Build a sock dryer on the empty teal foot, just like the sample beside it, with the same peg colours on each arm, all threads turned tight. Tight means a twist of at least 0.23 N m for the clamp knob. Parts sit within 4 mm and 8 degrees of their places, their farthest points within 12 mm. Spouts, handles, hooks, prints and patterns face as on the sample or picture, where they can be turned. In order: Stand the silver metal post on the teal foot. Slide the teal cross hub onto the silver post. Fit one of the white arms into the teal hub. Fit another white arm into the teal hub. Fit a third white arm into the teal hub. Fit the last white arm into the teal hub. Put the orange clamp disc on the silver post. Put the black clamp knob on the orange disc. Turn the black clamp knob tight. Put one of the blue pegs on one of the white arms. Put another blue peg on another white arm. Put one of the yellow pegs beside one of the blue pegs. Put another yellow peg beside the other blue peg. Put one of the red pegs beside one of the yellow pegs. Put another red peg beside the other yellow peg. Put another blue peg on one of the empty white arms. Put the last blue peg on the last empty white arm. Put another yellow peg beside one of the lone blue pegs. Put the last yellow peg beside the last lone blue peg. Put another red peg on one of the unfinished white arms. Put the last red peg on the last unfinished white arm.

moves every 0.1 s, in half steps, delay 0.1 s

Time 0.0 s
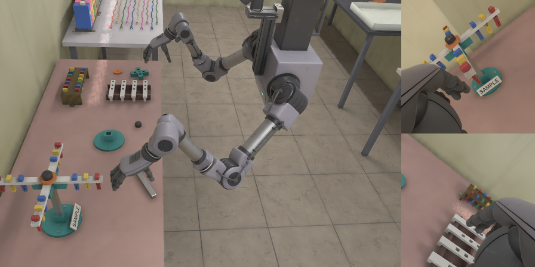C542 R463723633500600500401500490096t515488623i526605624m505606625r484606622l460602603e533740644 L463723437500600500599500510096t515512623i526395624m505394625r484394622l460398603e543730455

hold
L500502508499500504500
L502502519496500509500
L504504536493500521500
L506506551490500533500
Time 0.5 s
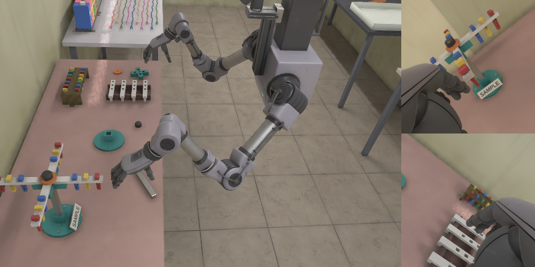C542 R463723633500600500401500490096t515488623i526605624m505606625r484606622l460602603e533740644 L462723441492600497599509510096t515512623i526395624m505394625r484394622l460398603e546734456

L506508561486500540500
L507508567484500543500
L503510564484500543500
L502514562485500544500
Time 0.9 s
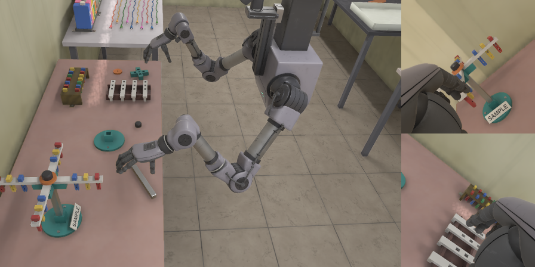C542 R463723633500600500401500490096t515488623i526605624m505606625r484606622l460602603e533740644 L463724454462591486592540507096t515512623i526395624m505394625r484394622l460398603e557749469

L503514550488500534500
L501512537491500522500
L499506522495500511500
L498502510497500503500
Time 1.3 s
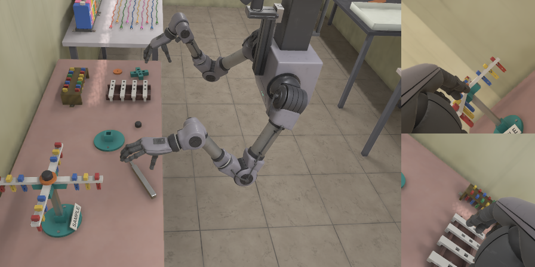C542 R463723633500600500401500490096t515488623i526605624m505606625r484606622l460602603e533740644 L462726462446582480583556504096t515512623i526395624m505394625r484394622l460398603e564757484

hold
L500500498500500500500
L500500498
hold
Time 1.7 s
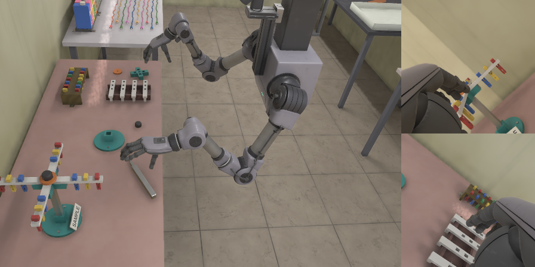C542 R463723633500600500401500490096t515488623i526605624m505606625r484606622l460602603e533740644 L462726462445581480582556504096t515512623i526395624m505394625r484394622l460398603e564758485

B500500503
B500500509
B500500519
B500500529
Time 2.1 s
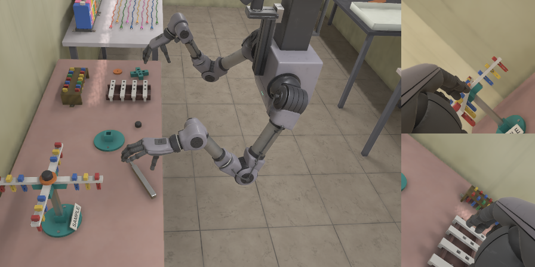C542 R461723629500600500401500487096t515488623i526605624m505606625r484606622l460602603e531740643 L465726459446581478582556506096t515512623i526395624m505394625r484394622l460398603e566758484

B500500538
L500500500 B500500546
B500500553
B500500561
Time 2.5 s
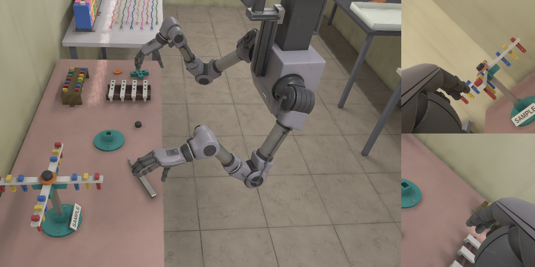C542 R453723610500600500403500474096t515488623i526605624m505606625r484606622l460602603e520740633 L479726442449581472581556517096t515512623i526395624m505394625r484394622l460398603e576758480

B500500568
B500500573
B500500575
B500500579
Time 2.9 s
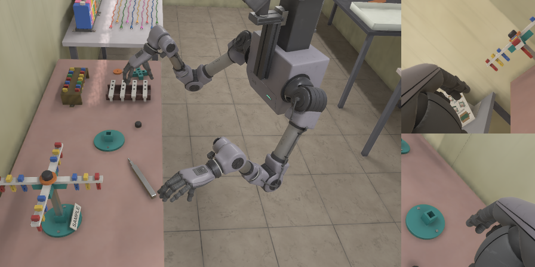C542 R445723578500600500411500454096t515488623i526605624m505606625r484606622l460602603e506740614 L507726419456581461575556534096t515512623i526395624m505394625r484394622l460398603e593758477

B500500581
B500500582
B500500581
B500500580
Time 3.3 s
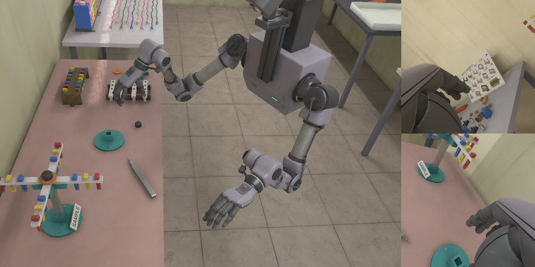C542 R445723540500600500425500434096t515488623i526605624m505606625r484606622l460602603e495740589 L543726400467581452565556551096t515512623i526395624m505394625r484394622l460398603e613758478

B500500578
B500500574
B500500568
B500500563
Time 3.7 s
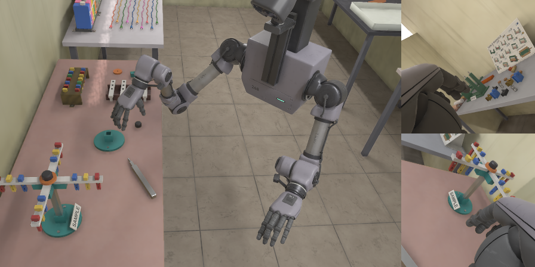C542 R452723506500600500441500419096t515488623i526605624m505606625r484606622l460602603e490740566 L579726392478581446552556564096t515512623i526395624m505394625r484394622l460398603e630758483

B500500557
B500500550
B500500541
B500500532
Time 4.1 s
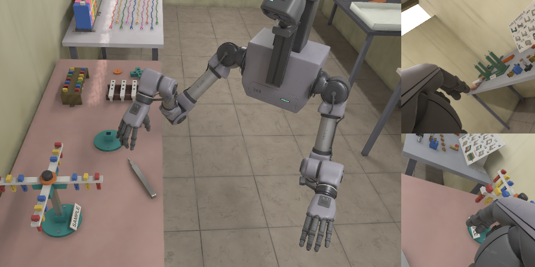C542 R462723484500600500454500411096t515488623i526605624m505606625r484606622l460602603e490740549 L605726391487581443542556571096t515512623i526395624m505394625r484394622l460398603e641758488

B500500522
B500500512
hold
hold
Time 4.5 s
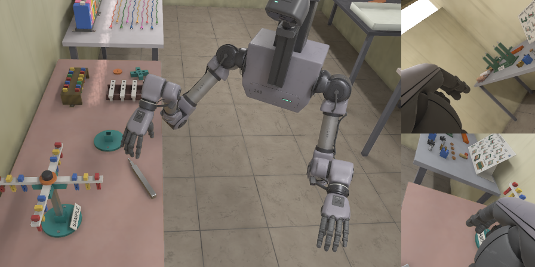C542 R465723478500600500458500409096t515488623i526605624m505606625r484606622l460602603e491740544 L612726391490581443538556573096t515512623i526395624m505394625r484394622l460398603e644758490

hold
hold
hold
R497518505500502500500t500502501i500498501m500497500r500497500l500498501
R493538511500504500500t500506501i499494501m500494500r501494500l501496502
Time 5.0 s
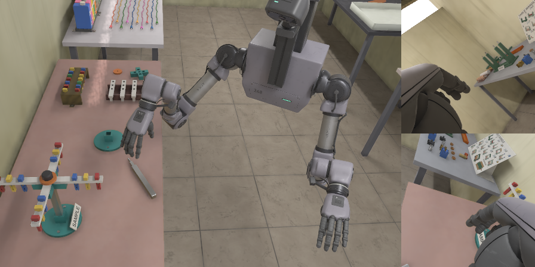C542 R465723478500600500458500409096t515488623i526605624m505606625r484606622l460602603e491741546 L612726391490581443538556573096t515512623i526395624m505394625r484394622l460398603e644758490

R491566520499514498500t500509501i499491501m500491500r501491500l501494503
R488588526499526498500t500510501i499491500m500490500r501490500l501494503
R482602531498534500500t500510500i499491500m500489500r501490500l501494503
R480600530500534502500t500510500i499490500m500489500r501490500l502493503
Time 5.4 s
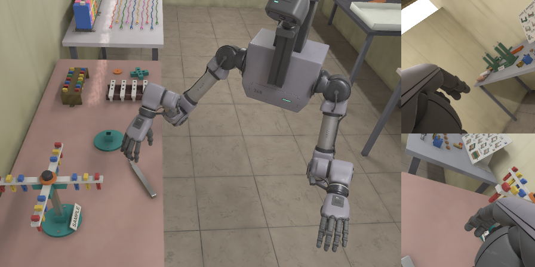C542 R463739483501600499446500416080t515499625i525594626m505595625r485594622l462595607e495749561 L612726391490581443538556573096t515512623i526395624m505394625r484394622l460398603e644758490

R480600532501536502500t500511500i499490500m500490500r501490500l502492502
R480600532501538502500t500511500i499490500m500490500r501490500l502491501
R484600531501536502500t500503500i500499500m500499500r500495500l502493500
R489596528502532500500t501517498i499492499m500495499r500495500l501493500
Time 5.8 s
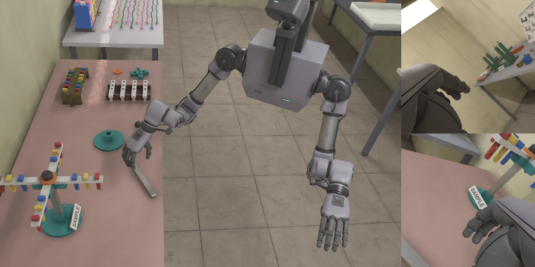C542 R458760490500600500425500433054t515512625i524581626m505582625r486582622l464584609e506756571 L612726391490581443538556573096t515512623i526395624m505394625r484394622l460398603e644758490

R493576519500522500500t499500500i500497500m500497500r500498500l500499500
R496550509500510500500t499500500i500496500m500495500r500497500l501498500
R497526503t499496500l500498500
hold
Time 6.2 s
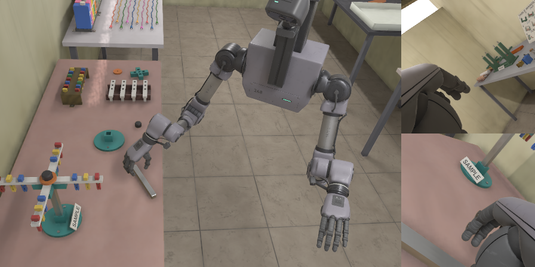C542 R457775494500600500417500444047t515516624i523577626m505578625r486578622l465579609e512758574 L612726391490581443538556573096t515512623i526395624m505394625r484394622l460398603e644758490

hold
hold
R500508498
R500518498
R500524500
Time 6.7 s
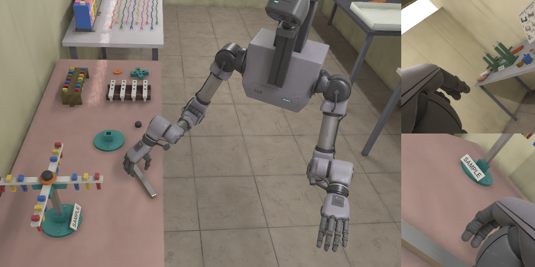C542 R457776493500600500417500444046t515516624i523577626m505577625r486578622l465578609e513759574 L612726391490581443538556573096t515512623i526395624m505394625r484394622l460398603e644758490

R500526502
R500526502
R500520500t500501500i500498500m500499500r500498500l500498500
R502512499t500505500i500495500m500495500r500495500l501495500
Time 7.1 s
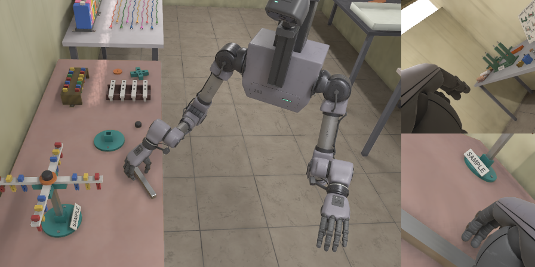C542 R457782494500600500417500444046t515516624i523577626m505577625r486577622l465578609e515760575 L612726391490581443538556573096t515512623i526395624m505394625r484394622l460398603e644758490

Ri499495500r500495500
R500500500t500504500i499495500m500495500r500495500l501495500
Rt500503500i499495500m500495500r500495500l501495500
Rt500503500i499494500m500495500r500495500l501495500
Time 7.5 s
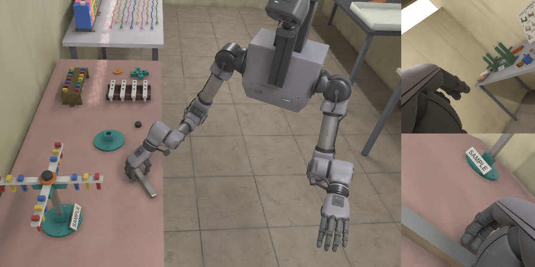C542 R457783493500600500417500444035t515521624i523571626m505571625r487571622l467572609e515760575 L612726391490581443538556573096t515512623i526395624m505394625r484394622l460398603e644758490

Rt500504500i499494500m500495500r500495500l501495500
Rt500504500i499494500m500495500r500495500l501495500
Rt500504500i499494500m500495500r500495500l501495500
Rt500504500i499494500m500495500r500495500l501495500
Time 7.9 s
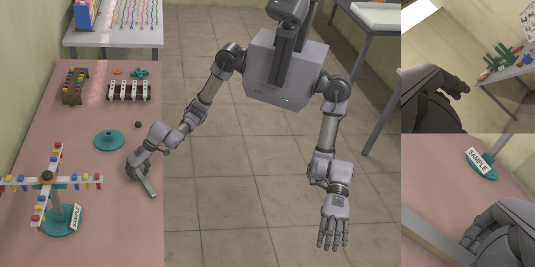C542 R457783493500600500417500444024t515525624i522563626m505565625r488565622l468565609e515760575 L612726391490581443538556573096t515512623i526395624m505394625r484394622l460398603e644758490

Rt500504500i499494500m500495500r500494500l501495500
Rt500499500i500499499m500495500r500494500l501495500
Rm500495500r501494500l501495500
Rt501510498i499493498m500499499r500498499l501494500
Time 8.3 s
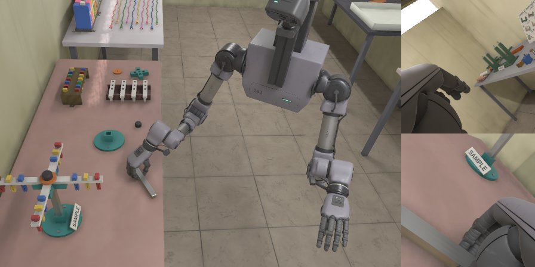C542 R457783493500600500417500444019t515525625i522559626m505559626r488558622l469559609e515760575 L612726391490581443538556573096t515512623i526395624m505394625r484394622l460398603e644758490

Rt503528491i499485495m500496497r500497499
Rt505542482i498478491m500492496r500495498
R500498500t506544478i498475488m500490495
R500484500i498474488m500489495r501493497l500499500
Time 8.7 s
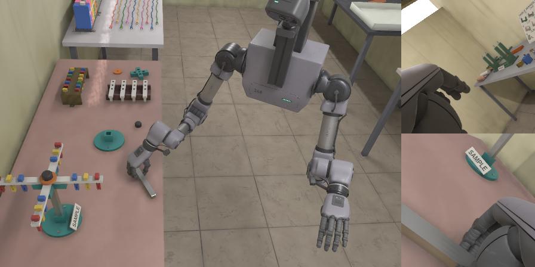C542 R457783493500600500417500444015t515528624i521558626m505559625r488558622l471554609e515760575 L612726391490581443538556573096t515512623i526395624m505394625r484394622l460398603e644758490

R496466501502502500500t505542479
R478446513513504505500i498473487
R459434527528506511500
R443442540540508514500
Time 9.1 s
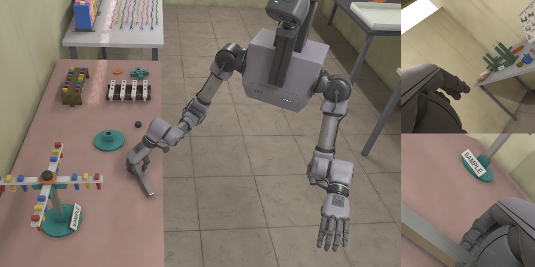C542 R454775496498600507416502446014t515529624i521559626m505559625r488558622l471553609e510758571 L612726391490581443538556573096t515512623i526395624m505394625r484394622l460398603e644758490

R437452547548512515500
R437458551552512516500
R438460553552512516500
R440460554551512518500
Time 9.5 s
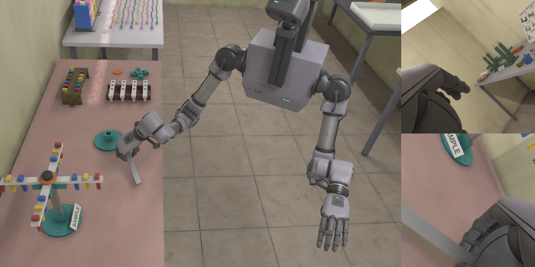C542 R441764507489591540411509455014t515529624i521559626m505559625r488558622l471553609e503754561 L612726391490581443538556573096t515512623i526395624m505394625r484394622l460398603e644758490

R441460556553512519500
R443462556553510519500
R445464557554510517500
R449464558552512516500
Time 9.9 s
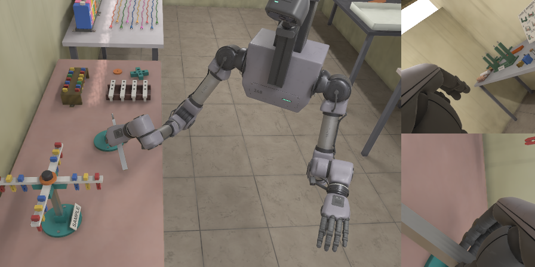C542 R429755521483568572407513466014t515529624i521559626m505559625r488558622l471553609e498750555 L612726391490581443538556573096t515512623i526395624m505394625r484394622l460398603e644758490

R453464559551512518500
R457464562551510518500
R460464565554510517500
R464466563552510514500i498472486
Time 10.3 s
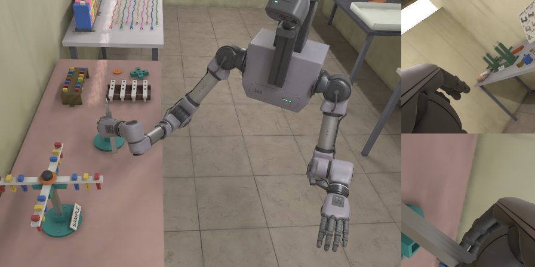C542 R419746534484534593403511480014t515529624i521559626m505559625r488558622l471553609e494747557 L612726391490581443538556573096t515512623i526395624m505394625r484394622l460398603e644758490

R468472558546510513500
R474488547537508511500
R484504531523504507500
R494508515512502503500
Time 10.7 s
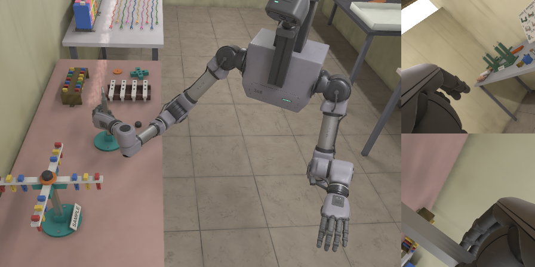C542 R413741546489503599401508489014t515529624i521559626m505559625r488558622l471553609e491746562 L612726391490581443538556573096t515512623i526395624m505394625r484394622l460398603e644758490

hold
hold
hold
hold
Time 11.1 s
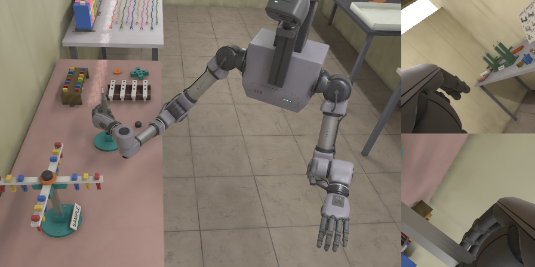C542 R413742547490500599401507490014t515529624i521559626m505559625r488558622l471553609e491746562 L612726391490581443538556573096t515512623i526395624m505394625r484394622l460398603e644758490

R499500498498498501500
R499502496496496501500
R499502496496494501500
R499504496496494501500
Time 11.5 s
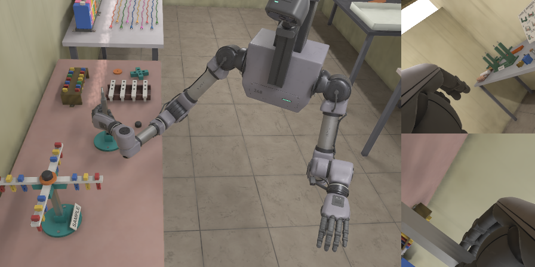C542 R413742546487502599401506487014t515529624i521559626m505559625r488558622l471553609e492746563 L612726391490581443538556573096t515512623i526395624m505394625r484394622l460398603e644758490

R500504498
R500506500
R500508500
R498508500
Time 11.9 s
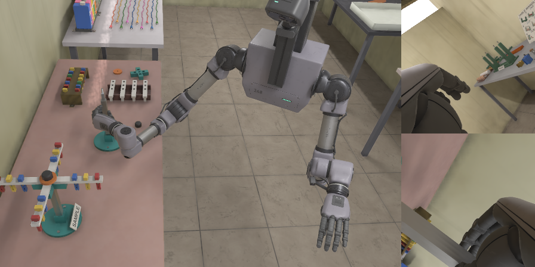C542 R413744546486503599401506486014t515529624i521559626m505559625r488558622l471553609e492747563 L612726391490581443538556573096t515512623i526395624m505394625r484394622l460398603e644758490

R500508500
R500508500500500502500
Rt504541480i498471485m500490495
hold
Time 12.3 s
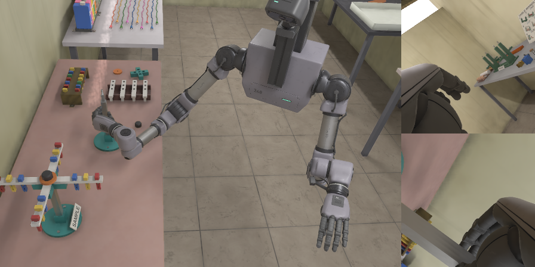C542 R412745546486503599401505486014t514529624i521558626m505559625r488558622l471553609e493747563 L612726391490581443538556573096t515512623i526395624m505394625r484394622l460398603e644758490

hold
R500510500
R502516500
R502522500
R504526501
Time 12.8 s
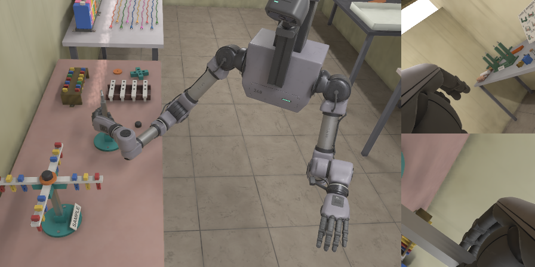C542 R412746546486503599401504486014t514529624i521558626m505559625r488558622l471553609e493748562 L612726391490581443538556573096t515512623i526395624m505394625r484394622l460398603e644758490

R504528501
R504528501500500500500
R504524501
R504522501
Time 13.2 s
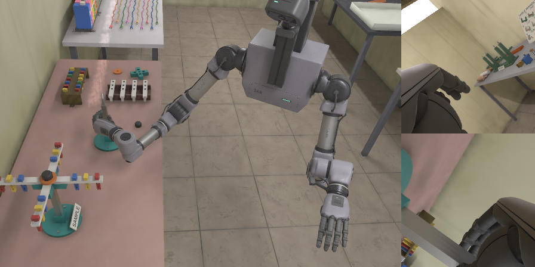C542 R412751546486503599401504486014t514529624i521558626m505559625r488558622l471553609e495748562 L612726391490581443538556573096t515512623i526395624m505394625r484394622l460398603e644758490

R504516501t507541480m500490496
hold
hold
hold
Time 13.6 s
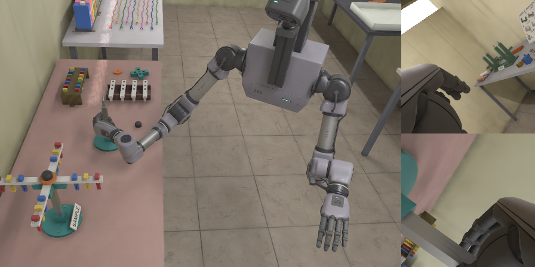C542 R413752546486503599401504486014t514529624i521558626m505559625r488558622l471553609e495749562 L612726391490581443538556573096t515512623i526395624m505394625r484394622l460398603e644758490

R503512503
R503518503
R503520503
R504518501
R504518501
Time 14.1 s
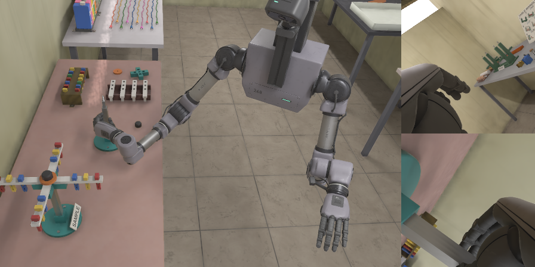C542 R412754546486502599401503486014t514529624i521558626m505559625r488558622l471553609e495749562 L612726391490581443538556573096t515512623i526395624m505394625r484394622l460398603e644757490

Rt507543479i498474488m500489494
R505508503
R503500503
R503500503
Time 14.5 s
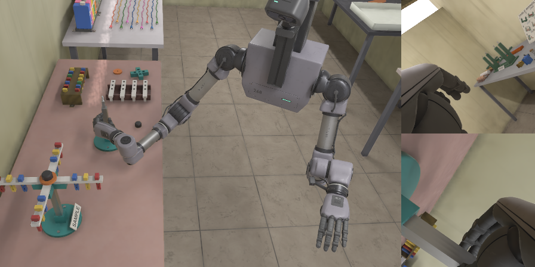C542 R413754546486503599401504486014t513529624i521558626m505559625r488558622l471553609e495749562 L612726391490581443538556573096t515512623i526395624m505394625r484394622l460398603e644758490

hold
hold
R500500500
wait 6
Rt505542479
Rt505541480i498475488m500489495r501494497
Rt502521494i499487496m500495498r500497499
Rt501500500i500500501m500499500r500500501
Rt500499500i500501500m500501500r500501500l500501500
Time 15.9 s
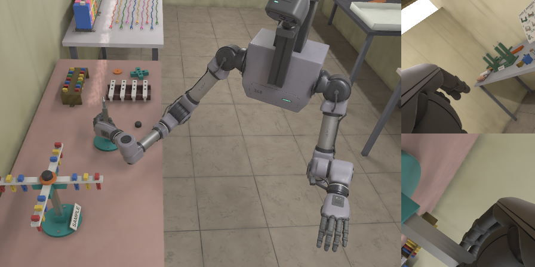C542 R413753546486503599401504486016t514528624i521559627m505559625r488559622l471553609e495749562 L612726391490581443538556573096t515512623i526395624m505394625r484394622l460398603e644758490

hold
Rt500500499i500501499m500501499r500501499l500502500
Ri500501499m500502499r500502500l500502500
Rt500497500i501505500m500505500r499506500l499506500
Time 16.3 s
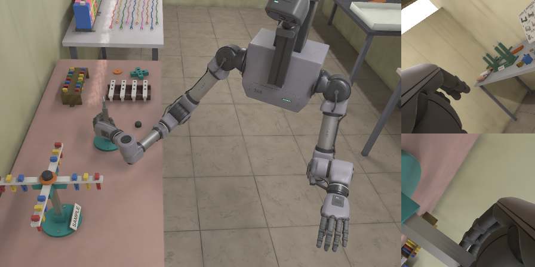C542 R413754546486503599401504486020t514526624i522561626m505561625r488560622l470554609e495749562 L612726391490581443538556573096t515512623i526395624m505394625r484394622l460398603e644758490

Rt500494500i501510499m500508500r499509500l498510500
Rt501493500i501511499m500510500r499510500l497514500
Rt501493500i501510499m500510500r499510500l498512500
Rt500497500l498510500
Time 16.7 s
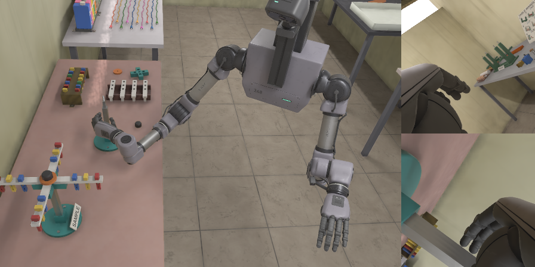C542 R413754546486503599401504486036t515520624i523571625m505570625r487570622l468567610e495749562 L612726391490581443538556573096t515512623i526395624m505394625r484394622l460398603e644758490

Rl499507500
hold
hold
R502500490
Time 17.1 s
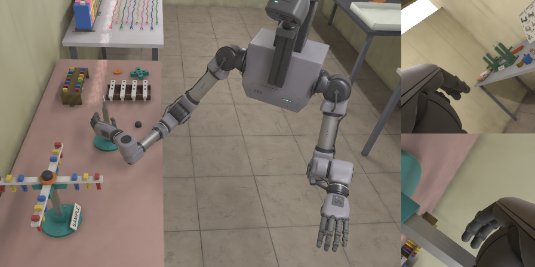C542 R413754546486503599401504486043t515518624i523576625m505575625r487575622l466576610e495749562 L612726391490581443538556573096t515512623i526395624m505394625r484394622l460398603e644758490

R504500474m500501500r500501500l500501500
R508502457497496495500
R514502448495488486500
R520504451489480477500
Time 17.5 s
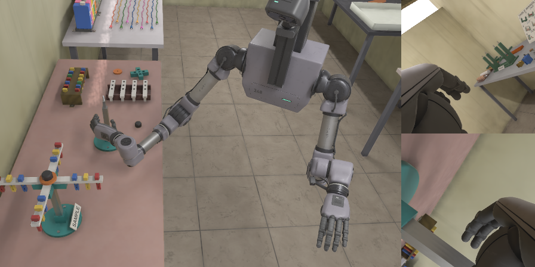C542 R414754540484505599402507484043t515518624i523576625m505576625r487576622l466577610e497749556 L612726391490581443538556573096t515512623i526395624m505394625r484394622l460398603e644758490

R524506460485472468500
R524508467484468463500
R522506466483466461500
R522504466483466461500
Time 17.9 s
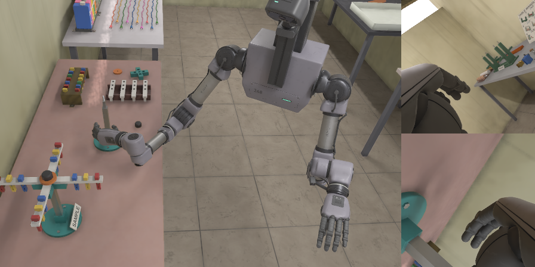C542 R418756531466521592412527462043t515518624i523576625m505576625r487576622l466577610e500752559 L612726391490581443538556573096t515512623i526395624m505394625r484394622l460398603e644758490

R520504468483468461500
R520508470483468461500
R518510469483468461500
R517510473485474468500
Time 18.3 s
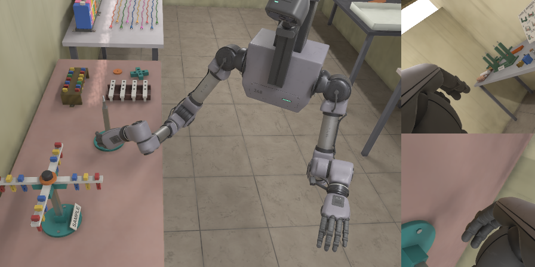C542 R422758523455544578435543438043t515518624i523576625m505576625r487576622l466577610e498751563 L612726391490581443538556573096t515512623i526395624m505394625r484394622l460398603e644758490

R513508478489482477500
R510506484493490486500
hold
hold
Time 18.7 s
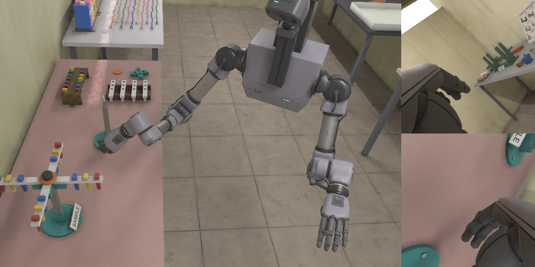C542 R425760518453555569449547428043t515518624i523576625m505576625r487576622l466577610e497750565 L612726391490581443538556573096t515512623i526395624m505394625r484394622l460398603e644758490

R500500502500500500500
hold
hold
R500498500 L500498500
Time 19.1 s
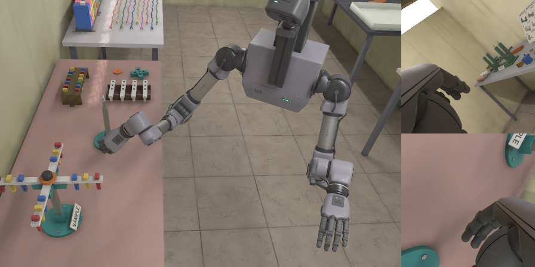C542 R425760519453556569450547428043t515518624i523576625m505576625r487576622l466577610e497750565 L612726391490581443538556573096t515512623i526395624m505394625r484394622l460398603e644758490

R500490500e500490498 L500490500e500490500
R498478500e500478498 L500478500e500478500
R498468500e502466499 L500468500e500466502
R500462500e502460500 L500460500e500460500
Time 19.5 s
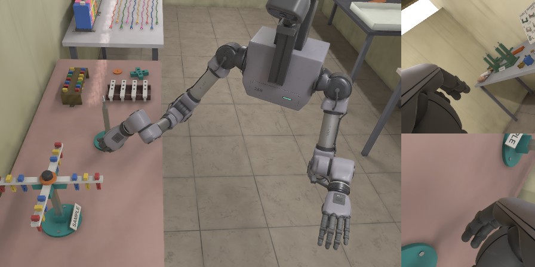C542 R424756519453555569449547428043t515518624i523576625m505576625r487576622l466577610e497746565 L612722391490581443538556573096t515512623i526395624m505394625r484394622l460398603e644753490

R502452500e500456498 L500452500e499454496
R500448500e497456497 L500446500e497454493
R498450500e499456498 L500450500e499456496
R500458500e500458498 L500458500e500458500
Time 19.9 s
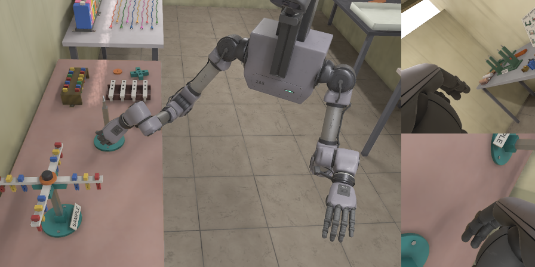C542 R424745518453555569449547428043t515518624i523576625m505576625r487576622l466577610e496737565 L612711391490581443538556573096t515512623i526395624m505394625r484394622l460398603e643744489

R502460500e502458499 L500462500e500458502
R500460500e502458500 L500460500e500458500
R500456500e500458500 L500456500e500458500
R500458500e500460500 L500458500e500460500
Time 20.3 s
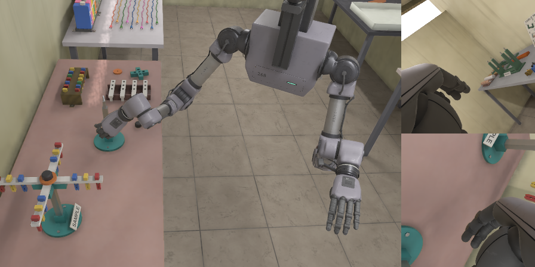C542 R425736519453555569449547428043t515518624i523576625m505576625r487576622l466577610e496727565 L612702391490581443538556573096t515512623i526395624m505394625r484394622l460398603e643735489

R500458500e500460498 L500458500e500460500
R500460500e500460498 L500460500e500460500
R500464500e502462500 L500464500e501462502
R500462500e500460500 L500462500e500460500
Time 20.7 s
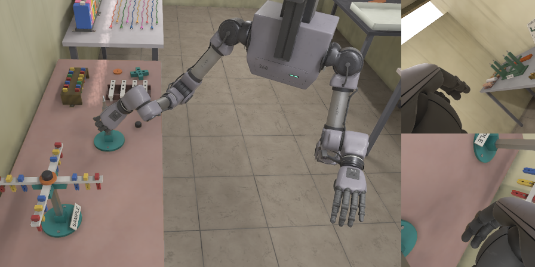C542 R425727519453555569449547428043t515518624i523576625m505576625r487576622l466577610e496719565 L612693391490581443538556573096t515512623i526395624m505394625r484394622l460398603e643726489

R500462500e500460500 L500462500e500460500
R500458500e500458500 L500458500e500458500
R500458500e500458500 L500460500e500458500
R500458500e500458500 L500458500e500458500
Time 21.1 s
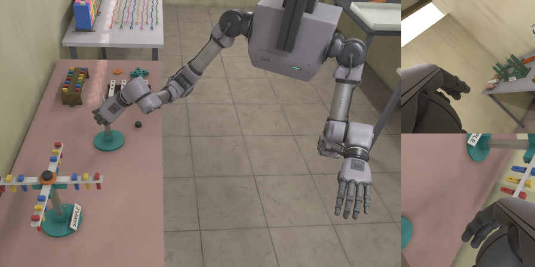C542 R425718519453556569449547428043t515518624i523576625m505576625r487576622l466577610e496710565 L612685391490581443538556573096t515512623i526395624m505394625r484394622l460398603e643717489

R500460500e500458500 L500460500e500458500
R500460500e500460500 L500460500e500460500
R500462500e500462500 L500462500e500460500
R500462500e502460500 L500462500e501460502
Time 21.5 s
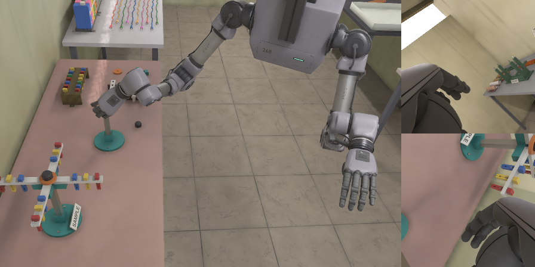C542 R425710519453556569449547428043t515518624i523576625m505576625r487576622l466577610e496701565 L612676391490581443538556573096t515512623i526395624m505394625r484394622l460398603e643708489

R500470500e504462501 L500470500e502462509
R500480500e504472501 L500480500e503472507
Le501488502
hold
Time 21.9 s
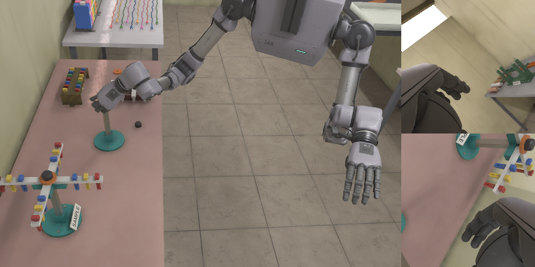C542 R425705518453556569449547428043t515518624i523576625m505576625r487576622l466577610e497695565 L612672391490581443538556573096t515512623i526395624m505394625r484394622l460398603e644703491

L500498500
hold
hold
hold
B498497500
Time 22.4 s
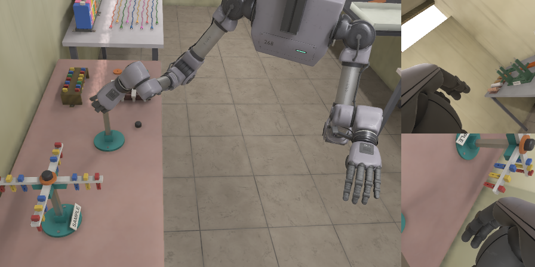C542 R425705518453556569449547428043t515518624i523576625m505576625r487576622l466577610e497695565 L612671391490581443538556573096t515512623i526395624m505394625r484394622l460398603e644703490

B493491500
B487484500
B480476500
B475469500
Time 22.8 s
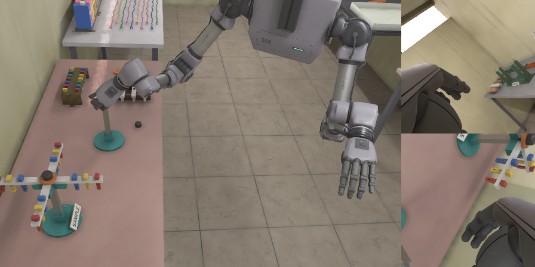C542 R421705525453556569449547428043t515518624i523576625m505576625r487576622l466577610e493695572 L608671398490581443538556573096t515512623i526395624m505394625r484394622l460398603e640703497

B470463501
B466458501
B463454501
B460450500
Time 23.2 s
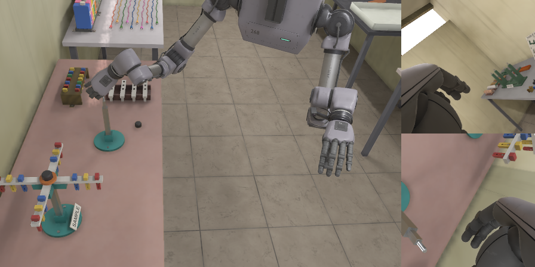C542 R411705545453556569450547427043t515518624i523576625m505576625r487576622l466577610e483695592 L599671418490581443538556573096t515512623i526395624m505394625r484394622l460398603e630703518

B458448500
B457446501
B456445501
B457447501
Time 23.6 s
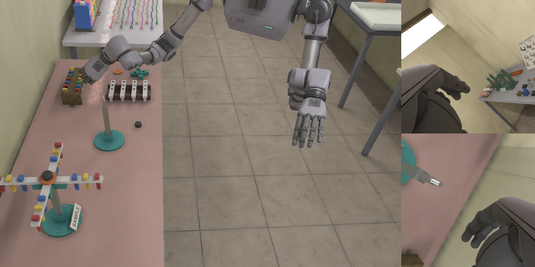C542 R398705572453555569450547428043t515518624i523576625m505576625r487576622l466577610e470695618 L586672445490581443538556573096t515512623i526395624m505394625r484394622l460398603e617703544

B458448500
B460451500
B463454501
B468460501
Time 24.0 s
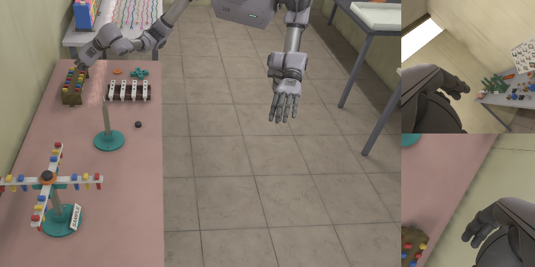C542 R385705596453555569450547427043t515518624i523576625m505576625r487576622l466577610e457695643 L573672470490581443538556573096t515512623i526395624m505394625r484394622l460398603e605703569

B472465500
B477471500
B482478500
B488485500
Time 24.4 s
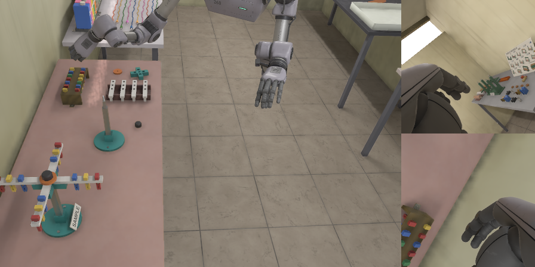C542 R378705611453555568450547427043t515518624i523576625m505576625r487576622l466577610e450695657 L566672485490581443538556573096t515512623i526395624m505394625r484394622l460398603e597703584

B494493500
hold
hold
hold
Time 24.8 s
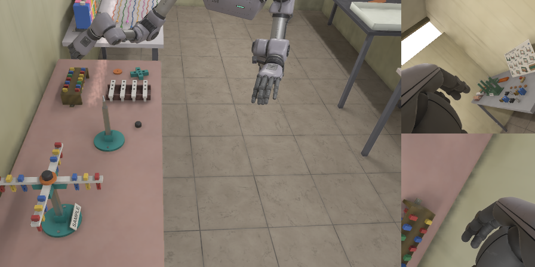C542 R377705613453556568450547427043t515518624i523576625m505576625r487576622l466577610e449695660 L565671487490581443538556573096t515512623i526395624m505394625r484394622l460398603e596703586

hold
R501502502
R508514510503494497500
R516528520506484491500
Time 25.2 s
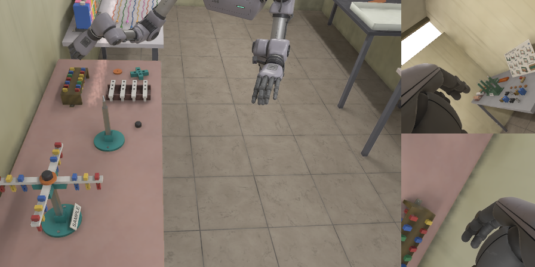C542 R378706613452555568451548427043t515518624i523576625m505576625r487576622l466577610e449696661 L565671486490581443538556573096t515512623i526395624m505394625r484394622l460398603e596703586

R525546535512472484500
R533562545516462477500
R536566548519458472500
R536566550520456470500
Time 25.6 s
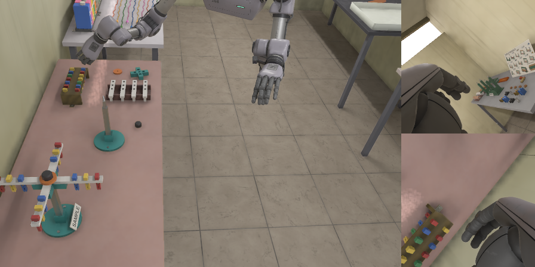C542 R384718622444556561479562424043t515518624i523576625m505576625r487576622l466577610e449695678 L565671487490581443538556573096t515512623i526395624m505394625r484394622l460398603e596703586

R536564550518456469500
R535562551516456467500
R537560554514456466500
R538556556514456466500
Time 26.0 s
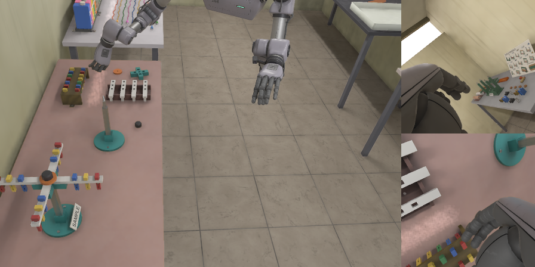C542 R391732632439563549519571432043t515518624i523576625m505576625r487576622l466577610e445686697 L565671487490581443538556573096t515512623i526395624m505394625r484394622l460398603e596703586

R540554559514456466500
R539550561512456466500
R539546563512458466500
R542546567511456463500
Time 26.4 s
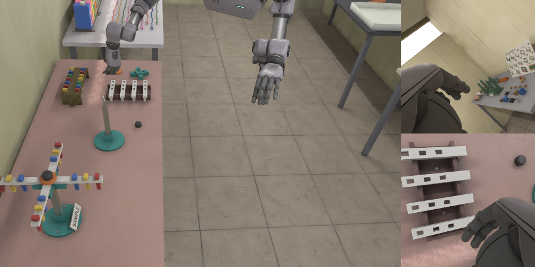C542 R400743645442573536555568452043t515518624i523576625m505576625r487576622l466577610e439671710 L565671487490581443538556573096t515512623i526395624m505394625r484394622l460398603e596703586

R543546568511456463500
R541544569509458463500
R543544570507458463500
R543542572505458462500
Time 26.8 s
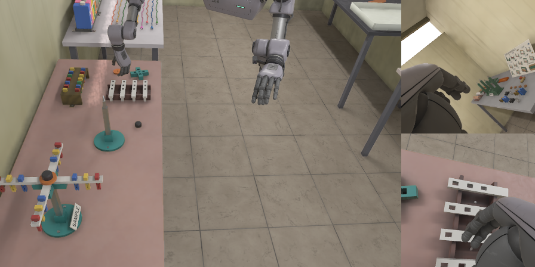C542 R410753659453585524583552479043t515518624i523576625m505576625r487576622l466577610e434659715 L565671487490581443538556573096t515512623i526395624m505394625r484394622l460398603e596703586

R545542572503460462500
R546544575500460459500
R544542574497460460500
R545542572493462459500
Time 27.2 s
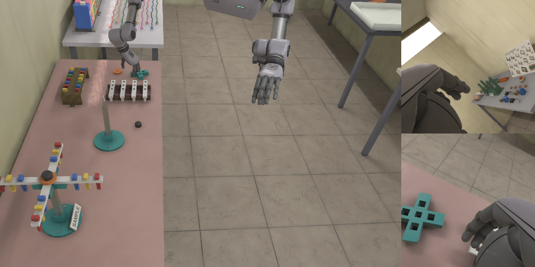C542 R421763674474596512596526507043t515518624i523576625m505576625r487576622l466577610e436658718 L565671487490581443538556573096t515512623i526395624m505394625r484394622l460398603e596703586

R546546573491462461500
R542546567488464464500
R531544553490472473500
R518536529495484486500
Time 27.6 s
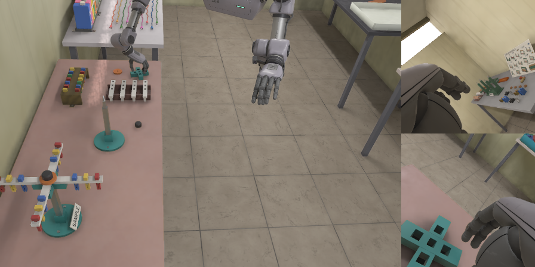C542 R430773688497600501595502530043t515518624i523576625m505576625r487576622l466577610e444666720 L565671487490581443538556573096t515512623i526395624m505394625r484394622l460398603e596703586

R507522512497492493500
R501506502
hold
hold
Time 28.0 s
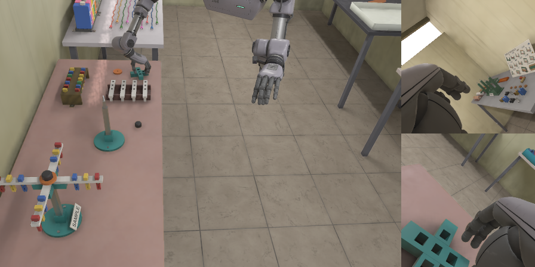C542 R431775689500600500594500533043t515518624i523576625m505576625r487576622l466577610e446670720 L565671487490581443538556573096t515512623i526395624m505394625r484394622l460398603e596703586

R502516500
R504530501
R506536499
R502532500t500501500i500499500m500499500r500498500l500499500
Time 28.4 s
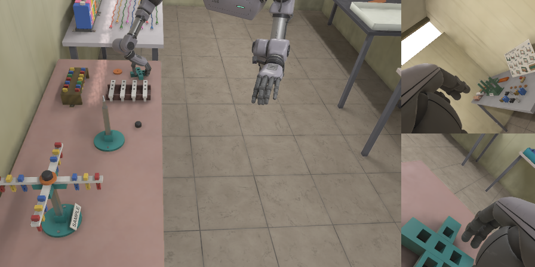C542 R432780689501600500594500533043t515518624i523576625m505576625r487576622l466577610e451676718 L565671487490581443538556573096t515512623i526395624m505394625r484394622l460398603e596703586

R500520500t500505500i500496500m500495500r500494500l501496500
hold
Ri500496500m500495500r501494500l501496500
R500500500t500503500i500496500m500495500r501494500l501496500
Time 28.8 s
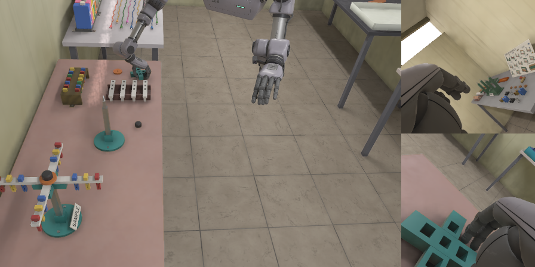C542 R432783690500600500594500533034t515522624i523572625m505571625r487570622l467573610e452679716 L565671487490581443538556573096t515512623i526395624m505394625r484394622l460398603e596703586

Ri500496500m500496500r501494500l501495500
Rt500503500i500496500m500495500r501494500l501495500
Rt500503500i500496500m500495500r501494500l501495500
Rt500504500i500496500m500495500r501494500l501494500
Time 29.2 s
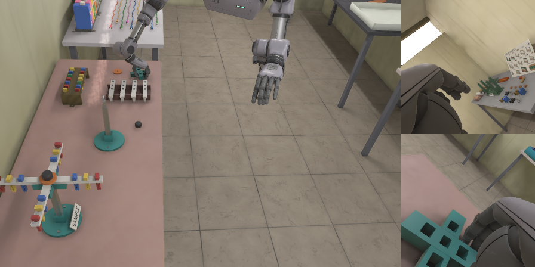C542 R432783690500600500594500533026t515525624i522566625m505565625r488562622l468566610e453679716 L565671487490581443538556573096t515512623i526395624m505394625r484394622l460398603e596703586

Rt500499500i500496500m500501500r501494499l501494500
Ri500496500m500501500r501494499l501494500
Rt501502500i500501500m500499500r500501500l500498500
Rt501514498i500497499m500495499
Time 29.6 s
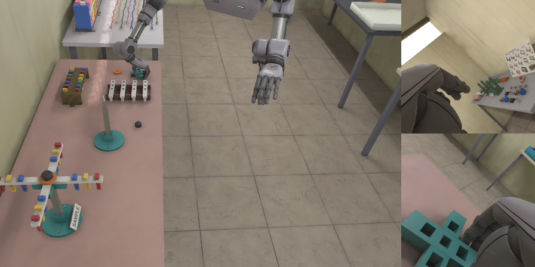C542 R432783690500600500594500533026t515524624i522564625m505565625r488556621l469560610e452679716 L565671487490581443538556573096t515512623i526395624m505394625r484394622l460398603e596703586

Rt502524494i499491497m500493498
R500498500t503528490i499486495m500491496
R500482500
R499464498t503527491i499484495m500488496r500498500l500498500
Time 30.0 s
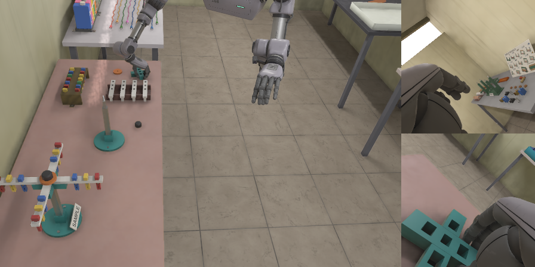C542 R432782689500600500594500533021t515529624i522565625m505565626r488559622l469560610e452677717 L565671487490581443538556573096t515512623i526395624m505394625r484394622l460398603e596703586

R491448477500508500500t503526491
R487436450500516500500
R481438424500524500500
R480444413500528498500
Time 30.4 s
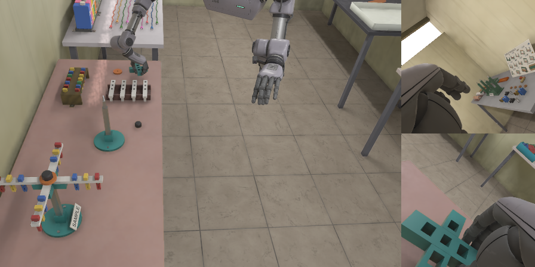C542 R430769680499600500597501523021t514528624i522564625m505565626r488557622l470558610e441666718 L565671487490581443538556573096t515512623i526395624m505394625r484394622l460398603e596703586

R479452409500528498500
R477454408500528498500
R477454406500530498500
R480456409500530500500
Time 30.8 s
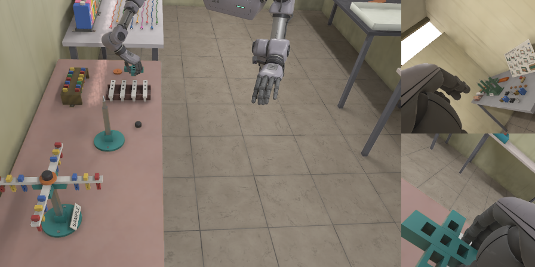C542 R425759660501600501600499502021t514528624i522564625m505565626r488557622l470558610e435665711 L565671487490581443538556573096t515512623i526395624m505394625r484394622l460398603e596703586

R481454407500532500500
R483454408500532500500
R483452408498532500500
R485452408498532500500
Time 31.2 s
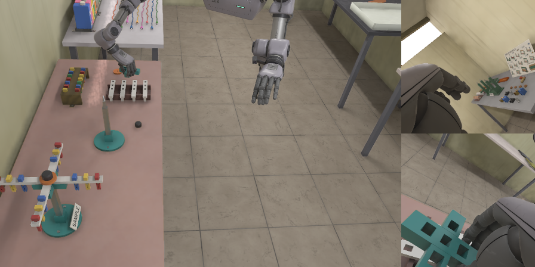C542 R421749640501600501598499478021t514528624i522564625m505565626r488557622l470558610e432666705 L565671487490581443538556573096t515512623i526395624m505394625r484394622l460398603e596703586

R485452408500534498500
R487452408500534498500
R489452409498534500500
R489452407498534500500
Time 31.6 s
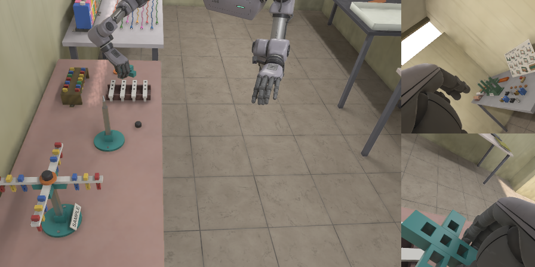C542 R418738620502600500589498454021t514528624i522564625m505565626r488557622l470558610e431671697 L565671487490581443538556573096t515512623i526395624m505394625r484394622l460398603e596703586

R489452407500536500500
R490452405500536500500
R487454407500536500500
R487456407500536500500
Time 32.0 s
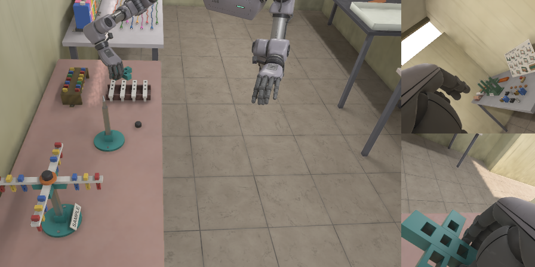C542 R415728600503600500574498433021t514528624i522564625m505565626r488557622l470558610e432678685 L565671487490581443538556573096t515512623i526395624m505394625r484394622l460398603e596703586

R486458402500538500500
R484460402500538500500
R482464403500538502500
R480468401500540502500
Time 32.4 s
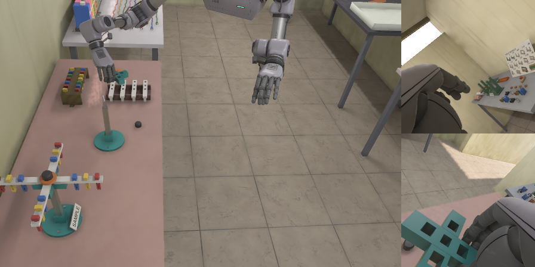C542 R412720579503600500552498415021t514528624i522564625m505565626r488557622l470558610e437686666 L565671487490581443538556573096t515512623i526395624m505394625r484394622l460398603e596703586

R480472403500538502500
R478474400501540502500
R478482402501540504500
R479490407501536504500
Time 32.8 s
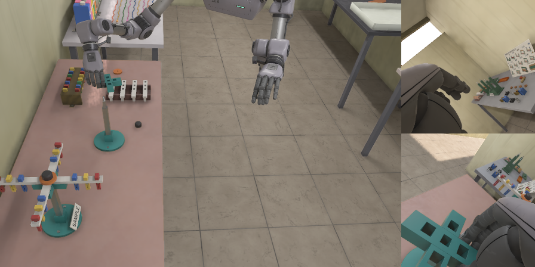C542 R407714558502600500525499403021t514528624i522564625m505565626r488557622l470558610e444688643 L565671487490581443538556573096t515512623i526395624m505394625r484394622l460398603e596703586

R485504433501528504500
R490514456499518504500t504526491m500487495
R496516483500508502500
hold
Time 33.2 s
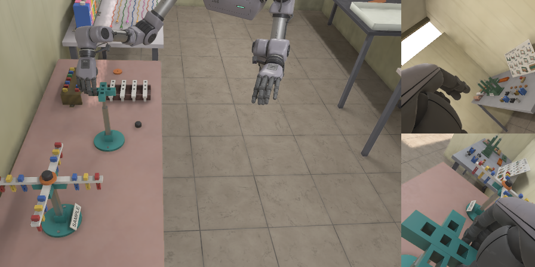C542 R405716547501600500510500401021t515528624i522564625m505564626r488557622l470558610e449687632 L565671487490581443538556573096t515512623i526395624m505394625r484394622l460398603e596703586

hold
R500502502
hold
hold
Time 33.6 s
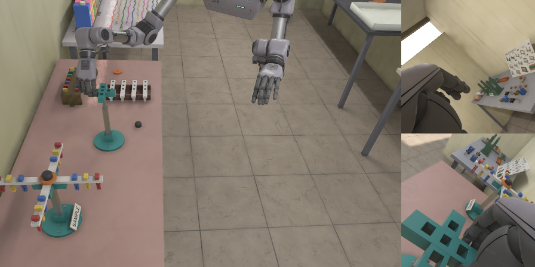C542 R405716547500600500510500401021t515528624i522564625m505564626r488557622l470558610e449687632 L565671487490581443538556573096t515512623i526395624m505394625r484394622l460398603e596703586

R500502502498500500500
R499504504497500497500
R499506506495500497500
R500506502
R500508500
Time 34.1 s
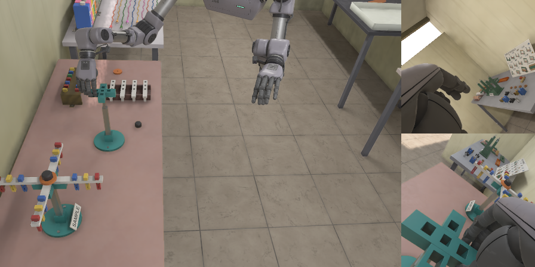C542 R405717548502600497510497401021t515528624i522564625m505564626r488557622l470558610e448687634 L565671487490581443538556573096t515512623i526395624m505394625r484394622l460398603e596703586

R500510500
R500512502
R500512500
R500510500
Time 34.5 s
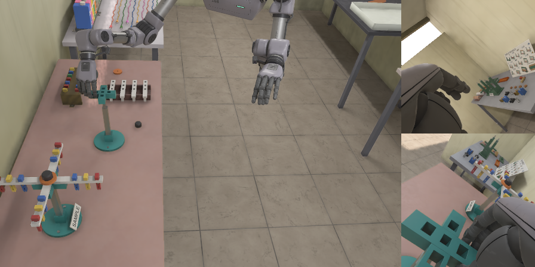C542 R405719548502600497510497401021t515528624i522564625m505564626r488557622l470558610e449688634 L565671487490581443538556573096t515512623i526395624m505394625r484394622l460398603e596703586

R500508500
R500510500
R500510500
R500510500
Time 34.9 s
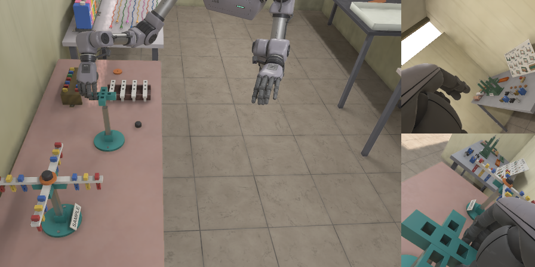C542 R405721548502600497510497401021t515528624i522564625m505564626r488557622l470558610e449688635 L565671487490581443538556573096t515512623i526395624m505394625r484394622l460398603e596703586

R500510500
R500512500
R500510500
R500510500
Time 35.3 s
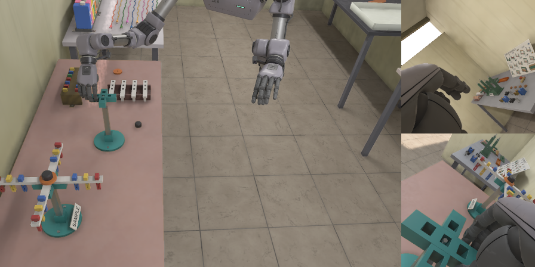C542 R405724548502600497510497401021t515528624i522564625m505564626r488557622l470558610e450689635 L565671487490581443538556573096t515512623i526395624m505394625r484394622l460398603e596703586

R500510500
R500510500
R500510500
R500510500
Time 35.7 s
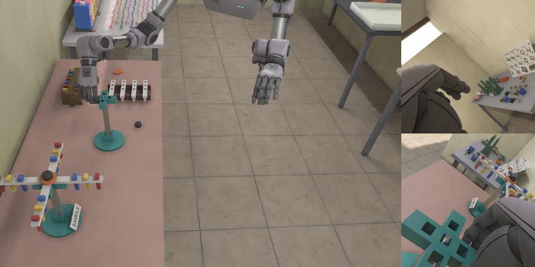C542 R405726548502600497510497401021t515528624i522564625m505564626r488557622l470558610e450689635 L565671487490581443538556573096t515512623i526395624m505394625r484394622l460398603e596703586

R500512500
R500512500
R500510500
R500510500
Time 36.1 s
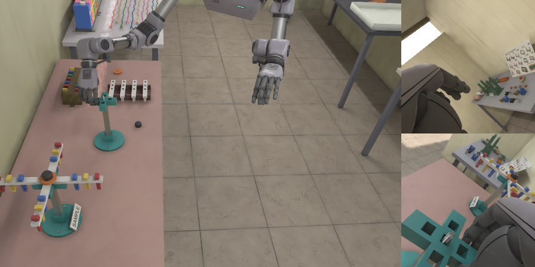C542 R405728548502600497510497401021t515528624i522564625m505564626r488557622l470558610e450689635 L565671487490581443538556573096t515512623i526395624m505394625r484394622l460398603e596703586

R500510500
R500510500
R500510500
R500510500
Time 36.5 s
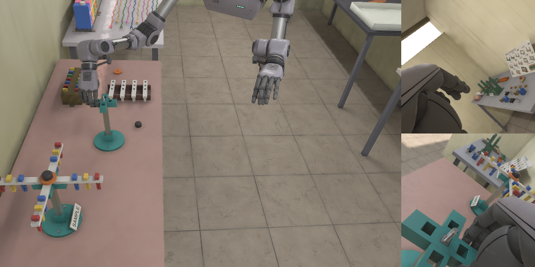C542 R405731548502600497510497401021t515528624i522564625m505564626r488557622l470558610e451689634 L565671487490581443538556573096t515512623i526395624m505394625r484394622l460398603e596703586

R500510500
R500508500
hold
hold
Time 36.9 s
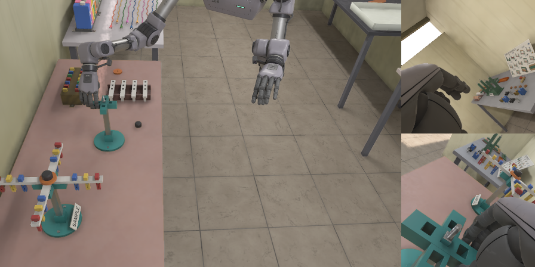C542 R405732548502600497510497401021t515528624i522564625m505564626r488557622l470558610e451690634 L565671487490581443538556573096t515512623i526395624m505394625r484394622l460398603e596703586

Rt502520494i499488496m500490496
Rt501507499i500496499m500497499
Rt500499500i500501500m500501500
Rr500501500l500501500
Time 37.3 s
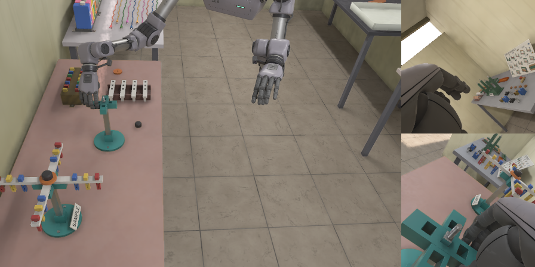C542 R405732548502600497510497401023t515527625i522565626m505565626r488557622l470558610e451690634 L565671487490581443538556573096t515512623i526395624m505394625r484394622l460398603e596703586

Ri500501500m500501500r500502500l500502500
Rt500500499i500501500m500501500r500502500
Rt500498500i500503500m500503500r500504500l499503500
Rt500494500i501506500m500506499r499508500l499507500
Rt500492500i501508500m500508499r499510500l497513500
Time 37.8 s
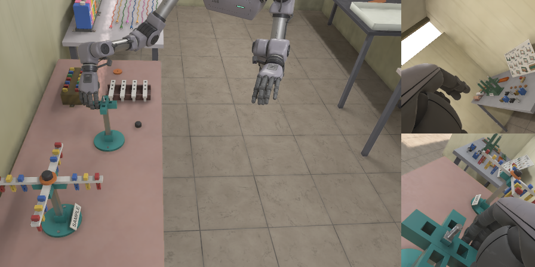C542 R405732548502600497510497401028t515525624i522568626m505568626r488561622l469562610e451690634 L565671487490581443538556573096t515512623i526395624m505394625r484394622l460398603e596703586

Rt500493500i501507500m500507499r499514500l497512500
Rl498510500
hold
hold
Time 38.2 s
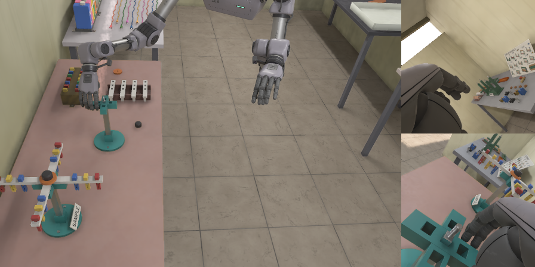C542 R405732548502600497510497401044t515517624i523576626m505576625r487575622l466576610e451690634 L565671487490581443538556573096t515512623i526395624m505394625r484394622l460398603e596703586

hold
R500498500t500502500i500498500m500499500r500499500
R500484500t501505500l500498500
R499468506502504500500t501510499i500495499m500498500
R495456530502516500500t500501500i500499500m500500501r500499500l500499500
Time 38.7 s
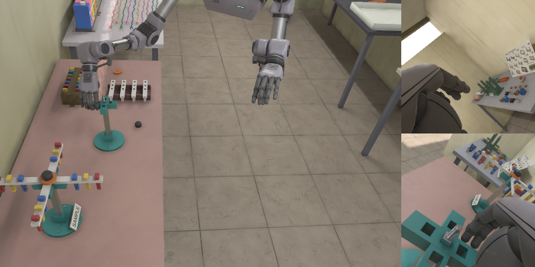C542 R405730548502600497510497401040t515520624i523574626m505575625r487575622l466576610e451690635 L565671487490581443538556573096t515512623i526395624m505394625r484394622l460398603e596703586

R492456560502532499500t500497500i500501500m500499500l500499500
R490476586504544499500
R489496598504550499500
R495514600502552499500
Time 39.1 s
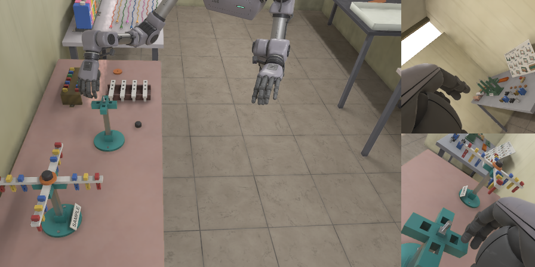C542 R403723562501600499485499401040t515520624i523574625m505574625r487575622l466575610e450695654 L565671487490581443538556573096t515512623i526395624m505394625r484394622l460398603e596703586

R499524598500552498500
R506536596498552500500
R509544593498552500500
R512552589499552498500
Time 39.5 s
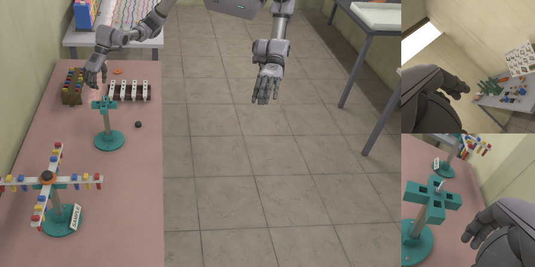C542 R403729583501600498448499414040t515519624i523574625m505574625r487575622l466575610e453698678 L565671487490581443538556573096t515512623i526395624m505394625r484394622l460398603e596703586

R514556588499550498500
R515556584500548498500
R519558585500548498500
R520558581500546498500
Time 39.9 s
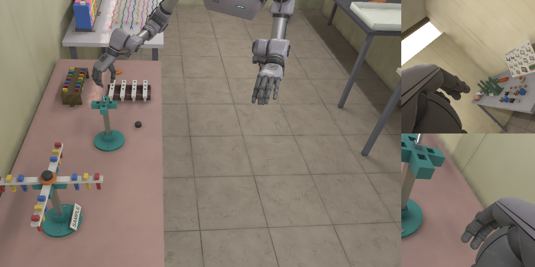C542 R406741602502600497421500439040t515519624i523574625m505574625r487575622l466575610e462698694 L565671487490581443538556573096t515512623i526395624m505394625r484394622l460398603e596703586

R520560581502544499500
R522564581504544501500
R522564579504542501500
R522566573504540501500
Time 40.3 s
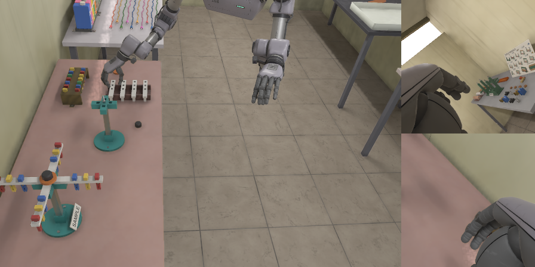C542 R411754619501600498405500468040t515519624i523574625m505574625r487575622l466575610e473699702 L565671487490581443538556573096t515512623i526395624m505394625r484394622l460398603e596703586

R518568564504534501500
R513556540504522501500
R506540518502512500500
R501522506
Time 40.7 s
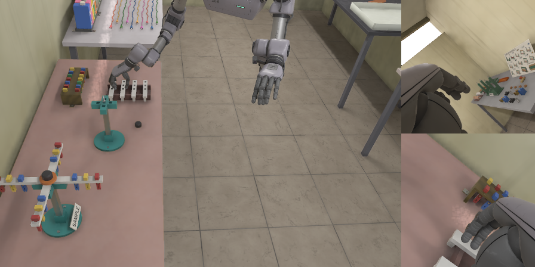C542 R414766631500600500401500489040t515519624i523574625m505574625r487575622l466575610e480701702 L565671487490581443538556573096t515512623i526395624m505394625r484394622l460398603e596703586

R500508502
hold
hold
R500508500
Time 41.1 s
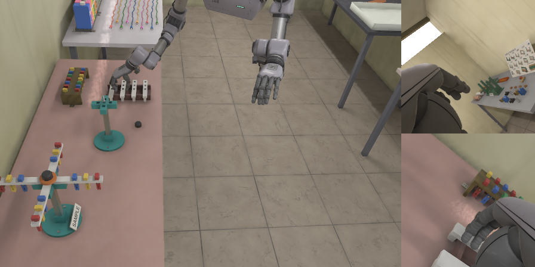C542 R414768631500600500400500490040t515519624i523574625m505574625r487575622l466575610e481701702 L565671487490581443538556573096t515512623i526395624m505394625r484394622l460398603e596703586

R500518500
R500524500
R500526500
R500526500
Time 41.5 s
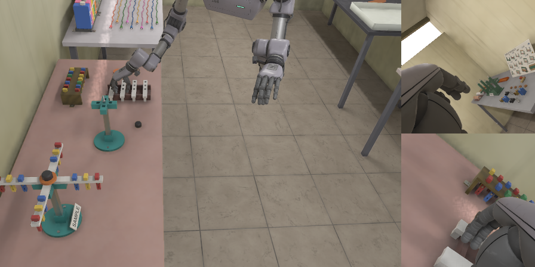C542 R414773631500600500401500490040t515519624i523574625m505574625r487575622l466575610e482702700 L565671487490581443538556573096t515512623i526395624m505394625r484394622l460398603e596703586

R500522500
R500510500
hold
hold
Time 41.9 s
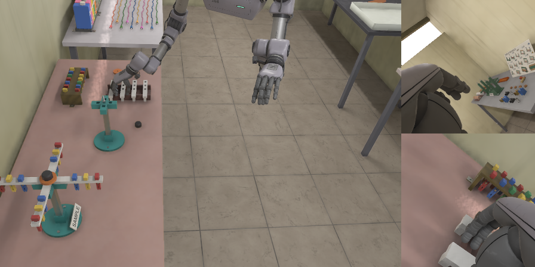C542 R414776631500600500401500490040t515519624i523574625m505574625r487575622l466575610e482703699 L565671487490581443538556573096t515512623i526395624m505394625r484394622l460398603e596703586

Rt500503500i500497500m500497500r500496500l500498500
Rt500504500i500495500m500495500r500495500l501497500
Rt500504500i500495500r500495500l501497500
Rt500503500i500495500m500495500r500494500l501496500
Rt500503500i500495500m500495500r500494500l501496500
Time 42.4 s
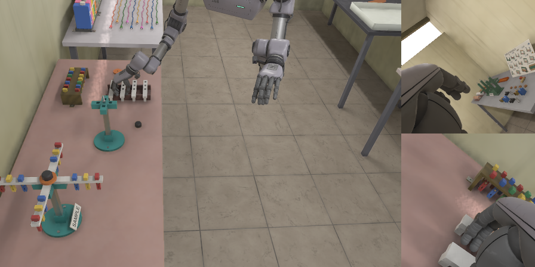C542 R414776631500600500401500490031t515523624i522569625m505570625r487569622l467572610e482702699 L565671487490581443538556573096t515512623i526395624m505394625r484394622l460398603e596703586

Rt500503500i500495500m500495500r501494500l501496500
Rt500503500i500495500m500495500r501494500l501495500
Rt500503500i500495500m500495500r501494500l501494500
Rt500504500i500495500m500495500r501494500l501494500
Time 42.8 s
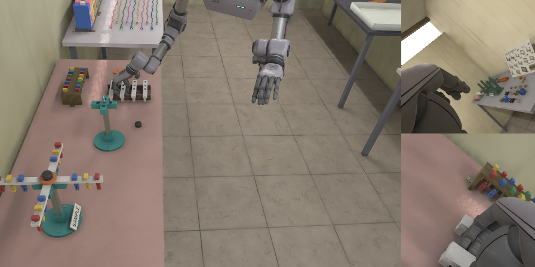C542 R414776631500600500401500490022t515526624i522563625m505563625r488562622l468566610e482702699 L565671487490581443538556573096t515512623i526395624m505394625r484394622l460398603e596703586

Rt500499500m500495500r500500499l501493500
Rt500501500i500498500m500499500r500498499l501493500
Rt501515496i499493497m500498498r500497499
Rt502529491i499487495m500495497r500497499
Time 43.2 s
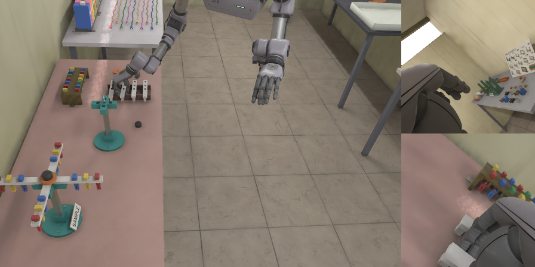C542 R414776631500600500401500490020t515525625i522560626m505560626r488559622l470557610e482702699 L565671487490581443538556573096t515512623i526395624m505394625r484394622l460398603e596703586

Rt503536485i499482492m500492496r500495498
R500492500t503534486
R500474500t504534486i498480492m500490496l500499500
R499450494
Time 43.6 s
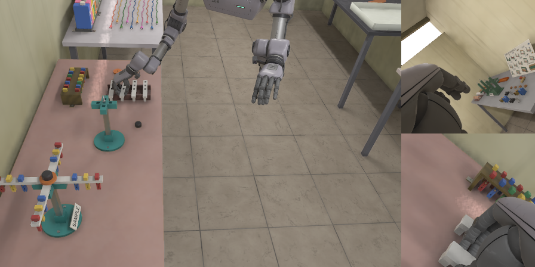C542 R414774631500600500400500490017t515528624i522561625m505560625r488559622l470556610e482702700 L565671487490581443538556573096t515512623i526395624m505394625r484394622l460398603e596703586

R498428481
R497418462500498500500
R496418439
R495424425500498498500
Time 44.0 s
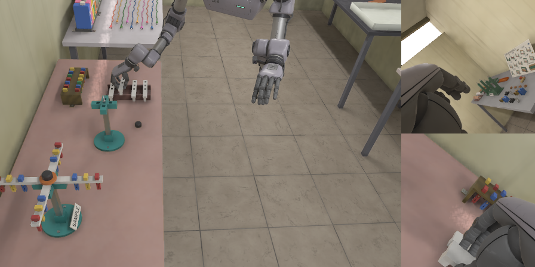C542 R414759626500600499401500489017t515528624i522560626m505560625r488559622l470555610e479702698 L565671487490581443538556573096t515512623i526395624m505394625r484394622l460398603e596703586

R495424419500496498500
R493426418
R493426418500498498500
R495426417500498498500
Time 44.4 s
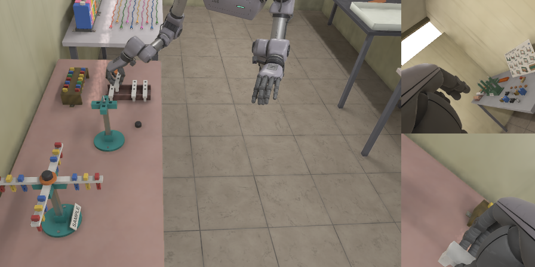C542 R413743609501600500401501488017t515528624i522560626m505560625r488559622l470555610e476707680 L565671487490581443538556573096t515512623i526395624m505394625r484394622l460398603e596703586

R495428417500496500500
R495432417
R496434415500498500500
R497440411500496500500
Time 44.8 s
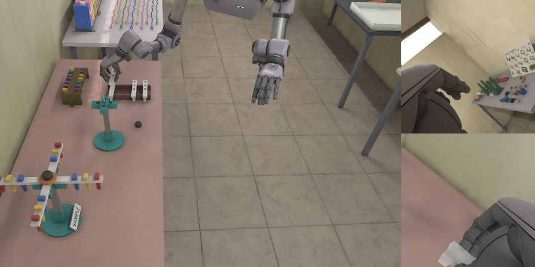C542 R411728591501600499401501486017t515528624i522560626m505560625r488559622l470555610e476707657 L565671487490581443538556573096t515512623i526395624m505394625r484394622l460398603e596703586

R498448403
R499460399500498500500
R502472398500498500500
R502490412500498502500
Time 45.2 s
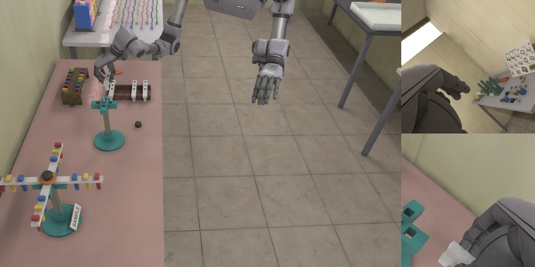C542 R411718570502600500401502484017t515528624i522560626m505560625r488559622l470555610e477701633 L565671487490581443538556573096t515512623i526395624m505394625r484394622l460398603e596703586

R503510443
R503518470
hold
hold
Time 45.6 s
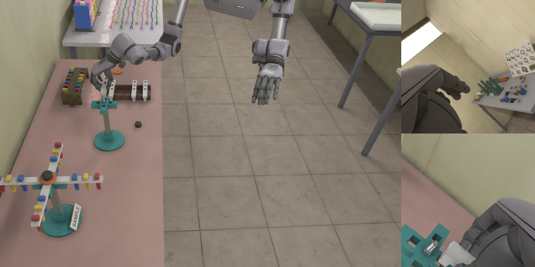C542 R411719559501600500401501483017t515528624i522560626m505560625r488559622l470555610e478698627 L565671487490581443538556573096t515512623i526395624m505394625r484394622l460398603e596703586

hold
R500502502500498500500
R500502502500496502500
R500504502501496502500
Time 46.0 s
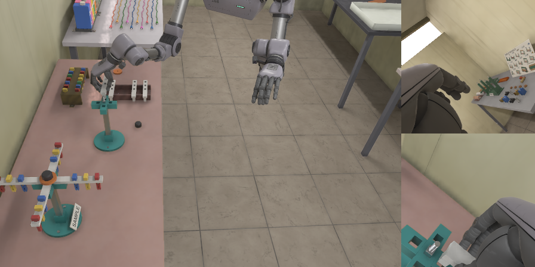C542 R411719559501600500402501482017t515528624i522560626m505560625r488559622l470555610e478699628 L565671487490581443538556573096t515512623i526395624m505394625r484394622l460398603e596703586

R501506502501496502500
R500506500
R500508500500500500500
R500510500
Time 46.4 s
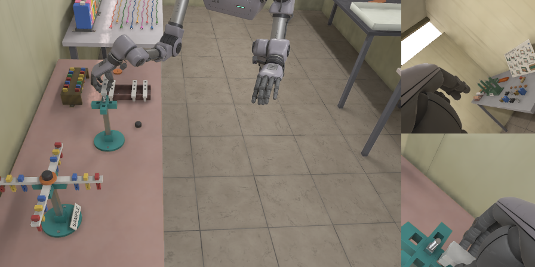C542 R411721559499600500402499480017t515528624i522560626m505560625r488559622l470555610e479699629 L565671487490581443538556573096t515512623i526395624m505394625r484394622l460398603e596703586

R500510500
R500510500
R500510500
R500510500
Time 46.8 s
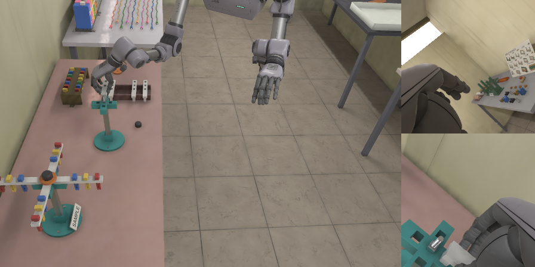C542 R411723559500600500402500480017t515528624i522560626m505560625r488559622l470555610e479699629 L565671487490581443538556573096t515512623i526395624m505394625r484394622l460398603e596703586

R500510500
R500510498500502500500
R500510498
R500510498
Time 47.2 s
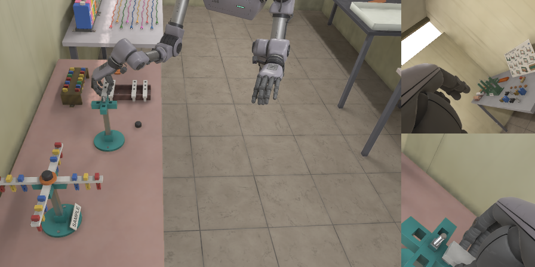C542 R411725559500600500402500481017t515528624i522560626m505560625r488559622l470555610e479700629 L565671487490581443538556573096t515512623i526395624m505394625r484394622l460398603e596703586

R500510500502502500500
R500510500
hold
hold
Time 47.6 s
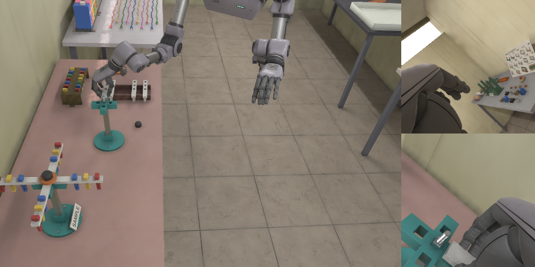C542 R411727559499600501402500482017t515528624i522560626m505560625r488559622l470555610e479700629 L565671487490581443538556573096t515512623i526395624m505394625r484394622l460398603e596703586

hold
Rt501518495i499490497m500495498r500497499
Rt500499500i500499500m500499500r500499500
Ri500501500m500501500r500501500l500501500
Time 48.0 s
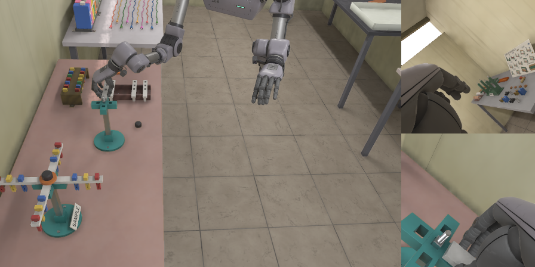C542 R411727559499600501402500482019t515527624i522561626m505560625r488559622l470555610e480700629 L565671487490581443538556573096t515512623i526395624m505394625r484394622l460398603e596703586

hold
Rt500501500i500501500m500501500r500502500l500502500
Rt500500499i500501500m500501500l500502500
Rt500496500i501505500m500505500r500505500l499505500
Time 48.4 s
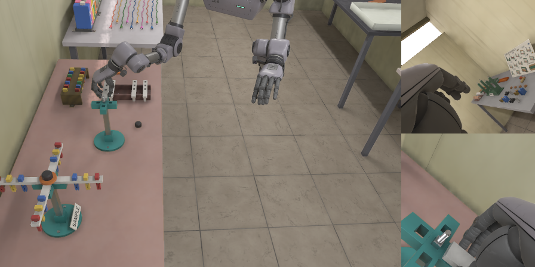C542 R411727559499600501402500482022t515525624i522563626m505562626r488561622l470557610e480700629 L565671487490581443538556573096t515512623i526395624m505394625r484394622l460398603e596703586

Rt500494500i501509500m500509500r499510500l498510500
Rt500492500i501511500m500511500r499513500l497515500
Rt500496500l497512500
Rt500499500l498508499
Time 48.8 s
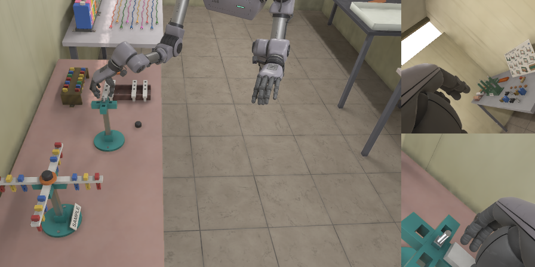C542 R411727559499600501402500482040t515518624i523574626m505573626r487574622l467572610e479700629 L565671487490581443538556573096t515512623i526395624m505394625r484394622l460398603e596703586

Ri500500499
R502490500
R501474502
R499460522499500498500
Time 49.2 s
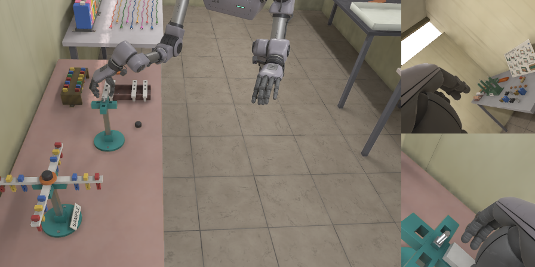C542 R412725559499600501402500482040t515519624i523574625m505574626r487575622l466575609e479699629 L565671487490581443538556573096t515512623i526395624m505394625r484394622l460398603e596703586

R494454560499502498500
R490464592499504496500
R487478606499506496500
R485496607
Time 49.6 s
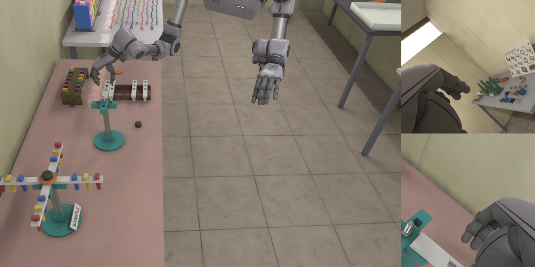C542 R410717576502600499401502484040t515519624i523574625m505574626r487575622l466575609e474703642 L565671487490581443538556573096t515512623i526395624m505394625r484394622l460398603e596703586

R481512606500504498500
R477528607
R474542601500502500500
R476556593500502500500
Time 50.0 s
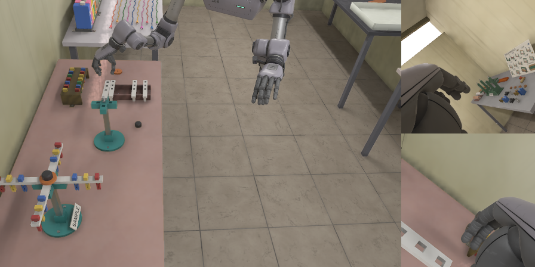C542 R405723598502600499401502486040t515519624i523574625m505574626r487575622l466575609e465704670 L565671487490581443538556573096t515512623i526395624m505394625r484394622l460398603e596703586

R480566584502504500500
R484574576
R485582572500502502500
R486586567500502502500
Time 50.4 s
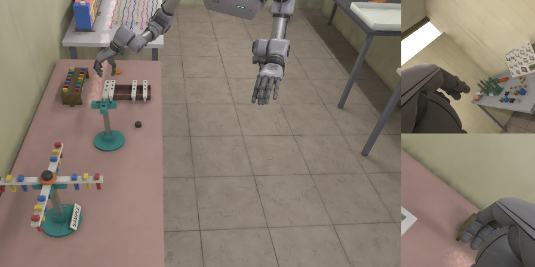C542 R402738615502600500401502488040t515519624i523574625m505574626r487575622l466575609e461698693 L565671487490581443538556573096t515512623i526395624m505394625r484394622l460398603e596703586

R490590561
R492594552500502502500
R493598546
R497586532501502502500
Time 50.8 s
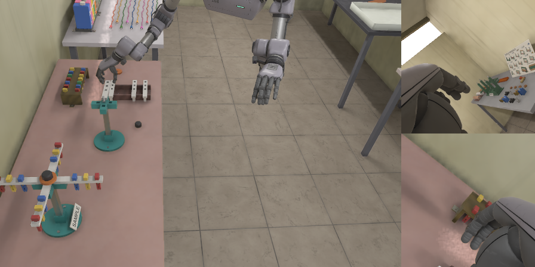C542 R400759627501600500401501489040t515519624i523574625m505574626r487575622l466575609e466697700 L565671487490581443538556573096t515512623i526395624m505394625r484394622l460398603e596703586

R498564516
R499540504
R500516502
hold
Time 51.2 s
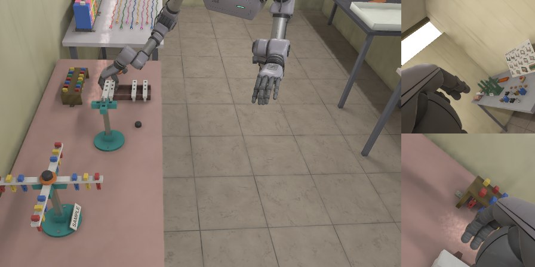C542 R399768630500600500401500490040t515519624i523574625m505574626r487575622l466575609e469699698 L565671487490581443538556573096t515512623i526395624m505394625r484394622l460398603e596703586

hold
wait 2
R500508500
R500516500
R500524498
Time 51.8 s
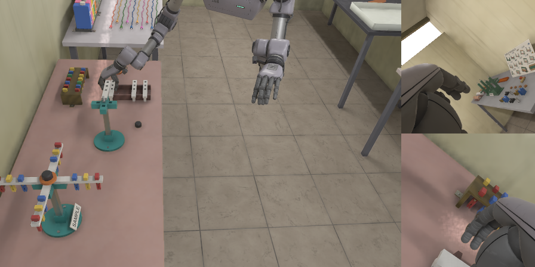C542 R399770630500600501401500490040t515519624i523574625m505574626r487575622l466575609e470700697 L565671487490581443538556573096t515512623i526395624m505394625r484394622l460398603e596703586

R500526498
R500526500
R500520502t500502500m500498499r500498500l501497500
R500512500t500505500i500496500m500494499r500495500l501494500
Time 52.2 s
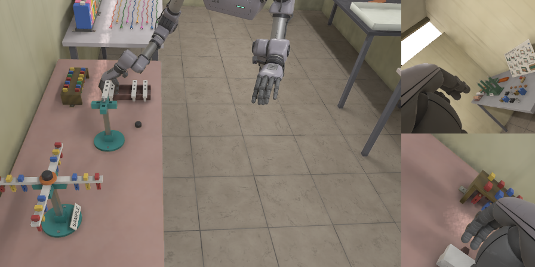C542 R399775630500600501401500490040t515519624i523574625m505574625r487575622l466575609e471701694 L565671487490581443538556573096t515512623i526395624m505394625r484394622l460398603e596703586

Rm500495500r500495500l501494500
Rt500504500m500496500r500495500l501495500
Rt500504500i500497500m500496500r500495500l501495500
Ri500497500m500496500r500495500
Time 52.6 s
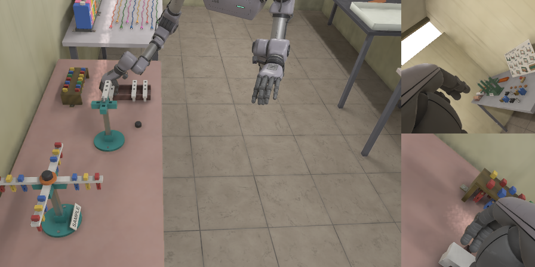C542 R399776630500600500401500490030t515524624i523570625m505568625r487569622l468568609e471702694 L565671487490581443538556573096t515512623i526395624m505394625r484394622l460398603e596703586

Rt500504500i500497500m500496500r500495500l501496500
Rt500504500i500497500m500496500r500495500l501496500
Rt499504500i500497500m500496500r500495500l501496500
Rt499500500i500497500m500498500r501494500l501496500
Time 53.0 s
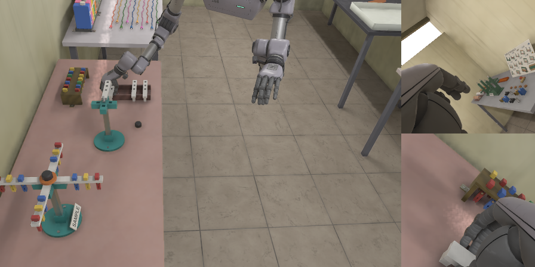C542 R399776630500600500401500490022t516528624i522566625m505563625r488562622l469562609e471702694 L565671487490581443538556573096t515512623i526395624m505394625r484394622l460398603e596703586

Ri500497500m500501500r500499500l501496500
Ri500497501l501496500
Ri500496500l501496500
Rt500508498i500498499m500498499r500498499l500501500
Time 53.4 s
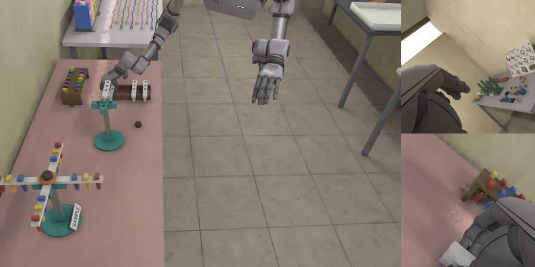C542 R399776630500600500401500490022t515526625i522563626m505564625r488561622l470557609e471702694 L565671487490581443538556573096t515512623i526395624m505394625r484394622l460398603e596703586

Rt502522494i499492497m500494498r500496499
Rt504533487i499486494m500491497r500495498
R500496500t504534485i499483493m500491496r500494498
R500482500i498481493m500490497
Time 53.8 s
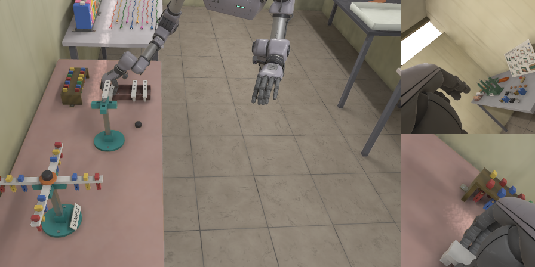C542 R399776630500600500401500490017t515530624i522563625m505562625r488561622l469559609e471702694 L565671487490581443538556573096t515512623i526395624m505394625r484394622l460398603e596703586

R499464498500498500500t504533486m500490496l500499500
R494444484498492500500
R489432467498482500500
R484432445500470500500
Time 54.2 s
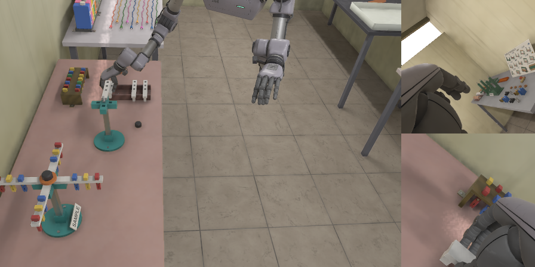C542 R399767627500600499401500486017t515531624i522563625m505562625r488561622l470558609e467699698 L565671487490581443538556573096t515512623i526395624m505394625r484394622l460398603e596703586

R479436425500458500500
R477440414500452500500
R478442412500452500500
R483444414498452500500
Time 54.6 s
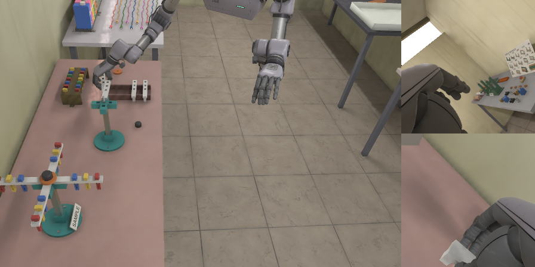C542 R394753611500600500410500456017t515531624i522563625m505562625r488561622l470558609e459697691 L565671487490581443538556573096t515512623i526395624m505394625r484394622l460398603e596703586

R488442411498450500500
R490442411498448500500
R495442410498448500500
R501442410498448500500
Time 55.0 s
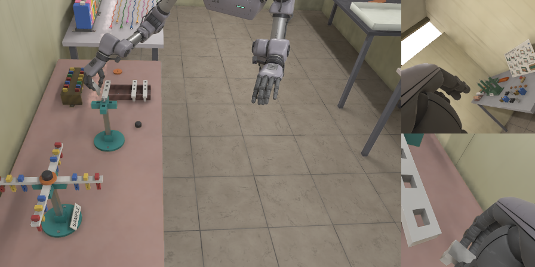C542 R392741592501600499432500426017t515531624i522563625m505562625r488561622l470558609e451696678 L565671487490581443538556573096t515512623i526395624m505394625r484394622l460398603e596703586

R507442409498448500500
R513444411500446502500
R517444412500446502500
R523446411500448502500
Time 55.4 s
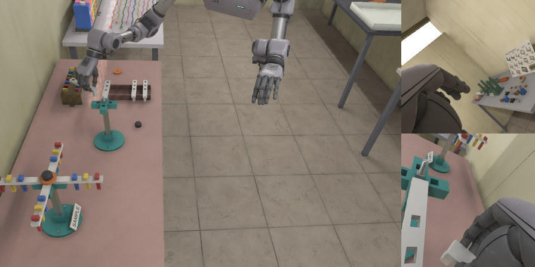C542 R394729573501600499466499406017t515531624i522563625m505562625r488561622l470558609e446694659 L565671487490581443538556573096t515512623i526395624m505394625r484394622l460398603e596703586

R529450412500448502500
R535454414501448502500
R538462419501450502500
R529486439502464500500
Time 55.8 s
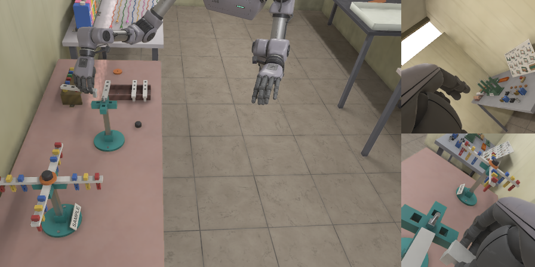C542 R400719554500600499504499400017t515531624i522563625m505562625r488561622l470558609e447688637 L565671487490581443538556573096t515512623i526395624m505394625r484394622l460398603e596703586

R519508463500478500500
R508512485500490500500
hold
R500500500
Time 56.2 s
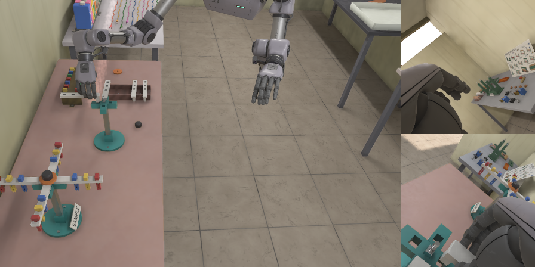C542 R404719547500600500519500402017t515531624i522563625m505562625r488561622l470558609e448685631 L565671487490581443538556573096t515512623i526395624m505394625r484394622l460398603e596703586

Rt503532486i498481492m500489495
hold
R499502504498500501500
R499502506493498503500
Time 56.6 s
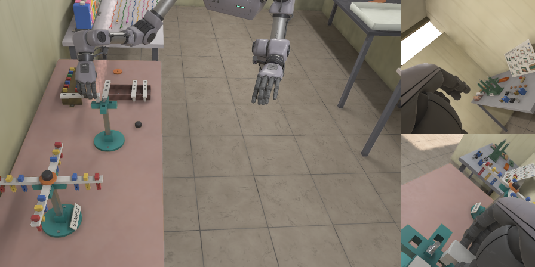C542 R404719547500600499519499402017t515530624i522563625m505562625r488560622l470558609e448686632 L565671487490581443538556573096t515512623i526395624m505394625r484394622l460398603e596703586

R498504508491498502500
R498504508494498501500
R499506504496498501500
R500506500
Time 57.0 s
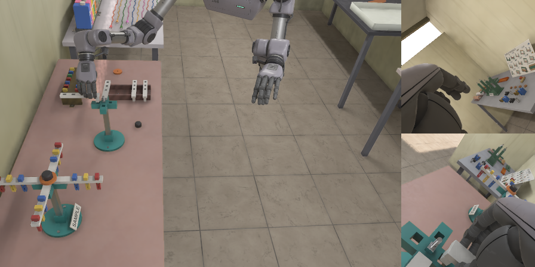C542 R403720549499600495520495402017t515530624i522563625m505562625r488560622l470558609e447687635 L565671487490581443538556573096t515512623i526395624m505394625r484394622l460398603e596703586

R500508500
R500510500
R500512500
R500512498
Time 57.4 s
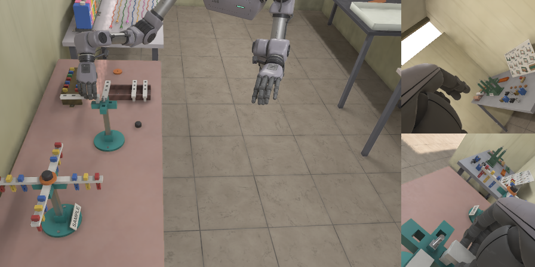C542 R403722549499600494520494402017t515530624i522563625m505562625r488560622l470558609e448688636 L565671487490581443538556573096t515512623i526395624m505394625r484394622l460398603e596703586

R500510498502500500500
R500510498
R500508498502500500500
R500510498504502501500
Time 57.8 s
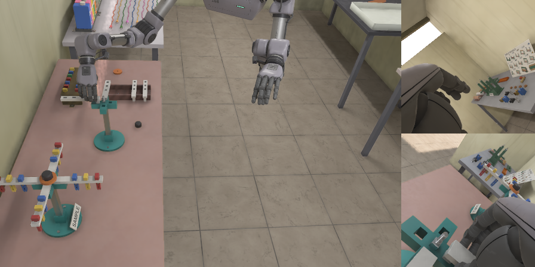C542 R403724548499600495520495402017t515530624i522563625m505562625r488560622l470558609e448688635 L565671487490581443538556573096t515512623i526395624m505394625r484394622l460398603e596703586

R500510498
R500510500502500500500
R500510500502500500500
R500510498504500501500
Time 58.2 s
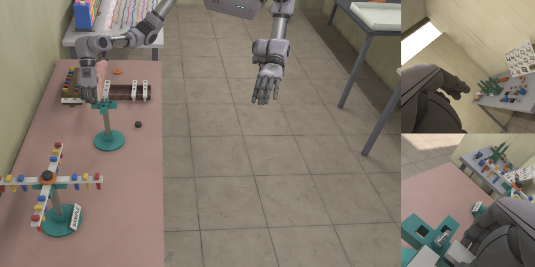C542 R404726548498600497520497402017t515530624i522563625m505562625r488560622l470558609e449688633 L565671487490581443538556573096t515512623i526395624m505394625r484394622l460398603e596703586

hold
hold
hold
hold
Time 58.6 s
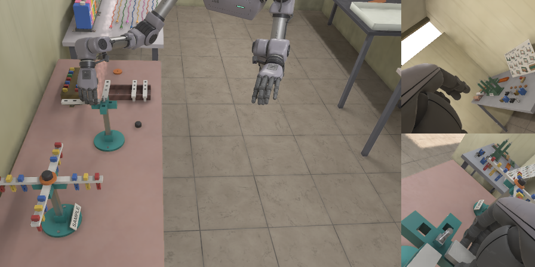C542 R404727548498600498520499402017t515530624i522563625m505562625r488560622l470558609e449687632 L565671487490581443538556573096t515512623i526395624m505394625r484394622l460398603e596703586

Rt502525491i499486495m500492497r500495498
Rt501509498i500495499m500497499r500498499
Rt500499500i500501500m500501500r500501500
Rl500501500
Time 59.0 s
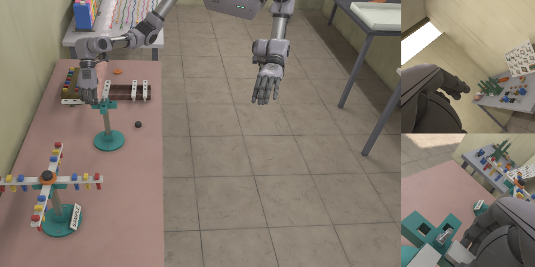C542 R404727548498600498520499402019t515528625i522563625m505562625r488561622l470558609e449687632 L565671487490581443538556573096t515512623i526395624m505394625r484394622l460398603e596703586

Ri500501500m500501500r500501500l500502500
Rt500500499i500501500m500501500r500501500
Rt500498500i500503500m500503500r500503500l499503500
Rt500494500i501507500m500507500r499508500l498508500
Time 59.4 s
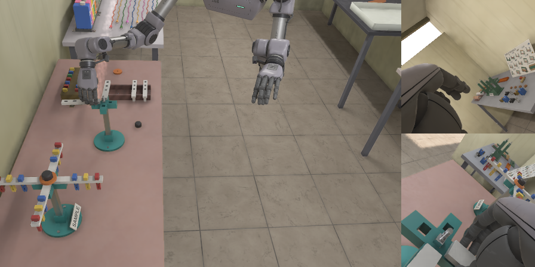C542 R404727548498600498520499402023t515527624i522566625m505564625r488563622l469560609e449688632 L565671487490581443538556573096t515512623i526395624m505394625r484394622l460398603e596703586

Rt500491500i501510500m500509500r499510500l498510501
Rt500493500i501507500m500507500r499509500l498510500
Rt500497500i500503500m500504500l498508500
hold
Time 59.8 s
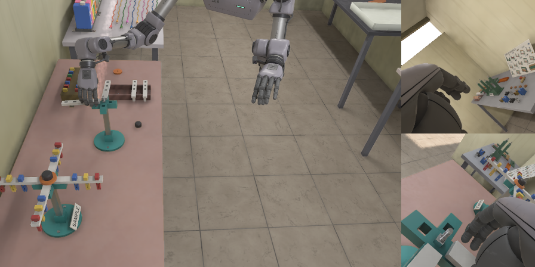C542 R404727548498600498520499402040t515519624i523575625m505573625r487574622l467573609e449688632 L565671487490581443538556573096t515512623i526395624m505394625r484394622l460398603e596703586

R500498500
R500482500
R501462504500498500500
R504442526500490500500
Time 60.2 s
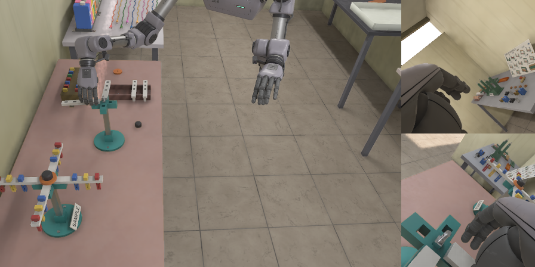C542 R404724548498600498520499402040t515519624i523575625m505574625r487574622l466575609e449687633 L565671487490581443538556573096t515512623i526395624m505394625r484394622l460398603e596703586

R512432552500478500500
R520450581500466500500
R526476599500458500500
R528500607500456500500
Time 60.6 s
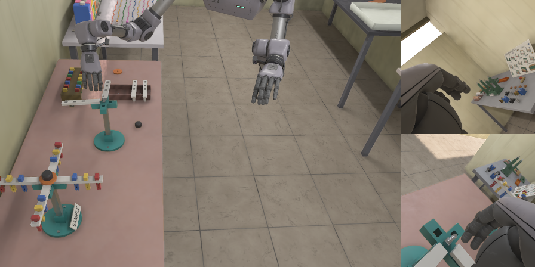C542 R408713563497600497541499409040t515519624i523575625m505574625r487574622l466575609e441688648 L565671487490581443538556573096t515512623i526395624m505394625r484394622l460398603e596703586

R528514607500458500500
R530526606500458500500
R533534602502460500500
R532542598502462499500
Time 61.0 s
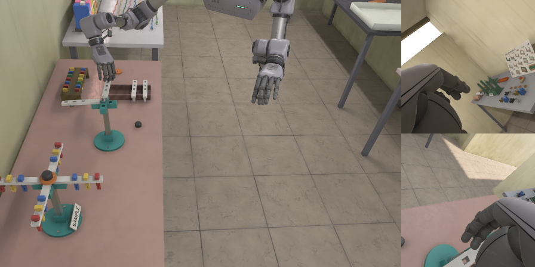C542 R414718586496600497567500426040t515519624i523575625m505574625r487574622l466575609e435683673 L565671487490581443538556573096t515512623i526395624m505394625r484394622l460398603e596703586

R531548596502464499500
R531552594502466499500
R532556592502466499500
R530562589504464499500
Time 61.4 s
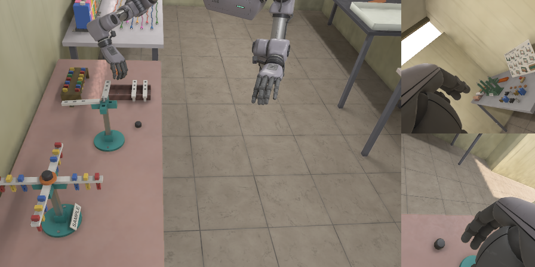C542 R421729606497600497584501445040t515519624i523575625m505574625r487574622l466575609e432675691 L565671487490581443538556573096t515512623i526395624m505394625r484394622l460398603e596703586

R527564587504462499500
R523566584502460499500
R521572583502458499500
R519576576503454497500
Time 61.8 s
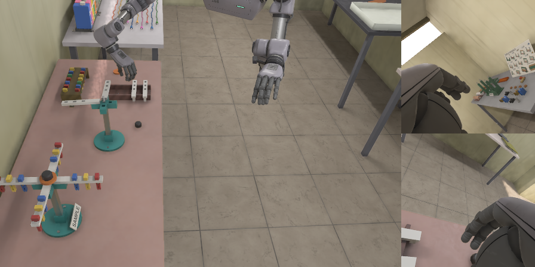C542 R426743624498600498596502472040t515519624i523575625m505574625r487574622l466575609e435675699 L565671487490581443538556573096t515512623i526395624m505394625r484394622l460398603e596703586

R516582572503452497500
R512586562502456499500
R508586553502462500500
R507570532502476500500
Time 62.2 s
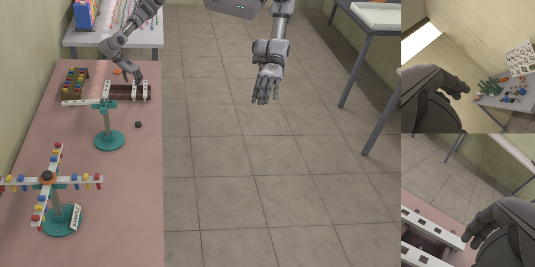C542 R430761638500600499600500504040t515519624i523575625m505574625r487574622l466575609e446687697 L565671487490581443538556573096t515512623i526395624m505394625r484394622l460398603e596703586

R503550513502488500500
R500526502
R500508500501498502500
hold
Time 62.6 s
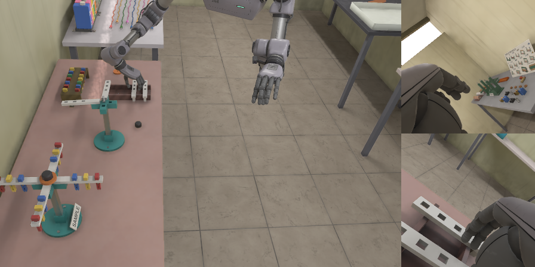C542 R430768640500600500600500510040t515519624i523575625m505574625r487574622l466575609e450692693 L565671487490581443538556573096t515512623i526395624m505394625r484394622l460398603e596703586

R500500500500500500500
hold
hold
hold
hold
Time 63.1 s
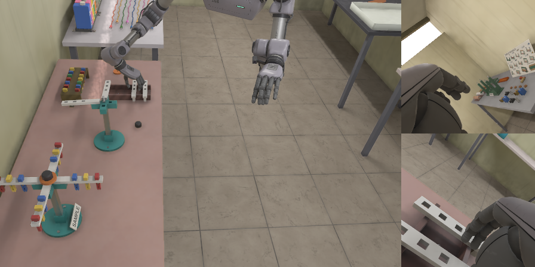C542 R430768640500600500599500510040t515519624i523575625m505574625r487574622l466575609e450692693 L565671487490581443538556573096t515512623i526395624m505394625r484394622l460398603e596703586

R500508500
R500518500
R502524499
R500526498
R500524500
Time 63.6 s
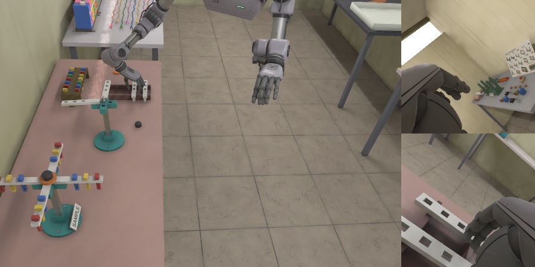C542 R430772640500600500599500510040t515519624i523575625m505574625r487574622l466575609e453694690 L565671487490581443538556573096t515512623i526395624m505394625r484394622l460398603e596703586

R502520500t500502500i500499500m500499500r500497500l500498500
R502512500t500505500i500495500m500495500r501494500l501495500
Rt500505500
Rt500504500i500495500m500495500r501494500l501495500
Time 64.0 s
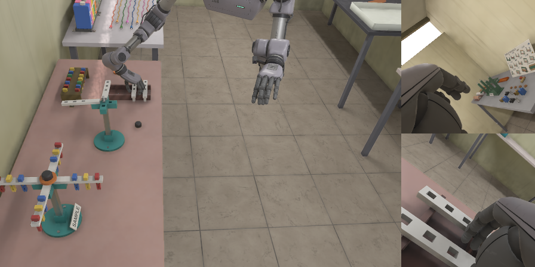C542 R430776640500600500599500510034t515522624i523572625m505571625r487570622l467572609e454696689 L565671487490581443538556573096t515512623i526395624m505394625r484394622l460398603e596703586

Rt500504500i500496500m500495500r501494500l501495500
Ri500496500m500495500r501494499l501495500
Rt500504500i500495500m500495500r501494499l501495500
Rt500504500i500495500m500495500r501494500l501495500
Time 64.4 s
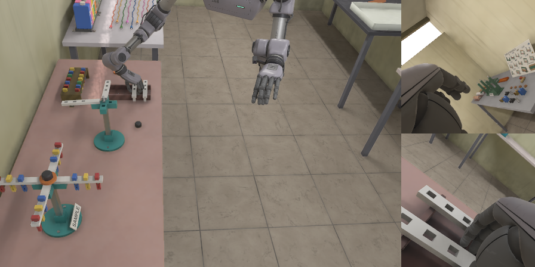C542 R430776640500600500599500510024t515526624i522566625m505565625r488563622l468565609e454696689 L565671487490581443538556573096t515512623i526395624m505394625r484394622l460398603e596703586

Rt500499500i500495500m500495500r500500501l501495500
Ri500495500m500495500r500501500l501495500
Rt500509498i500497499m500499499r500498499
Rt502524493i499493497m500498498r500496499
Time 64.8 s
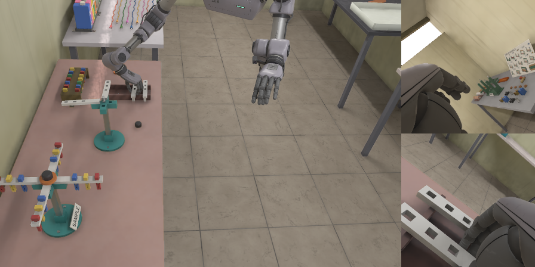C542 R430776640500600500599500510021t515525625i522561626m505560626r488561622l469559609e454696689 L565671487490581443538556573096t515512623i526395624m505394625r484394622l460398603e596703586

Rt504536486i499487494m500494496r500495498
Rt504534485i499483493m500491496r500495498
R500496500t503533486i498481493m500489496
R500482500
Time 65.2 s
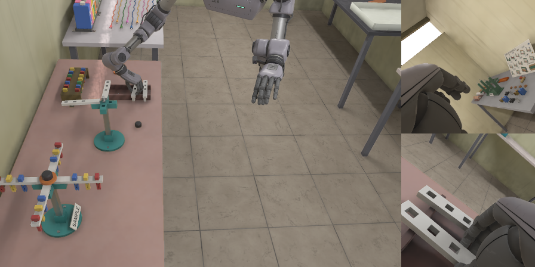C542 R430776640500600500600500510017t516531624i522563625m505562625r488560622l470558609e454696689 L565671487490581443538556573096t515512623i526395624m505394625r484394622l460398603e596703586

R499462498500502500500
R498442483500508500500
R496428464500518500500
R496428439500530498500
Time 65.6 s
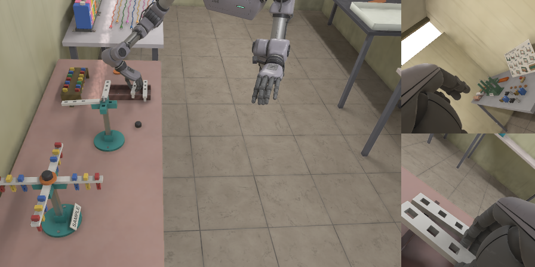C542 R430766637500600500600500506017t515530624i522563625m505562625r488560622l470558609e449690693 L565671487490581443538556573096t515512623i526395624m505394625r484394622l460398603e596703586

R499436419500540498500
R501438408499548498500
R504440406498550500500
R505440411498548500500
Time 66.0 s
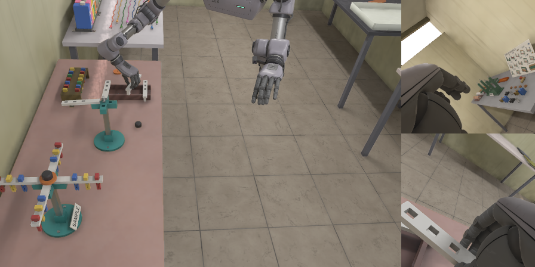C542 R430752620501600500597499475017t515530624i522563625m505562625r488560622l470558609e444688690 L565671487490581443538556573096t515512623i526395624m505394625r484394622l460398603e596703586

R509438410499550498500
R513436413499550498500
R514434413498550500500
R514436413496550499500
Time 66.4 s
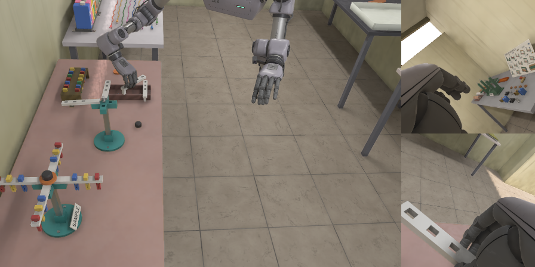C542 R432739601501600499582499442017t515530624i522563625m505562625r488560622l470558609e444690685 L565671487490581443538556573096t515512623i526395624m505394625r484394622l460398603e596703586

R509440410496550499500
R504446406499546498500
R500452403499544498500
R495458400498544500500
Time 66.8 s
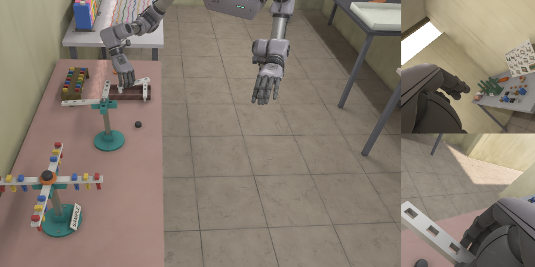C542 R433726581502600497557497418017t515530624i522563625m505562625r488560622l470558609e450697670 L565671487490581443538556573096t515512623i526395624m505394625r484394622l460398603e596703586

R491462397500542500500
R489468399500540500500
R488478405500536500500
R489494425500528502500
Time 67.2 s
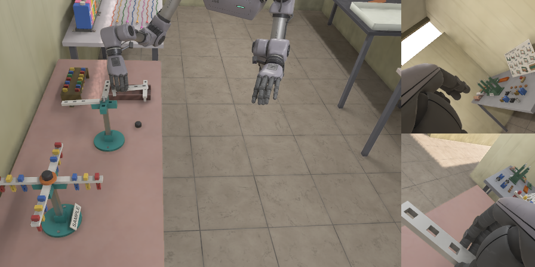C542 R431718559502600496528496404017t515530624i522563625m505562625r488560622l470558609e461699646 L565671487490581443538556573096t515512623i526395624m505394625r484394622l460398603e596703586

R493508451500518502500
R497510479
hold
hold
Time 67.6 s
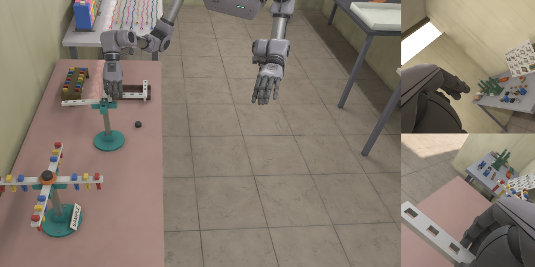C542 R430719550501600496518496402017t515530624i522563625m505562625r488560622l470558609e464699639 L565671487490581443538556573096t515512623i526395624m505394625r484394622l460398603e596703586

hold
R500502502
R497502503499500498500
R497502505499498496500
R497500505497496495500
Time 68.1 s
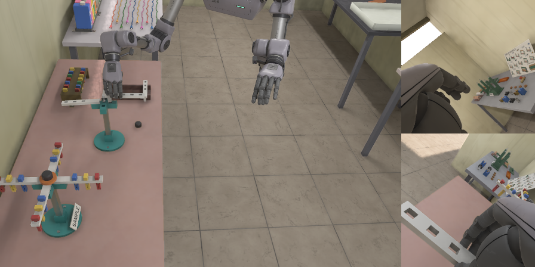C542 R430719551502600495518495402017t515530624i522563625m505562625r488560622l470558609e463699640 L565671487490581443538556573096t515512623i526395624m505394625r484394622l460398603e596703586

R497500505497496495500
R497504503499498496500
R500506500
R500508498
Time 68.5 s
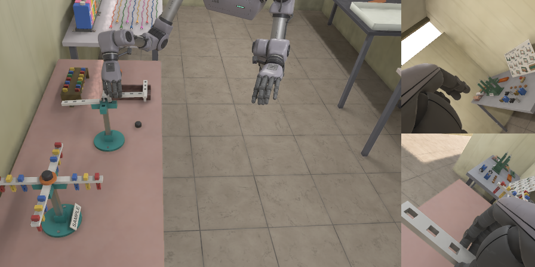C542 R429720552505600494520494402017t515530624i522563625m505562625r488560622l470558609e461698642 L565671487490581443538556573096t515512623i526395624m505394625r484394622l460398603e596703586

R500510500
R500512500
R502510500
R502510499
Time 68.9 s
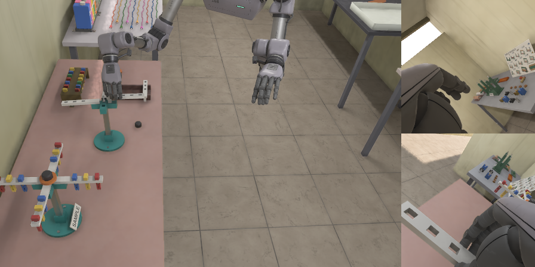C542 R429722551505600494520493402017t515530624i522563625m505562625r488560622l470558609e462699642 L565671487490581443538556573096t515512623i526395624m505394625r484394622l460398603e596703586

R500510498501500502500
R500510498
R500508498501500502500
R500508498501502502500
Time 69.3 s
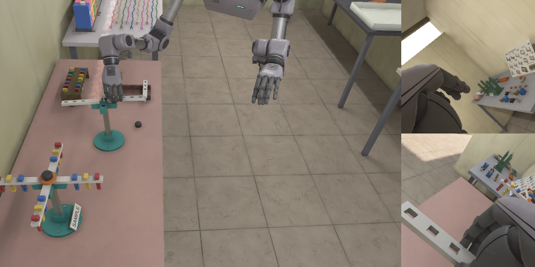C542 R430724551504600495520494402017t515530624i522563625m505562625r488560622l470558609e463699641 L565671487490581443538556573096t515512623i526395624m505394625r484394622l460398603e596703586

R500508498501502502500
R502510499503500503500t503532487m500489495
R502510499
R502510499501500502500
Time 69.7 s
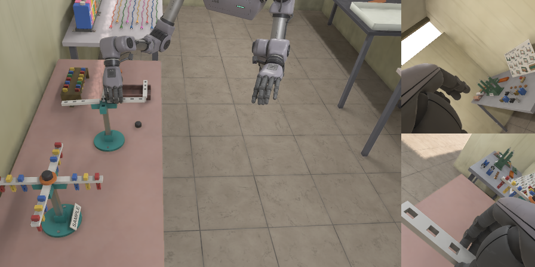C542 R430726551502600497519497402017t515530624i522562625m505561625r488560622l470558609e465700640 L565671487490581443538556573096t515512623i526395624m505394625r484394622l460398603e596703586

R500510498501500502500
hold
hold
hold
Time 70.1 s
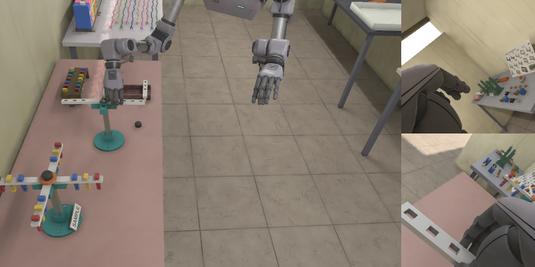C542 R430728550501600498519498402017t515530624i522562625m505561625r488560621l470558609e466700640 L565671487490581443538556573096t515512623i526395624m505394625r484394622l460398603e596703586

Rt502525491i499486495m500492496r500496499
Rt500509498i500495499m500497499r500499500
Rt500499500i500501500m500501500r500501500
Rl500501500
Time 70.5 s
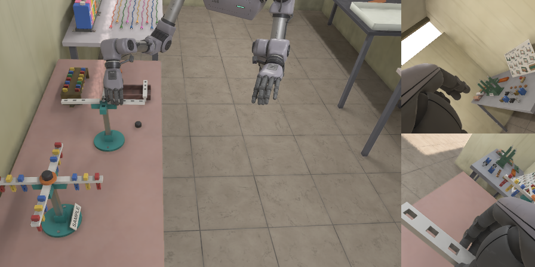C542 R430728551501600498519498402019t515528624i522563626m505562625r488561622l470558609e466700640 L565671487490581443538556573096t515512623i526395624m505394625r484394622l460398603e596703586

Ri500501500m500501500r500501500l500502500
Rt500500499i500501500m500501500r500501500
Rt500498500i500503500m500503500r500503500l499503500
Rt500494500i501507500m500507500r499508500l498507500
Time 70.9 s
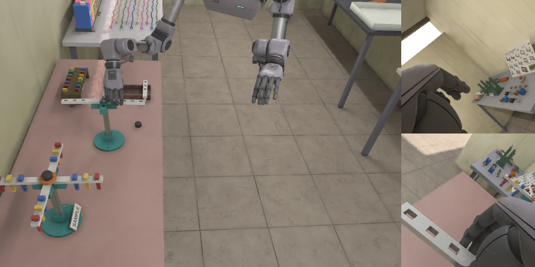C542 R430728551501600498519498402023t516527624i522565626m505564625r488562622l469560609e466700640 L565671487490581443538556573096t515512623i526395624m505394625r484394622l460398603e596703586

Rt500492500i501509500m500509500r499511500l497514500
Rm500508500r499510500
Rl498508500
Rr500502500
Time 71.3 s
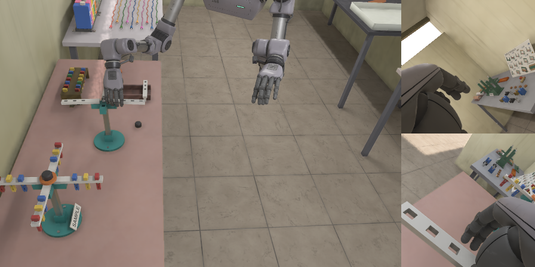C542 R430728551501600498519498402039t515519624i523574626m505574625r487574622l466574610e466700640 L565671487490581443538556573096t515512623i526395624m505394625r484394622l460398603e596703586

R500498500l500501500
R500482502
R501464506500498500500
R504458534500484500500
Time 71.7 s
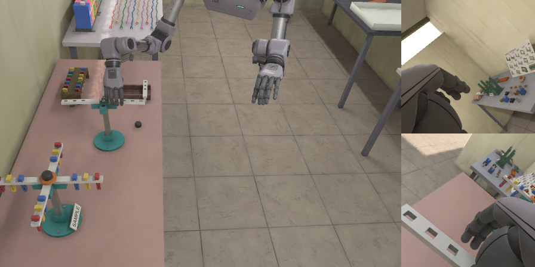C542 R430724551501600498520497402040t515519624i523574626m505574625r487575622l466575610e465699640 L565671487490581443538556573096t515512623i526395624m505394625r484394622l460398603e596703586

R509464568500468498500
R513490593502458499500
R515516600502454499500
R517534603500452498500
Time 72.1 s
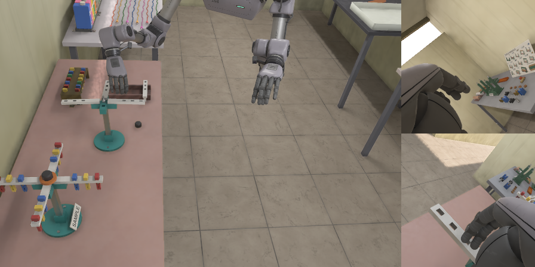C542 R433721568501600499546498411040t515519624i523574626m505574625r487575622l466575610e455699656 L565671487490581443538556573096t515512623i526395624m505394625r484394622l460398603e596703586

R515540602500452498500
R513546600500454498500
R514550596500454498500
R514556596500454498500
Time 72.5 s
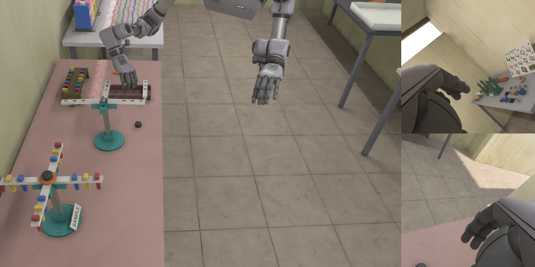C542 R436730590502600499573498432040t515519624i523574626m505574625r487575622l466575610e447694677 L565671487490581443538556573096t515512623i526395624m505394625r484394622l460398603e596703586

R513558593502456499500
R513558592502456500500
R515558592500456500500
R516558590500458500500
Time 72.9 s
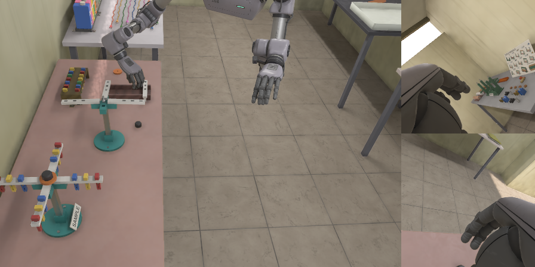C542 R439743610501600500592499460040t515519624i523574626m505574625r487575622l466575610e446690690 L565671487490581443538556573096t515512623i526395624m505394625r484394622l460398603e596703586

R516560590500458500500
R518560591500458500500
R516558588501460502500
R515562586501460502500
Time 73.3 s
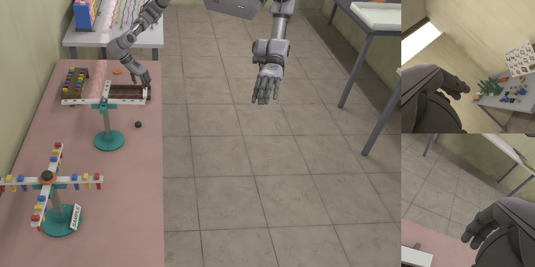C542 R442756629501600500599499490040t515519624i523574626m505574625r487575622l466575610e450689698 L565671487490581443538556573096t515512623i526395624m505394625r484394622l460398603e596703586

R515564577500464500500
R512554552500476500500
R508542529500486502500
R502524509
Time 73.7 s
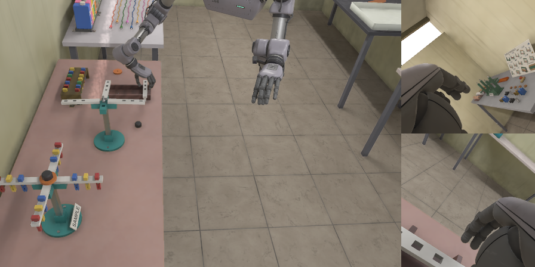C542 R445767641500600500600500509040t515519624i523574626m505574625r487575622l466575610e457693701 L565671487490581443538556573096t515512623i526395624m505394625r484394622l460398603e596703586

R500506502502498500500
hold
R500500500500500500500
hold
R500500500
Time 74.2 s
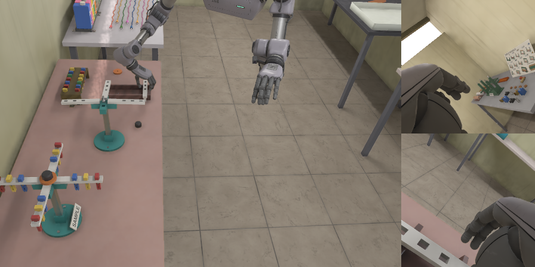C542 R445768641500600500599500510040t515519624i523574626m505574625r487575622l466575610e458693700 L565671487490581443538556573096t515512623i526395624m505394625r484394622l460398603e596703586

hold
hold
hold
R499500498
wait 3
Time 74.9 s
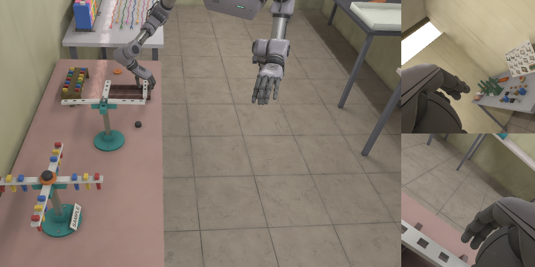C542 R445768641500600500599500510040t515519624i523574626m505574625r487575622l466575610e458693700 L565671487490581443538556573096t515512623i526395624m505394625r484394622l460398603e596703586

R502508500
R502516500
R502524500
R500528500
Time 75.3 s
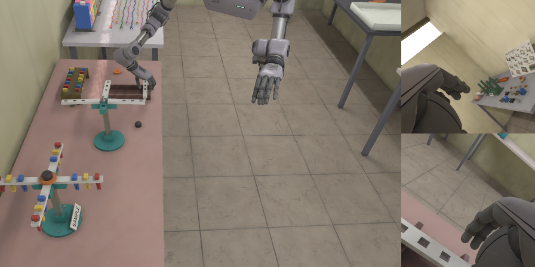C542 R445771641500600500600500510040t515519624i523574626m505574625r487575622l466575610e460695698 L565671487490581443538556573096t515512623i526395624m505394625r484394622l460398603e596703586

R500524498
R500520498t500501501i500498500m500498500r500498500l500499500
R500512500t500504501i499494500m500495500r500495500l501496500
Rt500505500m500495500
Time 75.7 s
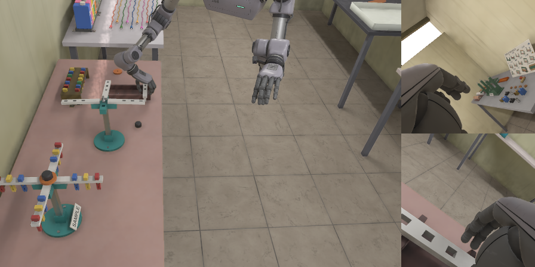C542 R445776641500600500600500510039t515519624i523573626m505573625r487573622l466574610e462697696 L565671487490581443538556573096t515512623i526395624m505394625r484394622l460398603e596703586

Rt500506500i499494500m500495500r500495500l501496500
Rt500505500i499494500m500495500r500495500l501495500
Rt500504500i499494500m500495500r500495500l501495500
Rt499505500i499494500m500495500r500495500l501495500
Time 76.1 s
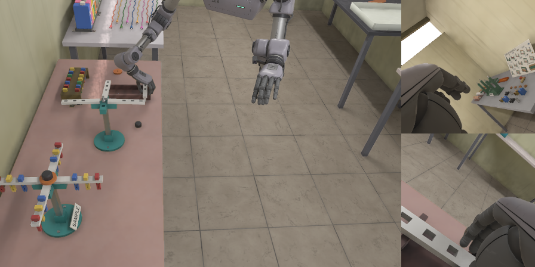C542 R445776641500600500599500510025t516526625i522565626m505566625r487567622l467568610e462697696 L565671487490581443538556573096t515512623i526395624m505394625r484394622l460398603e596703586

Rt500505500i499494500m500495500r500495500l501494500
Rt500500499i500499500m500495500r500495500l501494500
Rt501507498i500495498m500499499r501494500l501494500
Rt502522493i499489496m500497498r500498499l501495500
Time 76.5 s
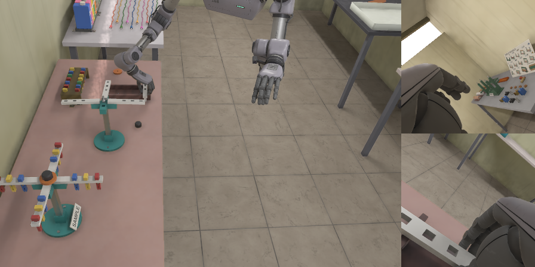C542 R445776641500600500599500510020t515526625i522561626m505561626r488561622l469561610e462697696 L565671487490581443538556573096t515512623i526395624m505394625r484394622l460398603e596703586

Rt503534487i499483493m500494497r500496499
R500496500t503537485i498480492m500492497r500495498
R500482500t504535485
R498462500500502500500
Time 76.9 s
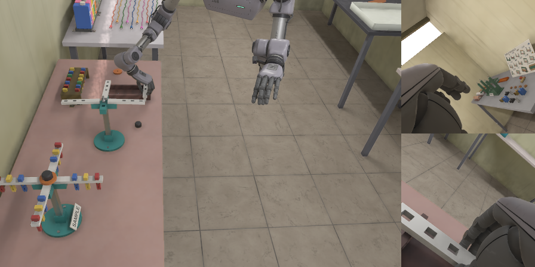C542 R445775641500600500600500510017t515529624i522561626m505562625r488561622l470557610e461697697 L565671487490581443538556573096t515512623i526395624m505394625r484394622l460398603e596703586

R490438491500508500500t504534485m500491496
R479420483500516500500i498479491
R466412469500528500500
R454410458500538500500
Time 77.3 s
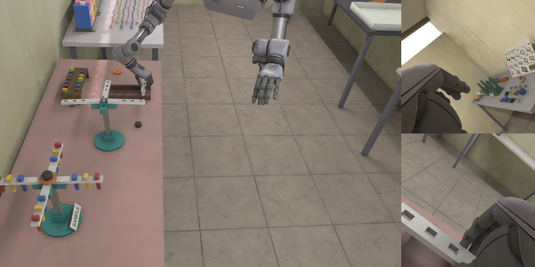C542 R442761638499600500600501501017t515530624i522562626m505562625r488561622l470557610e449686703 L565671487490581443538556573096t515512623i526395624m505394625r484394622l460398603e596703586

R448414451500542500500
R447414448500546502500
R447420446500546502500
R445420444498548501500
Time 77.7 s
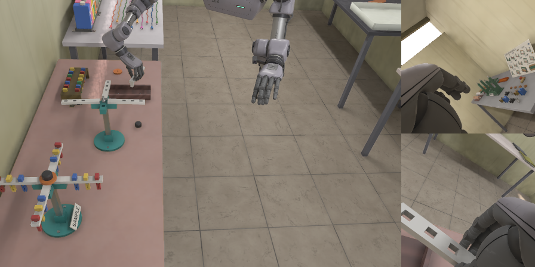C542 R431742628498600501595502470017t515530624i522561626m505562625r488561622l470557610e432667704 L565671487490581443538556573096t515512623i526395624m505394625r484394622l460398603e596703586

R446424440498548501500
R447428438498548501500
R449428428498552501500
R452434427498552501500
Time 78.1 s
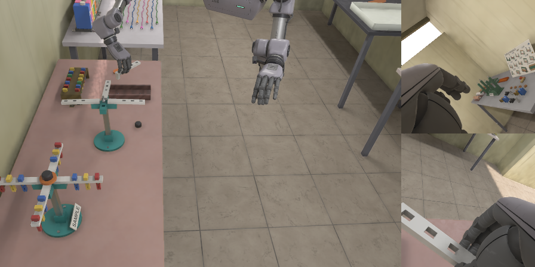C542 R420726615497600501579503438017t515530624i522561626m505562625r488561622l470557610e423654700 L565671487490581443538556573096t515512623i526395624m505394625r484394622l460398603e596703586

R457440422495552503500
R460444417495554503500
R464450409495554503500
R465458403495554503500
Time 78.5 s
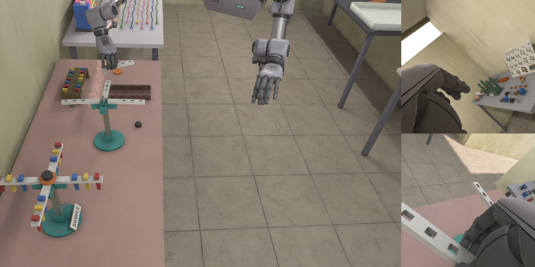C542 R410713598496600500549502413017t515530624i522561626m505562625r488561622l470557610e425665693 L565671487490581443538556573096t515512623i526395624m505394625r484394622l460398603e596703586

R469466398495556503500
R475474397495556503500
R480480393495556503500
R487486392495554503500
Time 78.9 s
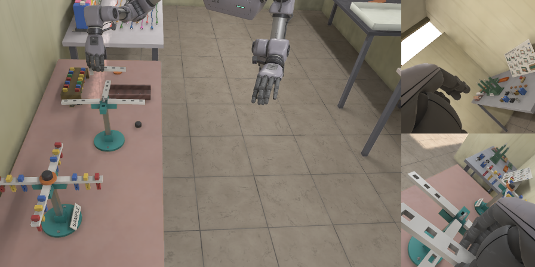C542 R404706576495600498510499400017t515530624i522561626m505562625r488561622l470557610e437686666 L565671487490581443538556573096t515512623i526395624m505394625r484394622l460398603e596703586

R492490395495556503500
R497494401496558501500
R501498408496558501500
R505502419496556501500
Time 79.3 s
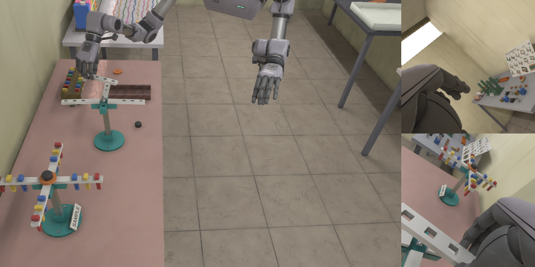C542 R402704555495600497468495405017t515530624i522561626m505562625r488561622l470557610e454692636 L565671487490581443538556573096t515512623i526395624m505394625r484394622l460398603e596703586

R510506431498556500500r500493497
R514510440498556500500
R520512449499556498500
R524516460499554498500
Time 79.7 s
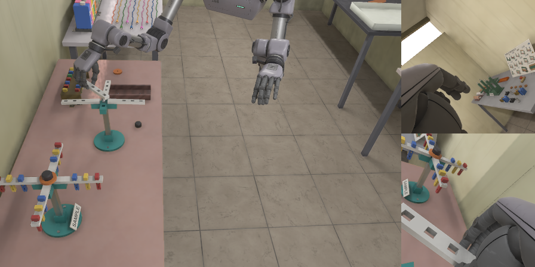C542 R404705540495600496432494427017t515530624i522561626m505561625r488561622l470557610e467689619 L565671487490581443538556573096t515512623i526395624m505394625r484394622l460398603e596703586

R528522470501556496500
R532526477501556496500
R535534482501556496500
R534544487503552497500
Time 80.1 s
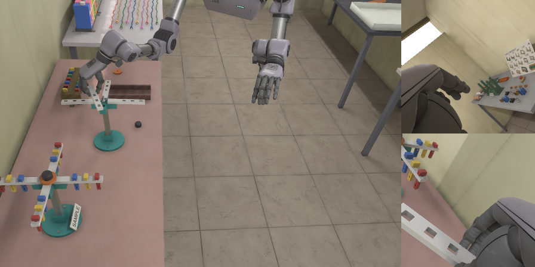C542 R409709534497600497408496460017t515530624i522561626m505561625r488561622l470557610e476686610 L565671487490581443538556573096t515512623i526395624m505394625r484394622l460398603e596703586

R523548491503538497500
R512542495500522498500
R504526499
hold
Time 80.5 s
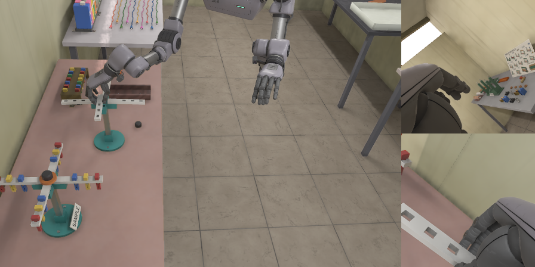C542 R414718533499600499401499484017t515530624i522561626m505561625r488561622l470557610e479684607 L565671487490581443538556573096t515512623i526395624m505394625r484394622l460398603e596703586

hold
hold
R501500502496500499500
R503502505491504496500t503534486m500492497r500495498
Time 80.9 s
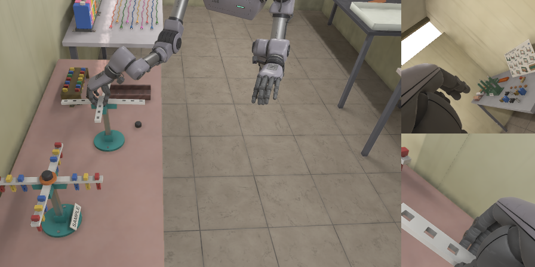C542 R414719533499600498401499484017t515530624i522561626m505561625r488561622l470557610e479684608 L565671487490581443538556573096t515512623i526395624m505394625r484394622l460398603e596703586

R503504507491504496500
R501504504
R500506500
R500510498
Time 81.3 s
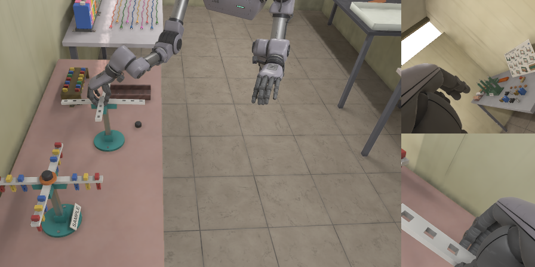C542 R414720533501600494401500485017t515530624i522561626m505562625r488561622l470557610e479686610 L565671487490581443538556573096t515512623i526395624m505394625r484394622l460398603e596703586

R500510500
R500510500
R498510500
R500510498
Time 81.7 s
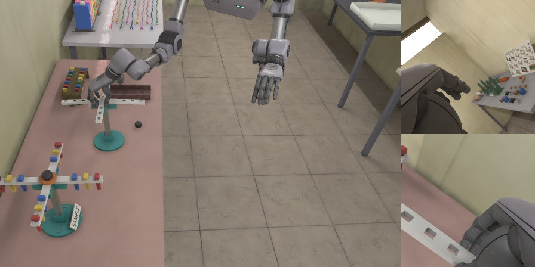C542 R414722533501600494401500485017t515530624i522561626m505562625r488561622l470557610e479686610 L565671487490581443538556573096t515512623i526395624m505394625r484394622l460398603e596703586

R500510498502500500500
R500510498
R500508498
R500508498502500500500
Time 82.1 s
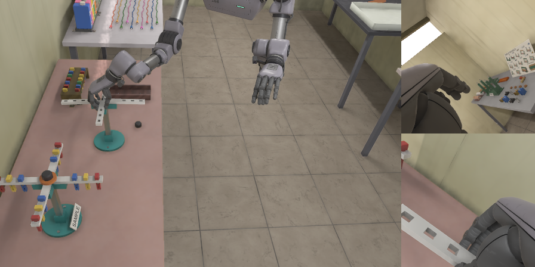C542 R414724533500600495401500485017t515530624i522561626m505562625r488561622l470557610e479686609 L565671487490581443538556573096t515512623i526395624m505394625r484394622l460398603e596703586

R500510498
R501510496
R500510498502500500500
R502508499
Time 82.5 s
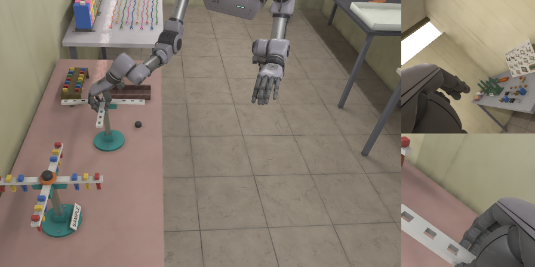C542 R415727533500600497401500485017t515530624i522561626m505562625r488561622l470557610e479686609 L565671487490581443538556573096t515512623i526395624m505394625r484394622l460398603e596703586

R500506498
hold
hold
hold
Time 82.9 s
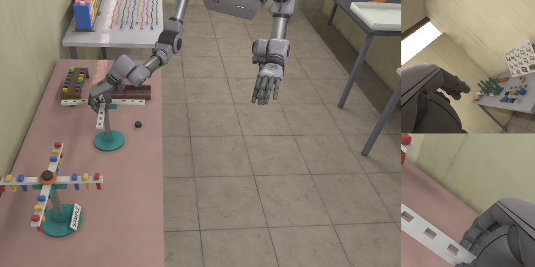C542 R415727532500600497401500485017t515530624i522561626m505562625r488561621l470557610e479685609 L565671487490581443538556573096t515512623i526395624m505394625r484394622l460398603e596703586

hold
hold
hold
R501502502
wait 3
Rt501518495i499489497m500496499r500497499
Rt500501500i500499500m500499500r500499500
Rt500499500i500501500m500501500r500501500l500501500
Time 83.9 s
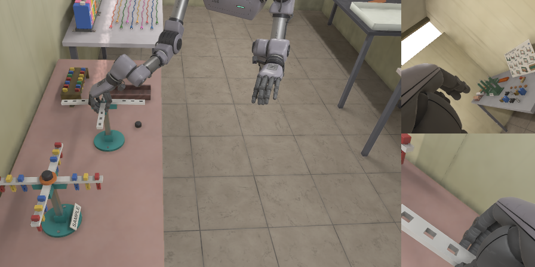C542 R415727533500600497401500485018t515529625i522562626m505562625r488561622l470557610e480686609 L565671487490581443538556573096t515512623i526395624m505394625r484394622l460398603e596703586

hold
Ri500501500m500501500r500502500l500502500
Rt500500499i500501500m500502500l500502500
Rt500496500i501505500m500506500r500505500l499505500
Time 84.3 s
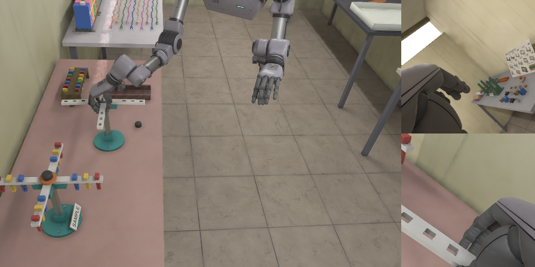C542 R415728533500600497401500485022t515527624i522564626m505564625r488563622l469559610e480686609 L565671487490581443538556573096t515512623i526395624m505394625r484394622l460398603e596703586

Rt500493500i501510499m500508500r499508500l499507500
Rt500492500i501510499m500510500r499510500l498511500
Rt500495500m500506500l498509500
Rt500498500l498509500
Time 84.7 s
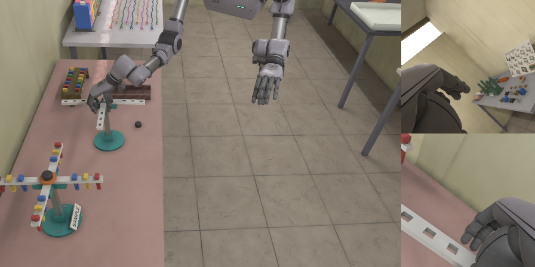C542 R415728533500600497401500485040t515519624i523574625m505574625r487573622l467570610e480686609 L565671487490581443538556573096t515512623i526395624m505394625r484394622l460398603e596703586

hold
R500490500
R500474500t500501500
R498464518500492500500
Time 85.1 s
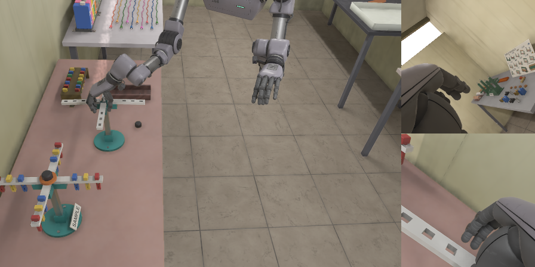C542 R415725533500600497401500486041t515519624i523575625m505574625r487574622l466575610e480686609 L565671487490581443538556573096t515512623i526395624m505394625r484394622l460398603e596703586

R495460554495480503500
R491468588492472506500
R490476604490468508500
R488480602487466509500
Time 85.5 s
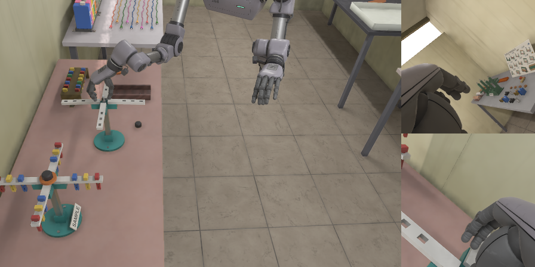C542 R413718548497600491405494468040t515519624i523575625m505574625r487574622l466575610e480698625 L565671487490581443538556573096t515512623i526395624m505394625r484394622l460398603e596703586

R488482604487464511500
R488484604487464511500
R488484604485464511500
R490484586488470507500
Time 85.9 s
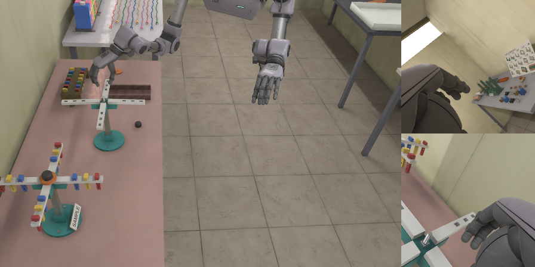C542 R411714570492598480419482445040t515519624i523575625m505574625r487574622l466575610e472706658 L565671487490581443538556573096t515512623i526395624m505394625r484394622l460398603e597703586

R494488558493482504500
R497492532496490501500
R499496514
R499498504500500500500
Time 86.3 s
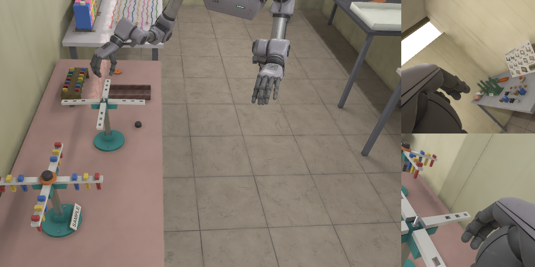C542 R410712579492597475425478438040t515519624i523575625m505574625r487574622l466575610e464703674 L565671487490581443538556573096t515512623i526395624m505394625r484394622l460398603e596703586

hold
hold
R498500500t500499500i500501501
Rt500492501i501509502m500505501r500495498l500499500
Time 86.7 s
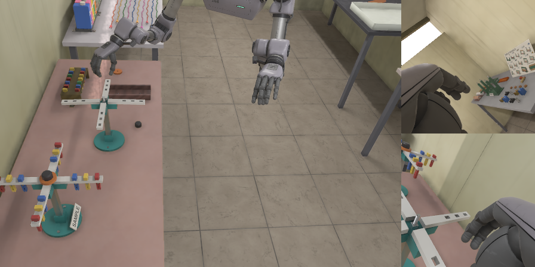C542 R410712579492597476424478438040t515519624i523575625m505574625r487574622l466575610e464703674 L565671487490581443538556573096t515512623i526395624m505394625r484394622l460398603e596703586

Rt500481502i502518502m500515502r501481487l503485496
Rt500474500i502525499m500525501r502469468l507467481
Rt500478497m500525499r501474455l506467463
Ri501511497r500487465l503481459
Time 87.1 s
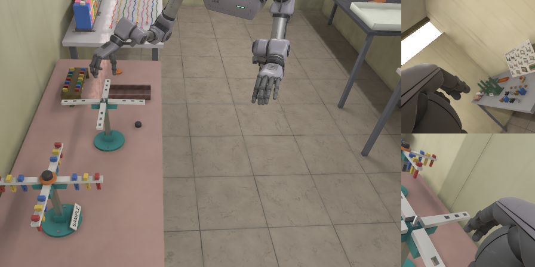C542 R410712579492597476424478438091t515494625i525601626m505599627r489542588l473542588e464703674 L565671487490581443538556573096t515512623i526395624m505394625r484394622l460398603e596703586

hold
Rr500499493
Rr500500495l500500496
R498506510t500503501i500498500m500497500r500501496l500501497
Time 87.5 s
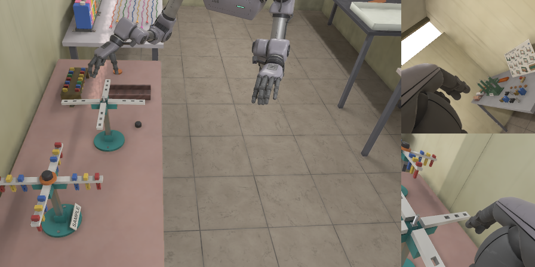C542 R410712579492597476424478438096t515488623i526603625m505606626r489539568l473537562e464703674 L565671487490581443538556573096t515512623i526395624m505394625r484394622l460398603e596703586

R496514524500502500500t500506501i499494500m500494499
R495526548502508499500t500509501i499492500m500491500
R491540574503514497500t500510500i499493499m500490500
R487550589505520497500t500505500i500499499m500495500
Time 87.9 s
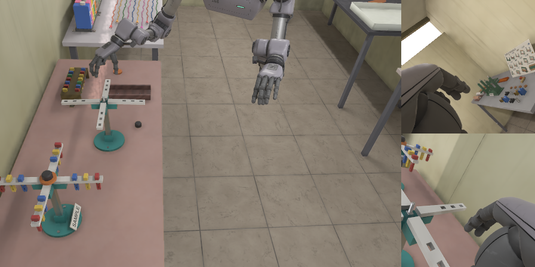C542 R409718588492597477421480443081t515498624i525593626m505596625r489540566l473538560e461700687 L565671486490581443538556573096t515512623i526395624m505394625r484394622l460398603e596703586

R486554593505524497500t500504500i500498500m500495500
R488554594505526495500t500508501i500496500m500496500r500500499l500500499
R488552596505526495500t500501500i500499500m500499500r500499500l500499500
R488552596505526497500t500504500i500499500m500498500r500499500
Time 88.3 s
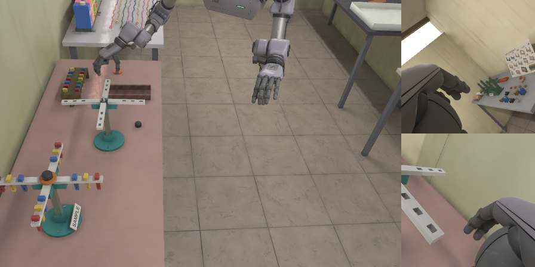C542 R406729609491598482411484457071t515505625i524590626m505591625r489540566l473538559e458690707 L565671487490581443538556573096t515512623i526395624m505394625r484394622l460398603e596703586

R488552596505528497500t500498500i500501500m500501500r500500501
R490550596503528495500t500498500m500501500
R490548596503528495500m500501500l500501500
R489548598503528495500
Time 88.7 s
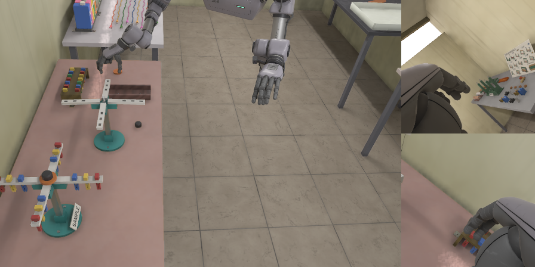C542 R403740630491599487404488476074t515503625i525591626m505592625r489540567l473537560e455678720 L565671487490581443538556573096t515512623i526395624m505394625r484394622l460398603e596703586

R491548599503528495500
R489546598503528495500
R489546598503528495500
R489546598503528495500
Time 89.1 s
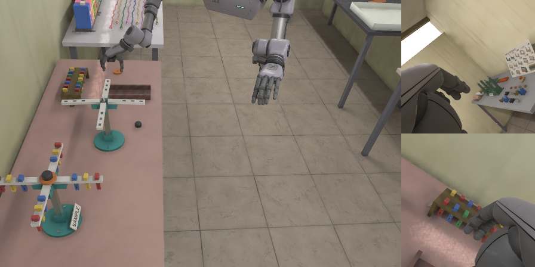C542 R401751652493599491400492497074t515502625i525591626m505592625r489540567l473538560e453668727 L565671487490581443538556573096t515512623i526395624m505394625r484394622l460398603e596703586

R487546598503528495500
R487546598503526495500
R485546599505526495500
R485546599505526495500
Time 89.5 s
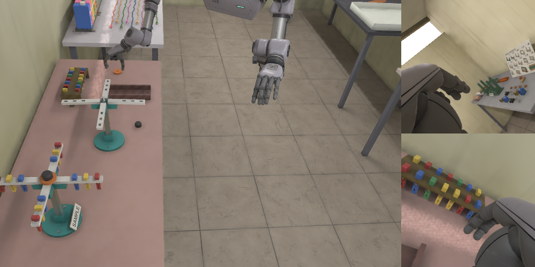C542 R399761673495600494401496516074t515502625i525591626m505592625r489540567l473538560e454663730 L565671487490581443538556573096t515512623i526395624m505394625r484394622l460398603e596703586

R485544597505526495500
R485546599506526493500
R484548593505524495500
R485546579505520497500
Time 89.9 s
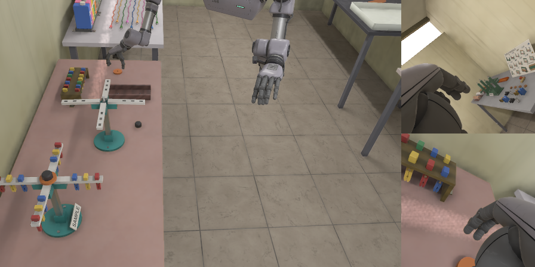C542 R395771694499600498406499535074t515502625i525591626m505592625r489540567l473538560e457665731 L565671487490581443538556573096t515512623i526395624m505394625r484394622l460398603e596703586

R492538552503514497500
R496526526
hold
R500502502502500500500
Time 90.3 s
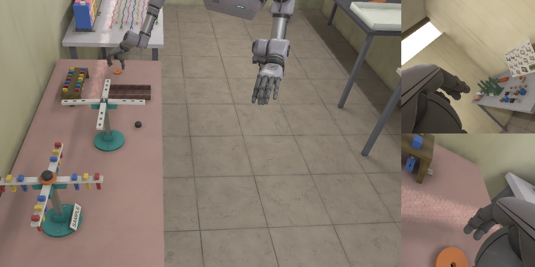C542 R394777702500600499408500540074t515502625i525591626m505592625r489540567l473538560e460670730 L565671487490581443538556573096t515512623i526395624m505394625r484394622l460398603e596703586

hold
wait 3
R500498498
hold
hold
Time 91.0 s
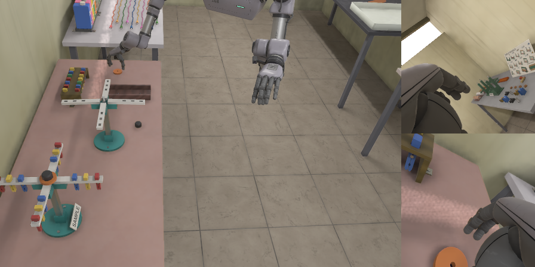C542 R394776702500600500409500540074t515502625i525591626m505592625r489540567l473538560e460670730 L565671487490581443538556573096t515512623i526395624m505394625r484394622l460398603e596703586

hold
R498508500
R498518500
R500526500
R501528502
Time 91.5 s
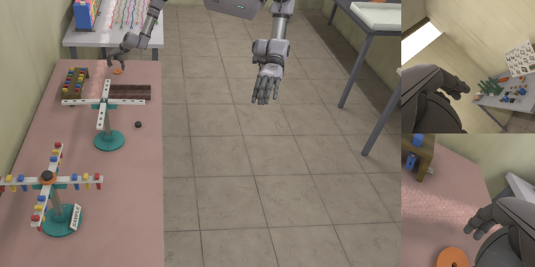C542 R394779701500600500408500540074t515502625i525591626m505592625r489540567l473538560e462673728 L565671487490581443538556573096t515512623i526395624m505394625r484394622l460398603e596703586

R501526502
R500520500
hold
R500504500
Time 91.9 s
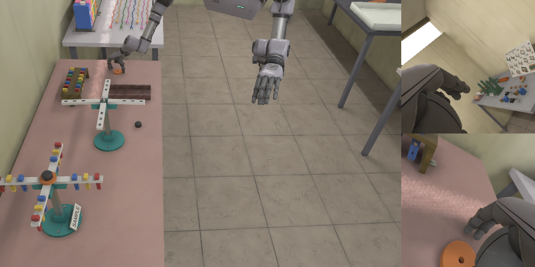C542 R394784702500600500408500540074t515502625i525591626m505592625r489540567l473538560e464678726 L565671487490581443538556573096t515512623i526395624m505394625r484394622l460398603e596703586

hold
Rt500502500i500497500m500496500
Rt500503500i500496500m500495500
Ri500496500m500495500
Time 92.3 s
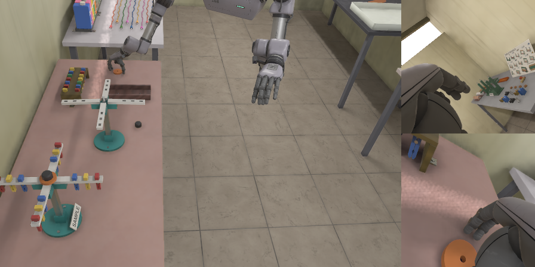C542 R394784702500600500409500540071t515503625i524589626m505590625r489540567l473538560e464678726 L565671487490581443538556573096t515512623i526395624m505394625r484394622l460398603e596703586

Rt500503500i500496500m500495500
Rt500503500i500496500m500495500
Rt500503500i500496500m500495500
Rt500503500i500496500m500495500
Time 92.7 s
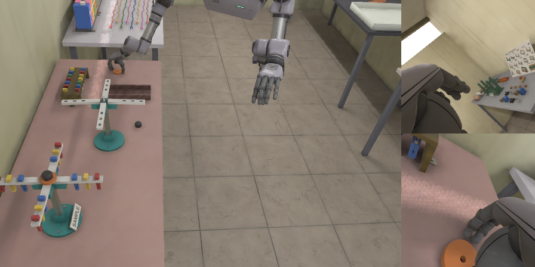C542 R394784702500600500409500540062t515507625i524584626m505583625r489540567l473538560e464678726 L565671487490581443538556573096t515512623i526395624m505394625r484394622l460398603e596703586

Rt500503500i500495500m500495500
Rt500503500i500495500m500495500
Rt500504500i500495500m500495500
Rt500504500i500495500m500495500
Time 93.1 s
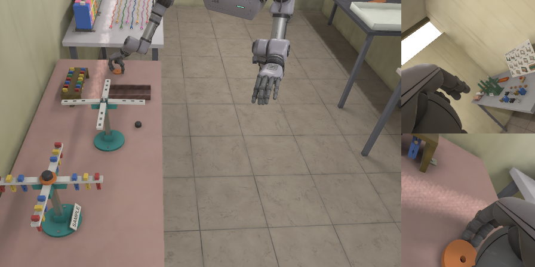C542 R394784702500600500409500540052t515510625i523578626m505577625r489540567l473538560e464678726 L565671487490581443538556573096t515512623i526395624m505394625r484394622l460398603e596703586

Rt500504500i499495500m500495500
Rt500500499i499494500m500498500
Rt500504499i500498499m500498499r500500499
Rt501514499i500496499m500495499r500500497l500500498
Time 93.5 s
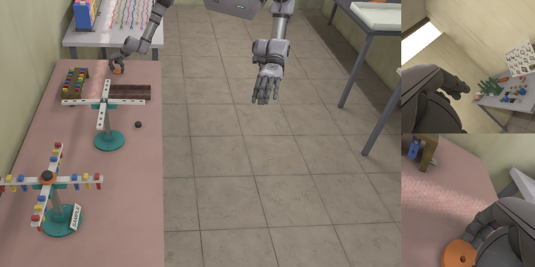C542 R394784702500600500409500540047t515511624i523573626m505573626r489540567l473538560e464678726 L565671487490581443538556573096t515512623i526395624m505394625r484394622l460398603e596703586

Rt501522497i499492498m500492497
R500490500t501523496i499490498m500490497r500500497l500500497
R500474500t501523496i499487498m500488497r500500497
R497454487500498500500t502522496r500500497l500500498
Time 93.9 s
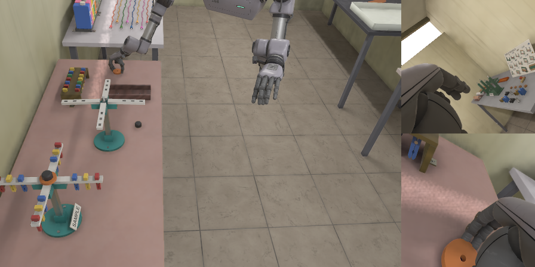C542 R394783702500600500409500540043t515515624i523574625m505573625r489540563l473538557e463675727 L565671487490581443538556573096t515512623i526395624m505394625r484394622l460398603e596703586

R494438464500490500500r500500497l500500498
R495436435498482500500r500500497l500500498
R493444416499478498500
R494454404499474498500m500489496r500501498l500501498
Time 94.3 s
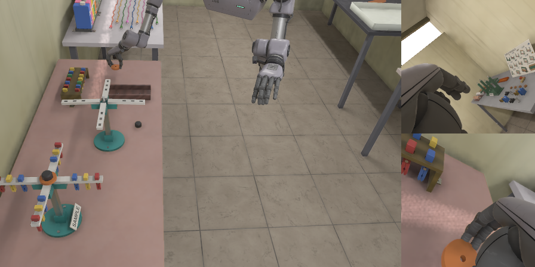C542 R393770692500600499405500532043t515514624i523573626m505572626r489540559l473538555e454664730 L565671487490581443538556573096t515512623i526395624m505394625r484394622l460398603e596703586

R493460402499474498500
R492464404498474500500
R493462402498472500500t502523496r500501499l500501498
R493460400498470500500
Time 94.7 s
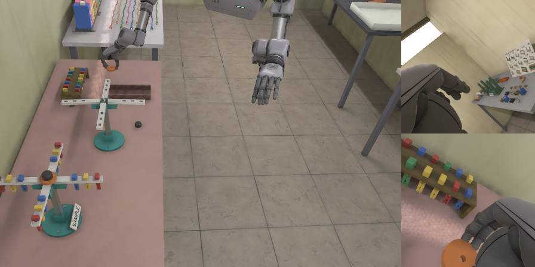C542 R392761671501600499401501513043t515514624i523573626m505572625r488541557l473539553e448664726 L565671487490581443538556573096t515512623i526395624m505394625r484394622l460398603e596703586

R493458402498470500500
R492458404498470500500r500501499l500501499
R494456404500470500500
R496454403500470500500
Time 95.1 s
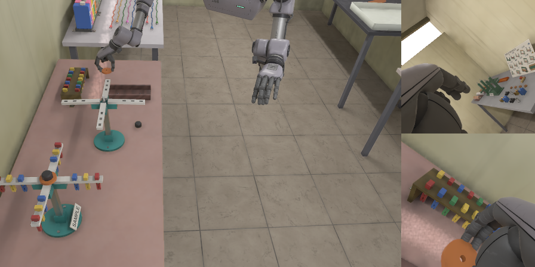C542 R390752650502600498400502490043t515514624i523573626m505572625r488542556l472540551e444667720 L565671487490581443538556573096t515512623i526395624m505394625r484394622l460398603e596703586

R496454404500470500500
R496452404500470500500
R495452406500468500500
R497450407500468500500
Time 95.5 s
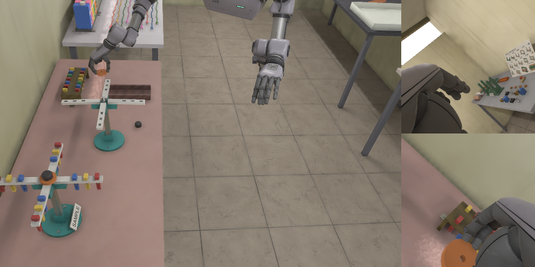C542 R389742629502600499405502468043t515514624i523573626m505572625r488543556l472540551e442674711 L565671487490581443538556573096t515512623i526395624m505394625r484394622l460398603e596703586

R499452407500468500500
R504452404500468500500
R509452403500468500500
R515456403500470500500
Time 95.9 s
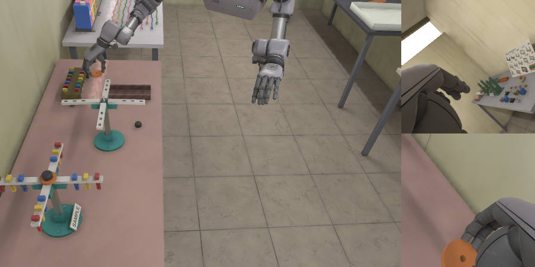C542 R389732609503600500415502447043t515514624i523573626m505572625r488543556l472540551e443685696 L565671487490581443538556573096t515512623i526395624m505394625r484394622l460398603e596703586

R519460404500470500500
R525462403500470500500
R529462404500472502500
R535466405500474502500
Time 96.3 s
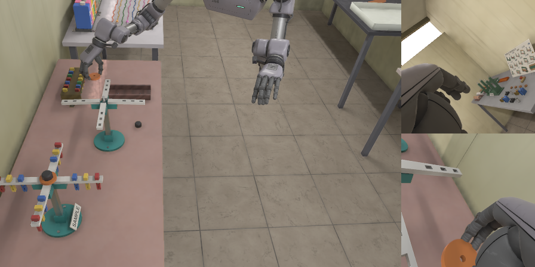C542 R394723588502600501429502429043t515514624i523573626m505572625r488543556l472540551e448695673 L565671487490581443538556573096t515512623i526395624m505394625r484394622l460398603e596703586

R539470406500474502500
R542474409500476502500
R546476408498476501500
R550484409498476500500
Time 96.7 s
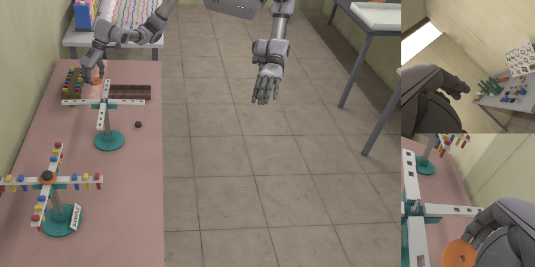C542 R402717568501600501444501417043t515514624i523573626m505572625r488543556l472540551e456698649 L565671487490581443538556573096t515512623i526395624m505394625r484394622l460398603e596703586

R550488409498478501500
R540498425498482501500
R528512451500488502500
R514516475500492500500
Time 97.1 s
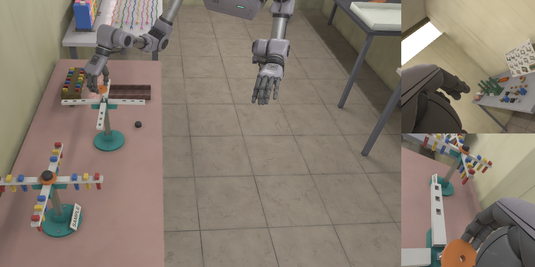C542 R412715550500600499457500410043t515514624i523573626m505572625r488543556l472540551e464697634 L565671487490581443538556573096t515512623i526395624m505394625r484394622l460398603e596703586

R506510491
hold
hold
hold
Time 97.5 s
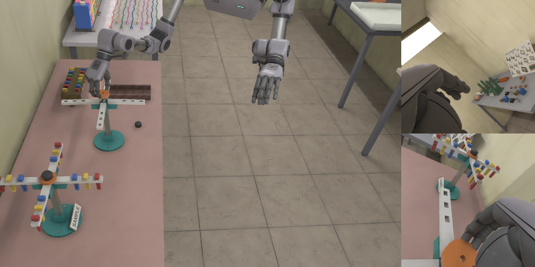C542 R413717548500600499459500409043t515514624i523573626m505572625r488543556l472540551e465697633 L565671487490581443538556573096t515512623i526395624m505394625r484394622l460398603e596703586

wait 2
R500504500498500500500
R500508502498500501500
R500510502
R500508500
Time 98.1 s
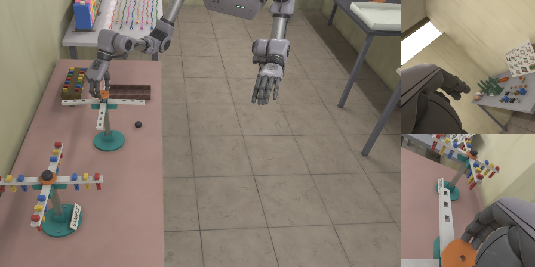C542 R413718549500600498459498409043t515514624i523573626m505572625r488543556l472540551e465697634 L565671487490581443538556573096t515512623i526395624m505394625r484394622l460398603e596703586

R498508500
R500510500
R500512500
R500510500
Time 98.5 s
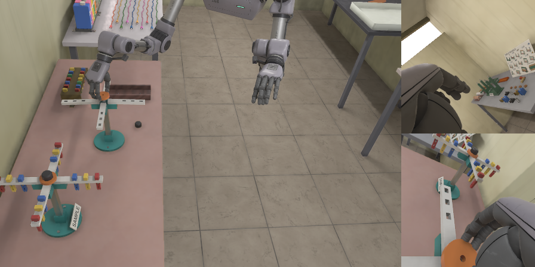C542 R413720549500600498459499409043t515514624i523573626m505572625r488543556l472540551e465698635 L565671487490581443538556573096t515512623i526395624m505394625r484394622l460398603e596703586

R500510500
R500510500
R500510500
R500510500
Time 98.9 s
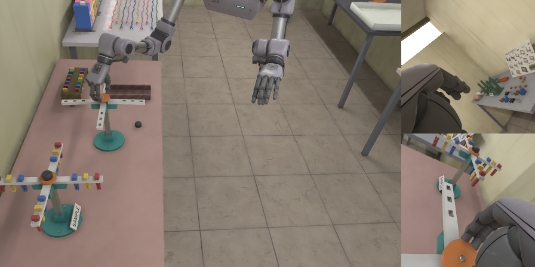C542 R413722549500600498459498409043t515514624i523573626m505572625r488543556l472540551e466698635 L565671487490581443538556573096t515512623i526395624m505394625r484394622l460398603e596703586

R500512500
R500512500
hold
hold
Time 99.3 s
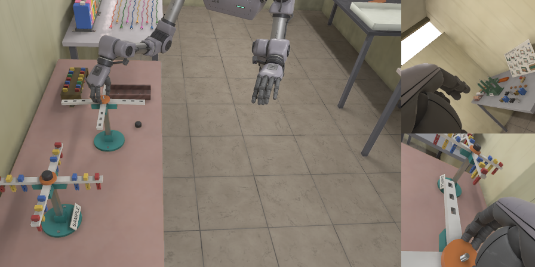C542 R413724549500600498459498409043t515514624i523573626m505572625r488543556l472540551e466698635 L565671487490581443538556573096t515512623i526395624m505394625r484394622l460398603e596703586

hold
Rt501512499i500494499m500495499
Rt500499500i500499500m500499500
Ri500501500m500501500
hold
Rt500501500i500501500m500501500
Rt500499500i500501500m500501500
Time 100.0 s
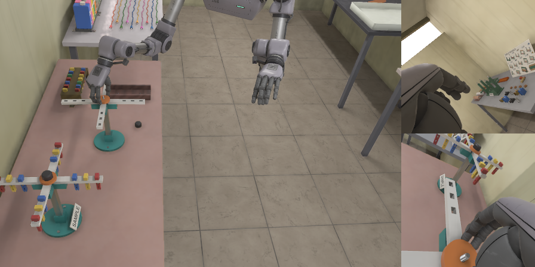C542 R413724549500600498459498409047t515512624i523575626m505574625r488543556l472540551e466698635 L565671487490581443538556573096t515512623i526395624m505394625r484394622l460398603e596703586

Rt500496500i501505500m500505500
Rt500493500i501512500m500511500r500498505l500499504
Rt500493500i501515499m500511500r500499505
Rt500497500i501512499r500499505l500499504
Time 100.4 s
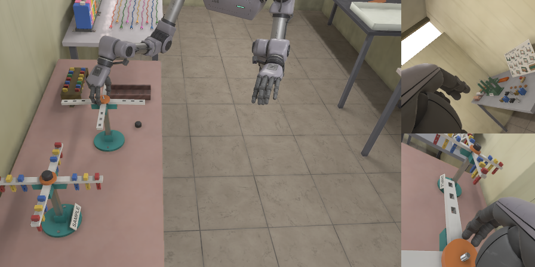C542 R413724549500600498459498409064t515506624i524586626m505584625r488541560l472540554e466698635 L565671487490581443538556573096t515512623i526395624m505394625r484394622l460398603e596703586

Rt500501500i500502500r500499505l500499504
Ri500497500r500499505l500499504
R500490500t500504500i500495500m500496500l500499504
R501472502t500505500i500495500m500495500l500499502
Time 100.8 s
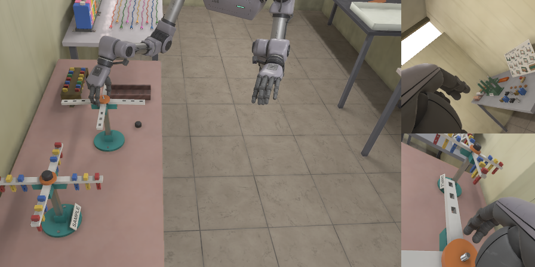C542 R413724549500600498459498409064t515507624i524587625m505585625r489540565l473538559e466698635 L565671487490581443538556573096t515512623i526395624m505394625r484394622l460398603e596703586

R517458516502496500500t500505500i499494500m500495500
R544452541504490501500t500504500i499495500
R563470564506486499500t500503500i500498500m500498500
R569498574508486500500t501510499i500495500m500495499r500500498l500500498
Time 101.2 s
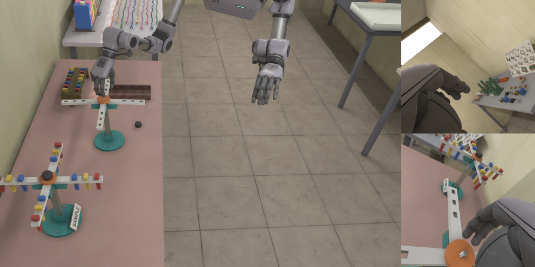C542 R421715556499600500465500406053t515512624i524581625m505580626r489540566l473538559e468701640 L565671487490581443538556573096t515512623i526395624m505394625r484394622l460398603e596703586

R564530575509486498500t500501500i500499500m500500499r500500501l500500501
R556560569507488496500m500502500r500500501l500500501
R547582563507490496500l500500501
R541592553507490497500
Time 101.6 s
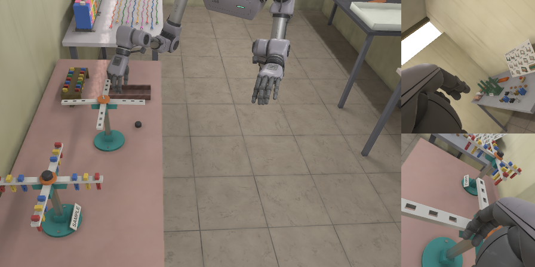C542 R433726572500600506473506404051t515514624i523580625m505580625r489540566l473538560e477707656 L565671487490581443538556573096t515512623i526395624m505394625r484394622l460398603e596703586

R535596541507490497500
R531604534507488497500
R527606523507488497500
R522604511505488497500
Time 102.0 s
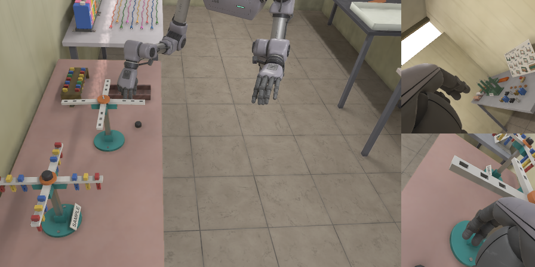C542 R440748579501599511481511402052t515513624i524580625m505581625r489540566l473538560e485709665 L565671487490581443538556573096t515512623i526395624m505394625r484394622l460398603e596703586

R518610504505488497500
R512606501504490499500
R510594500502494500500
R506568499500496500500
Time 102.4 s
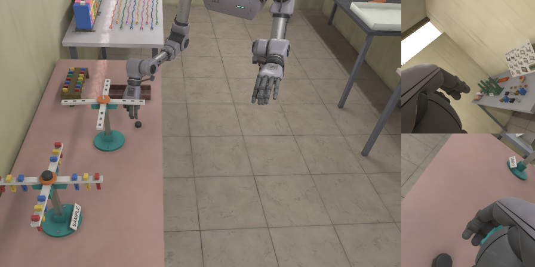C542 R443770580502599514488514402052t515513624i524580625m505581625r489540566l473538560e488710663 L565671487490581443538556573096t515512623i526395624m505394625r484394622l460398603e596703586

R502538500
R498516500
hold
hold
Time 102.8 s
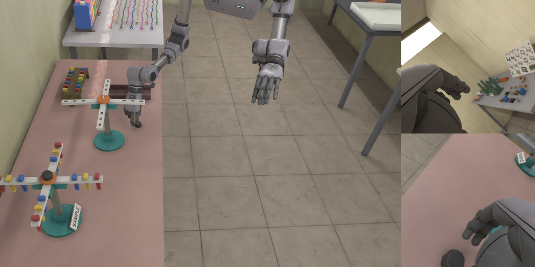C542 R443775580502599514489514402052t515513624i524580625m505581625r489540566l473538560e487709662 L565671487490581443538556573096t515512623i526395624m505394625r484394622l460398603e596703586

hold
R500508500
R500518500
R502524499
R502526499
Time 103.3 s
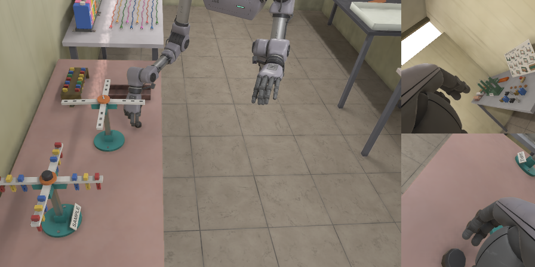C542 R443778580502599514489514402052t515513624i524580625m505581625r489540566l473538560e487709661 L565671487490581443538556573096t515512623i526395624m505394625r484394622l460398603e596703586

R500524498500498500500
R500520500
R500512500
R500504500
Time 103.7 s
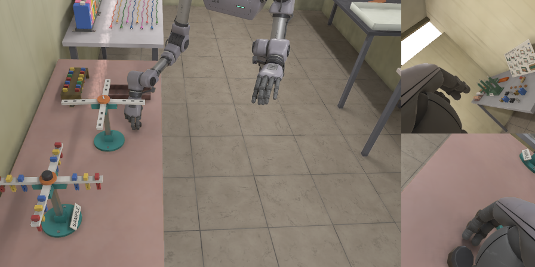C542 R443783579502599514490514401052t515513624i524580625m505581625r489540566l473538560e487709660 L565671487490581443538556573096t515512623i526395624m505394625r484394622l460398603e596703586

hold
Rt500502500i500498500m500498500
Rt500506500i500495500m500495500
hold
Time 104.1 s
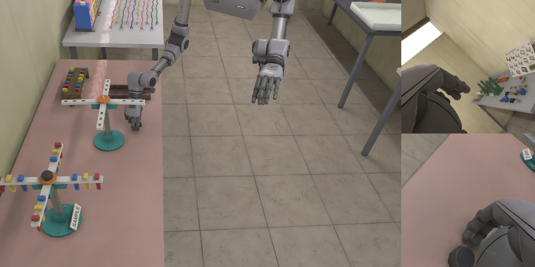C542 R443783579501599514490514401047t515516624i523578625m505578625r489540566l473538560e487709660 L565671487490581443538556573096t515512623i526395624m505394625r484394622l460398603e596703586

Rt500505500i500495500m500495500
Rt500504500i500495500m500495500
Rt500504500i500496500m500495500
Rt500504500i500496500m500495500
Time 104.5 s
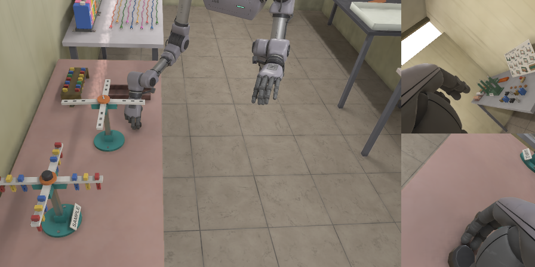C542 R443783579501599514490514401035t515521625i523572625m505572625r489540566l473538560e487709660 L565671487490581443538556573096t515512623i526395624m505394625r484394622l460398603e596703586

Rt500504500i500496500m500495500
Rt500505500i500496500m500495500
Rt500502500i500496500m500495500
Rt500504499i500499500m500499499
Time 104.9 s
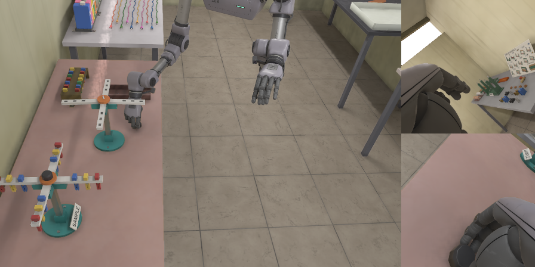C542 R443783579501599514490514401029t515523625i522568625m505567626r489540566l473538560e487709660 L565671487490581443538556573096t515512623i526395624m505394625r484394622l460398603e596703586

Rt501511497i500497499m500497498r500500498l500500498
Rt502518495i500494498m500494497r500500497
Ri499492498m500492498r500500497l500500497
R500498500t501516496i499490498m500491497r500500497
R500482500r500500497l500500498
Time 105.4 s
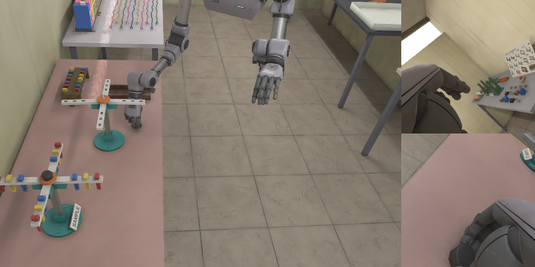C542 R443783579501599514490514401026t515527624i522569625m505567625r489540563l473538557e487709660 L565671487490581443538556573096t515512623i526395624m505394625r484394622l460398603e596703586

R500462500i499491498r500500497l500500498
R495432497500494500500t502516496r500500497l500500498
R489406493499488498500
R482394490499484496500m500492497r500501497l500501498
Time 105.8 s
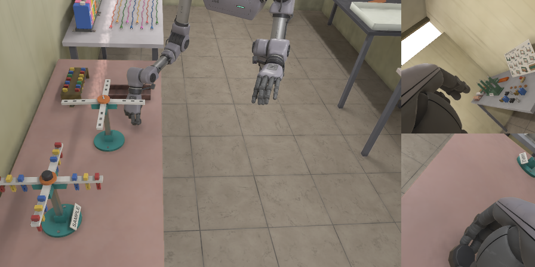C542 R443772579501599514493514401026t514526624i522568625m505567625r489540559l473538554e485709662 L565671487490581443538556573096t515512623i526395624m505394625r484394622l460398603e596703586

R480394489499482496500
R479388485499478498500
R480394481500478500500r500501499l500501498
R481394477500480500500
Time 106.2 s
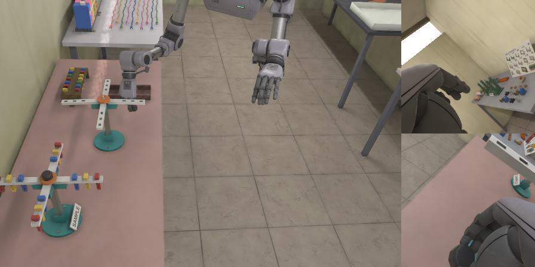C542 R438749576501599513507513401026t514526624i522568625m505567625r488541557l473539553e476707660 L565671487490581443538556573096t515512623i526395624m505394625r484394622l460398603e596703586

R478392472500480500500
R469400464501480502500
R462410454501480502500
R450422441500480502500
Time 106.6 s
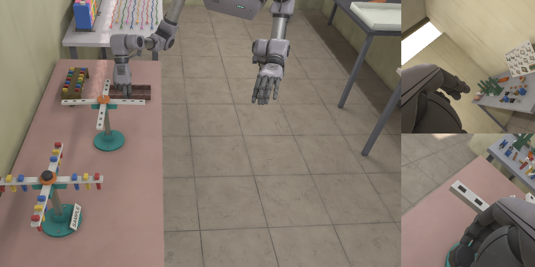C542 R433727570497599513522513403026t514526624i522568625m505567625r488542556l472539551e464702649 L565671487490581443538556573096t515512623i526395624m505394625r484394622l460398603e596703586

R440440432500480500500
R435458427502480500500
R435474429500482500500
R449492445500488500500
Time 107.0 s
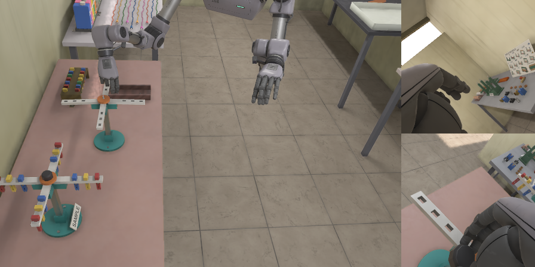C542 R420716555495599513536514408026t514526624i522568625m505567625r488542556l472539551e454689629 L565671487490581443538556573096t515512623i526395624m505394625r484394622l460398603e596703586

R467508465500492500500
R486512482
hold
hold
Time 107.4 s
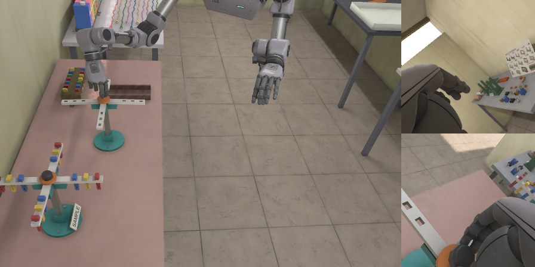C542 R414716549495599513541514410026t514526624i522568625m505567625r488542556l472539551e452684623 L565671487490581443538556573096t515512623i526395624m505394625r484394622l460398603e596703586

hold
R500502500500500502500
R500504502501500502500
R500504502503500503500
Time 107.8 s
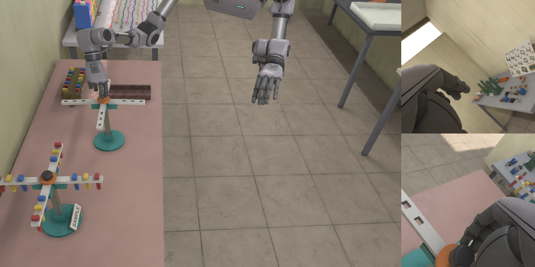C542 R413716549494599513541514410026t514526624i522568625m505567625r488542556l472539551e453684624 L565671487490581443538556573096t515512623i526395624m505394625r484394622l460398603e596703586

R498506501
R498506500
R500506500
R502506500
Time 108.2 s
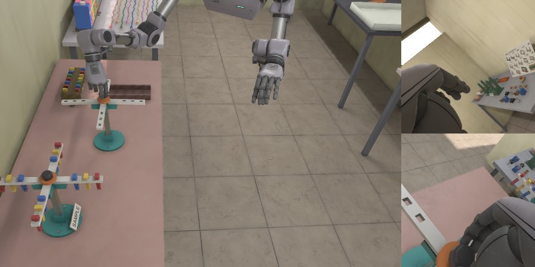C542 R413717549493599514541516410026t514526624i522568625m505566625r488542556l472539551e453684623 L565671487490581443538556573096t515512623i526395624m505394625r484394622l460398603e596703586

R502508500t503516496r500501500l500501500
R500508500
R500508498
R500506498502500500500
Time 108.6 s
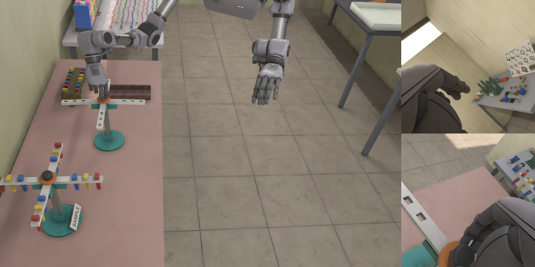C542 R413719549493599514540516410026t515526624i522568625m505566625r488543556l472540551e453685623 L565671487490581443538556573096t515512623i526395624m505394625r484394622l460398603e596703586

hold
hold
hold
R500502502496526499500t502518495i499491497
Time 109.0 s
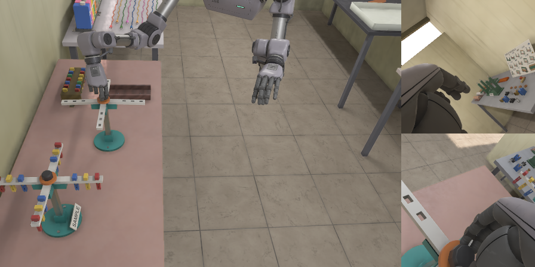C542 R413719549493599515541517410026t515526624i522568625m505566625r488543556l472540551e454684623 L565671487490581443538556573096t515512623i526395624m505394625r484394622l460398603e596703586

R498502501495554497500t502519495i499490497m500492497
R498502501497576497500m500491497
R498502500500592500500
R500502500500600502500
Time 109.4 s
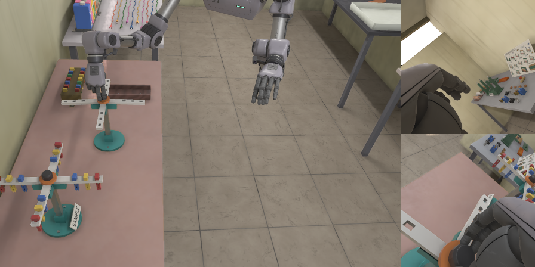C542 R413719549500599514500514401026t515526624i522568625m505566625r488543556l472540551e459691627 L565671487490581443538556573096t515512623i526395624m505394625r484394622l460398603e596703586

R500502502500604502500
R500502502500602500500
R500502502500602500500
R500502500500600502500
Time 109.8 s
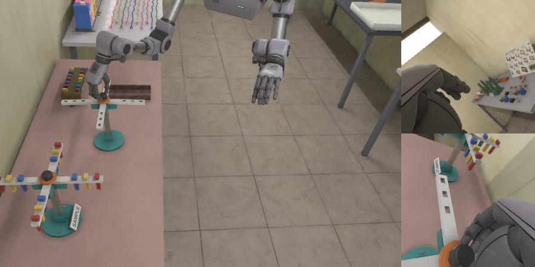C542 R413719549511599510432515428026t515526624i522568625m505566625r488543556l472540551e470694624 L565671487490581443538556573096t515512623i526395624m505394625r484394622l460398603e596703586

R500502500500602502500
R500502502502604500500
R500502502502602500500
R500502502501604502500
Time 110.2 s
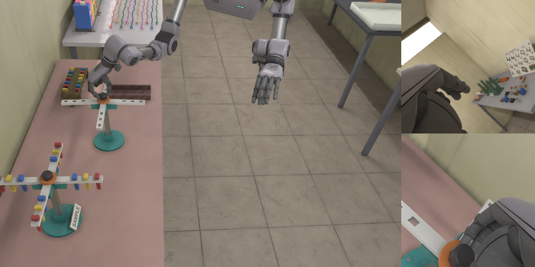C542 R413720549515599501401515493026t515526624i522568625m505566625r488543556l472540551e475689615 L565671487490581443538556573096t515512623i526395624m505394625r484394622l460398603e596703586

R502502500501602502500
R502502500502602500500
R501502502500598500500
R501502502500586500500
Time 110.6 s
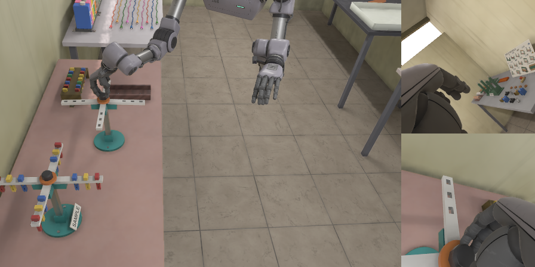C542 R413720549511599491423515563026t515526624i522568625m505566625r488543556l472540551e472677604 L565671487490581443538556573096t515512623i526395624m505394625r484394622l460398603e596703586

R501502502502566500500
R500500502502538500500
hold
hold
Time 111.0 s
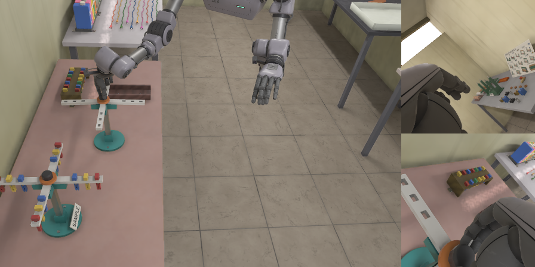C542 R413720549506599487454514588026t515526624i522568625m505566625r488543556l472540551e469670599 L565671487490581443538556573096t515512623i526395624m505394625r484394622l460398603e596703586

hold
R500502500t502514496i499492498m500493497
Rt501505499i500497499m500498499
Rt500499500i500501500m500501500
hold
Ri500501500m500501500
Rt500499500i500501500m500501500
Rt500498500i500503500m500503500
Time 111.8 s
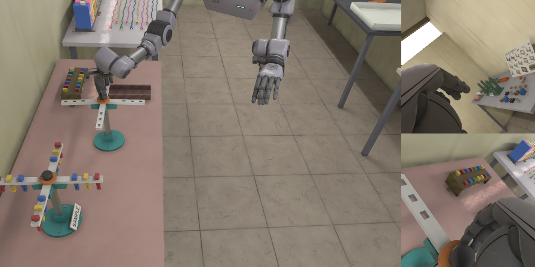C542 R413720549506599487454514587030t515524624i523570625m505568625r488543556l472540551e469670599 L565671487490581443538556573096t515512623i526395624m505394625r484394622l460398603e596703586

Rt500493500i501506500m500509500r500499503l500499502
Rm500508500r500499505l500499504
Rt500496500m500504500r500499505l500499504
Rr500499505l500499505
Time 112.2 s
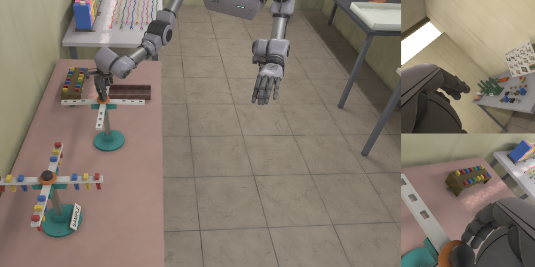C542 R413720549506599488454514587043t515517624i523575625m505576625r488542561l473539555e469670599 L565671487490581443538556573096t515512623i526395624m505394625r484394622l460398603e596703586

Rr500499504
R500500500500496500500r500499504l500499503
R500500500500474500500
R500500500500446500500
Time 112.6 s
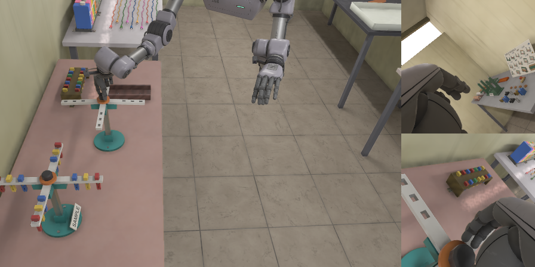C542 R413720549507599488447514584044t514517624i523576625m505576625r489540566l473538559e470672600 L565671487490581443538556573096t515512623i526395624m505394625r484394622l460398603e596703586

R500500500500420500500
R499500498500402500500
R499500498500392500500
R498502500500390500500
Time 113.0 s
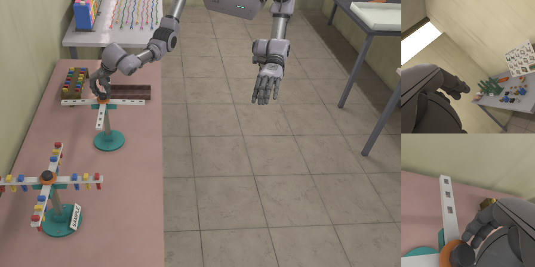C542 R413720549514599496406514531044t514517624i523576625m505576625r489540566l473538559e474685610 L565671487490581443538556573096t515512623i526395624m505394625r484394622l460398603e596703586

R500502500500394500500
R500500498500392500500
R500500498500392500500
R500500498498390500500
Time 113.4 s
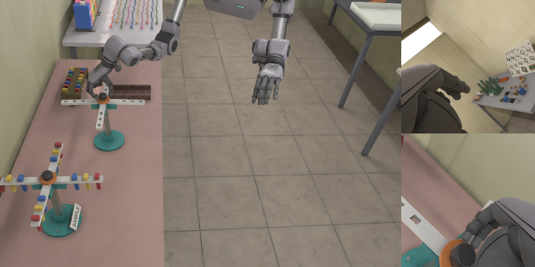C542 R413720549512599507412514455044t514517624i523576625m505576625r489540566l473538559e473693621 L565671487490581443538556573096t515512623i526395624m505394625r484394622l460398603e596703586

R500500498498390500500
R500500498500390500500
R502500499500390498500
R502498499500390498500
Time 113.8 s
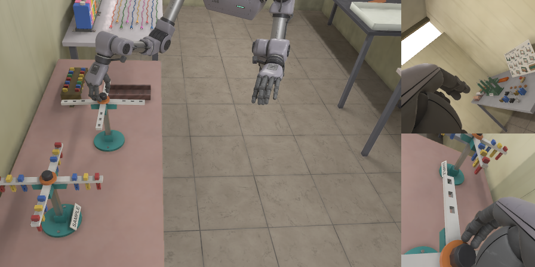C542 R413720549503599514473514405044t514517624i523576625m505576625r489540566l473538559e462692627 L565671487490581443538556573096t515512623i526395624m505394625r484394622l460398603e596703586

R502500500500392498500
R502500500500390498500
R502498500501390496500
R502498500501392496500
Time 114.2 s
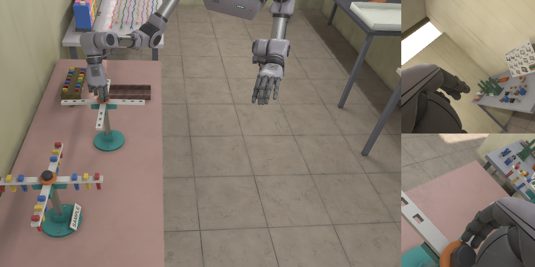C542 R413720549492599512550515415044t514517624i523576625m505576625r489540566l473538559e452683622 L565671487490581443538556573096t515512623i526395624m505394625r484394622l460398603e596703586

R501498502500392498500
R503500503500392498500t501502500i500499500m500498500
R503498503500408498500t501505500i500496500m500495500
R501498502500430500500i500496500m500495500
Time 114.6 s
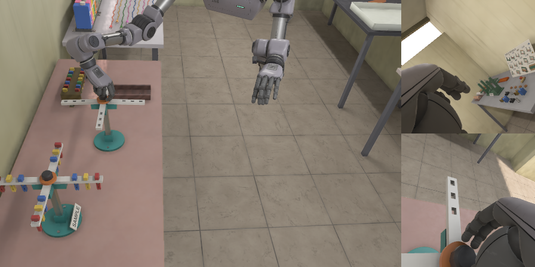C542 R414720549487599504595514472040t515519624i523574625m505574625r489540566l473538559e450667608 L565671487490581443538556573096t515512623i526395624m505394625r484394622l460398603e596703586

R501498502500460500500t500505500i500496500m500495500
Rt500504500i500496500m500495500
Rt500499500i500496500m500495500
Ri500496500m500499500
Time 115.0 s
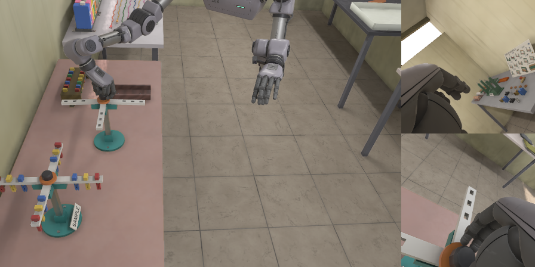C542 R414720549487599502598514489031t515522625i522569625m505568626r489540566l473538559e450661605 L565671487490581443538556573096t515512623i526395624m505394625r484394622l460398603e596703586

R498500500500504500500i500496500m500501500
R498502500500526500500i500496500
R499502498500554502500t500505499i500499499m500497499
R499502498500580502500t500512498i500496499m500494498r500500498l500500499
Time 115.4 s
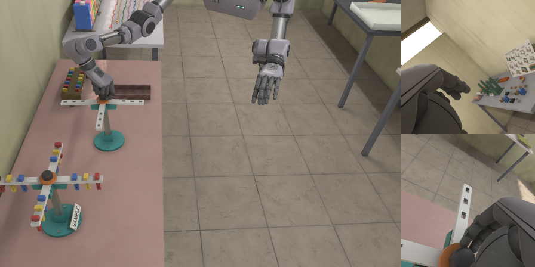C542 R414720549486599504594514470030t515521624i522566625m505568625r489540566l473538559e450668609 L565671487490581443538556573096t515512623i526395624m505394625r484394622l460398603e596703586

R499500498500600500500t501518496i499493498m500491497r500500497l500500497
R498500500500608498500t502519496i499491498m500491497r500500497
R499502498498610500500t503518495i499489497m500489496r500500497l500500498
R499502498498608500500t503518495r500500497l500500498
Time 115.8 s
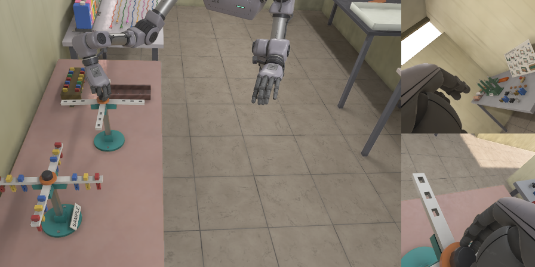C542 R413720549493599513547515413026t514525624i522565625m505566625r489541562l473538556e453684623 L565671487490581443538556573096t515512623i526395624m505394625r484394622l460398603e596703586

R498502500500608500500r500500497l500500498
R498502500500610500500i499490497r500500497l500500498
R498502500500608500500
R498502500500610500500r500501497l500501498
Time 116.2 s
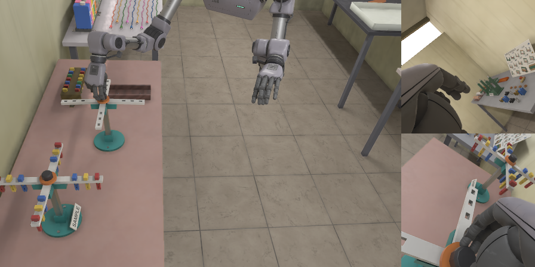C542 R413720549505599514470514406026t515525624i522565625m505566625r488541559l473538554e462692627 L565671487490581443538556573096t515512623i526395624m505394625r484394622l460398603e596703586

R496502499500610502500
R498502501500610502500
R498502501502608500500r500501499l500501499
R498502501502608500500
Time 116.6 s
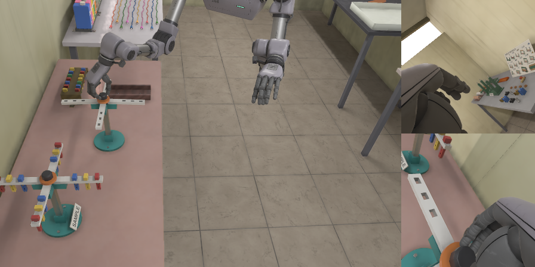C542 R413720549513599505411514457026t515524624i522565625m505566625r488542556l473539552e472693621 L565671487490581443538556573096t515512623i526395624m505394625r484394622l460398603e596703586

R500502502502608500500
R501502504502610500500
R501502502504610501500
R501502502504612501500
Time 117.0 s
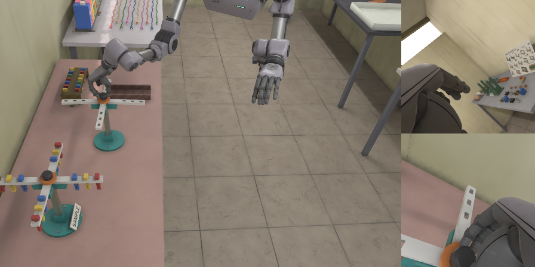C542 R413720549513599494407515534026t515524624i522565625m505566625r488542556l472540552e474685610 L565671487490581443538556573096t515512623i526395624m505394625r484394622l460398603e596703586

R501502502502608500500
R501502504502590500500
R501502504502570500500
R503500503502540499500
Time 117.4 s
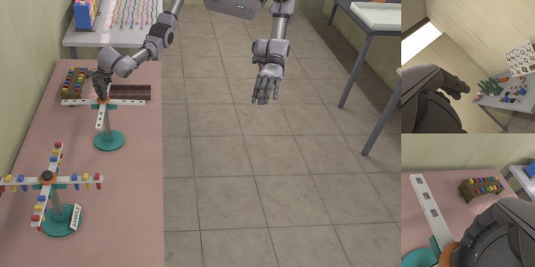C542 R413720549507599487448514584026t515524624i522565625m505566625r488542556l472540552e469672600 L565671487490581443538556573096t515512623i526395624m505394625r484394622l460398603e596703586

R501500502t504519495r500501500l500501499
R500500502500502500500
hold
hold
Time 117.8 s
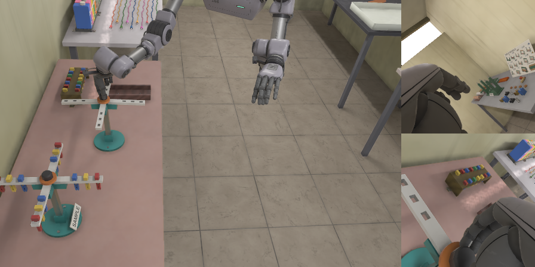C542 R413720549507599487454515588026t516524624i522565625m505565625r488543556l472541551e468670600 L565671487490581443538556573096t515512623i526395624m505394625r484394622l460398603e596703586

Rt502514497i499493498m500493498
Rt500505499i500498499m500498499
Rt500499500i500501500m500501500
hold
Ri500501500m500501500
Rt500499500i500501500m500501500
Rt500498500i500503500m500503500
Rt500493500i501508500m500508500r500499503l500499502
Ri501508500r500498506l501498505
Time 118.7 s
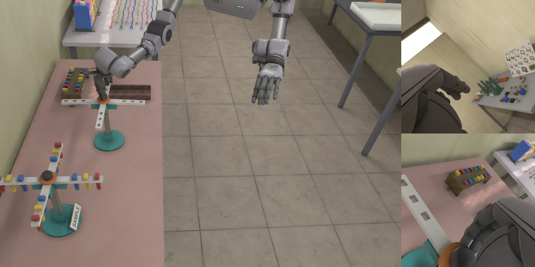C542 R413720549507599487454514588033t515520624i522569625m505569625r488543556l472540551e468670600 L565671487490581443538556573096t515512623i526395624m505394625r484394622l460398603e596703586

Rt500497500m500505500r500497507l501497505
Rt500501500m500502500r500498506l500498505
Rl500500504
R500500500500496500500r500500502l500500503
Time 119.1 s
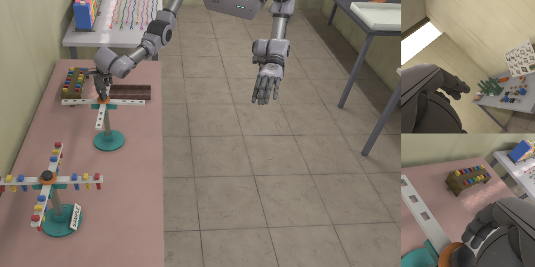C542 R413720549506599487454514588044t515517624i523576625m505576625r489540564l473537557e468670600 L565671487490581443538556573096t515512623i526395624m505394625r484394622l460398603e596703586

R500502498500474500500
R500502498500446500500r500500501
R500502498500420500500
R499500498500400500500
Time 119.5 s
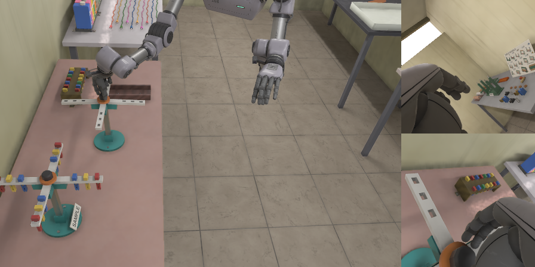C542 R413720549510599490432514572043t515517624i523576625m505576625r489540566l473537559e472678604 L565671487490581443538556573096t515512623i526395624m505394625r484394622l460398603e596703586

R499500498500394500500
R501500496500390500500
R501500496500390500500
R500500498500390500500
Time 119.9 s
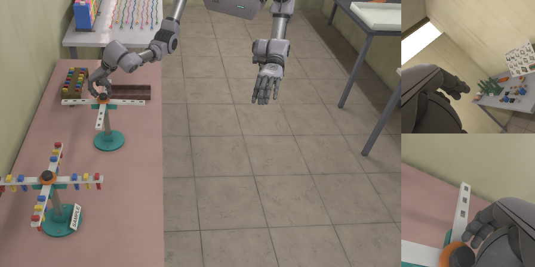C542 R413720548515599500401515502043t515517624i523576625m505576625r489540566l473537559e474690616 L565671487490581443538556573096t515512623i526395624m505394625r484394622l460398603e596703586

R500500498500392500500
R502500499498392500500
R502500499498392500500
R502500499500392498500
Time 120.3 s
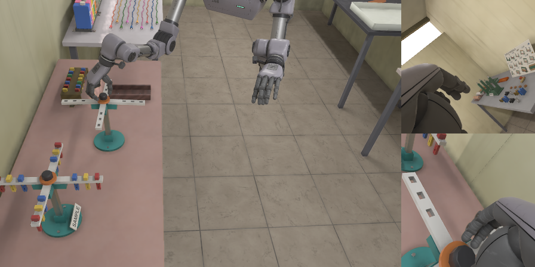C542 R413720549509599510430514430043t515517624i523576625m505576625r489540566l473537559e468694625 L565671487490581443538556573096t515512623i526395624m505394625r484394622l460398603e596703586

R502500499500390498500
R502500499499392498500
R504500501500392498500
R503500503500392498500
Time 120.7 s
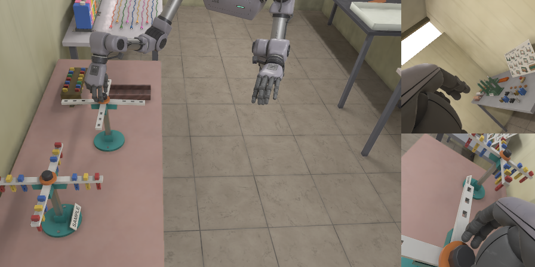C542 R413720548499599514502514401043t515517624i523576625m505576625r489540566l473537559e457689626 L565671487490581443538556573096t515512623i526395624m505394625r484394622l460398603e596703586

R502498500500392498500
R501498502501392496500
R501498502500392498500
R501498502500394498500t500502500i500499500m500498500
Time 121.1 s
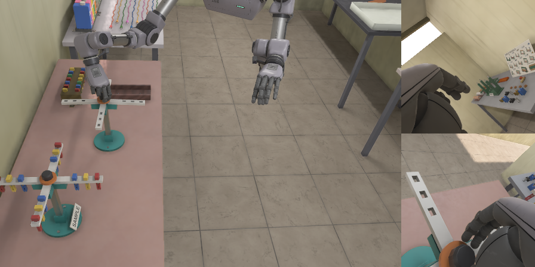C542 R413720549489599510573514433043t515517624i523576625m505576625r489540566l473537559e450676616 L565671487490581443538556573096t515512623i526395624m505394625r484394622l460398603e596703586

R503500503500408498500t500505500i500496500m500495500
R501498502500428500500
R501500502500458500500t500504500i500496500m500495500
Rt499503500i500496500m500495500
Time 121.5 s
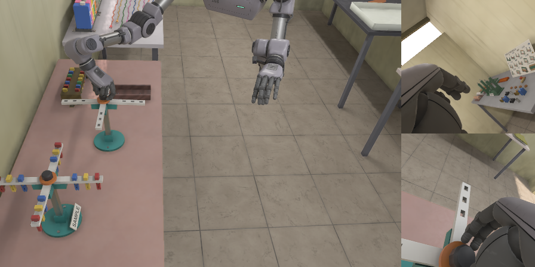C542 R414720549486599501598514487035t516522624i523572625m505571625r489540566l473537559e450662605 L565671487490581443538556573096t515512623i526395624m505394625r484394622l460398603e596703586

Rt499503500i500496500m500495500
Rt500499500i500496500m500495500
R500500500500506500500t500498500i500496500m500501500
R498500500500528500500i500496500m500501500
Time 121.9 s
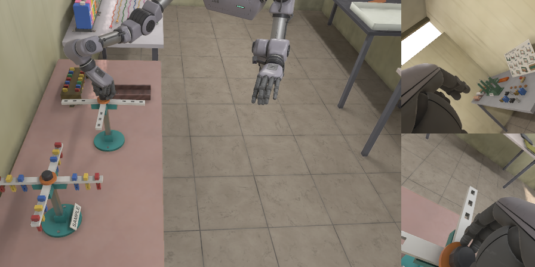C542 R414720549487599501598514489031t515521624i522567625m505567626r489540566l473537559e450662605 L565671487490581443538556573096t515512623i526395624m505394625r484394622l460398603e596703586

R496500499502554500500t500501500i500501500m500499500
R499500498502580500500t501509498i500498499m500494498r500500499
R499502496500600502500t501516497i500495498m500492497r500500497l500500498
R498502500498606500500t502520495i499491498m500490496
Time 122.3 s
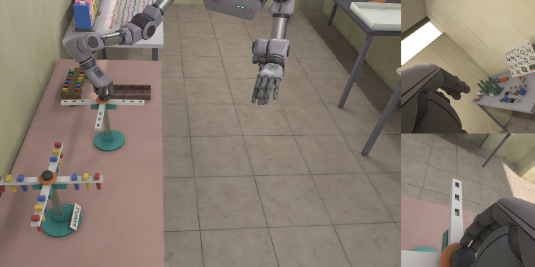C542 R413720549488599509583515446028t515523624i522566625m505566625r489540565l473537559e450676616 L565671487490581443538556573096t515512623i526395624m505394625r484394622l460398603e596703586

R498502500498608500500r500500497l500500497
R499502498500610500500i499491498m500489497r500500497
R499502498500608500500m500489496r500500497l500500498
R498502500498608500500r500500497l500500498
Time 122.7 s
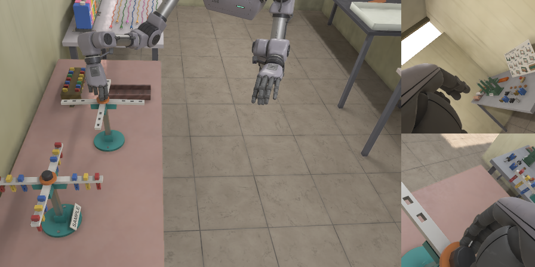C542 R413720549497599515520515403025t515525624i522565625m505565625r489540561l473537556e457689626 L565671487490581443538556573096t515512623i526395624m505394625r484394622l460398603e596703586

R496502501498612501500
R498504501500610502500t502518495r500501497l500501498
R498504501502608500500
R498502501502610500500
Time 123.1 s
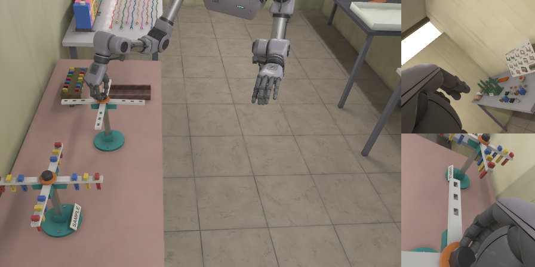C542 R413720549508599511444514419025t515525624i522565625m505565625r488541558l473538554e468694625 L565671487490581443538556573096t515512623i526395624m505394625r484394622l460398603e596703586

R498502501502610500500r500501499l500501498
R500504502501608502500
R499502504501610502500
R501502504502610500500m500490496r500501499l500501499
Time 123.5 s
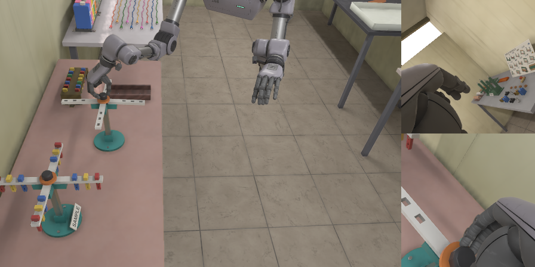C542 R413720549514599501402514485025t515525624i522565625m505565625r488542556l472539551e474690616 L565671487490581443538556573096t515512623i526395624m505394625r484394622l460398603e596703586

R501504502502610500500
R501502502502608500500
R503502505502606500500
R503502505504590501500
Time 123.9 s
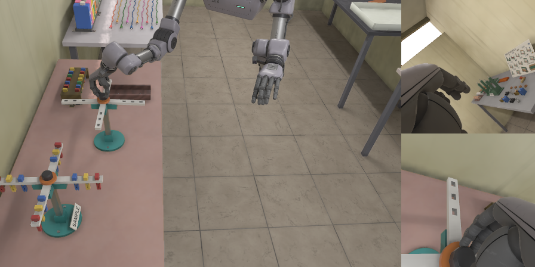C542 R413720549511599490421515560025t515525624i522565625m505565625r488543555l472540551e472678605 L565671487490581443538556573096t515512623i526395624m505394625r484394622l460398603e596703586

R501502504502570500500
R501502502502540500500
R501502502502516499500
hold
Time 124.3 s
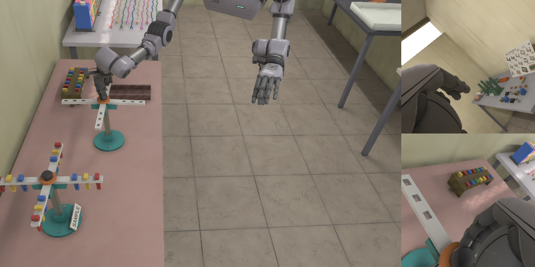C542 R413720549506599488454514588025t515525624i522565625m505565625r488543555l472540551e469670600 L565671487490581443538556573096t515512623i526395624m505394625r484394622l460398603e596703586

hold
R500502502500498500500t502514497i500494498m500493497
Rt500505499i500498499m500497499
Rt500499500i500501500m500501500
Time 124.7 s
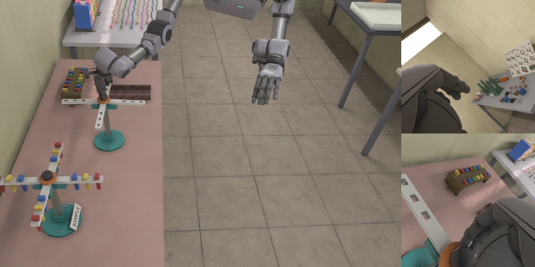C542 R413720549507599487454515588026t515524624i522565625m505565625r488543555l472540551e468670600 L565671487490581443538556573096t515512623i526395624m505394625r484394622l460398603e596703586

R500502500
Ri500501500m500501500
Rt500499500i500501500m500501500
Rt500498500i500503500m500503500
Rt500493500i501508500m500509500r500499503l500499502
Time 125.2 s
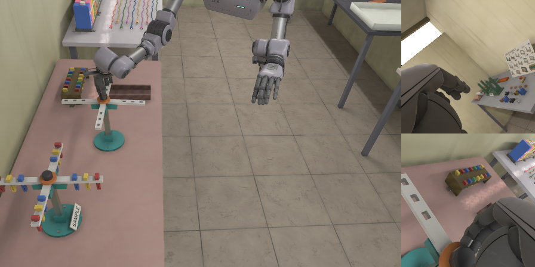C542 R413720549507599488454514588031t515521624i522567625m505568625r488543555l472540551e468670600 L565671487490581443538556573096t515512623i526395624m505394625r484394622l460398603e596703586

Rt500492500i501508500r500499505l501498505
Rt500496500r500499506l501498506
Rt500501500r500499506l500499505
Rr500499505l500500504
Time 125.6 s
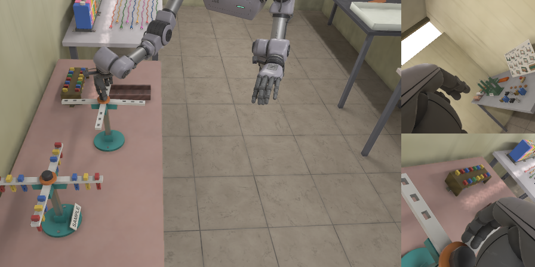C542 R413720549507599488454514588045t515516624i523575625m505576625r489541562l473538557e468670600 L565671487490581443538556573096t515512623i526395624m505394625r484394622l460398603e596703586

R500500500500496500500
R498500500500474500500r500499502
R499500498500446500500
R500500498500420500500
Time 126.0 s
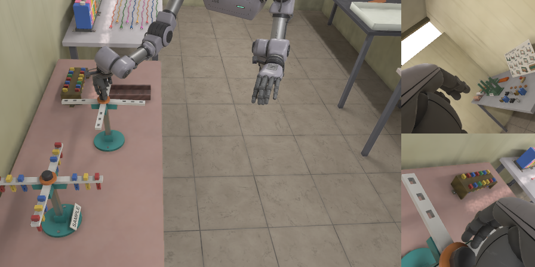C542 R413720549509599489438514577043t515517624i523575625m505576625r489540566l473538559e470675602 L565671487490581443538556573096t515512623i526395624m505394625r484394622l460398603e596703586

R501502496500400500500
R499502498500392500500
R499500498498392500500
R501500496498392500500
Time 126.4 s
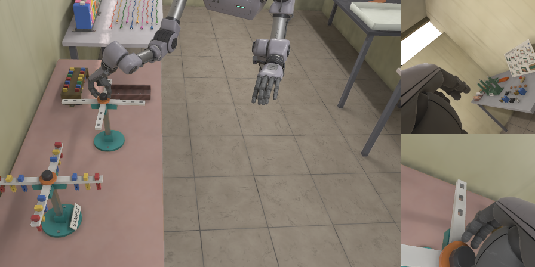C542 R413720549515599498402515513043t515517624i523575625m505576625r489540566l473538559e474688613 L565671487490581443538556573096t515512623i526395624m505394625r484394622l460398603e596703586

R501500496500390502500
R500500498500392502500
R502500499500392500500
R502500499500390498500
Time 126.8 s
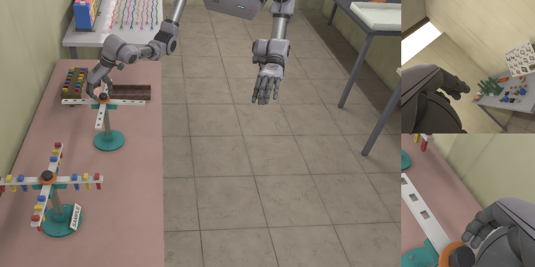C542 R413720549510599509423514438043t515517624i523575625m505576625r489540566l473538559e471694623 L565671487490581443538556573096t515512623i526395624m505394625r484394622l460398603e596703586

R502500499500390498500
R502500499499392498500
R504500499499392498500
R504500501500390498500
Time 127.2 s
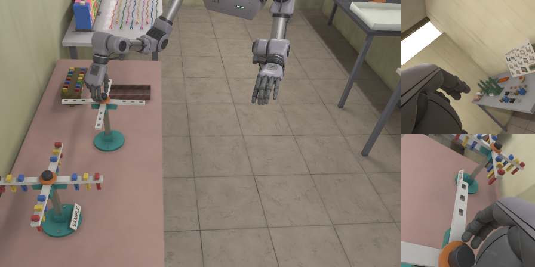C542 R413720549500599514492514401043t515517624i523575625m505576625r489540566l473538559e460691627 L565671487490581443538556573096t515512623i526395624m505394625r484394622l460398603e596703586

R502498500500390498500
R502498500501392496500
R501500502501392496500
R501500502500392498500
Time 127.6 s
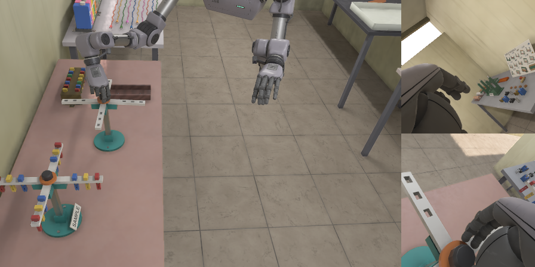C542 R413720549490599511566514427043t515517624i523575625m505576625r489540566l473538559e451680619 L565671487490581443538556573096t515512623i526395624m505394625r484394622l460398603e596703586

R501498502500396500500t500501501i500499501m500498500
R504498501500410500500t500505501i500496501m500495500
R501498502500430500500t500505500i500495500m500495500
R501498502500458500500t500506500i499493500m500495500
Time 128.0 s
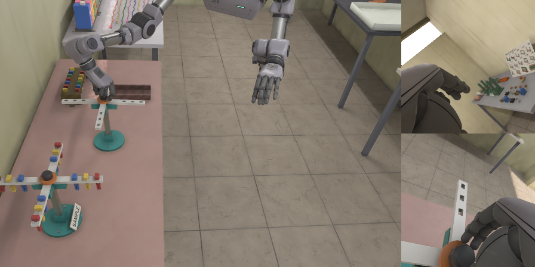C542 R414720549486599502598514483036t515521625i523572626m505572625r489540566l473538559e450664606 L565671487490581443538556573096t515512623i526395624m505394625r484394622l460398603e596703586

Rt500505500i499494500m500495500
Rt500505500i499494500m500495500
Rt500499500i500498500m500495500
R500502500500506500500t500502499i500497499m500499499
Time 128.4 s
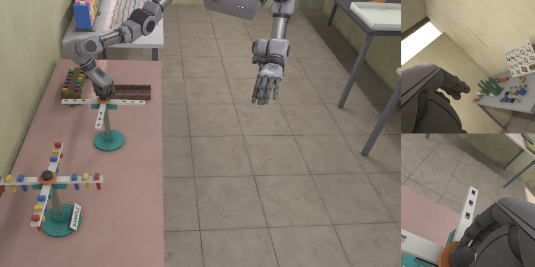C542 R414720549486599501598514489029t515523625i522567626m505566626r489540566l473538559e450662605 L565671487490581443538556573096t515512623i526395624m505394625r484394622l460398603e596703586

R498502500500528500500t501511497i500494498m500497498r500500499l500500499
R498502500500554500500t502519496i499491498m500494498r500500497l500500497
R499500498500580500500t503523494i499488497m500491497
R499502498500598500500r500500497l500500498
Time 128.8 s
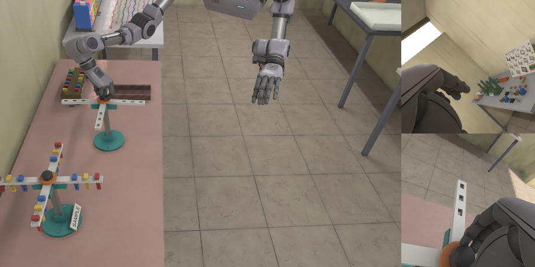C542 R414720549487599507588515455026t514525624i522567626m505566625r489540563l473538557e450672612 L565671487490581443538556573096t515512623i526395624m505394625r484394622l460398603e596703586

R499502498500608500500t503520494r500500497l500500498
R498502500498610500500r500500497l500500498
R498502500498612500500r500500497l500500498
R498502500498608500500
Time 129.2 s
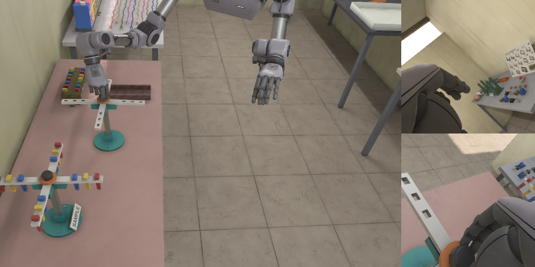C542 R413720549496599514529515406025t514526624i522567626m505566625r489540560l473538554e454686625 L565671487490581443538556573096t515512623i526395624m505394625r484394622l460398603e596703586

R497504497500610500500r500501497l500501498
R496504499500610500500
R498502501500610502500
R498502501500610502500r500501499l500501498
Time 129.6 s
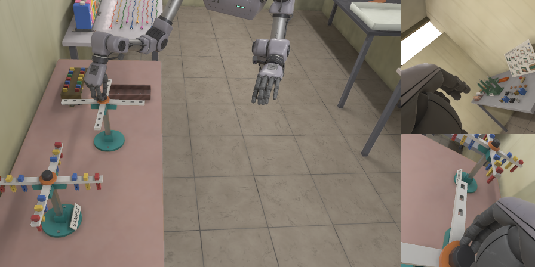C542 R413720549508599512451514414025t514526624i522567626m505566625r488541557l473539553e465693626 L565671487490581443538556573096t515512623i526395624m505394625r484394622l460398603e596703586

R498502501500608500500
R498502501502610500500
R499502504501608502500r500502499l500501500
R501502504501608502500
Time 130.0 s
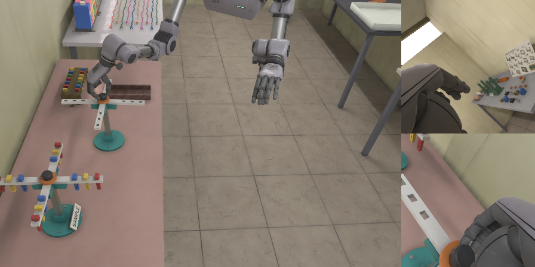C542 R413720549514599503404515475025t514526624i522567626m505566625r488542556l472540551e474692619 L565671487490581443538556573096t515512623i526395624m505394625r484394622l460398603e596703586

R501504504502608500500
R501502502502608500500
R501502502502610500500
R501502502502606500500
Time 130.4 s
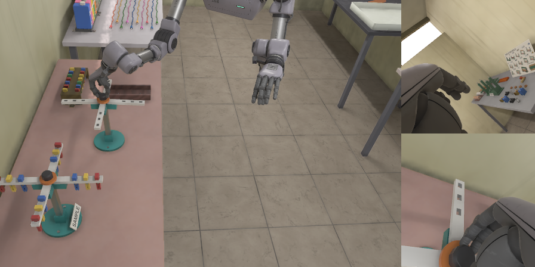C542 R413720549512599491416515552026t514525624i522566626m505566625r488543555l472540551e473682607 L565671487490581443538556573096t515512623i526395624m505394625r484394622l460398603e596703586

R501502502502592500500
R503502505502570500500
R503502505502540499500
hold
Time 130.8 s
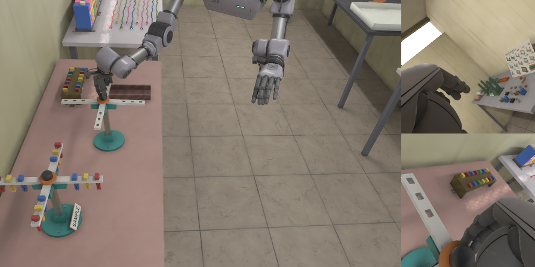C542 R413720549506599487453514587026t514525624i522566626m505566625r488543555l472540551e469671600 L565671487490581443538556573096t515512623i526395624m505394625r484394622l460398603e596703586

R500502500t504520494
hold
hold
Rt503515496i499490497m500493497
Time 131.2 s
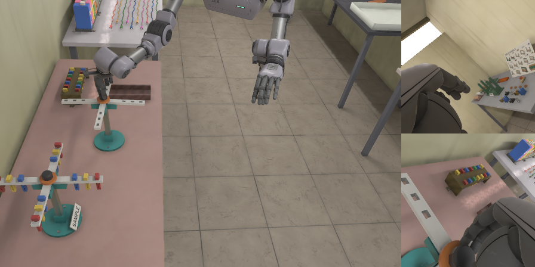C542 R413720549507599487454514588026t515525624i522566626m505566625r488543555l472540551e468670600 L565671487490581443538556573096t515512623i526395624m505394625r484394622l460398603e596703586

Rt501505499i500497499m500498499
Rt499500500i500501500m500501500
Rt499500500
Rt500500499i500501500m500501500
Rt501500500i500501500m500501500
Rt500498500i500503500m500504500
Rt500494500i501508500m500508500r500499503l500499502
Rt500492500m500508500r500499505l500499504
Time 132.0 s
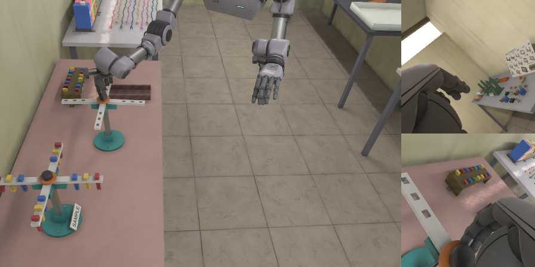C542 R413721549507599488454514588036t514520624i523572626m505571625r488543556l472540552e469670600 L565671487490581443538556573096t515512623i526395624m505394625r484394622l460398603e596703586

Rt501496500r500499505l500499504
Rt501500500r500499505l500499504
Rr500499505l500499504
R500500500500496500500r500498504l500499503
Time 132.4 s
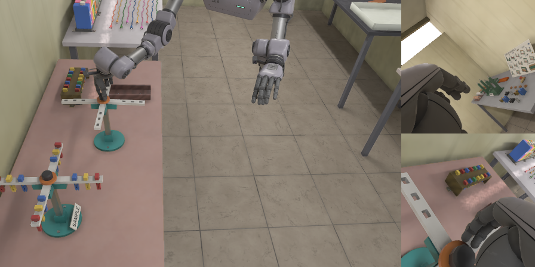C542 R413721549507599488454514588044t515517624i523576626m505576625r489541563l473539557e469670600 L565671487490581443538556573096t515512623i526395624m505394625r484394622l460398603e596703586

R498500500500474500500l500499502
R499500498500446500500r500499501
R500500498500418500500
R500500498500402500500
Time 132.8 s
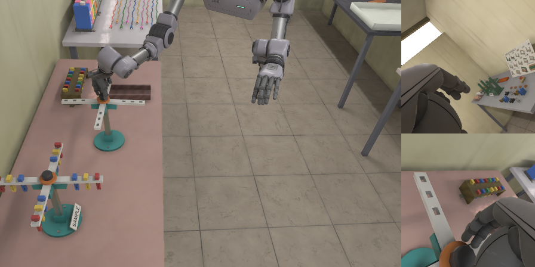C542 R413720549511599491426514565044t515517624i523576626m505576625r489540566l473538559e472678604 L565671487490581443538556573096t515512623i526395624m505394625r484394622l460398603e596703586

R499502498500392500500
R499502498500390500500
R500500498498390500500
R501500496498392500500
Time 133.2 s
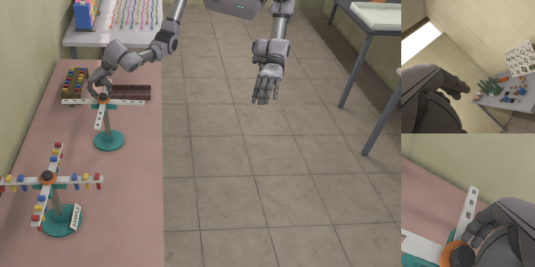C542 R413721549515599501401515491044t515517624i523576626m505576625r489540566l473538559e474690616 L565671487490581443538556573096t515512623i526395624m505394625r484394622l460398603e596703586

R501500496500394500500
R501500496500392500500
R502500499498392500500
R502500499498392500500
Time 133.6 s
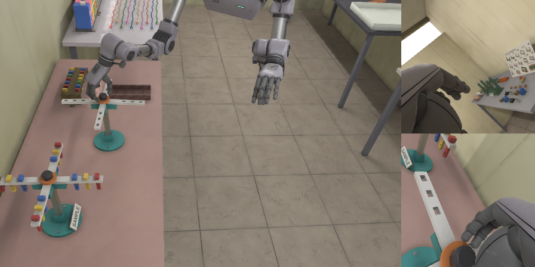C542 R413720549508599511438514423044t515517624i523576626m505576625r489540566l473538559e468694625 L565671487490581443538556573096t515512623i526395624m505394625r484394622l460398603e596703586

R502500499500392498500
R502498499500390498500
R502500500500390498500
R504500501500394498500
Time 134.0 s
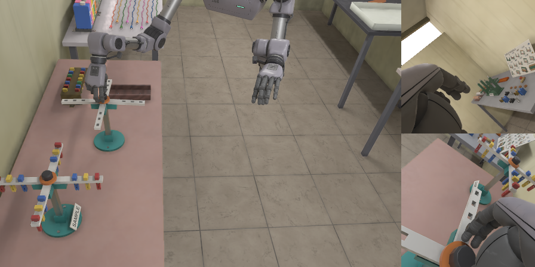C542 R413721549497599514513515402044t515517624i523576626m505576625r489540566l473538559e457689626 L565671487490581443538556573096t515512623i526395624m505394625r484394622l460398603e596703586

R504500501501392496500
R501498502501392496500
R501498502500390498500
R501498502500396498500t500501500i500497499m500499500
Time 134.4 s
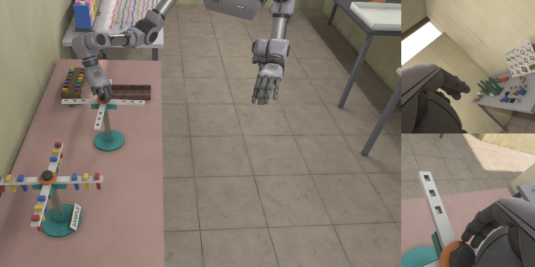C542 R413721549488599509579515441044t515517624i523576626m505576625r489540566l473538559e450676616 L565671487490581443538556573096t515512623i526395624m505394625r484394622l460398603e596703586

R504498501500408498500t500504500i499494499m500495500
R501498502500430500500
R501500502500460500500t500504500i500496500m500495500
Rt500503500i500496500m500495500
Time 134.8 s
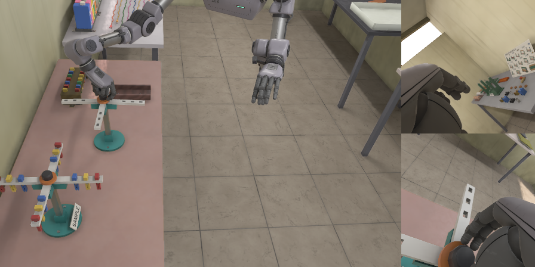C542 R414720549486599501598514489035t515521624i523570625m505571625r489540566l473538559e450661605 L565671487490581443538556573096t515512623i526395624m505394625r484394622l460398603e596703586

Rt500503500m500495500
Rt500503500i500496500m500495500
R500500500500504500500t500499500i500499500m500495500
R498500500500526500500t500504500m500499500
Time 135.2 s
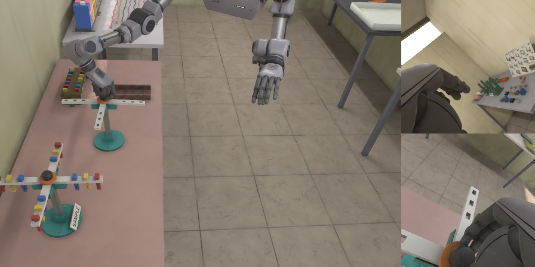C542 R414720549486599502598514488030t515522624i522567625m505566626r489540566l473538559e450661605 L565671487490581443538556573096t515512623i526395624m505394625r484394622l460398603e596703586

R498500500500554500500t501512498i500496499m500496498r500501498l500500498
R498502500500582500500t502520495i499492498m500494497r500500497
R499502498500600500500t502519495i499491498m500492496r500500497l500500497
R499502498500608500500t502519495i499489497m500490496r500500497
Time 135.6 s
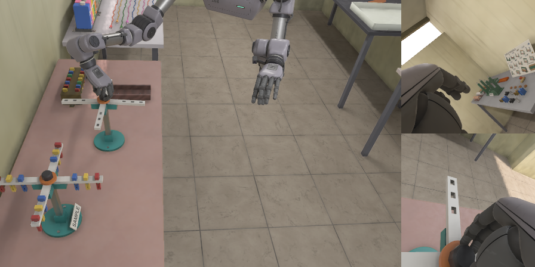C542 R413720549489599509578514439026t515526624i522567625m505566625r489540563l473538557e450676616 L565671487490581443538556573096t515512623i526395624m505394625r484394622l460398603e596703586

R499502498500610500500r500500497l500500498
R499502498500608500500r500500497l500500498
R499502498498610500500t503518495r500501497l500500498
R498502500498608501500
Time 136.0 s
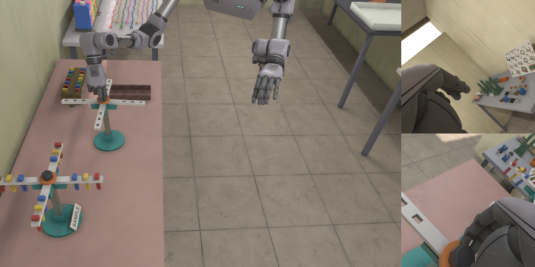C542 R413720549499599515509515401026t514525624i522567625m505566625r489541559l473538554e457689626 L565671487490581443538556573096t515512623i526395624m505394625r484394622l460398603e596703586

R496502499500608502500r500501498l500501498
R496502499500610500500
R496502501500612500500
R498502501501610502500t504519495r500501499l500501499
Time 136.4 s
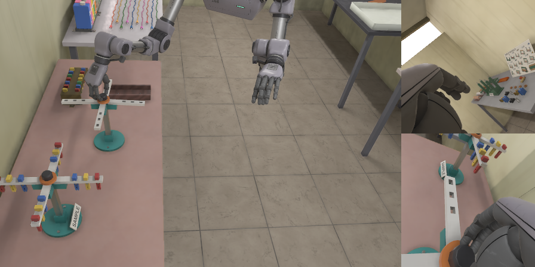C542 R413720549511599510435515426026t514525624i522567625m505566625r488541557l473539552e468694625 L565671487490581443538556573096t515512623i526395624m505394625r484394622l460398603e596703586

R500502502501608502500
R500502502501608502500
R499502504502610500500r500501499l500501499
R499502504502608500500
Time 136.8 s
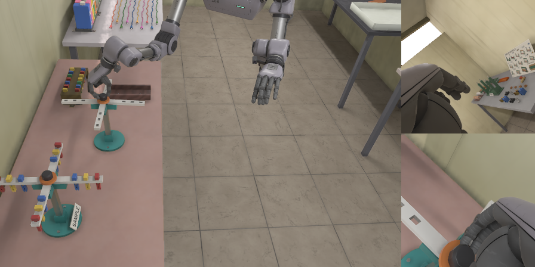C542 R413720549515599500401515495026t516525624i522567625m505565625r488543556l472540551e474690616 L565671487490581443538556573096t515512623i526395624m505394625r484394622l460398603e596703586

R499502504502608500500
R501502504504608501500
R501502502504606501500
R503502503502590500500
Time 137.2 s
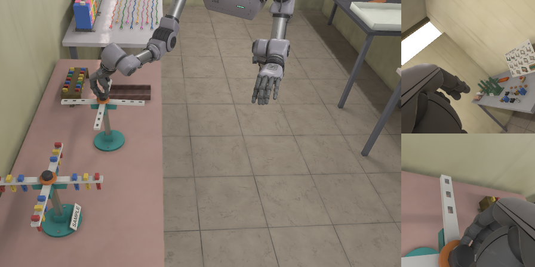C542 R413720549510599490427515567026t515525624i522567625m505565625r488543555l472540551e472678604 L565671487490581443538556573096t515512623i526395624m505394625r484394622l460398603e596703586

R503502505502572500500
R501502504502540499500
R500500502502514499500
hold
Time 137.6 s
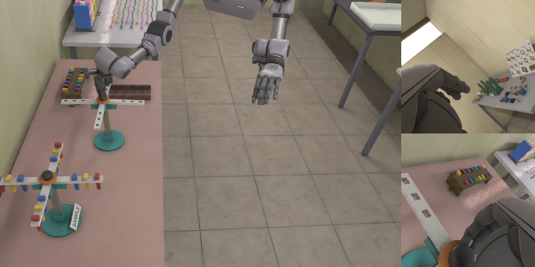C542 R413720549507599487454514588026t516525624i522567625m505565625r488543555l472540551e468671600 L565671487490581443538556573096t515512623i526395624m505394625r484394622l460398603e596703586

hold
Rt501515497i499492498m500493498
Rt500505499i500497499m500498499
Rt500499500i500501500m500501500
hold
Ri500501500m500501500
Rt501500500i500501500m500501500
Rt500498500i500503500m500503500
Rt500493500i501506500m500508500r500499503l500499502
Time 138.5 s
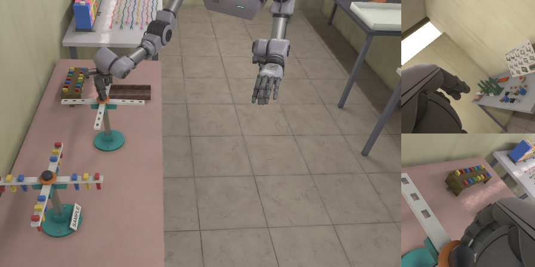C542 R413720549507599488454514588032t516522624i522569625m505568625r488543555l472540551e468670600 L565671487490581443538556573096t515512623i526395624m505394625r484394622l460398603e596703586

Rt500493500i501506500m500508500r500497506l500499504
Rt500497500r500497507l500499504
Rr500499506l500499505
Ri500501500r500500504l500499504
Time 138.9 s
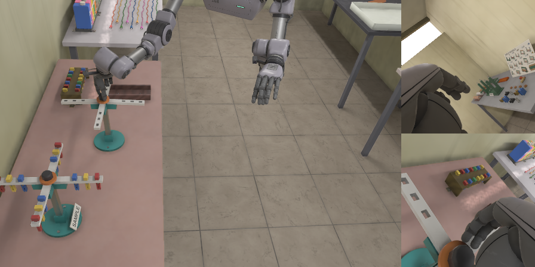C542 R413721550507599488454514588044t516517624i523575625m505576625r489540563l473539556e468670600 L565671487490581443538556573096t515512623i526395624m505394625r484394622l460398603e596703586

R500500500500496500500r500500503l500499503
R500500498500474500500t499501500l500499502
R500502498500446500500
R500502498500420500500
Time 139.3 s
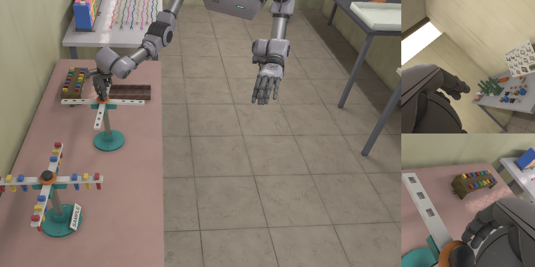C542 R413721549509599489437514577043t515517624i523576625m505576625r489540566l473537559e470675602 L565671487490581443538556573096t515512623i526395624m505394625r484394622l460398603e596703586

R499502498498400500500
R499500498500394500500
R499500498500394500500
R501500496500392500500
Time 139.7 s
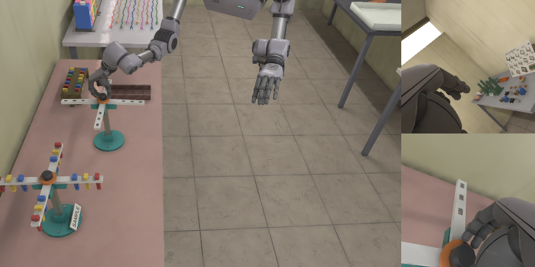C542 R413721549514599498402515513043t515518624i523576625m505576625r489540566l473537559e474688613 L565671487490581443538556573096t515512623i526395624m505394625r484394622l460398603e596703586

R501500496500390500500
R501500496498392500500
R501500496498390500500
R502500499500390500500
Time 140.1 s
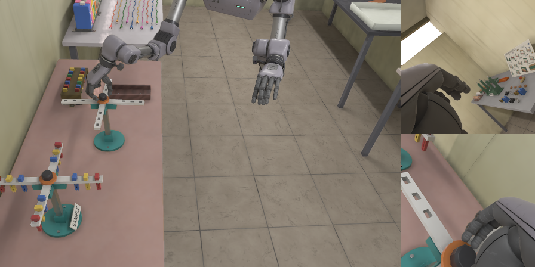C542 R413721548511599509424514437043t515518624i523576625m505576625r489540566l473537559e470694623 L565671487490581443538556573096t515512623i526395624m505394625r484394622l460398603e596703586

R504500499500392498500
R502500499499392498500
R502500499499390498500
R504500501500392498500
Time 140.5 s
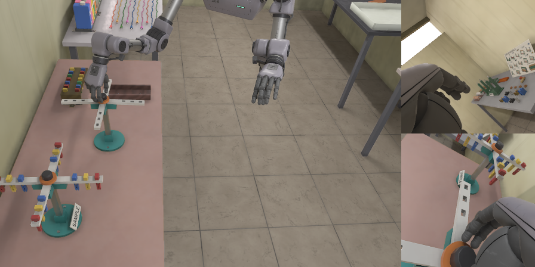C542 R413721549500599514492514401043t515518624i523576625m505576625r489540566l473537559e459691627 L565671487490581443538556573096t515512623i526395624m505394625r484394622l460398603e596703586

R504500501500392498500
R501500502500390498500
R501498502500390498500
R501498502500390498500
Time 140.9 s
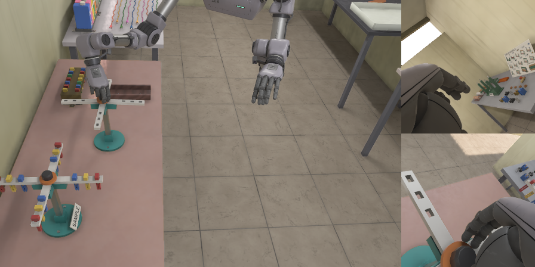C542 R413721549490599511565515426043t515518624i523576625m505576625r489540566l473537559e451680620 L565671487490581443538556573096t515512623i526395624m505394625r484394622l460398603e596703586

R503498503500392498500t500502500i500499500m500499500
R504498501500410498500t500505500i500496500m500495500
R501498502500430498500i500496500
R500498502500460500500t500504500i500496500m500495500
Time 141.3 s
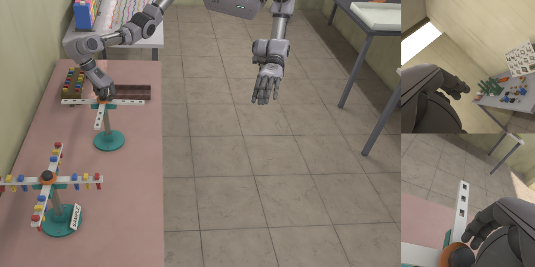C542 R414721549487599502598513483036t515521624i523573625m505572625r489540566l473537559e450663606 L565671487490581443538556573096t515512623i526395624m505394625r484394622l460398603e596703586

Rt500498500i500496500m500495500
Ri500496500m500495500
Ri500496500m500495500
R500500500i500496500m500501500
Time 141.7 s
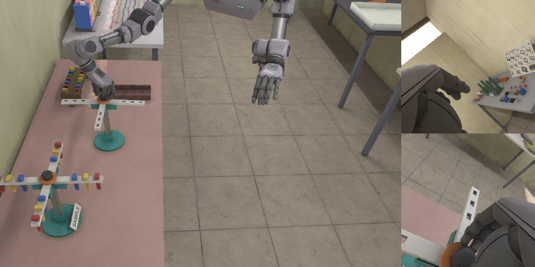C542 R414721549486599501598514489033t515520624i522568625m505567625r489540566l473537559e450661604 L565671487490581443538556573096t515512623i526395624m505394625r484394622l460398603e596703586

Ri500496500
R500500500500504500500i500496500
R499500498500528500500t501507499i500498499m500496499
R499502498500554500500t501517497i500494498m500491497r500500497l500501498
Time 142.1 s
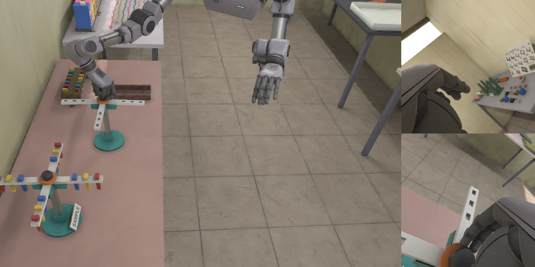C542 R414720549486599503597514481031t515520624i522565625m505568625r489540566l473537559e450664606 L565671487490581443538556573096t515512623i526395624m505394625r484394622l460398603e596703586

R498502500500580500500t502521495i499491497m500490496l500500497
R499502498500600500500m500491497r500500497
R499502498500608500500t503521494i499488496m500489496r500500497l500500498
R499502498500608500500t503524493i499486496m500487495l500500498
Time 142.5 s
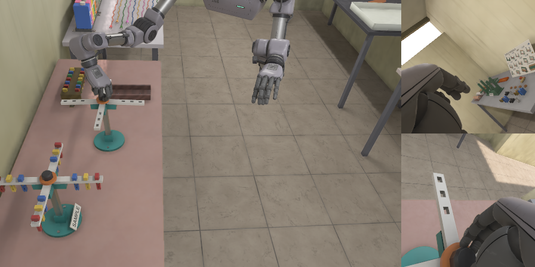C542 R413720549491599512563515424026t514524624i522565625m505566625r489540562l473538556e451680620 L565671487490581443538556573096t515512623i526395624m505394625r484394622l460398603e596703586

R499502498498608500500t503528491i499485495m500485494r500500497l500500498
R499502498498608500500t504531489i499483494m500484493r500501497l500500498
R496504499498608500500t505535486i499482493m500482492l500501498
R496504499500608500500r500501498l500501498
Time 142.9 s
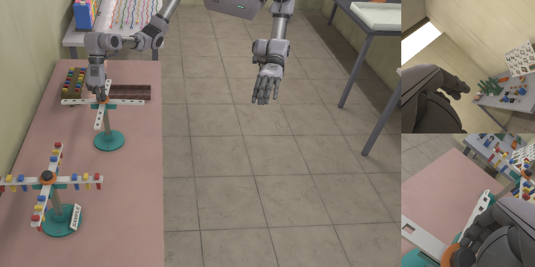C542 R413720548502599514489514402025t513525624i522564625m505566625r488541558l473538554e459691627 L565671487490581443538556573096t515512623i526395624m505394625r484394622l460398603e596703586

R496504499500610502500t506534487r500501498l500501498
R498504501500608502500
R497504503500608502500
R497504503502606500500r500501499l500501499
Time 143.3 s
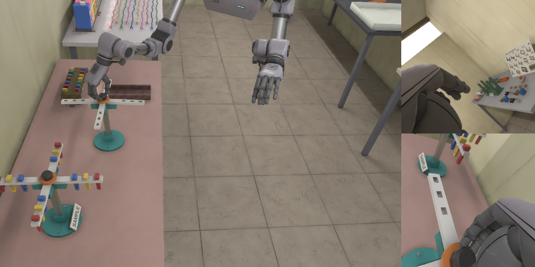C542 R413720548512599508421514440025t514525624i522564625m505566625r488542556l473539552e470693623 L565671487490581443538556573096t515512623i526395624m505394625r484394622l460398603e596703586

R497504503502608500500
R497504503501610502500
R499504504501608502500
R501504504502608500500
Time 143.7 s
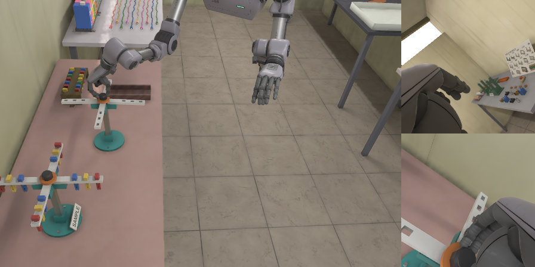C542 R412720549515599497402515515025t514525624i522564625m505566625r488543556l472540551e474687613 L565671487490581443538556573096t515512623i526395624m505394625r484394622l460398603e596703586

R501504506504608501500
R503504507504604501500
R503504505504590501500
R503504505502572500500
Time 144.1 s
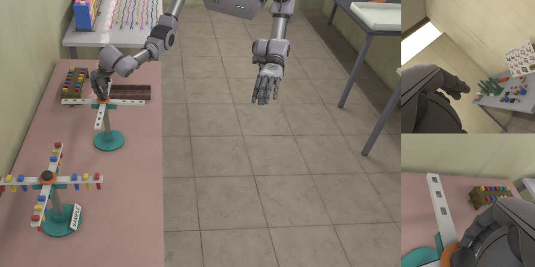C542 R412720549509599488439515578025t514525624i522564625m505566625r488543556l472540551e470675602 L565671487490581443538556573096t515512623i526395624m505394625r484394622l460398603e596703586

R503502505502540500500
hold
hold
R500504502502500500500t507534487l500501500
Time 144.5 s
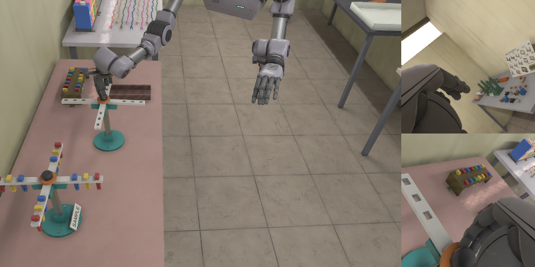C542 R412720549507599487454515587025t514525624i522564625m505566625r488543556l472540551e468671600 L565671487490581443538556573096t515512623i526395624m505394625r484394622l460398603e596703586

hold
hold
R501502502
R500500500500500500500
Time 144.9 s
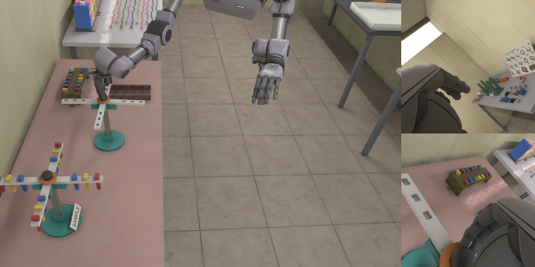C542 R412720549507599487454515588025t515525624i522564625m505565625r488543556l472541551e468671600 L565671487490581443538556573096t515512623i526395624m505394625r484394622l460398603e596703586

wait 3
Rt504529490i499484495m500485493
Rt502513497i499493498m500493497
Rt500499500i500500499m500501500
Ri500501500
hold
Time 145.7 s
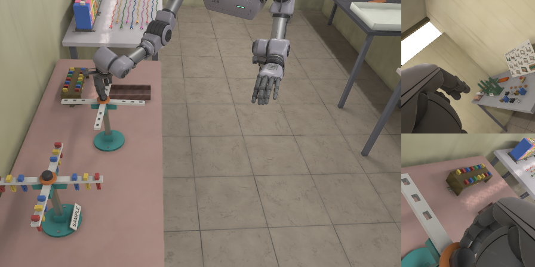C542 R412720549507599486454515588029t515522624i522566625m505567625r488543556l472541551e468670600 L565671487490581443538556573096t515512623i526395624m505394625r484394622l460398603e596703586

Rt500501500i500501500m500501500
Rt500499500i500502500m500502500
Rt500496500i501506500m500506500r500499502l500499502
Rt500493500i501508500m500508500r500499505l501498505
Rt500495500i501507500r500499505l501498506
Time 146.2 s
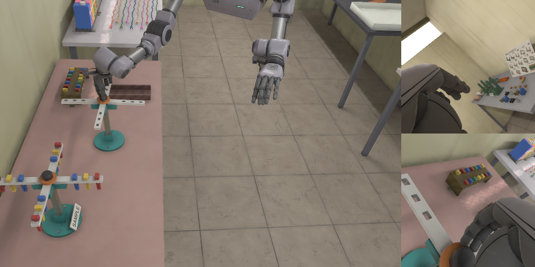C542 R412721549507599487454515588039t515518624i523572625m505573625r488542558l472539553e468670600 L565671487490581443538556573096t515512623i526395624m505394625r484394622l460398603e596703586

Rt500499500r500499506l500498505
Rr500499505l500499503
R500500500500498500500r500499504l500500502
R500502500502478500500
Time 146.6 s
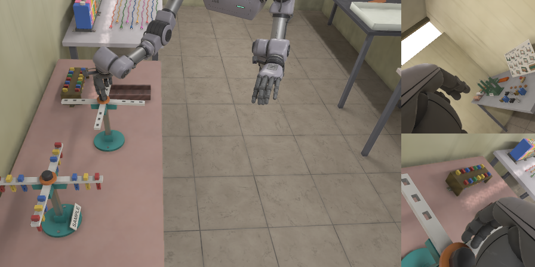C542 R412720549507599487454515587044t515517624i523576625m505576625r489541565l473538558e468670600 L565671487490581443538556573096t515512623i526395624m505394625r484394622l460398603e596703586

R500502498502450500500l500500501
R500504498500424500500
R501502496500404500500
R501502496500396500500
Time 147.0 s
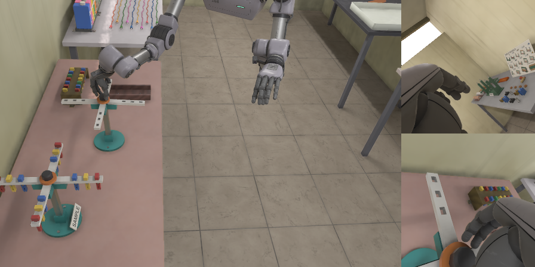C542 R412721549512599493416514553044t515517624i523576625m505576625r489540566l473538559e473681607 L565671487490581443538556573096t515512623i526395624m505394625r484394622l460398603e596703586

R501500494500392500500
R501500496500390500500
R501500496500392500500
R500500498498392500500
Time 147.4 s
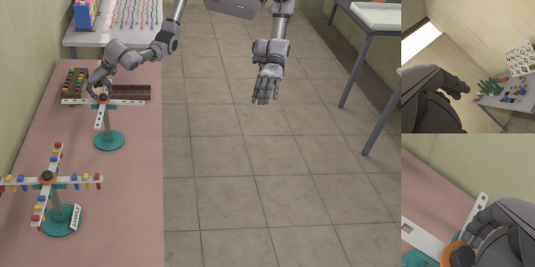C542 R413721548514599504404514477044t515517624i523576625m505576625r489540566l473538559e474691618 L565671487490581443538556573096t515512623i526395624m505394625r484394622l460398603e596703586

R503500497498390500500
R502500499500392500500
R504500499500392500500
R504500499500390498500
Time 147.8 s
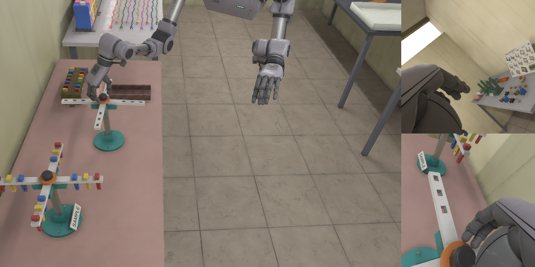C542 R413721548506599513451514414044t515517624i523576625m505576625r489540566l473538559e466693626 L565671487490581443538556573096t515512623i526395624m505394625r484394622l460398603e596703586

R504500501500392498500
R502500500499390498500
R502500500499392496500
R503500503501392496500
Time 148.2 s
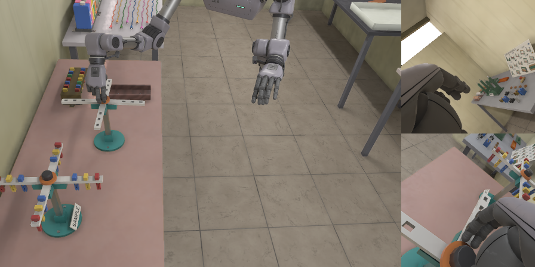C542 R414721548495599513528514405044t515517624i523576625m505576625r489540566l473538559e455687625 L565671487490581443538556573096t515512623i526395624m505394625r484394622l460398603e596703586

R501498502500392498500
R501498502500390498500
R501498502500394498500t500501500m500499500
R503498503500406500500t500504500i500496500m500496500
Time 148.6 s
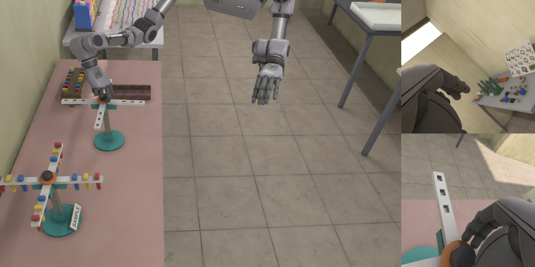C542 R414721549488599507588514454044t515517624i523576625m505576625r489540566l473538559e450672613 L565671487490581443538556573096t515512623i526395624m505394625r484394622l460398603e596703586

R501498502500422500500t500505500m500495500
R501500502500452500500i500496500m500495500
R500498500500482500500t500504500i500496500m500495500
Ri500496500m500495500
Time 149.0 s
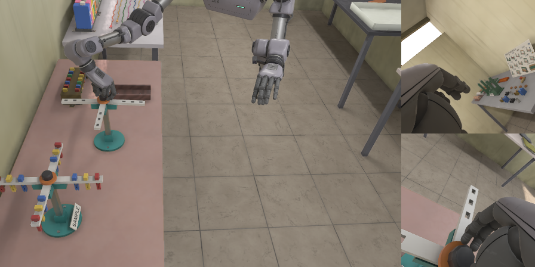C542 R414721549486599501598514489033t515522624i523571625m505569625r489540566l473538559e450661604 L565671487490581443538556573096t515512623i526395624m505394625r484394622l460398603e596703586

Rt500498500i500496500m500495500
R500500500502502500500i500496500m500500499
R500500500502522500500i500496500m500501500
R499500498500550500500i500498500
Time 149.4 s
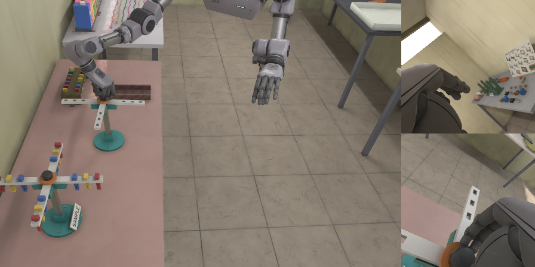C542 R414721549486599503598514483032t515520624i522567625m505568625r489540566l473538559e450663605 L565671487490581443538556573096t515512623i526395624m505394625r484394622l460398603e596703586

R498502500500576500500t501511499i500496499m500494499l500500499
R497502497500596502500t502525494i499490497m500487496r500500497l500500498
R499502498500606500500t504536487i499483494m500482492l500500497
R498502500498608500500t504536486i499482494m500482492r500500497
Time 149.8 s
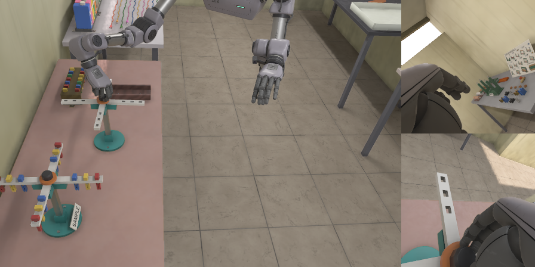C542 R414721549490599511567515427026t515525624i522565625m505566625r489540563l473538557e451679619 L565671487490581443538556573096t515512623i526395624m505394625r484394622l460398603e596703586

R498502500498610500500t505536485i498480493m500479491r500500497l500500498
R498502500498610500500l500500498
R497504497500610500500t505535486r500500497l500500498
R496504499500610500500m500479490r500501497l500500498
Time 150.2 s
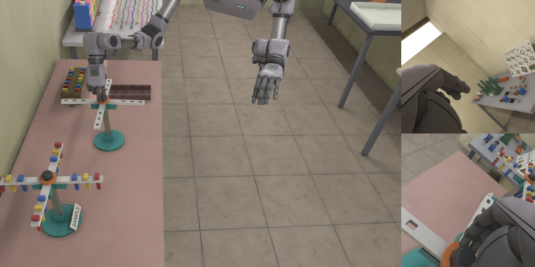C542 R413721548501599514493514401025t514526624i522565625m505566626r489540560l473538555e459691627 L565671487490581443538556573096t515512623i526395624m505394625r484394622l460398603e596703586

R498504501500608500500
R498504501500608502500r500501498l500501498
R498504501501608502500
R498504501502608500500
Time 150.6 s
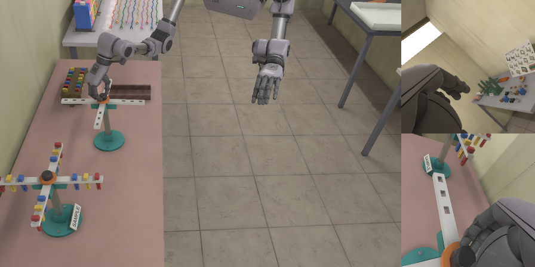C542 R413721549511599509424514436025t514526624i522565625m505566626r488542557l473538552e470694624 L565671487490581443538556573096t515512623i526395624m505394625r484394622l460398603e596703586

R498504501502610500500t506535486r500501499l500501499
R499504504501608502500
R501504504501610502500
R501504504502610500500
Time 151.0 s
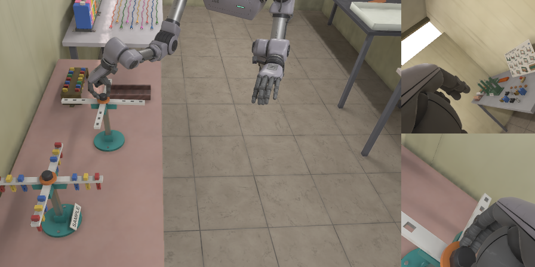C542 R413721549515599497402515511025t514526624i522565625m505566626r488543556l472539552e474688614 L565671487490581443538556573096t515512623i526395624m505394625r484394622l460398603e596703586

R501504502502610500500
R501504502504606501500
R503504505504592501500
R503504505504576501500t507536485l500501499
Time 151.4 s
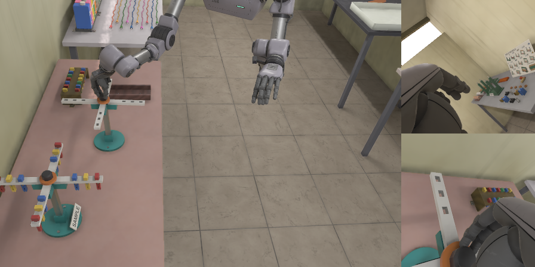C542 R413721549509599488437515576025t514526624i522565625m505566626r488543556l472539551e470675603 L565671487490581443538556573096t515512623i526395624m505394625r484394622l460398603e596703586

R503504505502546500500
hold
hold
R500500500500500500500
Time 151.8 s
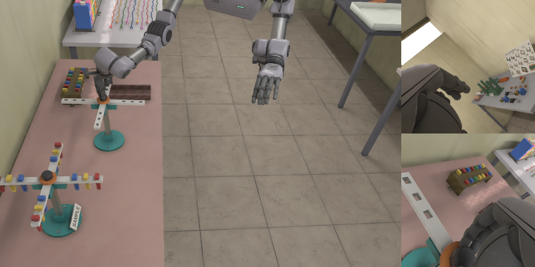C542 R413721549506599486454515587025t515526624i522565625m505566626r488543556l472540551e469671600 L565671487490581443538556573096t515512623i526395624m505394625r484394622l460398603e596703586

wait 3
Rt505534487i498481493
Rt503517495i499491497m500490496
Rt500500499i500501500m500500501
Rt500499500m500501500
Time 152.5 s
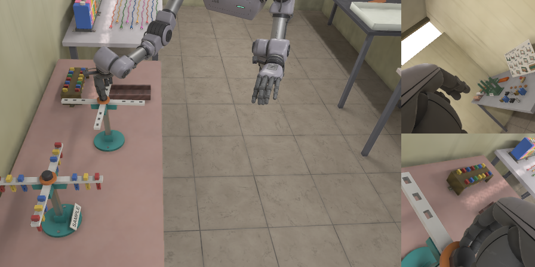C542 R413721549506599486454516587027t515524624i522566625m505566626r488543556l472540551e468671600 L565671487490581443538556573096t515512623i526395624m505394625r484394622l460398603e596703586

hold
Rt500501500i500501500m500501499
Rt500500499m500502500
Rt500496500i500505500m500506500r500500501l500500501
Rt500493500i501508500m500508500r500499505l500499504
Rr500497506l501497505
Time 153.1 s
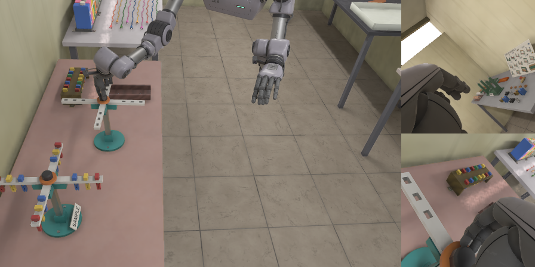C542 R413721549506599486454515587035t515521624i523570626m505571626r488543557l472540551e469671600 L565671487490581443538556573096t515512623i526395624m505394625r484394622l460398603e596703586

Rt500498501r500498507l501498506
hold
Ri500501500r500500503l500500503
R500502500502482499500t500501500
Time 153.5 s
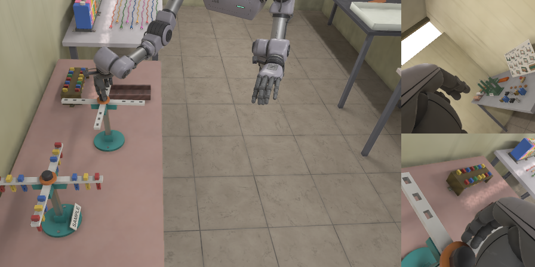C542 R413721549506599486454515587044t515517625i523575626m505576626r489540565l473538558e469671600 L565671487490581443538556573096t515512623i526395624m505394625r484394622l460398603e596703586

R500502500504456499500r500500501l500500501
R500504500502428500500
R500504498500408500500
R500502498500396500500
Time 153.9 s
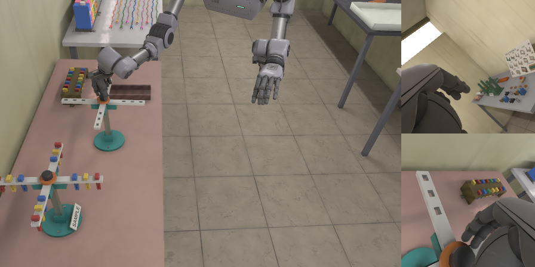C542 R413721549511599491424514563043t515518625i523576626m505576626r489540566l473538559e473681606 L565671487490581443538556573096t515512623i526395624m505394625r484394622l460398603e596703586

R501500496500392500500
R500500498498390500500
R500500498498390500500
R500500498500390500500
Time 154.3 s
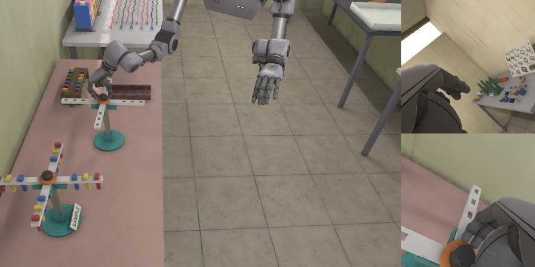C542 R413721549515599501402515490043t515518624i523576626m505576626r489540566l473538559e474691618 L565671487490581443538556573096t515512623i526395624m505394625r484394622l460398603e596703586

R501500496500390500500
R501500496498390500500
R502500499498392500500
R504500499500392498500
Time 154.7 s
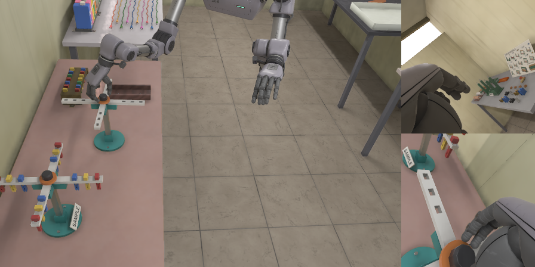C542 R413721548508599511439514422043t515518624i523576626m505576626r489540566l473538559e467694626 L565671487490581443538556573096t515512623i526395624m505394625r484394622l460398603e596703586

R504500499500392498500
R502498499499390498500
R502500500500392498500
R501500502500390498500
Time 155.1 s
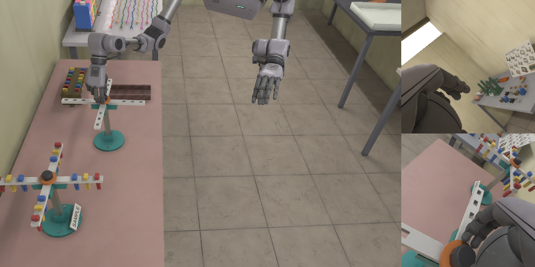C542 R414721549497599514515514402043t515518624i523576626m505576626r489540566l473538559e456688625 L565671487490581443538556573096t515512623i526395624m505394625r484394622l460398603e596703586

R501498502501392496500
R501498502500390498500
R501498502500392498500t500501500i500499500m500499500
R504500501500402498500t500504500i500496500m500495500
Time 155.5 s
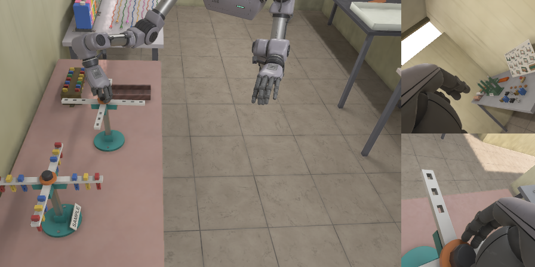C542 R413721549488599508581515443043t515518624i523576626m505576626r489540566l473538559e450673613 L565671487490581443538556573096t515512623i526395624m505394625r484394622l460398603e596703586

R502498500500422500500t500505500i499495500m500494500
R501498502500448500500t500505500i499494500m500494500
R501498502500476500500t500505500i499494500m500500499
R500500502t500499500i499494500
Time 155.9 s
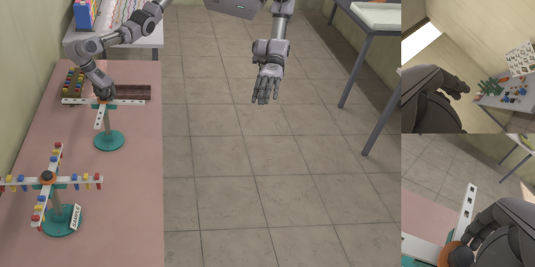C542 R414721549486599501598514489033t515522625i523570626m505570626r489540566l473538559e450661604 L565671487490581443538556573096t515512623i526395624m505394625r484394622l460398603e596703586

Rt500501500i500499500m500499500
Rt501517496i499493498m500490498r500500499l500500499
Rt503532489i499486495m500483494r500500497l500500497
R500500500500518500500t504539484i498480493m500482493
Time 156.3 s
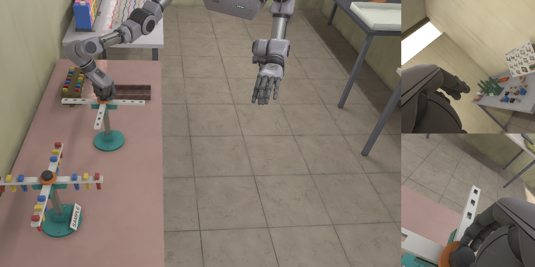C542 R414721549486599501598514490028t515525624i522568626m505567625r489540565l473538558e450661604 L565671487490581443538556573096t515512623i526395624m505394625r484394622l460398603e596703586

R500500498500544500500t504533487i499482494m500485494r500500497l500500498
R499502498500570500500t505525492i499485496m500488496r500500497l500500498
R499502498500592500500t506528490i499483495m500486494l500500498
R499502498500606500500t506532487i498481493m500484493r500500497l500500498
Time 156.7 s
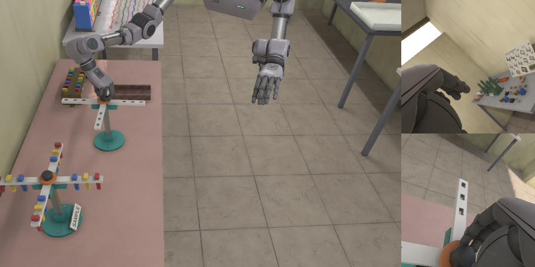C542 R414721548487599507587514453026t513526624i522568626m505567625r489540561l473538555e450675615 L565671487490581443538556573096t515512623i526395624m505394625r484394622l460398603e596703586

R498504500500608500500t506535485i498479492m500483492l500501498
R498502500500610500500r500501497l500501498
R498502500498610500500t507535485i498480493l500501498
R499504498498610500500r500501498
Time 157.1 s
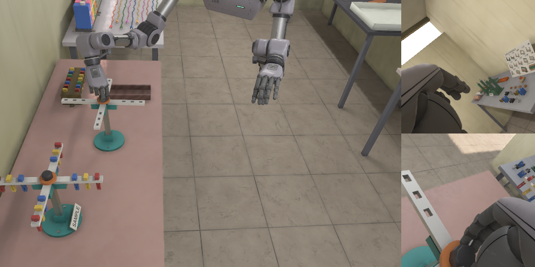C542 R413721549496599514527515405025t513527624i522567625m505567625r488541558l473539553e456688626 L565671487490581443538556573096t515512623i526395624m505394625r484394622l460398603e596703586

R496504499500608500500
R496504499500610500500r500501499l500501499
R498504501500610502500
R498504501500610502500
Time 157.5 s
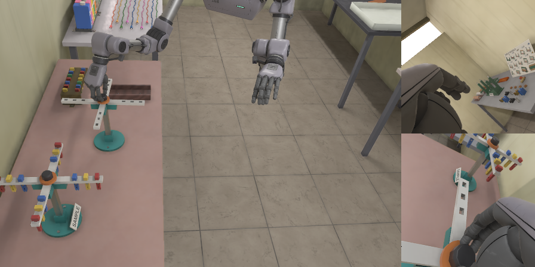C542 R413721548508599512450515415026t513527624i522567625m505567625r488542556l472540551e467694626 L565671487490581443538556573096t515512623i526395624m505394625r484394622l460398603e596703586

R497504503501610502500
R499504504501610502500
R499504504501608502500
R499504504502610500500t510535485m500482492r500501500
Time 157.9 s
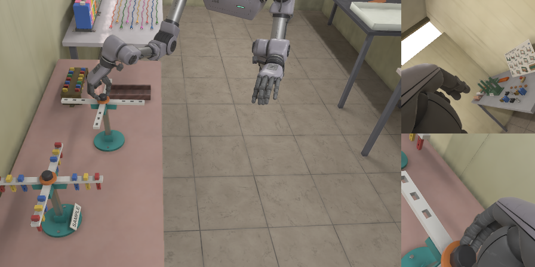C542 R413721549514599503404514477025t511527623i522567625m505568625r488542556l472540551e474691617 L565671487490581443538556573096t515512623i526395624m505394625r484394622l460398603e596703586

R501504504502610500500
R501504506502612500500t513535485
R503504507502612500500
R500500500500476500500
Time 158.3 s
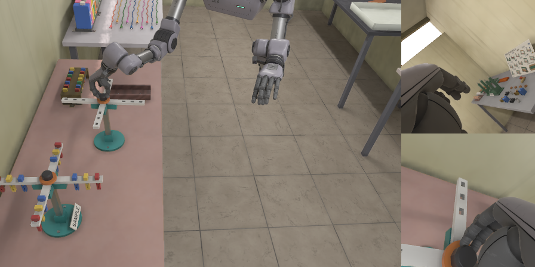C542 R413721549512599491417515553024t509527623i522566625m505567625r488543556l472540551e472680606 L565671487490581443538556573096t515512623i526395624m505394625r484394622l460398603e596703586

Rt515535485
R503502507
Rt506534486i498479493
hold
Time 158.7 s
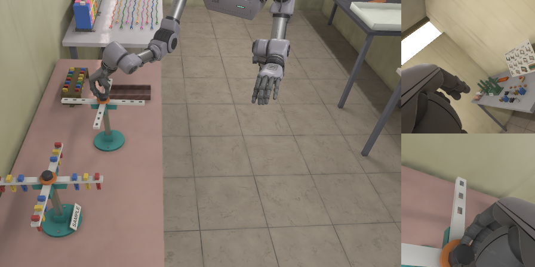C542 R413721549514599494408516535024t518528624i522567625m505566625r488543556l472540551e474685610 L565671487490581443538556573096t515512623i526395624m505394625r484394622l460398603e596703586

hold
Rt503524491i499485495m500488495
Rt501507498i500496499m500497499
Rt500499500i500501500m500501500
hold
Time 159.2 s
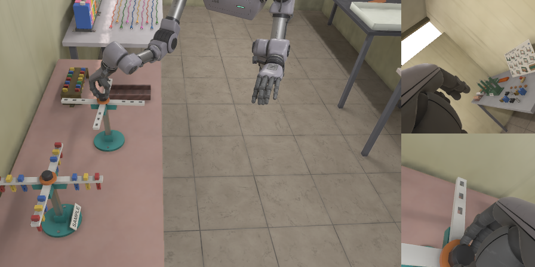C542 R413721549514599494408516535026t517526623i522568625m505566625r488543556l472540551e474685610 L565671487490581443538556573096t515512623i526395624m505394625r484394622l460398603e596703586

Rt501500500i500501500m500501500
Ri500501500m500501500
Rt501498500i500503500m500504500
Rt500493500i501506500m500507500r500499503l500499503
Rt498491500i501506500m500507500r500498506l500499504
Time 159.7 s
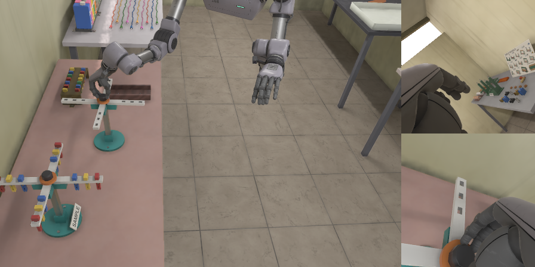C542 R413721549514599494408515535032t518523624i523571626m505570625r488543556l472540551e474685610 L565671487490581443538556573096t515512623i526395624m505394625r484394622l460398603e596703586

Rt498494500r500497507l500499505
Rt498499501i500501500r500498506l500499505
Rl500499504
R500500500500494500500r500500502
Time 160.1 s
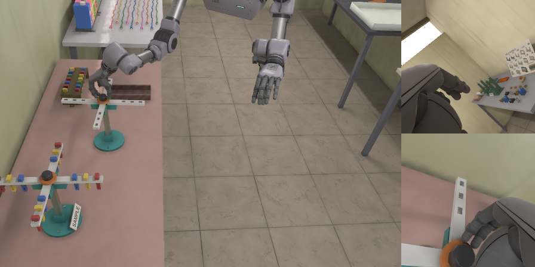C542 R413721549514599494408515535044t515517624i523576626m505576625r489540564l473538557e474685610 L565671487490581443538556573096t515512623i526395624m505394625r484394622l460398603e596703586

R500500498501472502500
R500502498503446503500r500500501l500500501
R500502498501422502500
R500500500500410502500t500503500i500497500m500498501
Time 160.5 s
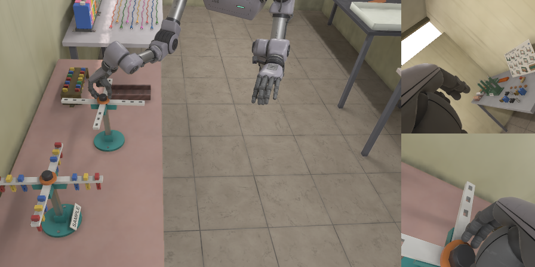C542 R413721548514599499401514509044t515517625i523576626m505576625r489540566l473538559e475689615 L565671487490581443538556573096t515512623i526395624m505394625r484394622l460398603e596703586

R500500502500416500500t500506500i499494500m500495501
R498500500500436500500m500495500
R499500498498464500500t500505500i499494500m500494500
R500498500498488500500t500505500i499494500m500494500
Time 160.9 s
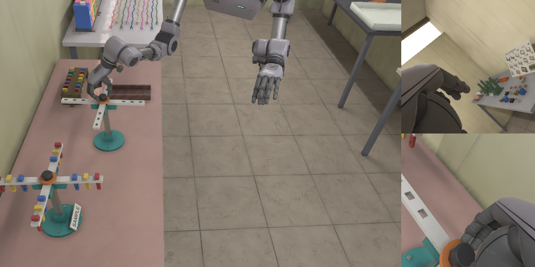C542 R413721549512599506411513456033t515523625i523570626m505571626r489540566l473538560e473693621 L565671487490581443538556573096t515512623i526395624m505394625r484394622l460398603e596703586

Rt500501500i499494500m500494500
Ri500499499m500494499
Rt500505499i500497499m500498499
Rt502522494i499490497m500493497r500500498l500500498
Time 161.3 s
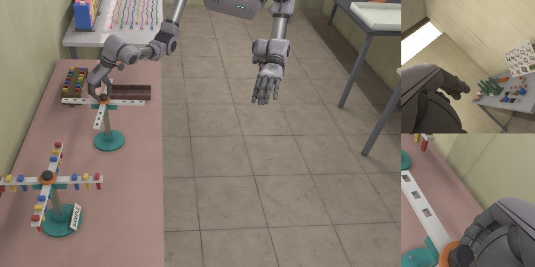C542 R413721549512599506412513454029t515522625i522568625m505565626r489540566l473538560e473693622 L565671487490581443538556573096t515512623i526395624m505394625r484394622l460398603e596703586

R500500500t503532489i499484496m500488495r500500497
R500500500t503531489i499484495r500500497l500500497
Rm500487494r500500497
Rt503529490i499483495r500500497l500500498
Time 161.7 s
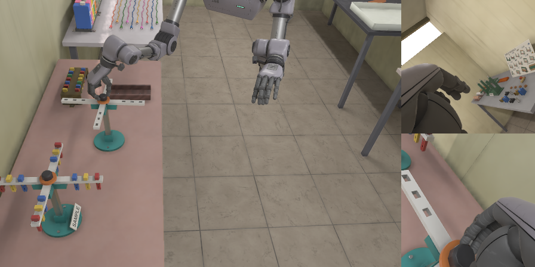C542 R413721549512599506412513454026t515526624i522567626m505565625r489540562l473538557e473693622 L565671487490581443538556573096t515512623i526395624m505394625r484394622l460398603e596703586

Rt503531489i499482495m500486494r500500497l500500498
Rt504535486i498480494m500484493r500500497l500500498
R500502500500504500500t505540483i498478492m500482491r500501497l500501498
R500502500500512500500l500501498
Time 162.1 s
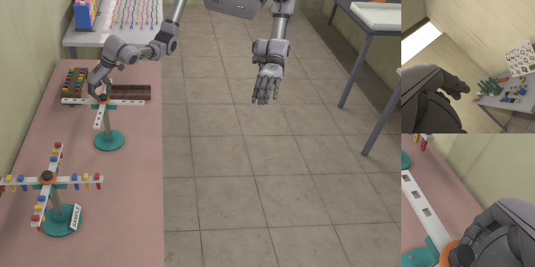C542 R413721549511599506411513455025t514526624i522567626m505565625r489540558l473538554e473693622 L565671487490581443538556573096t515512623i526395624m505394625r484394622l460398603e596703586

R500500502500522500500r500501498l500501498
R500500502502528500500t506532488i499483495m500485494r500501498l500501498
R500500502502528499500t507529490i499485495m500487494r500501499l500501498
R500500502500524498500t509533487i499483494m500485493r500502499
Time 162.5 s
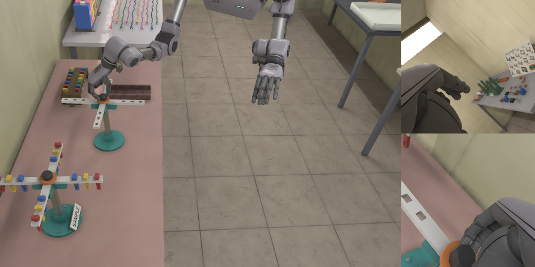C542 R413721549512599504405513472025t511526624i522566625m505566625r488542556l472540551e474692619 L565671487490581443538556573096t515512623i526395624m505394625r484394622l460398603e596703586

R500502502500516500500t510537485i498481493m500483492l500501499
Rt512540483i498480493m500481491
hold
hold
R500500502500506500500t514540482
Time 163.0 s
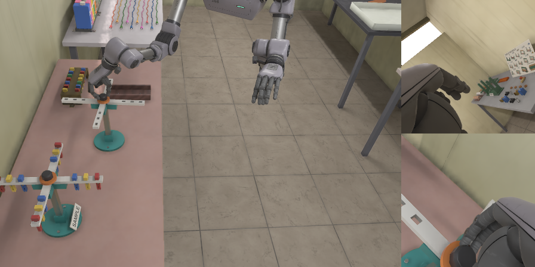C542 R413721549513599503403513478025t510526624i522565625m505566625r488543555l472541550e475692618 L565671487490581443538556573096t515512623i526395624m505394625r484394622l460398603e596703586

R500500502500512500500
R500502502500518500500
R500502502502522500500
R500502502502522500500t516540482
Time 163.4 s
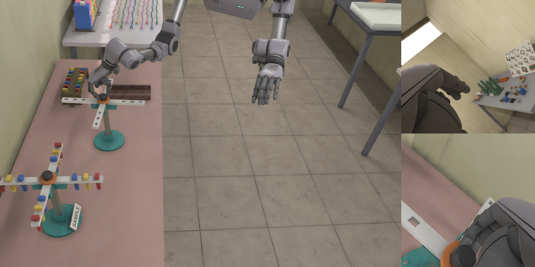C542 R413721549513599502402513488024t509526624i522565625m505566625r488543555l472541550e475691617 L565671487490581443538556573096t515512623i526395624m505394625r484394622l460398603e596703586

R500502502500518500500
hold
hold
Rt514531489i499485495m500485494
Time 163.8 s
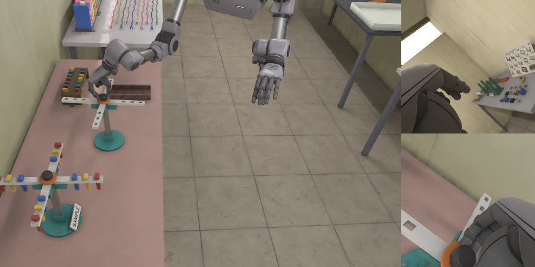C542 R413721549513599501401513494025t509526624i522566625m505566625r488543555l472541550e475690616 L565671487490581443538556573096t515512623i526395624m505394625r484394622l460398603e596703586

Rt505511498i499495499m500495498
Rt500499500i500501500m500501500
hold
Rt501500500i500501500m500501500
Rt501500500i500501500m500501500
Rt501498500i500503500m500503500
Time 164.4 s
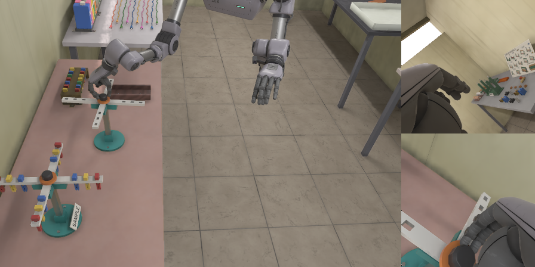C542 R413721549513599501401513496029t509523624i522568626m505567625r488543555l472541550e475690616 L565671487490581443538556573096t515512623i526395624m505394625r484394622l460398603e596703586

Rt503494500i501507500m500506500r500499503l500499502
Rt505492500i501509500m500509500r500497506l501498505
Rt504495500m500506500r500497506l501498506
Rt503499500i500502500r500499506l500498505
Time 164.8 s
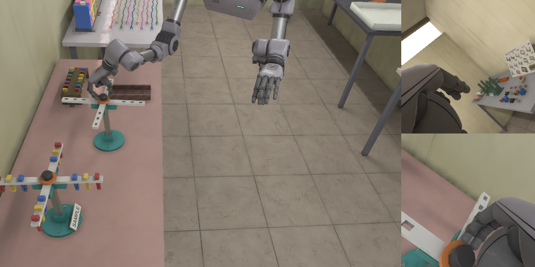C542 R413721549513599501401513496045t513516624i523577626m505576625r489540561l473538555e475690616 L565671487490581443538556573096t515512623i526395624m505394625r484394622l460398603e596703586

Rr500500505l500499504
R500496500t501504500i500498500m500498500
R500482502t501504500
R496468507t501513498i500494499m500494498r500500499l500500499
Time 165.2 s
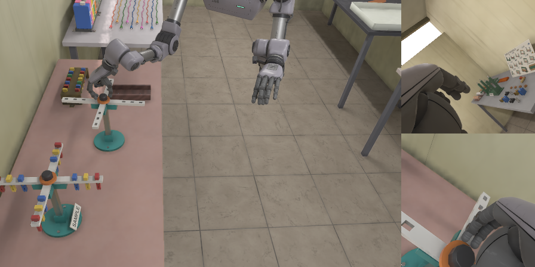C542 R413720549513599501401513496041t515519624i523575626m505575625r489540566l473537559e475690616 L565671487490581443538556573096t515512623i526395624m505394625r484394622l460398603e596703586

R479472536502500500500t500501500i500499500m500499500r500500501l500500501
R462488567503500503500i500499500r500500501l500500501
R453508587505498503500i500501500
R452522589505498503500
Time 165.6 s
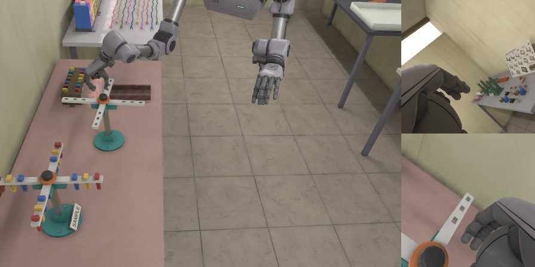C542 R406717561511599503401511496037t515521624i523573625m505573625r489540566l473537560e470694624 L565671487490581443538556573096t515512623i526395624m505394625r484394622l460398603e596703586

R450530591
R452532589503498503500
R454530590505498503500
R454530590505498503500
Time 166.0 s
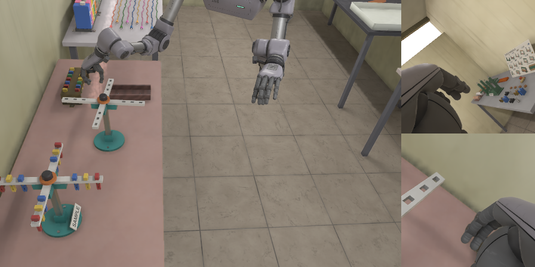C542 R396723581509599506401510495038t515520624i523573625m505573625r489540566l473537560e461699643 L565671487490581443538556573096t515512623i526395624m505394625r484394622l460398603e596703586

R454532592505500503500
R456532592503500503500
R456532590503498503500
R456530592505498503500
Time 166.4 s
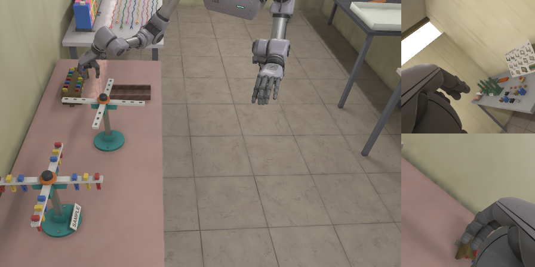C542 R386730601507599509400508494038t515520624i523573625m505573625r489540566l473537560e453698664 L565671487490581443538556573096t515512623i526395624m505394625r484394622l460398603e596703586

R457532595505498505500
R460532591
R459532593503500503500
R457530593505500503500
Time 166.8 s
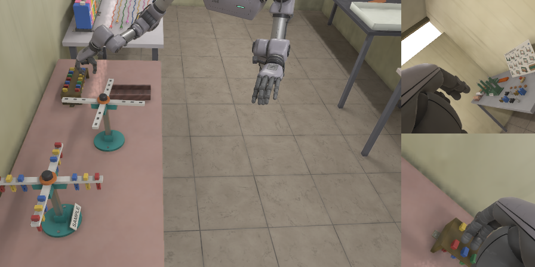C542 R377737621504599512400505493038t515520624i523573625m505573625r489540566l473537560e445690686 L565671487490581443538556573096t515512623i526395624m505394625r484394622l460398603e596703586

R458532591505498503500
R457532595503498503500
R458530591503498505500
R457532593503498505500
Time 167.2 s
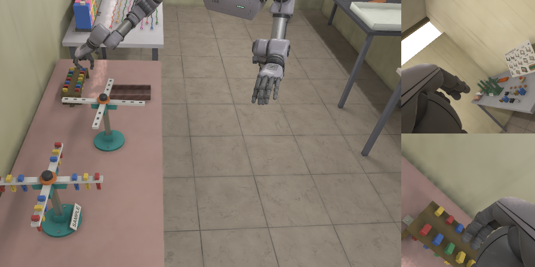C542 R368744641501599516400503492038t515520624i523573625m505573625r489540566l473537560e439678702 L565671487490581443538556573096t515512623i526395624m505394625r484394622l460398603e596703586

R459532593503498503500
R457532593505500503500
R457536593505500503500
R461542587503498503500
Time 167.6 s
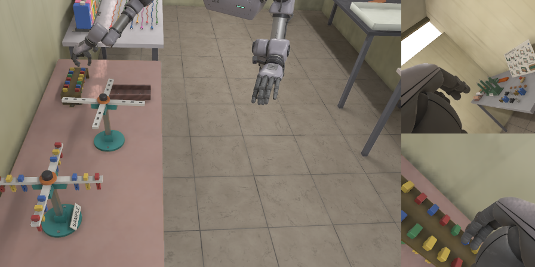C542 R359751661499598519400501491038t515520624i523573625m505573625r489540566l473537560e437671708 L565671487490581443538556573096t515512623i526395624m505394625r484394622l460398603e596703586

R465554576503498505500
R474566556
R489564528501500502500
R498548508
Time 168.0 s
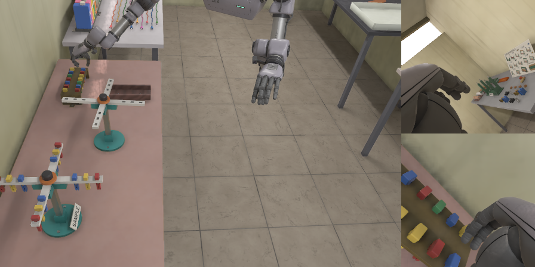C542 R353764674497598520400499490038t515520624i523573625m505573625r489540566l473537560e441679704 L565671487490581443538556573096t515512623i526395624m505394625r484394622l460398603e596703586

R500526498
hold
hold
hold
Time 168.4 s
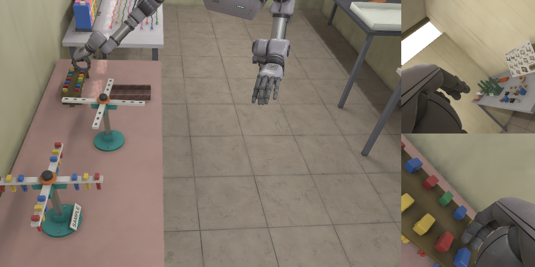C542 R353767674497598521400499490038t515520624i523573625m505573625r489540566l473537560e443682702 L565671487490581443538556573096t515512623i526395624m505394625r484394622l460398603e596703586

R500500498500498500500t500502500i500499500m500498500
R500498498500496500500t500505500i500496500m500495500
R500498498t500505500m500495500
Rt500505500i500496500m500495500
Rt500504500i500496500m500495500
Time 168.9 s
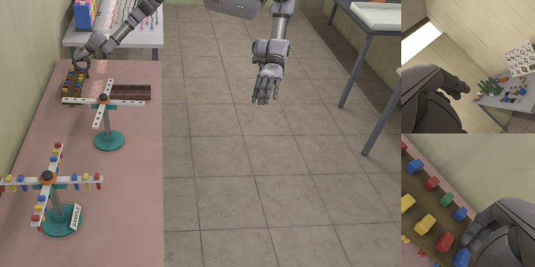C542 R353767673496598520401499488029t515525624i523570625m505569625r489540566l473537560e443681702 L565671487490581443538556573096t515512623i526395624m505394625r484394622l460398603e596703586

Rt500504500i500496500m500495500
Rt500504500i500496500m500495500
Rt500504500i500496500m500495500
Rt500499500i500496500m500499500
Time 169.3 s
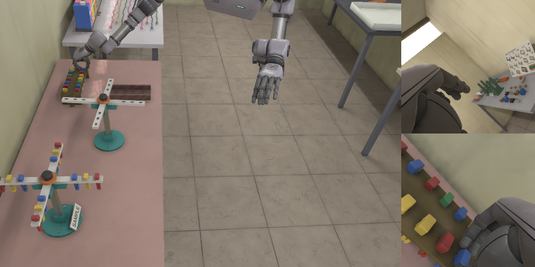C542 R353767673496598520401499488020t515529624i522565625m505563626r489540566l473537560e443681702 L565671487490581443538556573096t515512623i526395624m505394625r484394622l460398603e596703586

Ri500496500m500500499
Rt500505499i500499500m500497499
Rt501511497i500498499m500494498r500500498l500500498
Rt501513497i500497499m500494498r500500497
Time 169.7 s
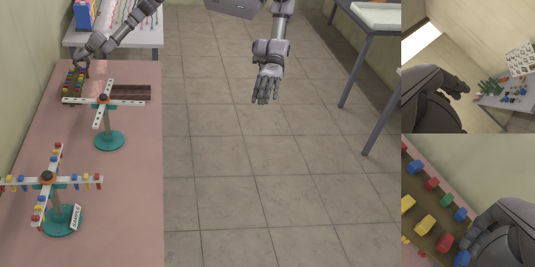C542 R353767673496598520401499488019t515529624i522563626m505562626r489540566l473537560e443681702 L565671487490581443538556573096t515512623i526395624m505394625r484394622l460398603e596703586

R500498500m500494498r500500497l500500497
R500482500i500495499r500500497
R498462501m500493497r500500497l500500498
R498442501r500500497l500500498
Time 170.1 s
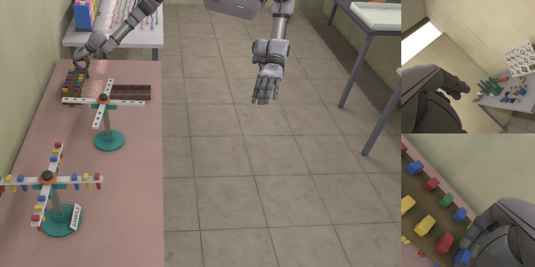C542 R353764673496598520401499489017t515531624i522563626m505562626r489540562l473537556e441678705 L565671487490581443538556573096t515512623i526395624m505394625r484394622l460398603e596703586

R501430496
R507434477500494498500t501511497i500495498r500501497l500500498
R515442452502488499500t501513496i500494498m500492497l500501498
R524452424502480499500t501514496r500501497l500501498
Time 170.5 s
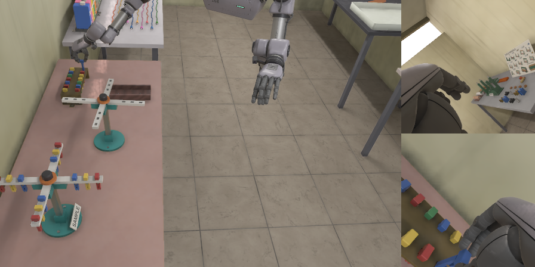C542 R354750670496598521401499486017t515530624i522563625m505562625r488541558l473538554e434662712 L565671487490581443538556573096t515512623i526395624m505394625r484394622l460398603e596703586

R530464406502476500500r500501498l500501498
R534470401502474500500
R536470402502474499500t501509498i500496499m500494498r500501499l500501499
R535464404502472499500
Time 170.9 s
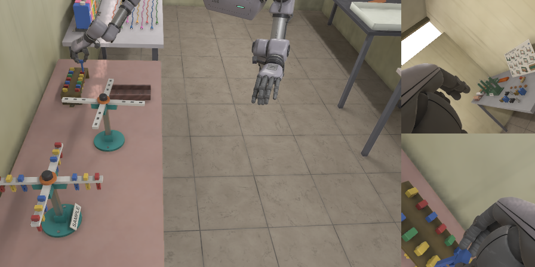C542 R360742651492597522405499468017t515531624i522563625m505562626r488542556l473539552e434665709 L565671487490581443538556573096t515512623i526395624m505394625r484394622l460398603e596703586

R537460404502470500500l500501499
R538460410502470500500
R540456411500470500500
R541450413500470500500
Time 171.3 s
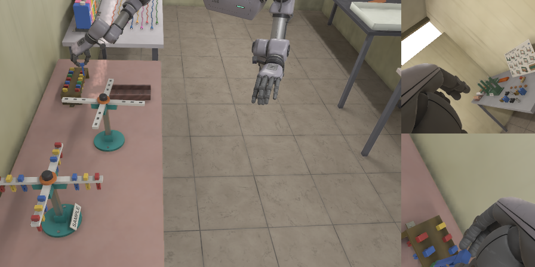C542 R368734630487597521414500448017t515530624i522563625m505562626r488543556l472540551e435672703 L565671487490581443538556573096t515512623i526395624m505394625r484394622l460398603e596703586

R544448418500468502500
R546446420500468502500
R548442421500466502500
R549444423498466501500
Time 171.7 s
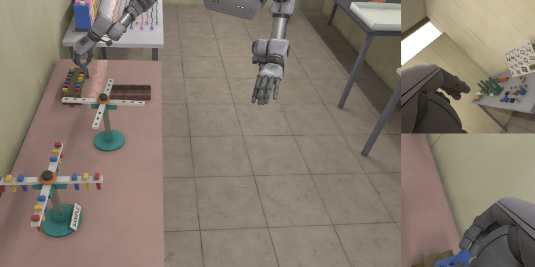C542 R378722612481597517429499430017t515530624i522563625m505562626r488543556l472540551e436678696 L565671487490581443538556573096t515512623i526395624m505394625r484394622l460398603e596703586

R552444426498468500500
R557450425500468500500
R560456422500468500500
R564462421500468500500
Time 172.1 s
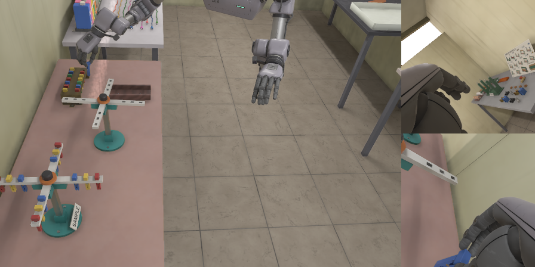C542 R389711596477597511448498414017t515530624i522563625m505562626r488543556l472540551e441688682 L565671487490581443538556573096t515512623i526395624m505394625r484394622l460398603e596703586

R568466422500470500500t500510497
R572474422500470498500
R574482423501472496500
R575488425501472496500
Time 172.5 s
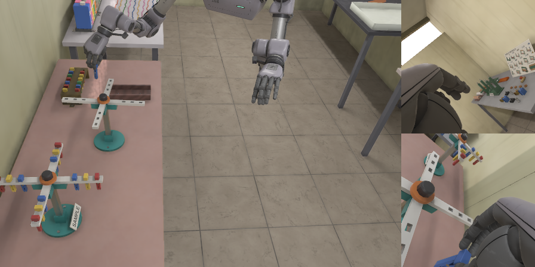C542 R404704579475597506469498405017t515530624i522563625m505562626r488543556l472540551e453698660 L565671487490581443538556573096t515512623i526395624m505394625r484394622l460398603e596703586

R580494424501474496500
R579500426501476496500
R579504428499476496500
R576510432499476496500
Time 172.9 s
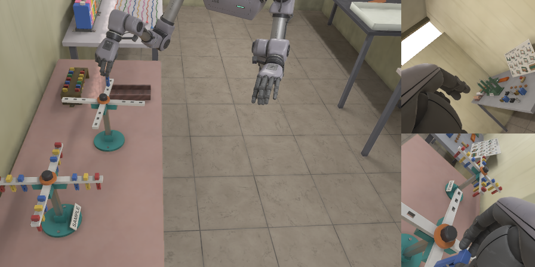C542 R421703562477597502488499401017t515530624i522563625m505562626r488543556l472540551e470701639 L565671487490581443538556573096t515512623i526395624m505394625r484394622l460398603e596703586

R572516437499478498500
R554524453500484498500
R531526472500492498500
R511518488
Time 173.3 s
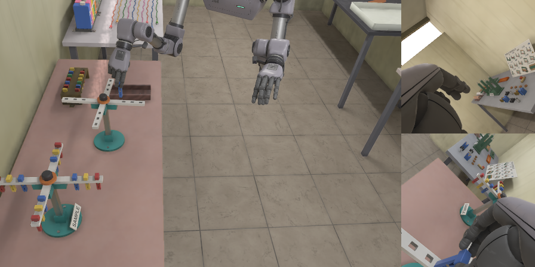C542 R434707550479598499502499400017t515530624i522563625m505562626r488543556l472540551e482701630 L565671487490581443538556573096t515512623i526395624m505394625r484394622l460398603e596703586

R503506497
hold
hold
R500500500500498500500
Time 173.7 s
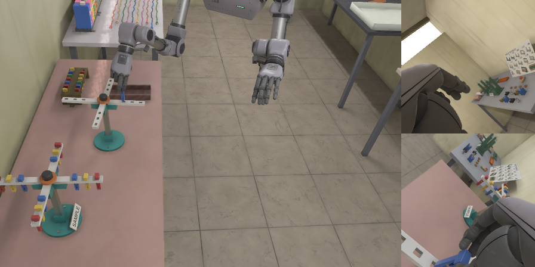C542 R435708549479598498502499400017t515530624i522563625m505562626r488543556l472540551e483701630 L565671487490581443538556573096t515512623i526395624m505394625r484394622l460398603e596703586

R502500500498494500500
R501500502498488500500
R501502502498486500500
R501502502498488500500
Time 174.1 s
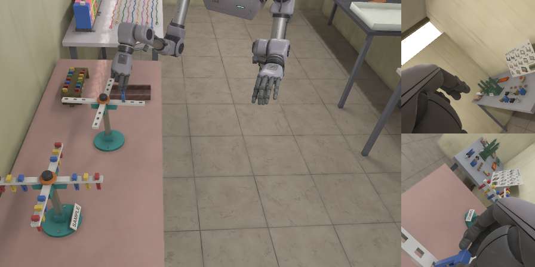C542 R435709550480598496509498400017t515530624i522563625m505562626r488543556l472540551e481701632 L565671487490581443538556573096t515512623i526395624m505394625r484394622l460398603e596703586

R502502500498492500500
R500504500
R498506500
R500508500
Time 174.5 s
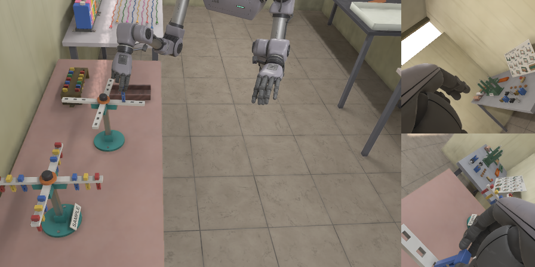C542 R435709550480598494513497401017t515530624i522563625m505562626r488543556l472540551e480701633 L565671487490581443538556573096t515512623i526395624m505394625r484394622l460398603e596703586

R500510500
R500510500
hold
R500502500
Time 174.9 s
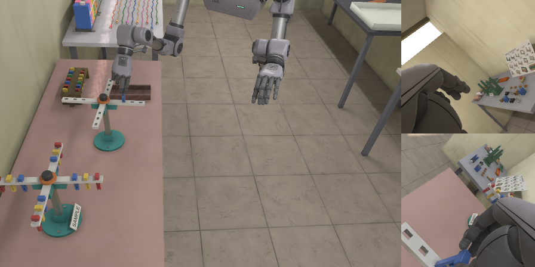C542 R435711550480598494513497401017t515530624i522563625m505562626r488543556l472540551e480702634 L565671487490581443538556573096t515512623i526395624m505394625r484394622l460398603e596703586

Rt499509498
hold
R500502500
R500512502502498500500
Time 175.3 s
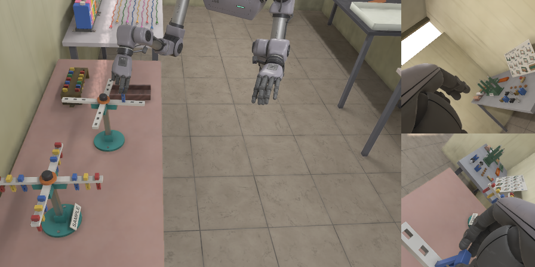C542 R435711550480598494513497401017t514530624i522563625m505562626r488543556l472540551e480702634 L565671487490581443538556573096t515512623i526395624m505394625r484394622l460398603e596703586

R499526504502494500500
R499540504502492500500
R499548506500492498500t501508498i500497499m500496499
R501542504500494498500t500503500i500499500m500499500
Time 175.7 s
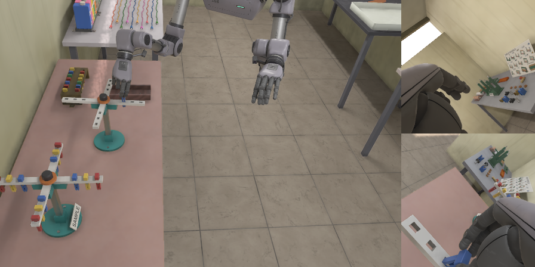C542 R435719550480598495517498402017t514530624i522563625m505562626r488543556l472540551e479703637 L565671487490581443538556573096t515512623i526395624m505394625r484394622l460398603e596703586

R501532504500496500500t500499500i500501500m500500499
R500516502m500501500
Rt500499500i500501500
Rt500499500i500501500m500501500
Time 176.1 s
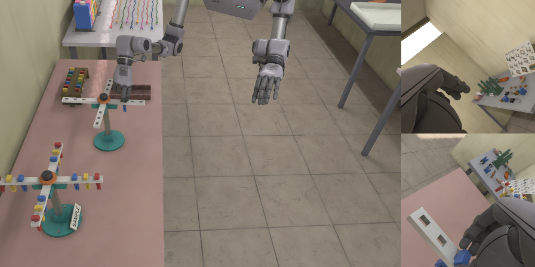C542 R435723551480598494519498402021t514528625i522564625m505564626r488543556l472540551e480704639 L565671487490581443538556573096t515512623i526395624m505394625r484394622l460398603e596703586

R500500500t500497500i500503500m500503500
Rt500494500i501506500m500507500r500499503l500499502
Rt500492500i501508500m500509500r500499505l501498505
Rt501495500m500506499r500499505l500498506
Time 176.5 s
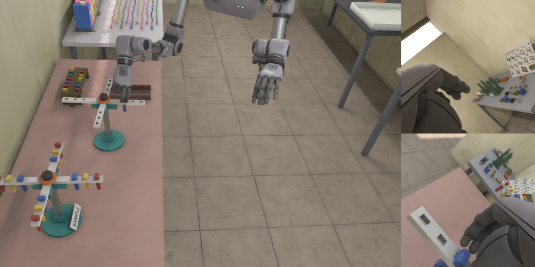C542 R435723551480598494519498402033t514523625i523570625m505571626r488542558l473539553e480704639 L565671487490581443538556573096t515512623i526395624m505394625r484394622l460398603e596703586

R500488500r500499506l500499505
R500470502r500499505l500500504
R481458518500508500500r500499504
R455456541500518498500
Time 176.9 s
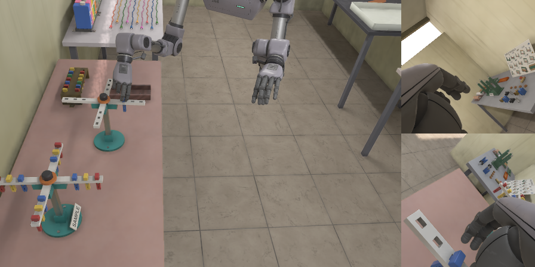C542 R434718552480598495517498401038t515520625i523573625m505573625r489540565l473538559e478703639 L565671487490581443538556573096t515512623i526395624m505394625r484394622l460398603e596703586

R436472561501526496500
R428494571501530496500
R427510575499532496500
R427516575499532498500
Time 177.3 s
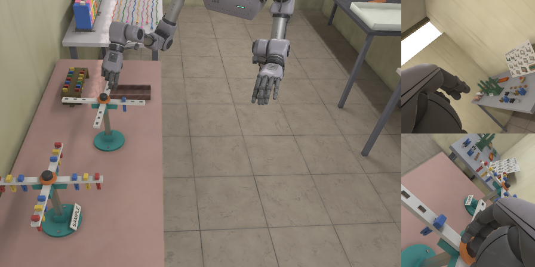C542 R419715567482598499496498400038t515520625i523573625m505573625r489540566l473538559e463702655 L565671487490581443538556573096t515512623i526395624m505394625r484394622l460398603e596703586

R426520577499532498500
R429522576499530498500
R431524576499530498500
R428526578499532498500
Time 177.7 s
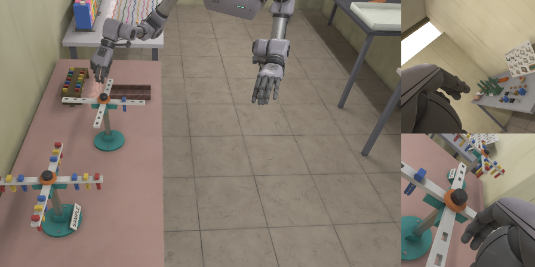C542 R404720583484599502473497404038t515520625i523573625m505573625r489540566l473538559e449695677 L565671487490581443538556573096t515512623i526395624m505394625r484394622l460398603e596703586

R430528578499532496500
R432532578499534496500
R436534577499532498500
R436536579499532498500
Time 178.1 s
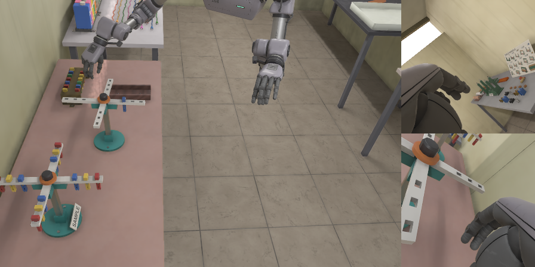C542 R389727601488599504450498413038t515520625i523573625m505573625r489540566l473538559e440682695 L565671487490581443538556573096t515512623i526395624m505394625r484394622l460398603e596703586

R438534578499532498500
R438536578497532497500
R438538578497532497500
R438538578499532498500
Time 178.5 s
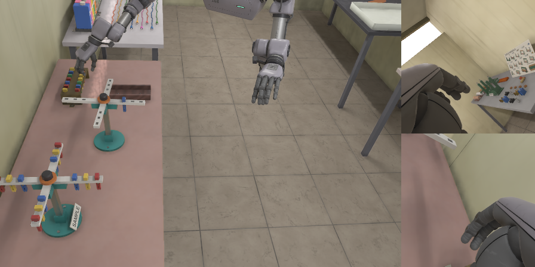C542 R376735618492600504431498428038t515520625i523573625m505573625r489540566l473538559e435671705 L565671487490581443538556573096t515512623i526395624m505394625r484394622l460398603e596703586

R438538578499532498500
R438540580497534497500
R438538578497534497500
R438540578499534498500
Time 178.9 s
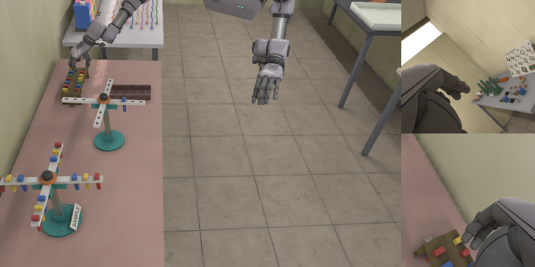C542 R363743635496600504415498447038t515520625i523573625m505573625r489540566l473538559e434668707 L565671487490581443538556573096t515512623i526395624m505394625r484394622l460398603e596703586

R437540575498534500500
R437540575496534499500
R437540575496534499500
R435540573496534499500
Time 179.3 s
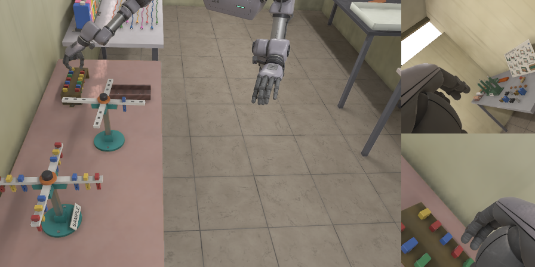C542 R349752652498600502405499470038t515520625i523573625m505573625r489540566l473538559e435673703 L565671487490581443538556573096t515512623i526395624m505394625r484394622l460398603e596703586

R441548568498532500500
R449558558498528500500
R469560536498518500500
R489552512
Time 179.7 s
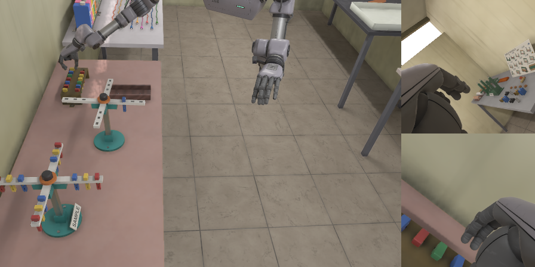C542 R339763664500600499401500490038t515520625i523573625m505573625r489540566l473538559e435681687 L565671487490581443538556573096t515512623i526395624m505394625r484394622l460398603e596703586

R500532500
R501514496
hold
hold
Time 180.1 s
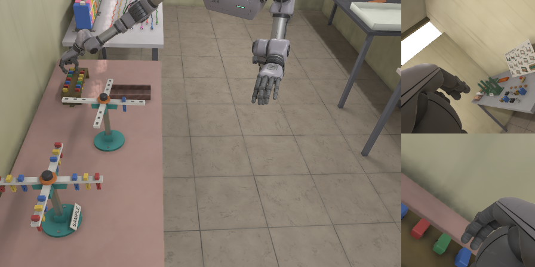C542 R339767664499600500401499490038t515520625i523573625m505573625r489540566l473538559e435683681 L565671487490581443538556573096t515512623i526395624m505394625r484394622l460398603e596703586

hold
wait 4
R500496498t500503500i500498500m500498500
Rt500505499m500499500
Rt500509498i500496499m500497499r500500499l500500499
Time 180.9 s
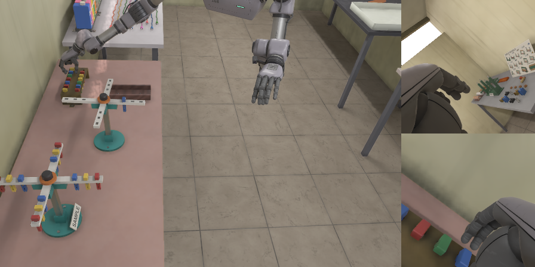C542 R339767663499600500401499490035t515522625i523572625m505572625r489540566l473538559e435683682 L565671487490581443538556573096t515512623i526395624m505394625r484394622l460398603e596703586

Rt500503500i500498500m500498500r500500501l500500501
Rt500502500i500496500m500496500r500500501l500500501
Rt500501501m500496501
Rt500503500i500496500m500496500
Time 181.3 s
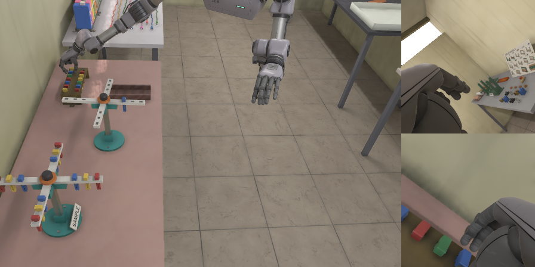C542 R339767664499600500401499490027t515527624i522568625m505569625r489540566l473538560e435683682 L565671487490581443538556573096t515512623i526395624m505394625r484394622l460398603e596703586

Rt500503500i500496500m500495500
Rt500504500i500496500m500495500
Ri500496500m500495500
Rt500499500i500495500m500501500
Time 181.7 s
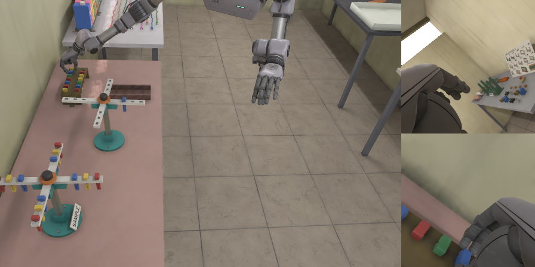C542 R339767664499600500401499490019t515529625i522564625m505564626r489540566l473538560e435683682 L565671487490581443538556573096t515512623i526395624m505394625r484394622l460398603e596703586

Rt500505499i500499500m500498499r500500499l500500499
Rt501511497i500497499m500496498r500500497l500500497
R500496500t501514496i500496498m500494498
R500480502r500500497l500500497
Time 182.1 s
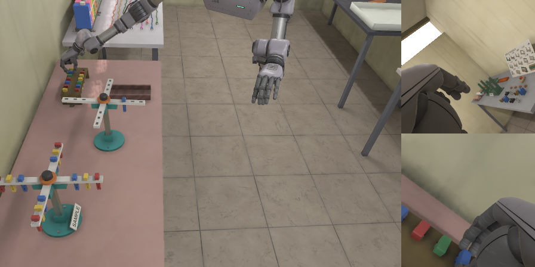C542 R339767664499600500401499490018t515531624i522563626m505563625r489540564l473538558e435683682 L565671487490581443538556573096t515512623i526395624m505394625r484394622l460398603e596703586

R500462502t501512497i499493498m500493498r500500497
R500444502t501512496m500492497r500500497l500500498
R501428496t501513496i499492498r500500497l500500498
R510424484t501514496r500501497l500500498
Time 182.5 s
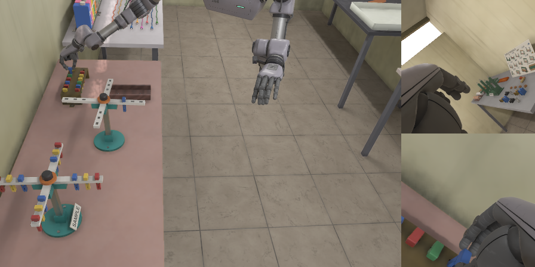C542 R339757664499600500401499490017t515531624i522563625m505563625r489540561l473538555e434676695 L565671487490581443538556573096t515512623i526395624m505394625r484394622l460398603e596703586

R524428467l500501498
R542438442r500501497l500501498
R554454427500502498500
R561460418
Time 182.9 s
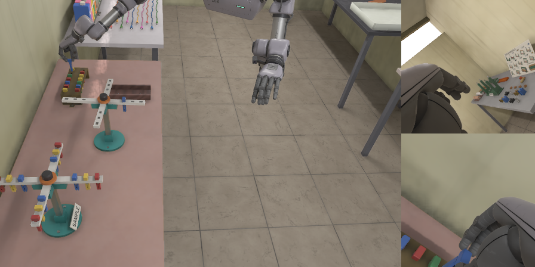C542 R345743655499600500400499490017t515531624i522563625m505563625r488542557l473539553e431664705 L565671487490581443538556573096t515512623i526395624m505394625r484394622l460398603e596703586

R561464418r500501499l500501499
R559462417498502500500
R562462414
R561462418
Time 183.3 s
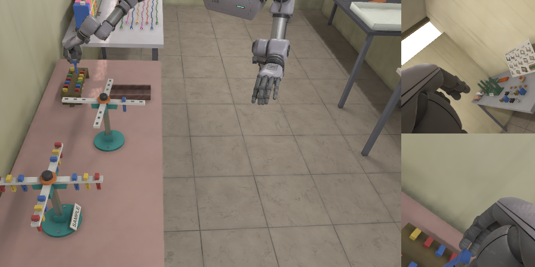C542 R358735637499600500400499492017t515531624i522563625m505563625r488542556l472540551e432668703 L565671487490581443538556573096t515512623i526395624m505394625r484394622l460398603e596703586

R563460418500502500500
R563460418
R565462419
R562462420
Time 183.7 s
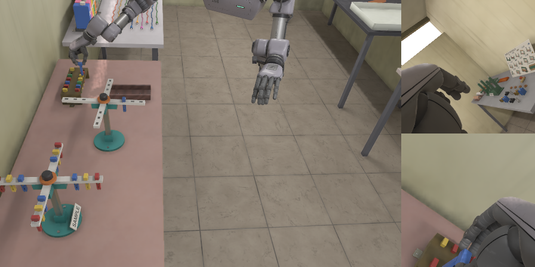C542 R372726619498600500400498493017t515531624i522563625m505563625r488543556l472540551e438682692 L565671487490581443538556573096t515512623i526395624m505394625r484394622l460398603e596703586

R563460418502502500500
R565462417
R567462417
R564464423
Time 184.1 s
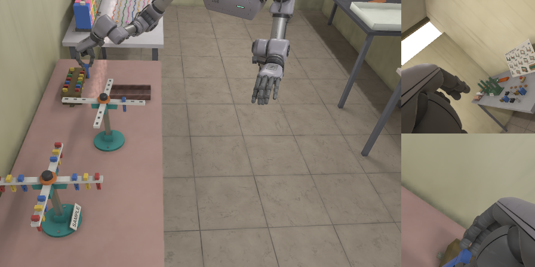C542 R385717602498600500400498494017t515531624i522563625m505563625r488543556l472540551e450697669 L565671487490581443538556573096t515512623i526395624m505394625r484394622l460398603e596703586

R564464421500502500500
R566466419
R568468420
R568474420500500498500
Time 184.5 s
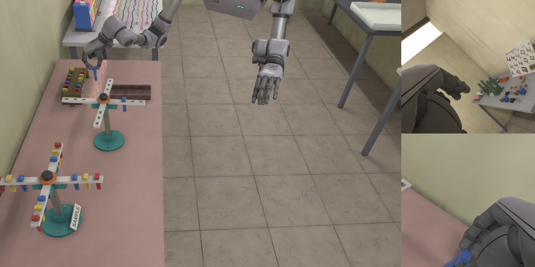C542 R399710585498600500400498495017t515531624i522563625m505563625r488543556l472540551e465701644 L565671487490581443538556573096t515512623i526395624m505394625r484394622l460398603e596703586

R565482427
R548498444
R529514466
R511516486
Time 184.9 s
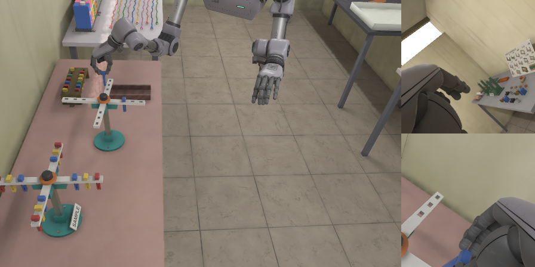C542 R411707571499600500400499495017t515531624i522563625m505563625r488543556l472540551e477699630 L565671487490581443538556573096t515512623i526395624m505394625r484394622l460398603e596703586

R503508497498500500500
hold
hold
hold
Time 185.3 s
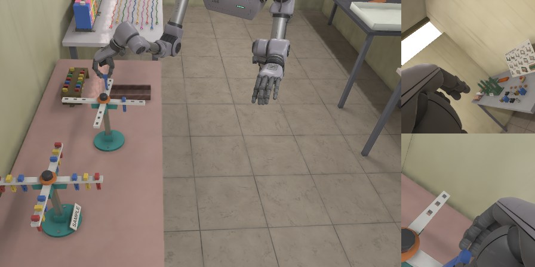C542 R412709570499600500400499495017t515531624i522563625m505563625r488543556l472540551e478700630 L565671487490581443538556573096t515512623i526395624m505394625r484394622l460398603e596703586

hold
R503500503500496502500
R507500506499492506500
R505504505
R501506502
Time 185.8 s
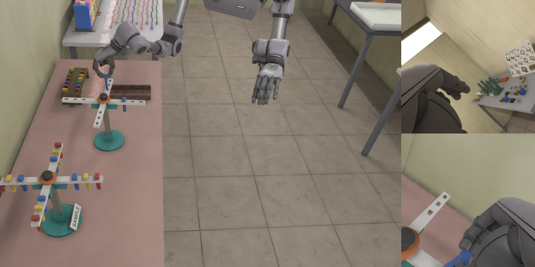C542 R413709571497600499400496492017t515531624i522563625m505563625r488543556l472540551e479701632 L565671487490581443538556573096t515512623i526395624m505394625r484394622l460398603e596703586

R498508500
R500510500
R500510500
R500508500
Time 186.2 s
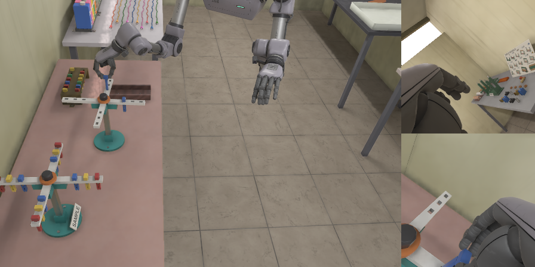C542 R413711571496600499400496492017t515531624i522563625m505563625r488543556l472540551e480701633 L565671487490581443538556573096t515512623i526395624m505394625r484394622l460398603e596703586

R500506500
R500502500
hold
hold
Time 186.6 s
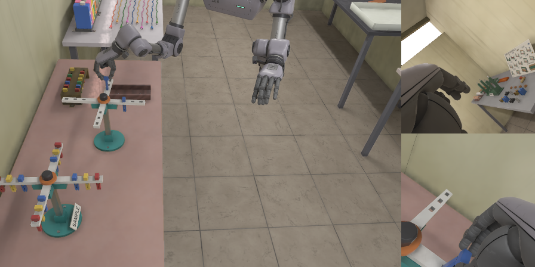C542 R413712571496600499400496492017t515531624i522563625m505563625r488543556l472540551e480702633 L565671487490581443538556573096t515512623i526395624m505394625r484394622l460398603e596703586

hold
R499512498500498500500
R497528497500496500500
R495542497502494499500
R495546497502492499500t502510497i500495498m500494498
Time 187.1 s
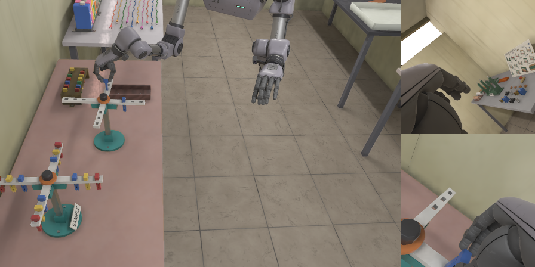C542 R412717570497600500401497489017t515531624i522563625m505563625r488543556l472540551e480702635 L565671487490581443538556573096t515512623i526395624m505394625r484394622l460398603e596703586

R495540495500494500500t501503499i500498499m500498499
R497530497500496500500t499500500i500501500m500501500
R498516500t499500500
Rt499500500i500501500m500501500
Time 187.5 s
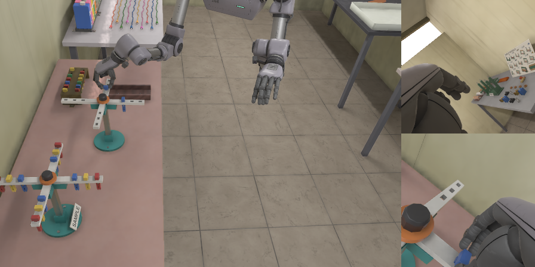C542 R411724570497600500401497486020t515529624i522564625m505564625r488543556l472540551e480703637 L565671487490581443538556573096t515512623i526395624m505394625r484394622l460398603e596703586

R500500500t500499500i500501500m500501500
Rt500497500i500503500m500503500
Rt500493500i501506500m500507500r500499503l500499502
Rt500492500i501508500m500508500r500498506l500499504
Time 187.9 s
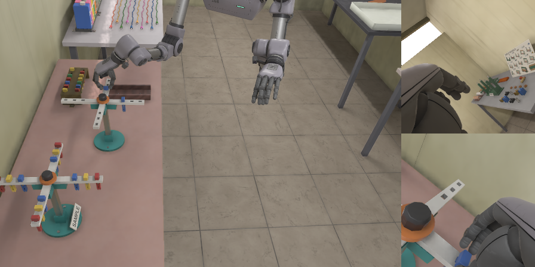C542 R411724570497600500401497486027t515526624i522567625m505568625r488542556l472539552e480703637 L565671487490581443538556573096t515512623i526395624m505394625r484394622l460398603e596703586

Rt500495500r500498506l501498505
R500488500r500499506l500499505
R500472502
R481468520r500500503l500500502
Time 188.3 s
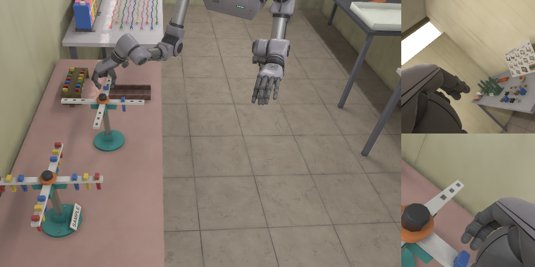C542 R411721570497600500401497486037t515521624i523573625m505573625r489540564l473538558e480703637 L565671487490581443538556573096t515512623i526395624m505394625r484394622l460398603e596703586

R457478551
R438494578500498500500l500500501
R435510585500498498500
R437522586
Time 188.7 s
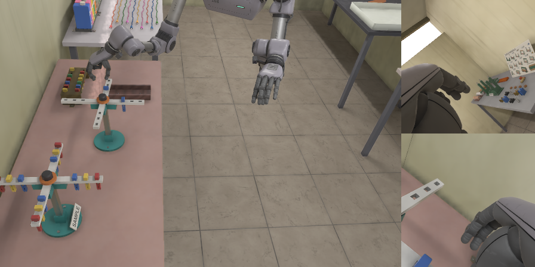C542 R400719584498600500401498485038t515521624i523573625m505573625r489540566l473538559e467703651 L565671487490581443538556573096t515512623i526395624m505394625r484394622l460398603e596703586

R438528588
R446530590500502498500
R447532592
R449534593
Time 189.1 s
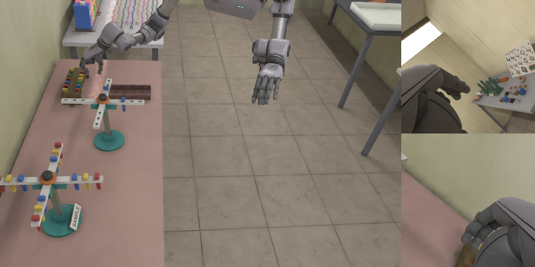C542 R388726603499600500401499486038t515521624i523573625m505573625r489540566l473538559e452697677 L565671487490581443538556573096t515512623i526395624m505394625r484394622l460398603e596703586

R452538591499502498500
R454540590499504498500
R453540587
R450546589500504500500
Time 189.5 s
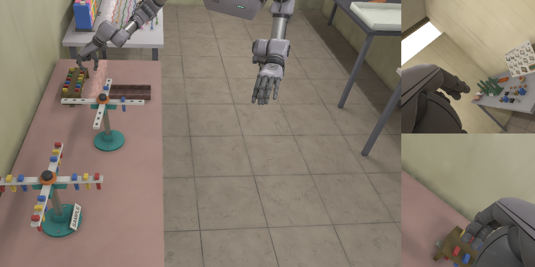C542 R378734622500600500401500487038t515521624i523573625m505573625r489540566l473538559e441681699 L565671487490581443538556573096t515512623i526395624m505394625r484394622l460398603e596703586

R449548586
R448548580
R446550580500502500500
R445554577
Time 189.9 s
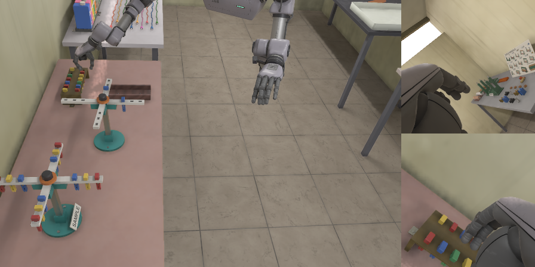C542 R367745640501600500401501489038t515521624i523573625m505573625r489540566l473538559e437671708 L565671487490581443538556573096t515512623i526395624m505394625r484394622l460398603e596703586

R445558575500502502500
R449566568
R458574554501500502500
R473574535
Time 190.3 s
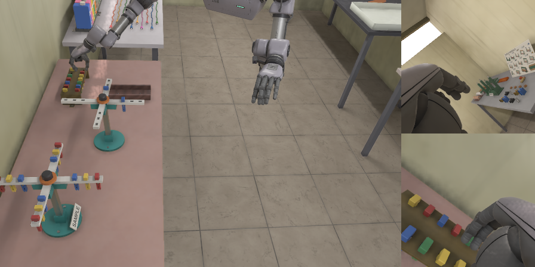C542 R356758655500600500401500490038t515521624i523573625m505573625r489540566l473538559e440677704 L565671487490581443538556573096t515512623i526395624m505394625r484394622l460398603e596703586

R490560514
R500536500
R501514496
R500504498
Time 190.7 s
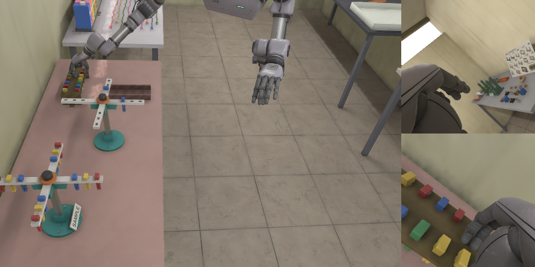C542 R355767657500600500401500490038t515521624i523573625m505573625r489540566l473538559e443684698 L565671487490581443538556573096t515512623i526395624m505394625r484394622l460398603e596703586

R500500500
Rm500499500
hold
R500498498500498500500t501505499i500498500m500497499
R502496499t500502500i500499500m500498500
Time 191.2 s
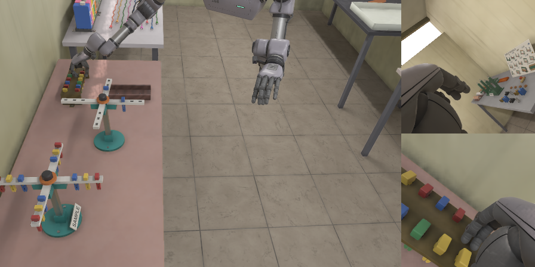C542 R355767657499600500401499489036t515522624i523573625m505572625r489540566l473538559e443684698 L565671487490581443538556573096t515512623i526395624m505394625r484394622l460398603e596703586

Rt500504500i500496500m500495500
Rt500503500i500495500
Rt500504500m500495500
Rt500503500i500495500m500495500
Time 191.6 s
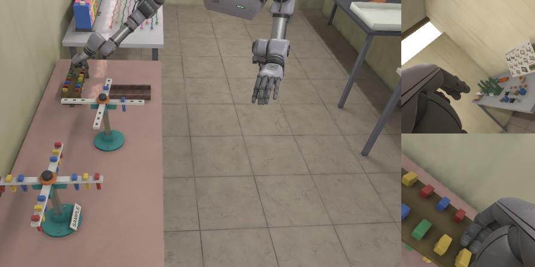C542 R355767657499600500401499489026t515526624i522568625m505566625r489540566l473538559e443684699 L565671487490581443538556573096t515512623i526395624m505394625r484394622l460398603e596703586

Rt500503500i500495500m500495500
Rt500503500i500495500m500495500
Rt500504500i500495500m500499500
Rt500499500i500497500
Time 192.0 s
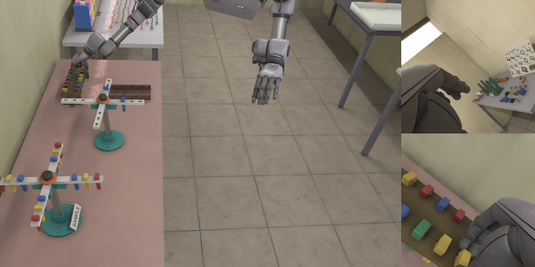C542 R355767657499600500401499489019t515528624i522563626m505563626r489540566l473538559e443683699 L565671487490581443538556573096t515512623i526395624m505394625r484394622l460398603e596703586

Rt501505499i500498499m500496498
Rt501510497i500496498m500494497r500500497l500500497
Rm500494498
R500490500t501510498i500495499r500500497
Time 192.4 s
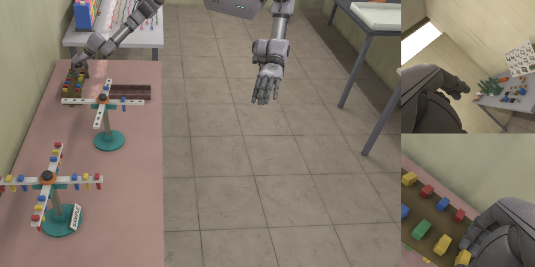C542 R355767657499600500401499489017t515530624i522562625m505562625r489540563l473538557e443684699 L565671487490581443538556573096t515512623i526395624m505394625r484394622l460398603e596703586

R500472500r500500497l500500498
R500452502l500500498
R500436502r500500497l500500498
R500426490500496500500t501510497m500494498r500501497l500501498
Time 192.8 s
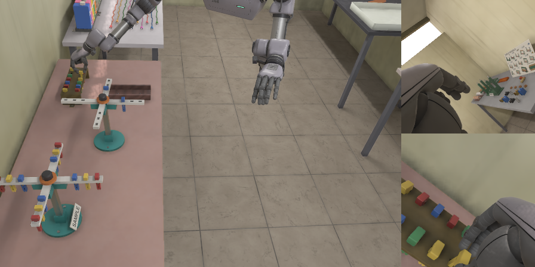C542 R355757657499600500401499489017t515529624i522562625m505562625r489540560l473538555e439675706 L565671487490581443538556573096t515512623i526395624m505394625r484394622l460398603e596703586

R505426472500492500500t501512497i500494498l500501498
R511438447500484498500t501513496m500493497r500501498l500501498
R514452423500474498500t501514496i499493498r500501498l500501498
R520460408502470500500t501511497i500494499m500494498
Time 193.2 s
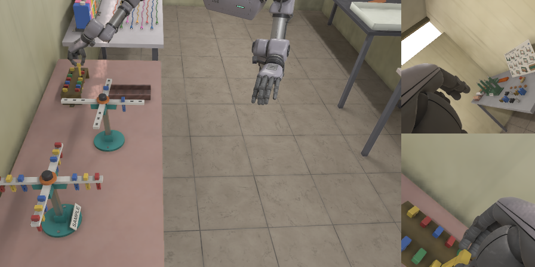C542 R357744647499600501403499477017t515530624i522562625m505561625r488542557l472539552e433664709 L565671487490581443538556573096t515512623i526395624m505394625r484394622l460398603e596703586

R526462401502466500500t500509497i500495498m500495498r500501499l500501499
R531462405500466498500i500495498
R536456410500464498500
R542454418500464500500t501510498i500496499
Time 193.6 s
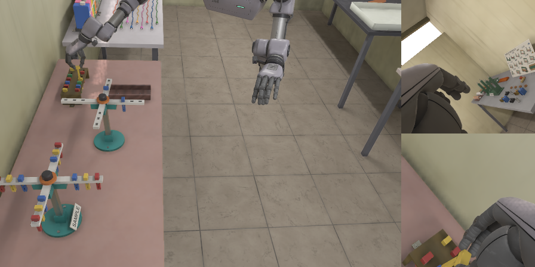C542 R363735626499600502411500454017t515529624i522562625m505561625r488543556l472540551e432668703 L565671487490581443538556573096t515512623i526395624m505394625r484394622l460398603e596703586

R548450419498464501500
R553448422498464501500
R556446429498464500500
R559444434498464500500
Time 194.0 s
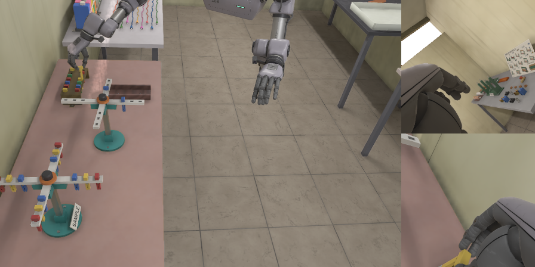C542 R374724610498600500427499432017t515529624i522562625m505562625r488543556l472540551e431669700 L565671487490581443538556573096t515512623i526395624m505394625r484394622l460398603e596703586

R561444434498464501500t501512497i500494499m500494498
R565446435498464501500t501513496i500494498m500493497
R569450436498466500500t501514496i499493498
R571452437498466500500
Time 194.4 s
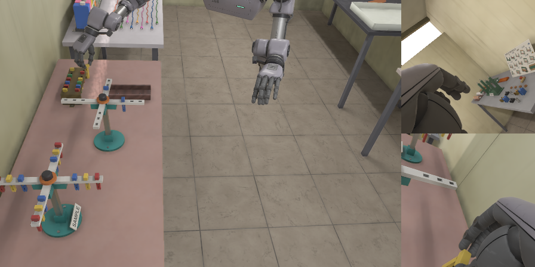C542 R388713596497600498447497415017t515530624i522562625m505561625r488543556l472540551e430672694 L565671487490581443538556573096t515512623i526395624m505394625r484394622l460398603e596703586

R573456435498466500500t501509498i500496499m500495499
R575462436500468500500m500495498
R577468434500470500500
R579474435500472500500
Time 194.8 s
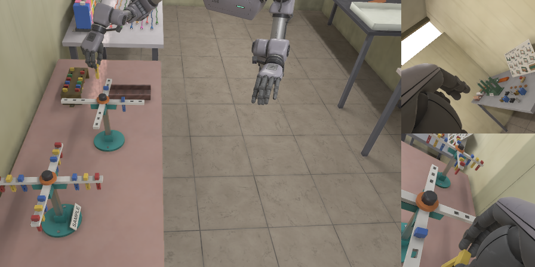C542 R404704582497600497469496405017t515529624i522562625m505561625r488543556l472540551e437685679 L565671487490581443538556573096t515512623i526395624m505394625r484394622l460398603e596703586

R581478435500474500500
R581484435500476498500
R581490437500476498500
R585496436500476498500
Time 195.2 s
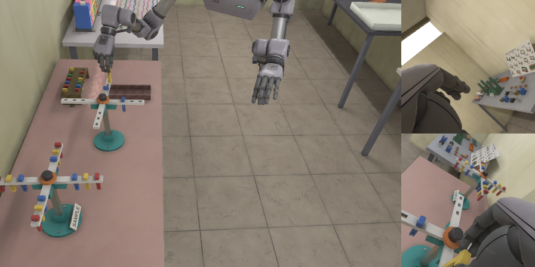C542 R421701568498600496487496401017t515529624i522562625m505561625r488543556l472540551e452697655 L565671487490581443538556573096t515512623i526395624m505394625r484394622l460398603e596703586

R587502436502478499500
R582512439502480499500
R577524444500482498500
R560534457500486498500
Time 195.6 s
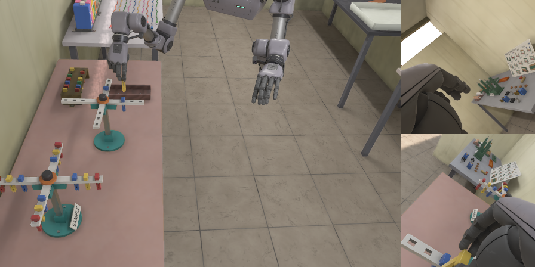C542 R439703555500600497503497400017t515529624i522562625m505561625r488543556l472540551e473701635 L565671487490581443538556573096t515512623i526395624m505394625r484394622l460398603e596703586

R535536475500492498500
R513526491
R502512499
hold
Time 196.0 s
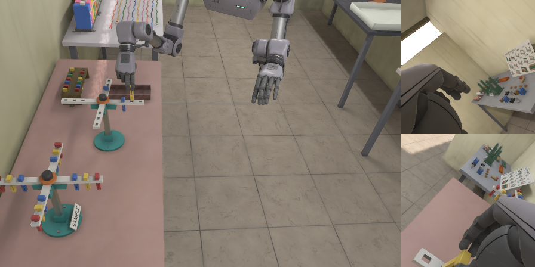C542 R444708551501600497506497400017t515529624i522562625m505561625r488543556l472540551e479701633 L565671487490581443538556573096t515512623i526395624m505394625r484394622l460398603e596703586

hold
hold
R499500498502498500500
R497500495504496501500
R497500493506496499500
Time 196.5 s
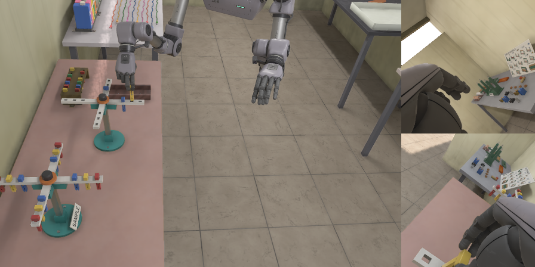C542 R444708551500600498507498400017t515529624i522562625m505561625r488543556l472540551e478701632 L565671487490581443538556573096t515512623i526395624m505394625r484394622l460398603e596703586

R497500493506496499500
R497500495
R499500498502498500500
R500504500
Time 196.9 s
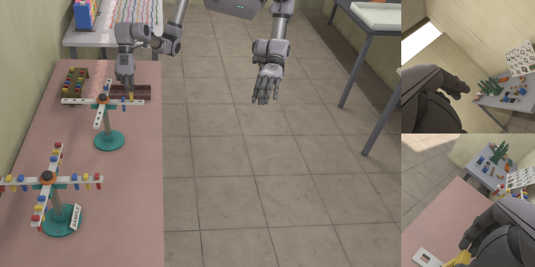C542 R443709550501600502510502400017t515529624i522562625m505561625r488543556l472540551e477699630 L565671487490581443538556573096t515512623i526395624m505394625r484394622l460398603e596703586

R500508500
R500510500
R500510500
R500508500
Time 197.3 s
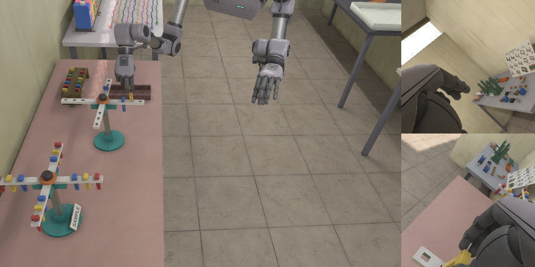C542 R443710550500600502510502401017t515529624i522562625m505561625r488543556l472540551e478700631 L565671487490581443538556573096t515512623i526395624m505394625r484394622l460398603e596703586

hold
hold
R500502500
R501514502
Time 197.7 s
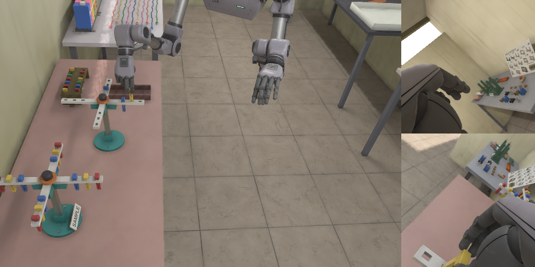C542 R443711550500600502510502401017t515529624i522562625m505561625r488543556l472540551e478700631 L565671487490581443538556573096t515512623i526395624m505394625r484394622l460398603e596703586

R503528505500498500500
R503540507498494501500
R503546507498494501500t500507498i500497499m500497499
R503544507500496500500t500503500i500499500m500499500
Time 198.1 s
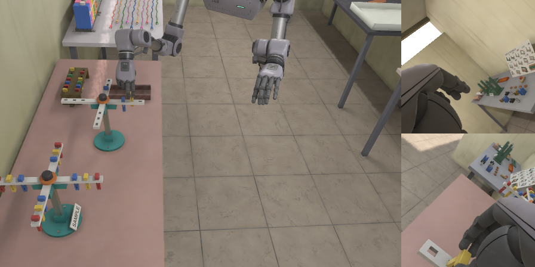C542 R443719551500600501513501401018t515529624i522562625m505562625r488543556l472540551e479702635 L565671487490581443538556573096t515512623i526395624m505394625r484394622l460398603e596703586

R503534505500496500500t500499500i500501500m500501500
R501518502
Rt500499500i500501500
Rt500499500i500501500m500501500
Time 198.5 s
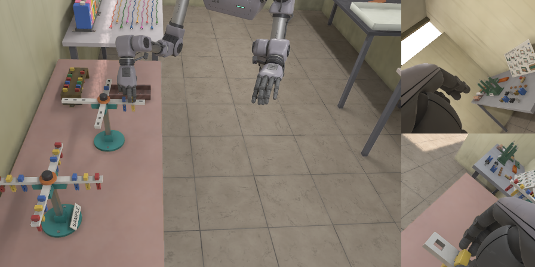C542 R444723552500600501515501401021t515528625i522564626m505563626r488543556l472540551e480703637 L565671487490581443538556573096t515512623i526395624m505394625r484394622l460398603e596703586

Rt500497500i500503500m500503500
Rt500494500i501507500m500508500r500499503l500499502
Rt500493500i501509500m500509500r500498506l501498505
Rr500498506l501498506
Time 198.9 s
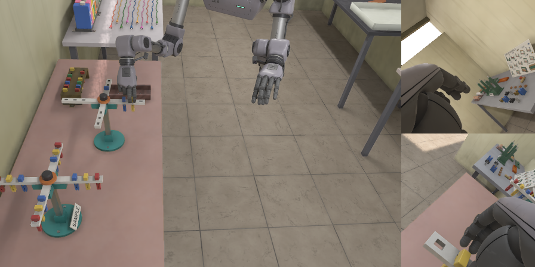C542 R444723552500600501515501401033t515522625i523571626m505570626r488541559l473539553e480703637 L565671487490581443538556573096t515512623i526395624m505394625r484394622l460398603e596703586

R500490500t500498500i500503500r500499505l500499505
R500472502r500500504l500500503
R484458515500508500500r500500503l500500502
R462452538500518500500
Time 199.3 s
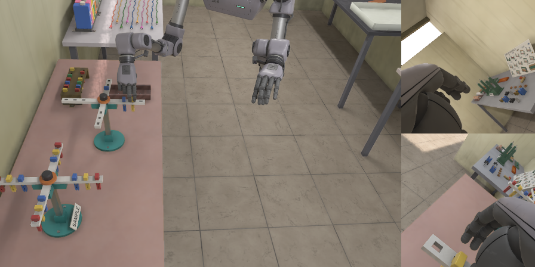C542 R443718553500600501513501401038t515520625i523574626m505573626r489540565l473538559e478703637 L565671487490581443538556573096t515512623i526395624m505394625r484394622l460398603e596703586

R443462560498526500500
R433484573498532500500
R431502576498536500500
R428510579500536498500
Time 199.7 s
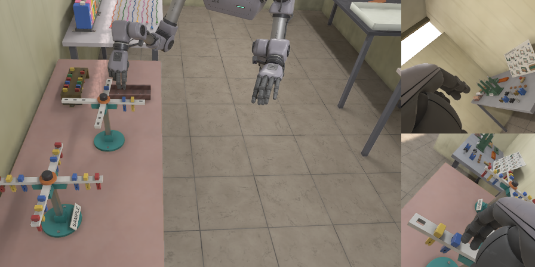C542 R429714567500600500490500401038t515520625i523574626m505573626r489540566l473538559e465703654 L565671487490581443538556573096t515512623i526395624m505394625r484394622l460398603e596703586

R426514579500536498500
R427516575500536500500
R429520576500536500500
R429522574500536500500
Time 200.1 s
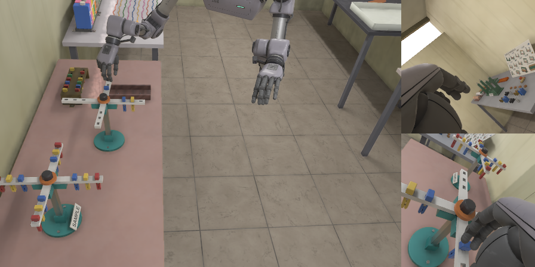C542 R414717584501600500464500407038t515520625i523574626m505573626r489540566l473538559e450695679 L565671487490581443538556573096t515512623i526395624m505394625r484394622l460398603e596703586

R427524575500536500500
R429526574500536502500
R430528572500536502500
R427532573500538500500
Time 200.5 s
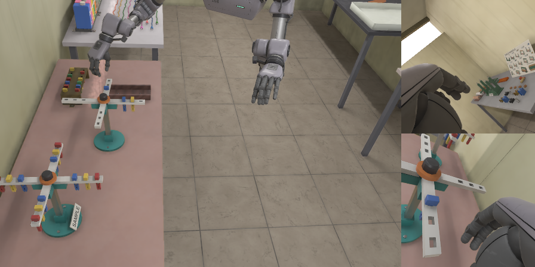C542 R399723600500600500440500420038t515520625i523574626m505573626r489540566l473538559e439680698 L565671487490581443538556573096t515512623i526395624m505394625r484394622l460398603e596703586

R427534573502538500500
R431536572501536502500
R434538571500536502500
R433540573500536502500
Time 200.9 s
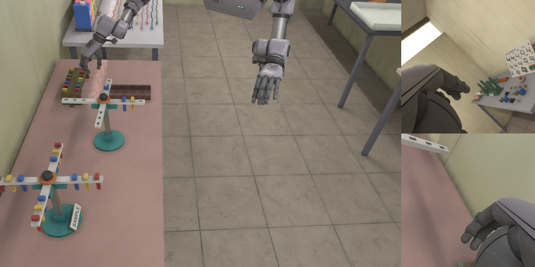C542 R384730616500600500421500439038t515520625i523574626m505573626r489540566l473538559e433667706 L565671487490581443538556573096t515512623i526395624m505394625r484394622l460398603e596703586

R433544573500536500500
R438548570500536500500
R438552570501536502500
R440554570501534502500
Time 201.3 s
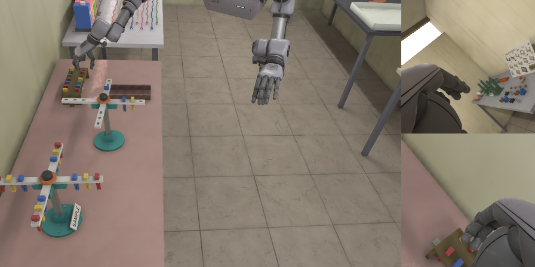C542 R370740631500600500408500462038t515520625i523574626m505573626r489540566l473538559e435668707 L565671487490581443538556573096t515512623i526395624m505394625r484394622l460398603e596703586

R443560569500534502500
R445564567500532502500
R456572553500528502500
R466582541500522500500
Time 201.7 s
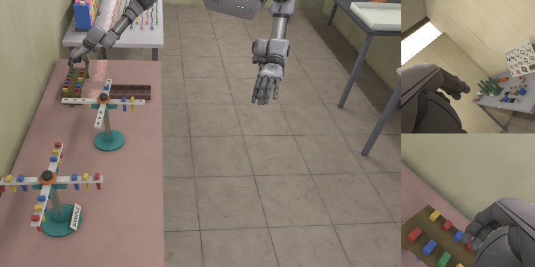C542 R358754645499600500401499484038t515520625i523574626m505573626r489540566l473538559e440678702 L565671487490581443538556573096t515512623i526395624m505394625r484394622l460398603e596703586

R480578524500514500500
R494558507
R500536500
R500516498
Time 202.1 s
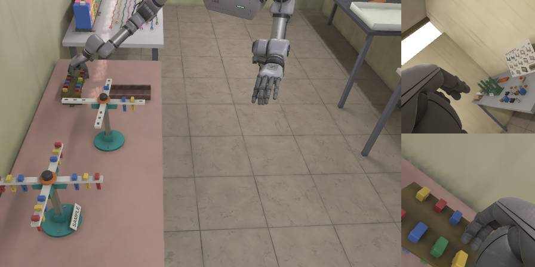C542 R355767648500600500400500490038t515520625i523574626m505573626r489540566l473538559e444687693 L565671487490581443538556573096t515512623i526395624m505394625r484394622l460398603e596703586

hold
hold
Rt500501500i500499500m500499500
R502500499500498500500t500502500
R502498499500496500500t501507499i500496499m500497499r500500499l500500499
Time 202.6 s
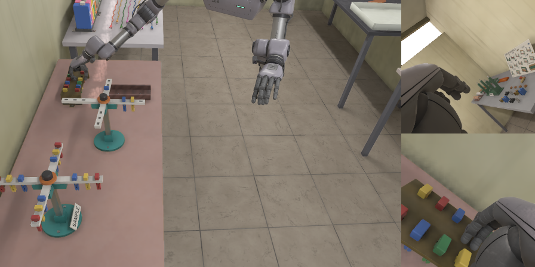C542 R356767648499600500401499490037t515521625i523573626m505572626r489540566l473538559e444687692 L565671487490581443538556573096t515512623i526395624m505394625r484394622l460398603e596703586

Rt500502500i500498500m500498500r500500501l500500501
Rt500504500i500496500m500495500r500500501l500500501
Rt500503500i500496500m500495500
Rt500504500i500495500m500495500
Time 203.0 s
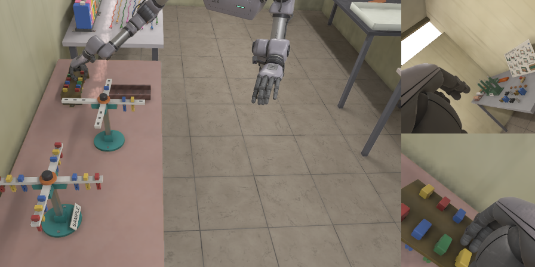C542 R356767648499600500401499489027t515526624i522568625m505567625r489540566l473538560e444687693 L565671487490581443538556573096t515512623i526395624m505394625r484394622l460398603e596703586

Rt500504500i500495500m500495500
Rt500504500i500495500m500495500
Rt500504500i500495500m500495500
Rt500499500i500497500m500500499
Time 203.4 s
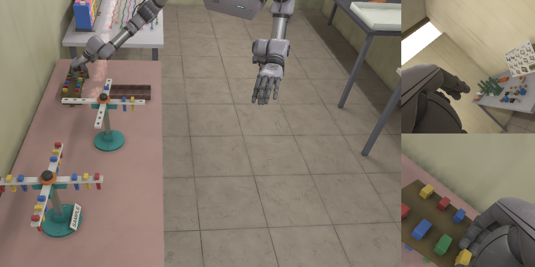C542 R356767648499600500401499489019t515529625i522563626m505563626r489540566l473538560e444687693 L565671487490581443538556573096t515512623i526395624m505394625r484394622l460398603e596703586

Rt500506498i500498499m500498498r500500499l500500499
Rt501512497i500496499m500495498r500500497l500500497
Rt501514496i500495498m500494498
R500496500t501512497r500500497l500500497
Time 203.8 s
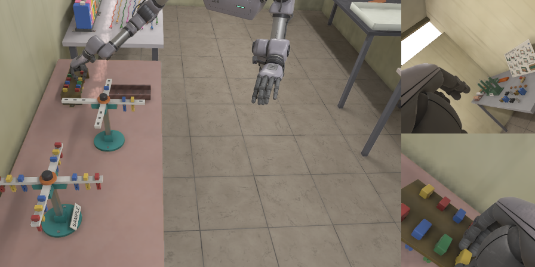C542 R356767648499600500401499489017t515530624i522563625m505562625r489540564l473538557e444687693 L565671487490581443538556573096t515512623i526395624m505394625r484394622l460398603e596703586

R500482500i499493498m500493498r500500497
R500466502t500509497i500495498m500494498r500500497l500500498
R500446502r500500497l500500498
R500432498i500495499r500501497l500500498
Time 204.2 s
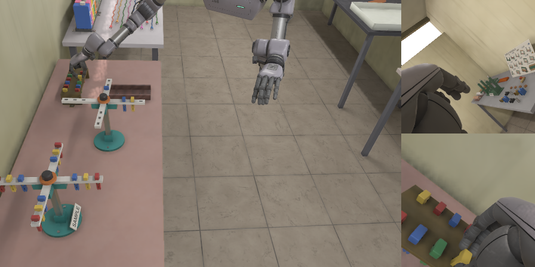C542 R356760648499600500401499489017t515530624i522562625m505562625r489540560l473538555e442682698 L565671487490581443538556573096t515512623i526395624m505394625r484394622l460398603e596703586

R508426483t501510498m500495498l500501498
R520428468t501511498r500501497l500501498
R533438448t501512497i500494498m500494498r500501498l500501498
R543444430t501514496m500493497
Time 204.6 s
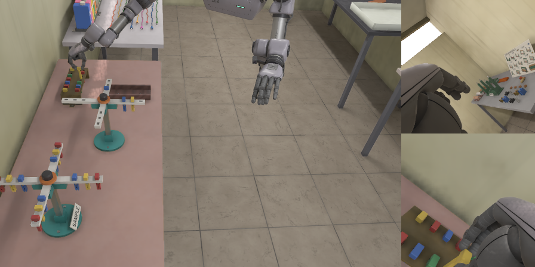C542 R360745642499600500401499489017t515530624i522562625m505562625r488542557l473539552e436672705 L565671487490581443538556573096t515512623i526395624m505394625r484394622l460398603e596703586

R548446421i499493498r500501499l500501499
R551448422500500500500
R551450426l500501499
R553448424498502500500
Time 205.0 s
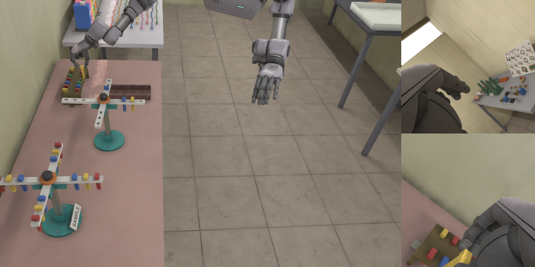C542 R370733625499600500401499489017t515530624i522562625m505562625r488543556l472540551e438678699 L565671487490581443538556573096t515512623i526395624m505394625r484394622l460398603e596703586

R552448426
R555448425500502502500
R557450425
R561452426
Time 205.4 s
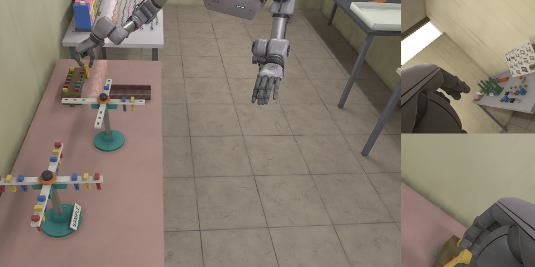C542 R382722609498600499400497490017t515530624i522562625m505562625r488543556l472540551e445690685 L565671487490581443538556573096t515512623i526395624m505394625r484394622l460398603e596703586

R560454428500502500500
R562456428
R566458429500502498500
R566462431
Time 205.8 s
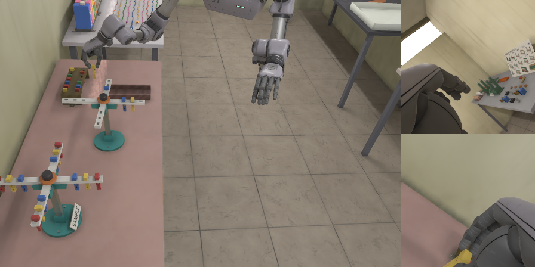C542 R396712594498600499400498492017t515530624i522562625m505562625r488543556l472540551e457700661 L565671487490581443538556573096t515512623i526395624m505394625r484394622l460398603e596703586

R568468432500500498500
R565476433501500496500
R551494450t501512497i500494498m500494498
R529510472t501510497i500495498m500495498
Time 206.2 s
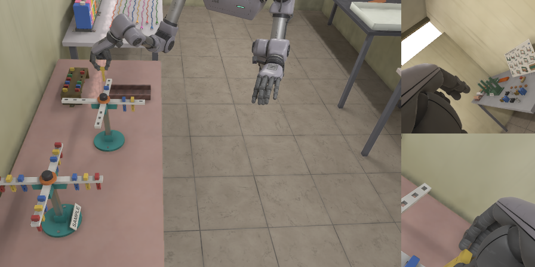C542 R409707580500600499400500492017t515530624i522562625m505562625r488543556l472540551e472702641 L565671486490581442538556573096t515512623i526395624m505394625r484394622l460398603e596703586

R513512489
R503506497
hold
R500500502500502500500
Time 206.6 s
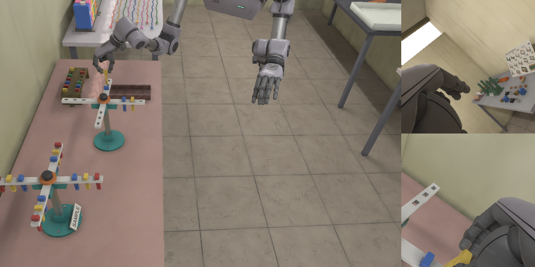C542 R410709579500600499400500492017t515530624i522562625m505562625r488543556l472540551e474702639 L565671487490581443538556573096t515512623i526395624m505394625r484394622l460398603e596703586

hold
R500500500
R500500500500498500500
R503502503500490502500
R505504503499484504500
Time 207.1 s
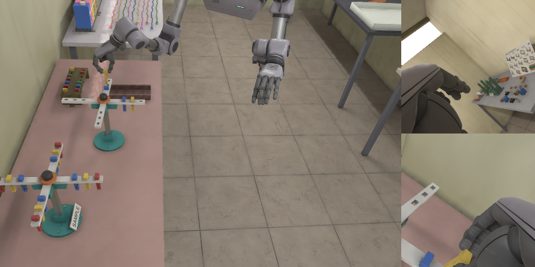C542 R411709579500600499400499492017t515530624i522562625m505562625r488543556l472540551e474703640 L565671487490581443538556573096t515512623i526395624m505394625r484394622l460398603e596703586

R505506505500488502500
R501506502
R500506500
R500508498
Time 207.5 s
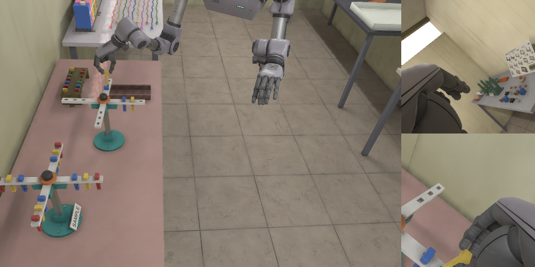C542 R411710580498600499401498485017t515530624i522562625m505562625r488543556l472540551e475704643 L565671487490581443538556573096t515512623i526395624m505394625r484394622l460398603e596703586

R500510500
R500510500
hold
hold
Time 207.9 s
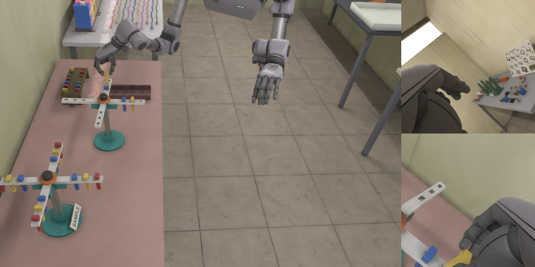C542 R411712580498600499401498485017t515530624i522562625m505562625r488543556l472540551e476704643 L565671487490581443538556573096t515512623i526395624m505394625r484394622l460398603e596703586

hold
R499514498500498500500
R497528497
R495538497502496500500
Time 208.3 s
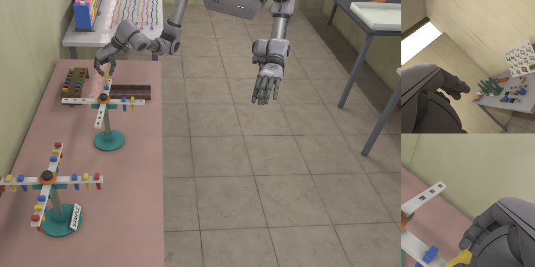C542 R411714579498600499401498484017t515530624i522562625m505562625r488543556l472540551e476704644 L565671487490581443538556573096t515512623i526395624m505394625r484394622l460398603e596703586

R493544496502496499500t501508498i500497499m500497499
R493540496502496499500t500503500i500499500m500499500
R495530497t500499500i500501500m500501500
R499516498
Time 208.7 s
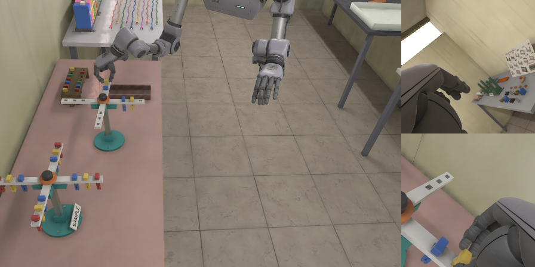C542 R410722578499600501402499481018t515529625i522563625m505562626r488543556l472540551e476705646 L565671487490581443538556573096t515512623i526395624m505394625r484394622l460398603e596703586

Rt500499500i500501500m500501500
Ri500501500m500501500
Rt500497500i500503500m500503500
Rt500494500i501507500m500508500r500499503l500499502
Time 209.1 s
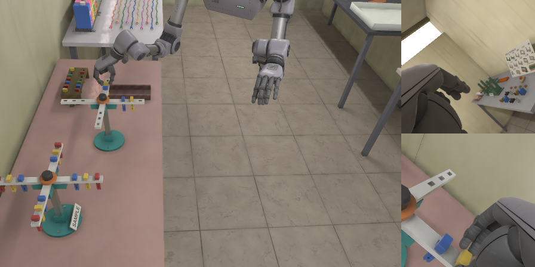C542 R410724578499600501402499481021t515528625i522564625m505564625r488543556l472540551e476705646 L565671487490581443538556573096t515512623i526395624m505394625r484394622l460398603e596703586

Rt500493500i501508500m500509500r500499505l500499504
Rr500499505l500499505
Rr500499505l500499505
Rr500499505l500499504
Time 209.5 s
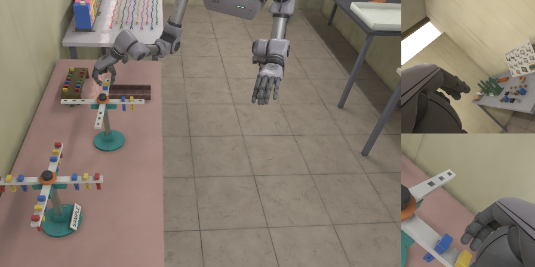C542 R410724578499600501402499481037t515521625i523573625m505573625r488541561l473539555e476705646 L565671487490581443538556573096t515512623i526395624m505394625r484394622l460398603e596703586

R500486500500498500500r500499504l500499503
R497470503
R475468521498500501500
R451478544494502501500l500500501
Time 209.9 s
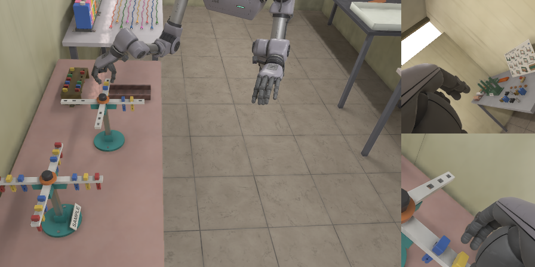C542 R409720579499600500402499480038t515520625i523573625m505573625r489540566l473538559e473705647 L565671487490581443538556573096t515512623i526395624m505394625r484394622l460398603e596703586

R434500562492502500500
R429522565492502498500
R430538561492502498500
R430546561490504500500
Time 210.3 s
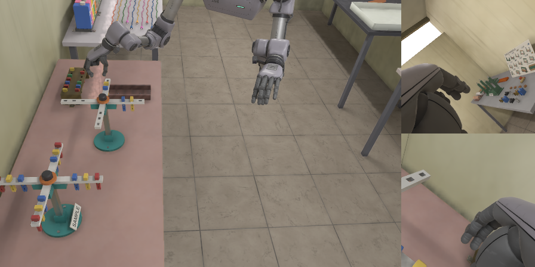C542 R395721591499600495402498482038t515520625i523573625m505573625r489540566l473538560e457700668 L565671487490581443538556573096t515512623i526395624m505394625r484394622l460398603e596703586

R432552560490506500500
R435558559490508498500
R436560553490508498500
R438562553490506498500
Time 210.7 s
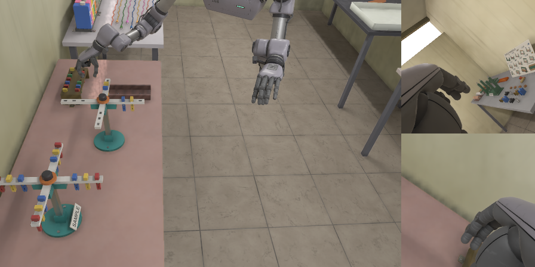C542 R381733603500599488401499487038t515520625i523573625m505573625r489540566l473538560e448693684 L565671487490581443538556573096t515512623i526395624m505394625r484394622l460398603e596703586

R438564555492504500500
R438564555492504500500
R440564552
R441566550496502499500
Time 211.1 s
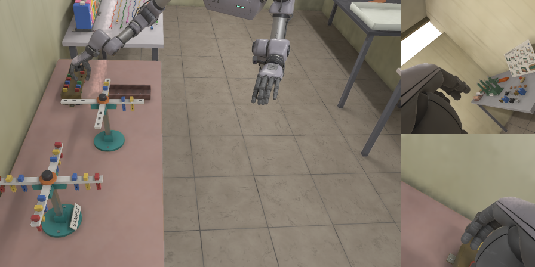C542 R368747615501598482401499490038t515520625i523573625m505573625r489540566l473538560e444689689 L565671487490581443538556573096t515512623i526395624m505394625r484394622l460398603e596703586

R451574540496502499500
R466582531
R484570515498500501500
R498550501
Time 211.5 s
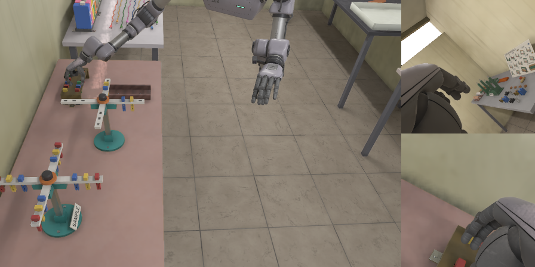C542 R358762623502598479400500491038t515520625i523573625m505573625r489540566l473538560e445691682 L565671487490581443538556573096t515512623i526395624m505394625r484394622l460398603e596703586

R500526498
hold
hold
hold
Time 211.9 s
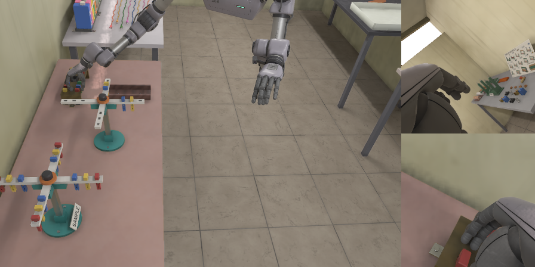C542 R358767623501598479400499491038t515520625i523573625m505573625r489540566l473538560e446693679 L565671487490581443538556573096t515512623i526395624m505394625r484394622l460398603e596703586

R502500499t500502500m500499500
R502500499502498500500t500505500i500496500m500495500
Rt500505500
R500498500500500500500t500505500i500496500m500495500
Rt500505500i500496500m500495500
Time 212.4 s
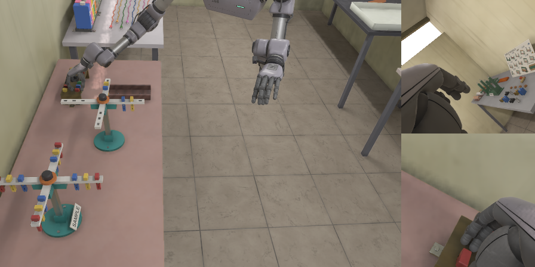C542 R358767623501598480401499490029t515525625i522569625m505569625r489540566l473538560e446693679 L565671487490581443538556573096t515512623i526395624m505394625r484394622l460398603e596703586

R500500500t500504500i500496500m500495500
Rt500505500i500496500m500495500
Rt500504500i500496500m500495500
Rt500499500i500496500m500500499
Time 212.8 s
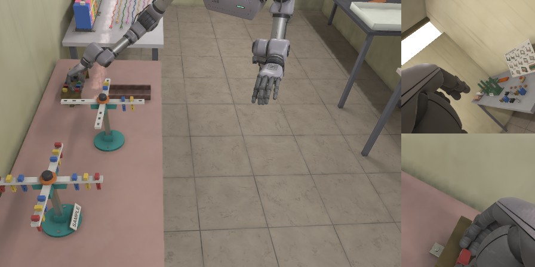C542 R358767623501598479400499490020t515529625i522565625m505564626r489540566l473538560e446693679 L565671487490581443538556573096t515512623i526395624m505394625r484394622l460398603e596703586

Rt500502499i500501500m500498499
Rt500509498i500499500m500496499l500500499
Rt501514496i500496498m500494498r500500497l500500497
Rt501516495i499493498m500492497
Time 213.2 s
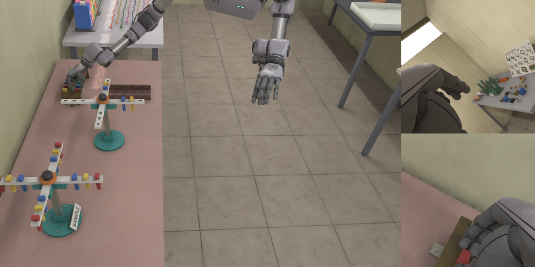C542 R358767623501598479400499490018t515531624i522564625m505563626r489540566l473538559e446693679 L565671487490581443538556573096t515512623i526395624m505394625r484394622l460398603e596703586

R500498500r500500497l500500497
R500482500t501514496r500500497
R500462500l500500498
R498442500r500500497l500500498
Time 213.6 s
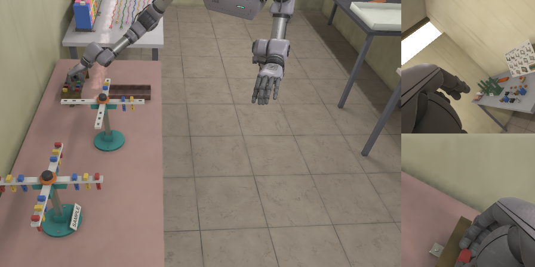C542 R358764623501598479400499490017t515532624i522564625m505563626r489540561l473538556e445691682 L565671487490581443538556573096t515512623i526395624m505394625r484394622l460398603e596703586

R500430498
R509420490500494500500r500501497l500501498
R520416478500488500500
R532420460502480500500
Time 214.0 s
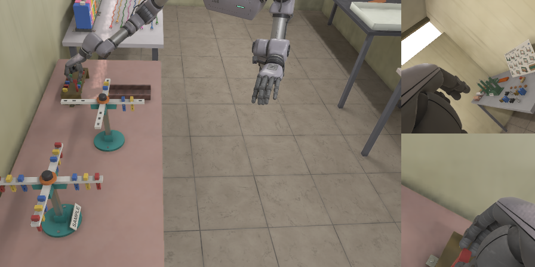C542 R360748621501598480401499488017t515532624i522564625m505563626r488541558l473538553e440684693 L565671487490581443538556573096t515512623i526395624m505394625r484394622l460398603e596703586

R542422446502472500500r500501499l500501498
R550424438502466500500
R552430436502466500500
R555430433502464500500
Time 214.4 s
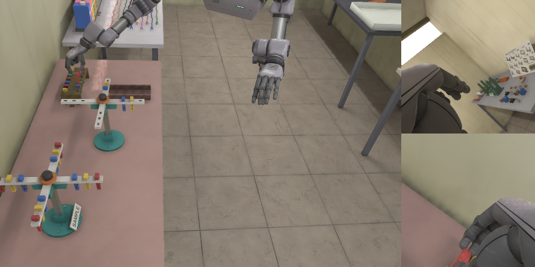C542 R369732610504598482406498467017t515532624i522564625m505563626r488542557l472539551e436678695 L565671487490581443538556573096t515512623i526395624m505394625r484394622l460398603e596703586

R556432435502464500500
R558436438502464500500
R562438437500462500500
R564442437499462498500
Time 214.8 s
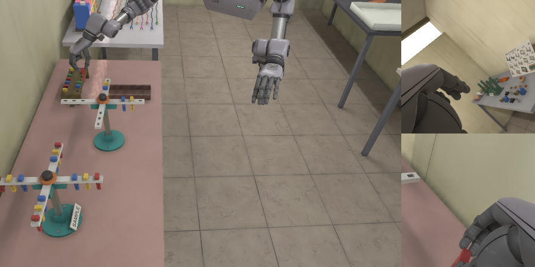C542 R382718596507599485418498443017t515532624i522564625m505563626r488542556l472540551e434678691 L565671487490581443538556573096t515512623i526395624m505394625r484394622l460398603e596703586

R568442438499460498500
R570446440498460500500
R574450439498458500500
R580458439499458498500
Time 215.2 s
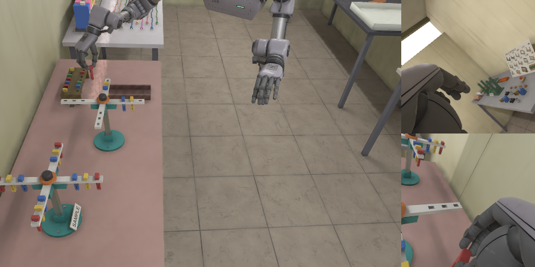C542 R396706583512598487438497422017t515532624i522564625m505563626r488542556l472540551e435683681 L565671487490581443538556573096t515512623i526395624m505394625r484394622l460398603e596703586

R586464440499458498500
R590474441499460498500
R591484446500462498500
R593492446500462498500
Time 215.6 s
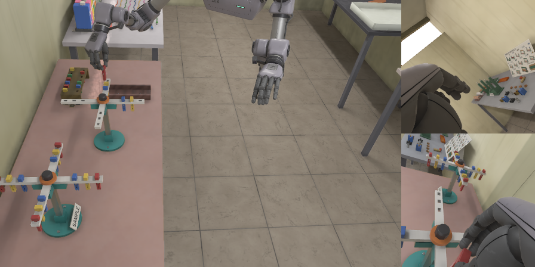C542 R415699571516598490464497407017t515532624i522564625m505563626r488542556l472540551e444692663 L565671487490581443538556573096t515512623i526395624m505394625r484394622l460398603e596703586

R597500447500462498500
R598508451500466498500
R597516453501466496500
R593526456501468496500
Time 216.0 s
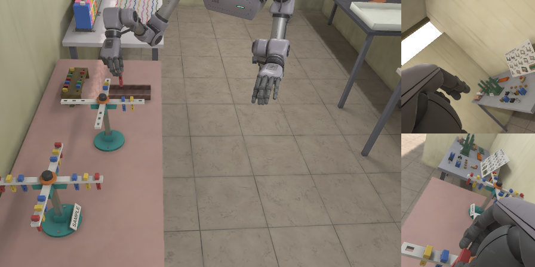C542 R436699560519598496490497401017t515532624i522564625m505563626r488542556l472540551e461699643 L565671487490581443538556573096t515512623i526395624m505394625r484394622l460398603e596703586

R583534460500472498500
R562538474500482498500
R532534485500490500500
R511520496500496500500
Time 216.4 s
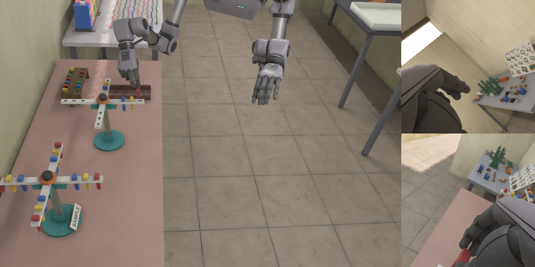C542 R452707553521598500508498400017t515532624i522564625m505563626r488542556l472540551e475701635 L565671487490581443538556573096t515512623i526395624m505394625r484394622l460398603e596703586

R502508499
hold
hold
hold
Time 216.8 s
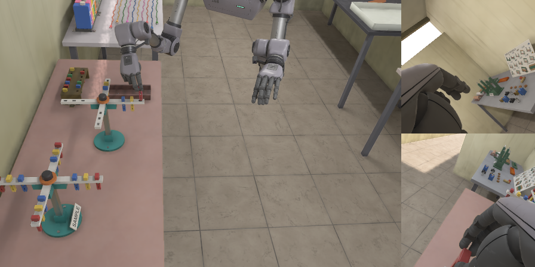C542 R452708552521598500509498400017t515532624i522564625m505563626r488542556l472540551e476701635 L565671487490581443538556573096t515512623i526395624m505394625r484394622l460398603e596703586

R496500501500494502500
R494500501498490501500
R494502501498492501500
R498504501
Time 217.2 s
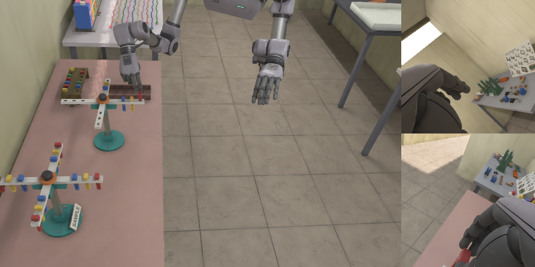C542 R451708552520598500514497401017t515532624i522564625m505563626r488542556l472540551e474701636 L565671487490581443538556573096t515512623i526395624m505394625r484394622l460398603e596703586

R502508500
R502510500
R500510500
R500510500
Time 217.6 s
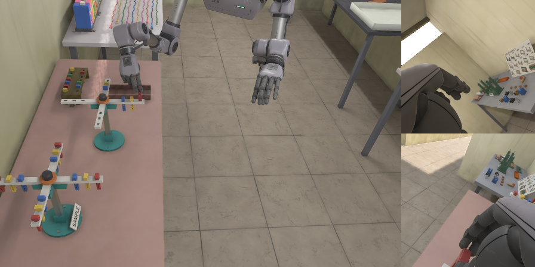C542 R452710552520598500514497401017t515532624i522564625m505563626r488542556l472540551e474701637 L565671487490581443538556573096t515512623i526395624m505394625r484394622l460398603e596703586

hold
hold
hold
R501514502
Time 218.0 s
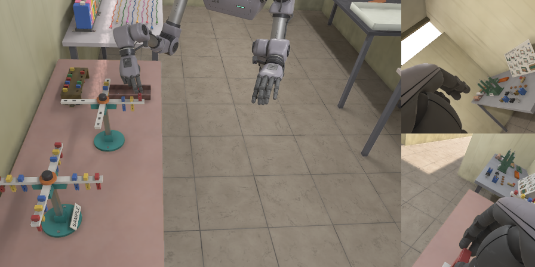C542 R452711552520598500514497401017t515532624i522564625m505563626r488542556l472540551e474702637 L565671487490581443538556573096t515512623i526395624m505394625r484394622l460398603e596703586

R503530503500498502500
R505542505498498501500
R503546505498498501500t501510497i500494498m500494497r500501499l500501500
R503544505498498501500t500503499i500498499m500498499r500501500
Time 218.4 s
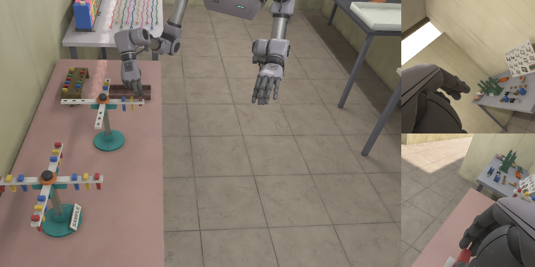C542 R452719553519598499515496401017t515531624i522564625m505563625r488542556l472540551e477704640 L565671487490581443538556573096t515512623i526395624m505394625r484394622l460398603e596703586

R501532502498498501500t500499500i500501500m500501500r500499500l500499500
R502520500r500499501l500499500
Ri500501500m500501500
R500500500t500499500i500501500m500501500
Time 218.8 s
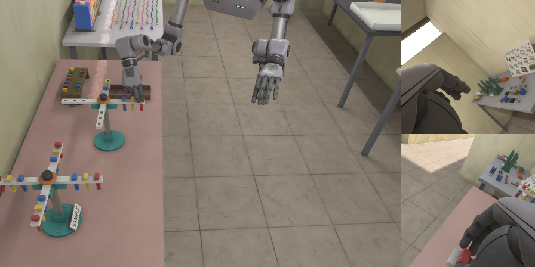C542 R453724554519598498516495401020t515530624i522565625m505564626r488542557l472539551e478704642 L565671487490581443538556573096t515512623i526395624m505394625r484394622l460398603e596703586

Rt500497500i500503500m500503500
Rt500492500i501506500m500507500r500499502l500499502
Rt500492500i501508500m500508500r500499505l500499504
Ri500505500r500499505l500498505
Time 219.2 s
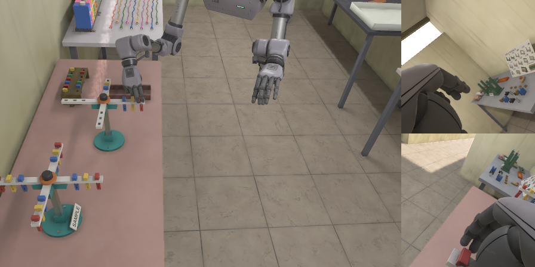C542 R453724554519598498516495401033t515523624i523571625m505571626r488541559l473538553e478704642 L565671487490581443538556573096t515512623i526395624m505394625r484394622l460398603e596703586

Rr500499506l500499505
R500490500l500500504
R498472501r500500503l500500503
R481458512501508502500
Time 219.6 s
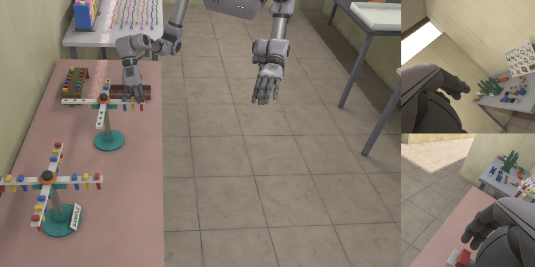C542 R452721554519598498516495401038t515521624i523573625m505574626r489540565l473538559e477704642 L565671487490581443538556573096t515512623i526395624m505394625r484394622l460398603e596703586

R451456532503518503500
R428464551503526503500
R416476560505532503500
R411488565505534503500
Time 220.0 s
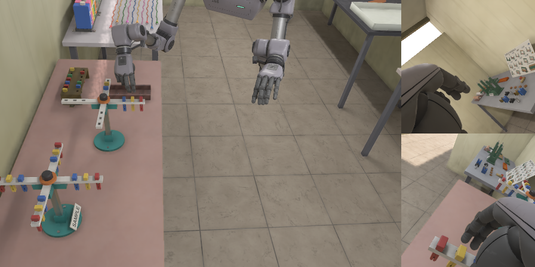C542 R439713563516599498498498400038t515521624i523573625m505574626r489540566l473537559e464702652 L565671487490581443538556573096t515512623i526395624m505394625r484394622l460398603e596703586

R413496564505534505500
R412502566505536505500
R414508566505538505500
R418514569505538505500
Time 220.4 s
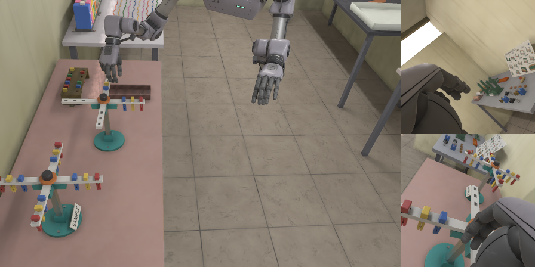C542 R420714577512599498472501404038t515521624i523573625m505574626r489540566l473537559e449696672 L565671487490581443538556573096t515512623i526395624m505394625r484394622l460398603e596703586

R419520573505538505500
R425526573505540505500
R427534573505542505500
R433542576507542506500
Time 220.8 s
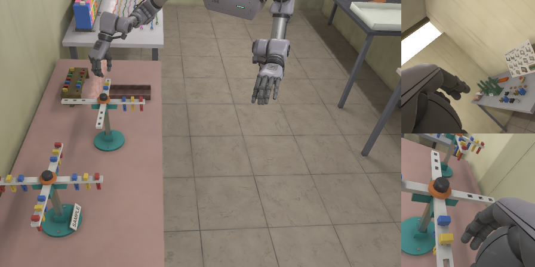C542 R403719593508600499444503417038t515521624i523573625m505574626r489540566l473537559e439684691 L565671487490581443538556573096t515512623i526395624m505394625r484394622l460398603e596703586

R439546576507542506500
R441550576505542505500
R440550578505538503500
R442548581503536503500
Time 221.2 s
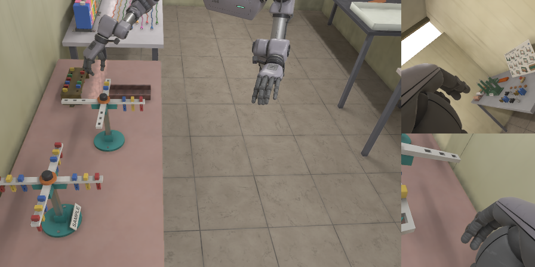C542 R390729610505600501422505437038t515521624i523573625m505574626r489540566l473537559e437675702 L565671487490581443538556573096t515512623i526395624m505394625r484394622l460398603e596703586

R441546583503534505500
R443542583503532505500
R445540584501530504500
R445538586501528504500
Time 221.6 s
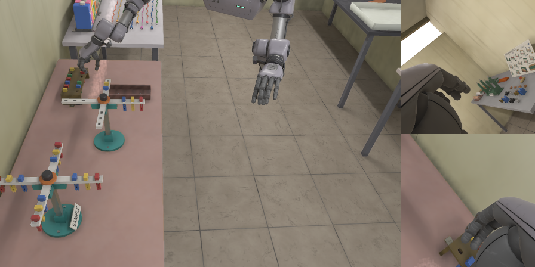C542 R378739628503600502409503458038t515521624i523573625m505574626r489540566l473537559e435667709 L565671487490581443538556573096t515512623i526395624m505394625r484394622l460398603e596703586

R444538587501526504500
R442534587499524504500
R444534587499522504500
R444538589500522502500
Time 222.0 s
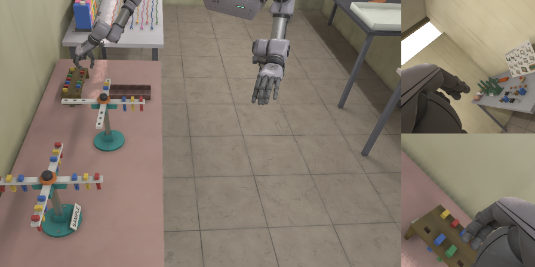C542 R365746647500600501403501475038t515521624i523573625m505574626r489540566l473537559e434662712 L565671487490581443538556573096t515512623i526395624m505394625r484394622l460398603e596703586

R447542586498522501500
R451554575497518503500
R461570561500514502500
R478576540500510502500
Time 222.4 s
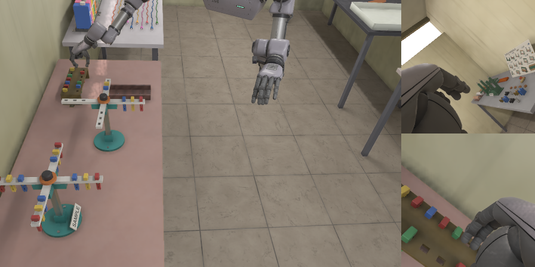C542 R355758663500600500401500488038t515521624i523573625m505574626r489540566l473537559e438672709 L565671487490581443538556573096t515512623i526395624m505394625r484394622l460398603e596703586

R492562515
R500540502
R501518496502500500500
hold
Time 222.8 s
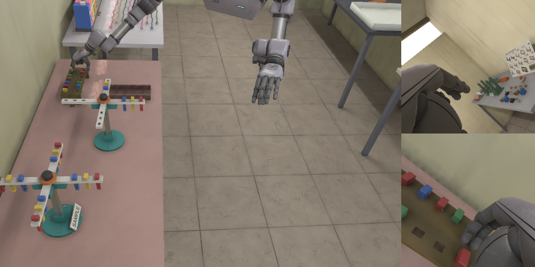C542 R354767665499600500401499490038t515521624i523573625m505574626r489540566l473537559e442681703 L565671487490581443538556573096t515512623i526395624m505394625r484394622l460398603e596703586

hold
hold
R500498500t500503500i500497500m500497500
R500496500500498500500i500499500m500498499
Rt500508499i500497500m500496499r500500498l500501498
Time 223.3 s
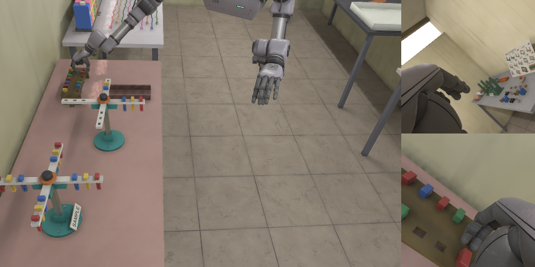C542 R354767665499600500401499490034t515523624i523572625m505572625r489540566l473537559e442680703 L565671487490581443538556573096t515512623i526395624m505394625r484394622l460398603e596703586

Rt500502500m500497500r500500501l500501500
Rt500503500i500496500m500496500r500500501l500500501
Rt500502500i500496500m500496500
Rt500503500i500496500m500495500
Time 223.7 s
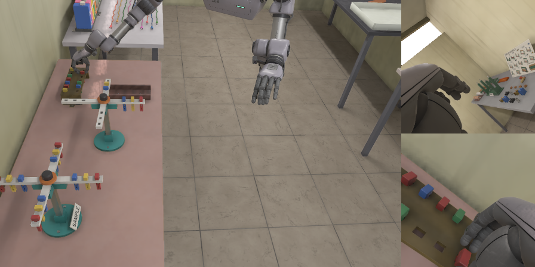C542 R354767665499600500401499489025t515527624i522568625m505567625r489540566l473538560e442680703 L565671487490581443538556573096t515512623i526395624m505394625r484394622l460398603e596703586

Rt500503500i500496500m500496500
Rt500503500i500496500m500496500
Rt500503500i500496500m500495500
Rt500499500i500495500m500501500
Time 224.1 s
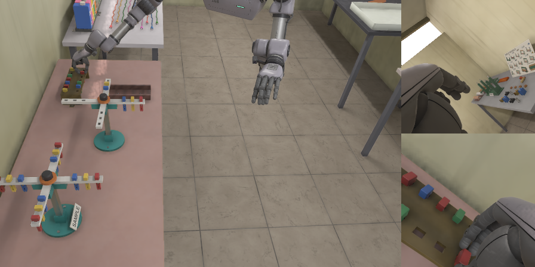C542 R354767665499600500401499489019t515529624i522564625m505563625r489540566l473538560e442680703 L565671487490581443538556573096t515512623i526395624m505394625r484394622l460398603e596703586

Rt500504499i500499499m500499499
Rt501510497i500498499m500497498r500500497l500500498
Rt501516495i500495498m500493497
Rt501514496r500500497l500500497
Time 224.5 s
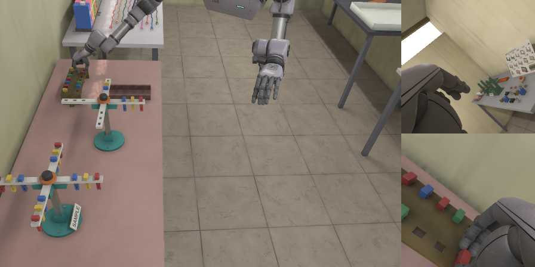C542 R354767665499600500401499489017t515531624i522563625m505563625r489540564l473538558e442680703 L565671487490581443538556573096t515512623i526395624m505394625r484394622l460398603e596703586

R500496500t501512497i499493498r500500497
R500482500r500500497l500500498
R498462501r500500497l500500498
R497440503
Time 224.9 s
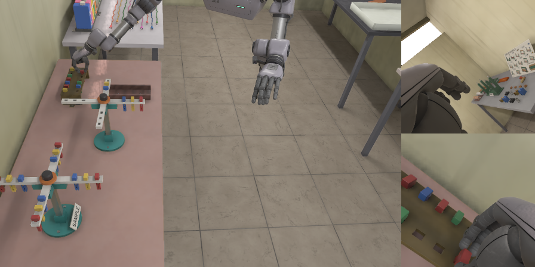C542 R354763665499600500401499489017t515531624i522563625m505563625r489540560l473538555e441676706 L565671487490581443538556573096t515512623i526395624m505394625r484394622l460398603e596703586

R500428498r500501497l500500498
R506430473
R515436446r500501498l500501498
R522444423
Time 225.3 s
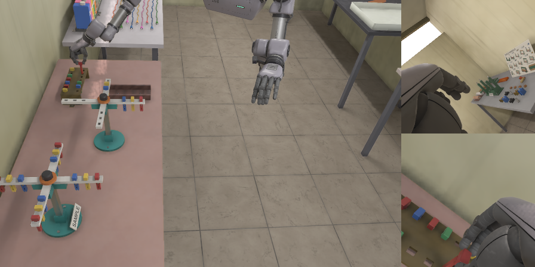C542 R355748660499600500401499489017t515531624i522563625m505563625r488541557l473538553e433660712 L565671487490581443538556573096t515512623i526395624m505394625r484394622l460398603e596703586

R527450412r500501499l500501498
R534452407
R543454407
R548454411r500501499l500501499
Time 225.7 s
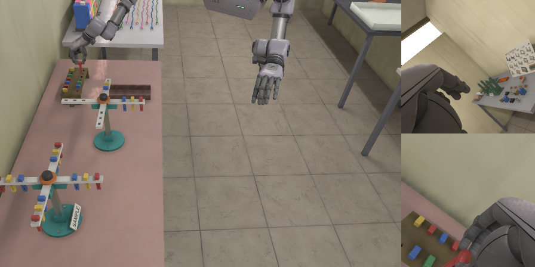C542 R362737640499600500401499489017t515531624i522563625m505563625r488542556l473539551e431662708 L565671487490581443538556573096t515512623i526395624m505394625r484394622l460398603e596703586

R551456415498502500500
R557454417
R562454420
R566452423
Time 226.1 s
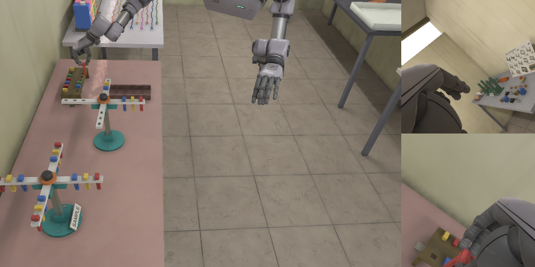C542 R375727622499600499400499490017t515531624i522563625m505563625r488543555l472540551e436676700 L565671487490581443538556573096t515512623i526395624m505394625r484394622l460398603e596703586

R565454427500500500500
R567454427
R570454428
R572452431
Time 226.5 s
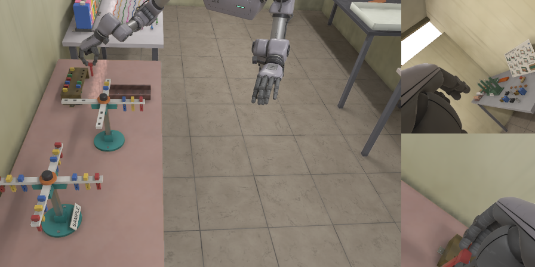C542 R389717607499600499400499490017t515531624i522563625m505563625r488543555l472540551e447693682 L565671487490581443538556573096t515512623i526395624m505394625r484394622l460398603e596703586

R574452429
R572458431
R569466434500500498500
R552490453
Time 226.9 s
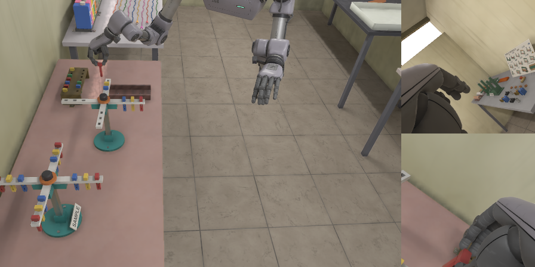C542 R405708592499600499400499490017t515531624i522563625m505563625r488543555l472540551e463703656 L565671487490581443538556573096t515512623i526395624m505394625r484394622l460398603e596703586

R534510471
R515514487
R503506495
hold
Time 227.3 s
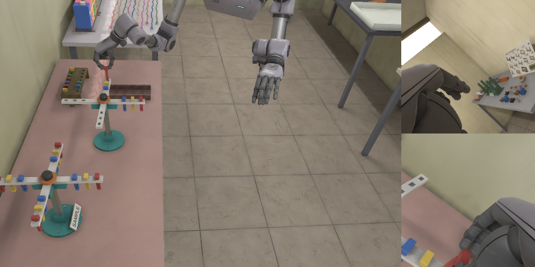C542 R409709588500600499400499490017t515531624i522563625m505563625r488543555l472540551e470704650 L565671487490581443538556573096t515512623i526395624m505394625r484394622l460398603e596703586

hold
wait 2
R500500502
hold
hold
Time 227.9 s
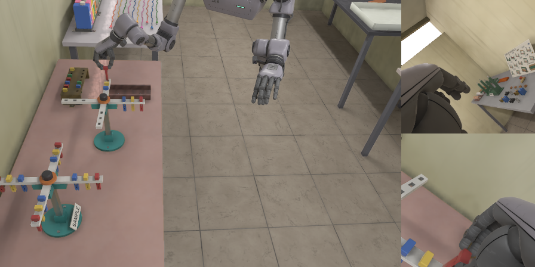C542 R409709588500600499400499490017t515531624i522563625m505563625r488543555l472540551e470704650 L565671487490581443538556573096t515512623i526395624m505394625r484394622l460398603e596703586

hold
R502502500500496500500
R504502501500492502500
R504502501501490502500
hold
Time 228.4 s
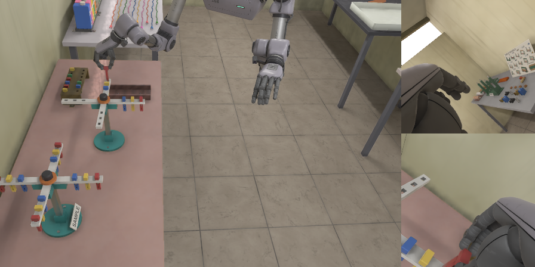C542 R410710588499600499401499486017t515531624i522563625m505563625r488543555l472540551e470705651 L565671487490581443538556573096t515512623i526395624m505394625r484394622l460398603e596703586

R500502500
R500506500
R500510500
R500512500
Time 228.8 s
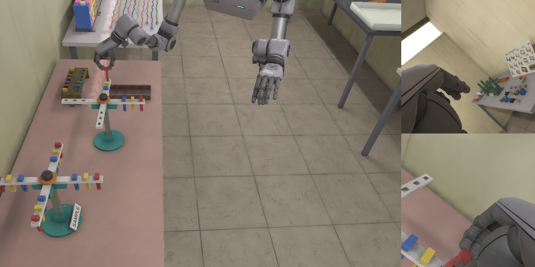C542 R409711588498600500401498485017t515531624i522563625m505563625r488543555l472540551e471705652 L565671487490581443538556573096t515512623i526395624m505394625r484394622l460398603e596703586

R500508500
R500504500
hold
hold
hold
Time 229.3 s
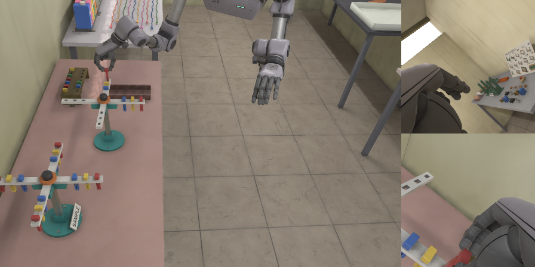C542 R409712588498600500401498485017t515531624i522563625m505563625r488543555l472540551e471705652 L565671487490581443538556573096t515512623i526395624m505394625r484394622l460398603e596703586

R500512500
R500526500498500500500
R500540498498498500500
R499544498t501509498i500495499m500495499
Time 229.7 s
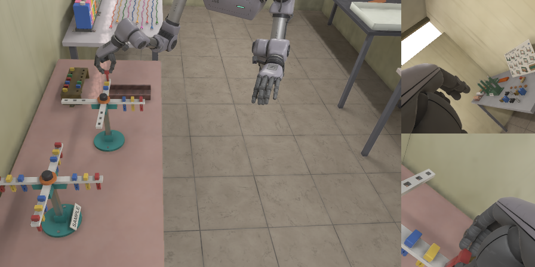C542 R409717588499600499401499484017t515531624i522563625m505563625r488543555l472540551e472706655 L565671487490581443538556573096t515512623i526395624m505394625r484394622l460398603e596703586

R499540498t500503499i500498499m500498499
R500530498t500499500i500501500m500501500
R500518500500498500500
Ri500501500m500501500
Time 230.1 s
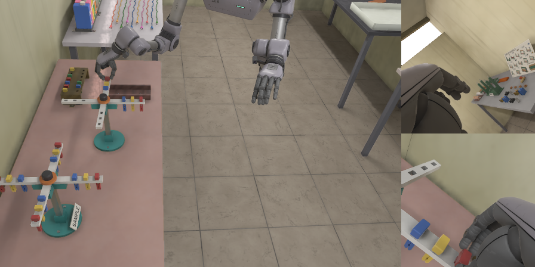C542 R409724588499600499401499484020t515529624i522564625m505564625r488543555l472540551e474707657 L565671487490581443538556573096t515512623i526395624m505394625r484394622l460398603e596703586

Rt500499500i500501500m500501500
Rt500497500i500503500m500503500
Rt500493500i501507500m500507500r500499503l500499502
Rt500493500i501507500m500508500r500497506l501498505
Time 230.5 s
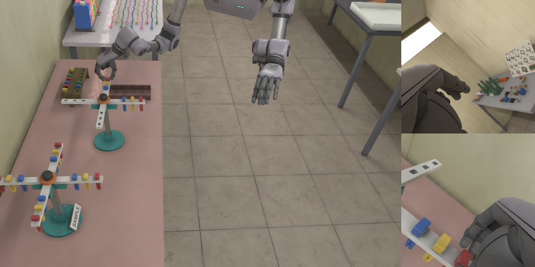C542 R409724588499600499401499483027t515526624i522568625m505568625r488543556l472539551e474707657 L565671487490581443538556573096t515512623i526395624m505394625r484394622l460398603e596703586

Rr500497507l501498505
Ri500502500r500499506l500499505
R500490500i500501500r500500504l500500504
R498472500r500500503
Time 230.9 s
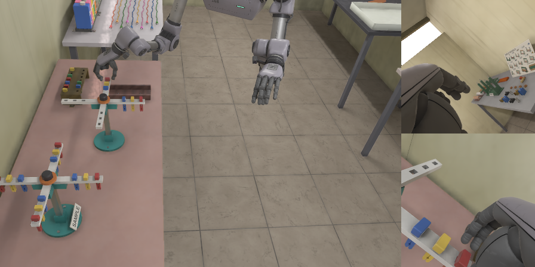C542 R409723588499600499401499483037t515521624i523573625m505573625r489540564l473537558e474706657 L565671487490581443538556573096t515512623i526395624m505394625r484394622l460398603e596703586

R479466511500498498500
R447478533505496495500l500500501
R423502546505494495500
R414528543505494497500
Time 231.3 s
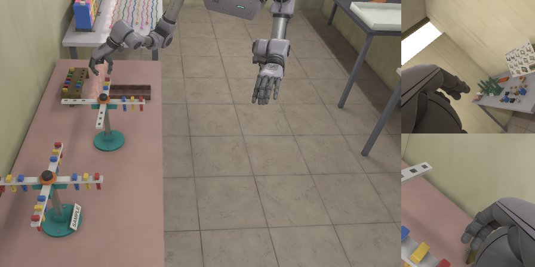C542 R400719593501600501402501481037t515521624i523573625m505573625r489540566l473538559e461702664 L565671487490581443538556573096t515512623i526395624m505394625r484394622l460398603e596703586

R413548537504494499500
R413556531504494501500
R424550525504494501500
R443534522
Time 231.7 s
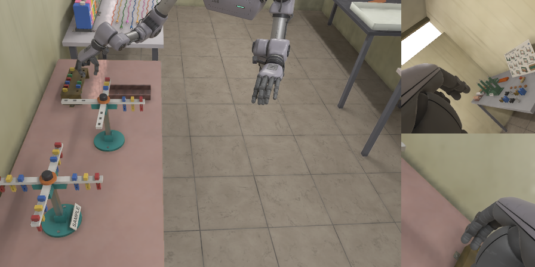C542 R382729601502600505403503476037t515521624i523573625m505573625r489540566l473538560e449696672 L565671487490581443538556573096t515512623i526395624m505394625r484394622l460398603e596703586

R468518513
hold
R498502501502500500500
hold
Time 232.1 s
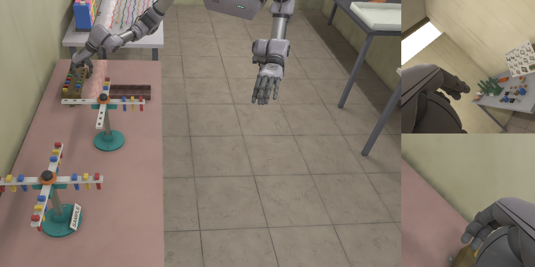C542 R378732602502600506403503476037t515521624i523573625m505573625r489540566l473538560e447694673 L565671487490581443538556573096t515512623i526395624m505394625r484394622l460398603e596703586

hold
R500506500 L500504500
R502518499e502518500 L500518500e500518500
R502534499e500536500 L500536500e500536500
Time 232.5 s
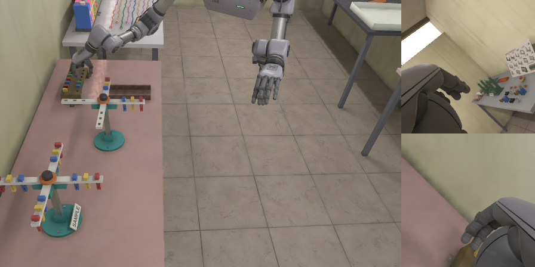C542 R378733602502600506403503476037t515521624i523573625m505573625r489540566l473538560e447696673 L565673487490581443538556573096t515512623i526395624m505394625r484394622l460398603e596704586

R500548500e500546502 L500548500e500546502
R500548500e502544500 L500548500e501544504
R500544500e502542500 L500544500e501544502
R500532500e497538503 L500530500e497538493
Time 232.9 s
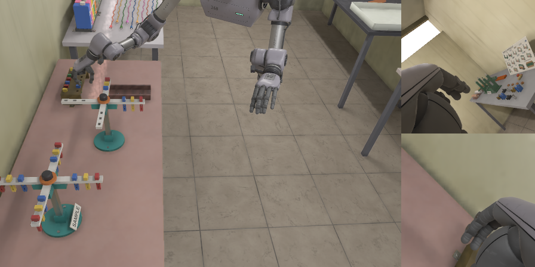C542 R378744602502600506403503476037t515521624i523573625m505573625r489540566l473538560e448705673 L565683487490581443538556573096t515512623i526395624m505394625r484394622l460398603e597714587

L500514500e497522493
hold
hold
hold
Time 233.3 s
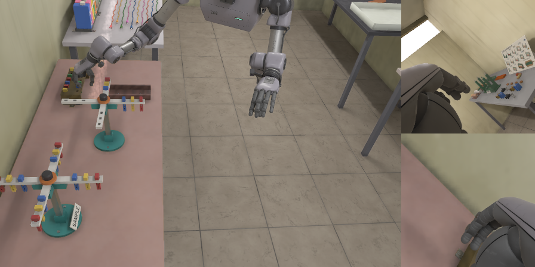C542 R378745602502600506403503476037t515521624i523573625m505573625r489540566l473538560e447708673 L565685487490581443538556573096t515512623i526395624m505394625r484394622l460398603e596716586

hold
R489506510
R476512523 L500500500
R457518541498502501500
R442524554498504501500
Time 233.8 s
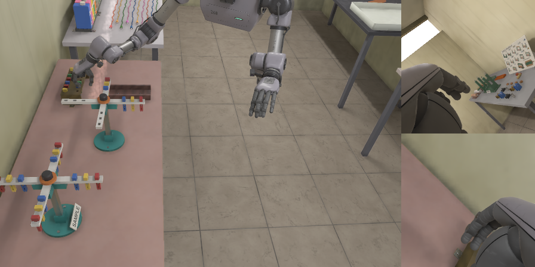C542 R374747605502600506403503476037t515521624i523573625m505573625r489540566l473538560e444705677 L565685487490581443538556573096t515512623i526395624m505394625r484394622l460398603e596716586

R433526564496506501500
R431524566494508501500
R432522570496510501500
R432520570495510503500
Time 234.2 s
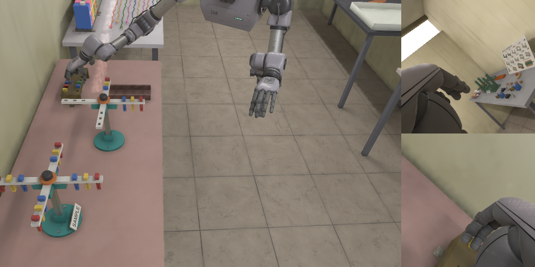C542 R360752619502600503402502481037t515521624i523573625m505573625r489540566l473538560e438698685 L565685487490581443538556573096t515512623i526395624m505394625r484394622l460398603e596716586

R432524568495510503500
R433528566496510501500
R441538558498508501500
R454546545500506502500
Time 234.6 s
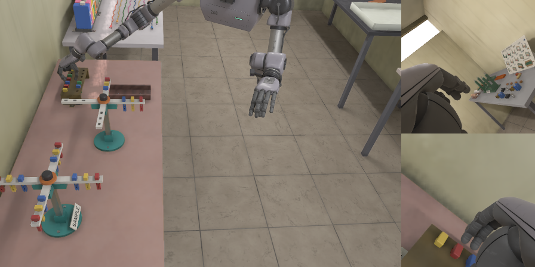C542 R346758634501600499401501488037t515521624i523573625m505573625r489540566l473538560e434694685 L565685487490581443538556573096t515512623i526395624m505394625r484394622l460398603e596716586

R478546525
R494538507501500502500
R500524498
hold
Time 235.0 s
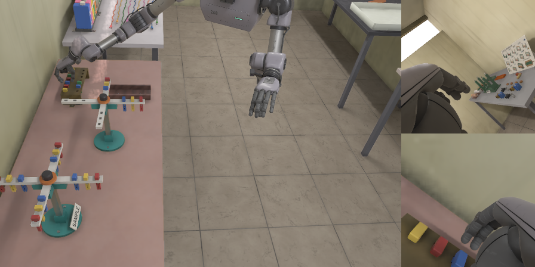C542 R341767638500600499401500489037t515521624i523573625m505573625r489540566l473538560e435697679 L565685487490581443538556573096t515512623i526395624m505394625r484394622l460398603e596716586

hold
hold
R502500500t500501500i500499500m500499500
R502498500500498500500t500502500
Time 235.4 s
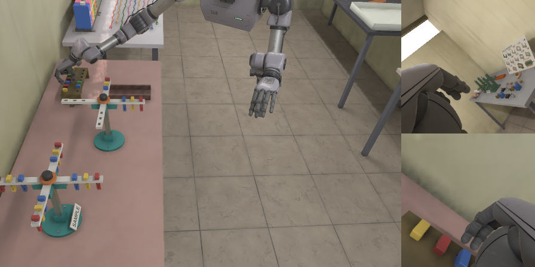C542 R341767638500600500401500489037t515521624i523573625m505573625r489540566l473538560e435697679 L565685487490581443538556573096t515512623i526395624m505394625r484394622l460398603e596716586

Rt500506499i500497499m500497499r500500499l500500499
R500500500t500502500i500498500m500498500r500500501l500499500
Rt500503501i500497501m500496501r500500501l500500501
Rt500502501i500497501l500500501
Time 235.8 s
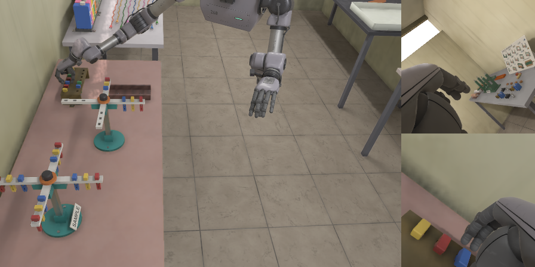C542 R341767638500600500401500489031t515525624i523571625m505570625r489540566l473537559e435697680 L565685487490581443538556573096t515512623i526395624m505394625r484394622l460398603e596716586

Rt500504500i500495500m500495500
Rt500505500i499494500m500494500r500500499
Rt500505500i499494500m500494500
Rt500504500i499494500m500495500
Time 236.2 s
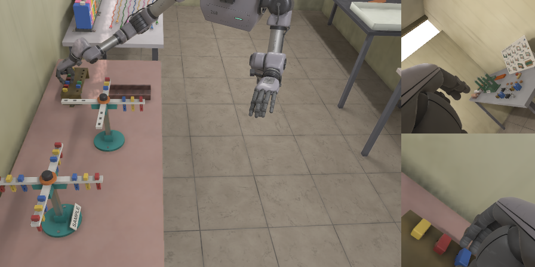C542 R341767638500600500401500489020t515529625i522565626m505564626r489540566l473537560e435697680 L565685487490581443538556573096t515512623i526395624m505394625r484394622l460398603e596716586

Rt500502499i500498499m500499499
Rt501508497i500496498m500497498r500500499l500500498
Rt501513496i500494498m500495498r500500497l500500497
R500496500t501515496i499493498m500494498
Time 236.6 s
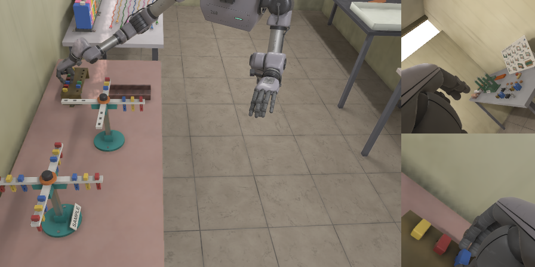C542 R341767638500600500401500489018t515530624i522563625m505563625r489540565l473537559e435697680 L565685487490581443538556573096t515512623i526395624m505394625r484394622l460398603e596716586

R500482500r500500497l500500497
R500464500i499492498m500493497r500500497
R498444500t501508498i500496499m500494498l500500498
R500430498500498500500r500500497l500500498
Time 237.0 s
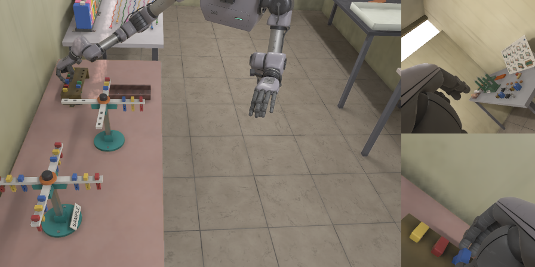C542 R341762638500600500401500489016t515531624i522562625m505563625r489540561l473537555e434694685 L565685487490581443538556573096t515512623i526395624m505394625r484394622l460398603e596716586

R508426483500490500500t501509498l500501498
R521430464500482500500r500501497l500501498
R537442441500470498500t501511497i500496499m500493497l500501498
R547452425500460498500t501513496i500495499r500501498
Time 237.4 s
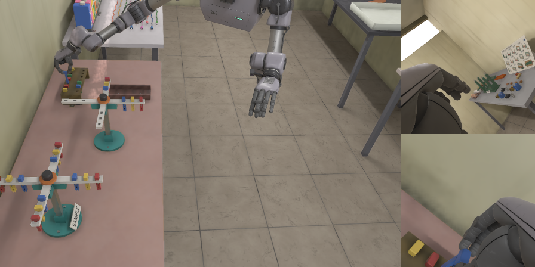C542 R344747633499600500402499479016t515531624i522561625m505563626r488541558l473538553e430686693 L565685487490581443538556573096t515512623i526395624m505394625r484394622l460398603e596716586

R549458415498456500500r500501499l500501499
R549460415498456500500i500494498r500501499l500501499
R550458411500454500500t501511497i500495498r500501499l500501499
R547458413500456500500t501511497i500496498m500492497l500501499
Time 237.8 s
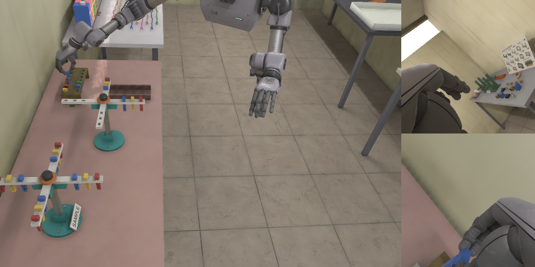C542 R355737615499600500414499449014t515532624i522560625m505563626r488542556l472539551e429686690 L565685487490581443538556573096t515512623i526395624m505394625r484394622l460398603e596716586

R549456413498456500500t501509497i500496499m500493497r500501500
R549456415498458500500t500507498i500497499m500494497
R547456415500458500500
R547456415500458500500
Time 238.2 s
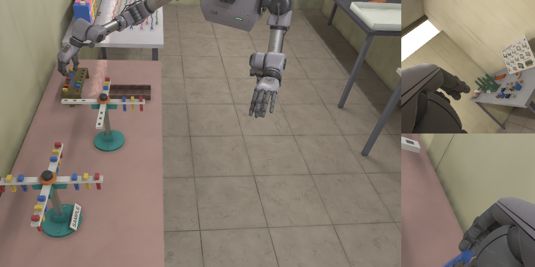C542 R365728596499600499434499424015t516531624i522560625m505562625r488543556l472540551e430690679 L565685487490581443538556573096t515512623i526395624m505394625r484394622l460398603e596716586

R547456415500458500500t500508498m500495498
R547456415500458500500
R547458413498458500500
R547460415500458500500
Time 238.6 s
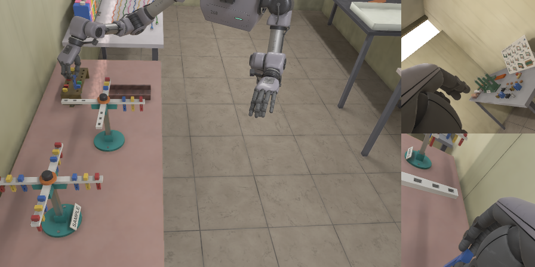C542 R376718578499600499461498408015t515531624i522560625m505562625r488543556l472540551e432694661 L565685487490581443538556573096t515512623i526395624m505394625r484394622l460398603e596716586

R549460415500458498500
R549460413500460498500
R547464413500460500500
R545472416500462500500
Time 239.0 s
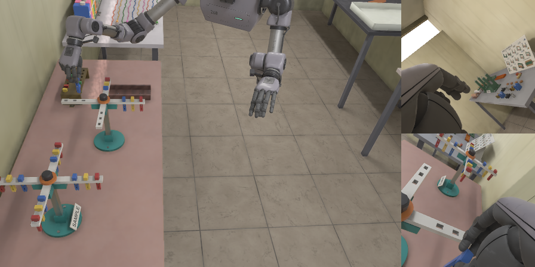C542 R386710559500600499491499400015t515531624i522560625m505562625r488543556l472540551e436691638 L565685487490581443538556573096t515512623i526395624m505394625r484394622l460398603e596716586

R535488438500470500500
R524502460500480500500
R510508482
hold
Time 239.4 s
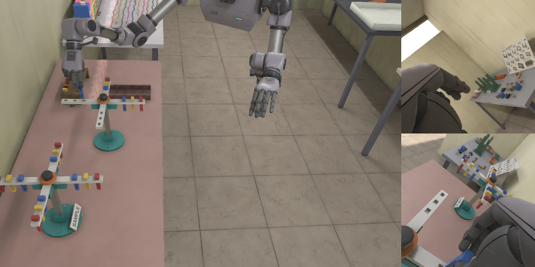C542 R393708547500600499511499401015t515531624i522560625m505562625r488543556l472540551e439688626 L565685487490581443538556573096t515512623i526395624m505394625r484394622l460398603e596716586

R500500500
hold
R500500500500498500500
R500500502500492500500
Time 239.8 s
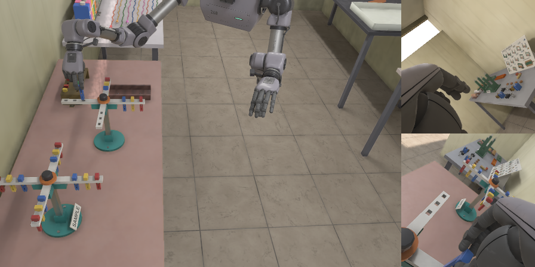C542 R393708547500600499511499401015t515531624i522560625m505562625r488543556l472540551e439688626 L565685487490581443538556573096t515512623i526395624m505394625r484394622l460398603e596716586

R500500502500484500500
R500502502500480500500
R500502502500480500500
R501500502498480500500
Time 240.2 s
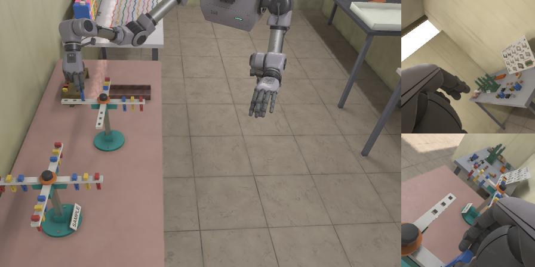C542 R393709547500600499525499403015t515531624i522560625m505562625r488543556l472540551e438685625 L565685487490581443538556573096t515512623i526395624m505394625r484394622l460398603e596716586

R501500502500482500500
R500504502500488500500
R500506498
R500508500t499508498
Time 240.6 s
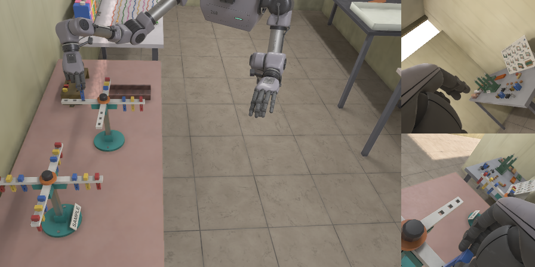C542 R393709547501600498533498406015t515531624i522560625m505562625r488543556l472540551e437683624 L565685487490581443538556573096t515512623i526395624m505394625r484394622l460398603e596716586

R500510500
R500510500
R500510500
hold
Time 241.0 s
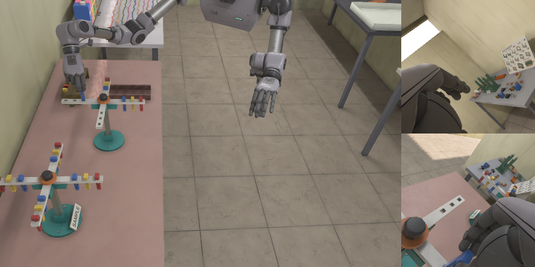C542 R393711547501600498533498406015t515531624i522560625m505563625r488543556l472540551e437684625 L565685487490581443538556573096t515512623i526395624m505394625r484394622l460398603e596716586

hold
hold
R500514500
R500528498500502500500
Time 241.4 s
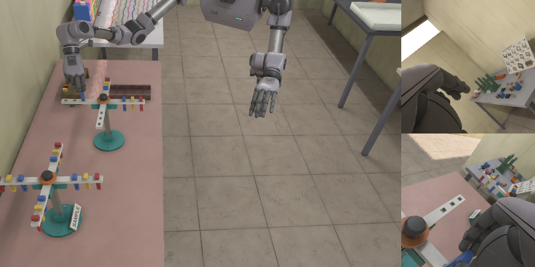C542 R393713547500600498533498406015t515531624i522560625m505563625r488543556l472540551e437684625 L565685487490581443538556573096t515512623i526395624m505394625r484394622l460398603e596716586

R502540499502504500500
R502546499t500506498i500498499m500496499
R500542500t500502500i500499500m500499500
R498532500500502500500t500499500i500501500m500501500
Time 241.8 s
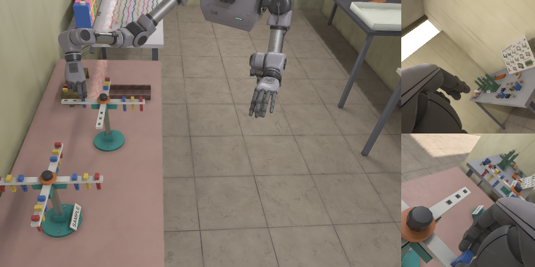C542 R393722547500600499531499405016t515531624i522560625m505563625r488543556l472540551e439687625 L565685487490581443538556573096t515512623i526395624m505394625r484394622l460398603e596716586

R498518500
R500506500t500499500i500501500
Rt500499500i500502500m500501500
Rt500497500i500503500m500503500
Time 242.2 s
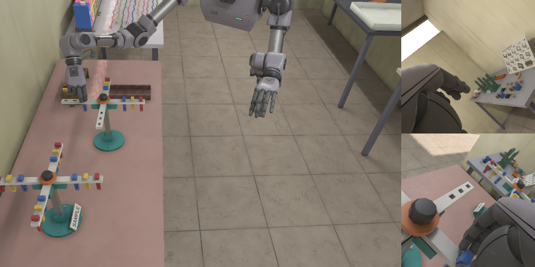C542 R393724547500600499531499405019t514529624i522561625m505564625r488543556l472540551e439687625 L565685487490581443538556573096t515512623i526395624m505394625r484394622l460398603e596716586

Rt500494500i501508501m500507500r500499503l500499502
Rt500492500i501510501m500508500r500498506l500499504
R500498500r500497507l500499504
R500486500i500504500r500498506l500499505
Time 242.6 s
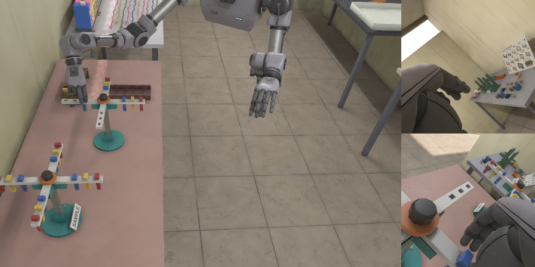C542 R393724547500600499531499405035t514522624i523571625m505572625r489541562l473539554e439687625 L565685487490581443538556573096t515512623i526395624m505394625r484394622l460398603e596716586

R500470502i500502500r500499504l500499504
R488460524500514500500l500499504
R475462552500530500500t501500500r500500501
R467484577500542500500
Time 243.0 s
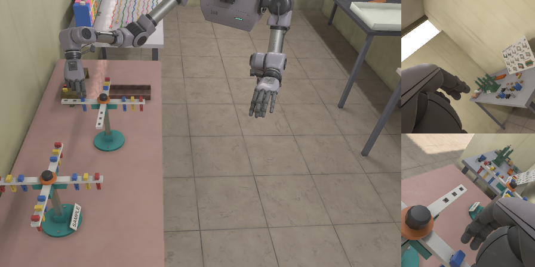C542 R390716552500600499520499402038t515520624i523573625m505573625r489540565l473538559e437689632 L565685486490581443538556573096t515512623i526395624m505394625r484394622l460398603e596716586

R465506588500548500500
R463524594500552500500
R464532592500554500500
R467536589498554500500
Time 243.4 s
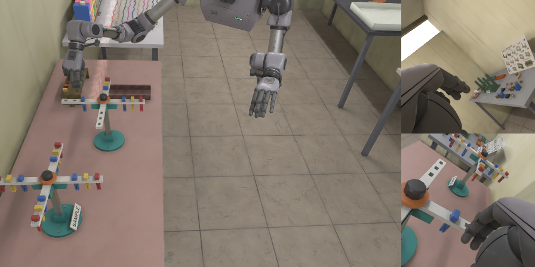C542 R383720572499600499483499402038t515520624i523573625m505573625r489540566l473538559e433695657 L565685487490581443538556573096t515512623i526395624m505394625r484394622l460398603e596716586

R469540587498552500500
R469546587499552498500
R469550585499554498500
R470552583499554498500
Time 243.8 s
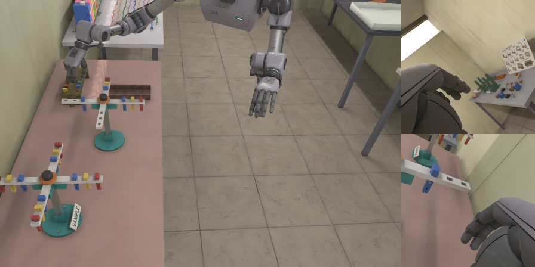C542 R376729590500600498446498416038t515520624i523573625m505573625r489540566l473538559e432693680 L565685487490581443538556573096t515512623i526395624m505394625r484394622l460398603e596716586

R470552583498552500500
R468554585500554500500
R467552580500552498500
R463552578500552498500
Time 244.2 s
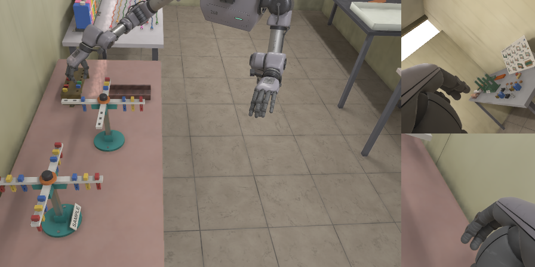C542 R369741608500600498418499443038t515520624i523573625m505573625r489540566l473538559e434690693 L565685487490581443538556573096t515512623i526395624m505394625r484394622l460398603e596716586

R461550579502550499500
R461552577502548500500
R460556575502548500500
R467566562502540500500
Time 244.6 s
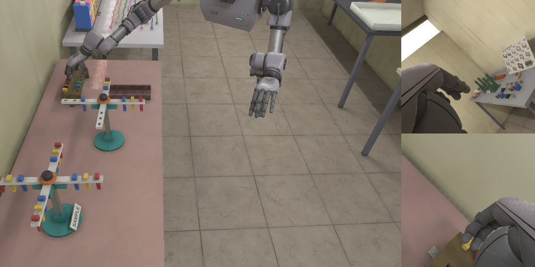C542 R361752625500600499403500476038t515520624i523573625m505573625r489540566l473538559e436692696 L565685487490581443538556573096t515512623i526395624m505394625r484394622l460398603e596716586

R475572543502528500500
R488568524502516500500
R496552507
R498528500
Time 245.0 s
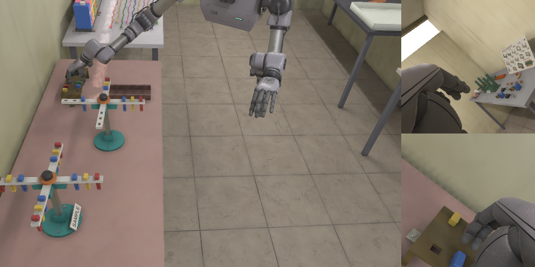C542 R357766631500600499401500490038t515520624i523573625m505573625r489540566l473538559e441700689 L565685487490581443538556573096t515512623i526395624m505394625r484394622l460398603e596716586

hold
hold
R502500499
Ri500499500m500499500
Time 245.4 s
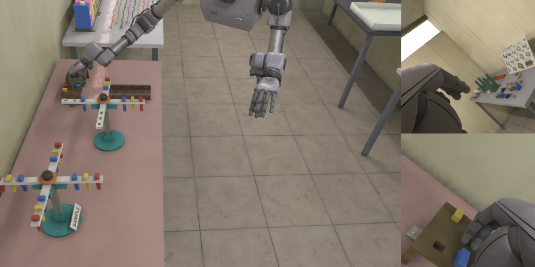C542 R357767631500600500401500490038t515520624i523573625m505573625r489540566l473538559e442700689 L565685487490581443538556573096t515512623i526395624m505394625r484394622l460398603e596716586

R500500498500498500500t500501500
R500498498500496500500t500506499i500497499m500497499r500500499l500500499
R500498498t500502500i500497500m500498500r500500501l500499500
R500500498t500504500i500496500m500496500r500500501
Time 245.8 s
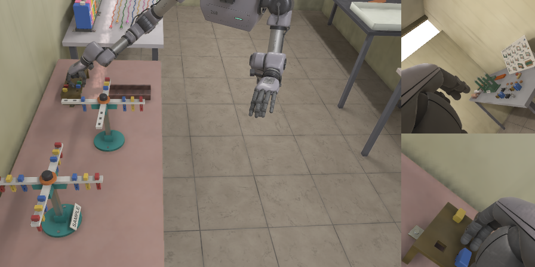C542 R358767631500600500401500488032t515524624i523571625m505571625r489540565l473538559e442700689 L565685487490581443538556573096t515512623i526395624m505394625r484394622l460398603e596716586

Ri500496501m500496501l500500501
Rt500503500i500495500m500495500
Rt500503500i499494500m500495500
Rt500503501i499494500m500495500
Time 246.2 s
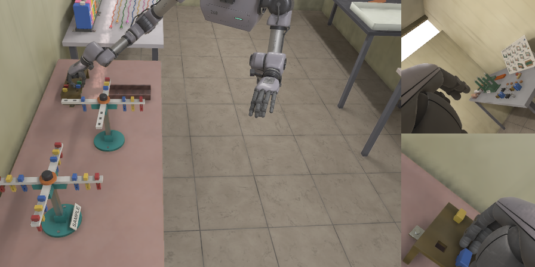C542 R358767631500600500401500488023t515527624i522565626m505565625r489540566l473537560e442700689 L565685487490581443538556573096t515512623i526395624m505394625r484394622l460398603e596716586

Rt500503500i499494500m500495500
Rt500504500i500499500m500497500
Rt500503499i500497499
Rt500509498i500494498m500496498r500500498l500500498
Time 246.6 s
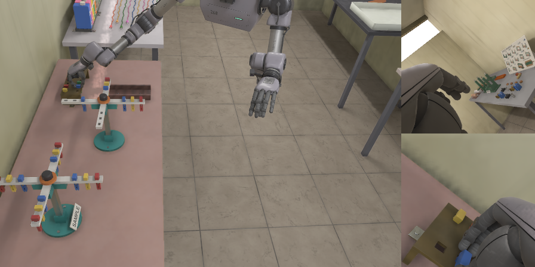C542 R357767631500600500401500488019t515529625i522562626m505563626r489540566l473538560e442700689 L565685487490581443538556573096t515512623i526395624m505394625r484394622l460398603e596716586

Rt501513496i499491497m500494497r500500497
Rt501514496m500493497r500500497l500500497
R502486500t502515496i499491497m500493497r500500497
R500468500r500500497l500500498
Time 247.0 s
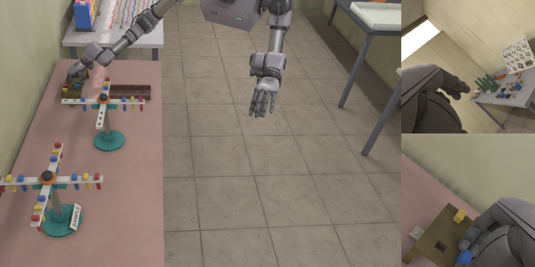C542 R358766631500600500401499488016t515530624i522561625m505562625r489540563l473538557e441700689 L565685487490581443538556573096t515512623i526395624m505394625r484394622l460398603e596716586

R500448502r500500497l500500498
R500434500r500500497l500500498
R505426489
R512424474t501514496r500501497l500501498
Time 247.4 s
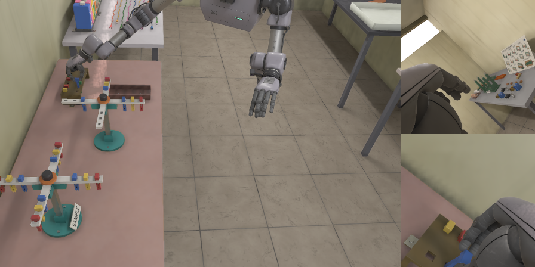C542 R358753630499600500401499488016t515530624i522561625m505562625r489540559l473538555e436692696 L565685487490581443538556573096t515512623i526395624m505394625r484394622l460398603e596716586

R524428452
R534434434
R539440423r500501499l500501498
R540444419
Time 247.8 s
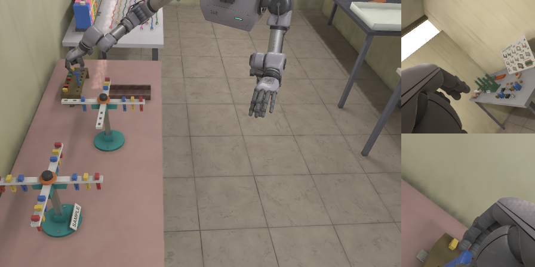C542 R364738617499600500401499488016t515530624i522561625m505562625r488541557l473539553e435693690 L565685487490581443538556573096t515512623i526395624m505394625r484394622l460398603e596716586

R540444417
R540444417r500501499l500501499
R540446417
R540448417
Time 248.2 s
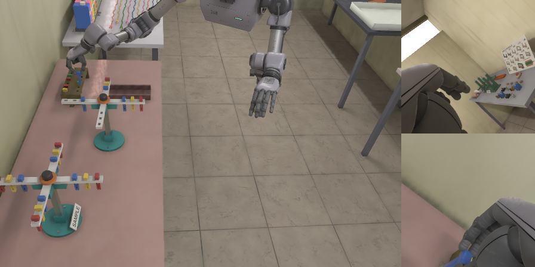C542 R373726600500600499401499488016t515530624i522561625m505562625r488543556l472540551e440703670 L565685487490581443538556573096t515512623i526395624m505394625r484394622l460398603e596716586

R540448417
R538448417
R538448417
R540448417
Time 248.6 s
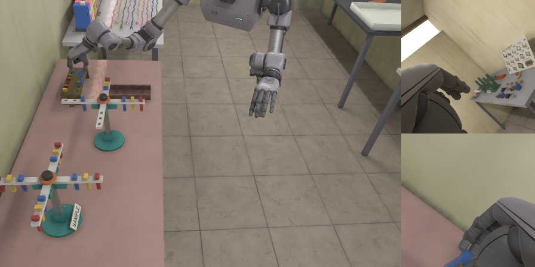C542 R381715582500600499401500488016t515530624i522561625m505562625r488543555l472540551e448705644 L565685487490581443538556573096t515512623i526395624m505394625r484394622l460398603e596716586

R541452415
R543454416
R545460414
R547466415500502500500
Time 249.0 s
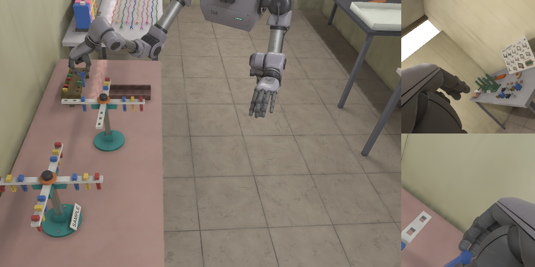C542 R391704563500600500401500488016t515530624i522561625m505562625r488543555l472540551e457699622 L565685487490581443538556573096t515512623i526395624m505394625r484394622l460398603e596716586

R551474414
R556482413
R560492413
R563502416
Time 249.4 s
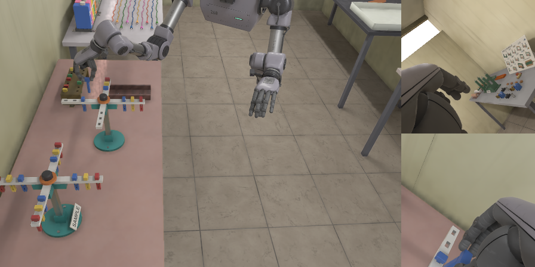C542 R402700544500600500401500489016t515530624i522561625m505562625r488543555l472540551e468691606 L565685487490581443538556573096t515512623i526395624m505394625r484394622l460398603e596716586

R563516418
R561530424498502500500
R543536449
R523536473
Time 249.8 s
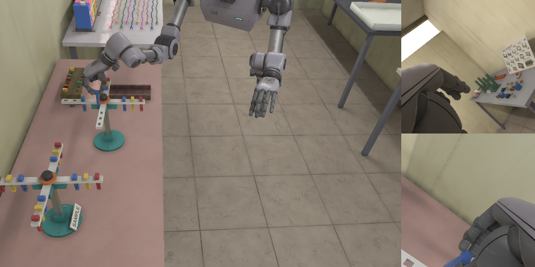C542 R415705529500600500401500490016t515530624i522561625m505562625r488543555l472540551e477686598 L565685487490581443538556573096t515512623i526395624m505394625r484394622l460398603e596716586

R506524491
hold
hold
R500500500
hold
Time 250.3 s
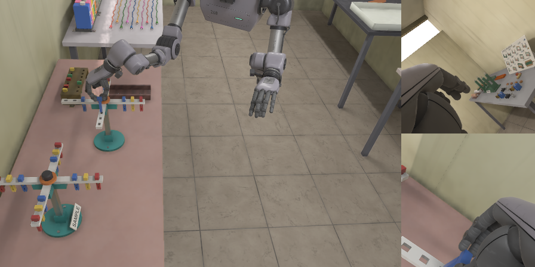C542 R415709528500600499401500490016t515530624i522561625m505562625r488543555l472540551e478687598 L565685487490581443538556573096t515512623i526395624m505394625r484394622l460398603e596716586

R500500498500494500500
R501500496500486500500
R500502498500488500500
R500506500
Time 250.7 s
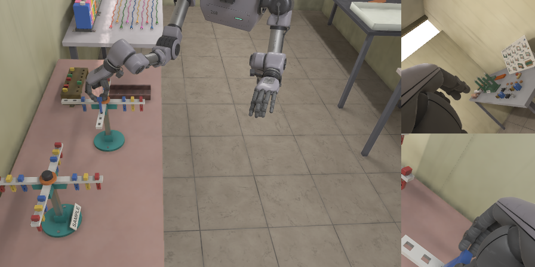C542 R415709527500600499401500483016t515530624i522561625m505562625r488543555l472540551e478688599 L565685487490581443538556573096t515512623i526395624m505394625r484394622l460398603e596716586

R500508500
R500510500
R500510500
R500510500
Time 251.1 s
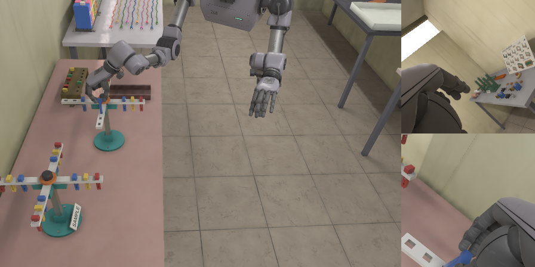C542 R416711527500600499401500483016t515530624i522561625m505562625r488543555l472540551e478688599 L565685487490581443538556573096t515512623i526395624m505394625r484394622l460398603e596716586

R500508500
hold
hold
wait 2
R498512500500498498500
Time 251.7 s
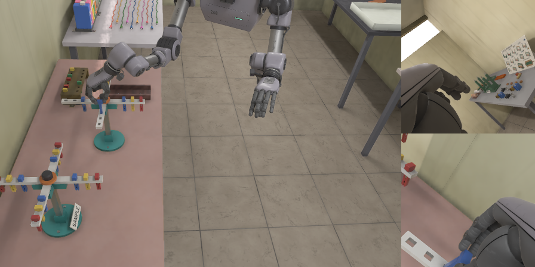C542 R416712527500600499401500483016t515530624i522561625m505562625r488543555l472540551e478689600 L565685487490581443538556573096t515512623i526395624m505394625r484394622l460398603e596716586

R498526500
R498540501500500498500
R500546500500500498500t500511497i500494498m500495498
R500544500t500504499i500498499m500498499
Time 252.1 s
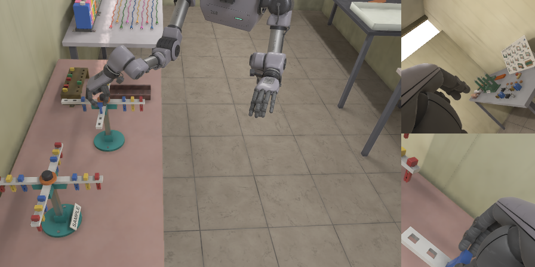C542 R415718527501600500402501482016t515530624i522561625m505562625r488543555l472540551e478690601 L565685487490581443538556573096t515512623i526395624m505394625r484394622l460398603e596716586

R498532500500498498500t500499500i500501500m500501500
R498518501
Ri500501500m500501500
Rt500499500i500501500m500501500
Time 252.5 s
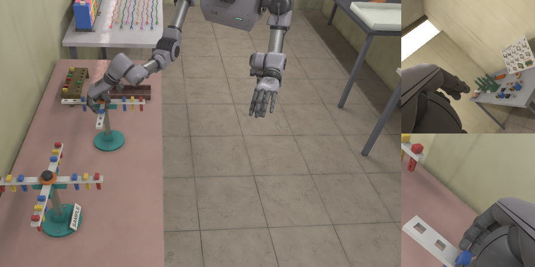C542 R415724527503600500402503481020t515528624i522562625m505563625r488543555l472540551e478691602 L565685487490581443538556573096t515512623i526395624m505394625r484394622l460398603e596716586

Rt500497500i500503500m500503500
Rt500493500i501508500m500507500r500499503l500499502
Rt500492500i501510500m500509500r500499505l500499504
Rt500495500r500499505l500499504
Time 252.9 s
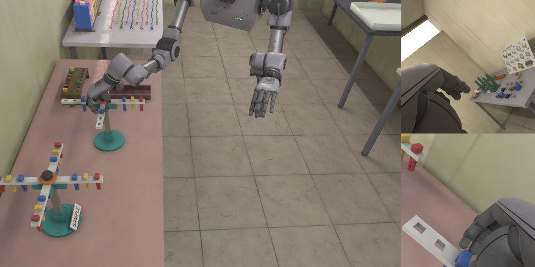C542 R415724527503600500402503481030t515523624i522568625m505568625r488542557l472539552e478691602 L565685487490581443538556573096t515512623i526395624m505394625r484394622l460398603e596716586

R500492500t500499500r500499506l500499505
R500474500r500499505l500499504
R489460512r500499504l500499504
R464456539502502500500
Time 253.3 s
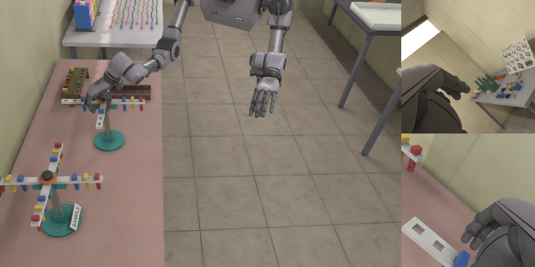C542 R415720528502600500402502481038t515520624i523574625m505573625r489540564l473538558e477691602 L565685487490581443538556573096t515512623i526395624m505394625r484394622l460398603e596716586

R442466564504502501500
R428478578504502501500
R425492581504502499500
R425498583504502499500
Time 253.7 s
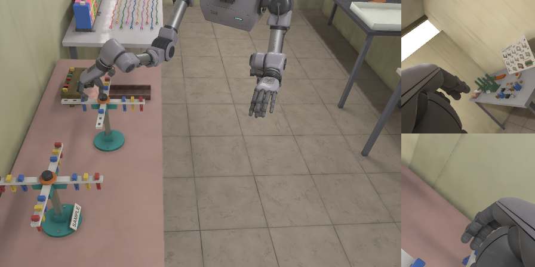C542 R402714541502600502402502483038t515521624i523574625m505573625r489540566l473538560e467695609 L565685487490581443538556573096t515512623i526395624m505394625r484394622l460398603e596716586

R426502585504502501500
R431506584504500501500
R435512585506502501500
R434514589
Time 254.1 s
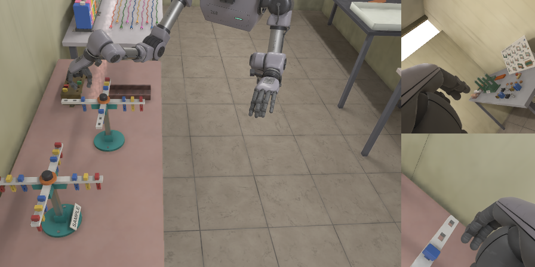C542 R387715560502600505401503483038t515521624i523574626m505573625r489540566l473538560e455699622 L565685487490581443538556573096t515512623i526395624m505394625r484394622l460398603e596716586

R436518588504502501500
R440522589504502501500
R442526589504502501500
R445530594504502501500
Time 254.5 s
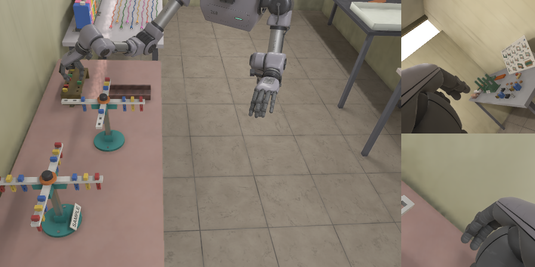C542 R374719579501600508401503485038t515521624i523574626m505573625r489540566l473538560e445701640 L565685487490581443538556573096t515512623i526395624m505394625r484394622l460398603e596716586

R447532594503502503500
R451536593503502503500
R454538592503502503500
R455538594504502501500
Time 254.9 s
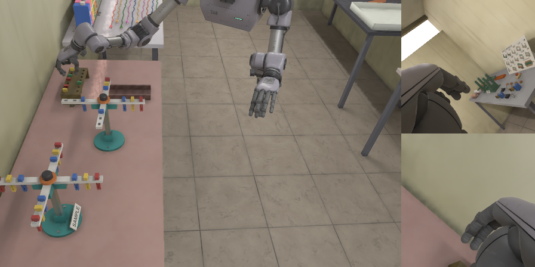C542 R362726599500599511401502486038t515521624i523574625m505573625r489540566l473538560e437700661 L565685487490581443538556573096t515512623i526395624m505394625r484394622l460398603e596716586

R457538595504502501500
R459538593503502503500
R460540597503502503500
R462538598504502501500
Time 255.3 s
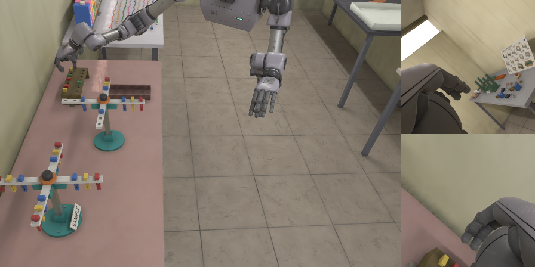C542 R353735620499599513401501488038t515521624i523574625m505573625r489540566l473538560e432693681 L565685487490581443538556573096t515512623i526395624m505394625r484394622l460398603e596716586

R464538598504502501500
R467536595
R470538600504502501500
R470536602
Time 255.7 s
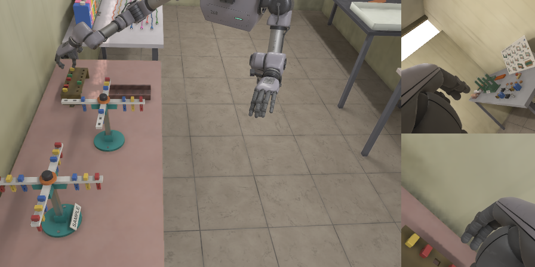C542 R346743641499599516401501489038t515521624i523574626m505573625r489540566l473538560e429683696 L565685487490581443538556573096t515512623i526395624m505394625r484394622l460398603e596716586

R473538598504500501500
R474542601504500501500
R478552593503500503500
R480564577503500503500
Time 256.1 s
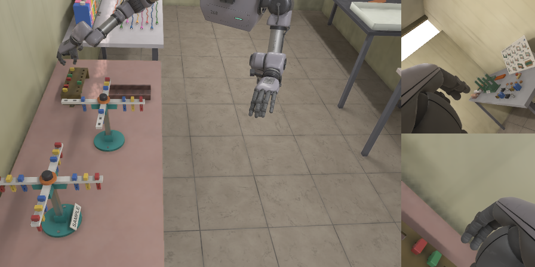C542 R340752663498598519401500489038t515521624i523574626m505573625r489540566l473538560e429678703 L565685487490581443538556573096t515512623i526395624m505394625r484394622l460398603e596716586

R488572553
R496564524
R499544504
R501522496
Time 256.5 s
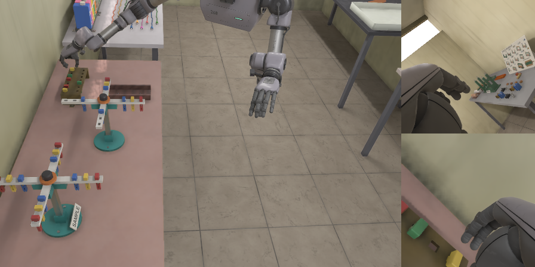C542 R338765673498598520401500489038t515521624i523574626m505573625r489540566l473538560e433688696 L565685487490581443538556573096t515512623i526395624m505394625r484394622l460398603e596716586

hold
R500500500
hold
Rt500503500i500497500m500497500
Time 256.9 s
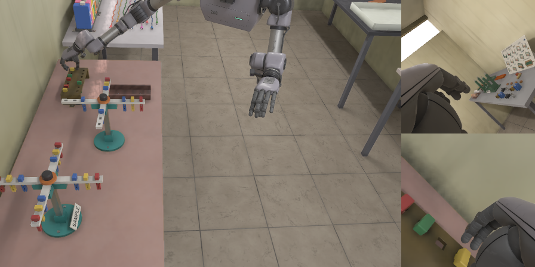C542 R338767672497598520401500489038t515521624i523574626m505573625r489540566l473538560e434689696 L565685487490581443538556573096t515512623i526395624m505394625r484394622l460398603e596716586

R500500498t500504499m500498499
R500498498t500501500i500499500m500499500
Rt500503500i500497500m500497500
Rt500503501i499495500m500496501
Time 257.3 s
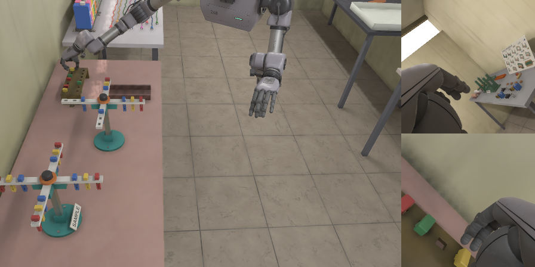C542 R338767672497598520401500489032t515524624i523571626m505571625r489540566l473538560e434689696 L565685487490581443538556573096t515512623i526395624m505394625r484394622l460398603e596716586

Rt500504500i499494500m500495500
Rt500505500i499494500m500495500
Rt500505500i499494500m500494500
Rt500505500i499494500m500495500
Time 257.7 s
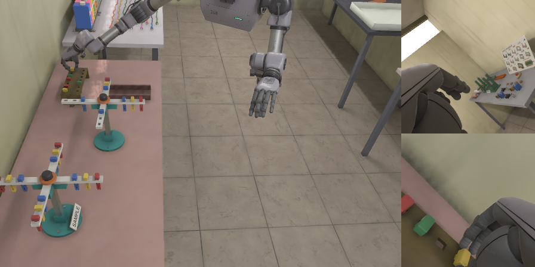C542 R338767672497598520401500489020t515529625i522564626m505564626r489540566l473538560e434689696 L565685487490581443538556573096t515512623i526395624m505394625r484394622l460398603e596716586

Rt500499500i500499500m500494500
Rt500505499i500497499m500498499
Rt501512497i500494498m500497498r500500498l500500498
Rt501513496r500500497
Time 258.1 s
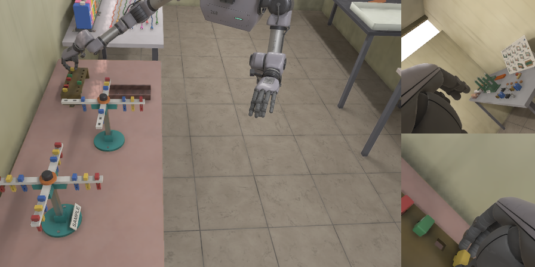C542 R338767672497598520401500489018t515529625i522562626m505562626r489540565l473538559e434689696 L565685487490581443538556573096t515512623i526395624m505394625r484394622l460398603e596716586

Rt501511497m500496498r500500497l500500497
R500494500r500500497
R500476500r500500497l500500498
R500454500r500500497l500500498
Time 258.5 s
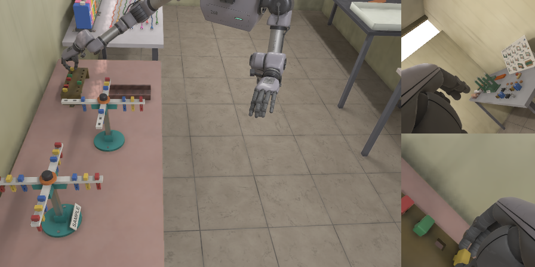C542 R338765672497598520401499490017t515530624i522562626m505562625r489540561l473538556e433687698 L565685487490581443538556573096t515512623i526395624m505394625r484394622l460398603e596716586

R498436501
R500430490500498498500t501511497i499493498m500495498r500501497l500500498
R504434464500490498500t501513496i499492497m500494497l500501498
R511446435500480500500t502514496l500501498
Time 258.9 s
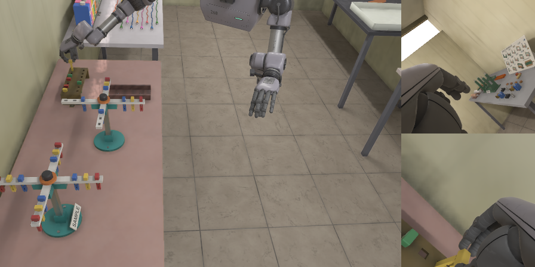C542 R338751669497598520401500486017t515530624i522562626m505562625r488541557l473538553e428672706 L565685487490581443538556573096t515512623i526395624m505394625r484394622l460398603e596716586

R514462413498472500500r500501499l500501498
R518470399499468498500
R519472394498466500500r500501499l500501499
R521470394500464500500
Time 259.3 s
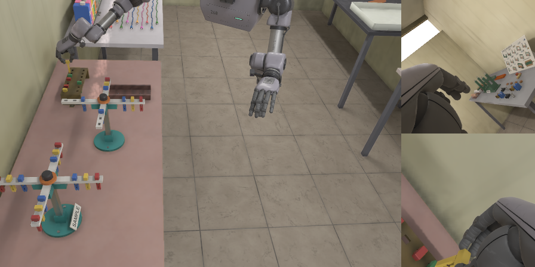C542 R341743648492598518407500464017t515530624i522562625m505562625r488542556l472539552e426673702 L565685487490581443538556573096t515512623i526395624m505394625r484394622l460398603e596716586

R524472397500464500500
R528470398498464500500
R532470399498464500500
R533470403500464500500
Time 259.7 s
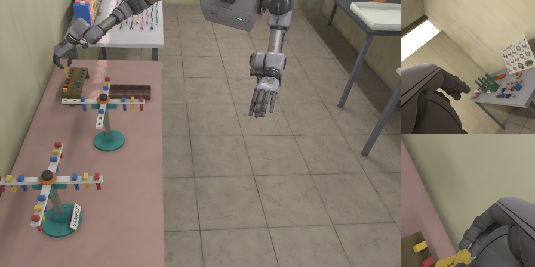C542 R347737626488598516419499441017t515530624i522562625m505562625r488542556l472540551e427681694 L565685487490581443538556573096t515512623i526395624m505394625r484394622l460398603e596716586

R538470402500462500500
R542468403498462500500
R545466406498462500500
R547464404500462500500
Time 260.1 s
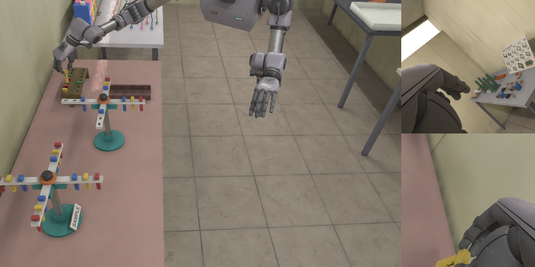C542 R356730605484598511439499421017t515530624i522562625m505562625r488542556l472540551e429689683 L565685487490581443538556573096t515512623i526395624m505394625r484394622l460398603e596716586

R546466408500464500500
R545464406500464500500
R544462410500464500500
R544460408500464500500
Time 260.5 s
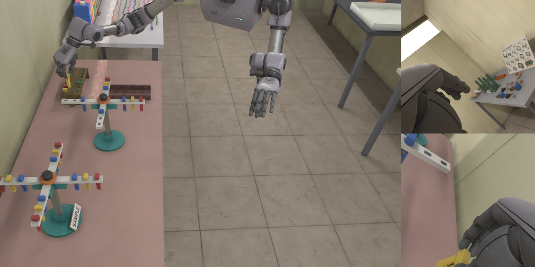C542 R365722585481598507463499407017t515530624i522562625m505562625r488542556l472540551e431694666 L565685487490581443538556573096t515512623i526395624m505394625r484394622l460398603e596716586

R544460410500466500500
R544460410500466500500
R544456408500466500500
R544456410500468500500
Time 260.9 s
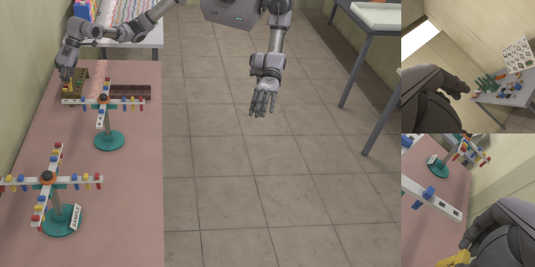C542 R375713565480598502488499401017t515530624i522562625m505562625r488542556l472540551e435694645 L565685487490581443538556573096t515512623i526395624m505394625r484394622l460398603e596716586

R544460410500468500500
R540474417500470500500
R528494441500478500500
R517508465500488500500
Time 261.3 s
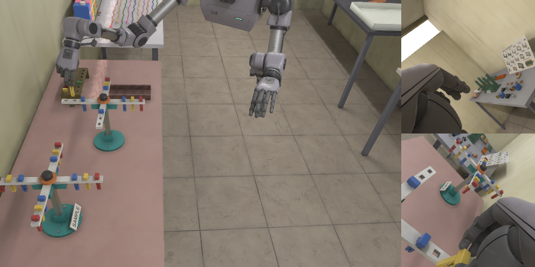C542 R383708548480598498509499400017t515530624i522562625m505562625r488542556l472540551e439689627 L565685486490581443538556573096t515512623i526395624m505394625r484394622l460398603e596716586

R508508485500496500500
hold
hold
hold
hold
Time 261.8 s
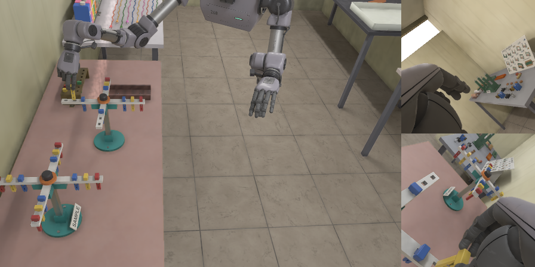C542 R384709546480598497511499401017t515530624i522562625m505562625r488542556l472540551e440688626 L565685487490581443538556573096t515512623i526395624m505394625r484394622l460398603e596716586

R498500501499504496500
R496502501499506496500
R498504501
R500506500500502500500
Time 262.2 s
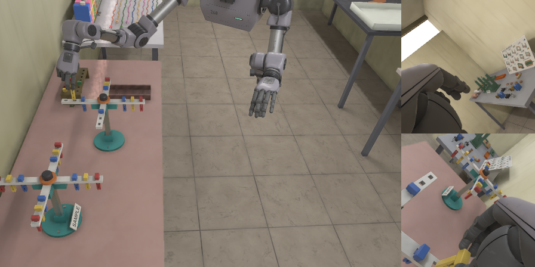C542 R383709546482598497508499400017t515530624i522562625m505562625r488542556l472540551e440688626 L565685487490581443538556573096t515512623i526395624m505394625r484394622l460398603e596716586

R500508500
R500510500
R500512500
R500510500
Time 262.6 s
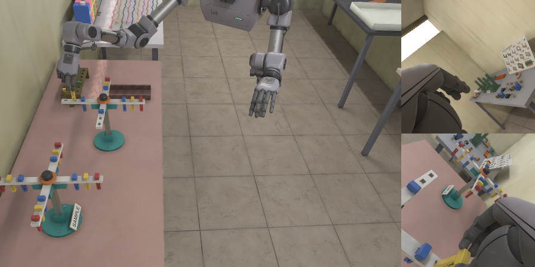C542 R383711546482598498507499400017t515530624i522562625m505562625r488542556l472540551e440689626 L565685487490581443538556573096t515512623i526395624m505394625r484394622l460398603e596716586

hold
hold
hold
R500512500m500495499r500501500l500501499
R502528499
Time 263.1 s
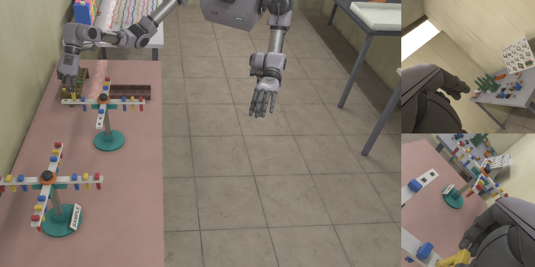C542 R383712546482598497507499400017t515530624i522562625m505562625r488542556l472540551e441690626 L565685487490581443538556573096t515512623i526395624m505394625r484394622l460398603e596716586

R502542499502500500500
R502546499t502511497i500494498m500496498
R502540499502500500500t501504499i500498499m500499499
R500530500t500499500i500501500m500501500
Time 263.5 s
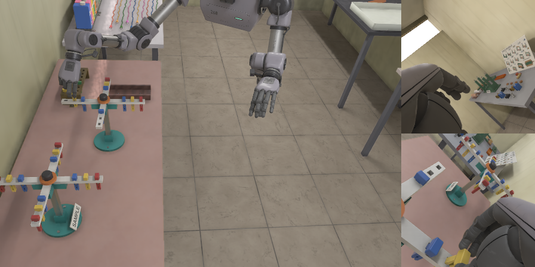C542 R384720546482598498507500400017t515530624i522562625m505562625r488543556l472541550e443692627 L565685487490581443538556573096t515512623i526395624m505394625r484394622l460398603e596716586

R500518500
Rt500499500i500501500m500501500
Rm500501500
Rt500497500i500503500m500503500
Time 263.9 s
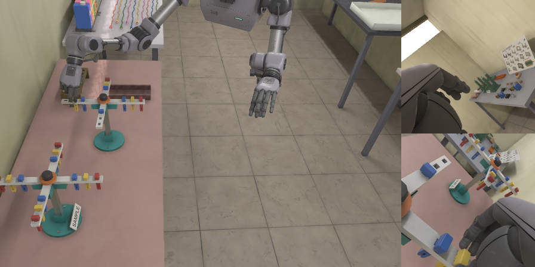C542 R384724546481598499507500400021t515528624i522564625m505564625r488543556l472541550e443692627 L565685487490581443538556573096t515512623i526395624m505394625r484394622l460398603e596716586

Rt500494500i501507500m500507500r500498503l500499503
Rt500492500i501508500m500509500r500498506l500499504
Rt500495500m500506500r500497507l500499504
R500486500i500503500r500499505l500499504
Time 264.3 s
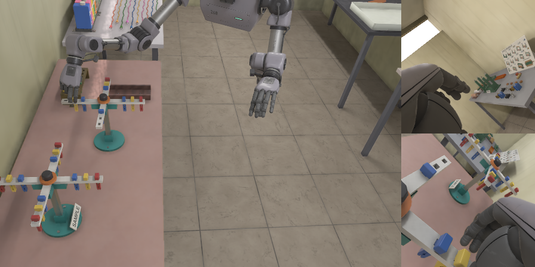C542 R384724546481598499507500400035t515521624i523571625m505572625r488541560l472540554e443692627 L565685487490581443538556573096t515512623i526395624m505394625r484394622l460398603e596716586

R500468502500502500500r500500504l500499504
R484460525497514497500l500499504
R465466553494528492500r500500502
R452488579492540490500l500499501
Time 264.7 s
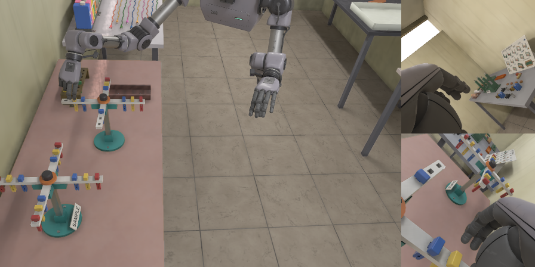C542 R382717549483598499500499400038t515520624i523573625m505573625r489541565l473538559e440692632 L565685486490581443538556573096t515512623i526395624m505394625r484394622l460398603e596716586

R449514586490544489500
R450536589489548487500
R452542589489550487500
R457546586489550487500
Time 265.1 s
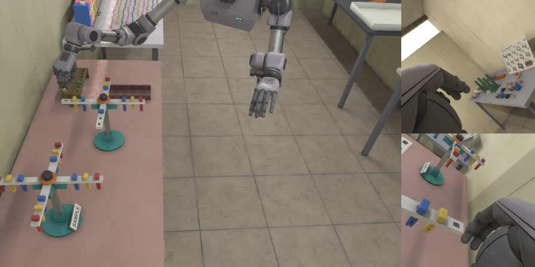C542 R371721568491599496467493406038t515520624i523573625m505573625r489540566l473538559e434696654 L565685487490581443538556573096t515512623i526395624m505394625r484394622l460398603e596716586

R461552587491550487500
R463554586491550487500
R466556584489552487500
R461560585491554487500
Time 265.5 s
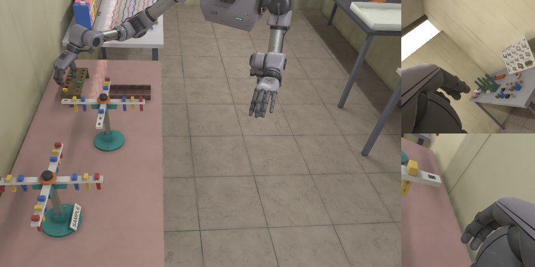C542 R363732586497599490434491426038t515520624i523573625m505573625r489540566l473537559e433696673 L565685487490581443538556573096t515512623i526395624m505394625r484394622l460398603e596716586

R459558585490552489500
R458556582492548490500
R453556584493548488500
R450556579494546490500
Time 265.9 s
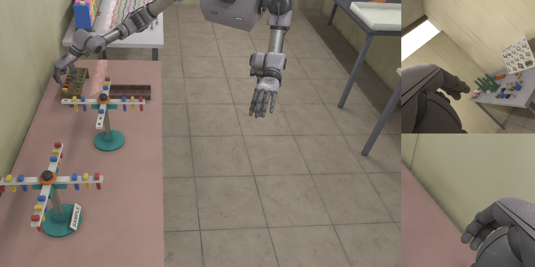C542 R355744604501599484411494455038t515520624i523573625m505573625r489540566l473537559e434695682 L565685487490581443538556573096t515512623i526395624m505394625r484394622l460398603e596716586

R449556574496544491500
R456566566497538493500
R463574551497530495500
R481568528499518498500
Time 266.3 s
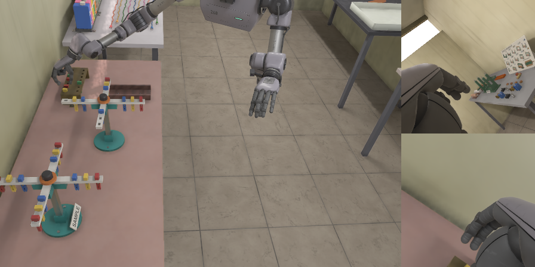C542 R345757619502598480401499484038t515520624i523573625m505573625r489540566l473537559e435697678 L565685487490581443538556573096t515512623i526395624m505394625r484394622l460398603e596716586

R494554509
R500530500
R500512498
hold
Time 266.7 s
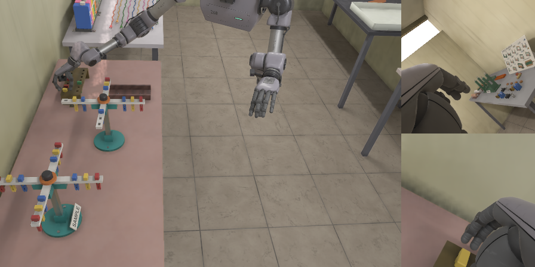C542 R343767622502598479401500490038t515520624i523573625m505573625r489540566l473537559e436699673 L565685487490581443538556573096t515512623i526395624m505394625r484394622l460398603e596716586

hold
hold
hold
R502498499t500503500i500497500m500497500
R502496499500498500500t500505499i500498499m500498499
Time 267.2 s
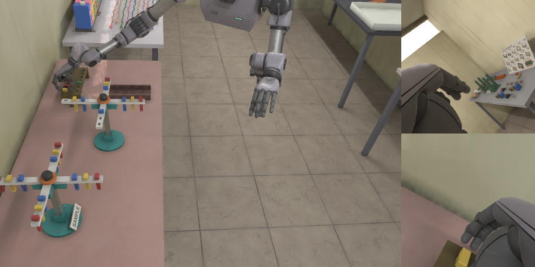C542 R343767621502598479401500490037t515521624i523573625m505572625r489540566l473537559e436699673 L565685487490581443538556573096t515512623i526395624m505394625r484394622l460398603e596716586

R500496500t500501500i500499500m500499500
Rt500503500i500497500m500497500
Rt500503500m500496500
Rt500504500i500496500m500495500
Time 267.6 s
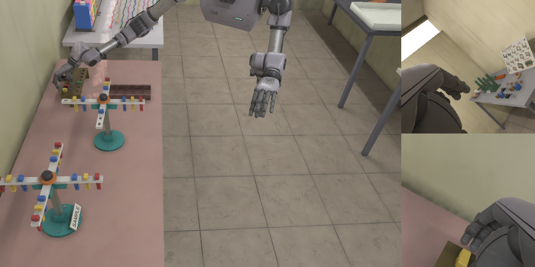C542 R343766621502598479401500489029t515525624i522569625m505569625r489540566l473537559e436699673 L565685487490581443538556573096t515512623i526395624m505394625r484394622l460398603e596716586

Rt500504500i500496500m500495500
Rt500504500i500496500m500495500
Rt500504500i500496500m500495500
Rt500504500i500496500m500495500
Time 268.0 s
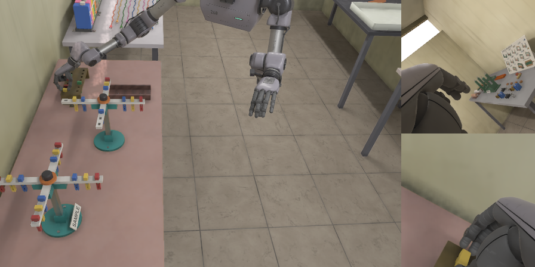C542 R343766621502598479401500489020t515529624i522564625m505563625r489540566l473537559e436699673 L565685487490581443538556573096t515512623i526395624m505394625r484394622l460398603e596716586

Rt500499500i500496500m500501500
Rt500504499i500499500m500498499
Rt501510497i500497499m500495498r500500497l500500498
Rt502515496i500495498m500492497
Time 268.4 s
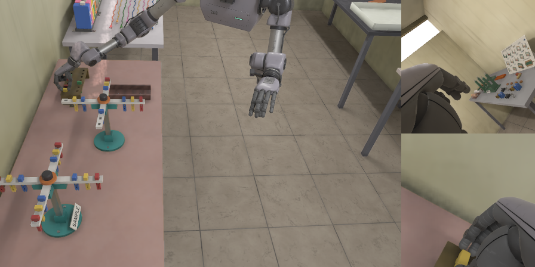C542 R343766621502598479401500489018t515530624i522563626m505562625r489540565l473537559e436699673 L565685487490581443538556573096t515512623i526395624m505394625r484394622l460398603e596716586

Ri500494498r500500497l500500497
R500498500t501514496i499493498m500492497r500500497
R500482500l500500498
R500462500r500500497l500500498
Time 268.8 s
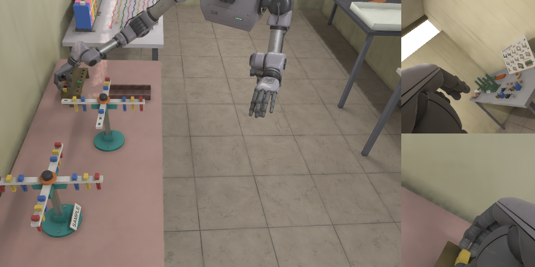C542 R343765621502598479401500489017t515531624i522563625m505562625r489540561l473537556e436698674 L565685487490581443538556573096t515512623i526395624m505394625r484394622l460398603e596716586

R500440500
R500426498r500501497l500501498
R509418488
R521416474
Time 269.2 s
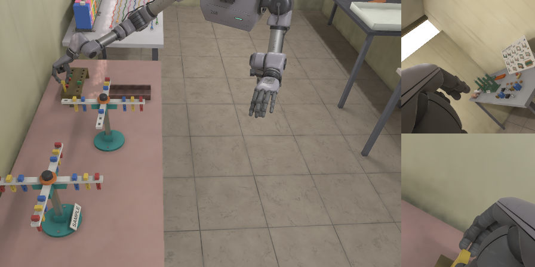C542 R344750620502598479401499489017t515531624i522563625m505562625r488541558l473538553e432693684 L565685487490581443538556573096t515512623i526395624m505394625r484394622l460398603e596716586

R533418454t502514496r500501498l500501498
R543424440
R552428430
R552434428
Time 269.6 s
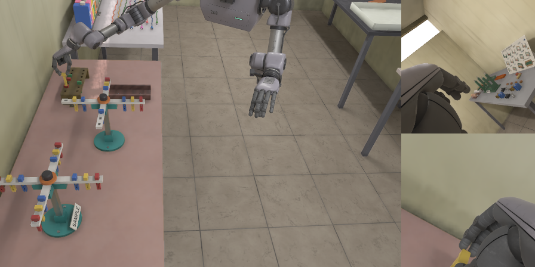C542 R352733609502598479401499489017t515530624i522563625m505562625r488542556l472539551e431690685 L565685487490581443538556573096t515512623i526395624m505394625r484394622l460398603e596716586

R553434424
R553438422
R555442423
R556444421
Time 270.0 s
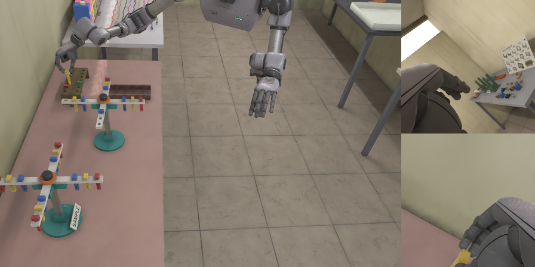C542 R364720592502598479401499489017t515530624i522563625m505562625r488542556l472539551e434697670 L565685487490581443538556573096t515512623i526395624m505394625r484394622l460398603e596716586

R556446419
R557450417500500500500
R557454415
R560456413
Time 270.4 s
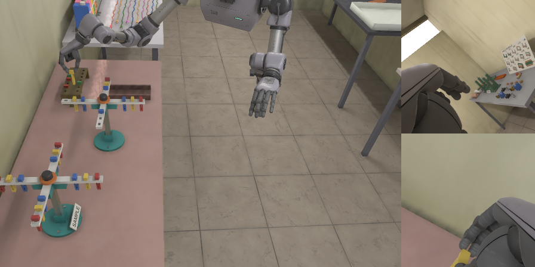C542 R376709575502598479401499489017t515530624i522563625m505562625r488542556l472539551e442701646 L565685487490581443538556573096t515512623i526395624m505394625r484394622l460398603e596716586

R559462415
R559466415
R560472411
R562478410
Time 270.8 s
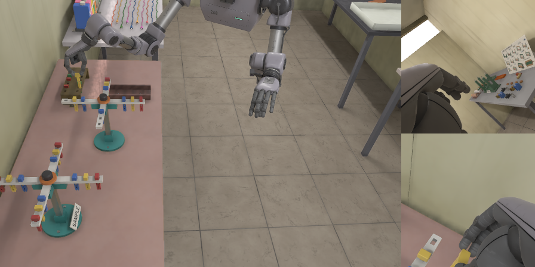C542 R389701556502598479401499489017t515530624i522563625m505562625r488542556l472539551e455699623 L565685487490581443538556573096t515512623i526395624m505394625r484394622l460398603e596716586

R564488410
R566496413
R566504411
R566512413
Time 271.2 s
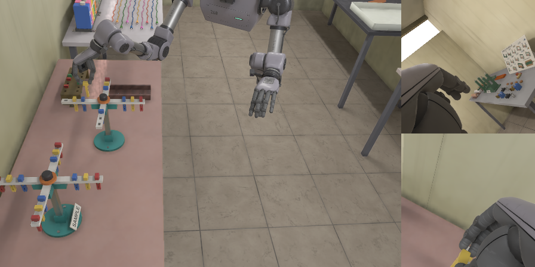C542 R403700537502598479401500489017t515530624i522563625m505562625r488542556l472539551e468693607 L565685487490581443538556573096t515512623i526395624m505394625r484394622l460398603e596716586

R563522416
R560532422
R544538445498502501500
R524536469
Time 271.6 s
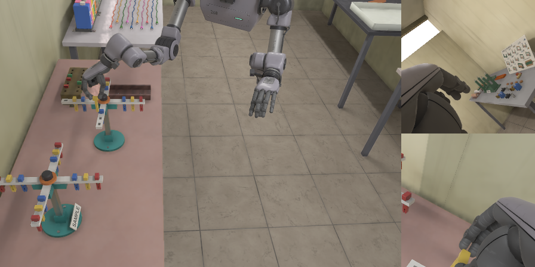C542 R415706520501598479401499490017t515530624i522563625m505562625r488542556l472539551e478688599 L565685487490581443538556573096t515512623i526395624m505394625r484394622l460398603e596716586

R509524490
hold
hold
hold
hold
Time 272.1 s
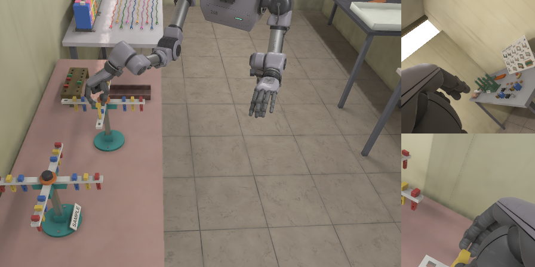C542 R416709519501598478401499490017t515530624i522563625m505562625r488542556l472539551e479689599 L565685487490581443538556573096t515512623i526395624m505394625r484394622l460398603e596716586

R498500500502496500500
R498500500502494500500
hold
hold
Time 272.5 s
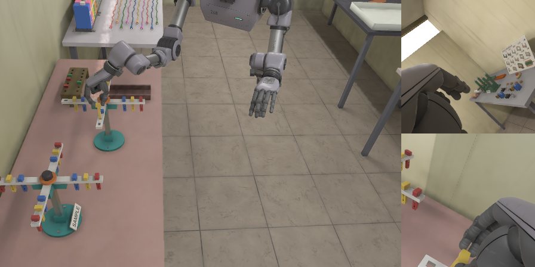C542 R416709519501598479401499487017t515530624i522563625m505562625r488542556l472539551e479689600 L565685487490581443538556573096t515512623i526395624m505394625r484394622l460398603e596716586

R500504500
R500508500
R500510502
R500510500
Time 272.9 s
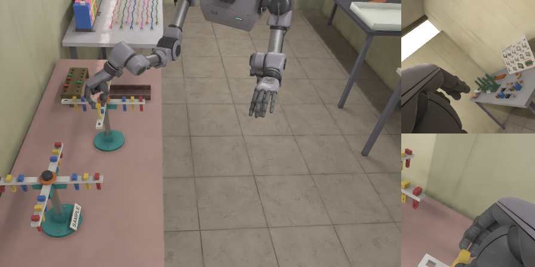C542 R416710519501598479401499487017t515530624i522563625m505562625r488542556l472539551e479689600 L565685487490581443538556573096t515512623i526395624m505394625r484394622l460398603e596716586

hold
R500502500
hold
hold
R500514500
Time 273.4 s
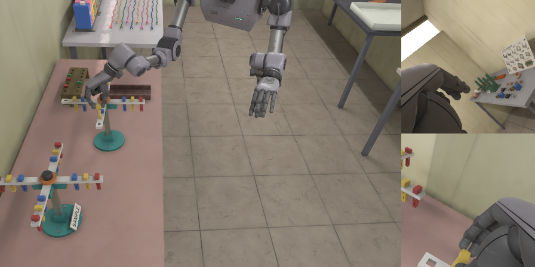C542 R416711519501598479401499487017t515530624i522563625m505562625r488542556l472539551e479689600 L565685487490581443538556573096t515512623i526395624m505394625r484394622l460398603e596716586

R500530498502498500500
R500544500
R500548500t500510497i500495498m500494498r500501500l500501500
R500544500502500500500t500503499i500498499m500498499r500501500
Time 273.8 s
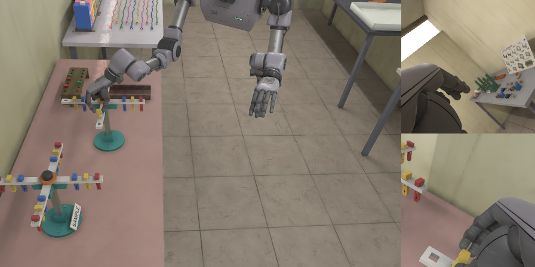C542 R416719519501598480401499486017t515530624i522563625m505562625r488542556l472539551e479691602 L565685487490581443538556573096t515512623i526395624m505394625r484394622l460398603e596716586

R500532498t500499500i500501500m500501500r500499500l500499500
R500518498r500499500l500499500
Ri500501500m500501500
Rt500499500i500501500m500501500
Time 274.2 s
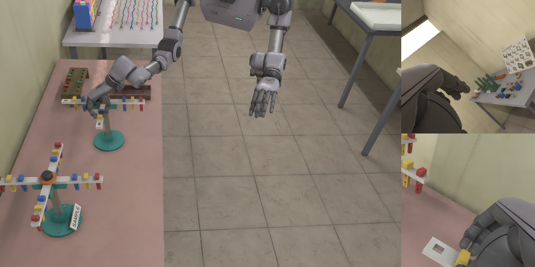C542 R416723519501598481401498486020t515529624i522564625m505564626r488542556l473539551e479692602 L565685487490581443538556573096t515512623i526395624m505394625r484394622l460398603e596716586

Rt500497500i500503500m500503500
Rt500493500i501506500m500508500r500499503l500499502
Rt500492500i501508500m500509500r500499505l500499505
Rt500495500r500499505l500499506
R500486502r500499506l500499505
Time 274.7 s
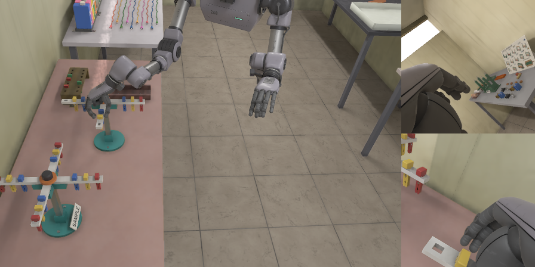C542 R416723519501598481401499486035t515521624i523572625m505572626r488541560l473538555e479692602 L565685487490581443538556573096t515512623i526395624m505394625r484394622l460398603e596716586

R497468505r500499505l500500503
R481458526504500501500l500500502
R460460556508500502500
R446468580510502500500r500500501
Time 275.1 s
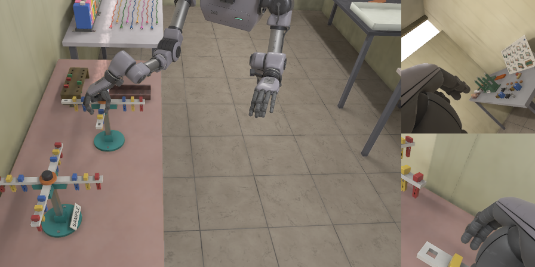C542 R414717523501598483401498486038t515520624i523573625m505574626r489540565l473538559e477693604 L565685487490581443538556573096t515512623i526395624m505394625r484394622l460398603e596716586

R442476589510502500500
R442488589510502500500
R444498589510500500500
R446506590510500500500
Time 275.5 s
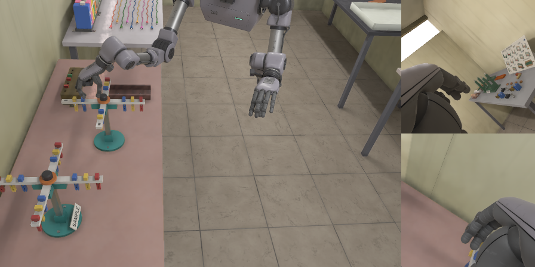C542 R401713542500599490401499487038t515520624i523573625m505574626r489540566l473538559e467699613 L565685487490581443538556573096t515512623i526395624m505394625r484394622l460398603e596716586

R445512592510502500500
R446520590510502500500
R448526588510500500500
R450532589508500500500
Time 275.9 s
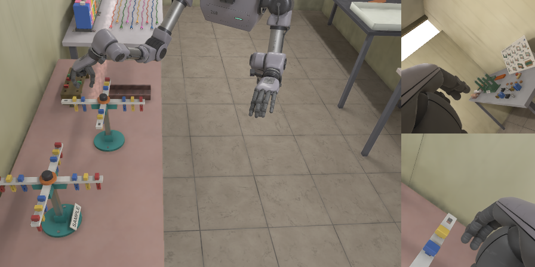C542 R390716562500600497401499488038t515520624i523573625m505574626r489540566l473538559e457704628 L565685487490581443538556573096t515512623i526395624m505394625r484394622l460398603e596716586

R450536589508502502500
R450538589508502502500
R451538587508502502500
R451538585508500502500
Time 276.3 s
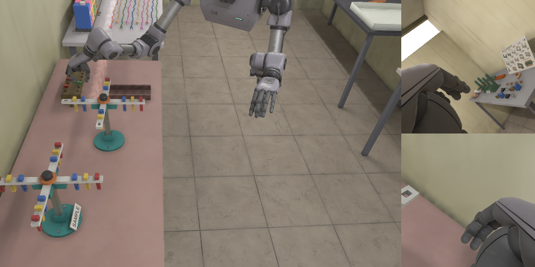C542 R379724581499600502401499488038t515520624i523573625m505574626r489540566l473538559e449706646 L565685487490581443538556573096t515512623i526395624m505394625r484394622l460398603e596716586

R451540587506500499500
R450540589506500499500
R449538585508502502500
R449538586508502502500
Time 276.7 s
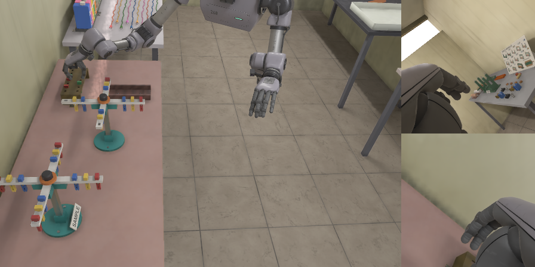C542 R368732600499600508401500488038t515520624i523573625m505574626r489540566l473538559e441704665 L565685487490581443538556573096t515512623i526395624m505394625r484394622l460398603e596716586

R449538586506500501500
R446538588506500501500
R449536585506500501500
R447538586508502500500
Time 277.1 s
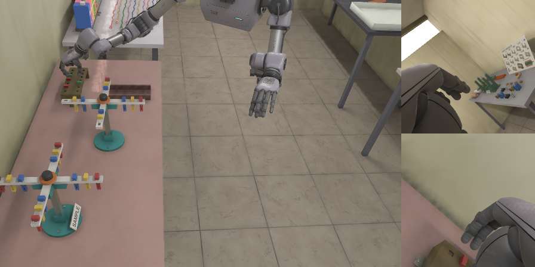C542 R357741619498599513401500489038t515520624i523573625m505574626r489540566l473538559e436697680 L565685487490581443538556573096t515512623i526395624m505394625r484394622l460398603e596716586

R447538584508502502500
R447544584506500501500
R450550581506500501500
R460564565506500501500
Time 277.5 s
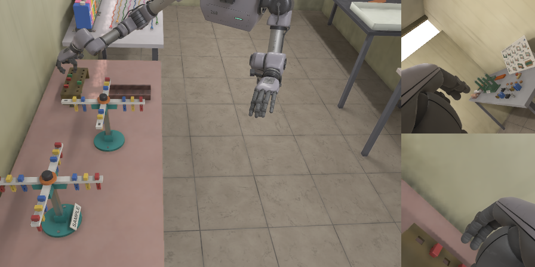C542 R346750638498598518401500489038t515520624i523573625m505574626r489540566l473538559e433693686 L565685487490581443538556573096t515512623i526395624m505394625r484394622l460398603e596716586

R468578548
R484572525502500500500
R496556509
R500532498
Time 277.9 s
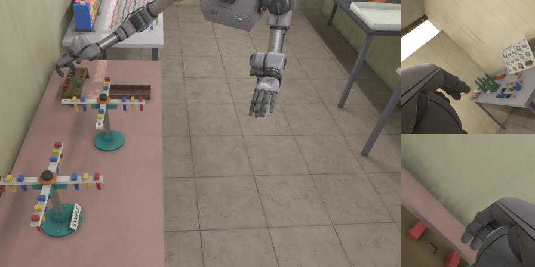C542 R340764647499598520401501490038t515520624i523573625m505574626r489540566l473538559e435697678 L565685487490581443538556573096t515512623i526395624m505394625r484394622l460398603e596716586

hold
hold
R500500500
Rt500501500m500498500
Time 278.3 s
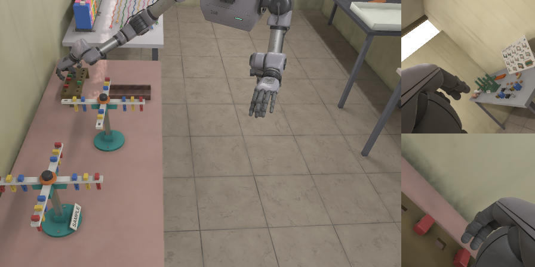C542 R340767647498598520401500490038t515520624i523573625m505574626r489540566l473538559e436698677 L565685487490581443538556573096t515512623i526395624m505394625r484394622l460398603e596716586

Rm500499500
R500500498t501505499i500498500m500497499r500500499
Rt500501500i500500501m500499500r500501500
Rt500503500i500497500m500496500
Rt500503501i499495500m500495500
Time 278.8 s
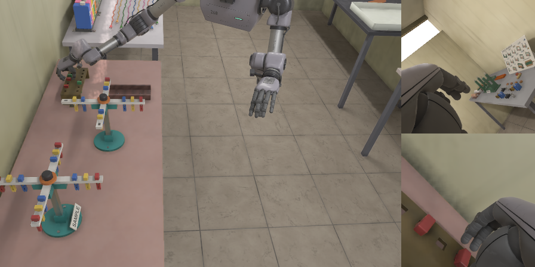C542 R340767646498598520401500490033t515523624i523572626m505570625r489541566l473538559e436698677 L565685487490581443538556573096t515512623i526395624m505394625r484394622l460398603e596716586

Ri499494500m500495500
Rt500504500i500495500m500495500r500499500
Rt500505500i499494500m500495500
Rt500505500i499494500m500495500
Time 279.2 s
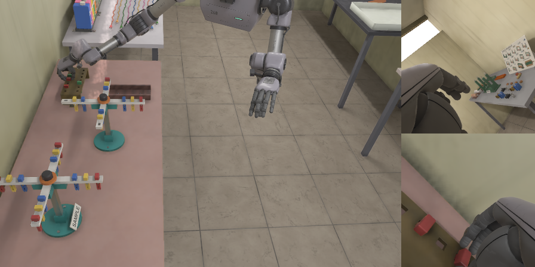C542 R340767646498598520401500490021t515528625i522565626m505564625r489540566l473538559e436698677 L565685487490581443538556573096t515512623i526395624m505394625r484394622l460398603e596716586

Rt500505500i500499500m500495500
Rt500504499i500498499m500498499
Rt501510497i500496499m500496498r500500498l500500498
Rt501515495i499493497m500494496r500500497
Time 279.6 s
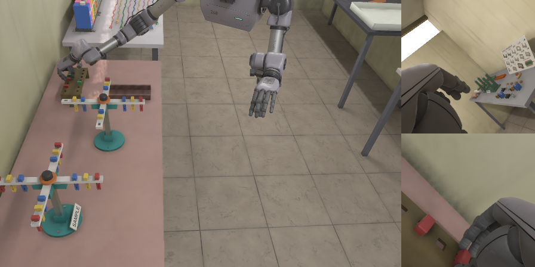C542 R340767646498598520401500490018t515530625i522563626m505562626r489540566l473538559e436698677 L565685487490581443538556573096t515512623i526395624m505394625r484394622l460398603e596716586

R500498500m500493497r500500497l500500497
R500484500t500509498i500495499m500495498r500500497
R500466500t501508498r500500497l500500498
R500448502r500500497l500500498
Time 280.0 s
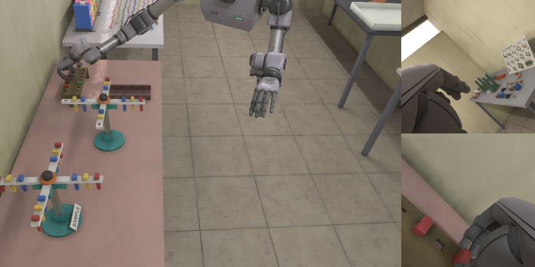C542 R341763646498598520401500490017t515530624i522563626m505562625r489540561l473538556e435697680 L565685487490581443538556573096t515512623i526395624m505394625r484394622l460398603e596716586

R500432500r500500497l500500498
R504426482500492500500
R513430462500482500500t501510497i500495498r500501498l500501498
R523440436500470498500t500509497r500501498
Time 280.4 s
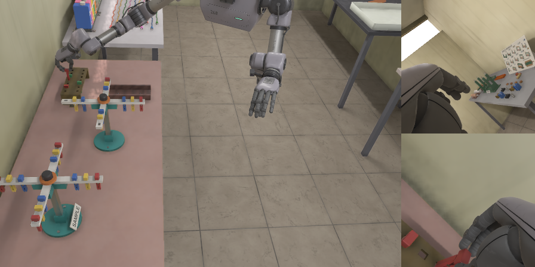C542 R342749643496598520401499484017t515530624i522563626m505562625r489540558l473538553e431690689 L565685487490581443538556573096t515512623i526395624m505394625r484394622l460398603e596716586

R530448417500462498500t501510497l500501498
R532456409500458498500t501509497r500501499
R532458407500456498500l500501499
R535458405500456500500t501509498i500496499r500502499
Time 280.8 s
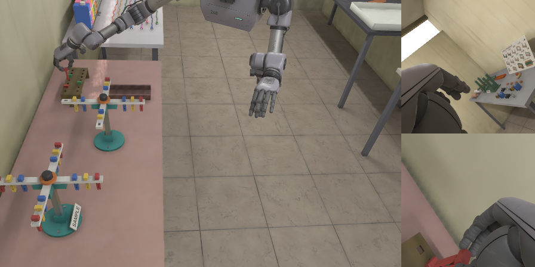C542 R348738624491598519411501454017t515530624i522563625m505562625r488541557l473539551e430689686 L565685487490581443538556573096t515512623i526395624m505394625r484394622l460398603e596716586

R532458407500456500500l500501499
R533458405500456500500
R533458405498456500500
R535458405498458500500
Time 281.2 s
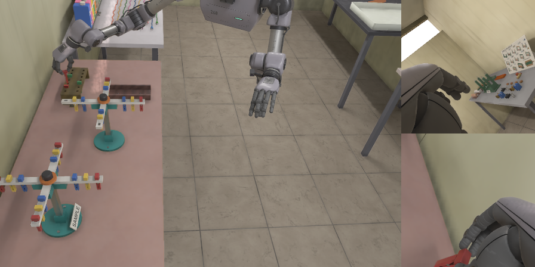C542 R355729603485598515431500428017t515530624i522563625m505562625r488543556l472540551e431693676 L565685487490581443538556573096t515512623i526395624m505394625r484394622l460398603e596716586

R534460407500458500500
R532460407500458502500
R533458405498458500500
R532460407500458500500
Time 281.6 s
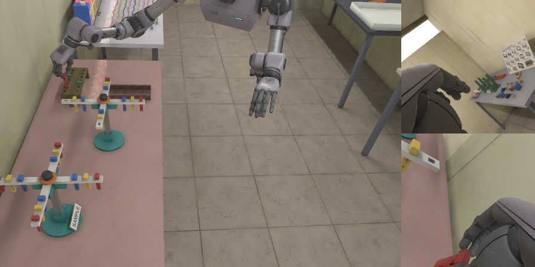C542 R362720583481598509456500410017t515530624i522563625m505562625r488543556l472540551e432695659 L565685487490581443538556573096t515512623i526395624m505394625r484394622l460398603e596716586

R532460407500458500500
R533460405500458500500
R532460407500460500500t501511497i500495499m500494498
R532464407499460498500t501513496i500494498m500494497
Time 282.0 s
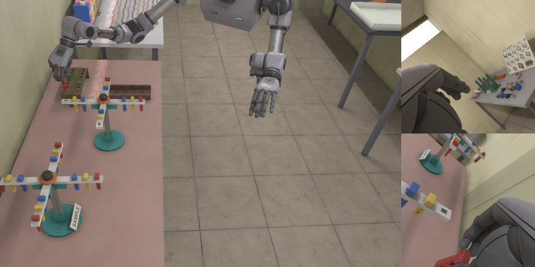C542 R369712562479598503486500401017t515530624i522563625m505562625r488543556l472540551e434690639 L565685487490581443538556573096t515512623i526395624m505394625r484394622l460398603e596716586

R531468411499462498500m500493497
R525482428500470500500
R518498449500478500500
R510506476500488500500
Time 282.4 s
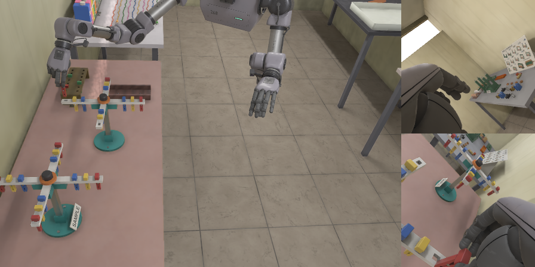C542 R375708546480598498509500400017t515530624i522563625m505562625r488543556l472540551e437682623 L565685487490581443538556573096t515512623i526395624m505394625r484394622l460398603e596716586

Rt500509498i500496499m500495498
Rt500508498
hold
Rm500496498
R500502500500496500500
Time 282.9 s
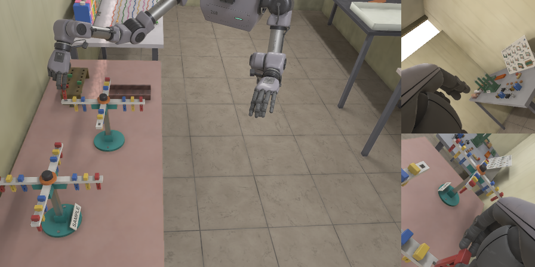C542 R375708545479598497511500401017t515530624i522563625m505562625r488543556l472540551e437681622 L565685487490581443538556573096t515512623i526395624m505394625r484394622l460398603e596716586

R500504500500492500500
R500504500
R500504500
R500508500
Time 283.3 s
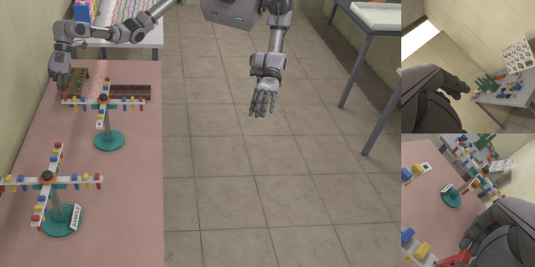C542 R375709545480598497514500401018t515530624i522563625m505562625r488543556l472540551e437681622 L565685487490581443538556573096t515512623i526395624m505394625r484394622l460398603e596716586

R500510500
R500510500
R500510500
R500508500
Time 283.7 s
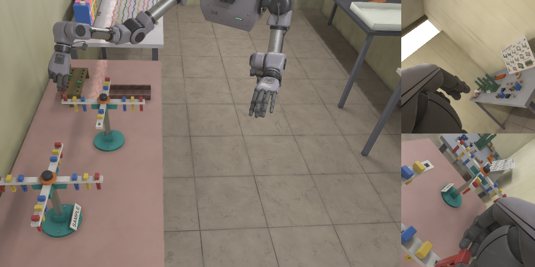C542 R375711545480598497514500401018t515530624i522563625m505562625r488543556l472540551e437681622 L565685487490581443538556573096t515512623i526395624m505394625r484394622l460398603e596716586

hold
hold
hold
hold
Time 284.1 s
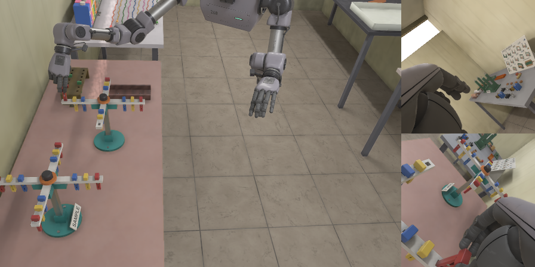C542 R375712545480598497514500401018t515530624i522563625m505562625r488543556l472540551e437681622 L565685487490581443538556573096t515512623i526395624m505394625r484394622l460398603e596716586

hold
hold
R500514500
R500528500502500499500
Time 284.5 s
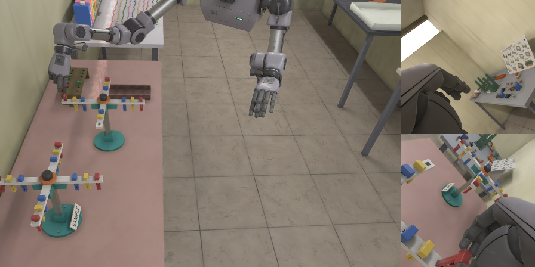C542 R375713545480598497514500401018t515530624i522563625m505562625r488543556l472540551e437682622 L565685487490581443538556573096t515512623i526395624m505394625r484394622l460398603e596716586

R500540500503498497500
R499544498501498496500t501507498i500497499m500496499
R498542500t500502500i500499500m500499500
R500532500t500499500i500501500m500501500
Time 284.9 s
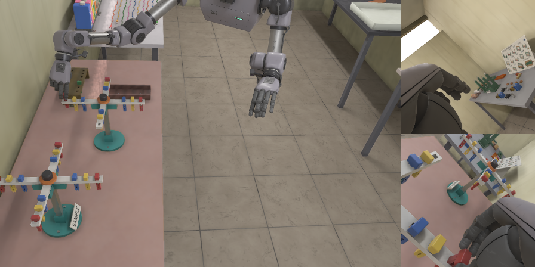C542 R375722545482598498515500401018t515530624i522563625m505563625r488543556l472540551e438681621 L565685487490581443538556573096t515512623i526395624m505394625r484394622l460398603e596716586

R500520500
Rt500499500i500501500m500501500
Ri500501500m500501500
Rt500497500i500503500m500503500
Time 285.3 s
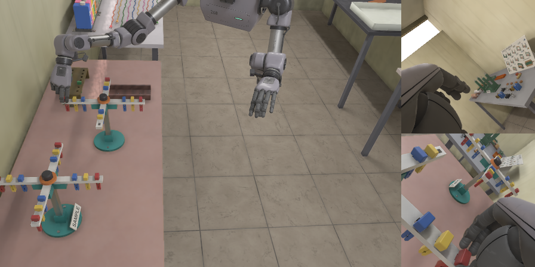C542 R375724545482598498515500401021t515528624i522565625m505564625r488543556l472540551e438682621 L565685487490581443538556573096t515512623i526395624m505394625r484394622l460398603e596716586

Rt500494500i501507500m500507500r500499503l500499502
Rt500493500i501507500m500508500r500499505l501498505
Rr500499505l501498505
R500488500i500503500m500503500r500499505l500499505
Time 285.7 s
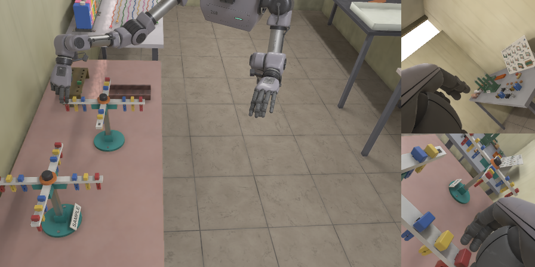C542 R375724545482598498515500401036t515521624i523572625m505572625r488542560l473538555e438682621 L565685487490581443538556573096t515512623i526395624m505394625r484394622l460398603e596716586

R500470502r500499505l500500504
R488458524497512495500r500499504
R474462558494528490500
R465482586491540487500l500500501
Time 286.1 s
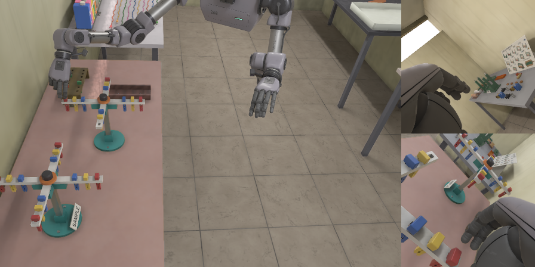C542 R372717551485599497505498400038t515520624i523574625m505573625r489540566l473538559e435684628 L565685486490581443538556573096t515512623i526395624m505394625r484394622l460398603e596716586

R463508596489544487500
R461526602489548487500
R462536600489550487500
R463542596491550487500
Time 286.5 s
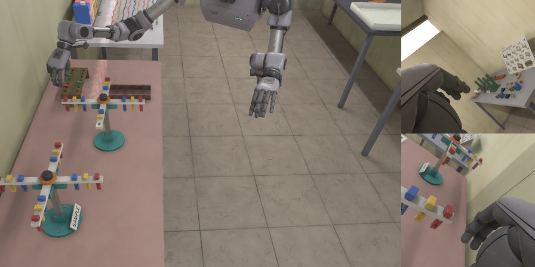C542 R365721571492599493471491405038t515520624i523574625m505573625r489540566l473538559e431692653 L565685487490581443538556573096t515512623i526395624m505394625r484394622l460398603e596716586

R462548598493552488500
R466552593493550488500
R466556591494550490500
R466558591494552490500
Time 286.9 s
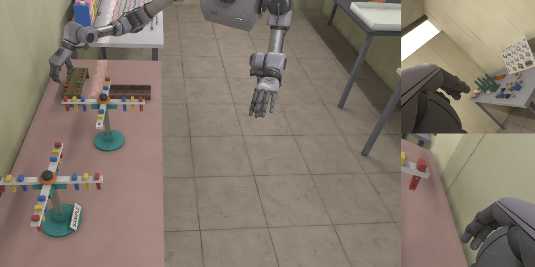C542 R357732592497599490437490423038t515520624i523574625m505573625r489540566l473538560e430692674 L565685487490581443538556573096t515512623i526395624m505394625r484394622l460398603e596716586

R466558591494552490500
R465556588494550490500
R464558590493552488500
R464558592493554488500
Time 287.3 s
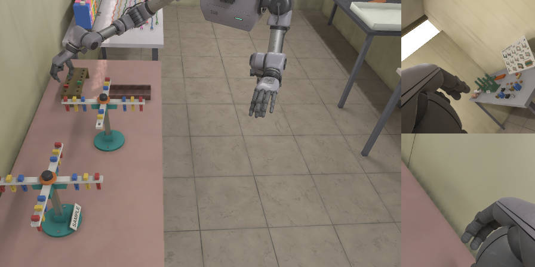C542 R350744611501599485412494453038t515520624i523574625m505573625r489540566l473538560e431690686 L565685487490581443538556573096t515512623i526395624m505394625r484394622l460398603e596716586

R462556590494552490500
R467566580494546490500
R475578564494538492500
R484574539497524495500
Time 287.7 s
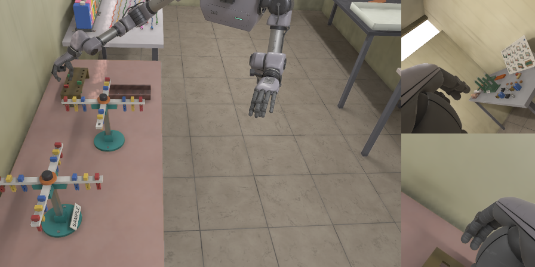C542 R343758628502598479401499486038t515520624i523574625m505573625r489540566l473538560e433693686 L565685487490581443538556573096t515512623i526395624m505394625r484394622l460398603e596716586

R494560515
R498536500500502500500
R500516498
hold
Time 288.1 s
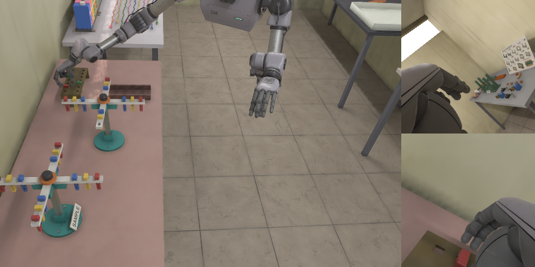C542 R342767630502598479400500490038t515520624i523574625m505573625r489540566l473538560e435697680 L565685487490581443538556573096t515512623i526395624m505394625r484394622l460398603e596716586

hold
hold
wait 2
R500500498
hold
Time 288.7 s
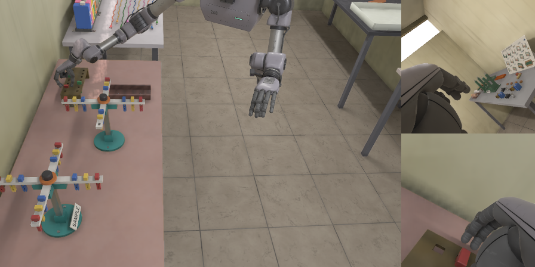C542 R342767630502598479401500490038t515520624i523574625m505573625r489540566l473538560e435697680 L565685487490581443538556573096t515512623i526395624m505394625r484394622l460398603e596716586

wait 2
R500498500t500502500i500499500m500498500
R498498500500498500500t500505500i500496500m500495500
R498498500
Rt500505500i500496500m500495500
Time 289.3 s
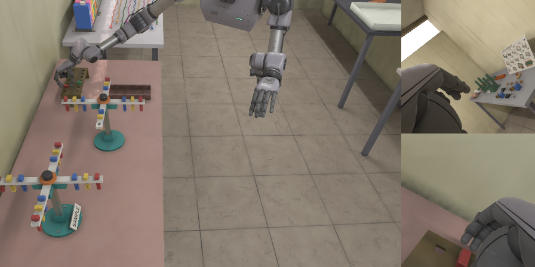C542 R342767630502598479401500489030t515524624i523570625m505569625r489540566l473538560e435697680 L565685487490581443538556573096t515512623i526395624m505394625r484394622l460398603e596716586

Rt500504500i500496500m500495500
Rt500504500i500496500m500495500
Rt500504500i500496500m500495500
Rt500504500i500496500m500495500
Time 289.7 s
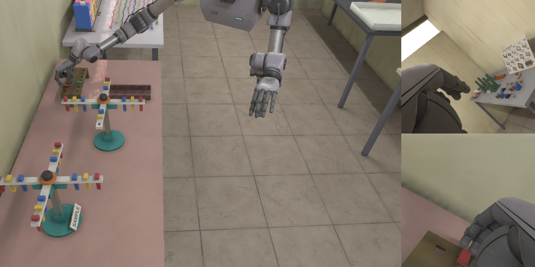C542 R342766630502598479401500489021t515529624i522566625m505564625r489540566l473538560e435697680 L565685487490581443538556573096t515512623i526395624m505394625r484394622l460398603e596716586

Rt500499500i500496500m500500499
Ri500495500m500501500
Rt500504499i500499500m500498499
Rt501511498i500498499m500495499r500500499l500500499
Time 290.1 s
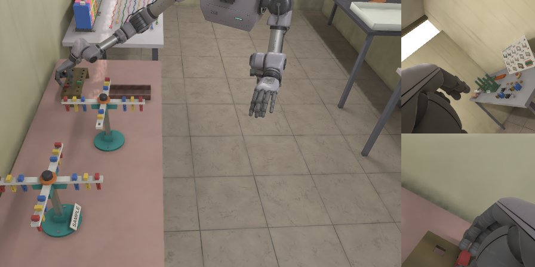C542 R342766630502598479401500489020t514528625i522562626m505563625r489540566l473538560e435697680 L565685487490581443538556573096t515512623i526395624m505394625r484394622l460398603e596716586

Rt502514496i500497498m500494498r500500497l500500497
R500498500t501512497
R500482500i500495499m500494498r500500497l500500498
R500464500r500500497l500500498
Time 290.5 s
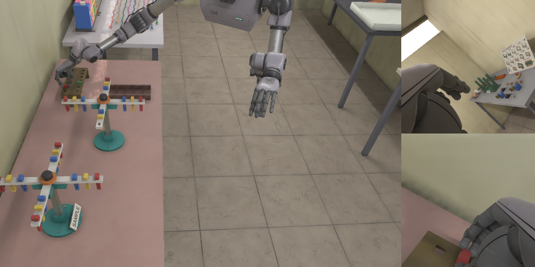C542 R342765630502598479401500489017t515531624i522564625m505562625r489540563l473538557e435696682 L565685487490581443538556573096t515512623i526395624m505394625r484394622l460398603e596716586

R500444500m500493498l500500498
R500432498r500500497l500500498
R507422489t501512497i500494498m500493497l500501498
R516422475t501514496m500492497r500501497l500501498
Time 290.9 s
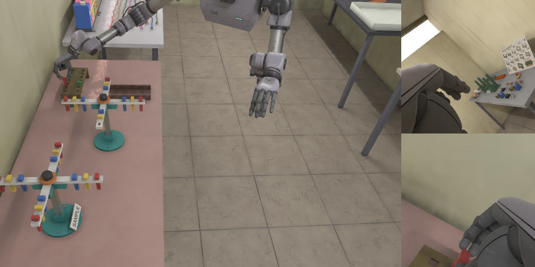C542 R342751629502598479401500489017t515530624i522563625m505562626r489541559l473538554e431688691 L565685487490581443538556573096t515512623i526395624m505394625r484394622l460398603e596716586

R527424455i499493498l500501498
R537430439r500501498l500501498
R544434428r500501499
R547438425t502515496r500501499l500501499
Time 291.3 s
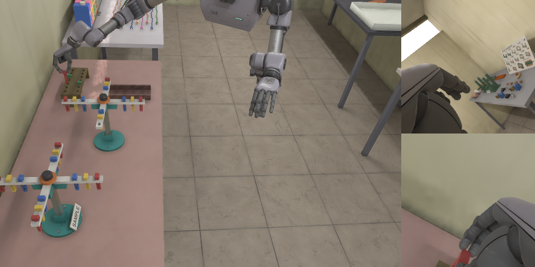C542 R350736617502598479401500489017t515530624i522563625m505562625r488542556l472539552e429684692 L565685487490581443538556573096t515512623i526395624m505394625r484394622l460398603e596716586

R547442423
R547444423
R550446421
R550448421
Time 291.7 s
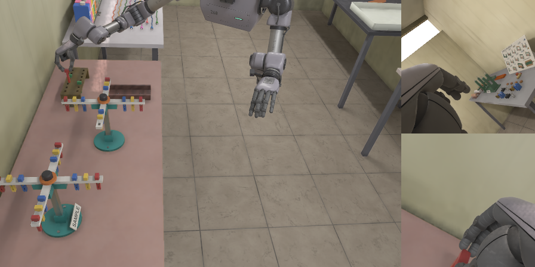C542 R360723601502598479401500489017t515531624i522563625m505562626r488543556l472540551e431692681 L565685487490581443538556573096t515512623i526395624m505394625r484394622l460398603e596716586

R550452419
R550454417
R551456415
R551456415
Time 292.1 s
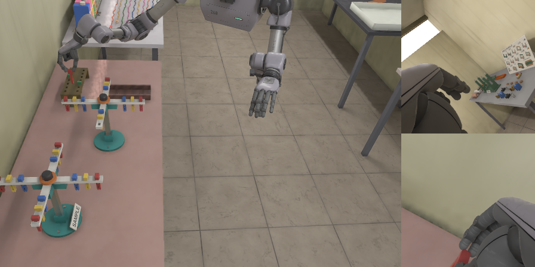C542 R371713583502598479401500489017t515531624i522563625m505562626r488543556l472540551e437700659 L565685487490581443538556573096t515512623i526395624m505394625r484394622l460398603e596716586

R553458416
R553462416500500502500
R553466414
R553470414
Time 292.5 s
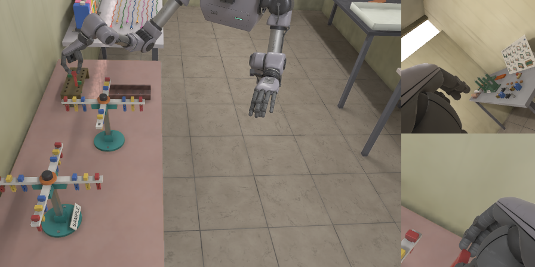C542 R382705565501598479401499489017t515531624i522563625m505562626r488543556l472540551e448701634 L565685487490581443538556573096t515512623i526395624m505394625r484394622l460398603e596716586

R553472414
R555478414
R556484413
R559488409
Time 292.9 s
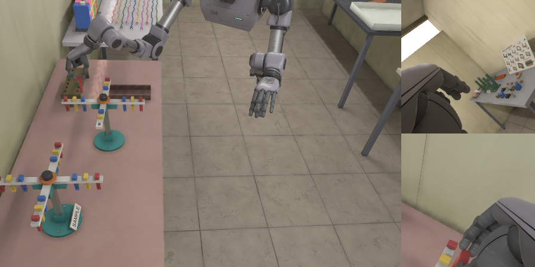C542 R394700547501598479401499489017t515531624i522563625m505562626r488543556l472540551e460696615 L565685487490581443538556573096t515512623i526395624m505394625r484394622l460398603e596716586

R559494409
R558500413
R558508413
R557514415
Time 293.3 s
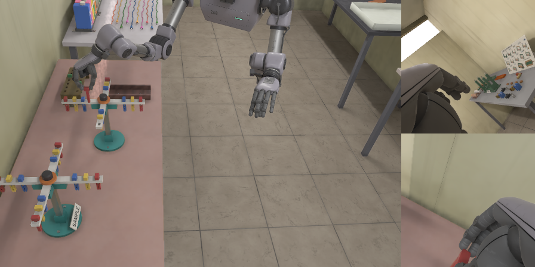C542 R406700527501598479401499489017t515531624i522563625m505562626r488543556l472540551e471688602 L565685487490581443538556573096t515512623i526395624m505394625r484394622l460398603e596716586

R555522416
R551530426t501514496m500492496
R535534449499500498500
R519534472
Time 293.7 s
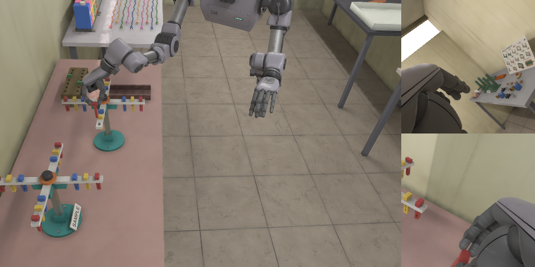C542 R417705511502598479401500489017t515530624i522563625m505562625r488543556l472540551e477680594 L565685487490581443538556573096t515512623i526395624m505394625r484394622l460398603e596716586

R507522489
hold
hold
hold
hold
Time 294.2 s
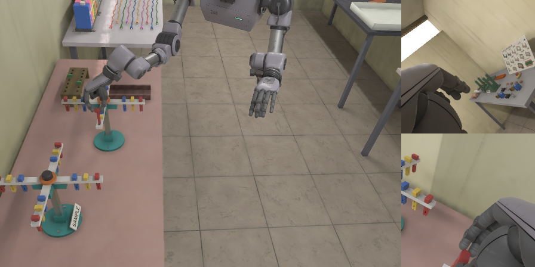C542 R418708510502598478401500489017t515530624i522563625m505562625r488543556l472540551e478680594 L565685487490581443538556573096t515512623i526395624m505394625r484394622l460398603e596716586

hold
R498500501
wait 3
R500500498501498502500
R500500498501494504500
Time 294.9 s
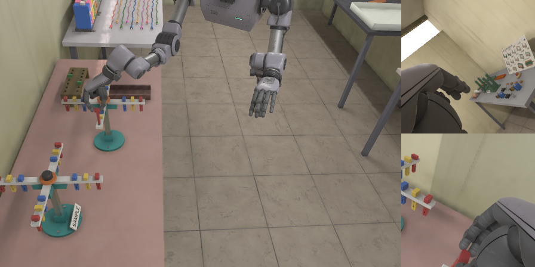C542 R417708510502598479401500489017t515530624i522563625m505562625r488543556l472540551e478680594 L565685487490581443538556573096t515512623i526395624m505394625r484394622l460398603e596716586

R500502498501492504500
R500504500
R500506500
R500510500
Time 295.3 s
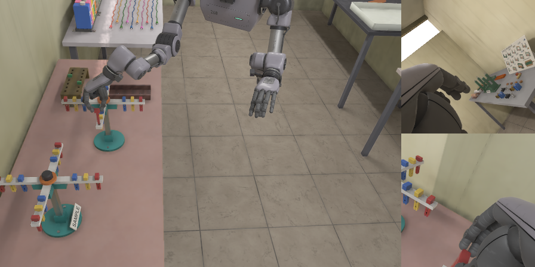C542 R417709510501598479401498485017t515530624i522563625m505562625r488543556l472540551e478681594 L565685487490581443538556573096t515512623i526395624m505394625r484394622l460398603e596716586

R500512500
R500510500
R500506500
hold
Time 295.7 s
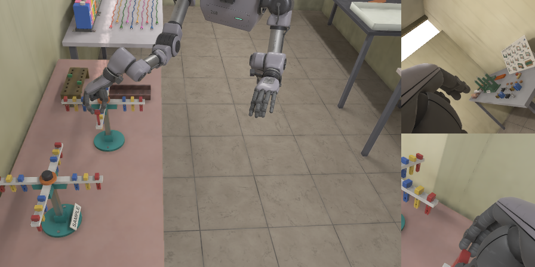C542 R417711510501598479401498485017t515530624i522563625m505562625r488543556l472540551e478682595 L565685487490581443538556573096t515512623i526395624m505394625r484394622l460398603e596716586

hold
hold
hold
R500514500
R500530500
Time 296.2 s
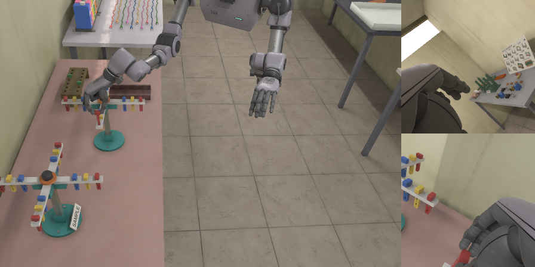C542 R417711510501598479401498485017t515530624i522563625m505562625r488543556l472540551e478682595 L565685487490581443538556573096t515512623i526395624m505394625r484394622l460398603e596716586

R500542502500498498500
R498546500t500510497i500495498m500494497
R498542500t500503499i500498499m500498499
R500534500t501500500i500501500m500501500
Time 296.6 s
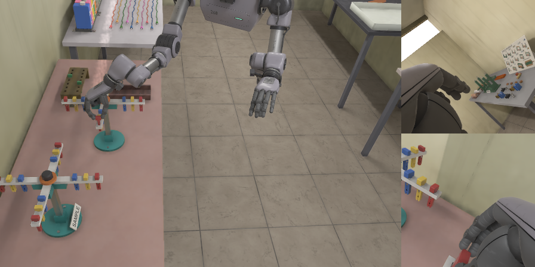C542 R417720510502598480401499484017t515530624i522563625m505562625r488543556l472540551e478684596 L565685487490581443538556573096t515512623i526395624m505394625r484394622l460398603e596716586

R500520502t501500500
Rt500499500i500501500m500501500
R500500500i500501500m500501500
Rt499497500i500503500m500503500
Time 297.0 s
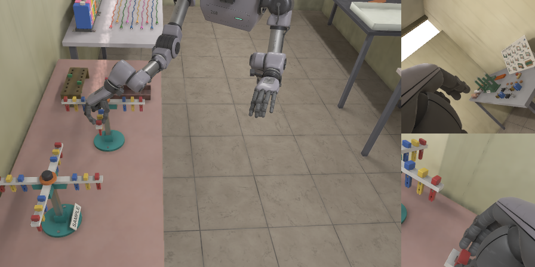C542 R417723510502598480401498484021t515528625i522564625m505563625r488543556l472540551e478684597 L565685487490581443538556573096t515512623i526395624m505394625r484394622l460398603e596716586

Rt500494500i501506500m500507500r500499503l500499502
Rt500492500i501508500m500509500r500498506l501498505
R500498498t500495500r500498506l501498506
Rr500499506l500499505
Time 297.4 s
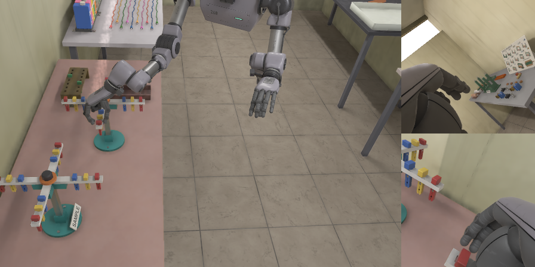C542 R417724510502598480401498484035t515521625i523572625m505572625r489541560l473538555e478684597 L565685487490581443538556573096t515512623i526395624m505394625r484394622l460398603e596716586

Rl500500503
Rr500500503l500500502
hold
hold
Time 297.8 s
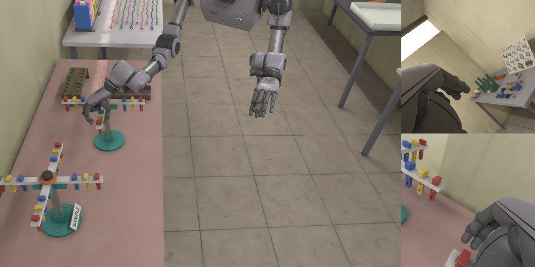C542 R417723510502598480401498484038t515520625i523573625m505573625r489540566l473538559e478684596 L565685487490581443538556573096t515512623i526395624m505394625r484394622l460398603e596716586

R500486500
R500468500500498502500t500498500i500502500m500502500
R498442500491494504500t500495500i500505500m500505500
R496426501482490508500t500492500i501508500m500508500
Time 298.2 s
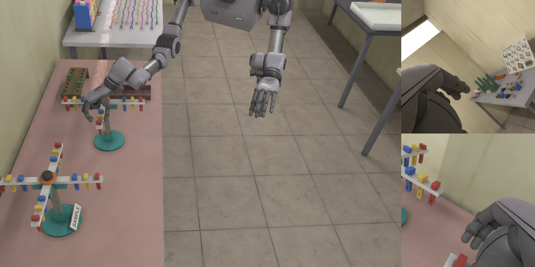C542 R417716510501597477402496482042t515518625i523576625m505576625r489540566l473538559e478685597 L565685487490581443538556573096t515512623i526395624m505394625r484394622l460398603e596716586

R493416504476486513500t500490500i501510500m500510500
R493412504472484516500t500489500i501510500m500510500
R491412504469484517500i501507500m500508500
R491418504472484516500m500504500
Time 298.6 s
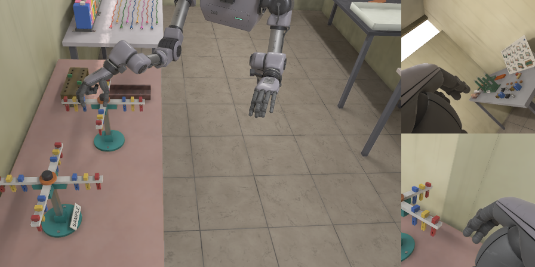C542 R415698510494590458405481474066t515506625i524588625m505588625r489540566l473538559e480691601 L565685487490581443538556573096t515512623i526395624m505394625r484394622l460398603e596716586

R493438503481490510500
R496458501488494505500i500501500
R498480500
hold
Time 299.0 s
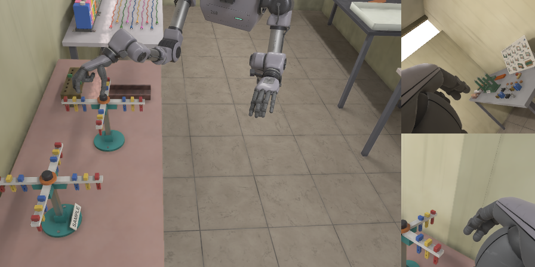C542 R414688510492585449408474471069t515505625i524589625m505589625r489540566l473538559e479692603 L565685487490581443538556573096t515512623i526395624m505394625r484394622l460398603e596716586

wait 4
R500502500
hold
hold
hold
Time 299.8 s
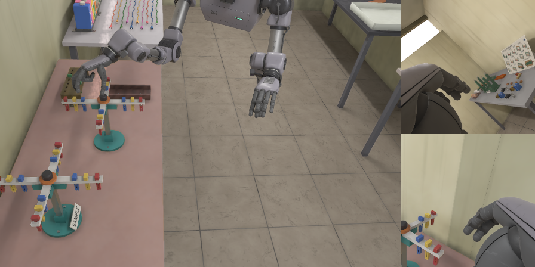C542 R414688510492585449408474471069t515505625i524589625m505589625r489540566l473538559e479693603 L565685487490581443538556573096t515512623i526395624m505394625r484394622l460398603e596716586

hold
hold
hold
hold
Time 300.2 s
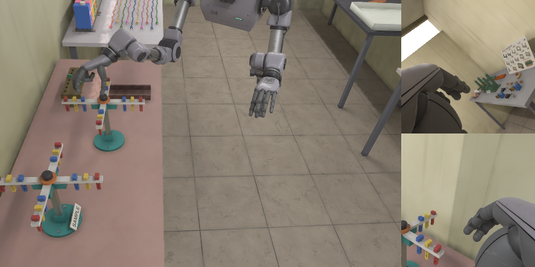C542 R414688510492585449408474471069t515505625i524589625m505589625r489540566l473538559e479693603 L565685487490581443538556573096t515512623i526395624m505394625r484394622l460398603e596716586

hold
hold
hold
hold
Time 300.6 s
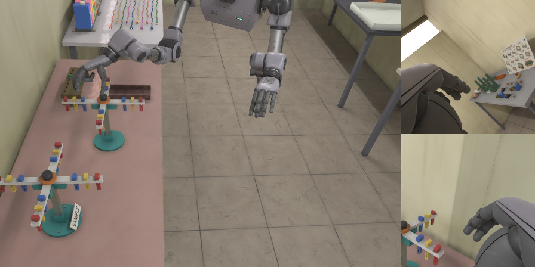C542 R414688510492585449408474471069t515505625i524589625m505589625r489540566l473538559e479693603 L565685487490581443538556573096t515512623i526395624m505394625r484394622l460398603e596716586

done
